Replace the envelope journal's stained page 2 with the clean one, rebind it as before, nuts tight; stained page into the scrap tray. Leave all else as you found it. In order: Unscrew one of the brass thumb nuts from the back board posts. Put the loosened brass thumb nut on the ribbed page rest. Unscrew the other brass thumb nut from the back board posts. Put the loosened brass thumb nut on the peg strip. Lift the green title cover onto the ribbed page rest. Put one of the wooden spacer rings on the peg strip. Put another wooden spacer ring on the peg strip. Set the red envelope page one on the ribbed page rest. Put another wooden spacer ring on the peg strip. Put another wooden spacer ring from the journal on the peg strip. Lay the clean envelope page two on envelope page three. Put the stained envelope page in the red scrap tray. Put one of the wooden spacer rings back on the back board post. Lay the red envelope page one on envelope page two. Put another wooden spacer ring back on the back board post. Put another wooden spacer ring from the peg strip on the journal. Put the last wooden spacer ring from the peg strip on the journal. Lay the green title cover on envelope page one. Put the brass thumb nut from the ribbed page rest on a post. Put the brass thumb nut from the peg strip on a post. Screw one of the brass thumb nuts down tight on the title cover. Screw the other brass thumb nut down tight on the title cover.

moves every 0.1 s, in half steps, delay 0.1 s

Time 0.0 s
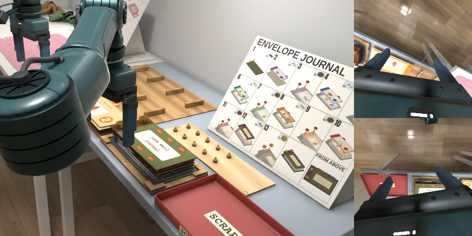C526 R467587411500600500425500566110e463545337 L405590503500600500425500566110e333551520

hold
B504498500
B513494499
B526487498
B538481497
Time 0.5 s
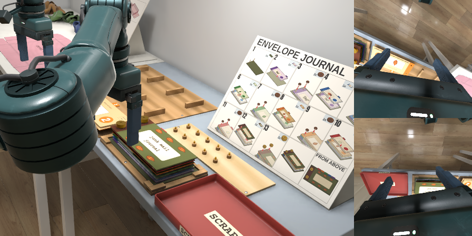C526 R473587413501600500425500566110e469545339 L411590505501600501425500566110e340551523

B547477496
B552475496
B553475496
B550476496
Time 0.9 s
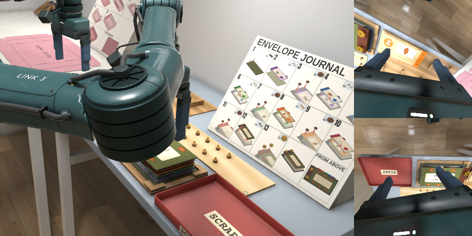C526 R496587421500600500426500567110e491545347 L435590514500600500426500567110e364551532

B544478496
B535483497
B524488498
B512494499
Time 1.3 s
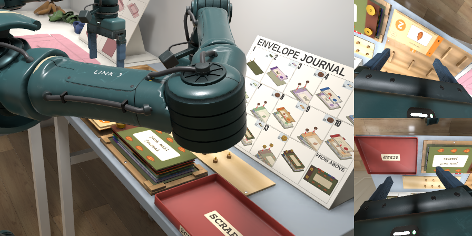C526 R512587427500600500426500567110e505545352 L452590520500600500426500568110e379551538

hold
hold
hold
hold
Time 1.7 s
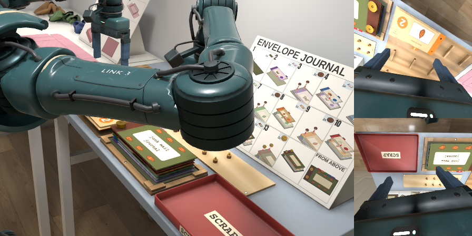C526 R513587427500600500426500567110e508544353 L454590520500600500426500568110e383551539

hold
hold
R501504503500508500460 L504506486500508500460
R502510504500518500460 L510514469500518500460
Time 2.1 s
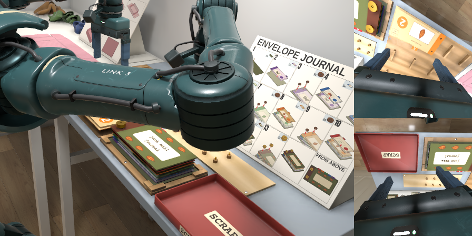C526 R514587427500600500428500569109e508545353 L454591519501600500428500569109e383551539

R504516505500526500460 L517522451500526500460
R503518507500532500460 L520526442500532500460
R504520509500536500460 L521526437500536500460
R505520508500536500463 L522526436500538500462
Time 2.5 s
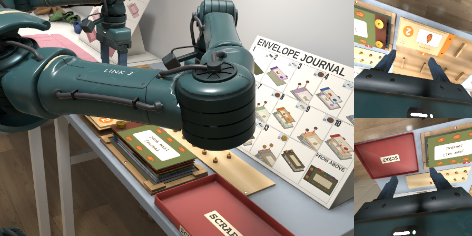C526 R514591428500600500443500582077e508545354 L458595509500600501443500582078e388553537

R505520508500536500500 L522528436500536500500
R505520508500538500500 L521530433499536502500
R504520509500536500500 L522528436497536501500
R504520509500536500500 L522526436498536499500
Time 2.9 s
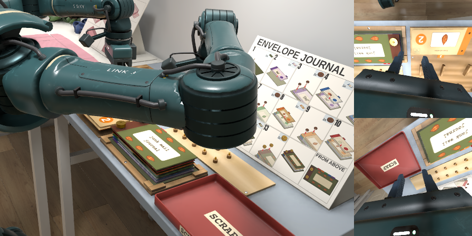C526 R515595430500600500469500595045e509545355 L463602494500600500469500595044e397556532

R503520507500536500500 L521528437500536500500
R503520507500536500500 L520526442500534500500
R505520508500536500500 L516520453500526500500
R505518508501532498500e502494508 L510514469500518500500
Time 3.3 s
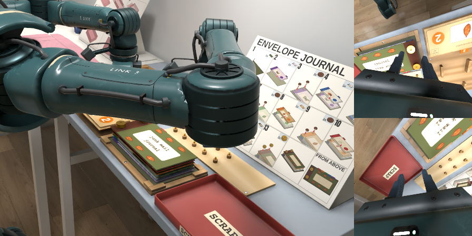C526 R516600432500600499497501600045e510546357 L467608481500600500495500600044e406559525

R503514507501524498500 L505506484
R501508506500518500500 L500500496498502499500
R501506503
R500502500
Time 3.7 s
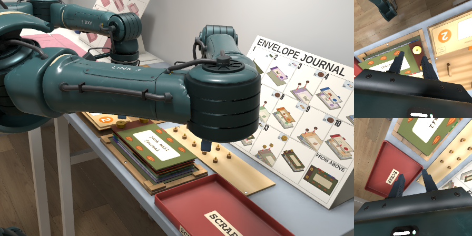C526 R517603434500600500514500599045e511545359 L468609478500600500501500600044e409560523

R501500498500500500500
hold
R500500500 L500502500
L497512505
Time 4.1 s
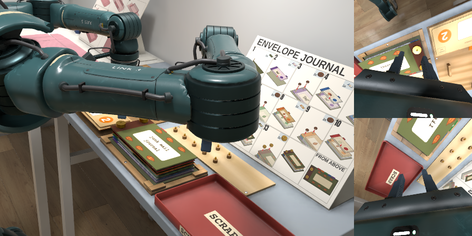C526 R517603433500600500514500599045e511545359 L468609478500600500501500600044e408560523

L492520509
L491524511
L492526509
L496530507
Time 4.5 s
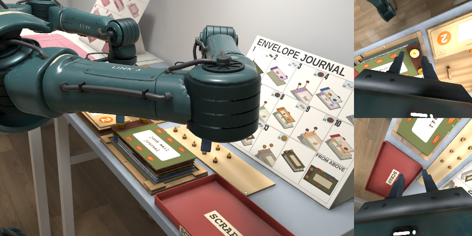C526 R517603433500600500514500599045e511545359 L467613479500600500501500600044e407562524

L499530502
L500520500
hold
hold
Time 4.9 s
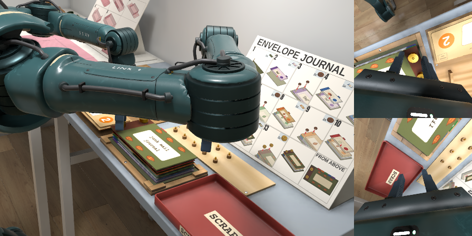C526 R517603433500600500514500599045e511545359 L466618480500600500501500600044e406565525

L500500500500500500460
L500500500500500500460
L500500500500500500460
L500500500500500500466
hold
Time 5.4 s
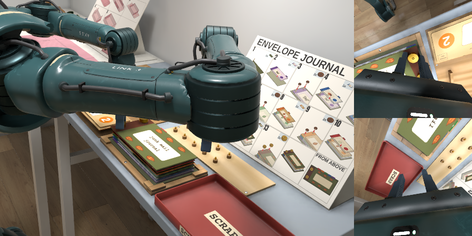C526 R517603433500600500514500599045e511545359 L466618480500600500501500600025e406565525

hold
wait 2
L500500500500454500500
L500500500500410500500
L500500500502394501500
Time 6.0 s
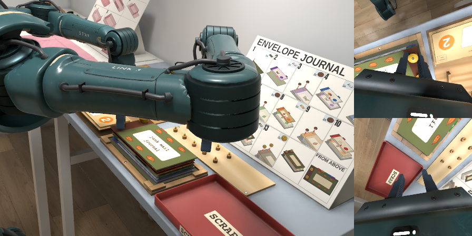C526 R517603433500600500514500599045e511545359 L466618480500600500487500599025e406565525

L500500500502392501500
L500500500502392501500
L500500500502394501500
L500500500502394501500
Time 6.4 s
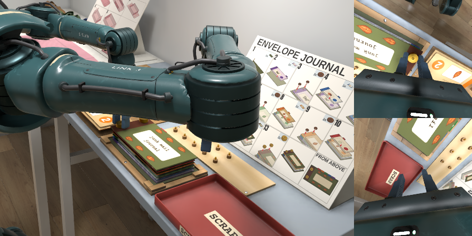C526 R517603433500600500514500599045e511545359 L466618480500600500418500558025e406567525

L500500500501392503500e502518494
L500500500501392503500
L500500500502392501500
L500500500500394500500
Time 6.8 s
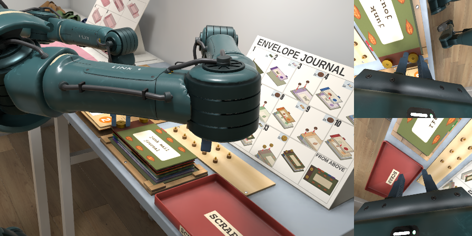C526 R517603433500600500514500599045e511545359 L466618480500600500404500470025e405570524

L500500500500392500500
L500500500500392500500
L500500500499392502500
L500500500499394502500e500520493
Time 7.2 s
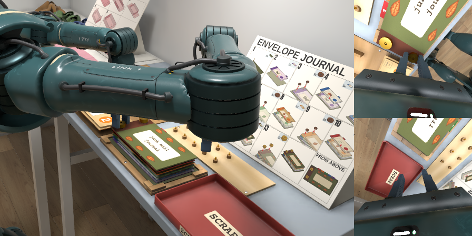C526 R517603433500600500514500599045e511545359 L466618480500600500457500410025e405573523

L500500500500394500500e499508497
L500500500500394500500e503496499
L500500500502392501500
L500500500502392501500
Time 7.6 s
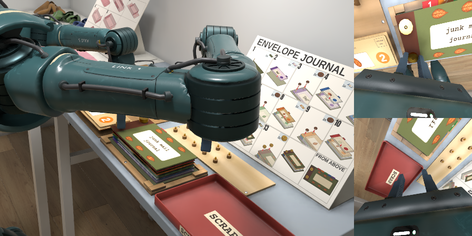C526 R517603433500600500514500599045e511545359 L466618480500600500536500407025e405575523

L500500500501390503500e503496499
L500500500501392503500
L500500500502394501500
L500500500502394501500e499496502
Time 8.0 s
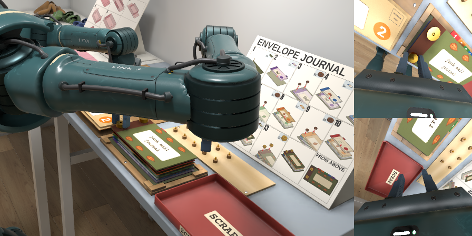C526 R517603433500600500514500599045e511545359 L466618480500600500593500464025e405576522

L500500500502394501500e502484504
L500500500501394503500
L500500500499400502500
L500500500500438500500
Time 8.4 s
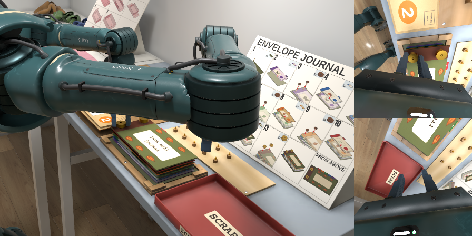C526 R517603433500600500514500599045e511545359 L466618480500600500594500534025e405574523

L500500500500478500500
hold
hold
L500500500500508500510
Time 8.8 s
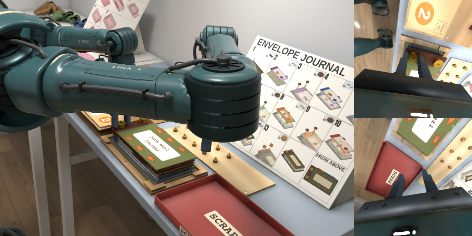C526 R517603433500600500514500599045e511545359 L466618480500600500581500559025e405576522

L500500500500522500500
L500500500500556500500
L500500500500590500500
L500498500500604500500
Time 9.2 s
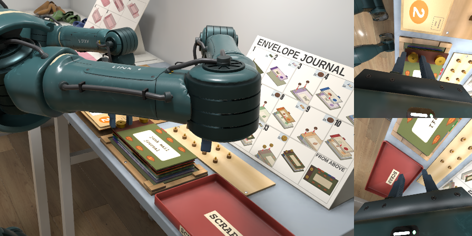C526 R517603433500600500514500599045e511545359 L466618480500600500595500531035e405574523

L500500500500606500500
L500500500498606499500
L500500500498606499500
L500500500500606500500
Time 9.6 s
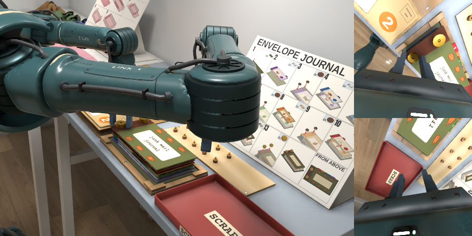C526 R517603433500600500514500599045e511545359 L466618480500600500588500452035e405570524

L500500500500606500500
L500500500500606500500
L500500500498606499500
L500498500498606499500
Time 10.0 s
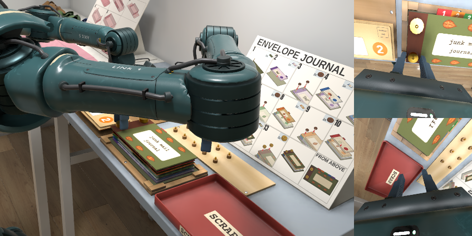C526 R517603433500600500514500599045e511545359 L466618480500600500526500403035e406567524

L500500500500606500500
L500500500500606500500
L500500500498606499500
L500500500498606499500
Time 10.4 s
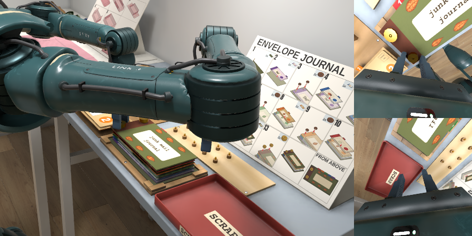C526 R517603433500600500514500599045e511545359 L466618480500600500448500415035e406565525

L500500500500606500500
L500500500500606500500
L500500500498606499500
L500500500498606499500
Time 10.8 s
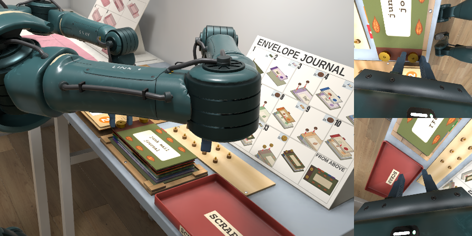C526 R517603433500600500514500599045e511545359 L466618480500600500402500480035e406563525

L500500500500606500500
L500500500500606500500
L500500500498606499500
L500500500498606499500
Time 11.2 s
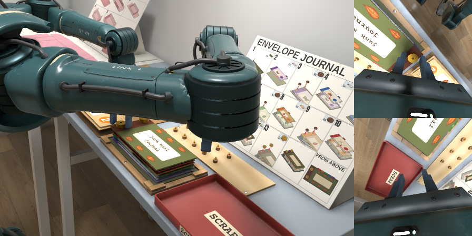C526 R517603433500600500514500599045e511545359 L466618480500600500418500557035e406561525

L500500500500606500500
L500500500500606500500
L500500500500606500500
L500500500500606500500
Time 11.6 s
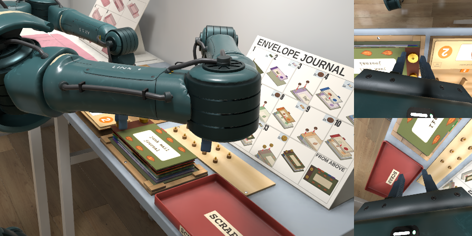C526 R517603433500600500514500599045e511545359 L466618480500600500476500597035e406560525

L500500500498600499500
L500500500498560499500
L500500500500520500500
hold
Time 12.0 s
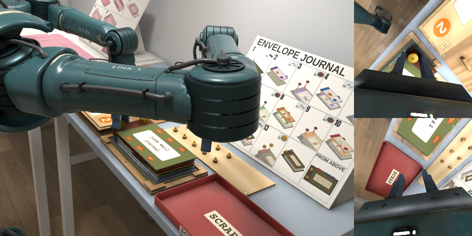C526 R517603433500600500514500599045e511545359 L466618480500600500542500591035e406559525

L500500500500500500465
hold
hold
hold
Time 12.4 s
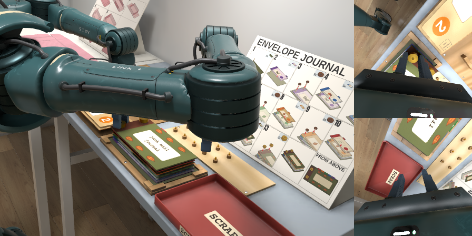C526 R517603433500600500514500599045e511545359 L466618480500600500542500591025e406559525

L500500500500492500500
L500500500500454500500
L500500500502414501500
L500500500502396501500
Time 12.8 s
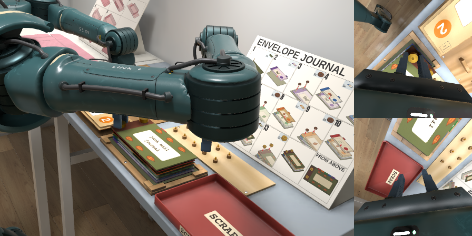C526 R517603433500600500514500599045e511545359 L466618480500600500528500596025e406559525

L500500500502392501500
L500500500502392501500
L500500500502392501500
L500500500502392501500
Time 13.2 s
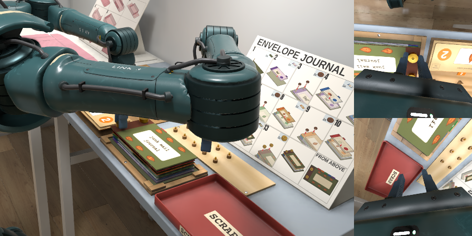C526 R517603433500600500514500599045e511545359 L466618480500600499441500580025e406561525

L500500500502392501500
L500500500502390501500e502512497
L500500500501394503500
L500500500501394503500
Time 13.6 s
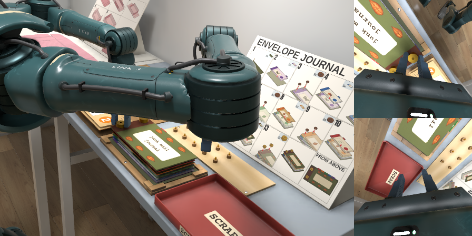C526 R517603433500600500514500599045e511545359 L466618480501600500401501511025e406563525

L500500500501390503500
L500500500502392501500
L500500500500392500500
L500500500500392500500
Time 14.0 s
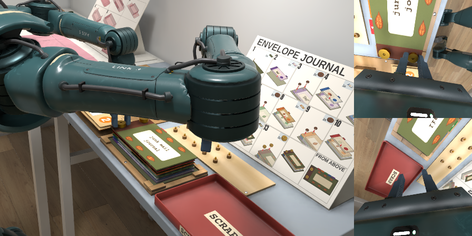C526 R517603433500600500514500599045e511545359 L466618480500600500425500434025e406564525

L500500500500394500500
L500500500499392502500
L498500499499392502500
L498500499500392500500
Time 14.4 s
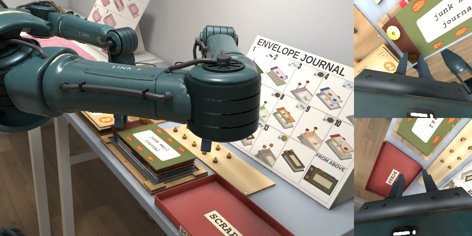C526 R517603433500600500514500599045e511545359 L466618480500600500487500401025e406566525

L500500500502394501500e500516496
L500500500501392503500
L500500500502392501500
L500500500502392501500
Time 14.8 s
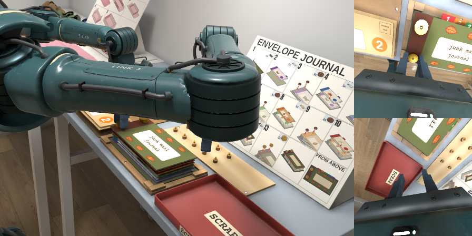C526 R517603433500600500514500599045e511545359 L466618480500600500572500430025e405570524

L500500500502392501500
L500500500502392501500
L500500500499390502500
L500500500499392502500
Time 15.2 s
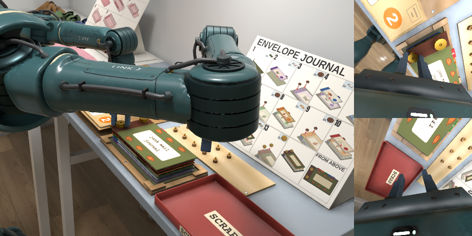C526 R517603433500600500514500599045e511545359 L466618480500600500600500506025e405573523

L500500500501400503500
L500500500501436503500
hold
hold
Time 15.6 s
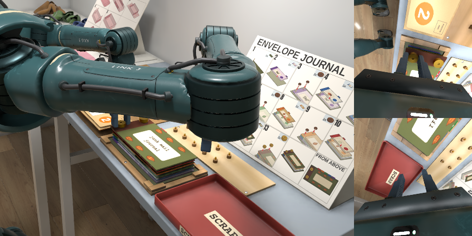C526 R517603433500600500514500599045e511545359 L466618480500600500580500560025e405574522

L500500500500500500500
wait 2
L500500500500508500510
L500500500500522500500
L500500500498554499500
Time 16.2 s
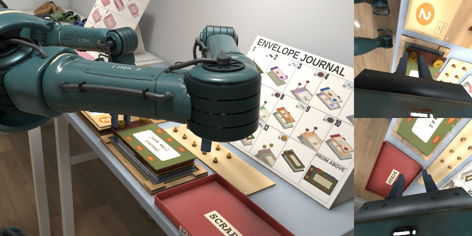C526 R517603433500600500514500599045e511545359 L466618480500600500582500557033e405574523

L500500500498588499500
L500500500500604500500
L500500500500606500500
L500498500500606500500
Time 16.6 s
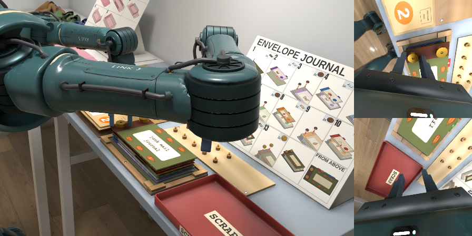C526 R517603433500600500514500599045e511545359 L466618480500600500600500504035e405572523

L500500500500608500500
L500500500498608499500
L500500500498606499500
L500500500500606500500
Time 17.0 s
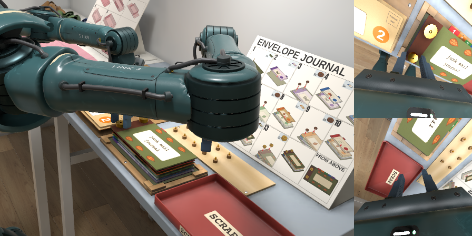C526 R517603433500600500514500599045e511545359 L466618480500600500571500429035e406568524

L500500500500606500500
L500500500498608499500
L500500500498606499500
L500500500500604500500
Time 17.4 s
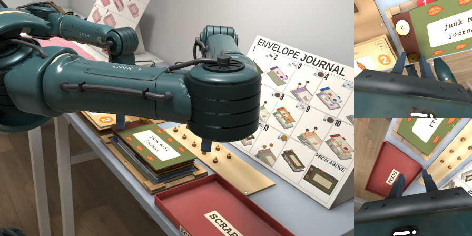C526 R517603433500600500514500599045e511545359 L466618480500600500497500400035e406566525

L500500500500604500500
L500500500498606499500
L500500500498606499500
L500500500498608499500
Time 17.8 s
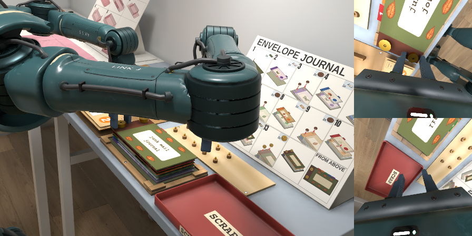C526 R517603433500600500514500599045e511545359 L466618480500600500419500441035e406563525

L500500500500608500500
L500500500500608500500
L500500500498606499500
L500500500498604499500
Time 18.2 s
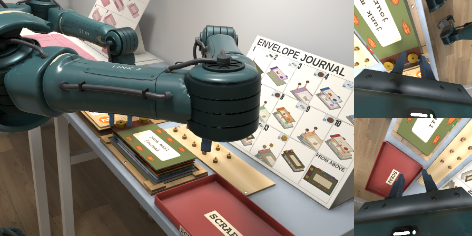C526 R517603433500600500514500599045e511545359 L466618480500600500402500519035e406561525

L500500500500608500500
L500500500500608500500
L500500500500606500500
L500500500498606499500
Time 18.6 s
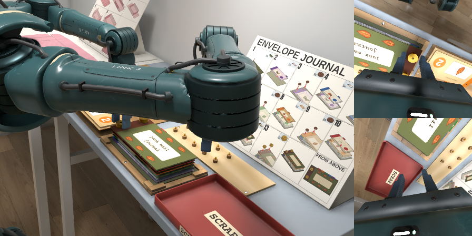C526 R517603433500600500514500599045e511545359 L466618480500600500447500585035e406560525

L500500500498606499500
L500500500500606500500
L500500500500600500500
L500498500500562500500
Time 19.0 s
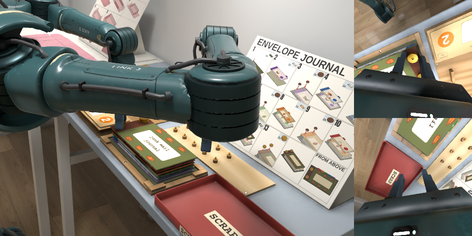C526 R517603433500600500514500599045e511545359 L466618480500600500515500599035e406559525

L500500500500522500500
L500500500
L500500500500498500465
hold
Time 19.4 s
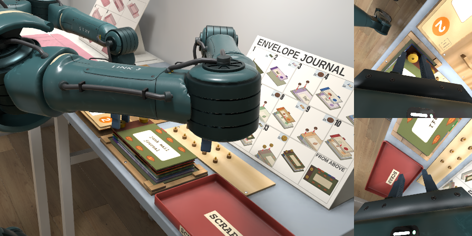C526 R517603433500600500514500599045e511545359 L466618480500600500542500591035e406559525

hold
hold
L500500500500492500500
L500500500500454500500
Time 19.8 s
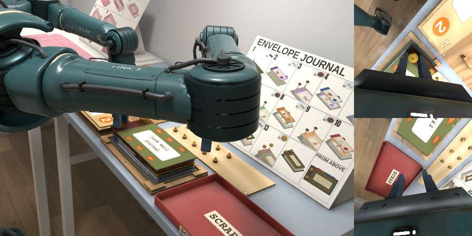C526 R517603433500600500514500599045e511545359 L466618480500600500541500591025e406559525

L500500500500414500500
L500500500500396500500
L500500500502392501500
L500500500502392501500
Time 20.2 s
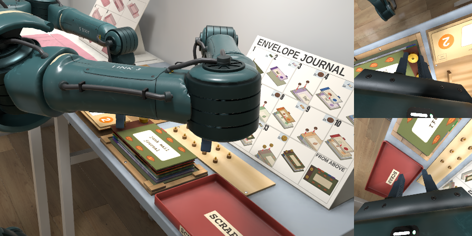C526 R517603433500600500514500599045e511545359 L466618480500600500488500599025e406559525

L500500500502392501500
L500500500502392501500e497512501
L500500500502392501500
L500500500502394501500
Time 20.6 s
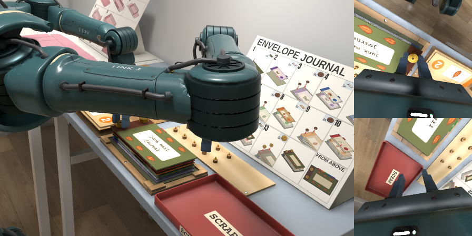C526 R517603433500600500514500599045e511545359 L466618480500600500413501549025e406562525

L500500500501392503500
L500500500501390503500
L500500500502392501500
L500500500502392501500
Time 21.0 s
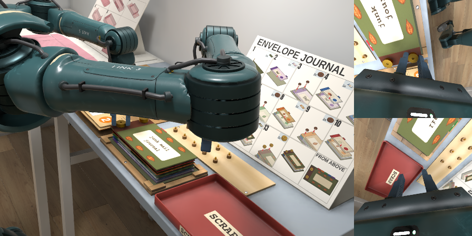C526 R517603433500600500514500599045e511545359 L466618480500600500402500479025e406563525

L500500500499392502500
L500500500500394500500
L500500500500392500500
L500500500500390500500
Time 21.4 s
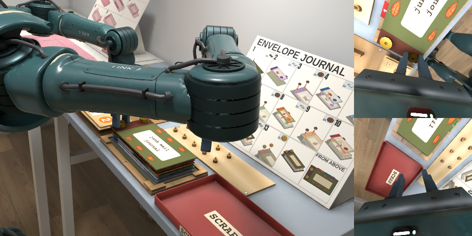C526 R517603433500600500514500599045e511545359 L466618480500600500448500414025e406564525

L500500500500392500500
L500500500499392502500
L500500500499392502500e500518496
L498502499502394501500
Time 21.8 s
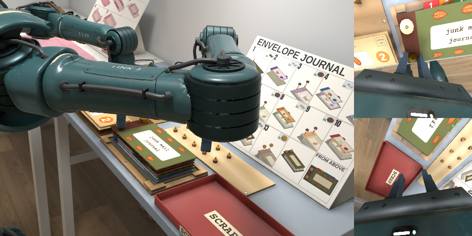C526 R517603433500600500514500599045e511545359 L466618480500600500539500408025e406568524

L498502499502392501500
L500502500502392501500
L500502500501392503500
L500502500499394502500
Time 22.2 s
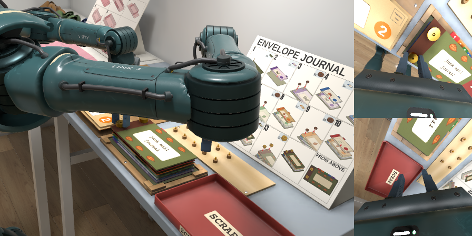C526 R517603433500600500514500599045e511545359 L466618480501600500594500466025e405571524

R500500500 L500502500501392503500
L500502500501392503500
L500502500500400500500
L500502500500438500500
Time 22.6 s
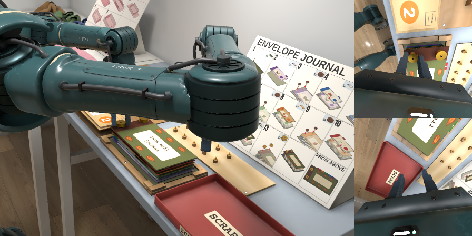C526 R517603433500600500514500599045e511545359 L466618480500600500593500537025e405573523

hold
L500502500500496500500
hold
hold
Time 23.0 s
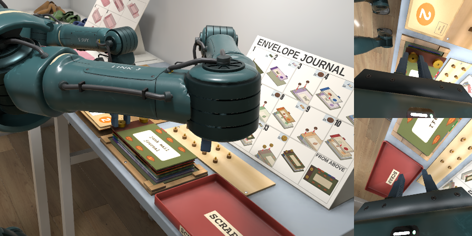C526 R517603433500600500514500599045e511545359 L466618480500600500579500561025e405574523

L500500500500508500510
L500500500500522500500
L500500500500556500500
L500500500500590500500
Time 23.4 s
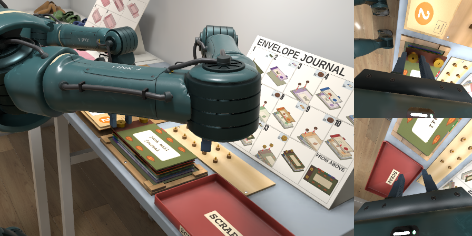C526 R517603433500600500514500599045e511545359 L466618480500600500587500550035e405573523

L500500500500604500500
L500500500498608499500
L500500500498606499500
L500500500500608500500
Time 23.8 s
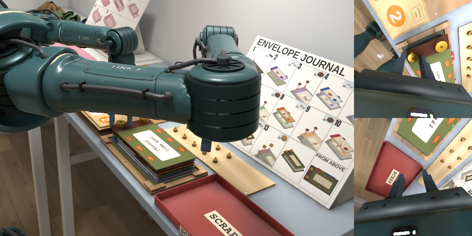C526 R517603433500600500514500599045e511545359 L466618480500600500599500484035e405570524

L500498500500606500500
L500500500500606500500
L502500501498606499500
L500500500498608499500
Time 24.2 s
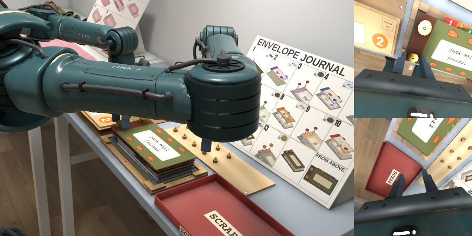C526 R517603433500600500514500599045e511545359 L466618480500600500556500417035e406567524

L500500500500608500500
L500500500500608500500
L500500500498606499500
L500500500498606499500
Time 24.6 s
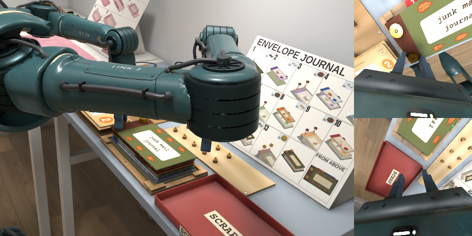C526 R517603433500600500514500599045e511545359 L466618480500600500477500403035e406565525

L500500500498606499500
L500500500498608499500
L500500500500606500500
L500500500500608500500
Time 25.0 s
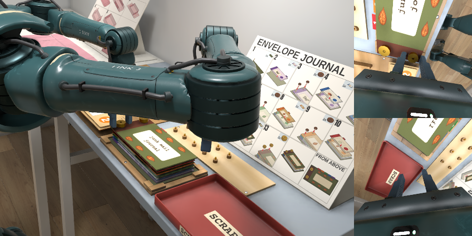C526 R517603433500600500514500599045e511545359 L466618480500600500413500450035e406563525

L500500500500608500500
L500500500498606499500
L500500500498606499500
L500500500500606500500
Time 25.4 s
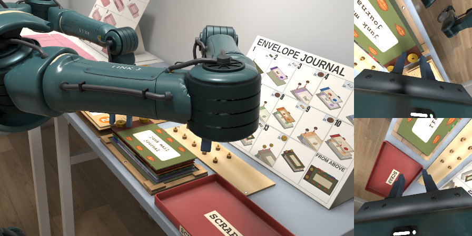C526 R517603433500600500514500599045e511545359 L466618480500600500408500539035e406561525

L500500500500608500500
L500500500498608499500
L500500500498606499500
L500500500500606500500
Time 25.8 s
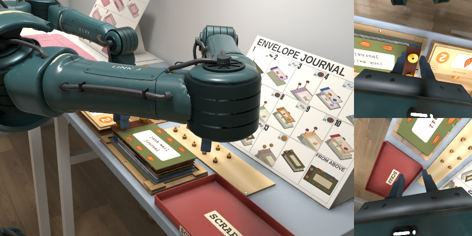C526 R517603433500600500514500599045e511545359 L466618480500600500457500590035e406560525

L500500500500606500500
L500498500500600500500
L500498500500562500500
L500500500
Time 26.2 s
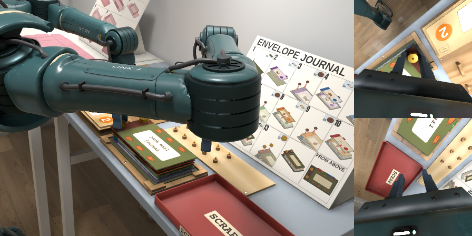C526 R517603433500600500514500599045e511545359 L466618480500600500534500594035e406559525

hold
L500500500500500500465
hold
hold
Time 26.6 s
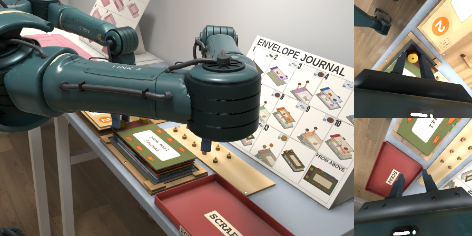C526 R517603433500600500514500599045e511545359 L466618480500600500543500590029e406558525

hold
L500500500500492500500
L500500500500454500500
L500500500500412500500
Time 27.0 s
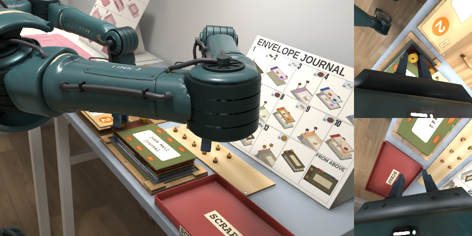C526 R517603433500600500514500599045e511545359 L466618480500600500536500593024e406559525

L500500500500394500500
L500500500500392500500
L500500500502392501500
L500500500502392501500
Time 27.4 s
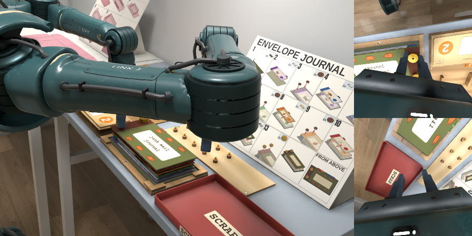C526 R517603433500600500514500599045e511545359 L466618480500600500469500595024e406559525

L500500500502392501500e497514501
L500502500502392501500
L500502500502392501500
L500502500501392503500
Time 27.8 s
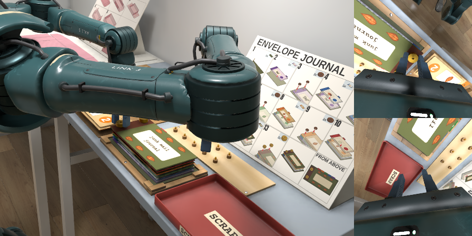C526 R517603433500600500514500599045e511545359 L466618480500600500409500541024e406562525

L500502500499392502500
L500502500500392500500
L500502500502390501500
L500502500501392503500
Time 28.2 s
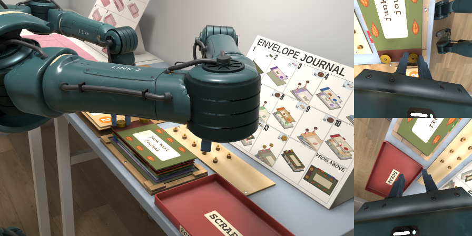C526 R517603433500600500514500599045e511545359 L466618480500600500408500461024e406563525

L500502500499392502500
L500502500500392500500
L500502500500392500500
L500502500500392500500
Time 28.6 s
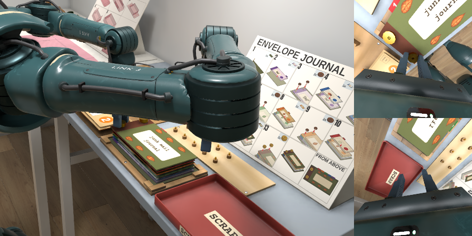C526 R517603433500600500514500599045e511545359 L466618480500600500477500403024e406565525

L500502500500392500500
L500502500501392503500
L500502500501392503500
L498502499502392501500
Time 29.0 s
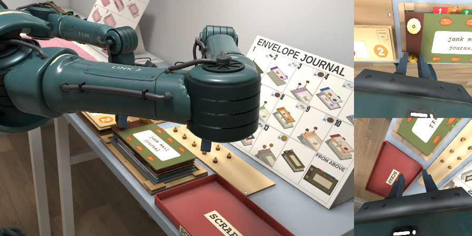C526 R517603433500600500514500599045e511545359 L466618480500600500556500417024e406567524

L498502499502394501500
L500502500500394500500e498520496
L500502500500392500500
L500502500499390502500
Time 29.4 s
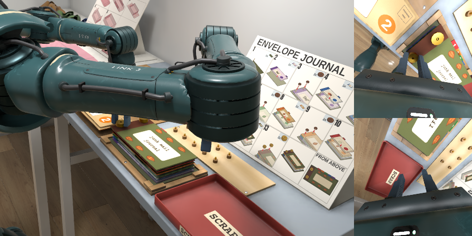C526 R517603433500600500514500599045e511545359 L466618480500600500599500485024e405571524

L500502500501392503500
L500502500501400503500
L501502498500438500500
L500502500500478500500
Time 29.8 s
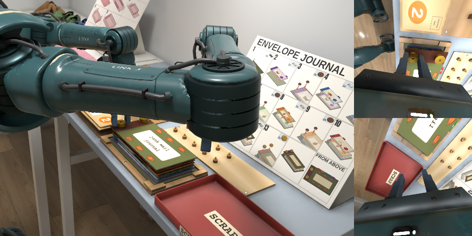C526 R517603433500600500514500599045e511545359 L466618480500600500582500557024e405574523

hold
hold
L500502500500510500510
L500500500500522500500
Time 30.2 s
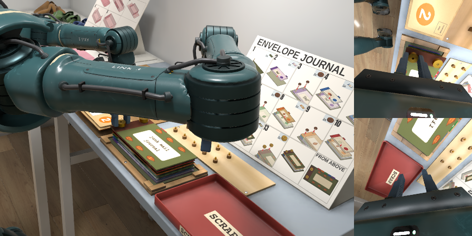C526 R517603433500600500514500599045e511545359 L466618480500600500580500560024e405574523

L500498500500550500500
L500500500498578499500
L500500500498592499500
L500500500500594500500
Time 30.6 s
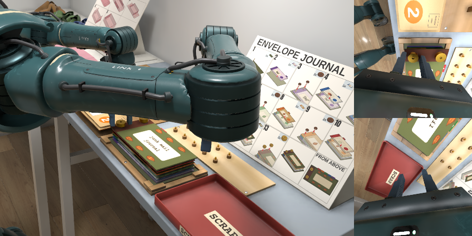C526 R517603433500600500514500599045e511545359 L466618480500600500598500519034e405571524

L500500500500594500500
L501500498500594500500
L500500500500594500500
L500500500498592499500
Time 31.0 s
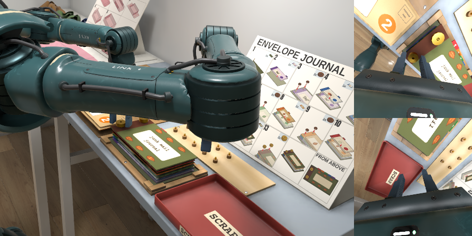C526 R517603433500600500514500599045e511545359 L466618480500600500590500457034e406569524

L500500500498592499500
L500498500500594500500
L500500500500594500500
L500500500498592499500
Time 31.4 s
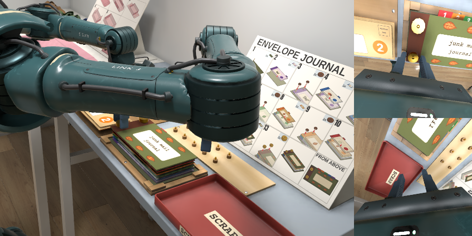C526 R517603433500600500514500599045e511545359 L466617480500600500531500405034e406566524

L500500500498592499500
L500500500500588500500
L500500500500554500500
L500500500500518500500
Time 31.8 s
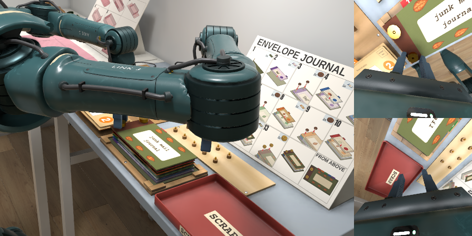C526 R517603433500600500514500599045e511545359 L466618480500600500467500406034e406564525

hold
L500500500500500500466
hold
hold
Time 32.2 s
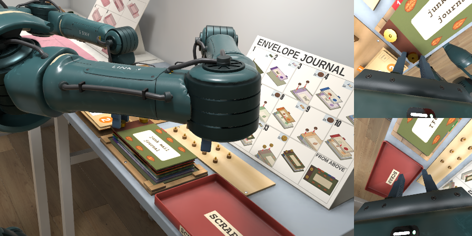C526 R517603433500600500514500599045e511545359 L466618480500600500464500407029e406564525

hold
L500500500500492500500
L500500500500458500500
L500500500500422500500
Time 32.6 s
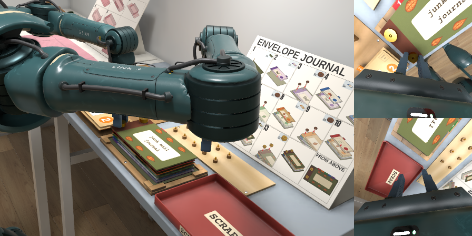C526 R517603433500600500514500599045e511545359 L466618480500600500470500405024e406565525

L500500500500406500500
L500500500502404501500
L500500500502404501500
L500500500502404501500
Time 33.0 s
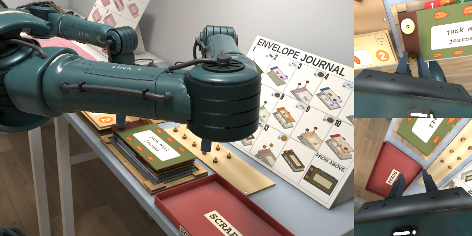C526 R517603433500600500514500599045e511545359 L466618480500600500530500405024e406566525

L500500500502406501500e500516496
L500500500502404501500
L500500500502404501500
L500500500501404503500
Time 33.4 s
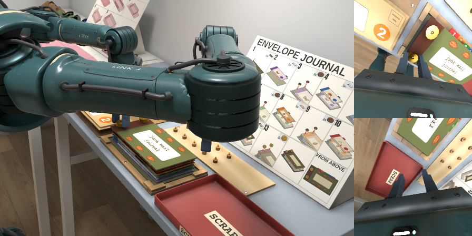C526 R517603433500600500514500599045e511545359 L466617480500600500591500457024e406570524

L500500500500402500500
L500500500500404500500
L500500500500406500500
L500500500500410500500
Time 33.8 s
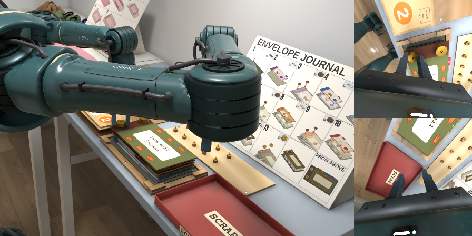C526 R517603433500600500514500599045e511545359 L466617480500600500598500521024e405572523

L500498500500444500500
L500494500
hold
L500498500500500500500
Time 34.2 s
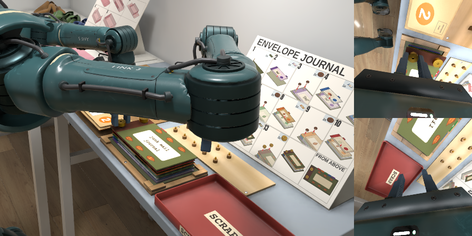C526 R517603433500600500514500599045e511545359 L466617480500600500580500560024e405573523

hold
hold
R490502515500508500500 L500488500
R480504532500518500500 L500476504
R468504546500526500500 L498472525
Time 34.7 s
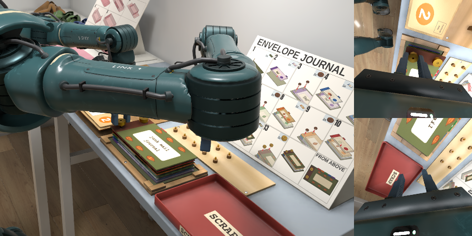C526 R516603435500600500517500599045e511545360 L466616480500600500580500560024e405573523

R462506556502534501500 L495476552
R460506562502536501500 L493486578
R459506564500536500500 L491494596500502500500
R457508563500536500500 L491500603
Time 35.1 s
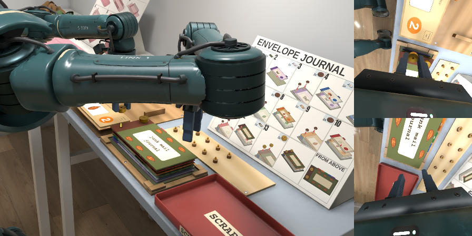C526 R508604447500600500540500592045e515543372 L465611491500600500580500560024e401570528

R457506563500536500500 L491500603502502501500
R457506563500536500500e501486577 L491500603502502501500
R458506566502538501500e497484576 L490500605
R459506564503538499500 L491500603501502498500
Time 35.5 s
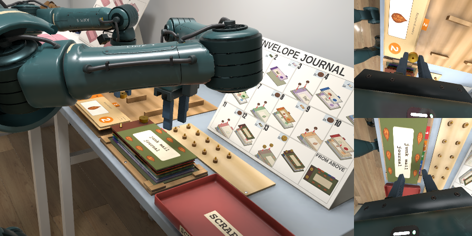C526 R499606461500600499563501577045e516540389 L463611514500600500581500558024e392567534

R459508561501536498500 L492500602
R457506563500536500500 L491500603500502500500
R459506564500536500500 L490500605
R461506561502536501500 L492500602
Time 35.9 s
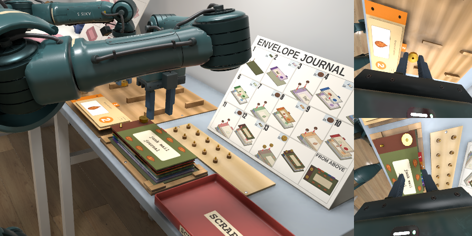C526 R488607477500600500585500553045e513539410 L461611540500600499582501557024e386565537

R462506556502534501500 L491504599503502499500
R469506544500526500500 L492520583
R480504532500518500500 L494538565
R489502517 L498552537
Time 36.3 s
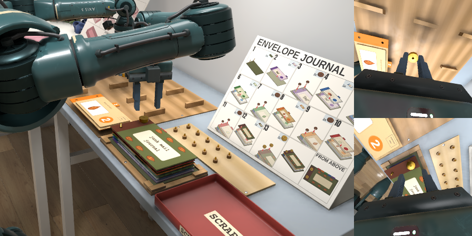C526 R481608487500600500594500534045e510539419 L459612558500600500583500556024e387563537

R497500505 L499558516502502501500
L500554504
L500546500
R500500500500502500500 L500534500
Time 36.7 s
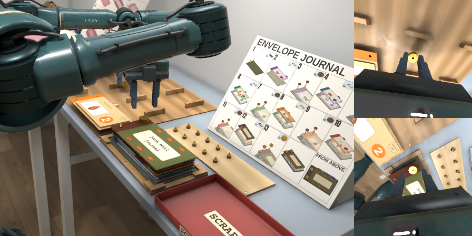C526 R480609490500600500595500531045e509540421 L459624564499600500583500555024e390568535

L500522500
hold
L500504500
hold
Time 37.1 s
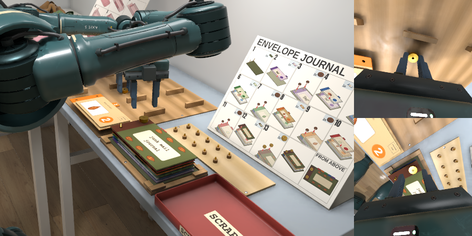C526 R480609490500600500595500530045e509540421 L459629564500600501583500555024e390570534

hold
R501522498
R501542498e502512501
R501546498
R499538502
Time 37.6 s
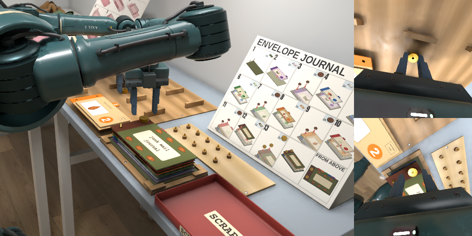C526 R480616489500600500595500530045e509542422 L459629564500600501583500555024e390570534

R500520500
R500506500
hold
R500500500500500500460
R500500500500500500460
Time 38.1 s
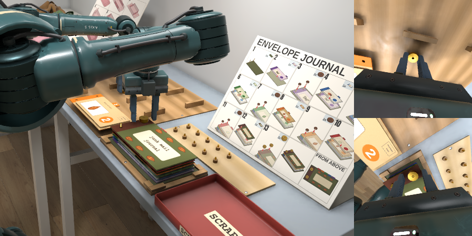C526 R480618489500600500595500530045e509544423 L459629564500600501583500555024e390570534

R502500501500500500460
R502500501500500500465
hold
hold
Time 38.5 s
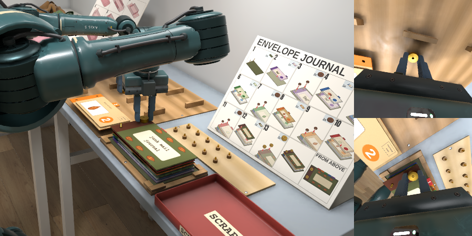C526 R480618489500600500595500530025e509544423 L459629564500600501583500555024e390570534

hold
hold
L500500500
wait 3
R500500500500456500500 L500500500500500500516
R500500500500414500500
R500500500500400500500
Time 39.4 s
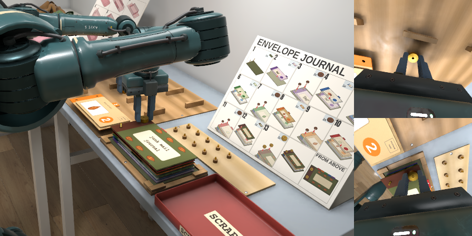C526 R480618489500600500581500558025e509544422 L459629564499600501583500555034e390570534

R500500500500400500500
R500500500502402501500
R500500500502400501500e501502498
R500500500501398498500 L500488500
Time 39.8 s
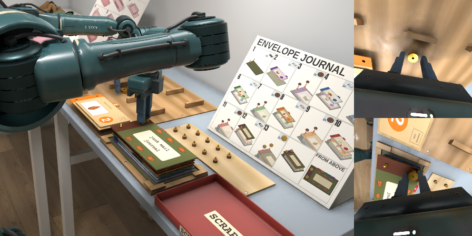C526 R480618489499600500527500596025e509546422 L459629564499600500583500555040e390570534

R500500500501400498500 L500474500
R500500500500400500500 L500458500
R500500500502402501500 L500452500
R500500500502402501500e500500500 L501468498
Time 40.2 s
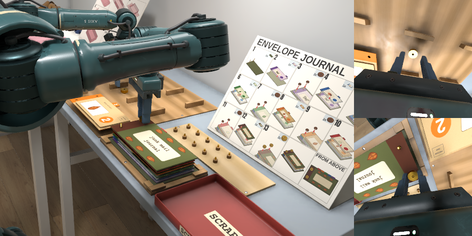C526 R480618489500600500445500584025e510547422 L459621564500600501583500555040e389566535

R500500500500398500500 L501490498498500499500
R499500502500400500500
R500500500502400501500
R500500500502400501500 L500500500
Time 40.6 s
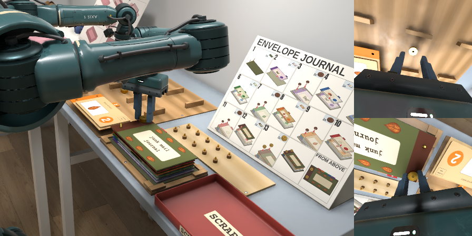C526 R480618489500600500402500522025e510548422 L459620564500600500583500555040e389566536

R500500500500408500500
R500500500500444500500
R500500500500480500500
hold
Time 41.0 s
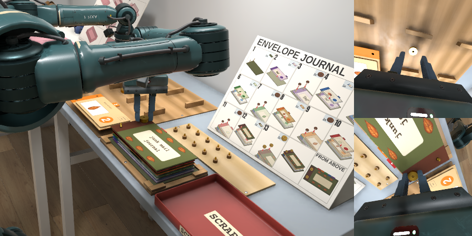C526 R480618489500600500403500477025e510549422 L459620564500600500583500555040e389566536

hold
R500500500500508500510
R500500500500522500500
R500500500500556500500e498492503
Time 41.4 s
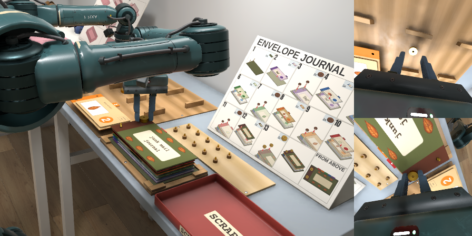C526 R480618489500600500402500482031e510549422 L459620564500600500583500555040e389566536

R500500500500590500500
R498500499500604500500
R498500499500606500500
R500500500500606500500e498494503
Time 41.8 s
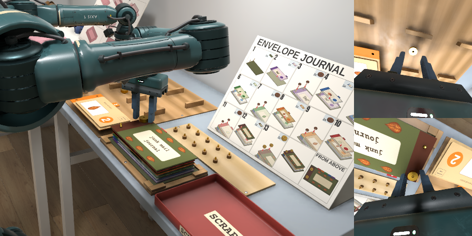C526 R480618489500600500417500556035e510547422 L459620564500600500583500555040e389566536

R500500500500606500500
R500500500500606500500
R500500500500606500500e498494503
R500500500500608500500
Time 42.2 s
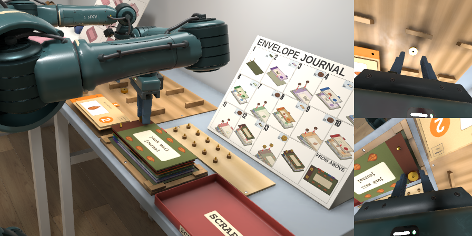C526 R480618489500600500484500599035e509546422 L459620564500600500583500555040e389566536

R500500500500606500500
R500500500499606502500e499494502
R500500500500606500500
R500500500500606500500
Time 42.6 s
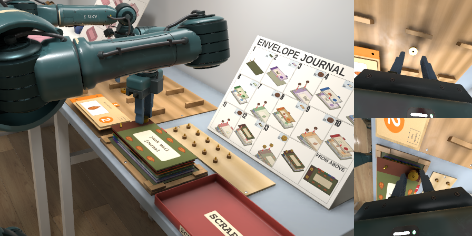C526 R480618489500600500553500585035e509545422 L459620564500600500583500555040e389565536

R500500500500606500500
R500500500500606500500e498488499
R500500500500608500500
R500500500500606500500
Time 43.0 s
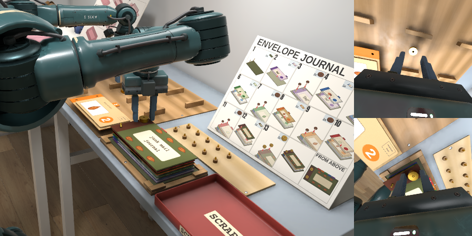C526 R480618489500600500600500510035e509543423 L459620564500600500583500555040e389566536

R500500500500606500500
R500500500500606500500
R500500500500606500500e497486501
R500500500500606500500
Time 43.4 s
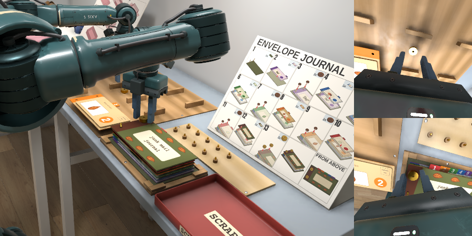C526 R480618489500600500576500435035e508542423 L459620564500600500583500555040e389566536

R500498500500608500500
R500500500499608502500
R500500500499608502500
R500500500500608500500e494486506
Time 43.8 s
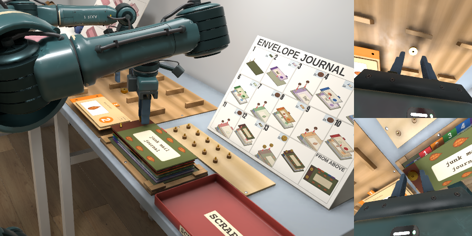C526 R480618489500600500504500400035e508540423 L459620564500600500583500555040e389566536

R500500500500606500500
R500500500499604502500
R500500500499600502500
R500500500498562499500
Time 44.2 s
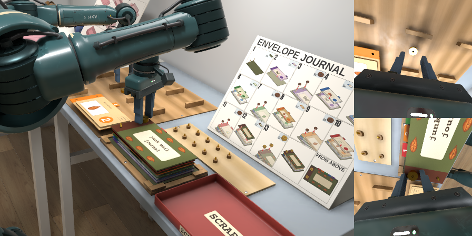C526 R480618489499600501438500422035e507538423 L459620564500600500583500555040e389566536

R500500500498520499500
hold
R500500500500500500466
hold
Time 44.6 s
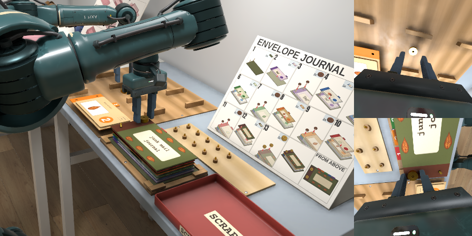C526 R480618489500600500425500434035e507537424 L459620564500600500583500555040e389566536

hold
hold
R500500500500492500500
R500500500500454500500
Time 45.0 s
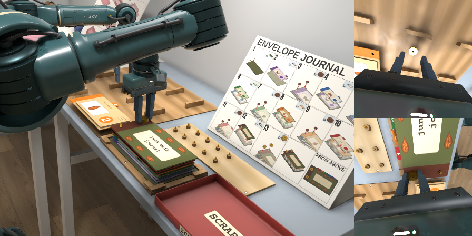C526 R480618489500600500425500434025e507537424 L459620564500600500583500555040e389566536

R500500500500412500500
R500500500502396501500e503508499
R500500500502392501500
R500500500500392500500
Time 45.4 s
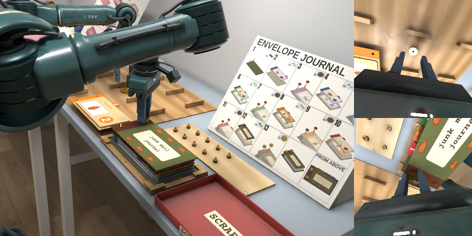C526 R480618489500600500481500402025e507539424 L459620564500600500583500555040e389566536

R500500500501392498500
R500500500501394498500
R500500500502392501500
R500500500502390501500
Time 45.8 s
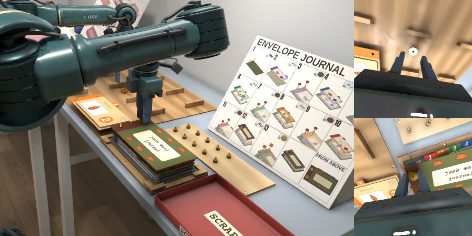C526 R480618489500600500567500426025e508542423 L459620564500600500583500555040e389566536

R500500500502392501500e501502498
R500500500502394501500
R500500500500392500500
R500500500500392500500
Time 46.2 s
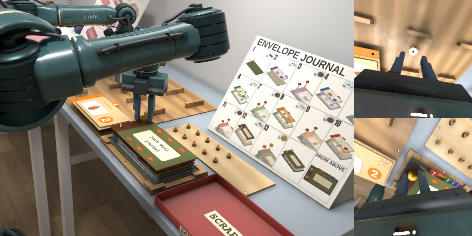C526 R480618489500600500600500499025e509543423 L459620564500600500583500555040e389566536

R500500500502392501500
R500502500502392501500
R500502500500392500500
R500502500500392500500e500500500
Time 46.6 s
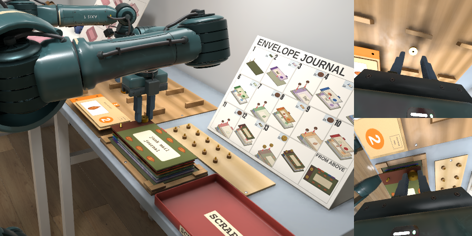C526 R480618489500600500576500565025e509545422 L459620564500600500583500555040e389566536

R500502500500392500500
R500502500500390500500
R500502500500392500500
R500502500500390500500
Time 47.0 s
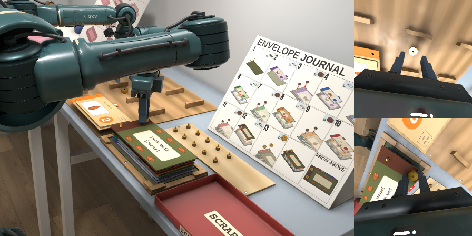C526 R480618489500600500492500600025e509546422 L459620564500600500583500555040e389566536

R500502500502392501500
R500502500502394501500e500500500
R500502500502392501500
R500502500501392498500
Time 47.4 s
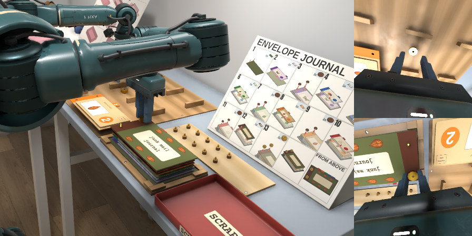C526 R480618489500600500428500570025e509547422 L459620564500600500583500555040e389566536

R500502500503392499500
R500502500500392500500
R500502500500400500500
R500502500500436500500
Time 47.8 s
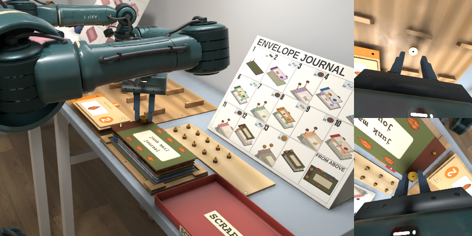C526 R480618489500600500401500487025e510548422 L459620564500600500583500555040e389566536

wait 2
R500502500500500500500
hold
R500502500500502500510
R500502500500510500500
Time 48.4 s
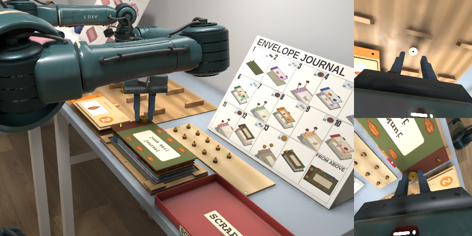C526 R480618489500600500403500476025e510548422 L459620564500600500583500555040e389566536

R500500500500522500500
R500498500500556500500e498492503
R500498500500590500500
R500498500500602500500
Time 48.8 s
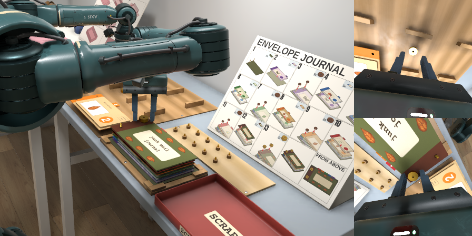C526 R480618489500600500400500499035e510548422 L459620564500600500583500555040e389566536

R500500500500606500500
R500500500500608500500e498494503
R500500500499608502500
R500500500499606502500
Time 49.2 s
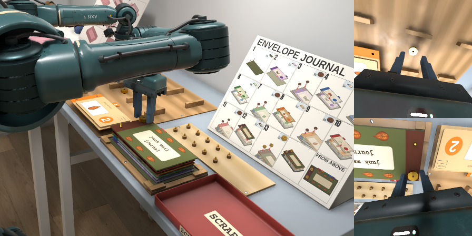C526 R480618489500600500430500571035e509547422 L459620564500600500583500555040e389566536

R500500500500606500500e498494503
R500500500500606500500
R499500502500606500500
R500500500500608500500
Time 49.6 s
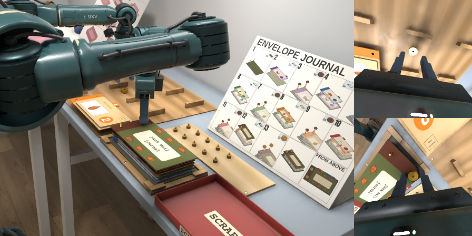C526 R480618489500600500514500599035e509546422 L459620564500600500583500555040e389566536

R500500500500606500500e497486501
R500500500500606500500
R500500500500606500500
R500500500500606500500
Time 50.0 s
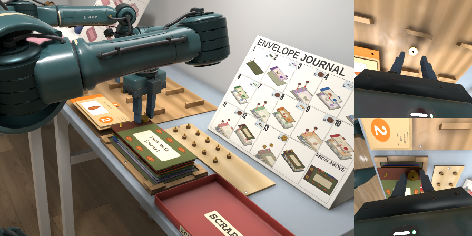C526 R480618489500600500582500557035e509544422 L459620564500600500583500555040e389566536

R500500500500606500500
R500500500499606502500
R500500500499606502500
R500500500500606500500e497488505
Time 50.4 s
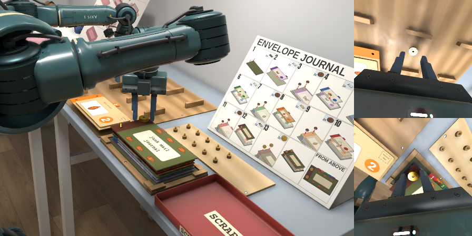C526 R480618489499600500598501480035e509543422 L459620564500600500583500555040e389566536

R500500500498606499500
R500500500500608500500
R500500500500608500500
R500500500500606500500e496486502
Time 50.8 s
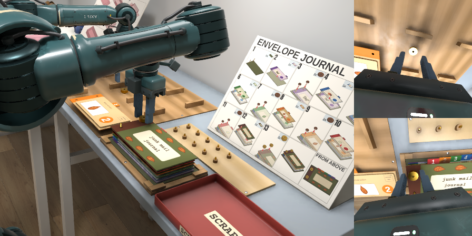C526 R480618489500600501552501415035e508541423 L459620564500600500583500555040e389566536

R500500500500606500500
R500500500499606502500
R500500500499606502500
R500500500498606499500
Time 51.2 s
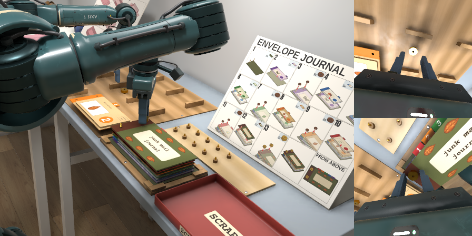C526 R480618489500600500474500404035e508539423 L459620564500600500583500555040e389566536

R500500500498598499500e494488506
R500500500500562500500
hold
R500500500500504500500
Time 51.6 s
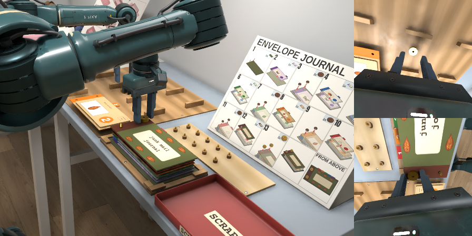C526 R480618489500600500425500433035e507537424 L459620564500600500583500555040e389566536

R500500500500500500466
hold
hold
hold
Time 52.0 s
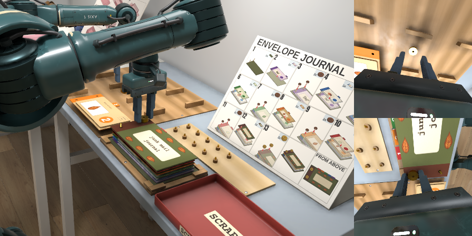C526 R480618489500600500425500434025e507537424 L459620564500600500583500555040e389566536

R500500500500492500500
R500500500500454500500
R500500500500414500500
R500500500500396500500
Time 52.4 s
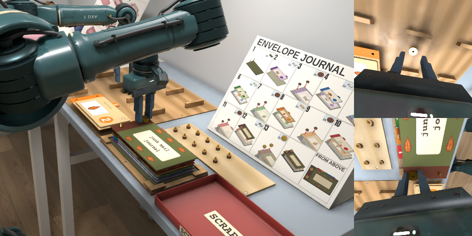C526 R480618489500600500436500423025e507538424 L459620564500600500583500555040e389566536

R500500500500392500500
R500500500500392500500e501502498
R500500500500392500500
R500500500500394500500
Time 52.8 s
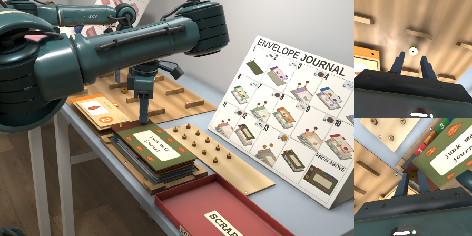C526 R480618489500600500512500401025e508540423 L459620564500600500583500555040e389566536

R500500500502392501500
R500500500502392501500
R500500500500394500500
R500500500502392501500
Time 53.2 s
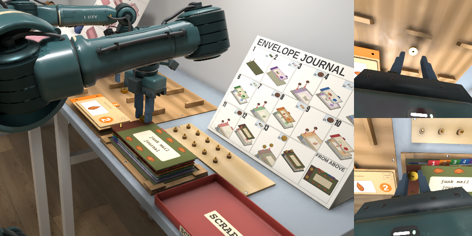C526 R480618489500600500587500450025e509543423 L459620564500600500583500555040e389566536

R500500500502392501500e502504497
R500500500500392500500
R500500500500392500500
R500500500502392501500
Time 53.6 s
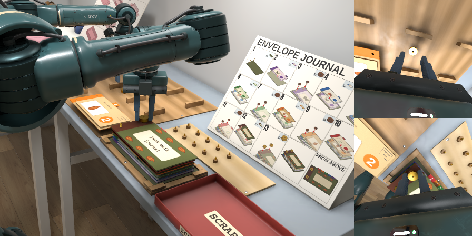C526 R480618489500600500598500520025e509543423 L459620564500600500583500555040e389566536

R500500500502390501500
R500500500500392500500e501502498
R500500500500392500500
R500500500500392500500
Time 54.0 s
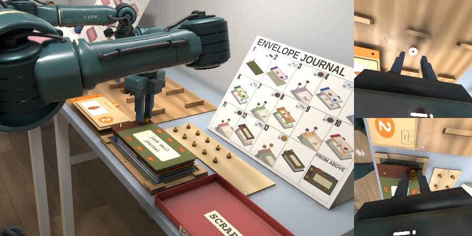C526 R480618489500600500552500586025e509545422 L459620564500600500583500555040e389566536

R500500500500394500500
R500500500501392498500
R500502500503390499500e500500500
R500502500502392501500
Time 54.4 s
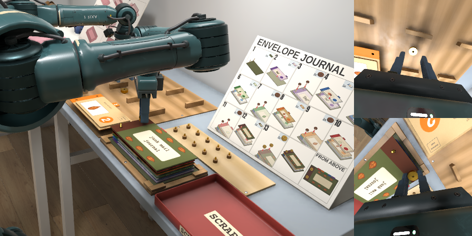C526 R480618489500600500472500596025e509547422 L459620564500600500583500555040e389566536

R500502500500392500500
R500502500500390500500
R500502500500392500500
R500502500500392500500
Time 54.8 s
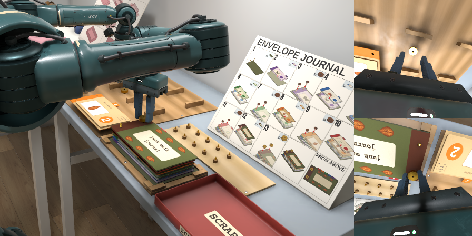C526 R480618489500600500406500535025e510548422 L459620564500600500583500555040e389566536

R500502500500398500500
R500502500500438500500e499496502
R500502500500478500500
hold
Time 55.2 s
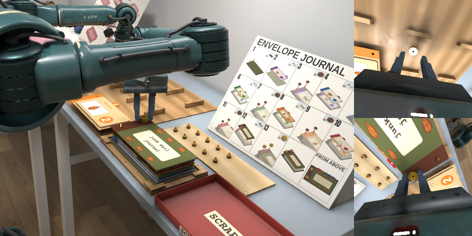C526 R480618489500600500403500477025e510548422 L459620564500600500583500555040e389566536

hold
R500500500500508500510
R500500500500522500500
R500500500500556500500
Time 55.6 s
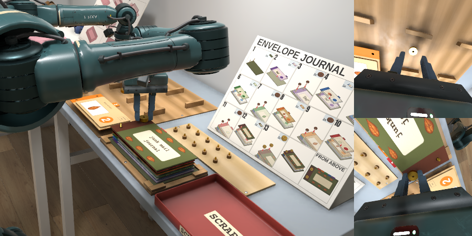C526 R480618489500600500402500478028e510548422 L459620564500600500583500555040e389566536

R500500500500590500500
R500500500500606500500
R500500500500608500500
R500500500500606500500e499492502
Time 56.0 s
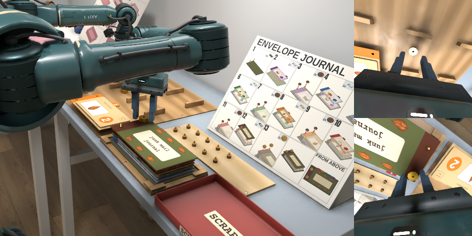C526 R480618489500600500407500537035e510548422 L459620564500600500583500555040e389566536

R500500500500606500500
R500500500500606500500
R500500500500606500500
R500500500500606500500e498488499
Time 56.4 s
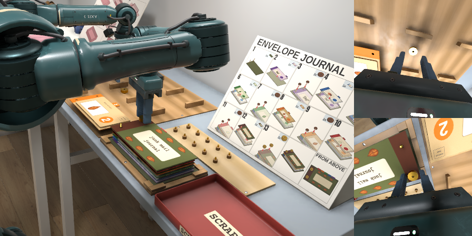C526 R480618489500600500473500596035e509547422 L459620564500600500583500555040e389565536

R500500500500606500500
R500498500500608500500
R500498500500608500500
R500500500500606500500
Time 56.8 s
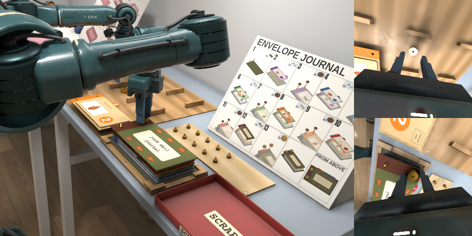C526 R480618489500600500552500585035e509545422 L459620564500600500583500555040e389566536

R500500500500606500500
R500500500500606500500e498492503
R500500500500606500500
R500500500500606500500
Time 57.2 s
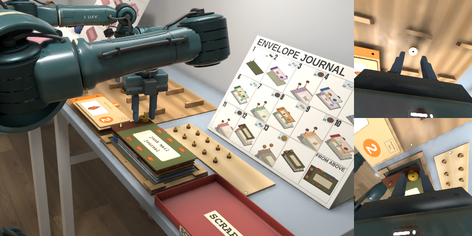C526 R480618489500600500598500521035e509543423 L459620564500600500583500555040e389566536

R500500500500608500500e498488499
R500500500500606500500
R500500500499606502500
R500500500500606500500
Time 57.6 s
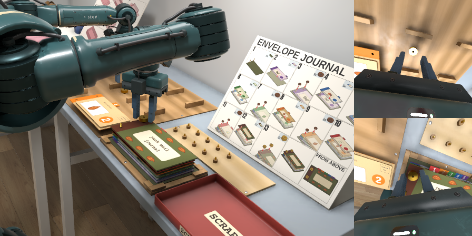C526 R480618489500600500587500451035e508542423 L459620564500600500583500555040e389566536

R500500500500606500500
R500500500500606500500e495484504
R500500500500608500500
R500500500500608500500
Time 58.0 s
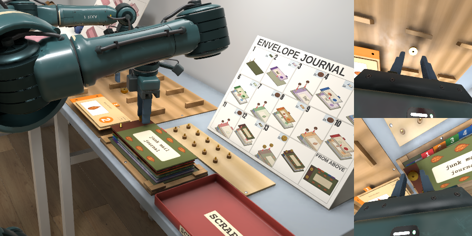C526 R480618489500600500524500403035e508540423 L459620564500600500583500555040e389566536

R500502500499606502500
R500500500499606502500
R500498500500598500500
R500498500500562500500
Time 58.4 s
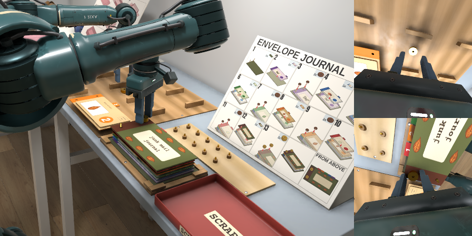C526 R480618489500600500446500416035e507538424 L459620564500600500583500555040e389566536

R500500500
hold
R500502500500500500466
hold
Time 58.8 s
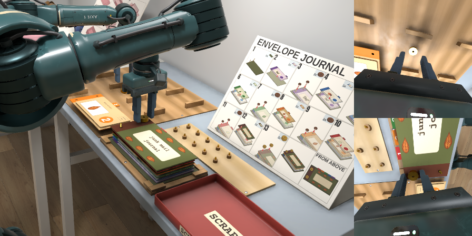C526 R480618489500600501425500434035e507537424 L459620564500600500583500555040e389566536

hold
hold
R500500500500492500500
R500500500500454500500
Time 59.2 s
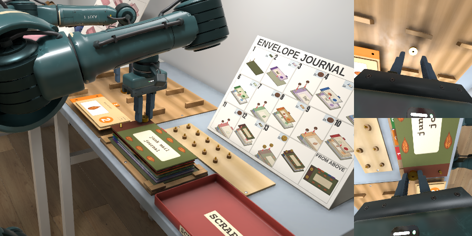C526 R480618489500600501425500434025e507537424 L459620564500600500583500555040e389566536

R500500500500414500500e501502498
R500500500500396500500
R500500500500392500500
R500500500501390498500
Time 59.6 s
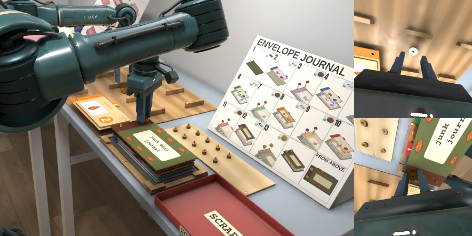C526 R480618489500600500480500402025e508539423 L459620564500600500583500555040e389566536

R500500500501392498500
R500500500500392500500
R500500500502392501500
R500500500502390501500e502502497
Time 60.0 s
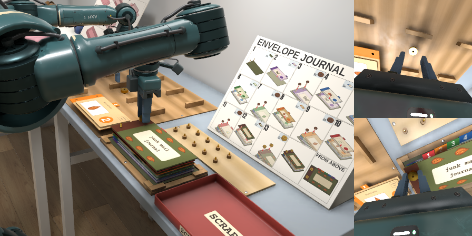C526 R480618489500600500550500413025e508541423 L459620564500600500583500555040e389566536

R500500500500392500500
R500500500500392500500
R500500500502392501500
R500500500502392501500
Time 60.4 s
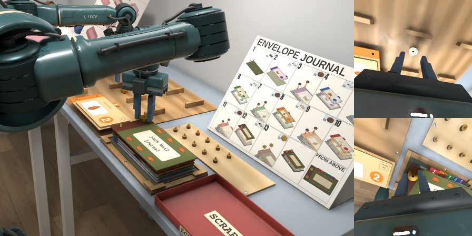C526 R480618489500600500598500479025e508543423 L459620564500600500583500555040e389566536

R500500500500392500500
R500500500500392500500
R500500500500392500500e501502498
R500500500502392501500
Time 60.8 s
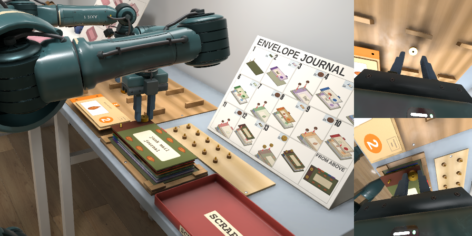C526 R480618489500600500576500566025e509545422 L459620564500600500583500555040e389566536

R500500500502392501500
R500500500500392500500
R500500500501392498500
R500500500501392498500e500500500
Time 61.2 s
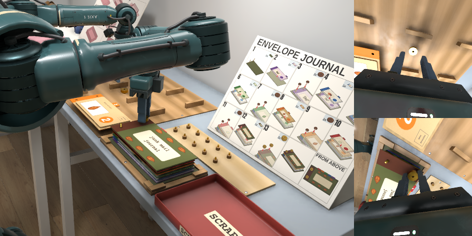C526 R480618489500600500503500600025e509547422 L459620564500600500583500555040e389566536

R500500500500392500500
R500500500500392500500
R500500500500392500500
R500500500500392500500
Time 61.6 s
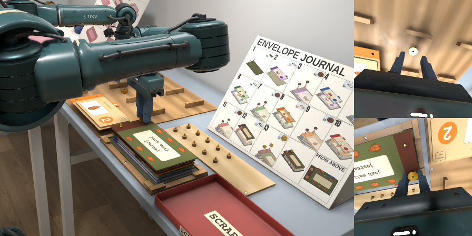C526 R480618489500600500436500577025e509547422 L459620564500600500583500555040e389566536

R500500500502394501500e500502500
R500500500502394501500
R500500500500398500500
R500500500500436500500
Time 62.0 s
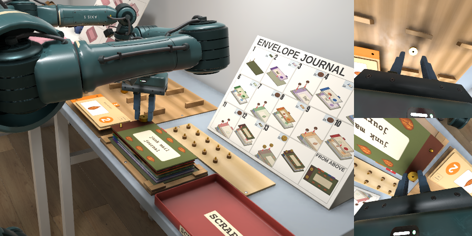C526 R480618489500600500400500496025e510548422 L459620564500600500583500555040e389566536

hold
hold
hold
R500500500500508500510
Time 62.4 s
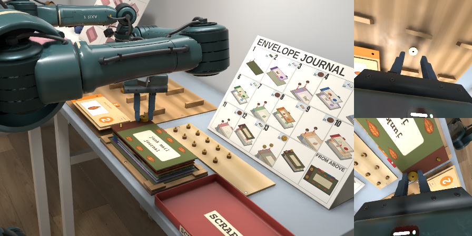C526 R480618489500600500403500477025e510548422 L459620564500600500583500555040e389566536

R500500500500522500500
R500500500500556500500
R500500500500588500500e499494502
R500500500500604500500
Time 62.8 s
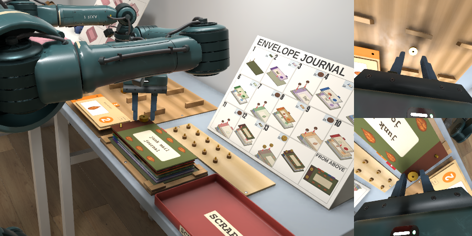C526 R480618489500600500400500499035e510548422 L459620564500600500583500555040e389566536

R500500500500608500500
R500500500500606500500e498494503
R500500500500606500500 L500500500
R498500499500606500500
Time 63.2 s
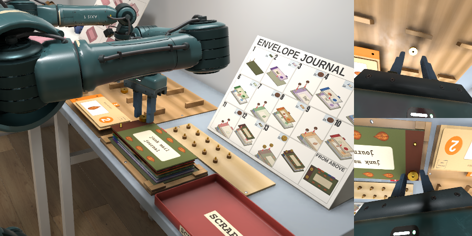C526 R480618489500600500430500571035e509547422 L459620564500600500583500555040e389566536

R500500500500606500500e499494502
R500500500500606500500
R500500500500608500500
R500500500500608500500e498490499
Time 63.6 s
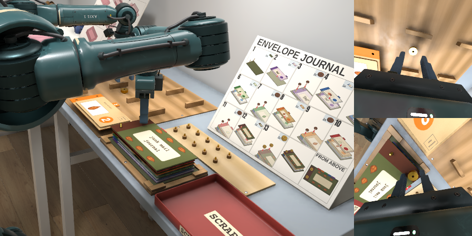C526 R480618489500600500504500600035e509546422 L459620564500600500583500555040e389565536

R500500500500604500500
R500498500500606500500
R500498500500608500500
R500500500500606500500
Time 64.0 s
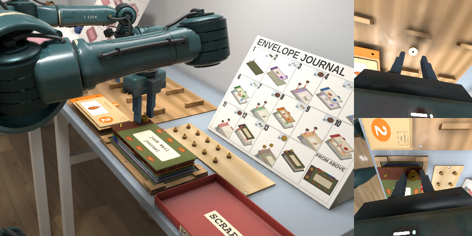C526 R480618489500600500576500566035e509544422 L459620564500600500583500555040e389566536

R500502500500606500500e498492503
R500500500500608500500
R500500500500608500500
R500500500500606500500
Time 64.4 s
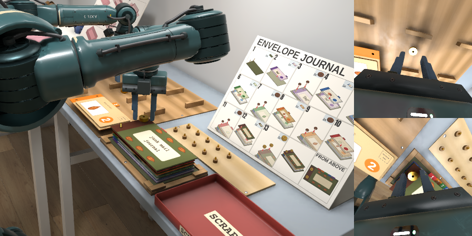C526 R480618489500600500599500489035e509543423 L459620564500600500583500555040e389566536

R500500500500606500500e497486501
R500500500500606500500
R500500500500606500500
R500500500499606502500
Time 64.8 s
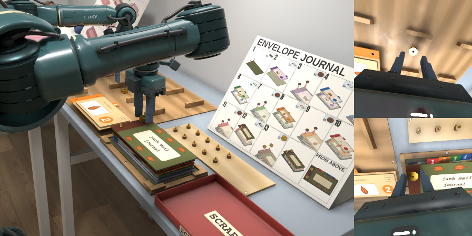C526 R480618489500600500552500415035e508541423 L459620564500600500583500555040e389566536

R500500500499606502500
R500500500500606500500e495486504
R500500500500606500500
R500500500500606500500
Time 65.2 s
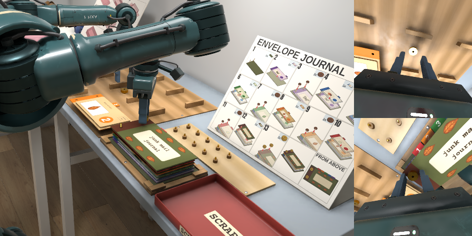C526 R480618489500600500484500401035e508539423 L459620564500600500583500555040e389566536

R500500500500600500500
R500500500500562500500
R500500500
R500500500500502500500
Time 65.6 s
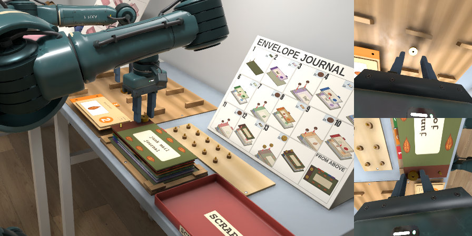C526 R480618489500600501425500433035e507537424 L459620564500600500583500555040e389566536

R500500500500500500466
hold
hold
hold
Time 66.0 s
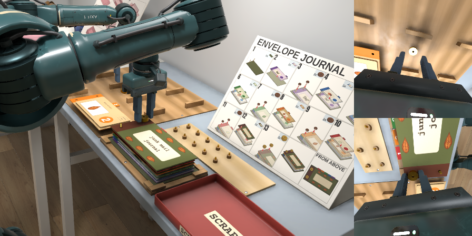C526 R480618489500600501425500434025e507537424 L459620564500600500583500555040e389566536

R500500500500494500500
R500500500500456500500
R500500500500414500500
R500500500500398500500
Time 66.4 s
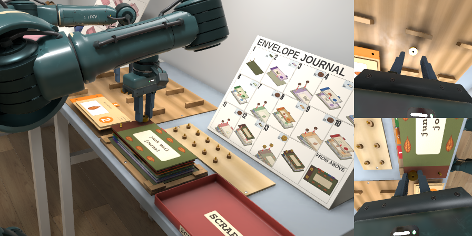C526 R480618489500600501443500418025e507539423 L459620564500600500583500555040e389566536

R500500500500396500500e501502498
R500500500500394500500
R500500500501394498500
R500500500501394498500
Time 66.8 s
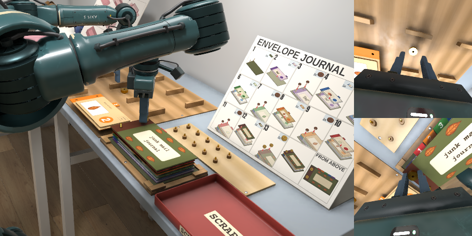C526 R480618489500600500509500400025e508539423 L459620564500600500583500555040e389566536

R500500500500394500500
R500500500500394500500
R500500500500394500500
R500500500500394500500
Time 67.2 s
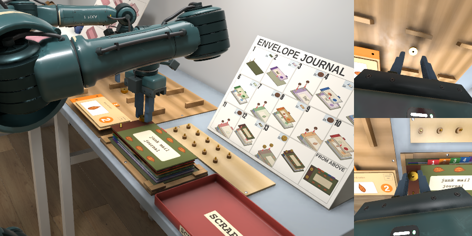C526 R480618489500600500584500446025e509543423 L459620564500600500583500555040e389566536

R500500500502392501500e501502498
R500500500502394501500
R500500500500394500500
R500500500500396500500
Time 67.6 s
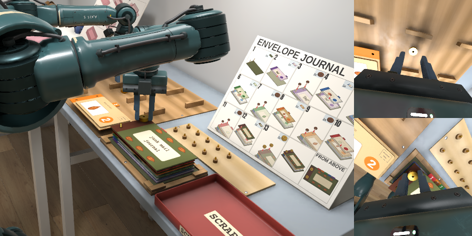C526 R480618489500600500597500525025e509544422 L459620564500600500583500555040e389566536

R500500500500394500500
R500500500500394500500
R500500500500394500500
R500500500502394501500e501500498
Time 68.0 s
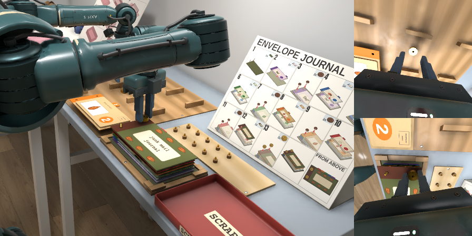C526 R480618489500600500558500582025e509545422 L459620564500600500583500555040e389566536

R500500500502394501500
R500500500500394500500
R500500500501394498500
R500500500501394498500
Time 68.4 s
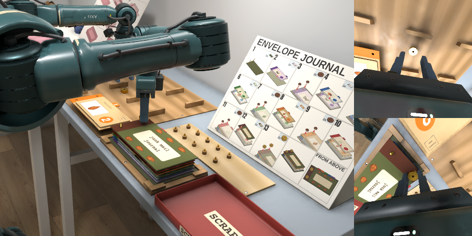C526 R480617489500600500480500598025e509546422 L459620564500600500583500555040e389566536

R500500500500402500500
R500498500500438500500
R500494500
hold
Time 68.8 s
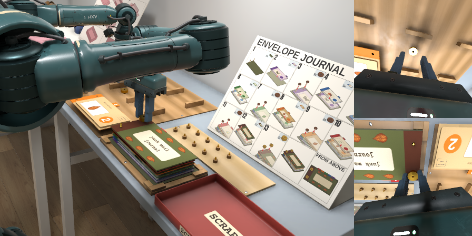C526 R480617489500600500423500564025e510547422 L459620564500600500583500555040e389566536

hold
hold
R500488500 L501480491
R504476498 L503462476500500500540
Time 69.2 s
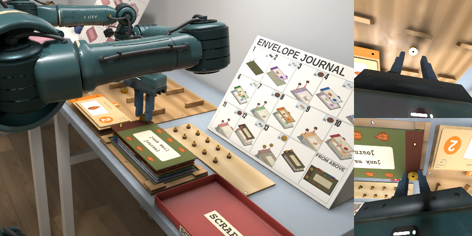C526 R480617489500600500423500564025e510547421 L459619563500600500583500555040e389565536

R520472487500510500500e507478478 L507464448498500499540
R542474475500520500500 L511478419498500499539
R562484462499528502500 L514492404
R578496452499534502500 L514498400498500499500
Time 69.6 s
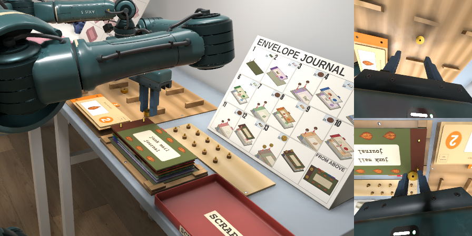C526 R485611486500600501428500570025e511544417 L460613553501600499583500555064e387565537

R585500448498536499500 L514500400
R587500446498536499500 L514500400496500500500
R585500448500534500500 L514502400
R585500448501534498500e508500439 L514500400
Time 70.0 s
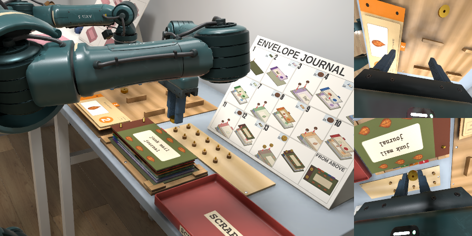C526 R503611475500600500450500586025e515544402 L463613530502600498583500555085e388567536

R585500448499534497500e505500444 L515500398498502499500
R584500449498534499500e502504452 L513500402
R585504448498536499500e500504455 L514502404496500500500
R583506448500536500500e500506460 L513500409
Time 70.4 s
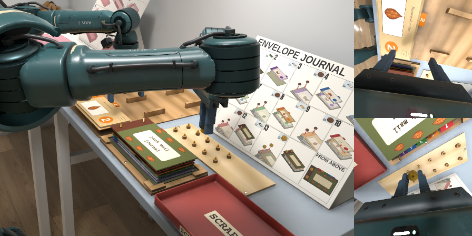C526 R524611462500600500478500597025e517545387 L467613505502600497584500555085e396570531

R567518458500530500500e499510471 L509502430498500499500
R551536468498526499500e500512486 L506506454
R531550482498524499500 L502506478
R515556491501522498500 L502502494
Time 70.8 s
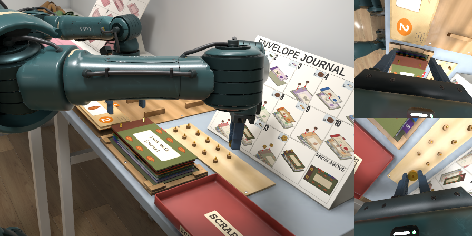C526 R538617453500600500501500600025e517548383 L469614491503600496584500555085e401571527

R505552496501518498500
R501544498500514500500 L500500500
R499530502500508500500
R499520502
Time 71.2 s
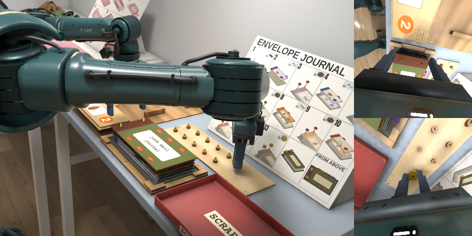C526 R539627453500600500513500599025e517552384 L469614491503600496584500555085e401571527

R500510500
hold
hold
R500500500
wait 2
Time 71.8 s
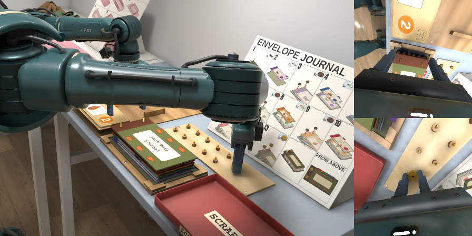C526 R539629453500600500514500599025e517552384 L469614491503600496584500555085e401571527

L500500500
R500500500500500500516
hold
hold
hold
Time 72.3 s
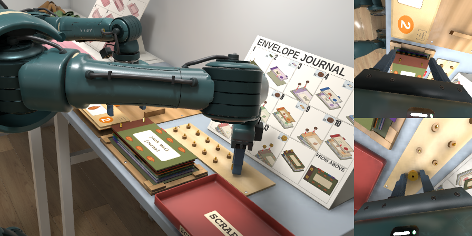C526 R539629453500600500514500599041e517552384 L469614491503600496584500555085e401571527

R500496500
R500484500
R500472500500504500500
R498462499502514501500
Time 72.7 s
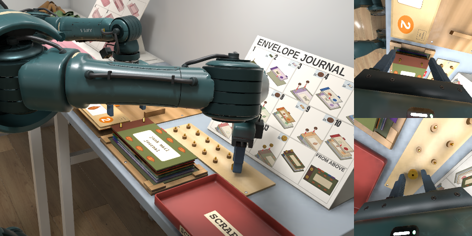C526 R539626453500600500515500599041e517551383 L469614491503600496584500555085e401571527

R490456496502524501540
R478450490501530503540
R463456484501534503540
R451472476501536503532
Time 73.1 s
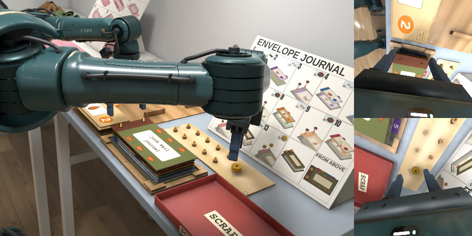C526 R535616451499600501533499594058e516549380 L469614491503600496584500555085e401571527

R443486473501536503500
R439496473501536503500
R439500473501536503500
R438502470501536503500
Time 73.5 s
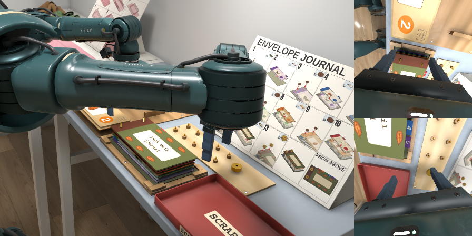C526 R521614444498600502561499579085e514548369 L469614491503600496584500555085e401571527

R440502471501536503500e490498467
R442500472501534503500
R448500477501530503500
R460500481502524501500
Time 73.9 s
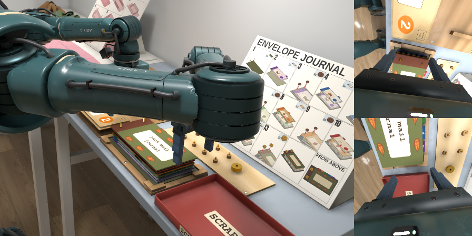C526 R508614438497600504579500561085e512548362 L469614491503600496584500555085e401571527

R474500488502516501500
R489500495
hold
hold
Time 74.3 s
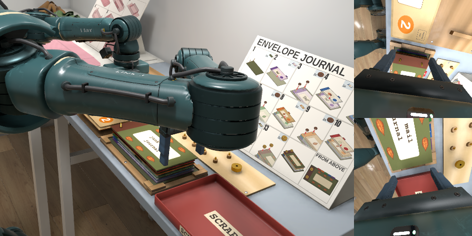C526 R505614437497600505583499556085e511549360 L469614491503600496584500555085e401571527

R500516500 L503516499
R500530500 L503530499
R499532502499500502500 L502532501
R499524502 L502524501
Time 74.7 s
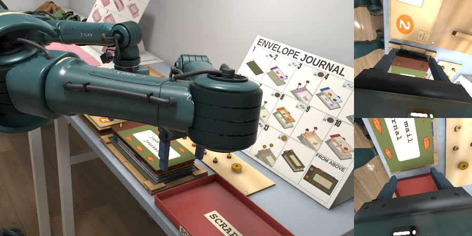C526 R505619437497600504583500556085e512550361 L469619491503600496584500555085e401574527

R500520500 L500520500
R500518500 L499518497
R497512505 L503510495
R494504510 L507502493
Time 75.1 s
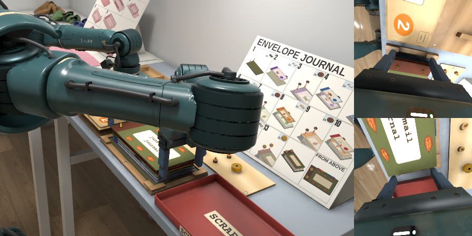C526 R504623437497600504583500556085e512551362 L469622491503600496584500555085e401575526

R494500510 L508500488
R492498512 L509500487
hold
R491498513 L507500485497502498500
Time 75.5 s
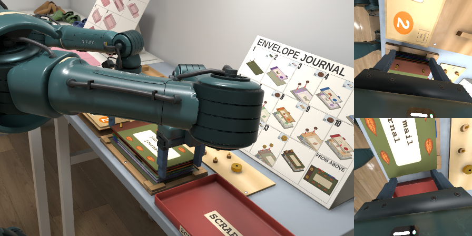C526 R504623438498600503583500555085e513551363 L470622490502600497583500555085e402575525

hold
hold
R492488512 L508490484
R492478512 L508480484
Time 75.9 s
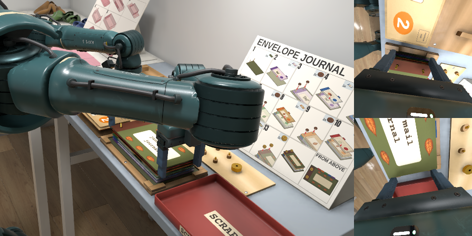C526 R504623438498600502583501555085e513551364 L470622491501600498583500555085e402575525

R491474511 L508472484
R490472515 L508472488
R492470528 L507470500
R490472546e510480540 L506470516
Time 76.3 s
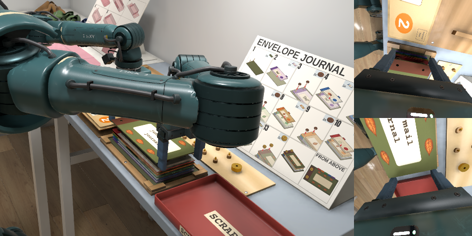C526 R504617439498600502583501555085e513550363 L470617491501600498583500555085e402573526

R489480569 L505480541
R488490590 L505490560
R485496597 L505496567
R486496600 L505498570
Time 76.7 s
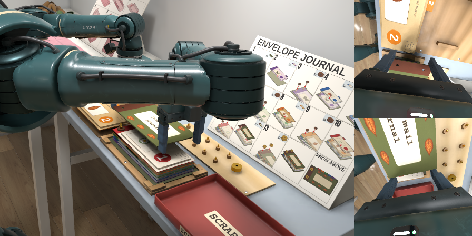C526 R504615452498600502583501555085e516546375 L469614505501600498583500555085e399570529

R485496602 L505498570
R485496602 L505496570
R485496602 L505496570
R487496603 L507498571
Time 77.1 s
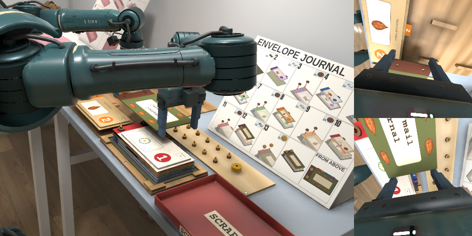C526 R502615474498600502583501555085e516546400 L468614526501600498583500555085e393567533

R485496602e480498587 L507498571
R485494602 L507496571
R484494604 L507496571
R483498601 L508500569
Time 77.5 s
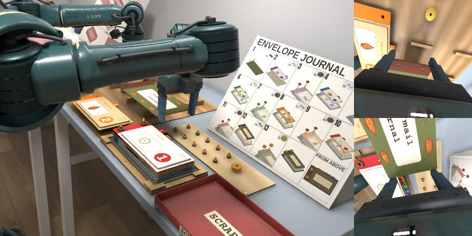C526 R502615493497600502583501555085e511547419 L467614545501600497583500555085e393565534

R484506592 L507508559
R485516576 L508518543
R487532554 L510534521
R487540535 L512544503
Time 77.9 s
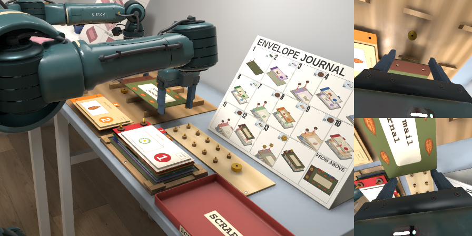C526 R501618506497600502583501555085e505550430 L467617558501600497583500555085e396564532

R489540521 L514542490
R488534516 L512536484
R487524513 L512528481
R487514513 L512518481
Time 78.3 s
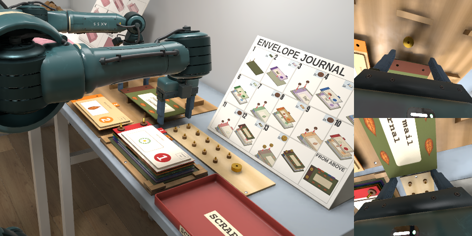C526 R501627508497600502583501555085e503555433 L467626560501600497583500555085e397568531

hold
R489498514
hold
hold
R490494508 L509500487
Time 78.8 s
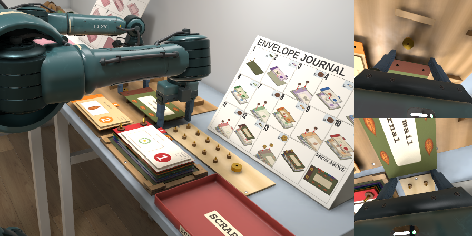C526 R501629508497600502583501555085e503556433 L467628560501600498583500555085e397569530

R494494501 L504500493
R499496497 L500498500
R504496493 L497496505
R506486494 L496480507502500501500
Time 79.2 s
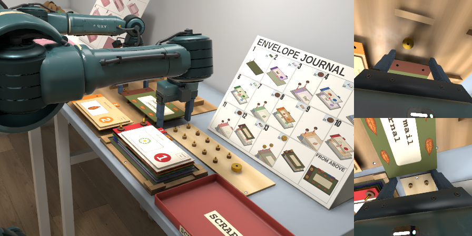C526 R501628507497600504583501555085e504556432 L467628560502600496584500554085e397569530

R502474497 L498462503505500503500
R497458498498500499500 L499454502505500503500
R493448493498500499460 L498458503505498503500
R477448483498500499460 L497476501
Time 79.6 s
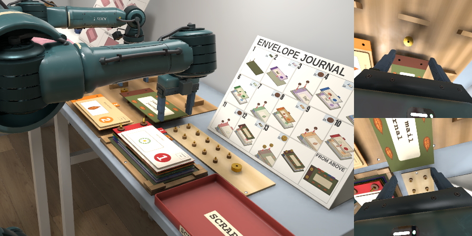C526 R501621506497600504583500556085e505553430 L466620561501600499584500555085e397565531

R458456469498500499460
R439472454498500499460e514466471 L500500500
R427488444498500499500
R422496441497500498500
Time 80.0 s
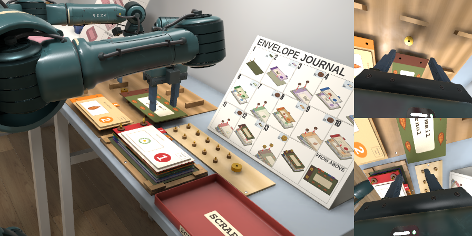C526 R490613498498600503583500556052e508546425 L466617561500600500584500555085e397564532

R420500439
R422500441497500501500
R427500447497500501500
R445504460497500501500
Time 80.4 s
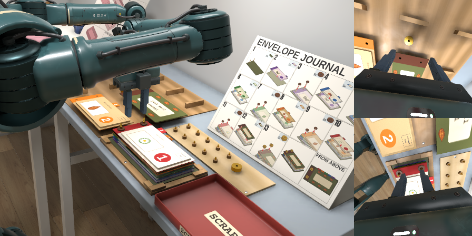C526 R473613485500600501583499556035e510542420 L466618561500600500584500555085e397563532

R462508474497500501500
R481508485
hold
hold
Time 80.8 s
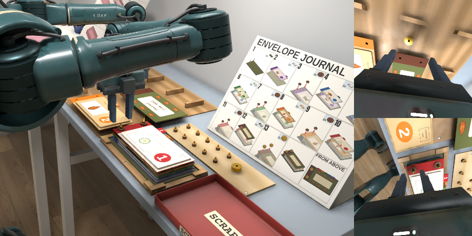C526 R466614480500600500583500556035e510542421 L466618561500600500584500555085e397563532

hold
R502514501
R502528501
R502534501
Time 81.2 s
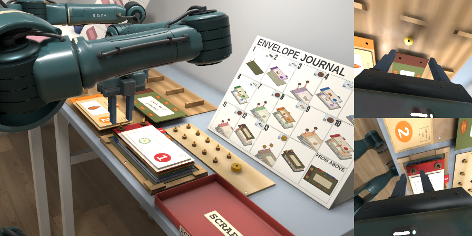C526 R466617480500600500583500556035e510544421 L466618561500600500584500555085e397563532

R500530500e498510506
R499518502e496500507
Re498500503
L500500500
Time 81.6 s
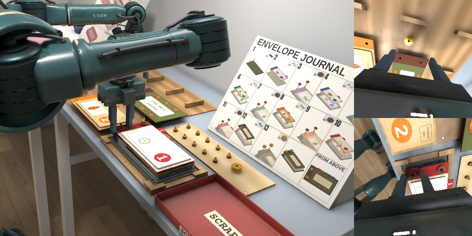C526 R466622480500600500583500556035e509545422 L466618561500600500584500555085e397564532

R500498500500500500478
hold
hold
hold
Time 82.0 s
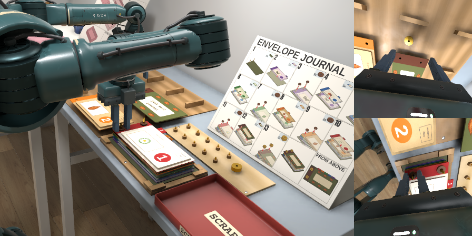C526 R466621480500600500583500556020e509545422 L466618561500600500583500555085e397564532

hold
hold
R500488500
R500476500500500500490
R500472500
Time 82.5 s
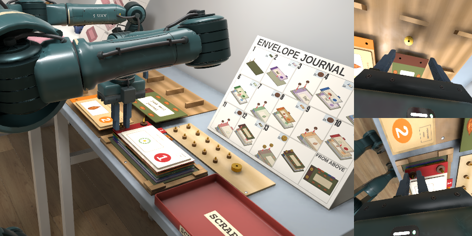C526 R466620480500600500583500556019e509545422 L466618561500600500584500555085e397564532

R504472498
R523472493
R549474491
R575486486
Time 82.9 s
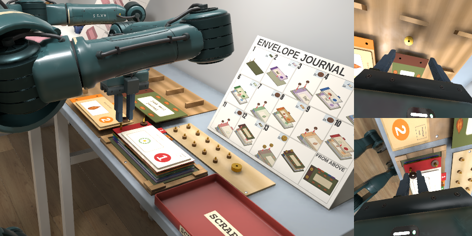C526 R472613479500600500583500556019e511541417 L466618561500600500584500555085e397564532

R593496481
R598502480
R598502480
R598500480e509500456
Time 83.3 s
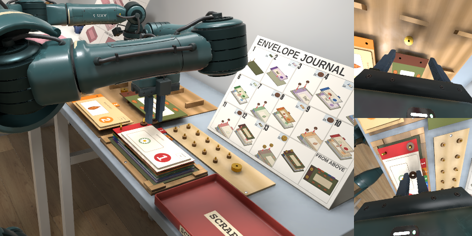C526 R490612475499600500583501556019e514543407 L466618561500600500584500555085e397564532

R601500479
R598502480
R594510479
R576524485499500497500
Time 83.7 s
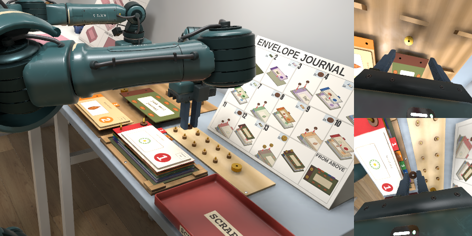C526 R512612470499600500583501556019e516544397 L466618561500600500584500555085e397564532

R554538489
R530544493
R514540497
R504524500
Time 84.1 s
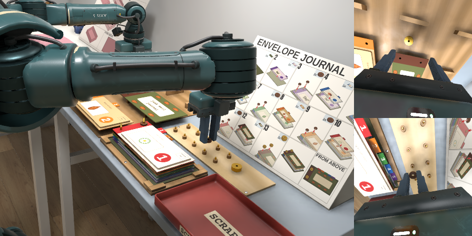C526 R522622468500600500583500556019e517549395 L466618561500600500584500555085e397564532

hold
hold
hold
R493510507
R487520513
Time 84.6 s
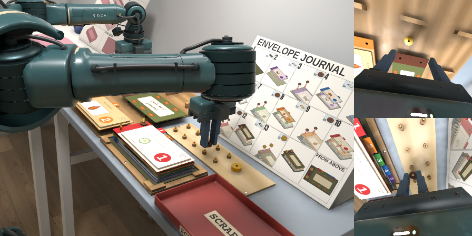C526 R522623468500600500583500556019e517549396 L466618561500600500584500555085e397564532

R491524511
R498522503
R498514499
hold
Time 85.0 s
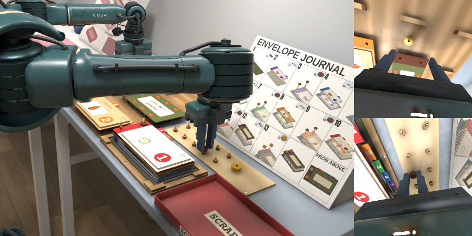C526 R521628470500600500583500556019e517552398 L466618561500600500584500555085e397564532

R500500500
hold
R500500500500500500515
hold
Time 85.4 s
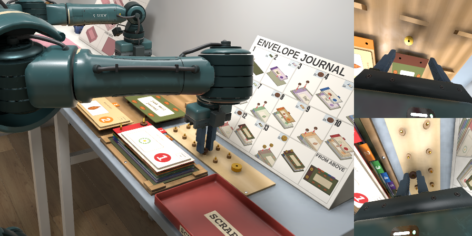C526 R521628470500600500583500556020e517552398 L466618561500600500584500555085e397564532

hold
hold
R500498500
R500488500
R500474500
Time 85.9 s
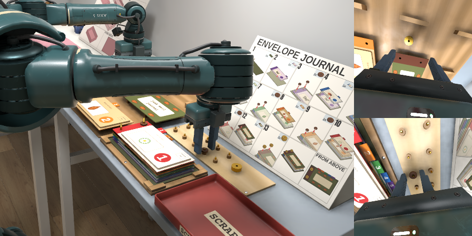C526 R521628470500600500583500556034e517552398 L466618561500600500584500555085e397564532

R496458502
R490448505e498472499
R473448513e497470505
R452458524e495478518
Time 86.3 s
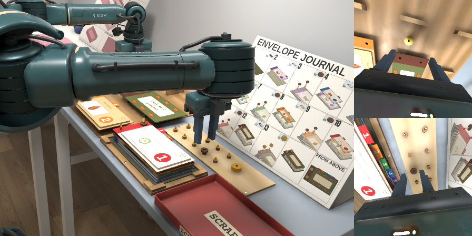C526 R520619471500600500583500556034e516547397 L466618561500600500584500555085e397564532

R431474534e493484533
R415490541e491490544
R409498542e487494554
R409500542e484496559
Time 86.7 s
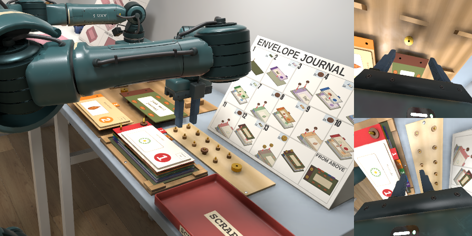C526 R505613477500600500583500556034e515544405 L466618561500600500584500555085e397564532

R412500541e481496559
R420500539e480494554
R438504530
R459508519
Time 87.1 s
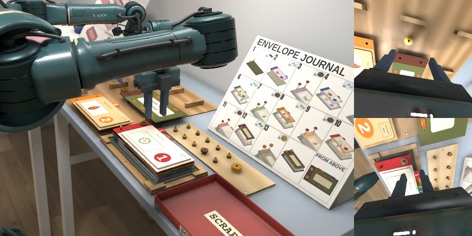C526 R486613487501600500583500556034e511543418 L466618561500600500584500555085e397564532

R480506509
R493502503
hold
hold
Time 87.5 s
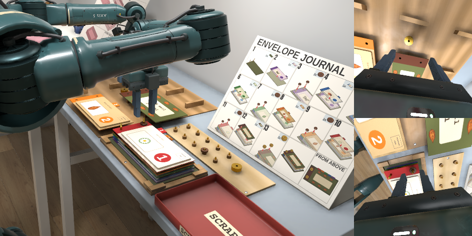C526 R480614489501600500583500556034e509543422 L466618561500600500584500555085e397564532

R501516498
R501530498
R500534500
R500528500
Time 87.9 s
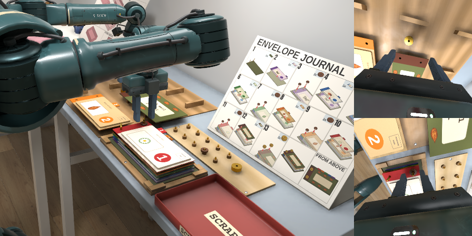C526 R480619489500600500583500556034e509546423 L466618561500600500584500555085e397564532

R500518500
hold
hold
R500500500502500501478
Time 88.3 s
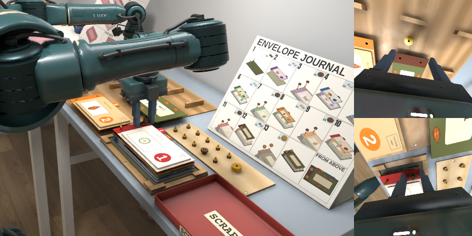C526 R480622489500600500583500556034e509547423 L466618561500600500584500555085e397564532

hold
hold
hold
hold
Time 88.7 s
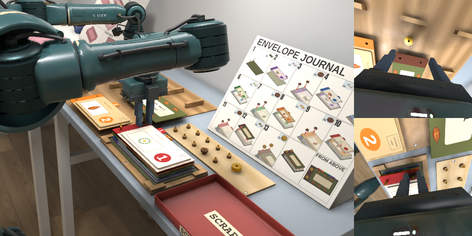C526 R480622489500600500583500556019e509547422 L466618561500600500584500555085e397564532

hold
R500488500500500500490
R500476500 L499498497500500500525
R500470500 L501484484
R506472499 L504470464
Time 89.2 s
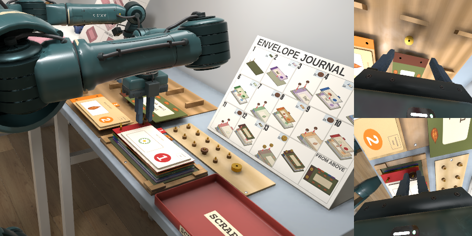C526 R480618489500600500583500556019e509546422 L466617560500600500583500555094e397564532

R528472494 L510476433
R554474487 L513492406
R579486480 L513500394
R599496475 L515500391
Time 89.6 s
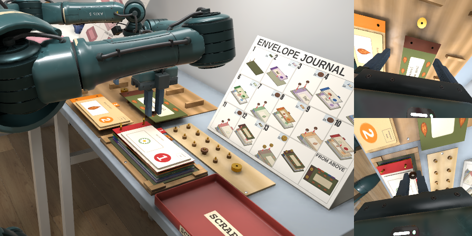C526 R491612486500600501583500556019e512543415 L468613541500600501583499555110e394564533

R605500472498500499500 L516500389
R605502472 L515500391
R605502472e509502468 L512500392
R602506475e506502475 L514502393
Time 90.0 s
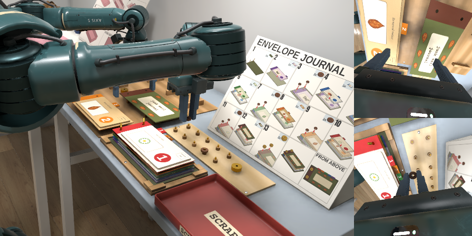C526 R512612481500600500583501556019e514545408 L471613519500600501583499555110e397566531

R585518478 L514502393
R566536483 L513500394
R540544490 L513498397
R518548495 L513500402
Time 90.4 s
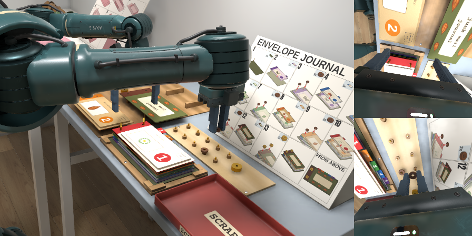C526 R530619476499600500583501556019e515549404 L475613493500600501583500555110e407568523

R506540499 L510506421
R502528501 L507512448
R499522502 L503508476
R500522500
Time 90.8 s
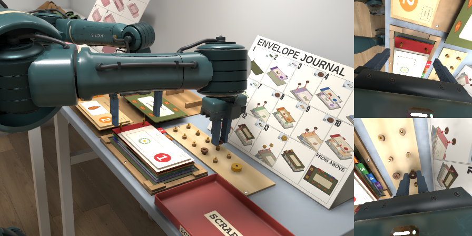C526 R530626476500600500583500556019e515552405 L476615480500600501583500555110e411569518

R500514500
hold
L500500500
hold
L500502500
L500516500
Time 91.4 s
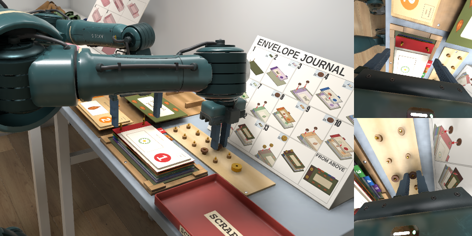C526 R530628476500600500583500556019e515553405 L476615480500600500583500555110e412570518

L500530500
L500528500
L500522500
L500518500
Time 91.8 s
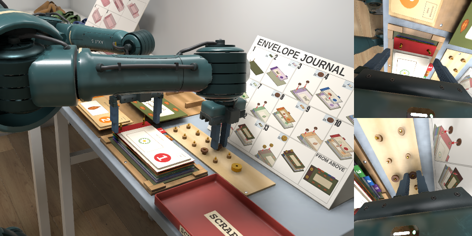C526 R530628476500600500583500556019e515553405 L476620480500600500583500555110e411572517

L500516500
L500510500
hold
hold
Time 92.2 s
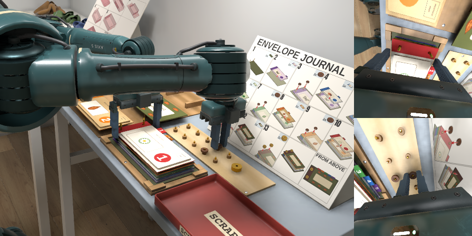C526 R530628476500600500583500556019e515553405 L476623480500600500583500555110e411573517

L500500500499500502488
hold
hold
hold
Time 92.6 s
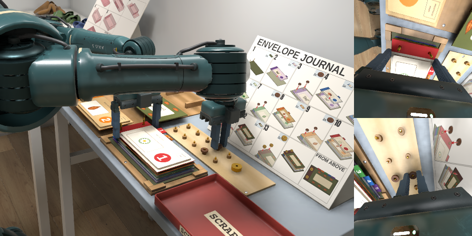C526 R530628476500600500583500556019e515553405 L476623480499600500583501555103e411573517

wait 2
R500500500500500500515 L500488500500500500492
L502474501
L502468501
L498468503
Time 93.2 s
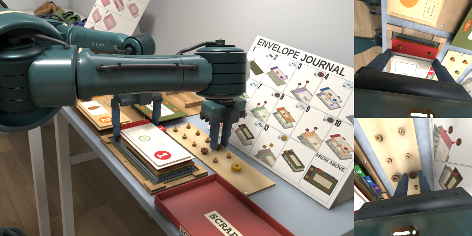C526 R530628476500600500583500556034e515553405 L476619480499600500583501555103e412571517

L485470519
R500498500 L470474540
R500488500 L456484562
R500476500 L444494576
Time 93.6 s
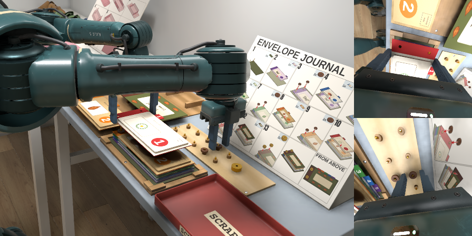C526 R530628476500600500583500556034e515553405 L473614485500600500583500555103e408569521

R496460500 L438500582
R489448502 L441502581
R472448503 L441500581
R450456504 L441500581
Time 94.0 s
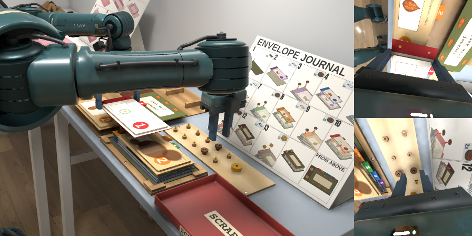C526 R529620476500600500583500556034e516549404 L460613503500600500583500555103e392569533

R429472504 L440500583
R412488503e498484503 L439500580
R402498504e496484510 L439500580
R401500506 L441500581
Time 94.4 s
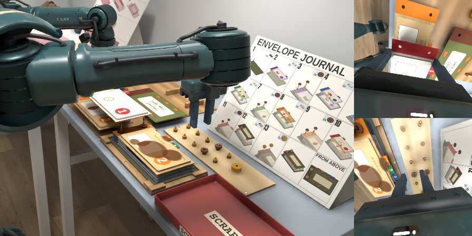C526 R514613477500600500583500556034e515545403 L447613521500600500583500555103e375569540

R403500507 L441500581
R406500506 L441500581
R402500504 L441500581
R402498504 L441500581
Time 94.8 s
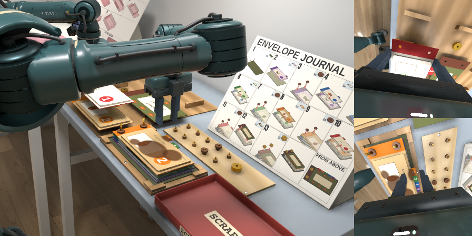C526 R493613478501600500583500556034e514543408 L433613539499600500584501555103e359567543

R407498505 L441500581
R414500505e482488543 L440500583
R434506503 L440498583
R456508503 L441498581
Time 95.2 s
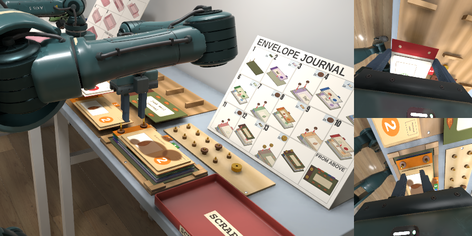C526 R472613479501600500583499556034e511541418 L420613557499600500584501555103e347565543

R478506500501500503500 L441502581501500498500
L443510578
L456526562
L469540542
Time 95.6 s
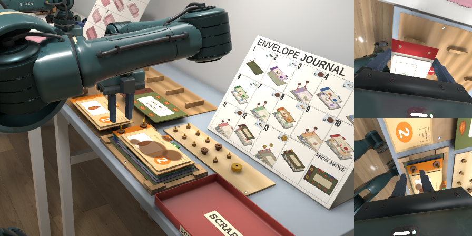C526 R466614480500600500583500556034e509542421 L406615577500600500584500555103e339565542

L483546523
L494544510
L499534502
L500520500
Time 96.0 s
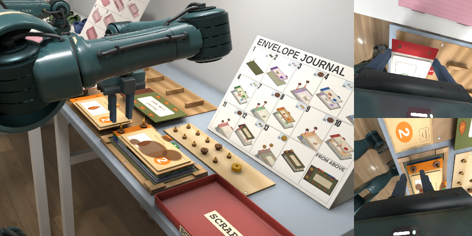C526 R466614480500600500583500556034e509542421 L403625582500600500584500555103e339568541

hold
L501502498
hold
hold
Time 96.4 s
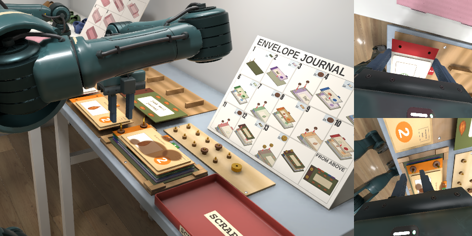C526 R466614480500600500583500556034e509542421 L403626582500600500584500555103e339568541

L500500500500500500510
hold
hold
hold
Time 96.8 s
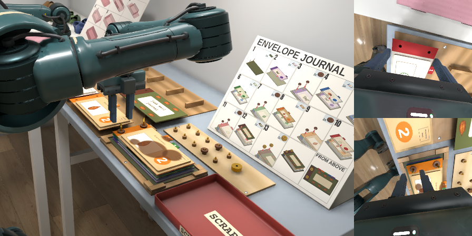C526 R466614480500600500583500556034e509542421 L403626582500600500584500555110e339568541

R500504500 L500496500
R500522500 L500484500
R500540500 L500470500
R499540502 L500468500
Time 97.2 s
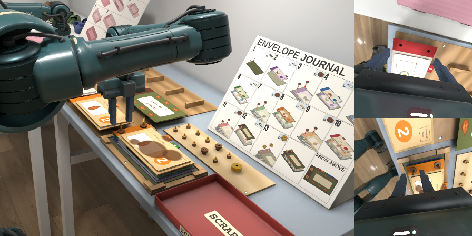C526 R466619480500600500583500556034e509544421 L403623582500600500584500555110e339567541

R500532500 L500474500
R500518500 L500484500
hold
hold
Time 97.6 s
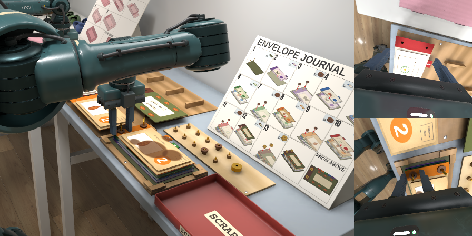C526 R466623480500600500583500556034e509547422 L403619582500600500584500555110e339566542

R500500500500500500478
hold
hold
hold
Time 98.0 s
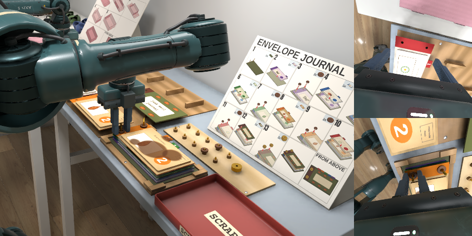C526 R466623480500600500583500556020e509547422 L403619582500600500584500555110e339566542

hold
hold
hold
R500500500500500500490
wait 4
R500484500 L514500478
R500470500 L531500456
R500464500 L545500434
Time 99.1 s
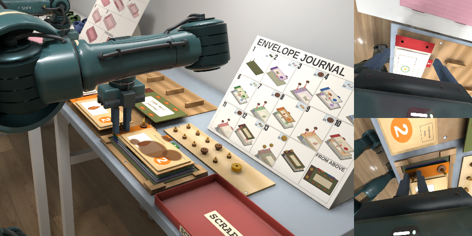C526 R466621480500600500583500556019e509545422 L405619578500600500584500555110e339566542

R504464500 L557500418
R526468500 L561500411
R552474500 L563500409
R578484500 L563500409
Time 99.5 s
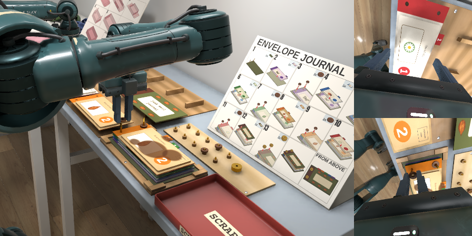C526 R468614480500600500583500556019e510542419 L416619563500600501584500555110e343568542

R595496499 L563500409e550506503
R603502499 L560500413
R605502498 L557500418
R605502498e507502474 L545506434
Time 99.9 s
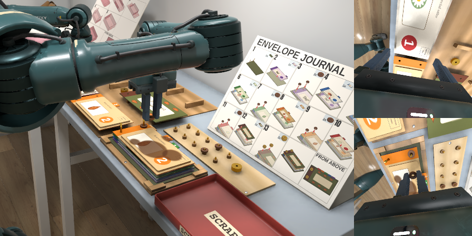C526 R488612480499600500583501556019e513543410 L429619543500600501583500555110e354570543

R600506500 L529508454
R580520501 L514506478
R561536501499500497500
R538546500
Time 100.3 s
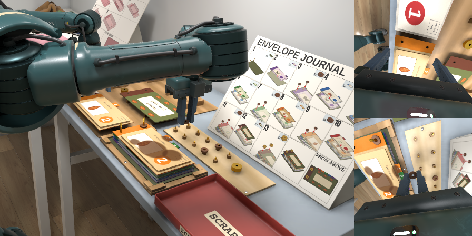C526 R509614479499600500583501556019e515545406 L436620532500600500584500555110e362572542

R514546500
R503538499
R501528498
R500524500
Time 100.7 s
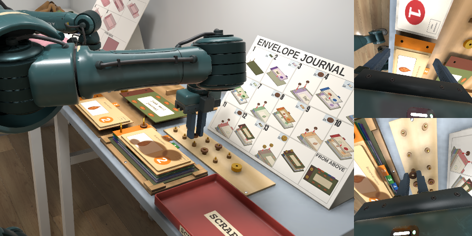C526 R514624479500600500583500556019e515550407 L436621532500600500584500555110e362572542

R500520500
R500512500
R500504500
hold
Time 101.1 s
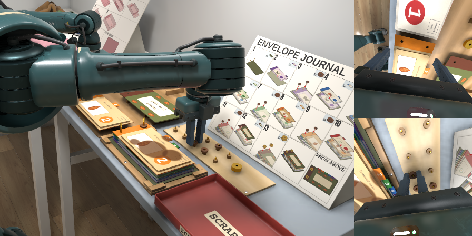C526 R515628479500600500583500556019e515552408 L436621532500600500584500555110e362572542

hold
R500500500500500500515
hold
hold
hold
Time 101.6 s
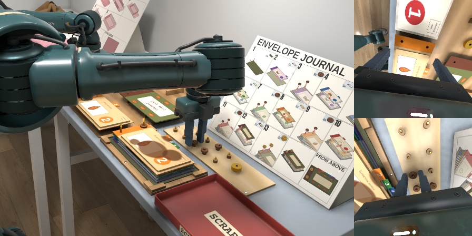C526 R515628479500600500583500556034e515552408 L436621532500600500584500555110e362572542

R500494500
R500482500
R497466501
R493450503
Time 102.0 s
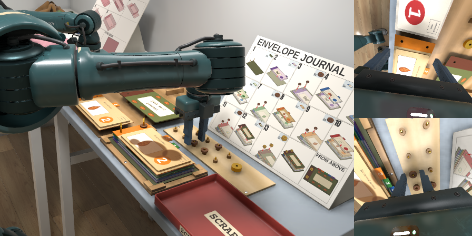C526 R515626479500600500583500556034e515551407 L436621532500600500584500555110e362572542

R479444508
R456450513
R432464521e492472521
R413484525
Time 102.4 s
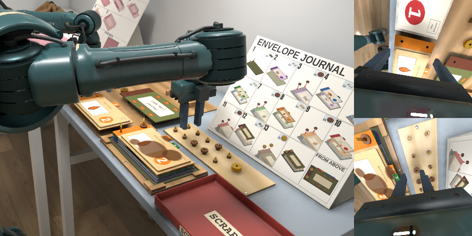C526 R507614482500600500583500556034e514544409 L436620532500600500584500555110e362572542

R405496527 L500500500
R403500529
R417504523
R441508515
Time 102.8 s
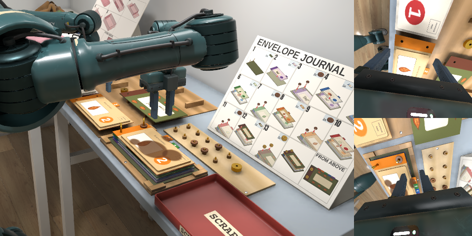C526 R489613487501600500583500556034e511543417 L436621532500600500584500555110e362572542

R466508509
hold
R497500501502500501500
R500500500
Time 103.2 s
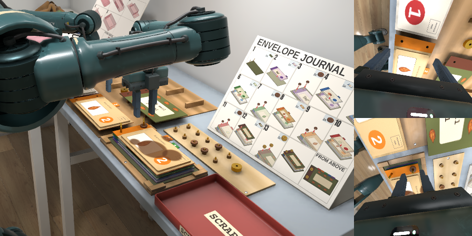C526 R480614489500600500583500556034e509544422 L436620532500600500584500555110e362572542

hold
R500512500
R500532500
R500542500
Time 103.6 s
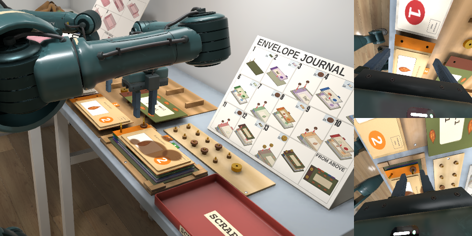C526 R480615489500600500583500555034e509544422 L436620532500600500584500555110e362572542

R500538500
R500524500
hold
hold
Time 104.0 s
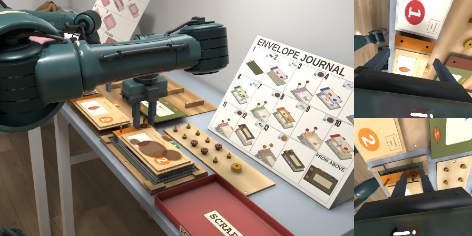C526 R480623489500600500583500555034e509548423 L436620532500600500584500555110e362572542

R500500500500500500478
hold
hold
hold
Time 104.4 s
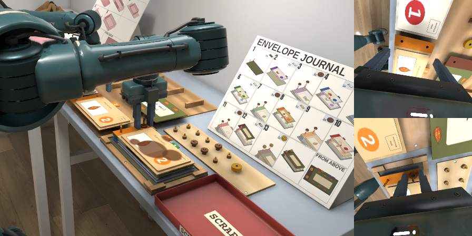C526 R480623489500600500583500555020e509548423 L436620532500600500584500555110e362572542

hold
hold
hold
R500500500500500500490
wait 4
R500484500
R500470500
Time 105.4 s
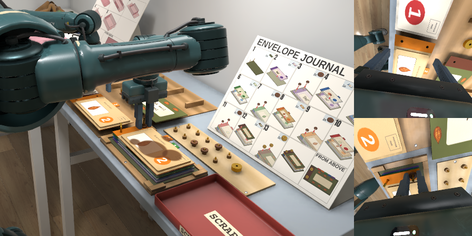C526 R480622489500600500583500556019e509548423 L436620532500600500584500555110e362572542

R500464500
R504464500e499474494
R523468498
R545472496
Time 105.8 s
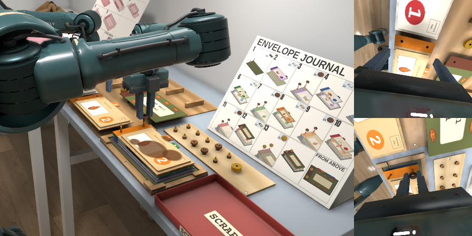C526 R482614489500600500583500556019e509543421 L436621532500600500584500555110e362572542

R571484496
R589496495
R597502493
R597502493
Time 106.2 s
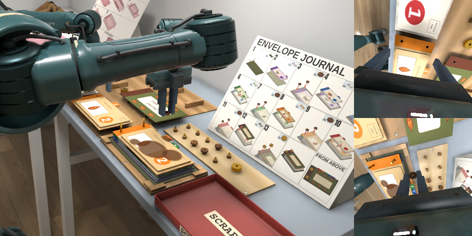C526 R498612488499600500583500556019e512544416 L436620532500600500584500555110e362572542

R595504492
R591510492
R573522494
R552536497
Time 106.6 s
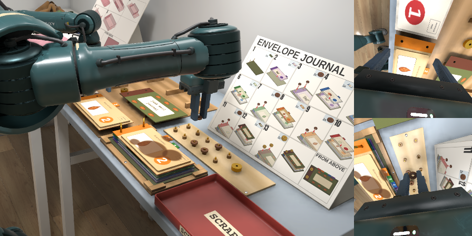C526 R520615486499600500583501556019e513547412 L436620532500600500584500555110e362572542

R530544498
R513544499
R504534500
R500526500
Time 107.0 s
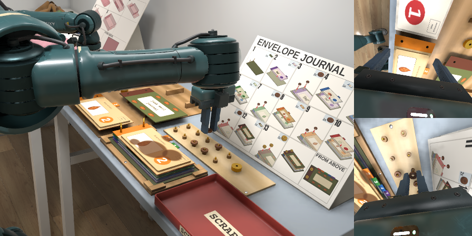C526 R524623486499600500583500556019e513551413 L436620532500600500584500555110e362572542

R500522500
R500522500
R500514500
hold
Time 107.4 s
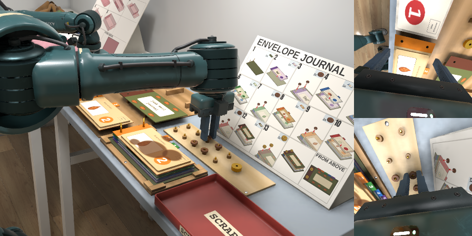C526 R524628486500600500583500556019e513554414 L436620532500600500584500555110e362572542

hold
R500500500500500500515
hold
hold
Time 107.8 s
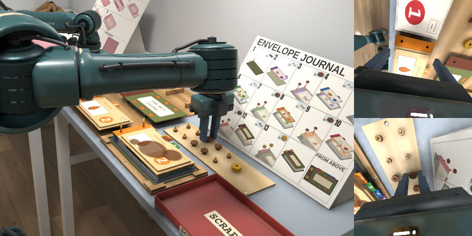C526 R524628486500600500583500555033e513554414 L436620532500600500584500555110e362572542

hold
R500498500
R500488500
R497474501
R496458500e501472498
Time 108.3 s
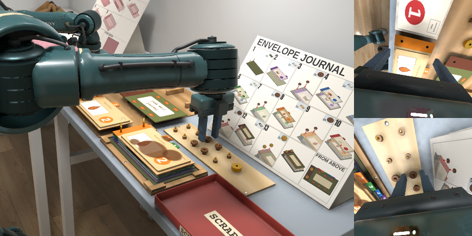C526 R524626486500600500583500556034e513553413 L436620532500600500584500555110e362572542

R488448497498500499540
R468448491500500500540
R448456486500500500540
R426474479500500500540
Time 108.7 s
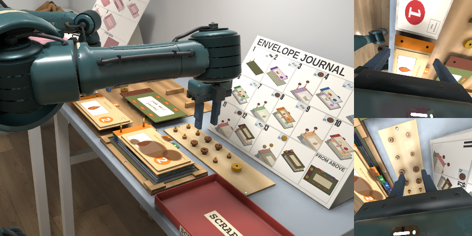C526 R520617485500600500583500556047e514547411 L436621532500600500584500555110e362572542

R409490475500500500540
R403498474499502502540
R400500474499500502537
R405500475
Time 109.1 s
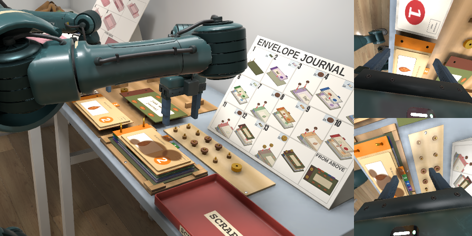C526 R501613480500600500583500555083e514544407 L436620532500600500584500555110e362572542

R412500477e495490511
R431506482e496490510
R455512488
R480510494
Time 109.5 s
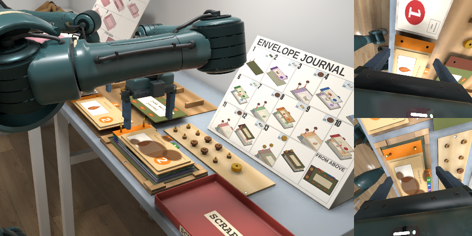C526 R483614475501600500583499556110e514542408 L436620532500600500584500555110e362572542

hold
hold
R500500500
R500504500 L500502500
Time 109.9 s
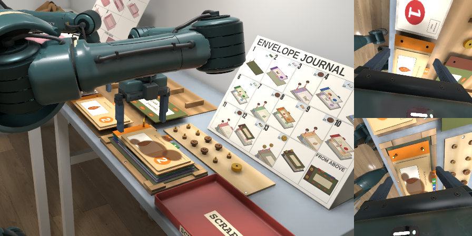C526 R480615474500600500583500556110e514542409 L436620532500600500584500555110e362572542

R500522500 L498510503
R502540501 L495520504
R502536501 L495522504
R500522500 L499520502
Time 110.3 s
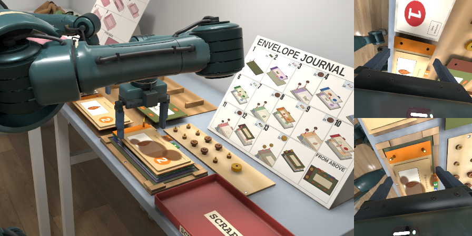C526 R480621474500600500583500555110e514545410 L436623533500600500584500555110e361573542

R500518500 L500518500
R500516500 L500516500
R500510500 L500510500
hold
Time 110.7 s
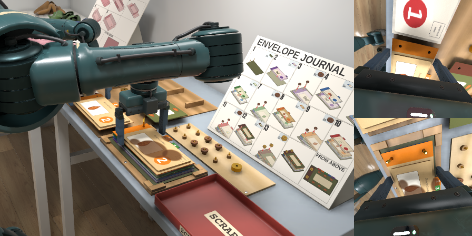C526 R480625474500600500583500556110e514547411 L436627533500600500584500555110e361575541

hold
R500500500500500500487 L500500500500500500487
hold
hold
hold
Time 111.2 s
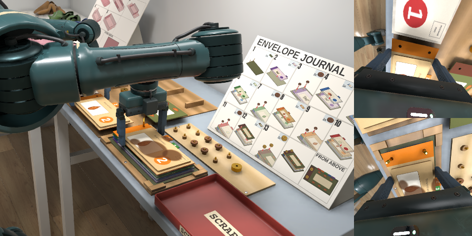C526 R480625474500600500583500556103e514548411 L436627533500600500584500555103e361575541

hold
R500500500500500500491 L500500500500500500491
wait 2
R500484500
R500468500 L500498500
R500462500 L500492500
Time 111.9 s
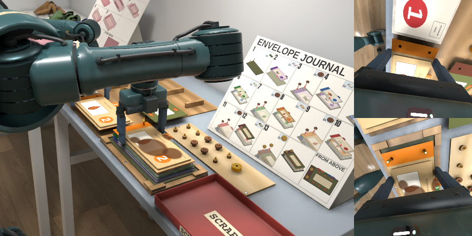C526 R480621474500600500583500556103e514546410 L436627533500600500584500555103e361575541

R502462497 L500482500
R513464480 L505464496
R528472456 L509448489
R541486436 L522448469
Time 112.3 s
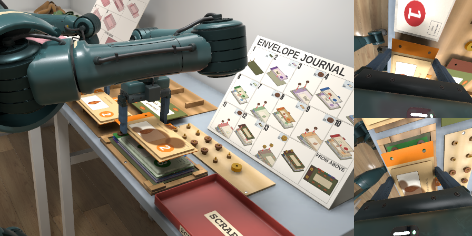C526 R482614471500600500583500556103e514543407 L436621532500600500584500555103e362573542

R552496419e511498400 L537456453
R558500413e505500392 L551476435
R555500414e497506394 L560492424
R555500414 L562500421
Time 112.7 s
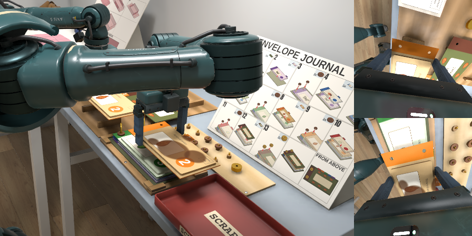C526 R495613451500600500583500556103e516543380 L447614518500600500584500555103e376571540

R557500415 L562498421
R556500412 L562498418
R556500412498502499500 L562500418
R558500413 L563500419
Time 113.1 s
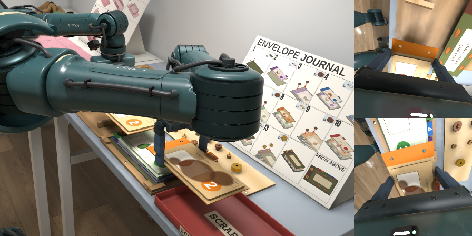C526 R508613431500600500583500555103e510549357 L461614500500600500584500555103e394571532

R554504418 L563500419
R546516427 L562500421
R538530441 L556500427
R523538465 L544504443
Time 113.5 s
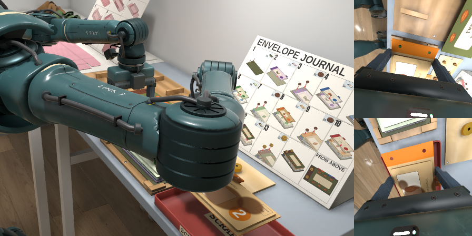C526 R518617415500600500584500555103e502554342 L474614483499600500584500555103e410571519

R510540485 L530506460
R502524497 L516504482
hold
hold
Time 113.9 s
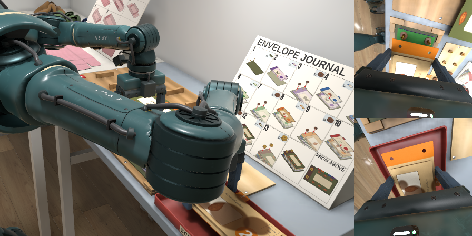C526 R519622413500600500584500555103e501554341 L479615477500600500584500555103e414570515

hold
hold
R500500500
R502504497 L497500505
R503506495 L495502508
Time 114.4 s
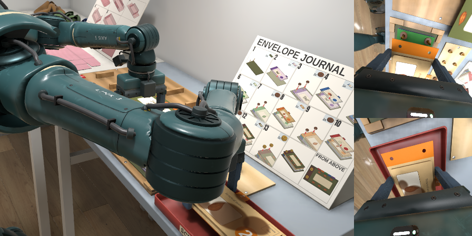C526 R519623413500600500584500555103e501554341 L478615478500600500584500555103e414570515

R503508492 L493502507
R503508492500498500500 L493502507
R503508495 L495502508
R501510498 L495504508
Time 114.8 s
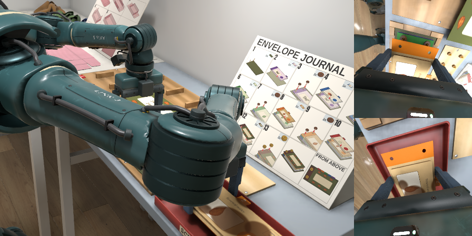C526 R520624412500600500583500556103e500555341 L477615479500600500584500555103e413571516

R500510500 L497506505
R500510500 L499510502
R500510500 L500512500
R500510500 L500512500
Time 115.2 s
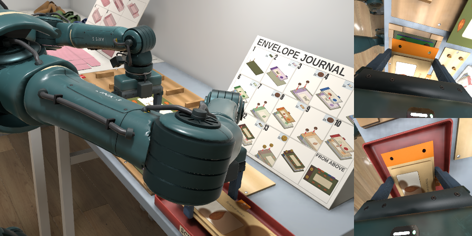C526 R520627412500600500583500556103e501555341 L476617480500600500584500555103e412572517

R500508500 L500510500
R500508500 L500510500
R498510499 L500510500
R498510499 L500510500
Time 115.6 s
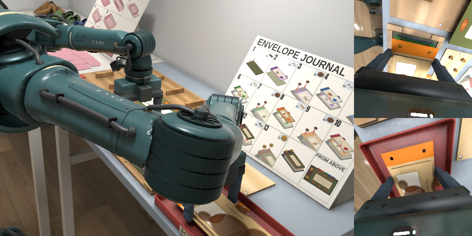C526 R520629412500600500583500556103e501555341 L476620480500600500584500555103e411573517

R500510500 L500510500
R500510500 L498512499
R499506502 L500512500
L500512500
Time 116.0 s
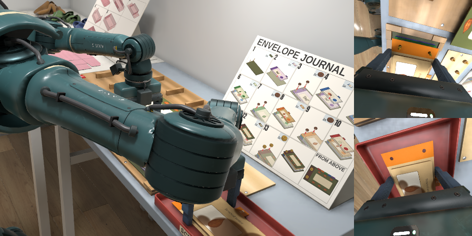C526 R520631412500600500583500556103e501555342 L476622480500600500584500555103e411574517

L500510500
L500510500
L500506500
L500502500
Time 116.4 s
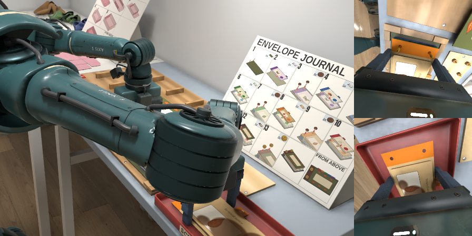C526 R520631412500600500583500556103e501555342 L476624480500600500584500555103e411575517

hold
hold
R500500500500500500510 L500500500500500500510
hold
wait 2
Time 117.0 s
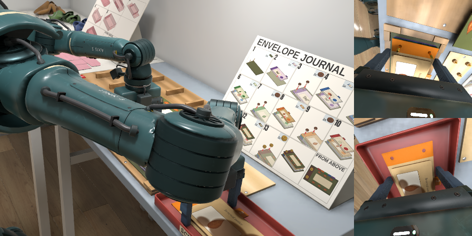C526 R520631412500600500583500556110e501555342 L476624480500600500584500555110e411575517

R500496500 L500494500
R500484500 L500478500
R500474500 L497464505
R500470500 L486456517
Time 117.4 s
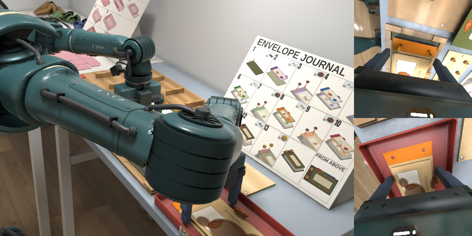C526 R520628412500600500583500556110e501555341 L476620481500600500584500555110e411573517

R501466503 L472460537
R501456510 L456476562
R503452525500500500460 L442492579
R503460552500500500460 L438498586
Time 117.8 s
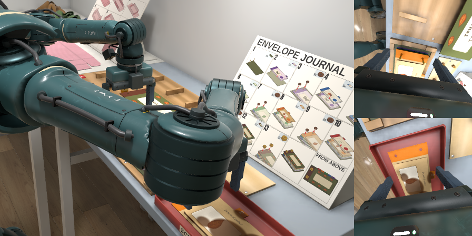C526 R520619414500600500583500556106e501554342 L467614493500600500584500555110e401571527

R505472574500500500460e541472566 L438500586
R505488589500500500460e546466584 L436502585
R505498596500500500460 L436502585
R505500600500500500460 L438502586499500502500
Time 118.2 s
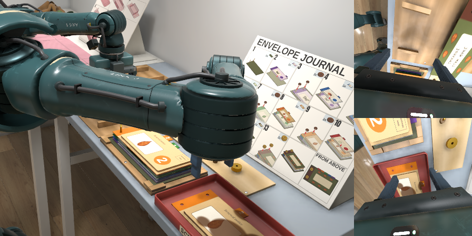C526 R521615430500600500583500556075e509549354 L455614510500600500584500555110e387571535

R505500600500500500464 L438500586
R505502600 L435500587
R505502600 L435500587
R506500599 L438500586
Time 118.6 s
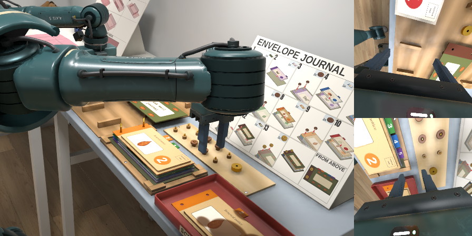C526 R522615456500600499583501556034e516545383 L439614532500600500584500555110e365569542

R506500599e499494594 L439500584
R506502599e493498597 L438500586
R506508591e487504591 L437500588
R505520577 L438500586
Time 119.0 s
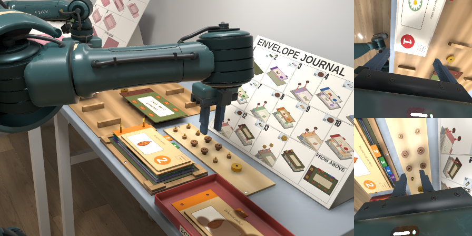C526 R523615475500600499583501556034e516545399 L427614549500600500584500555110e354568543

R504532557 L438500586
R501538532 L438500586
R501534513 L439502584
R501518503 L441506581
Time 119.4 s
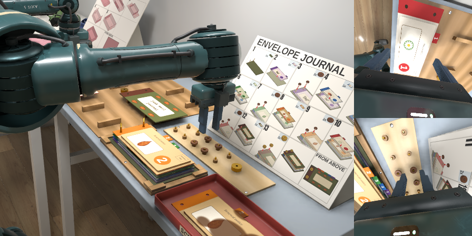C526 R524622486500600499583501556034e513549413 L413614568500600499584501555110e343566542

L449514569
R501500498 L468526543
L483528523
L493516507
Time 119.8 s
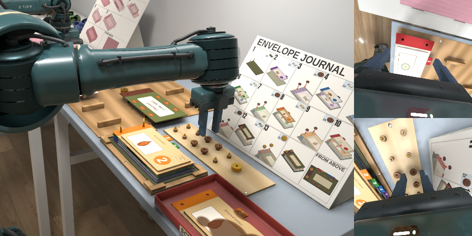C526 R524624486500600500583500556034e513550414 L403618581500600499584501555110e340566542

L499504502
hold
hold
L501500498
hold
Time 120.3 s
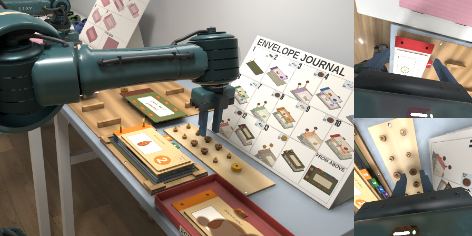C526 R524624486500600500583500556034e513550414 L403620582499600500584501555110e339566542

R500504500
R500512500
R500520500
R500524500
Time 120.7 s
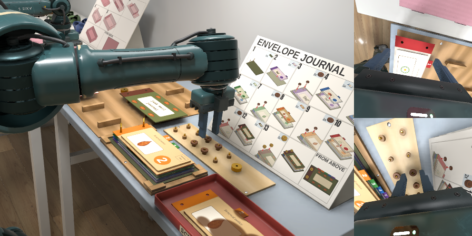C526 R524626486500600500583500556034e513551414 L403620581499600500584501555110e339566542

R500518500
hold
hold
R500500500500500500478
hold
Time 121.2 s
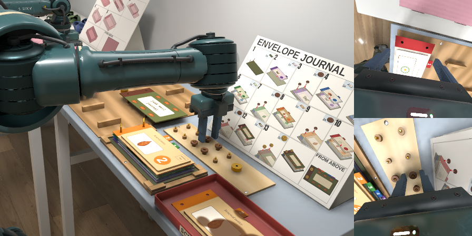C526 R524628486500600500583500556034e513553414 L403620581499600500584501555110e339566542

hold
hold
hold
hold
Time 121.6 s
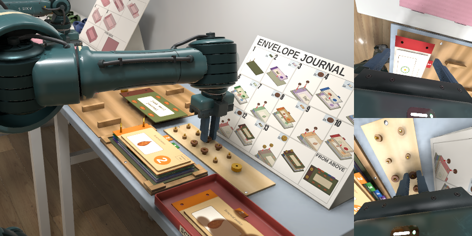C526 R524628486500600500583500556019e513553414 L403620581499600500584501555110e339566542

hold
R500498500500500500490
hold
R500500500
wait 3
R500488500
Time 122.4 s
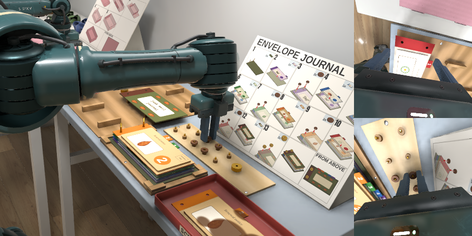C526 R524628486500600500583500556019e513553414 L403620581499600500584501555110e339566542

R498474499
R496458500
R488446500
R469446497
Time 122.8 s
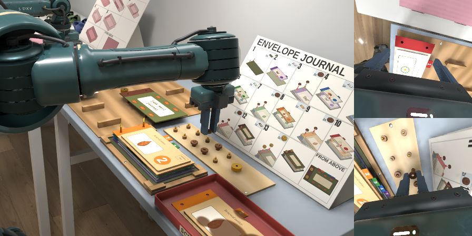C526 R523620485500600500583500556019e513548413 L403620581499600500584501555110e339566542

R448454493
R424472489
R408488489
R399498488e497482501
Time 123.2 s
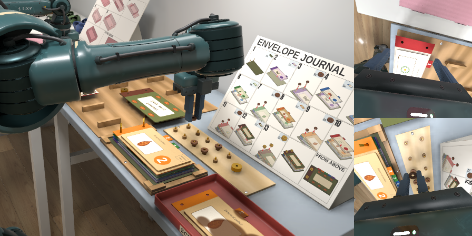C526 R507613483500600500583500556019e514544410 L403620581499600500584501555110e339566542

R397500487
R396500484
R400500486
R403498488
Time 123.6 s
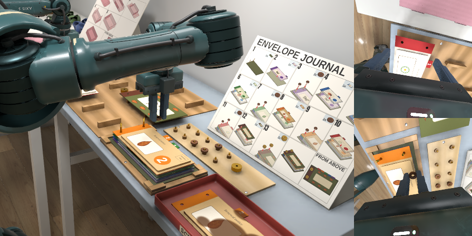C526 R487613480501600500583500556019e513541412 L403620581499600500584501555110e339566542

R408500489
R428504490
R452508493
R476506497
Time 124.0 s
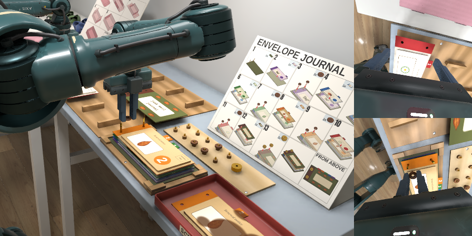C526 R469613478501600500583500556019e510540418 L403620581499600500584501555110e339566542

hold
R500500500502500501500
hold
hold
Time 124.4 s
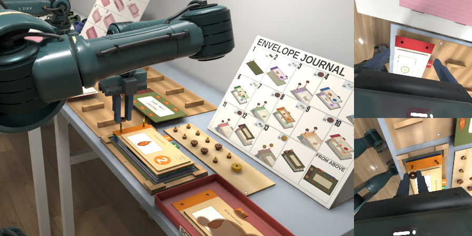C526 R467614478500600500583500556019e510540419 L403620581499600500584501555110e339566542

hold
R498502503
R496504507
R495504508
R495504508
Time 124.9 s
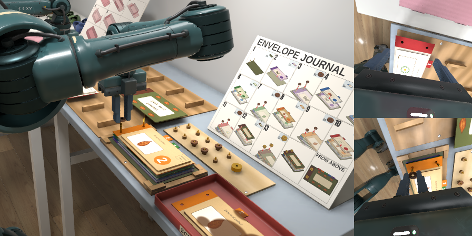C526 R467615479500600500583500556019e509541420 L403620581499600500584501555110e339566542

R497508505
R499510502e496496507
R500510500e498498503
R500510500
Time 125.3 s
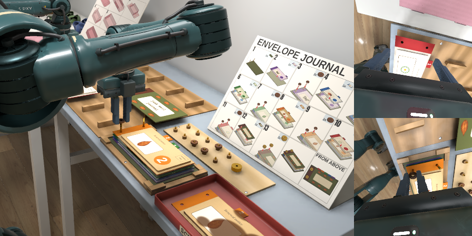C526 R466616480500600500583500556019e509541421 L403620581499600500584501555110e339566542

R500512500
R500512500
R500510500
R500510500
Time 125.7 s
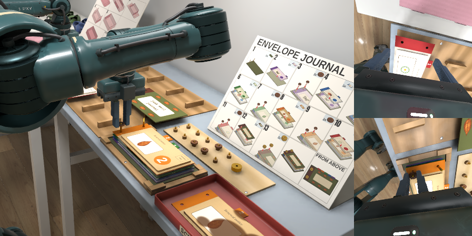C526 R466619480500600500583500556019e509542422 L403620581499600500584501555110e339566542

R500512500
R500512500
R500510500
R500510500
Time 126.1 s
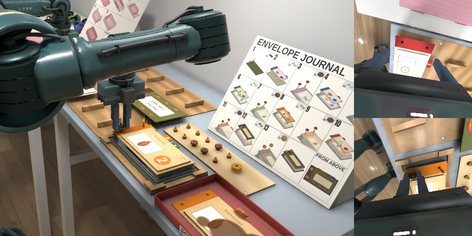C526 R466621480500600500583500556019e509543422 L403620581499600500584501555110e339566542

R500512500
R500510500
R500506500
hold
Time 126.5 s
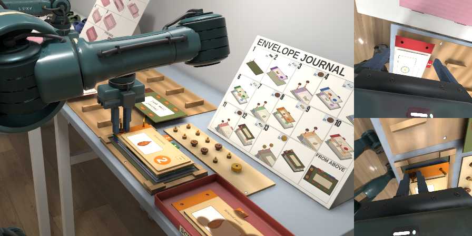C526 R466623480500600500583500556019e509544423 L403620581499600500584501555110e339566542

hold
R500500500500500500515
hold
hold
hold
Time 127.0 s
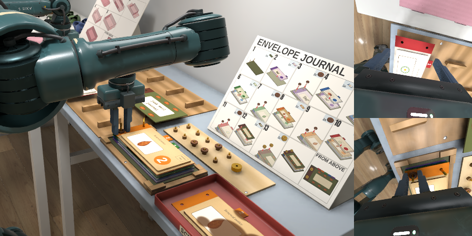C526 R466624480500600500583500556032e509545423 L403620581499600500584501555110e339566542

R500498500
R500486500
R500474500
R500468500
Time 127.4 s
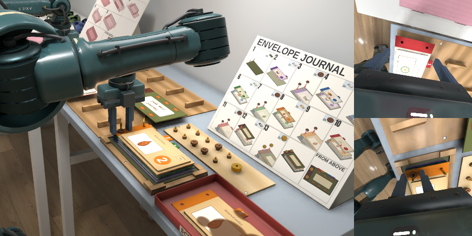C526 R466622480500600500583500556034e509544423 L403620581499600500584501555110e339566542

R504466500
R526470500
R552474500
R579486498
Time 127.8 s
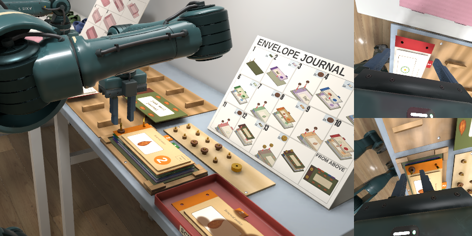C526 R470614480500600500583500556034e510540418 L403620581500600500584501555110e339566542

R598496499
R605502498
R607502499e509502470
R603502499
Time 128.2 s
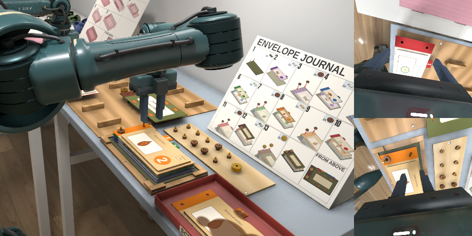C526 R489613480500600500583500556034e513542410 L403620581500600500584501555110e339566542

R600506500
R582524498
R559538500
R533544500
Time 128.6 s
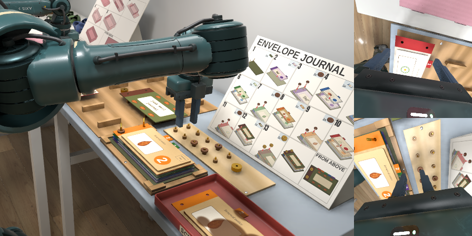C526 R511617479499600500583500556034e515545406 L403620581499600500584501555110e339566542

R513542499
R504526500
hold
hold
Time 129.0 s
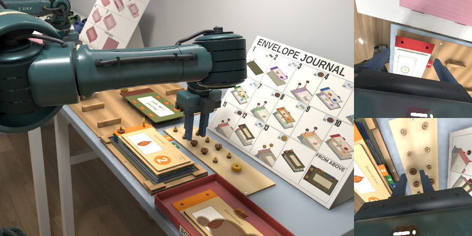C526 R515624479500600500583500556034e515548407 L403620581499600500584501555110e339566542

hold
L500514500
R500500500 L500526500
R499506502 L499526502
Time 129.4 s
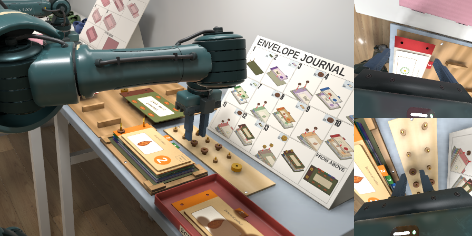C526 R515624479500600500583500556034e515548407 L403622581499600500584501555110e339567542

R499512502 L499522502
R500518500 L500520500
R500522500 L500516500
R498516499 L500508500501498498500
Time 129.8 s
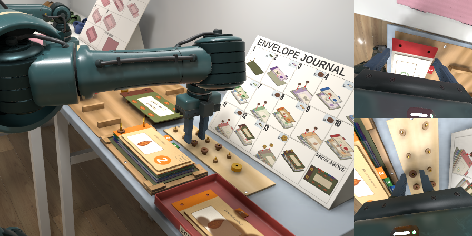C526 R515627480500600500583500556034e515550408 L403627582500600500584501555110e340569541

hold
L498500499500500500500
R500500500500500500478 L500500500500500500487
hold
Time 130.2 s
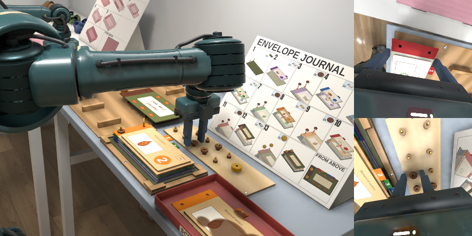C526 R514628479500600500583500556032e515550408 L403627582500600500583500555107e339569541

hold
hold
hold
L500500500500500500491
hold
R500500500500500500490
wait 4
R502488501
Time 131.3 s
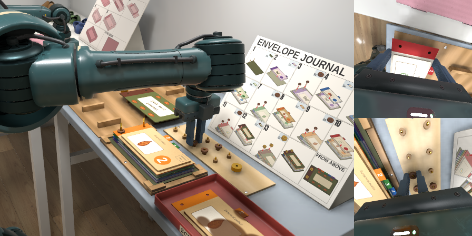C526 R514628479500600500583500556019e515550408 L403627582500600500583500556103e339569541

R502474501
R497458501
R489446502
R471446508
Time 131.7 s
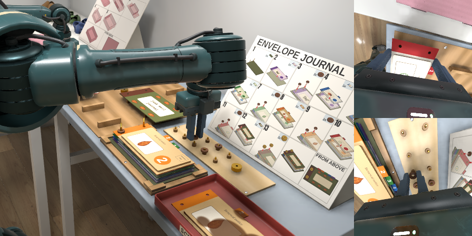C526 R514623480500600501583500556019e515548407 L403627582500600500583500555103e339569541

R449456513
R424472518e490476527
R408488522e486478536
R405496522e484488544
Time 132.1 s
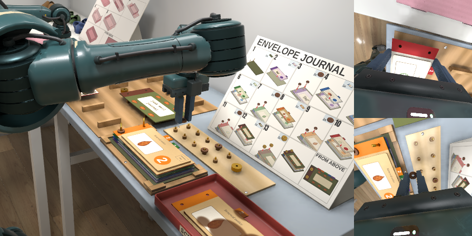C526 R503613482500600500583500556019e514543409 L403627582500600500583500556103e339569541

R411500521
R430504517
R452508512
R478506505
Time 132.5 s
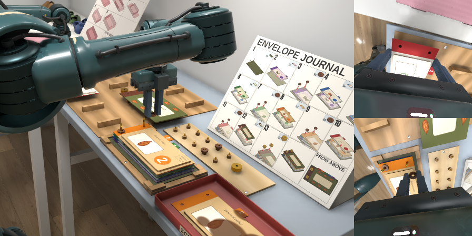C526 R485613487500600500583500556019e510541418 L403627582500600500583500556103e339569541

R494502501
hold
hold
R499502502
R497504505
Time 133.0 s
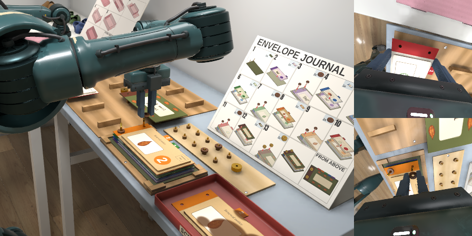C526 R481614488500600500583500556019e510541420 L403627582500600500583500556103e339569541

R495504508
R495504508
R494506506
R496510502
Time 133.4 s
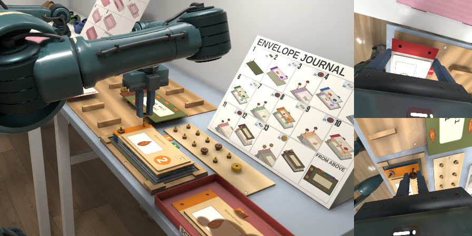C526 R480615489500600500583500556019e509542422 L403627582500600500583500556103e339569541

R500510500
R500510500
R500510500
R500512500
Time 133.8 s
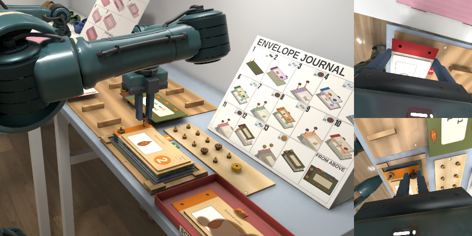C526 R480617489500600500583500556019e509543422 L403627582500600500583500556103e339569541

R500512500
R500510500
R501510498
R501512498
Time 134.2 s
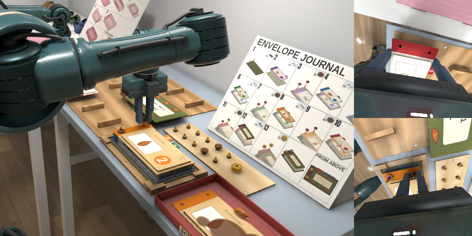C526 R480620489500600500583500556019e509545423 L403627582500600500583500556103e339569541

R500512500
R500510500
R500510500
R500512500
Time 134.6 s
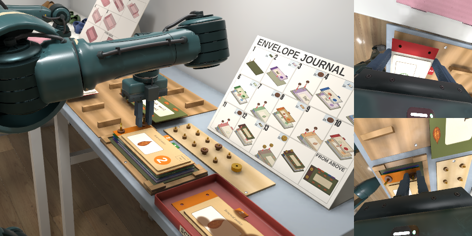C526 R480622489500600500583500556019e509546423 L403627582500600500583500556103e339569541

R500508500
R500504500
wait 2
R500502500500502500515 L500494500
L500482500
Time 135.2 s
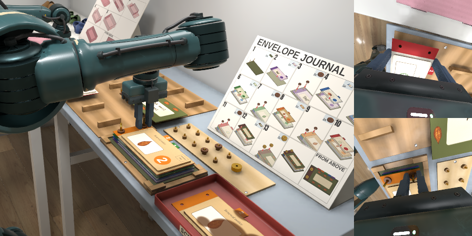C526 R480623489500600500583500556019e509546423 L403627582500600500583500556103e339569541

L503462495
L510446488
L524446470e508480505
R502498501 L536458452e513484506
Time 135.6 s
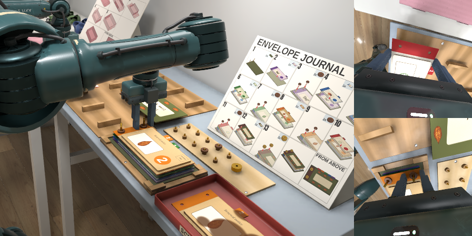C526 R480623489500600500584500555034e509546423 L404618580500600500583500556103e339565542

R502488501 L550478432e518496505
R500474500 L558492421e526504504
R500466500 L560498417
R504466498 L561500416
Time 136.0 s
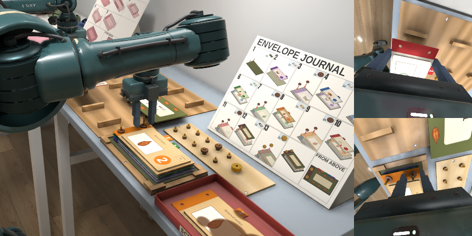C526 R480621489500600500584500555034e509545423 L414614566500600501583500556103e343565542

R526468493 L561502416
R554474487 L561500416
R581486481 L563500417
R599496475 L563500417
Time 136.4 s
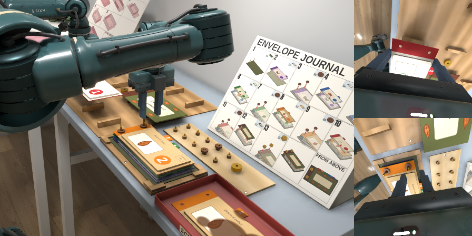C526 R486614488500600500584500555034e510542418 L427614548500600501583500556103e353567543

R605502472 L560498417
R605502472498498499500 L560498417
R605502472e509504468 L560500417
R604504474e506504475 L563500417
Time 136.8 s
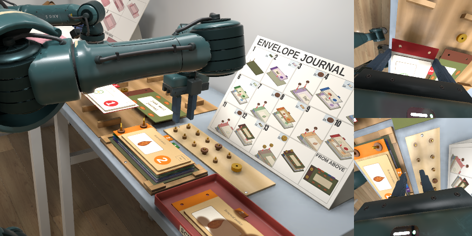C526 R509613482500600500583500555034e514544408 L441614529500600501583500556103e368570542

R588520478e505514484 L563500417
R563538483e503520495 L560500417
R537546490 L560500417
R517542496 L560500417
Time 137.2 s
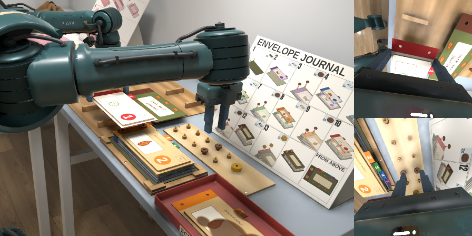C526 R529619477500600500583501556034e515548405 L456614508500600500583500556103e390571534

R506526499 L562498418
L562498418
L559500419
R500500500 L555500426
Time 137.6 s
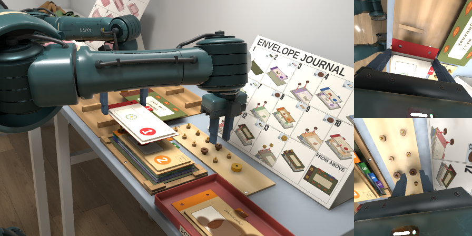C526 R530624476500600500583500556034e515550405 L468614491500600500583500556103e403571526

L542502441
L529506459
L515504481
hold
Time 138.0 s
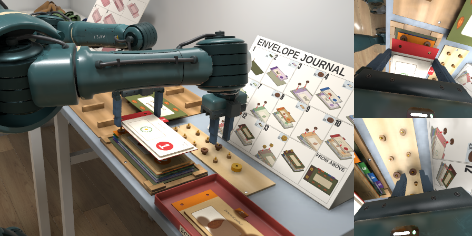C526 R530624476500600500583500556034e515550405 L478614478500600500583500556103e414571515

L500500500
hold
hold
L498502503
L495502508
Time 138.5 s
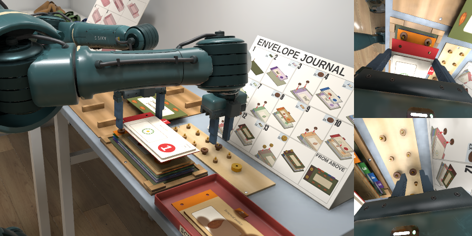C526 R530624476500600500583500556034e515550405 L478615477500600500583500556103e414571515

L494504510
L495504508
L495504508499500502500
L495504508
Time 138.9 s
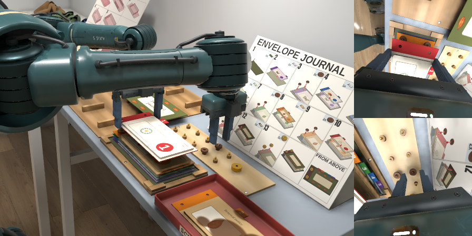C526 R530624476500600500583500556034e515550405 L477616480500600500583500556103e412571517

L497506505
L499508502
L500510500
L500510500
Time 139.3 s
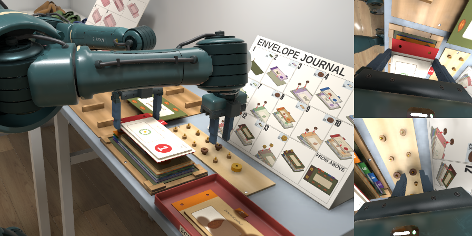C526 R530624476500600500583500556034e515550405 L476617480499600500583501556103e412572517

L500510500
L500510500
L500510500
L500510500
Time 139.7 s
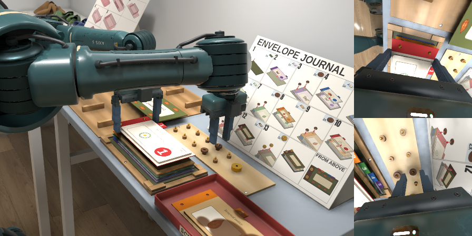C526 R530624476500600500583500556034e515550405 L476619480500600500583500556103e411573517

L500510500
L500512500
L500512500
L500510500
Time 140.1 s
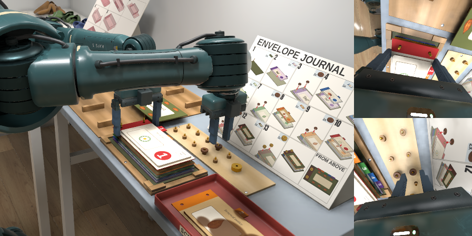C526 R530624476500600500583500556034e515550405 L476622480499600500583501556103e411574517

hold
hold
hold
R500506500
R500512500
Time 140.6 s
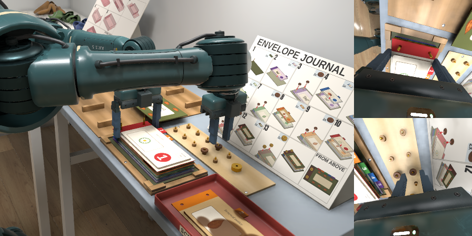C526 R530624476500600500583500556034e515550405 L476623480500600500583500556103e411575517

R500520500
R500522500
R500516500
hold
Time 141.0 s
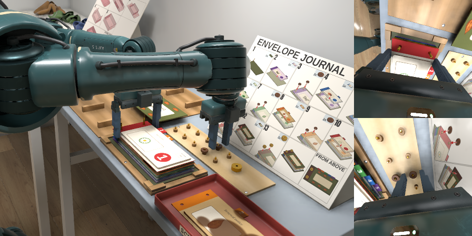C526 R530628476500600500583500556034e515552406 L476623480500600500583500556103e411575517

hold
R500498500500500500478
hold
R500500500
hold
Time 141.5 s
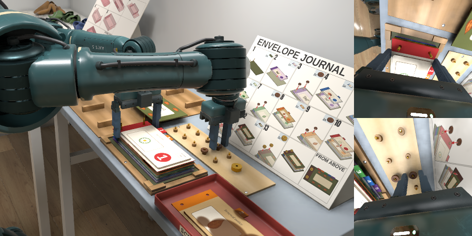C526 R530628476500600500583500556020e515552406 L476623480500600500583500556103e411575517

hold
hold
hold
R500500500500500500490
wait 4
L500500500500500500510
hold
hold
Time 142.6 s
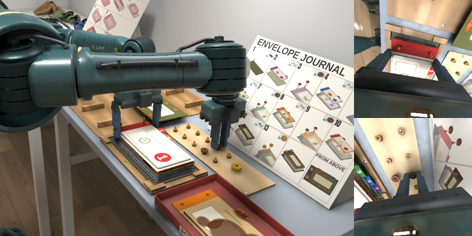C526 R530628476500600500583500556019e515552406 L476623480500600500583500556104e411575517

hold
L500492500
L500476500
R500494500 L499464509500500500475
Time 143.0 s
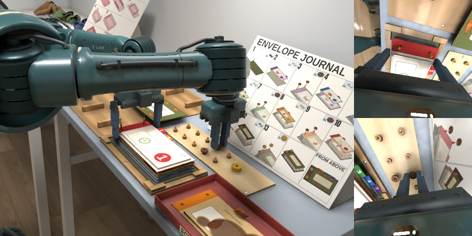C526 R530628476500600500583500556019e515552406 L476621480500600500583500556110e411574517

R500484500 L497462527
R496466502 L493472552498500499500
R492448502 L488488578
R476442501 L487496591498500499500
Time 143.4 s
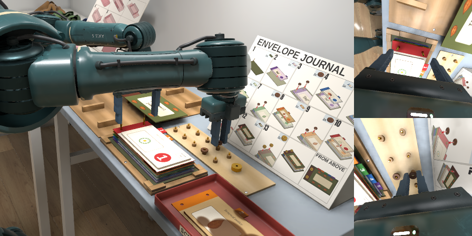C526 R530624476500600500583500556019e515550405 L476615486500600499583500556090e409571520

R450448501 L486500596
R423464501 L487500598
R402484501 L487500598498500499500
R394496503 L488500597
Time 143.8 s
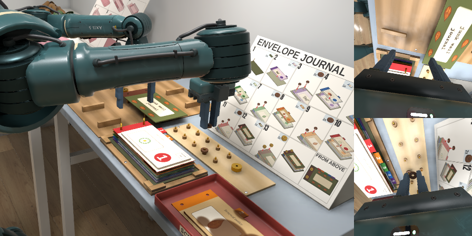C526 R517613477500600500583500556019e515544403 L473614510501600498583501555085e399569529

R391498504e495484516 L488502597
R389500503e492482523 L488502597499500497500
R389500503 L488500597
R392500502 L486500596
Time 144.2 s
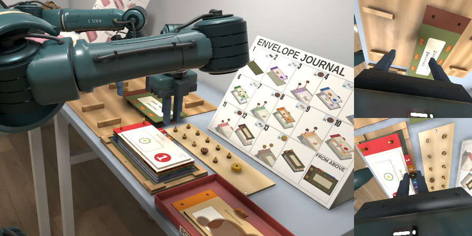C526 R495613477501600500583499556019e514541407 L470615529502600497583500555085e395568532

R394500503 L488498597500500500500
R408502503 L489502592498500499500
R431506501 L489508588
R460508500 L492518568501500498500
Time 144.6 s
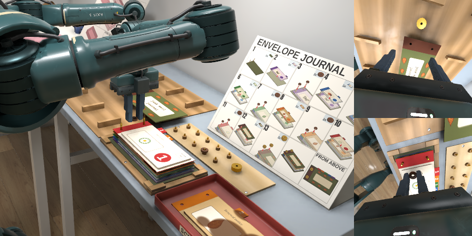C526 R472613478501600500583499556019e511540416 L467615551502600495583501555085e394565533

R486504500 L497528538
L498528518
hold
R500500500 L500502500
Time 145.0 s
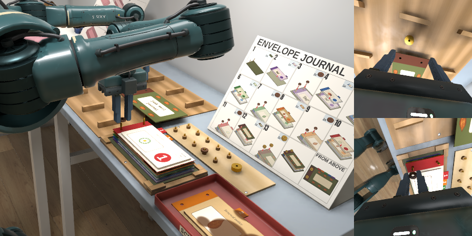C526 R467614478500600500583500556019e510540419 L466620561503600495583500555085e396565532

hold
hold
R499502502
R497502505
R496504510
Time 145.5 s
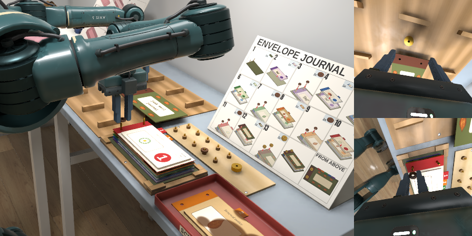C526 R467614478500600500583500556019e510540419 L466620561503600496583500555085e396565532

R496504510
R497506508
R498508503
R500510500
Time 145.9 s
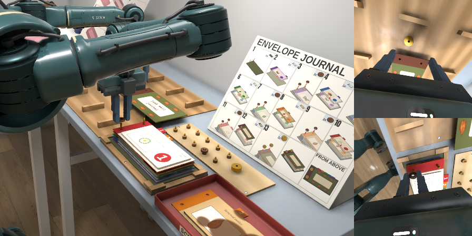C526 R466615480500600500583500556019e509541421 L466620561503600496583500555085e396565532

R498510499
R500510500
R500510500
R500510500
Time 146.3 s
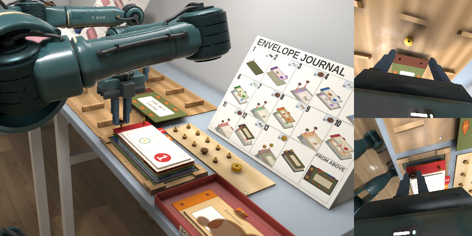C526 R466617480500600500583500556019e509542422 L466620561503600496583500555085e396565532

R500510500
R500510500
R500510500
R500510500
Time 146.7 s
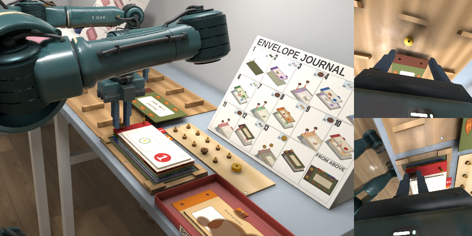C526 R466620480500600500583500556019e509543422 L466620561503600496583500555085e396565532

R500510500
R500508500
hold
hold
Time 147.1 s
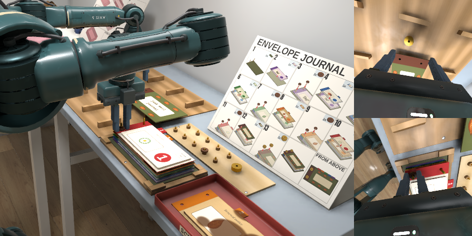C526 R466622480500600500583500556019e509544423 L466620561503600496583500555085e396565532

hold
R500500500500500500515
hold
hold
hold
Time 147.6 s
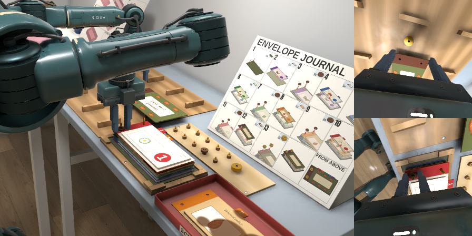C526 R466622480500600500583500556029e509544423 L466620561503600496583500555085e396565532

hold
hold
R500488500e498484499
R500468500
R511458498
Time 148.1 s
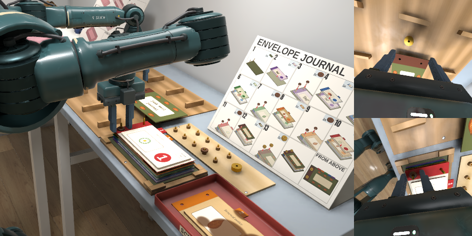C526 R466621480500600500583500555034e509543423 L466620561503600496583500555085e396565532

R535464494
R561478489
R582492486
R593500484
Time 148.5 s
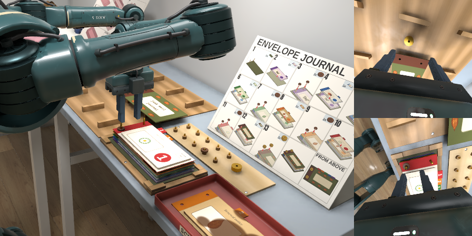C526 R474613479500600500583500556034e511539416 L466620561503600496583500555085e396565532

R599502482
R597500481
R595500482
R596502483
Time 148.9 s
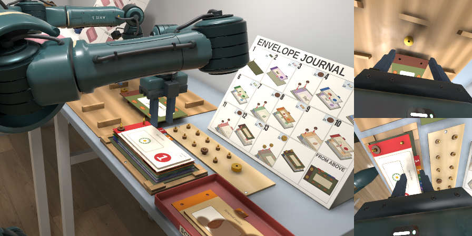C526 R495613475500600500583500556034e515542404 L466620561503600496583500555085e396565532

R596506483e505502470
R583516484
R561532489501502498500
R540544493
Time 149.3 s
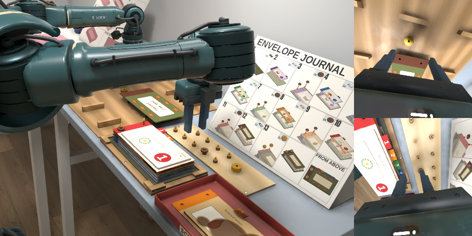C526 R517616471500600500583500555034e516545397 L466620561503600496583500555085e396565532

R519542496
R506532499
hold
hold
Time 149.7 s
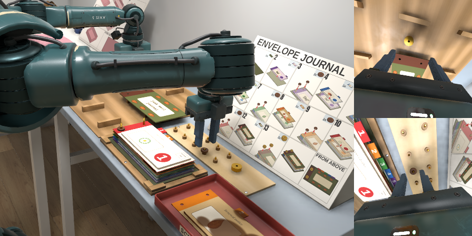C526 R521623470500600500584500555034e516548398 L466620561503600496583500555085e396565532

hold
R500500500
hold
R500506500
R500512500
R499520502
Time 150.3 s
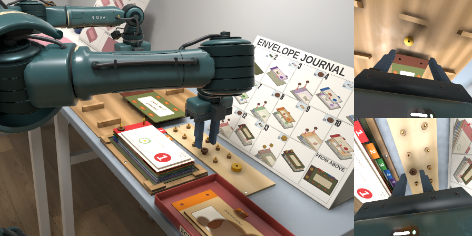C526 R521625470500600500584500555034e516548398 L466620561503600496583500555085e396565532

R499522502
R500514500
hold
hold
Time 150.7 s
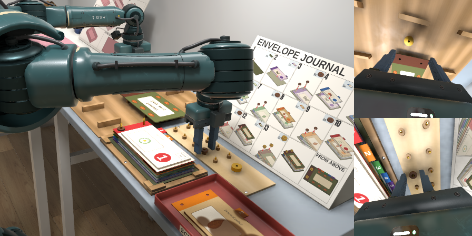C526 R521628470500600500584500555034e516550399 L466620561503600496583500555085e396565532

R500500500500500500478
hold
hold
hold
hold
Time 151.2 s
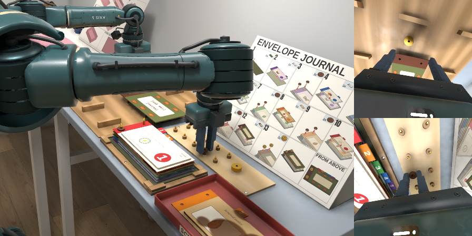C526 R521628470500600500584500555020e516550399 L466620561503600496583500555085e396565532

hold
hold
R500500500500500500490
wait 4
R500488500
R500476500
R499460502
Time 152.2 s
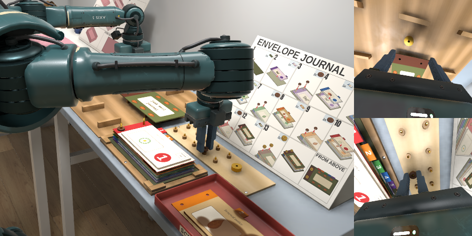C526 R521625470500600500584500555019e516549398 L466620561503600496583500555085e396565532

R492448505
R476446511
R457452520
R434472529e492476531
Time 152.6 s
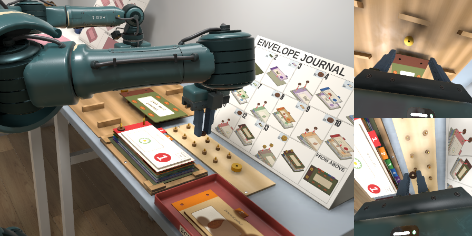C526 R515614473500600500584500555019e516544399 L466620561503600496583500555085e396565532

R418488535
R411496538
R410500540
R413502539
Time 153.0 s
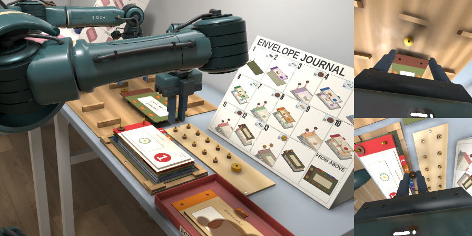C526 R496613481501600500584500555019e513541410 L466620561503600496583500555085e396565532

R421500535
R438504527
R458508518
R480506509
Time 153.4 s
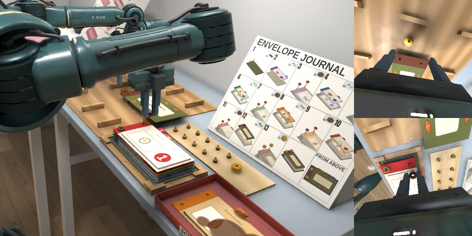C526 R482614487501600500584500555019e510542419 L466620561503600496583500555085e396565532

hold
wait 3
R499500502
R497502505
R496504507
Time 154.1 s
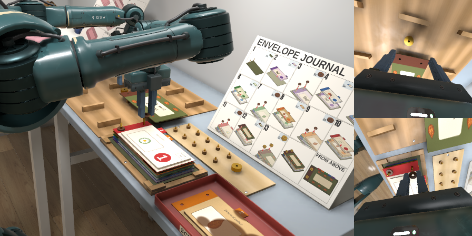C526 R482614488500600500584500555019e509542420 L466620561503600496583500555085e396565532

R495504508
R494506506
R496508502
R500510500
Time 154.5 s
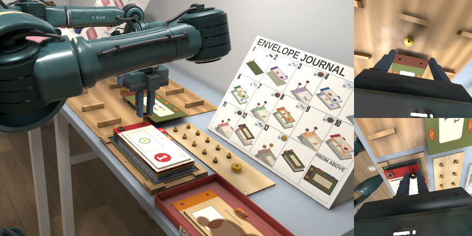C526 R480615489500600500584500555019e509543422 L466620561503600496583500555085e396565532

R501510498
R500510500
R500510500
R500512500
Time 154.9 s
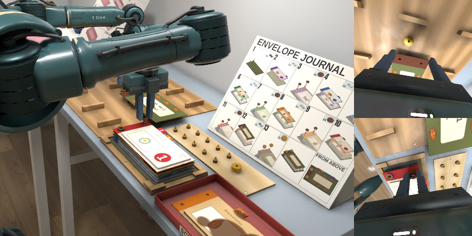C526 R480617489500600500584500555019e509543422 L466620561503600496583500555085e396565532

R500510500
R500510500
R500510500
R500510500
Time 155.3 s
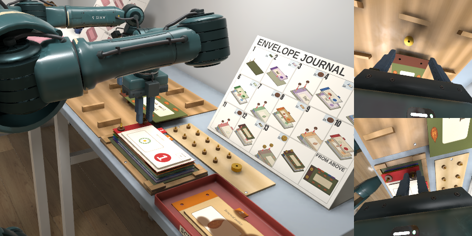C526 R480619489500600500584500555019e509545422 L466620561503600496583500555085e396565532

R500510500
R500508500e499498502
Re499496502
hold
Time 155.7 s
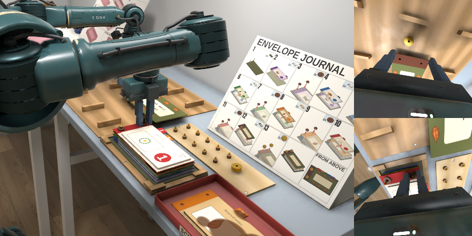C526 R480621489500600500584500555019e509545423 L466620561503600496583500555085e396565532

hold
hold
R500500500500500500515
hold
hold
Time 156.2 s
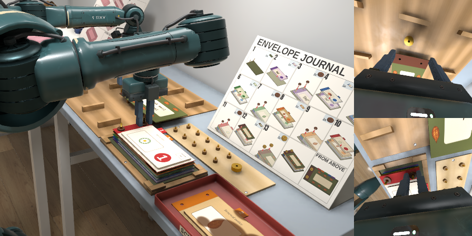C526 R480621489500600500584500555024e509545423 L466620561503600496583500555085e396565532

hold
hold
hold
R500490500
R500468500
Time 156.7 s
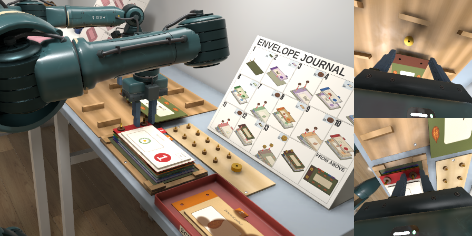C526 R480621489500600500584500555034e509545423 L466620561503600496583500555085e396565532

R511458509502500501540
R530466524502498501540
R550478541501498503540
R566492556503500502537
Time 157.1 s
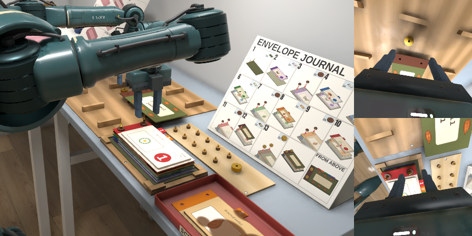C526 R485614493500600501583500555053e508543423 L466620561503600496583500555085e396565532

R569506559503500502500
R565518554503500502500
R548528540
R528538523503500499500
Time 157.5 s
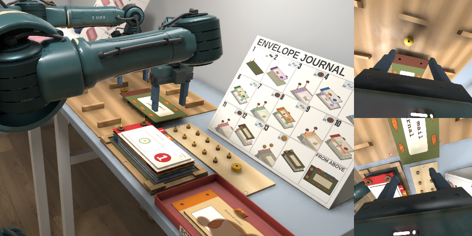C526 R499615505497600503583501555085e505548430 L466620561503600496583500555085e396565532

R511534509503498499500
hold
hold
hold
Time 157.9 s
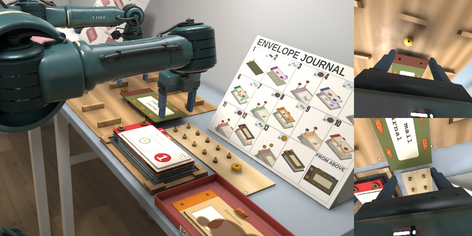C526 R502621507497600504583500556085e505551431 L466620561503600496583500555085e396565532

R498512499500502500500 L501516498500502500500
R497524498500504500500 L501530498
R497528498 L500532500
R498524499 L500524500
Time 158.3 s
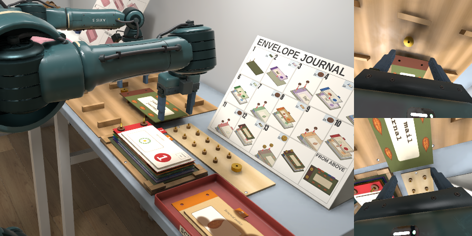C526 R501623506497600504584500555085e505552431 L466623560503600496584500555085e397567531

R500520500 L500520500
R500518500 L500518500
R497512505 L503510495
R492504512 L508504488
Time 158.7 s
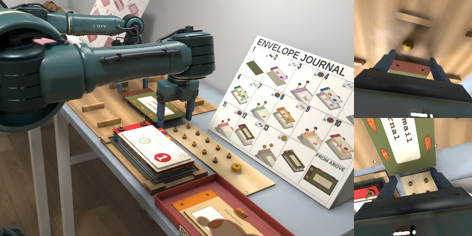C526 R501628506497600504584500554085e504555432 L466628560503600496584500555085e397569530

R490500512 L510500488
R489498514 L512500484498502499500
hold
R489500514
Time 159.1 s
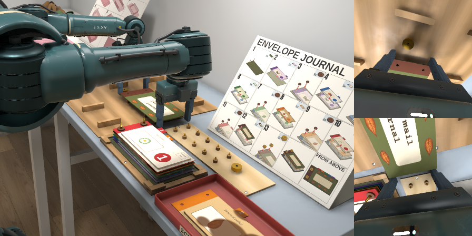C526 R501628507498600503584500555085e503555433 L467628560502600497584500555085e398569530

hold
hold
R489492514 L512492481
R489482514 L512484481
R489462514 L514466483
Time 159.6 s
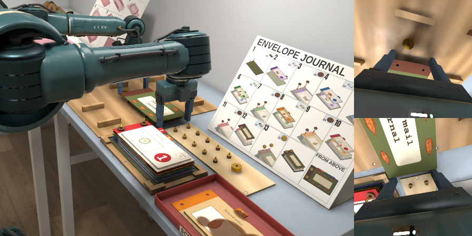C526 R501628507498600502584500555085e503555433 L467628560501600497584500555085e397569530

R490450512e500470496 L513454480
R490444505e505464489 L513448473
R491446492 L515448462
R492460469 L516462437
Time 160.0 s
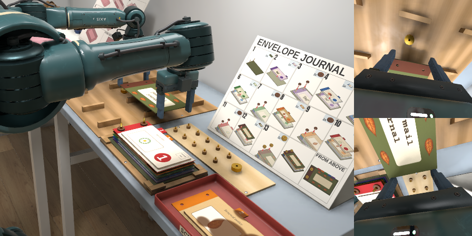C526 R501618506498600502584500555085e505548430 L467618559502600498584500555085e396564532

R494476446505500503500 L517478414
R495488433 L517492399
R495492426 L517496395
R496494424 L518498393495502497500
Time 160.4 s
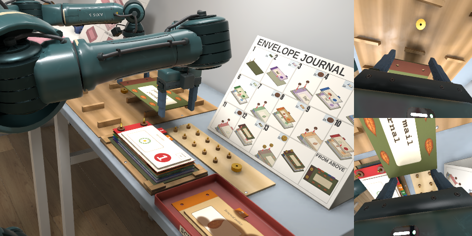C526 R502615491499600502584500555085e512544414 L468614544501600498584500555085e393566534

R497496422 L517500392
R496498421 L515500391
R496496424 L516498394
R497496422 L517498392495500497500
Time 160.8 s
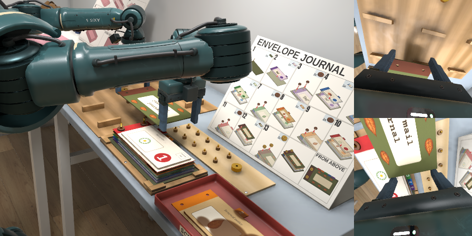C526 R503615474499600503584500555085e516544400 L469614527501600498584500555085e394568533

R497496422e502500411 L517498392
R497496422e495498414 L516498394
R496496424 L516500394
R498498425 L515500395
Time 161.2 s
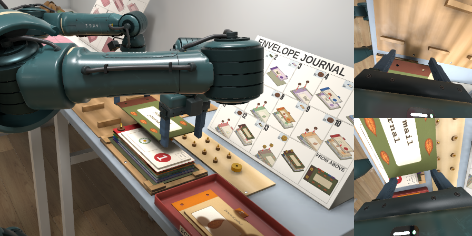C526 R505615455499600503584499555085e516544380 L471614507501600498583500555085e399569529

R497498434504498505500 L514498404
R496498447 L513498420
R494498465 L511496438
R491498487 L510496459
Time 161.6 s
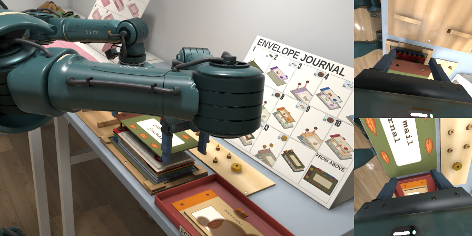C526 R506615438498600503583500555085e512547362 L472615490501600498583501555085e405571524

hold
hold
R486500517 L505502489
R483504523 L500504496
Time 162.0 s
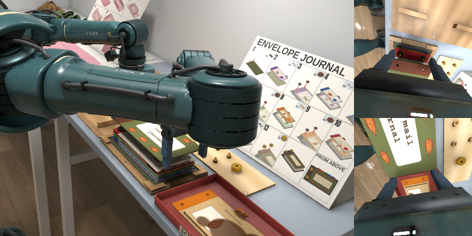C526 R506615435498600503583500555085e511548359 L472615487500600498583501555085e406571523

R481506526 L499506497
R480506523 L500506496
R484506518 L504506490
R489508514 L507506485
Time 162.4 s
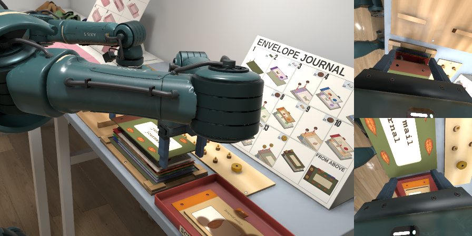C526 R504616437498600503583500555085e512548362 L470617490500600498583501555085e403572525

R491508511 L508506484
R491508511 L508506484
R490508512 L508508484
R490508512 L510510485
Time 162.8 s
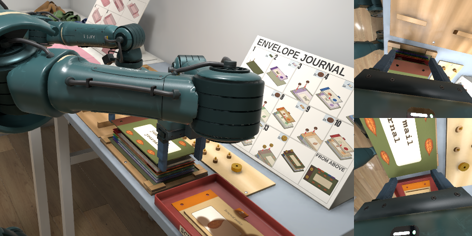C526 R504619438498600503583500555085e512548363 L470619490501600497583501555085e403573525

R491512511 L510514485
R491518511 L509518482
R491512511 L508512484
hold
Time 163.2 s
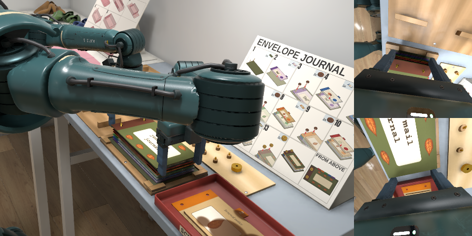C526 R504622438498600503583500555085e513549364 L470623490500600497583501555085e402575525

R490498512
hold
R491498511
R494498506 L505498489
R496498502 L503498492
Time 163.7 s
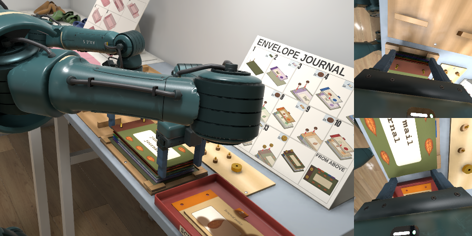C526 R504623438498600503583500555085e513549364 L470623490501600497583501555085e402575525

R499498497 L498498499
R503496495 L497496505
R503486495 L498486506
R504476498 L498476506498500499460
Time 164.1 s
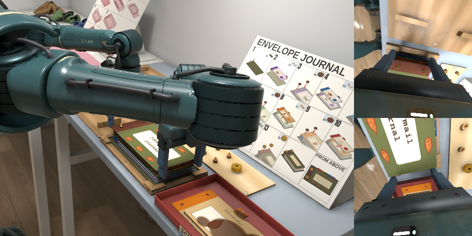C526 R505621437497600504583500556085e512550361 L469621491503600496584500555085e401575526

R506474502500490500500 L497470524500502500460
R511476505498480499460 L493470545502506501461
R523482512499472497460e504484509 L490480572502506501500
R533488516501468498464 L487494594502508501500
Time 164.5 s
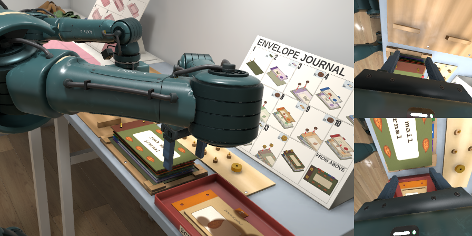C526 R508616438497600504575499566071e512547362 L468615500502600496585500552056e397571530

R539494518498466499500 L485502602502508501500
R539500518498464499500 L485502602502508501500
R539502518499464497500 L485500602502508501500
R540500519501466498500 L484498604503508499500
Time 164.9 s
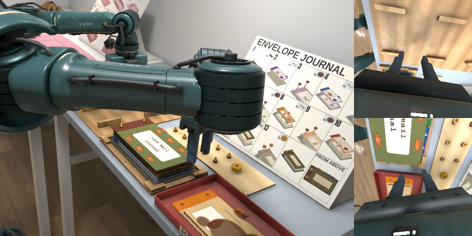C526 R515615441497600503557500582044e513547366 L465616520501600497588501547044e392569534

R540500519501466498500 L485500602503508499500
R539500518499464497500 L487500603502508501500
R539500518499464497500 L487500603502508501500
R540500519499466497500 L485502602503508499500
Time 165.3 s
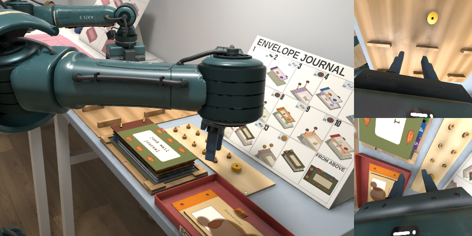C526 R524615446498600502533499594044e515546371 L462615543500600498591501542044e387567536

R540502519498466499500 L485512590504508500500
R539504518498466499500 L488522575503508502500
R539506518501466498500 L495530549502506501500
R537510516501464498500 L497534524
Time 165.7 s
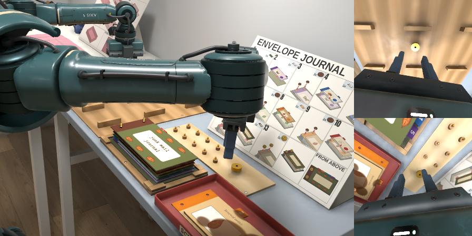C526 R534616450498600501504499600044e516547378 L459620563500600499593501536044e389565536

R531520515499466497500e503502525 L497524508503502499500
R523526512499470497500e502502523 L502510501
R513524506499476497500 L501502498500500500500
R504520500500482500500
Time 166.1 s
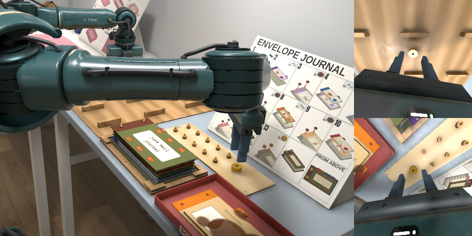C526 R539621453500600500480500598044e517548383 L459623564500600500594500535044e389567535

R501512498500490500500 L500498500
hold
hold
hold
R502512501 L501512498
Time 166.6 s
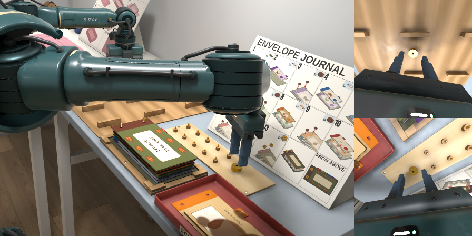C526 R539622452500600500476500597044e517549383 L459623564500600500594500535044e389567535

R501524503 L501526498
R499532502 L502534501
R500532500 L502532501
R500520500 L498520499
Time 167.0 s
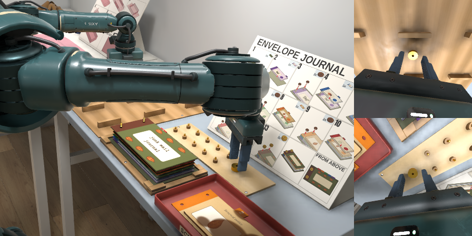C526 R539627453500600500476500597044e517550384 L459627564500600500594500535044e390569535

hold
hold
R500500500500500500460 L500500500500500500460
R500500500500500500460 L502500501500500500460
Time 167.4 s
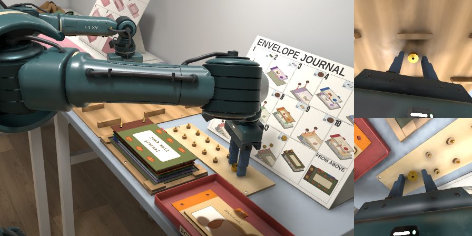C526 R539629453500600500476500597044e517551385 L459630564500600500594500535044e390570534

R500500500500500500460 L500500500500500500461
L500500500
hold
hold
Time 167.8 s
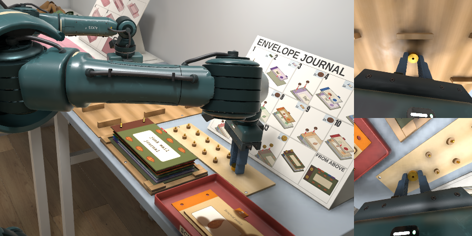C526 R539629453500600500476500597025e517552385 L459630564500600500594500535024e390570534

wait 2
R500488500 L500492500
R500478500 L500482500
R500476500500492500500 L500462500
R500480500500482500500 L500444496
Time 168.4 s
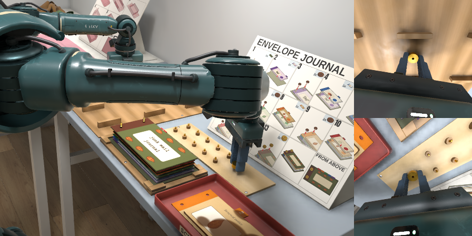C526 R539626453500600500475500597025e517550384 L459627564500600500594500535024e390568535

R500480500500474500500 L501440484
R500478500500470500500 L503444469
R500476500500468500500 L507460440
R500474500500466500500 L509478415
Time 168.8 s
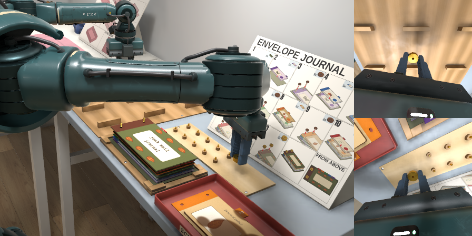C526 R539622453500600500459500591025e517549383 L459616560500600500594500535024e388564537

R500474500500466500500 L509492404499502502500
R500474500500466500500 L510498399
R501476498500468500500 L511502398
R500478500500470500500e498484499 L512502396
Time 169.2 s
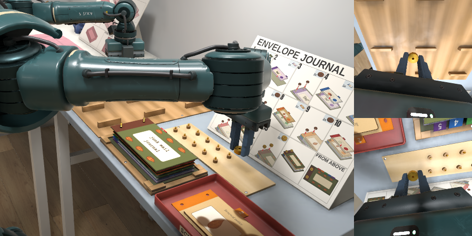C526 R539616453500600500434500575025e517547382 L462613537500600500594500535024e387566537

R500484500500478500500e499486502 L511500398
R500488500500484500500e500496500 L510500399
R500494500500492500500 L510500399
L511500398500502500500
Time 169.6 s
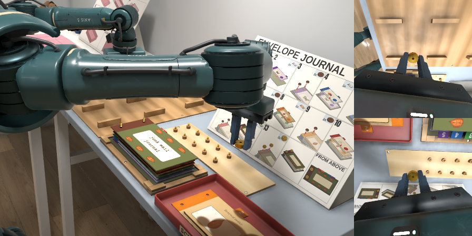C526 R539613453500600500424500564025e516546382 L464613517500600500594500535024e391567534

L511500398
L510500399
L509500404
L510500409
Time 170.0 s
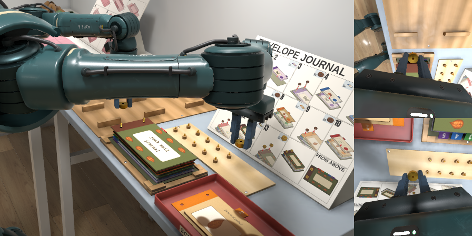C526 R539613453500600500423500564025e516546382 L466613491500600501594500534024e402569527

L509500427
L505500451498502499500
L502500475
L501500491
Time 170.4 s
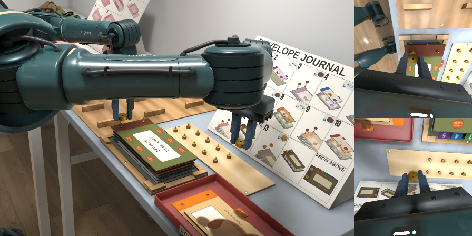C526 R539613453500600500423500564025e516546382 L467613478500600500594500533024e408570522

hold
hold
hold
L498500506
L497502508
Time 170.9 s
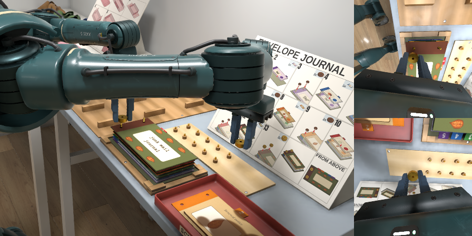C526 R539613453500600500423500564025e516546382 L467613477500600500594500533024e408570522

L496504510
L496504510
L498502511
L497502508
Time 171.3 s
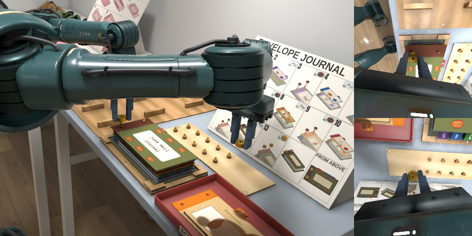C526 R539613453500600500423500564025e516546382 L467614479500600500594500533024e406570523

L498506506
L499510502
L500510500
L500510500
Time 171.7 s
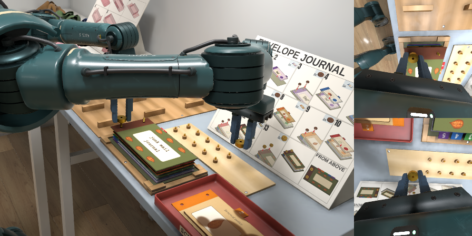C526 R539613453500600500423500564025e516546382 L467615480500600500594500533024e406571523

L500510500
L500512500
L500512500
L500510500
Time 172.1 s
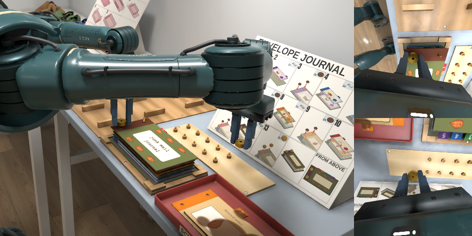C526 R539613453500600500423500564025e516546382 L467618480500600500594500533024e406572523

hold
L500500500
hold
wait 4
L500500500500514500500
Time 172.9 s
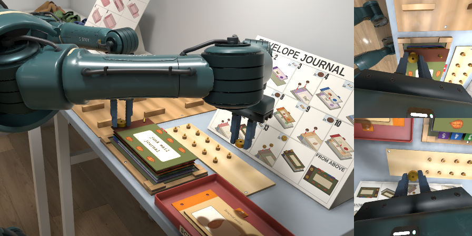C526 R539613453500600500423500564025e516546382 L467618480500600500594500533024e405572523

L500502500500536500500
L500502500500566500500
L500502500500594500500
L500502500500606500500
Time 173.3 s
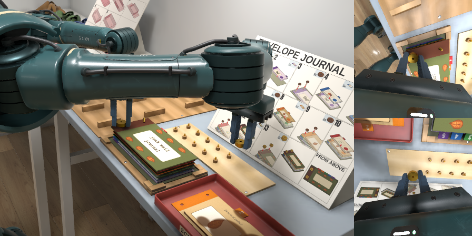C526 R539613453500600500423500564025e516546382 L466618480500600500600500496024e406571523

L502502501500608500500
L502502501498608499500
L502502501498606499500
L502502501498606499500
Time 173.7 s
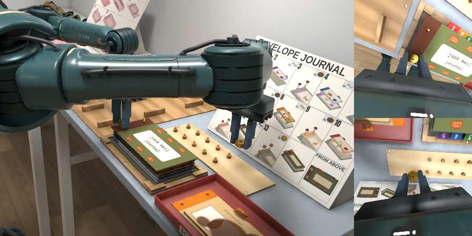C526 R539613453500600500423500564025e516546382 L466618480500600500565500424024e406568524

L503502499498606499500
L503502499498608499500
L503502499498608499500
L503502499498608499500
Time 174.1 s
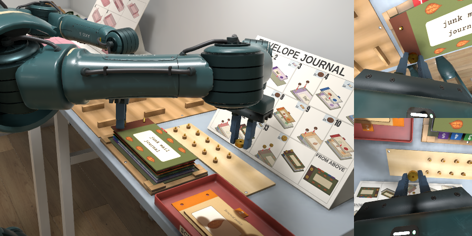C526 R539613453500600500423500564025e516546382 L466618480499600501489500401024e406565524

L503502499498608499500
L501502498497608498500
L501502498496608500500
L501502498497608501500
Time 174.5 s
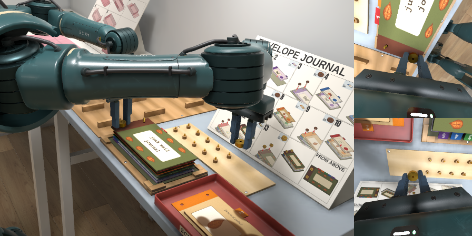C526 R539613453500600500423500564025e516546382 L466618480500600500414500449024e406563525

L501502498500606500500
L501500498500608500500
L501500498498608499500
L501500498498606499500
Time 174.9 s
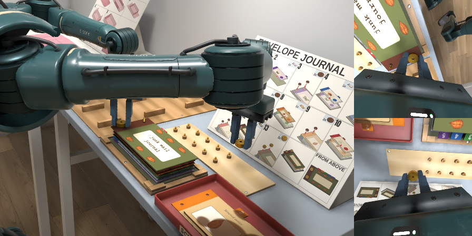C526 R539613453500600500423500564025e516546382 L467618480500600500404500528024e406561525

L501500498498608499500
L501500498498608499500
L501500498498608499500
L500500500498606499500
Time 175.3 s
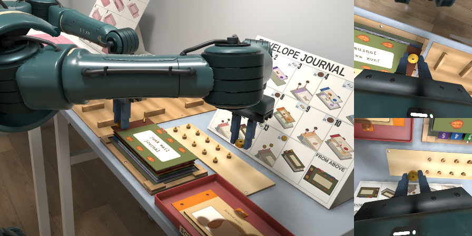C526 R539613453500600500423500564025e516546382 L467618480500600500456500590024e407560525

L500500500498608499500
L500500500498608499500
L500500500497598501500
L500500500497562501500
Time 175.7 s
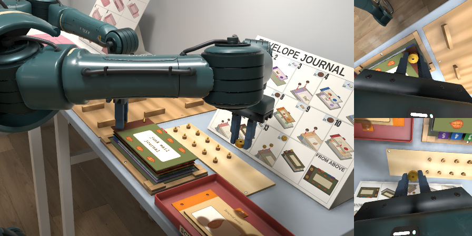C526 R539613453500600500423500564025e516546382 L467618480500600500525500597024e407559525

hold
hold
hold
L500500500500492500510
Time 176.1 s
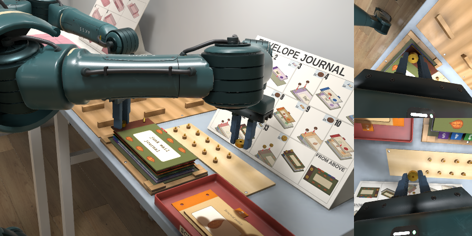C526 R539613453500600500423500564025e516546382 L467618480500600500542500591024e407559525

L500500500500478500500
L500500500499446502500
L499500502499412502500
L500500500502396501500
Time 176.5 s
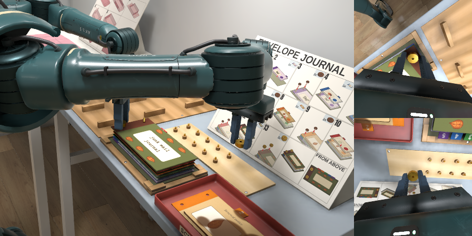C526 R539613453500600500423500564025e516546382 L467618480500600500503500600034e406559525

L500500500502394501500
L500500500500394500500
L500500500500394500500
L500500500500394500500
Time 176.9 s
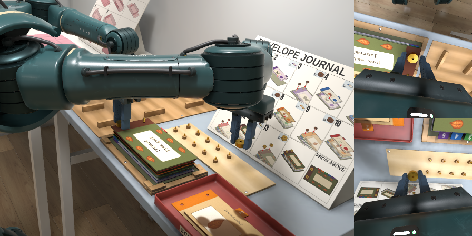C526 R539613453500600500423500564025e516546382 L467618480500600500437500577034e406560525

L500500500502394501500
L500500500502394501500
L501500498500394500500
L498500499500394500500e497512501
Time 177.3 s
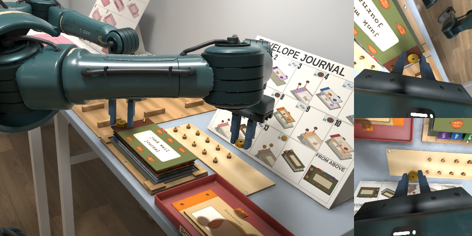C526 R539613453500600500423500564025e516546382 L467618480500600500400500507034e406561525

L497500501502394501500
L500500500502392501500
L503500499500394500500
L500500500500394500500
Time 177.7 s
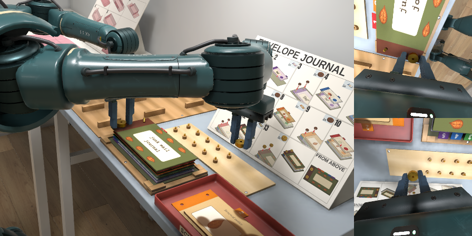C526 R539613453500600500423500564025e516546382 L467618480500600500426500432034e406563525

L499500502502394501500
L500500500502394501500
L501500498500394500500
L500500500500394500500
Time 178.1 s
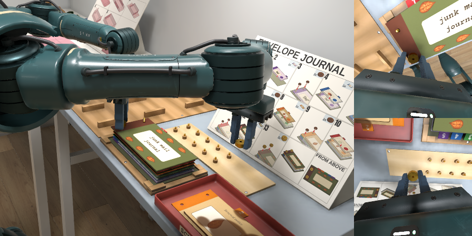C526 R539613453500600500423500564025e516546382 L467618480500600500498500400034e406564525

L500500500502394501500e500518496
L500500500502394501500
L500502500500396500500
L500500500500394500500
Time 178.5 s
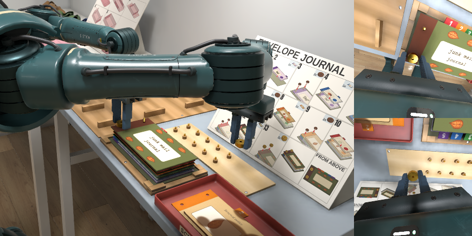C526 R539613453500600500423500564025e516546382 L467618480500600500571500430034e406568524

L500500500502392501500
L500500500502394501500
L500500500502396501500
L500500500500396500500
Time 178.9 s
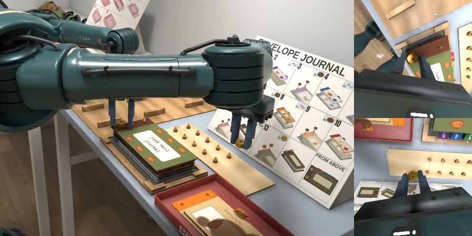C526 R539613453500600500423500564025e516546382 L467618480500600500600500504034e406571523

L500500500500400500500
L500500500500438500500
hold
hold
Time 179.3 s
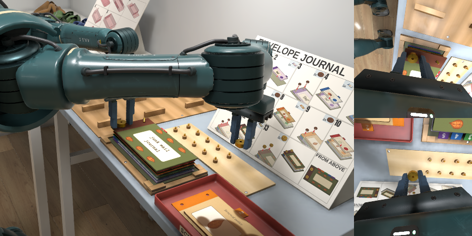C526 R539613453500600500423500564025e516546382 L467618480500600500582500558034e405573523

L500500500500500500466
hold
hold
hold
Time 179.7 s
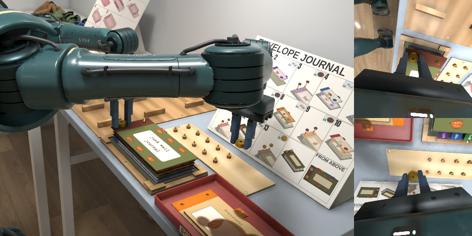C526 R539613453500600500423500564025e516546382 L467618480500600500581500558025e405573523

L500500500500508500500
L500500500500546500500
L500500500500588500500
L500500500500604500500
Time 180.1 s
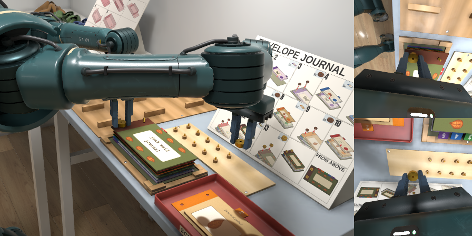C526 R539613453500600500423500564025e516546382 L467618480500600500593500537024e405572523

L500500500500608500500
L502500501498608499500
L502500501498608499500
L502500501498608499500
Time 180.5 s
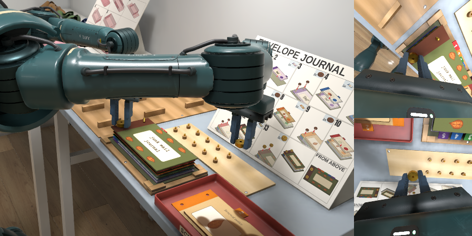C526 R539613453500600500423500564025e516546382 L466618480499600500585500447024e406568524

L502500501498606499500
L502500501499608497500
L502500501499608497500
L502500501498608499500
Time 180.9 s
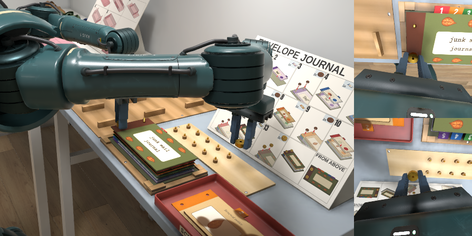C526 R539613453500600500423500564025e516546382 L466618480500600500529500404024e406566524

L502500501498608499500
L502500501498606499500
L502500501498608499500
L503500499498610499500
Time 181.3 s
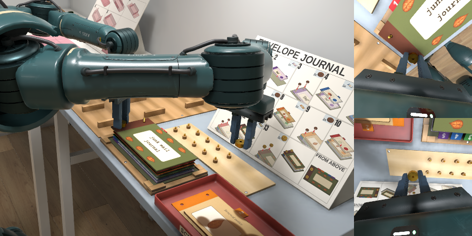C526 R539613453500600500423500564025e516546382 L466618480500600501449500414024e406564525

L501500498497608501500
L501500498497608501500
L501500498498608499500
L500500500498608499500
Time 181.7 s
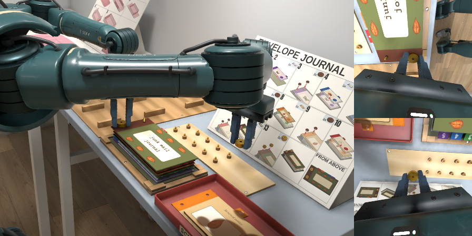C526 R539613453500600500423500564025e516546382 L466618480500600500402500479024e406562525

L500500500498610499500
L500500500498608499500
L500500500500608500500
L500500500498608499500
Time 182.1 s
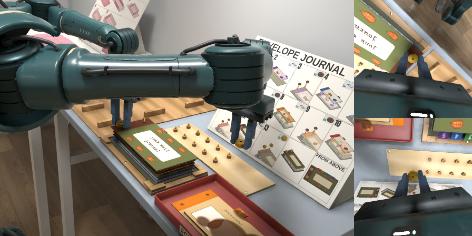C526 R539613453500600500423500564025e516546382 L467618480500600500419500558024e406561525

L500500500498608499500
L500500500498608499500
L500500500498606499500
L500500500498610499500
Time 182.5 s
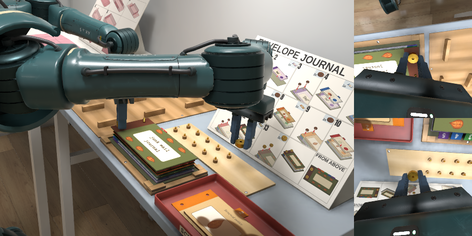C526 R539613453500600500423500564025e516546382 L467619480500600500487500599024e407559525

L500500500498602499500
L500498500500562500500
L500498500500522500500
hold
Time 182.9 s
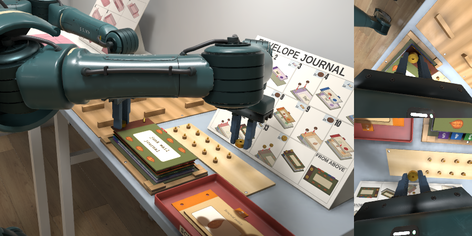C526 R539613453500600500423500564025e516546382 L467619480500600500544500590024e407558525

hold
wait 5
L500498500500492500510
L500496500500478500500
L500498500500444500500
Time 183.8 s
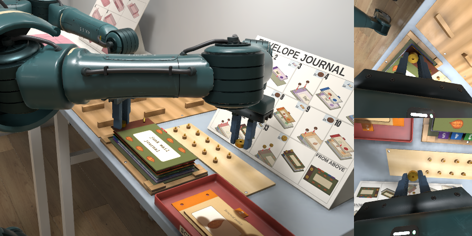C526 R539613453500600500423500564025e516546382 L467618480500600500543500590028e407558525

L499500502500410500500
L499500502499398502500
L500500500501394503500
L501500498502392501500
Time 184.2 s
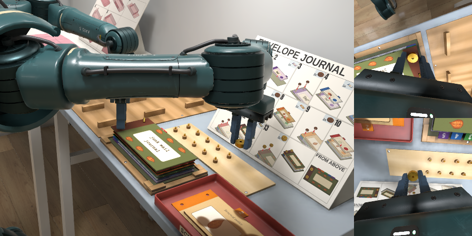C526 R539613453500600500423500564025e516546382 L467618480500600500486500599034e406559525

L501500498501394498500
L500500500500394500500
L500500500500394500500
L500500500502392501500
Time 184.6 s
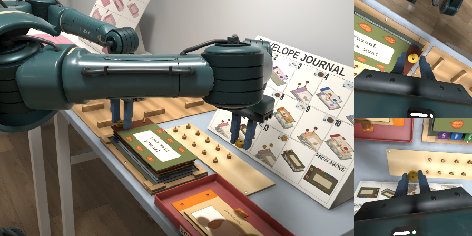C526 R539613453500600500423500564025e516546382 L467618480500600500418500557034e406560525

L500500500502394501500
L500502500500394500500e497514501
L498502499500394500500
L500500500500394500500
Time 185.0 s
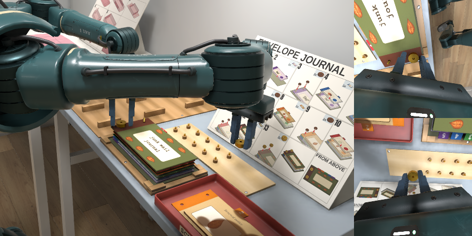C526 R539613453500600500423500564025e516546382 L467618480500600500402500479034e406562525

L500498500500394500500
L500500500502392501500
L500500500502394501500
L500500500500394500500
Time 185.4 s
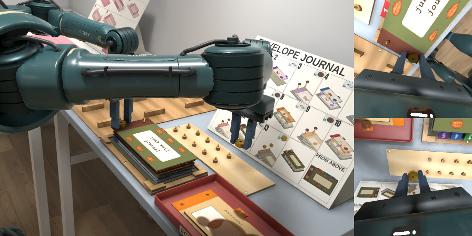C526 R539613453500600500423500564025e516546382 L467618480500600500458500409034e406564525

L500500500500394500500
L500500500502392501500
L500500500502394501500
L500500500500394500500
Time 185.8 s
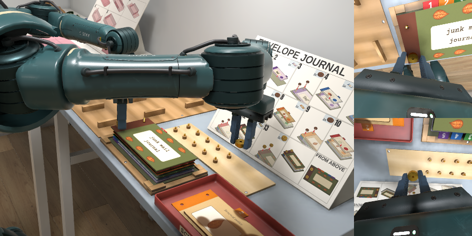C526 R539613453500600500423500564025e516546382 L467618480500600500538500407034e406566524

L500500500500394500500
L500500500500394500500
L500500500502394501500
L500500500502392501500e502518494
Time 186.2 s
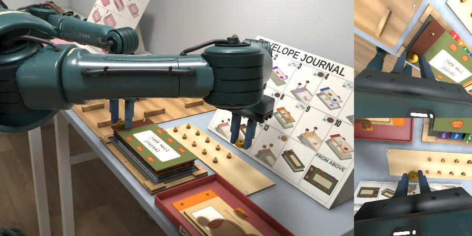C526 R539613453500600500423500564025e516546382 L467618480500600500589500454034e406567524

L500500500500394500500
L500500500500394500500
L500500500500402500500
L500500500500438500500
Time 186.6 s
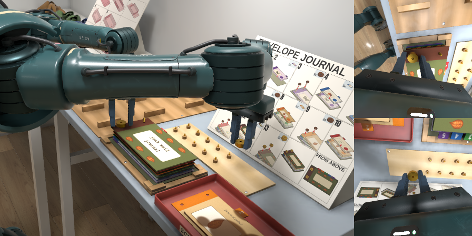C526 R539613453500600500423500564025e516546382 L467618480500600500594500534034e406571523

hold
L500500500
L500500500499500502466
hold
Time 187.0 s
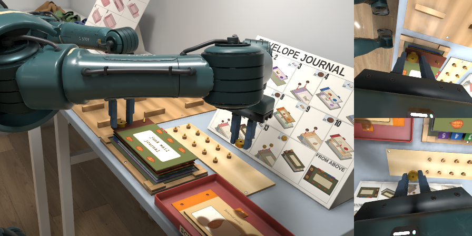C526 R539613453500600500423500564025e516546382 L467618480500600500581500558034e405572523

hold
hold
L500500500501508498500
L500500500501546498500
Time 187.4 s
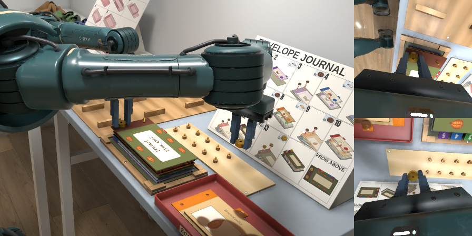C526 R539613453500600500423500564025e516546382 L466618480500600499582501558024e405572523

L500500500500586500500
L502500501500604500500
L502500501498608499500
L502500501498608499500
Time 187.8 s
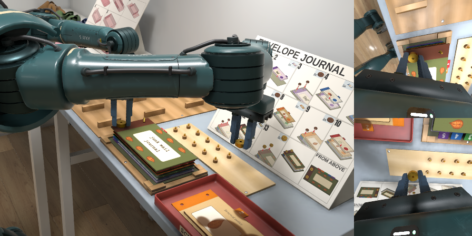C526 R539613453500600500423500564025e516546382 L466618480499600500600501497024e406569524

L502500501499608497500
L502500501499606497500
L502500501498608499500
L502500501498610499500
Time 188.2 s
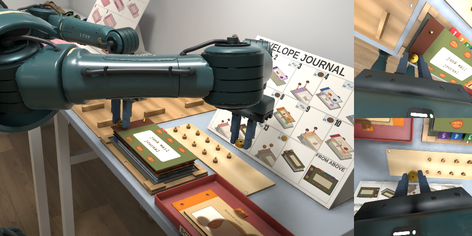C526 R539613453500600500423500564025e516546382 L466618480499600500566501424024e406566524

L502500501498608499500
L502500501497608498500
L502500501497608498500
L502500501498608499500
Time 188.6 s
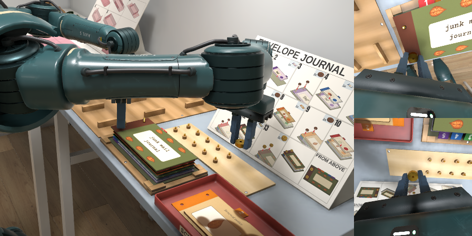C526 R539613453500600500423500564025e516546382 L466618480499600500489500401024e406564525

L502500501498610499500
L502500501498608499500
L500500500498608499500
L500500500498606499500
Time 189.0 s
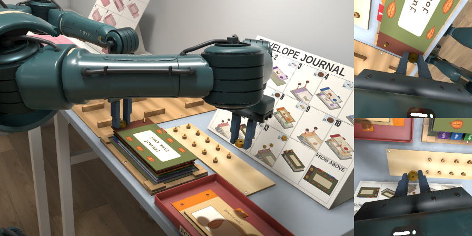C526 R539613453500600500423500564025e516546382 L466618480500600500425500434024e406563525

L500500500498606499500
L500500500498608499500
L500500500498608499500
L500500500500608500500
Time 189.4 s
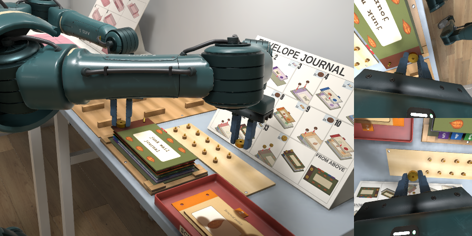C526 R539613453500600500423500564025e516546382 L466618480500600500402500520024e406561525

L500500500500608500500
L500500500498608499500
L500500500498608499500
L500500500498608499500
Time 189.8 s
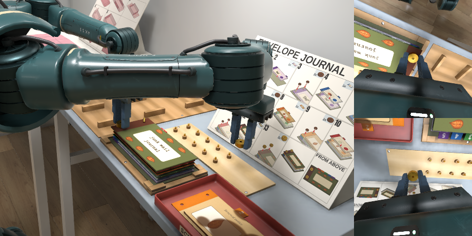C526 R539613453500600500423500564025e516546382 L467618480500600500448500586024e406559525

L500500500498608499500
L500500500498608499500
L500500500498600499500
L500500500500564500500
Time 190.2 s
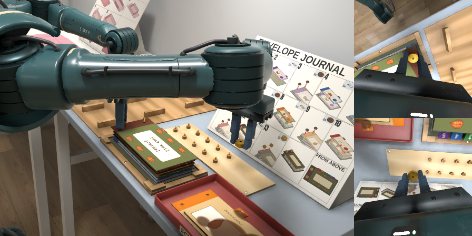C526 R539613453500600500423500564025e516546382 L467618480500600500518500598024e407559525

hold
hold
hold
hold
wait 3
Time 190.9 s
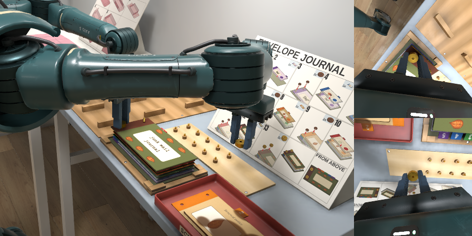C526 R539613453500600500423500564025e516546382 L467618480500600500544500590024e407558525

L500502500499492502510
L500504500499478502500
L500504500500446500500
L500500500500412500500
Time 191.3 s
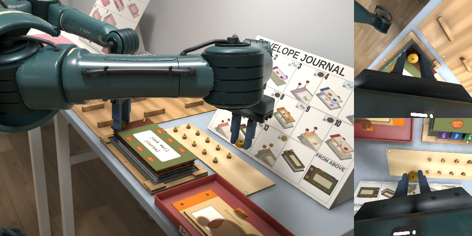C526 R539613453500600500423500564025e516546382 L467619480500600500532500595034e407559525

L500500500500396500500
L500500500502394501500
L500500500502394501500
L500500500500394500500
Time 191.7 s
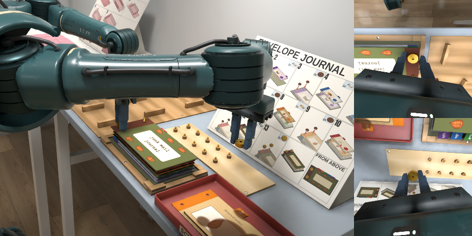C526 R539613453500600500423500564025e516546382 L467619480500600500456500590034e406560525

L500500500500394500500
L500500500502394501500
L500500500502392501500
L500500500500392500500
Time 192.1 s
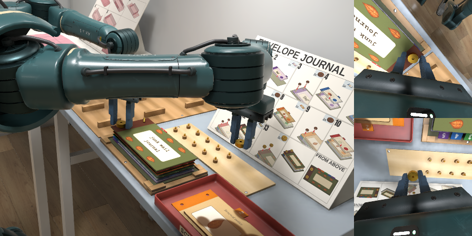C526 R539613453500600500423500564025e516546382 L467619480500600500402500519034e406561525

L500500500500394500500
L500500500500394500500e497512501
L500500500502394501500
L500500500502394501500
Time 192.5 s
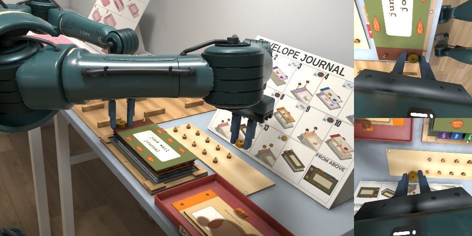C526 R539613453500600500423500564025e516546382 L467619480500600500419500442034e406563525

L501500498500392500500
L500500500500394500500
L499500502502394501500
L500500500502394501500
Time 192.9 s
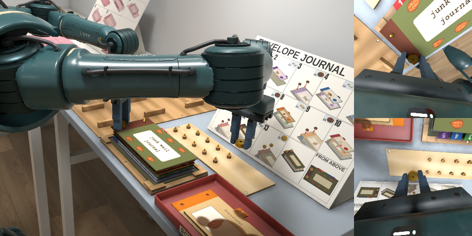C526 R539613453500600500423500564025e516546382 L467619480500600500477500403034e406564525

L501500498500394500500
L500500500500392500500
L500500500502394501500
L500500500502392501500e500518496
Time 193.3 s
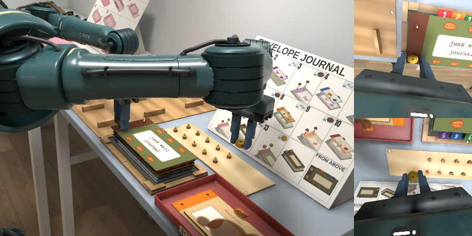C526 R539613453500600500423500564025e516546382 L467619480500600500555500416034e406566524

L500500500500394500500
L500500500500394500500
L500500500502394501500
L500502500502394501500
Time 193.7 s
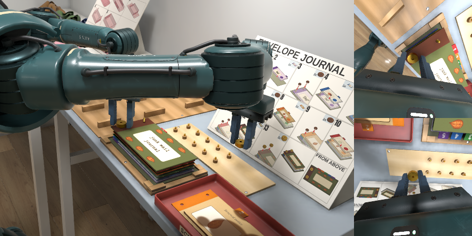C526 R539613453500600500423500564025e516546382 L467619480500600500599500483034e405570524

L500500500500394500500
L500498500500400500500
L500500500500438500500
L500500500500478500500
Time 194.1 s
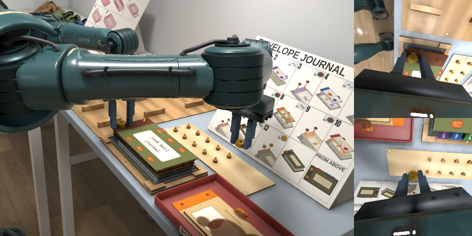C526 R539613453500600500423500564025e516546382 L467619480500600500583500556034e405573523

hold
L500500500499500502466
hold
L500500500500502500500
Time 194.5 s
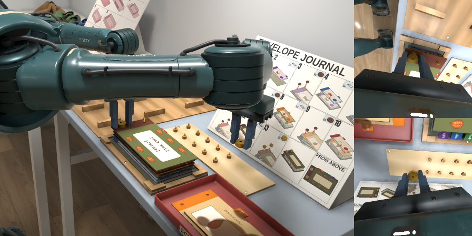C526 R539613453500600500423500564025e516546382 L467619480500600499581501558026e405573523

hold
L502500501501508498500
L502500501501546498500
L502500501501586498500
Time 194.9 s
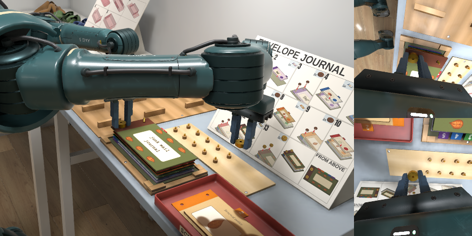C526 R539613453500600500423500564025e516546382 L466619480500600500586501551024e405573523

L502500501499604497500
L502500501499608497500
L502500501499608497500
L502500501499610497500
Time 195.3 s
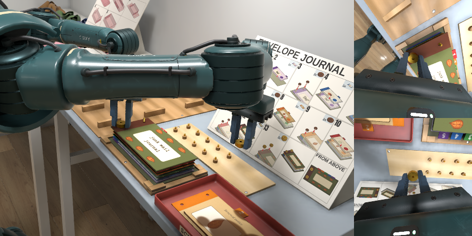C526 R539613453500600500423500564025e516546382 L466619480499600500597501476024e406570524

L502500501498608499500
L502500501498606499500
L502500501499608497500
L502500501499608497500
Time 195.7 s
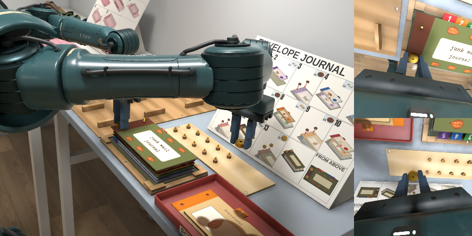C526 R539613453500600500423500564025e516546382 L466619480499600500548501412024e406567524

L502500501498608499500
L502500501498610499500
L502500501498608499500
L502500501497608498500
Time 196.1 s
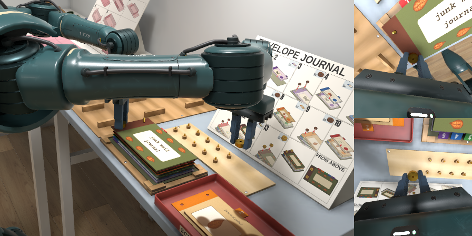C526 R539613453500600500423500564025e516546382 L466619480499600501468501405024e406564524

L503500499497608498500
L502500501498608499500
L500500500500608500500
L500500500498610499500
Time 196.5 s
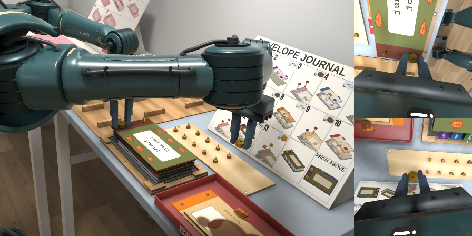C526 R539613453500600500423500564025e516546382 L466619480500600500408500460024e406563525

L500500500497608501500
L500500500500608500500
L500500500500608500500
L500500500500608500500
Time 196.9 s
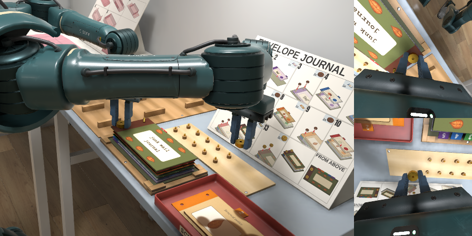C526 R539613453500600500423500564025e516546382 L466619480500600500409500541024e406561525

L500500500498608499500
L500500500498608499500
L500500500498606499500
L500498500498610499500
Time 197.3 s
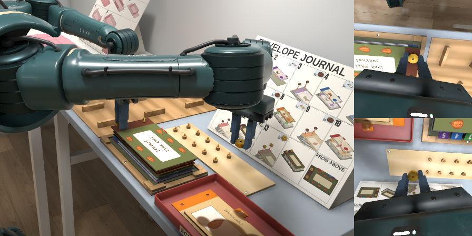C526 R539613453500600500423500564025e516546382 L467619480500600500468500595024e406560525

L500498500498608499500
L500500500498600499500
L500500500498562499500
hold
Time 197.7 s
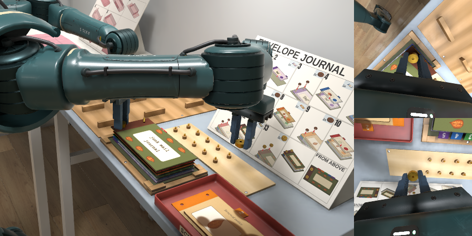C526 R539613453500600500423500564025e516546382 L466619480500600500542500591024e407559525

hold
hold
L500498500500492500510
L500498500500478500500
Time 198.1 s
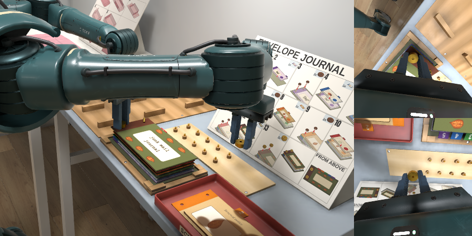C526 R539613453500600500423500564025e516546382 L467619480500600500543500590029e407559525

L500500500499444502500
L500500500499410502500
L500500500500396500500
L500500500502394501500
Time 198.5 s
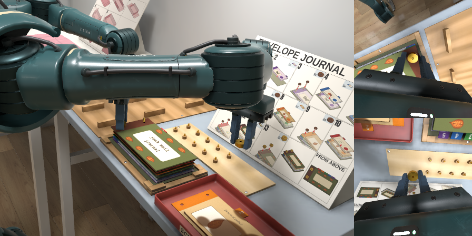C526 R539613453500600500423500564025e516546382 L467619480500600500495500600034e407559525

L500500500502392501500
L501500498500392500500
L500500500500392500500
L500500500500392500500
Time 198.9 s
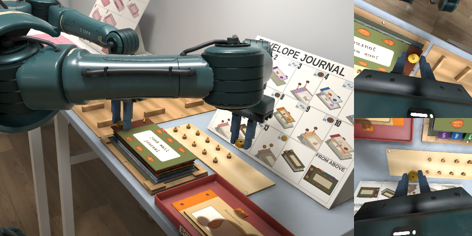C526 R539613453500600500423500564025e516546382 L467619480500600500423500564034e407560525

L500500500500392500500
L500500500502392501500
L500500500502390501500
L498500499502392501500e498514499
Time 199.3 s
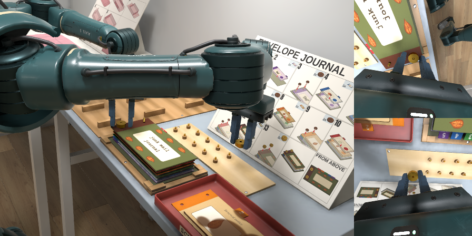C526 R539613453500600500423500564025e516546382 L467619480500600500401500487034e406561525

L498500499500392500500
L500500500500392500500
L500500500502392501500
L502500501502394501500
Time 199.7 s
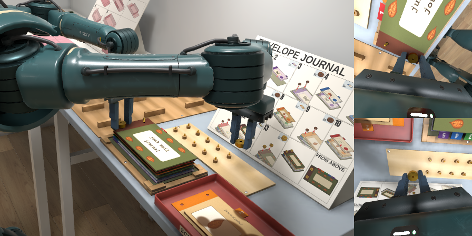C526 R539613453500600500423500564025e516546382 L466619480500600500452500412034e406564525

L500500500500394500500
L500500500500392500500
L500500500502392501500
L500500500502390501500
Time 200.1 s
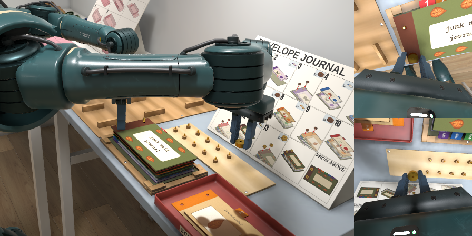C526 R539613453500600500423500564025e516546382 L467619480500600500531500405034e406566524

L500500500502392501500
L500500500500392500500
L501500498500392500500
L500500500502392501500
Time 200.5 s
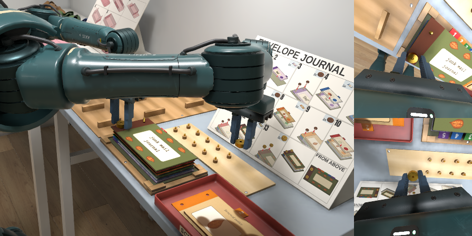C526 R539613453500600500423500564025e516546382 L467619480500600500591500459034e406568524

L500500500502392501500
L500500500500400500500
L500500500500438500500
L500500500500478500500
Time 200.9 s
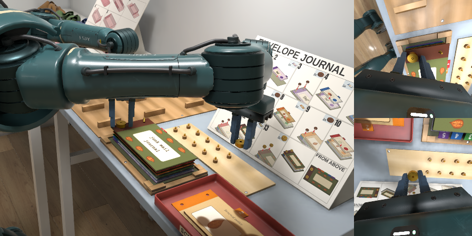C526 R539613453500600500423500564025e516546382 L467619480500600500597500525034e405570524

hold
L500500500500500500466
hold
hold
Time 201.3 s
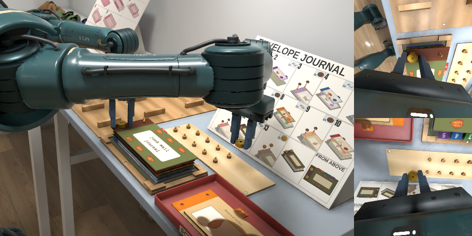C526 R539613453500600500423500564025e516546382 L467619480500600500596500527028e406571524

hold
L502500501500508500500
L502500501500544500500
L502500501500582500500
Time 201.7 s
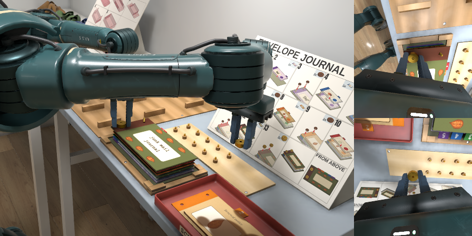C526 R539613453500600500423500564025e516546382 L466619480500600500599500513025e406570524

L502500501500600500500
L502500501498602499500
L502500501498602499500
L502500501498602499500
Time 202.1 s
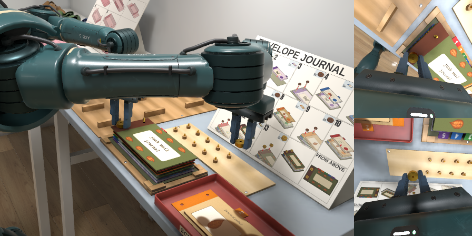C526 R539613453500600500423500564025e516546382 L466619480499600500586500449025e406568524

L502500501499604497500
L502500501499604497500
L502500501499604497500
L503500499498604499500
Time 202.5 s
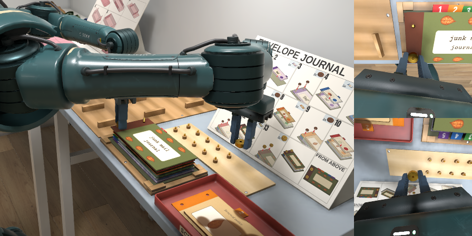C526 R539613453500600500423500564025e516546382 L466619480499600500525500403025e406566524

L503500499498602499500
L503500499498602499500
L503500499498602499500
L503500499497598498500
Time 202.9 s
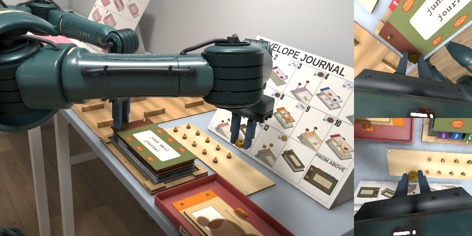C526 R539613453500600500423500564025e516546382 L466619480499600501450500413025e406563525

L503500499498574499500
L503500499498548499500
L503500499498538499500
L500500500500536500500
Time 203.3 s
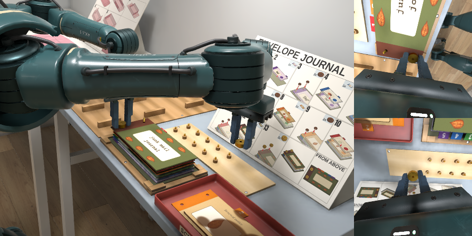C526 R539613453500600500423500564025e516546382 L467619480500600500413500451024e406562525

L501500503500534500500
L501500503500534500500
L501500503500534500500
L502500501500534500500
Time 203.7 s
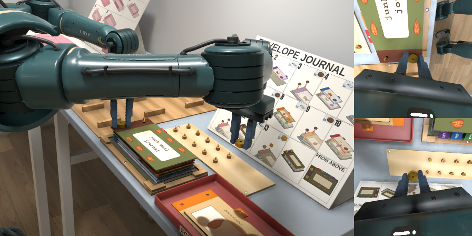C526 R539613453500600500423500564025e516546382 L466619480500600500403500475024e406562525

L502500501500534500500
L502500501500534500500
L502500501500536500500
L500500500500490500500
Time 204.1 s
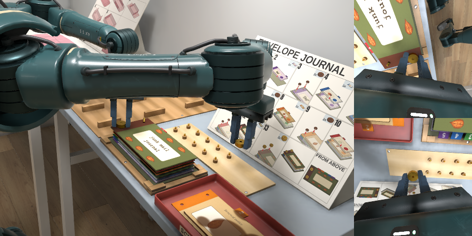C526 R539613453500600500423500564025e516546382 L466619480499600500400499497024e406561525

hold
hold
hold
hold
L500500500500498500520
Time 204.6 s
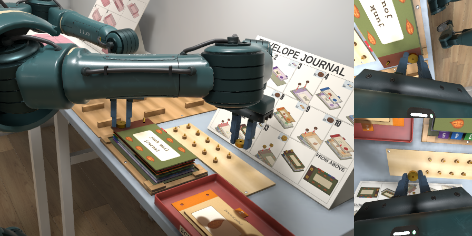C526 R539613453500600500423500564025e516546382 L466619480500600500401500490024e406561525

hold
hold
hold
L500494500
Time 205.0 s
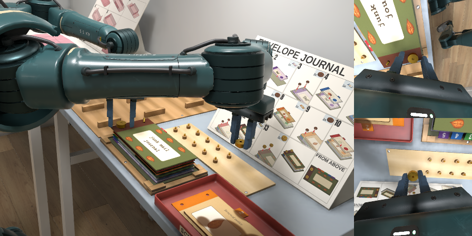C526 R539613453500600500423500564025e516546382 L466619480500600500401500489044e406561525

L500480500
L500464500500498500500
L500448500500488500500
R492500505500498500500 L496440507500480500526
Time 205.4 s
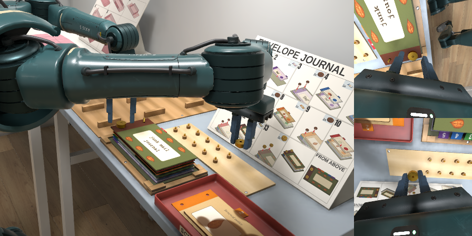C526 R539613453500600500423500564025e516546382 L466614480500600500401500488044e406559525

R474500519500492500500 L490438520500476500500
R450500534500484500500 L480448539500472500500
R429500547500478500500 L465466566500468500500
R417500556500474500500 L453484584500466500500
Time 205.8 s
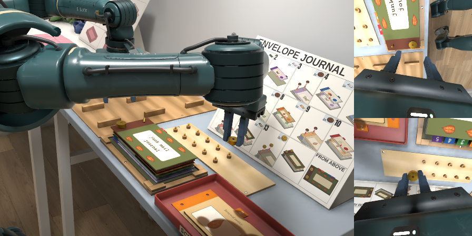C526 R533613457500600500419500559025e517545384 L464602484500600500405500470063e403553528

R412500560500472500500 L449494591500464500500
R412500560500472500500e496490559 L449500591501464503500
R412500560502472501500e492488564 L447502590501464503500
R412500560502474501500 L448500593502462501500
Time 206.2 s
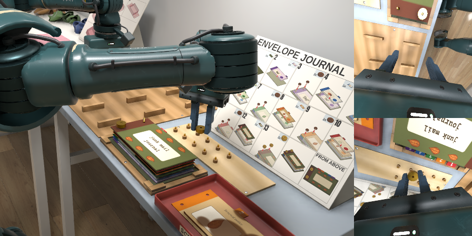C526 R514613470501600500409500541025e516544396 L453599504500600500416500445070e386552538

R409500561500474500500 L448500593500462500500
R413500558500472500500 L449500591500464500500
R416500558501472503500 L450500589502466501500
R423500553501476503500 L456500581502468501500
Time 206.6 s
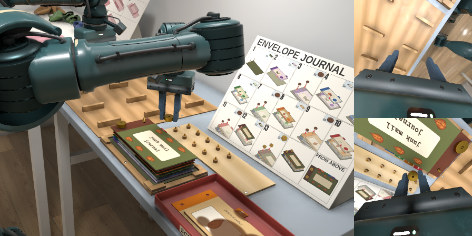C526 R492613485500600500402500518025e512544416 L440599527500600500438500421070e365553544

R441500541500482500500 L467500559500476500500
R462500526500488500500 L479500541500484500500
R484500511 L491500518
Re497494505
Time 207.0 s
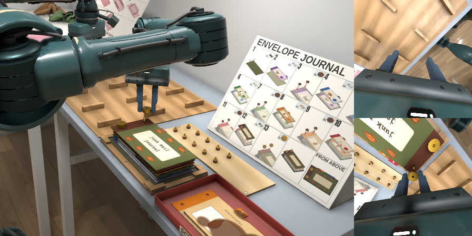C526 R481613492500600500400500506025e508544424 L434599539500600499451499413070e359553544

hold
R500498500 L500500500
hold
R500500496
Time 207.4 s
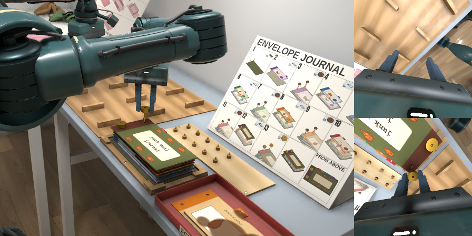C526 R481613493500600500400500506025e508544424 L434599539500600500452500412070e359553544

R499502490
R500504488
R502504489
R499502490
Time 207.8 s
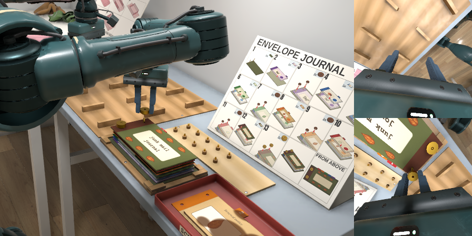C526 R481614491500600500400500506025e509544423 L434599539500600500452500413070e359553544

R498504492
R500506496
R501510498
R500510500
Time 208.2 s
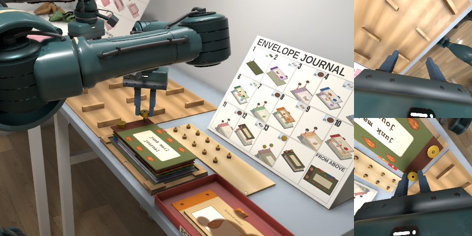C526 R481615489500600500400500506025e509544422 L434599539500600500452500413070e359553544

R500510500
R500510500
R500512500
R500512500
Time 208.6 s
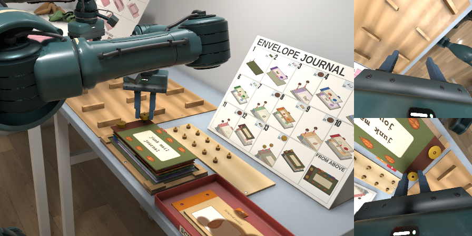C526 R481617489500600500400500506025e509546422 L434599539500600500452500413070e359553544

R500510500
hold
R500500500
hold
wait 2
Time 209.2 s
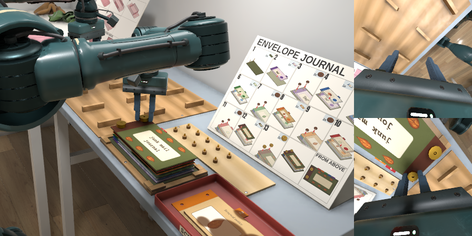C526 R480618489500600500400500506025e509546422 L434599539500600500452500413070e359553544

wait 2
R502500501500514500500
R502502501500536500500
R502502501500568500500
R502502501500594500500
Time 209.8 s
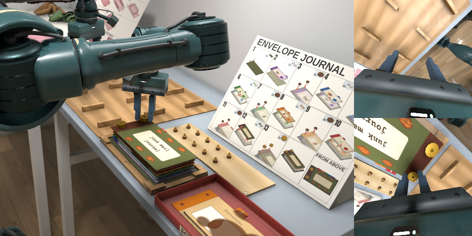C526 R480618489500600500406500534025e509546422 L434599539500600500452500413070e359553544

R500502500500604500500
R500502500500608500500e498492503
R500502500500608500500
R500502500500608500500
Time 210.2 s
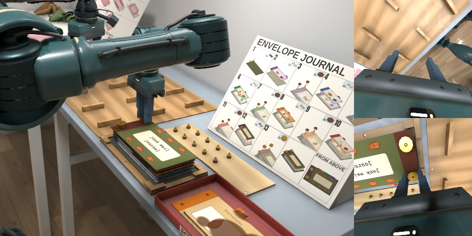C526 R481618489500600500459500591025e509545422 L434599539500600500452500413070e359553544

R500502500500610500500
R500502500499608502500e496488502
R499502502499608502500
R501502503500608500500
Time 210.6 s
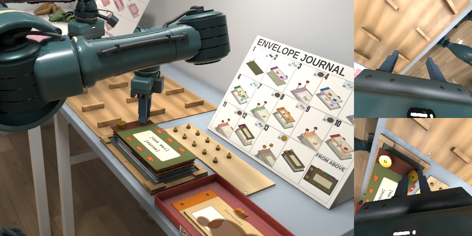C526 R480618489500600500540500591025e509543422 L434600539500600500452500413070e359553544

R501502503500606500500
R501502503500608500500
R501502503500608500500
R501502503499608502500
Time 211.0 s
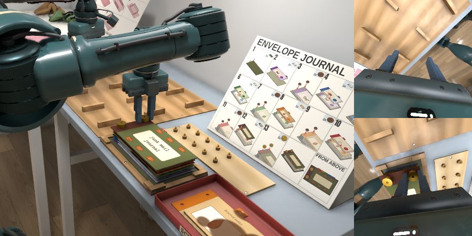C526 R480618489500600500595500533025e508542423 L434599539500600500452500413070e359553544

R501502503499608502500e496490507
R501500503500608500500
R501500503500608500500
R501500503500608500500
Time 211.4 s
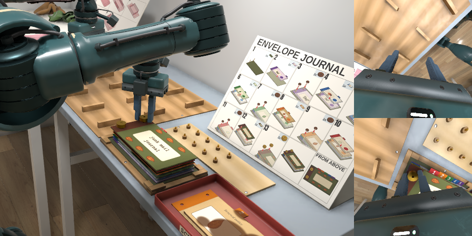C526 R480618489500600500593500463025e508540423 L434599539500600500452500413070e359553544

R502500501500610500500e496488502
R502500501500608500500
R502500501500606500500
R502500501500606500500
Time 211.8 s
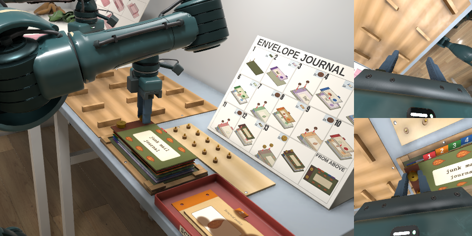C526 R480618489500600500535500406025e507538424 L434599539500600500452500413070e359553544

R502500501500608500500e493486507
R502500501500608500500
R502500501500608500500
R502500501500600500500
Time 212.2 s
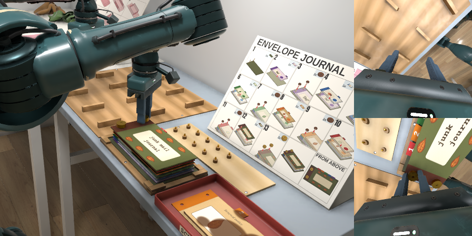C526 R480618489500600500446501416025e506535425 L434599539500600500452500413070e359553544

R502500501500562500500
R502500501500522500500
hold
hold
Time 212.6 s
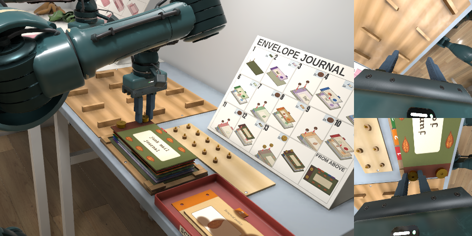C526 R480618489500600501425501434025e506534425 L434599539500600500452500413070e359553544

R502500501500492500510
R502500501500478500500
R500500500500444500500e501502498
R500500500500410500500
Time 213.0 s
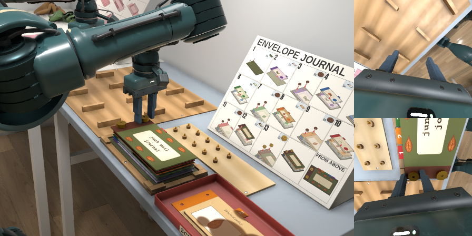C526 R481618489500600501440501420035e506534425 L434599539500600500452500413070e359553544

R500500500500396500500
R500500500500394500500
R500500500500394500500
R500500500500392500500
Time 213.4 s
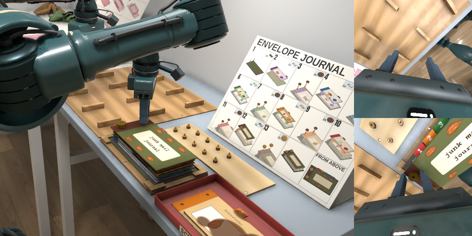C526 R480618489500600500517500401035e507538424 L434599539500600500452500413070e359553544

R500500500500394500500e503504495
R500500500500394500500
R500500500501394498500
R500500500501396498500
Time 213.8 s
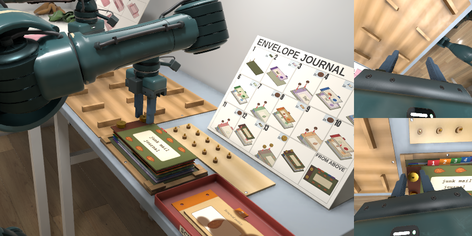C526 R481618490500600500577500436035e507539424 L434599539500600500452500413070e359553544

R500500500500394500500
R500500500500394500500
R500500500500394500500e502502497
R500500500500394500500
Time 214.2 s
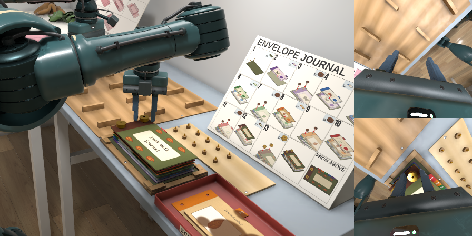C526 R481618489500600500597500523035e508541423 L434599539500600500452500413070e359553544

R500500500500396500500
R501502498500394500500
R500500500500392500500
R500500500500394500500
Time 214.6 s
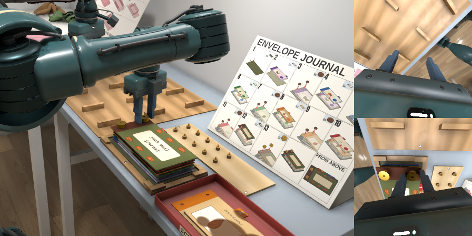C526 R481618489500600500559500581035e509543423 L434599539500600500452500413070e359553544

R500500500500394500500e501502498
R500500500500394500500
R499500502500394500500
R500500500500394500500
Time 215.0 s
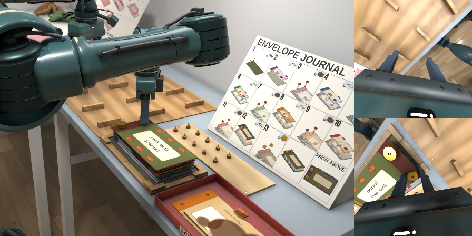C526 R480618489500600500482500598035e509544422 L434599539500600500452500413070e359553544

R500500500500394500500
R500500500500394500500e501500498
R500500500500394500500
R500500500500394500500
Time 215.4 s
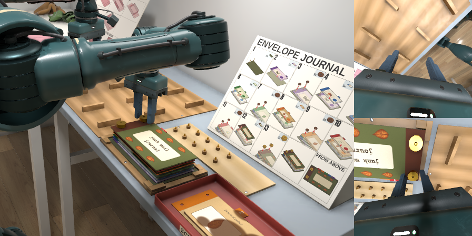C526 R481618489500600500411500546035e509546422 L434599539500600500452500413070e359553544

R500500500500392500500
R500500500500400500500
R500500500500440500500
R500500500500480500500
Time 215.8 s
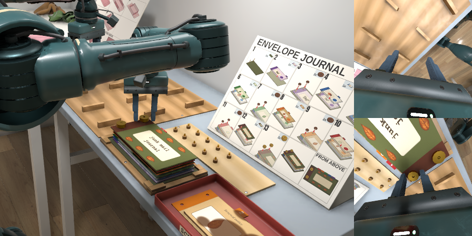C526 R481618489500600500402500481035e510547422 L434599539500600500452500413070e359553544

hold
R500500500500500500465
hold
hold
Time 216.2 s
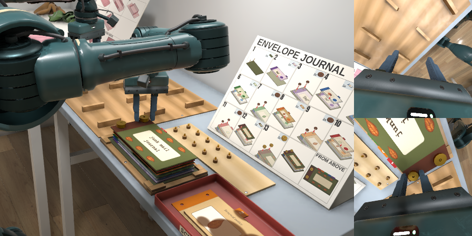C526 R480618489500600500402500479026e510547422 L434599539500600500452500413070e359553544

hold
R502500501500510500500
R502500501500548500500e499494502
R502500501500586500500
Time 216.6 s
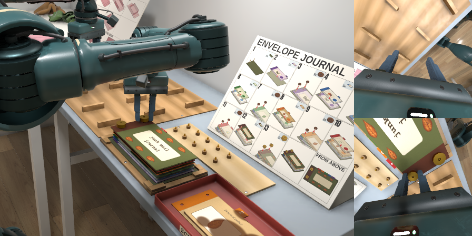C526 R480618489500600500401500487025e510547422 L434599539500600500452500413070e359553544

R502500501500604500500
R502500501500608500500e498494503
R502500501500608500500
R502500501500610500500
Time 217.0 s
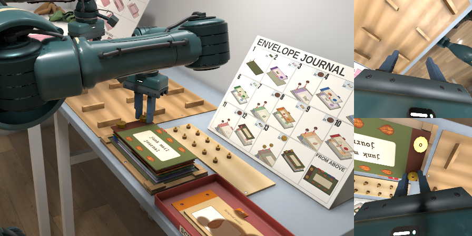C526 R480618489500600500427500569025e509546422 L434599539500600500452500413070e359553544

R500500500500608500500e498488499
R500500500500608500500
R500500500500606500500
R502500501500608500500
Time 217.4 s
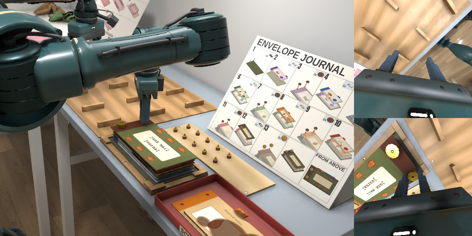C526 R481618489500600500491500600025e509544422 L434599539500600500452500413070e359553544

R502500501500608500500
R501500503499608502500e497492505
R501500503499608502500
R501500503500608500500
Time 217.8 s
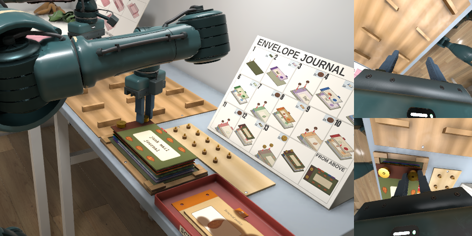C526 R481618489500600500567500574025e509543423 L434599539500600500452500413070e359553544

R501500503500608500500
R501500503500608500500e497486501
R501500503500606500500
R501500503500608500500
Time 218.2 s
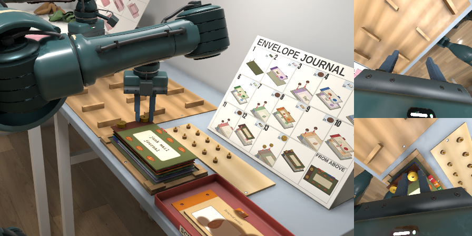C526 R480618489500600500600500500025e508541423 L434599539500600500452500413070e359553544

R501500503502608501500
R501500503502610501500
R502500501500608500500e496486502
R503500502500608500500
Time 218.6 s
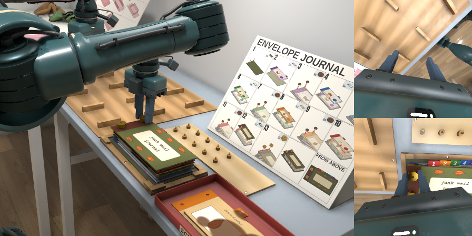C526 R480618489500600500568500427025e508540424 L434599539500600500452500413070e359553544

R503500502500608500500
R503500502500608500500
R503500502500608500500
R503500502500608500500e493482503
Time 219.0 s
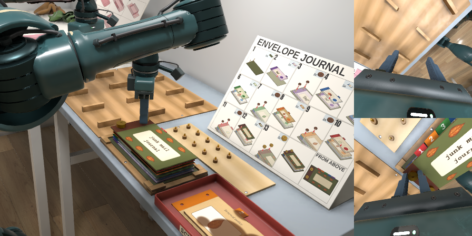C526 R480618489500600500492500400025e507537424 L434599539500600500452500413070e359553544

R502500501500608500500
R502500501500600500500
R503498499500564500500
hold
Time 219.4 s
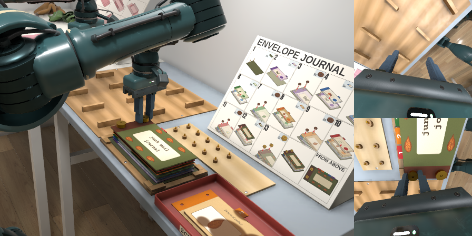C526 R480618489500600500424500435025e505534425 L434599539500600500452500413070e359553544

hold
R502498501500500500500
R502500501500498500510
R502500501500492500500
R502500501500478500500
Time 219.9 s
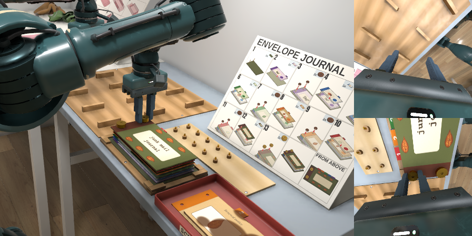C526 R480618489500600501424500435030e505534425 L434599539500600500452500413070e359553544

R501500498500444500500
R500500500500410500500
R500500500500396500500
R500500500500396500500
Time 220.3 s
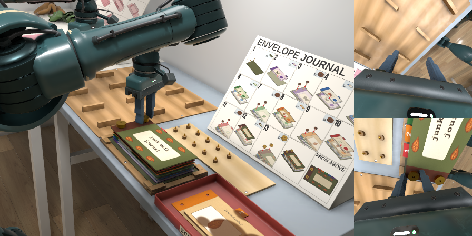C526 R481618489500600500456500410035e506536424 L434599539500600500452500413070e359553544

R500500500500394500500
R500500500501392498500e502508501
R500500500501394498500
R498500499500394500500
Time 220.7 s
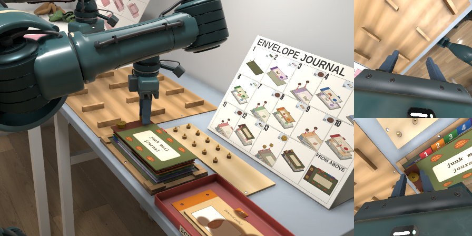C526 R481618490500600500534500406035e507538424 L434599539500600500452500413070e359553544

R500500500500394500500
R500500500500392500500
R500500500500394500500e501502498
R500500500500394500500
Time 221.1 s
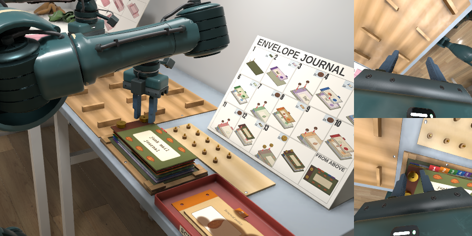C526 R480618489500600500596500471035e508541423 L434599539500600500452500413070e359553544

R500500500500394500500
R500502500500394500500
R500500500500394500500
R500500500502394501500
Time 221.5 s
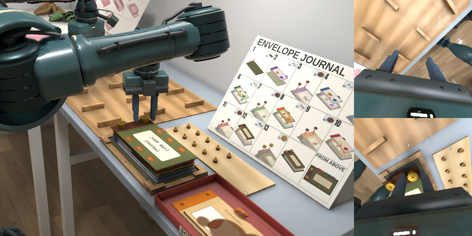C526 R481618489500600500592500540035e508542423 L434599539500600500452500413070e359553544

R500500500500394500500e501502498
R500500500500394500500
R500500500500392500500
R501500498500394500500
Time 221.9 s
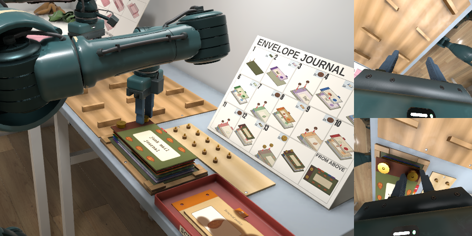C526 R480618489500600500534500594035e509544423 L434599539500600500452500413070e359553544

R500500500500394500500
R499500502500394500500e501502498
R500500500500394500500
R500500500500392500500
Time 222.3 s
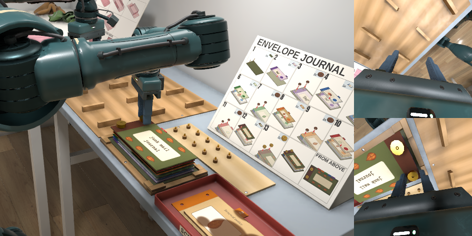C526 R481618489500600500455500589035e509545422 L434599539500600500452500413070e359553544

R500500500500394500500
R502500501501394498500e500500500
R500500500500394500500
R500500500500400500500
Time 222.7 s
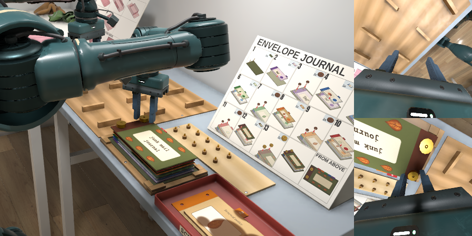C526 R481618489500600500404500528035e509546422 L434599539500600500452500413070e359553544

R500500500500438500500
hold
hold
R500500500500500500465
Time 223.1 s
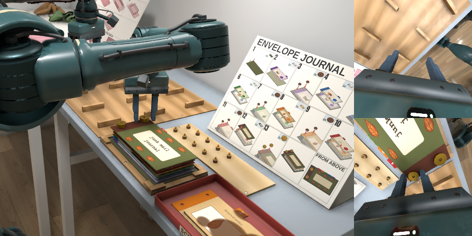C526 R481618489500600500402500480035e510547422 L434599539500600500452500413070e359553544

hold
hold
R502500501
R502500501500508500500
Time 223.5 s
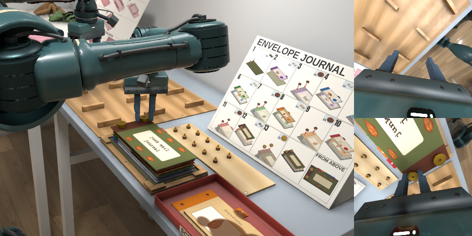C526 R480618489500600500402500480025e509547422 L434599539500600500452500413070e359553544

R502500501500546500500
R502500501500588500500
R502500501500606500500e498492503
R502500501500610500500
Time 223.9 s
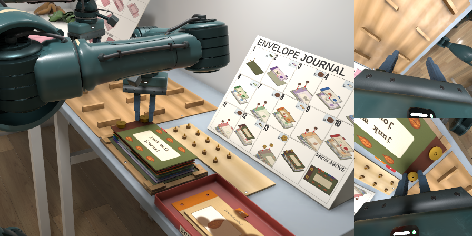C526 R480618489500600500401500513025e510547422 L434599539500600500452500413070e359553544

R502500501500610500500
R502500501500608500500
R502500501500608500500e498492503
R502500501500608500500
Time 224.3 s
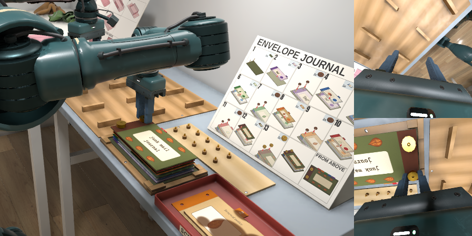C526 R480618489500600500452500588025e509545422 L434599539500600500452500413070e359553544

R502500501500610500500
R502500501500608500500e497488501
R502500501500608500500
R502500501500610500500
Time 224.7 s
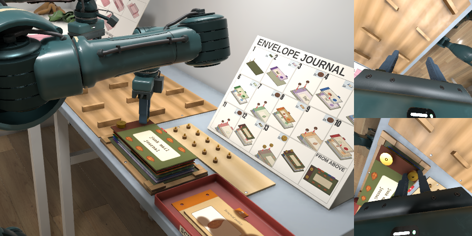C526 R480618489500600500532500595025e509543422 L434600539500600500452500413070e359553544

R502500501500608500500
R502500501500608500500
R502500501499610502500e497490505
R501500503499610502500
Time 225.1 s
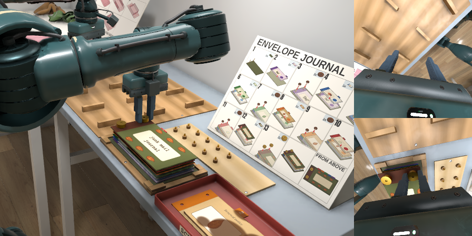C526 R480618489500600500592500540025e508542423 L434599539500600500452500413070e359553544

R501500503500610500500
R502500501500608500500
R502500501500606500500e497488501
R502500501500608500500
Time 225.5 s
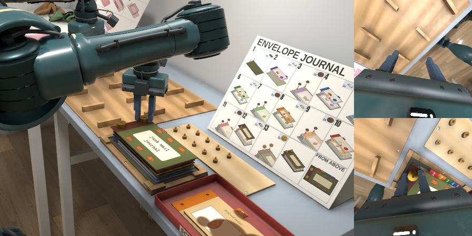C526 R480618489500600500595500469025e508541423 L434599539500600500452500413070e359553544

R502500501500608500500
R502500501500608500500
R502500501500608500500e495488504
R502500501500608500500
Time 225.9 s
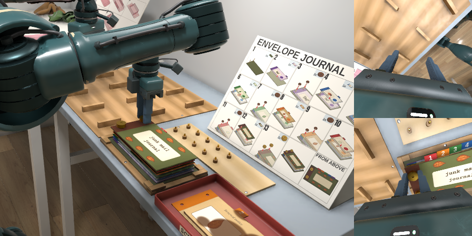C526 R480618489500600500542500409025e507539424 L434599539500600500452500413070e359553544

R502500501500610500500
R502500501500608500500
R502500501500608500500e493482503
R502500501500602500500
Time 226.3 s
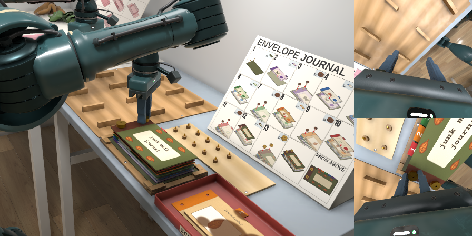C526 R480618489500600500452500412025e506535425 L434599539500600500452500413070e359553544

R502500501500562500500
R502500501500522500500
hold
hold
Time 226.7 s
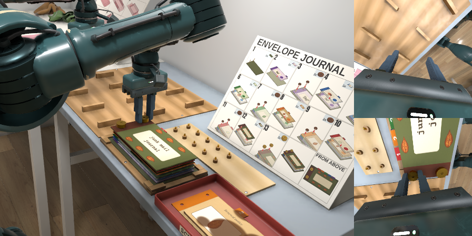C526 R480618489500600500422500437025e506534425 L434599539500600500452500413070e359553544

R502500501500492500510
R502500501500478500500
R500500500500442500500
R500500500500410500500
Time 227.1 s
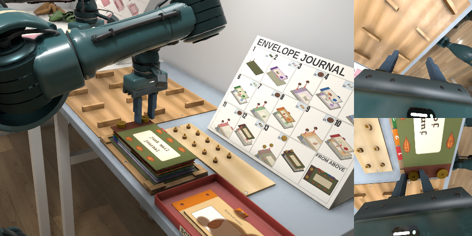C526 R481618490500600500431500427035e506535425 L434599539500600500452500413070e359553544

R500502500500396500500
R500500500500394500500
R500500500500392500500
R500500500501394498500e503502495
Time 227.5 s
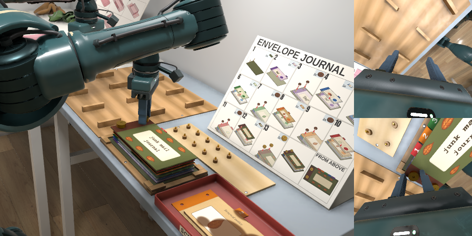C526 R481618490500600500504500400035e507538424 L434599539500600500452500413070e359553544

R500500500501392498500
R500500500500394500500
R500500500500394500500
R500500500500394500500
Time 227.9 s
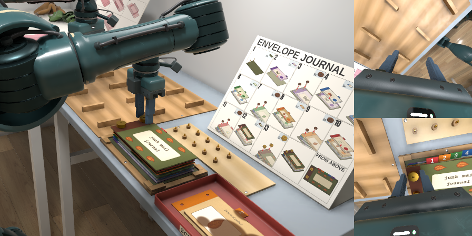C526 R481618490500600500576500435035e508540423 L434599539500600500452500413070e359553544

R500500500500394500500
R500500500500394500500e502502497
R501500498500394500500
R500500500500394500500
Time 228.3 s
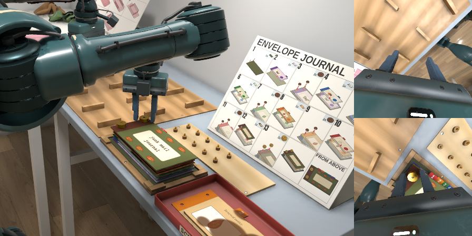C526 R481618489500600500600500500035e508541423 L434599539500600500452500413070e359553544

R500502500500394500500
R500500500502394501500
R500500500500394500500
R500500500500392500500e500502500
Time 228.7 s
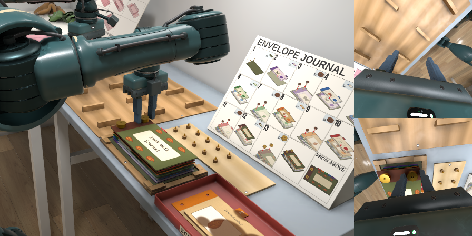C526 R481619489500600500561500580035e509544422 L434599539500600500452500413070e359553544

R499500502500392500500
R500500500501394498500
R500500500500394500500
R500500500500394500500
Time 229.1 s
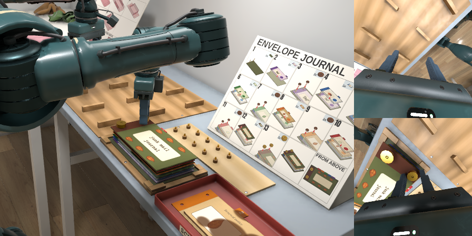C526 R481619490500600500493500600035e509545422 L434599539500600500452500413070e359553544

R500500500500392500500e501502498
R500500500500392500500
R500500500500392500500
R500500500500396500500
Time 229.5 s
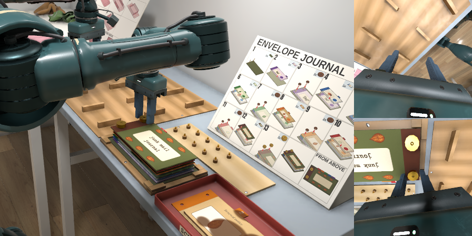C526 R481618490500600500416500554035e509546422 L434599539500600500452500413070e359553544

R500500500500394500500e500500500
R500500500500400500500
R500500500500438500500
R500500500500480500500
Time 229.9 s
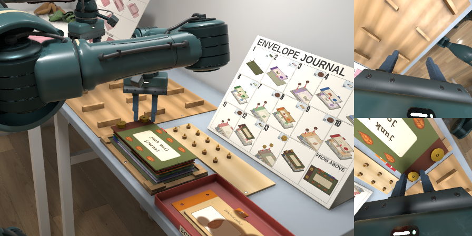C526 R481618489500600500401500489035e509547422 L434599539500600500452500413070e359553544

hold
R500500500500500500465
hold
hold
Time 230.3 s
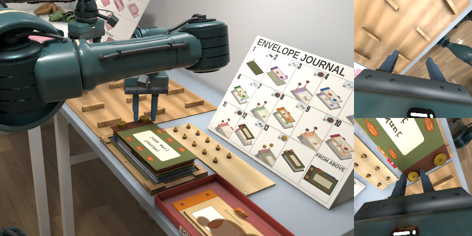C526 R481618489500600500402500480035e509547422 L434599539500600500452500413070e359553544

hold
R502500501501508498500
R502500501501546498500
R502500501500588500500
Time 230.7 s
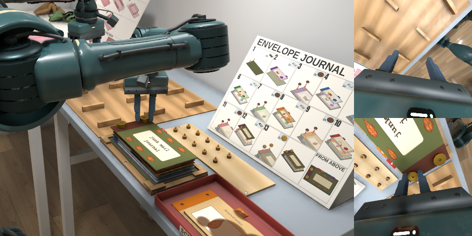C526 R480618489500600500401500486025e509547422 L434599539500600500452500413070e359553544

R502500501500606500500
R502500501500608500500e498492503
R502500501500608500500
R502500501500608500500
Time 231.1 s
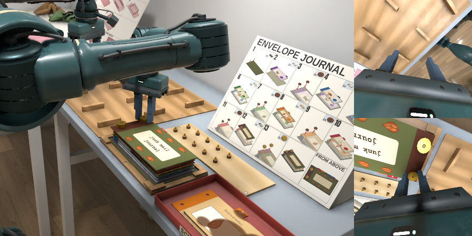C526 R480618489500600500421500561025e509546422 L434599539500600500452500413070e359553544

R502500501500608500500e498494503
R502500501500610500500
R502500501500608500500
R502500501500608500500e497492505
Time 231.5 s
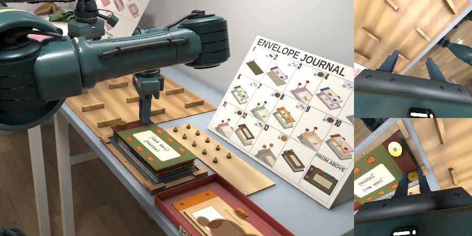C526 R480619489500600500491500600025e509545422 L434599539500600500452500413070e359553544

R502500501500608500500
R502500501500608500500
R502500501500608500500e497488501
R501500503499610502500
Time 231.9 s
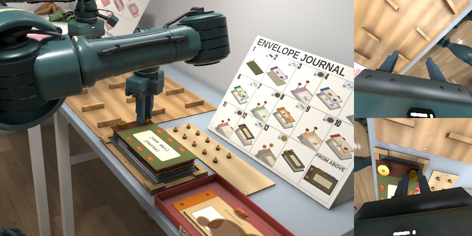C526 R480619489500600500567500575025e509543423 L434599539500600500452500413070e359553544

R501500503500610500500
R501500503500610500500
R502500501500608500500
R502500501500610500500e498486499
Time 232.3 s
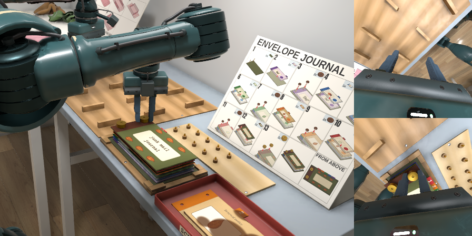C526 R480619489500600500600500501025e508542423 L434599539500600500452500413070e359553544

R502500501500610500500
R502500501500608500500
R502500501502608501500
R502500501502608501500
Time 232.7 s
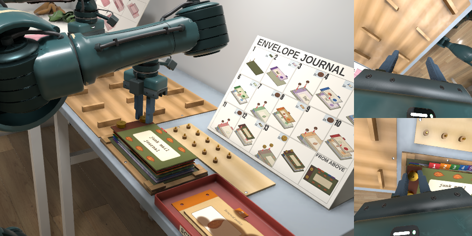C526 R480619489500600500575500434025e508540424 L434599539500600500452500413070e359553544

R502500501500608500500e495484504
R502498501500610500500
R502498501500610500500
R502498501500608500500
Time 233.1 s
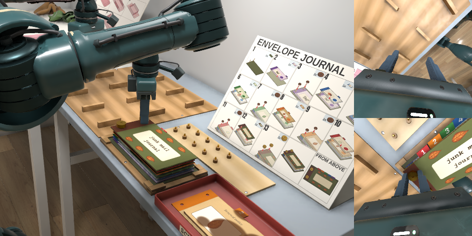C526 R480619489500600500503500400025e507537424 L434599539500600500452500413070e359553544

R502498501500608500500
R502498501500600500500e492482505
R502498501500564500500
hold
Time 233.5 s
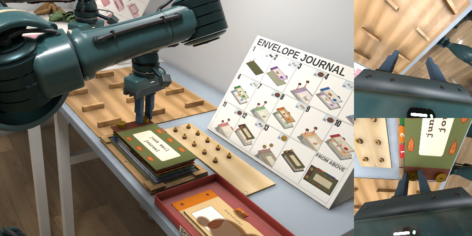C526 R480619489500600501430501429025e506535425 L434599539500600500452500413070e359553544

R502498501500504500500
hold
R502498501500498500510
R502500501500492500500
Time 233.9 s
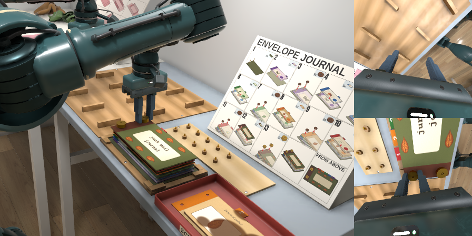C526 R480619489500600501423501436025e506534425 L434599539500600500452500413070e359553544

R502500501500478500500
R500500500500444500500
R498500499500410500500
R499502497500396500500
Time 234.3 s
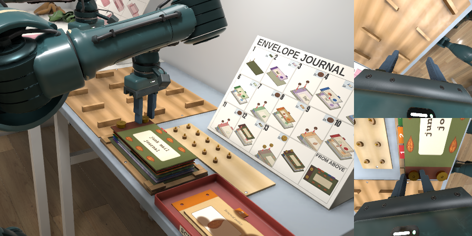C526 R481618490500600501439501421035e506535425 L434599539500600500452500413070e359553544

R500500500500394500500
R500500500500394500500
R500500500501394498500
R500500500501392498500e502502497
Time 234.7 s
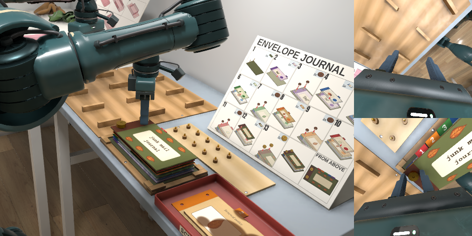C526 R481619489500600500514500401035e507539424 L434599539500600500452500413070e359553544

R500500500500392500500
R500500500500392500500
R500500500500394500500
R500500500500394500500
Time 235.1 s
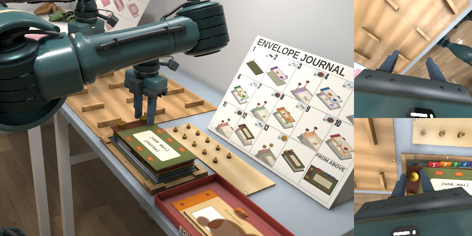C526 R481619489500600500583500444035e508540423 L434599539500600500452500413070e359553544

R500500500500394500500
R500500500501394498500e501502498
R500500500501392498500
R500500500500392500500
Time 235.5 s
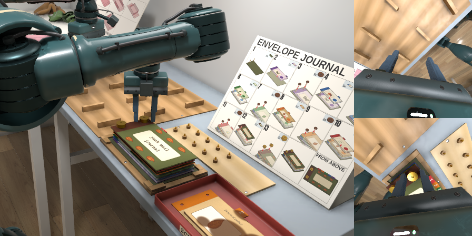C526 R481619489500600500595499532035e508542423 L434599539500600500452500413070e359553544

R500500500500394500500
R500500500500394500500
R500500500500392500500
R502500501500394500500e500500500
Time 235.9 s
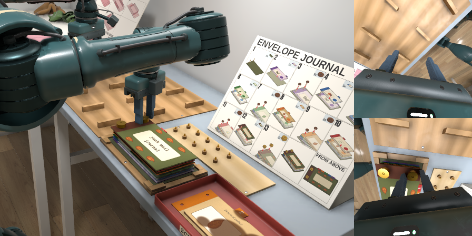C526 R480619489500600500541500591035e509545422 L434599539500600500452500413070e359553544

R500500500500394500500
R500500500500392500500
R500500500500394500500
R500500500500392500500
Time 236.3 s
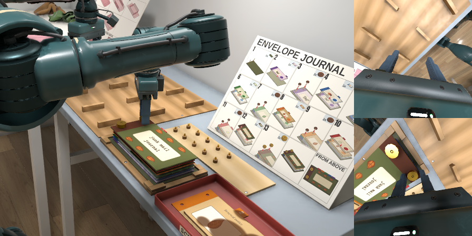C526 R481618489500600500471500596035e509545422 L434599539500600500452500413070e359553544

R500500500500392500500
R500500500500392500500e500500500
R500500500500402500500
R500500500501440498500
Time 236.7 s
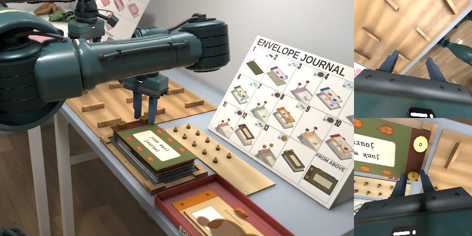C526 R481618489500600500407500535035e509546422 L434599539500600500452500413070e359553544

R500500500500478500500
hold
R500500500500500500466
hold
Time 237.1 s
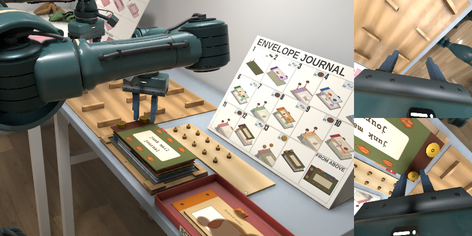C526 R481618489500600500402500518035e509547422 L434599539500600500452500413070e359553544

hold
hold
R502500501500508500500
R502500501500546500500
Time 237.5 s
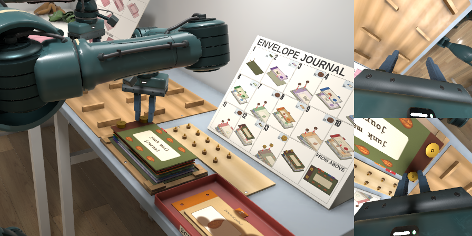C526 R480619489500600500402500518025e509547422 L434599539500600500452500413070e359553544

R502500501500588500500
R500500500500606500500e498494503
R500500500500608500500
R500500500500610500500
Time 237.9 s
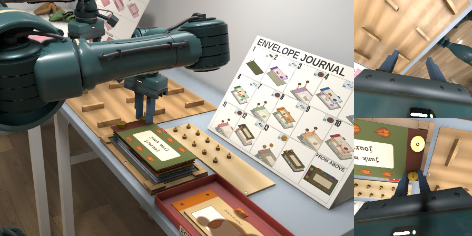C526 R480619489500600500426500567025e509546422 L434599539500600500452500413070e359553544

R500500500500610500500e497492505
R500500500500608500500
R500500500499608502500
R499500502499608502500
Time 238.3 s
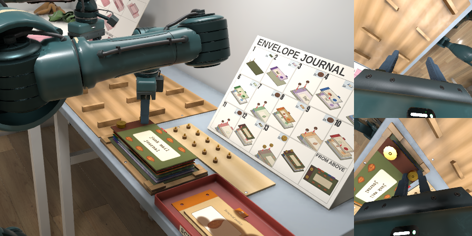C526 R481619489500600501500499600025e509545422 L434599539500600500452500413070e359553544

R501500503500608500500e497492505
R501500503500610500500
R501500503500610500500
R501500503500608500500e497486501
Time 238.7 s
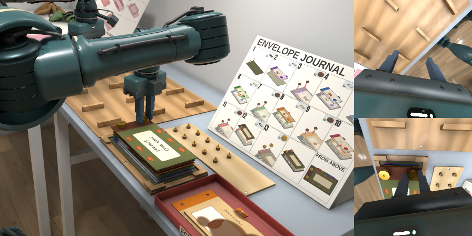C526 R480619489500600500574500568025e509543423 L434599539500600500452500413070e359553544

R501500503500602500500
R501500503500578500500
R501500503500552500500
R502500501500540500500
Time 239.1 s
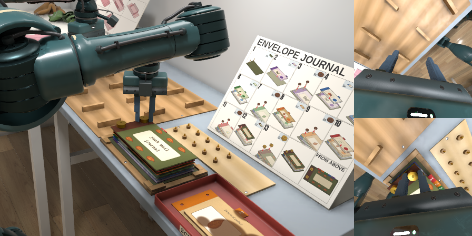C526 R480619489500600500600500502025e508542423 L434599539500600500452500413070e359553544

R502500501500536500500
R502500501500536500500
R502500501500536500500
R502500501500538500500
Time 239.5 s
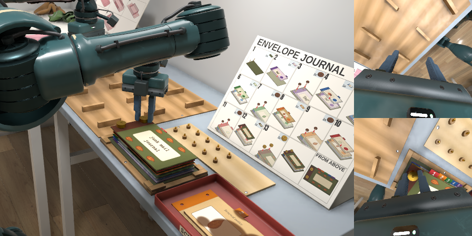C526 R480619489500600500595500470025e508541423 L434599539500600500452500413070e359553544

R502500501500538500500
R502500501500538500500
R500500500500494500500
hold
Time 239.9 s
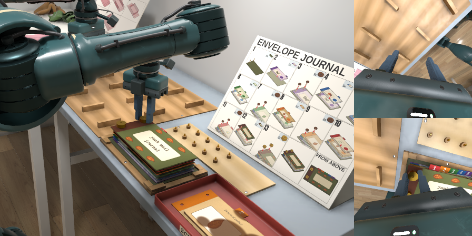C526 R480619489500600500585500448025e508541423 L434599539500600500452500413070e359553544

hold
hold
hold
R500500500500500500520
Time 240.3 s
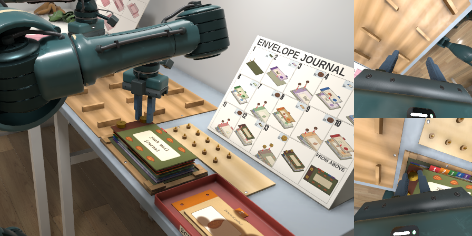C526 R480619489500600500590500456025e508541423 L434599539500600500452500413070e359553544

hold
hold
hold
R500498500
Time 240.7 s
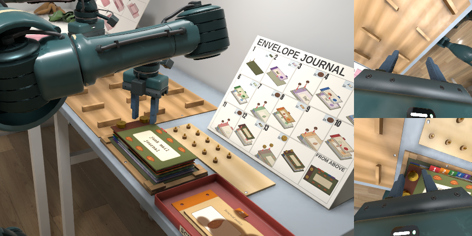C526 R480619489500600500590500456045e508541423 L434599539500600500452500413070e359553544

R500484500
R500470500500498500500
R500458500500488500500
R500450500500480500500
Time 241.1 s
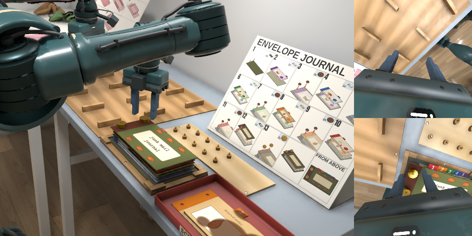C526 R480614489500600500591500457045e508540423 L434599539500600500452500413070e359553544

R500442500500474500500
R501438498500472500500
R505438492500470500500
R510442480500470500526
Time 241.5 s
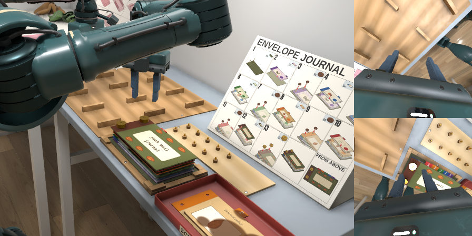C526 R481601489500600500597500477045e508535420 L434599539500600500452500413070e359553544

R519454462500468500500
R529468447500466500500
R535486437500466500500e520496432
R535496434500466500500
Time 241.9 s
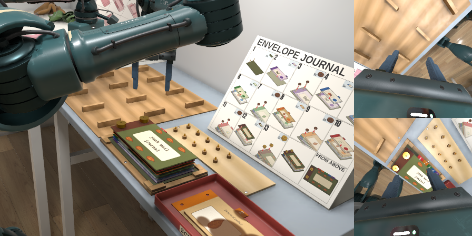C526 R486592479500600500600500502071e511531411 L434599539500600500452500413070e359553544

R534500436500466500500
R532500439500470500500
R526500452497476501500
R518500469497482501500
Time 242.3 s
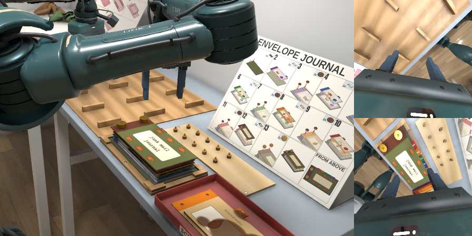C526 R493592464500600500596500528071e515533392 L434599539500600500452500413070e359553544

R508500484
R502500494500498500500
hold
hold
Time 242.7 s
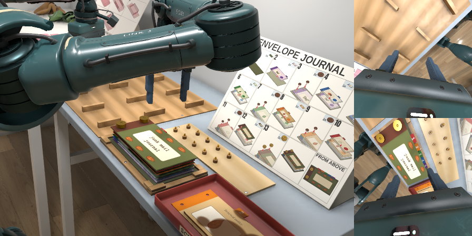C526 R494592462500600500595500532071e515534390 L434599539500600500452500413070e359553544

hold
hold
hold
hold
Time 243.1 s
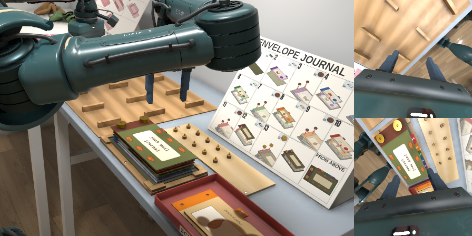C526 R494592462500600500595500532071e515534390 L434599539500600500452500413070e359553544

hold
hold
hold
hold
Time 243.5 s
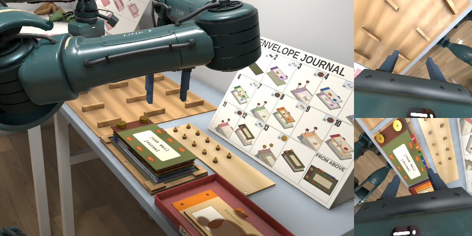C526 R494592462500600500595500532071e515534390 L434599539500600500452500413070e359553544

done
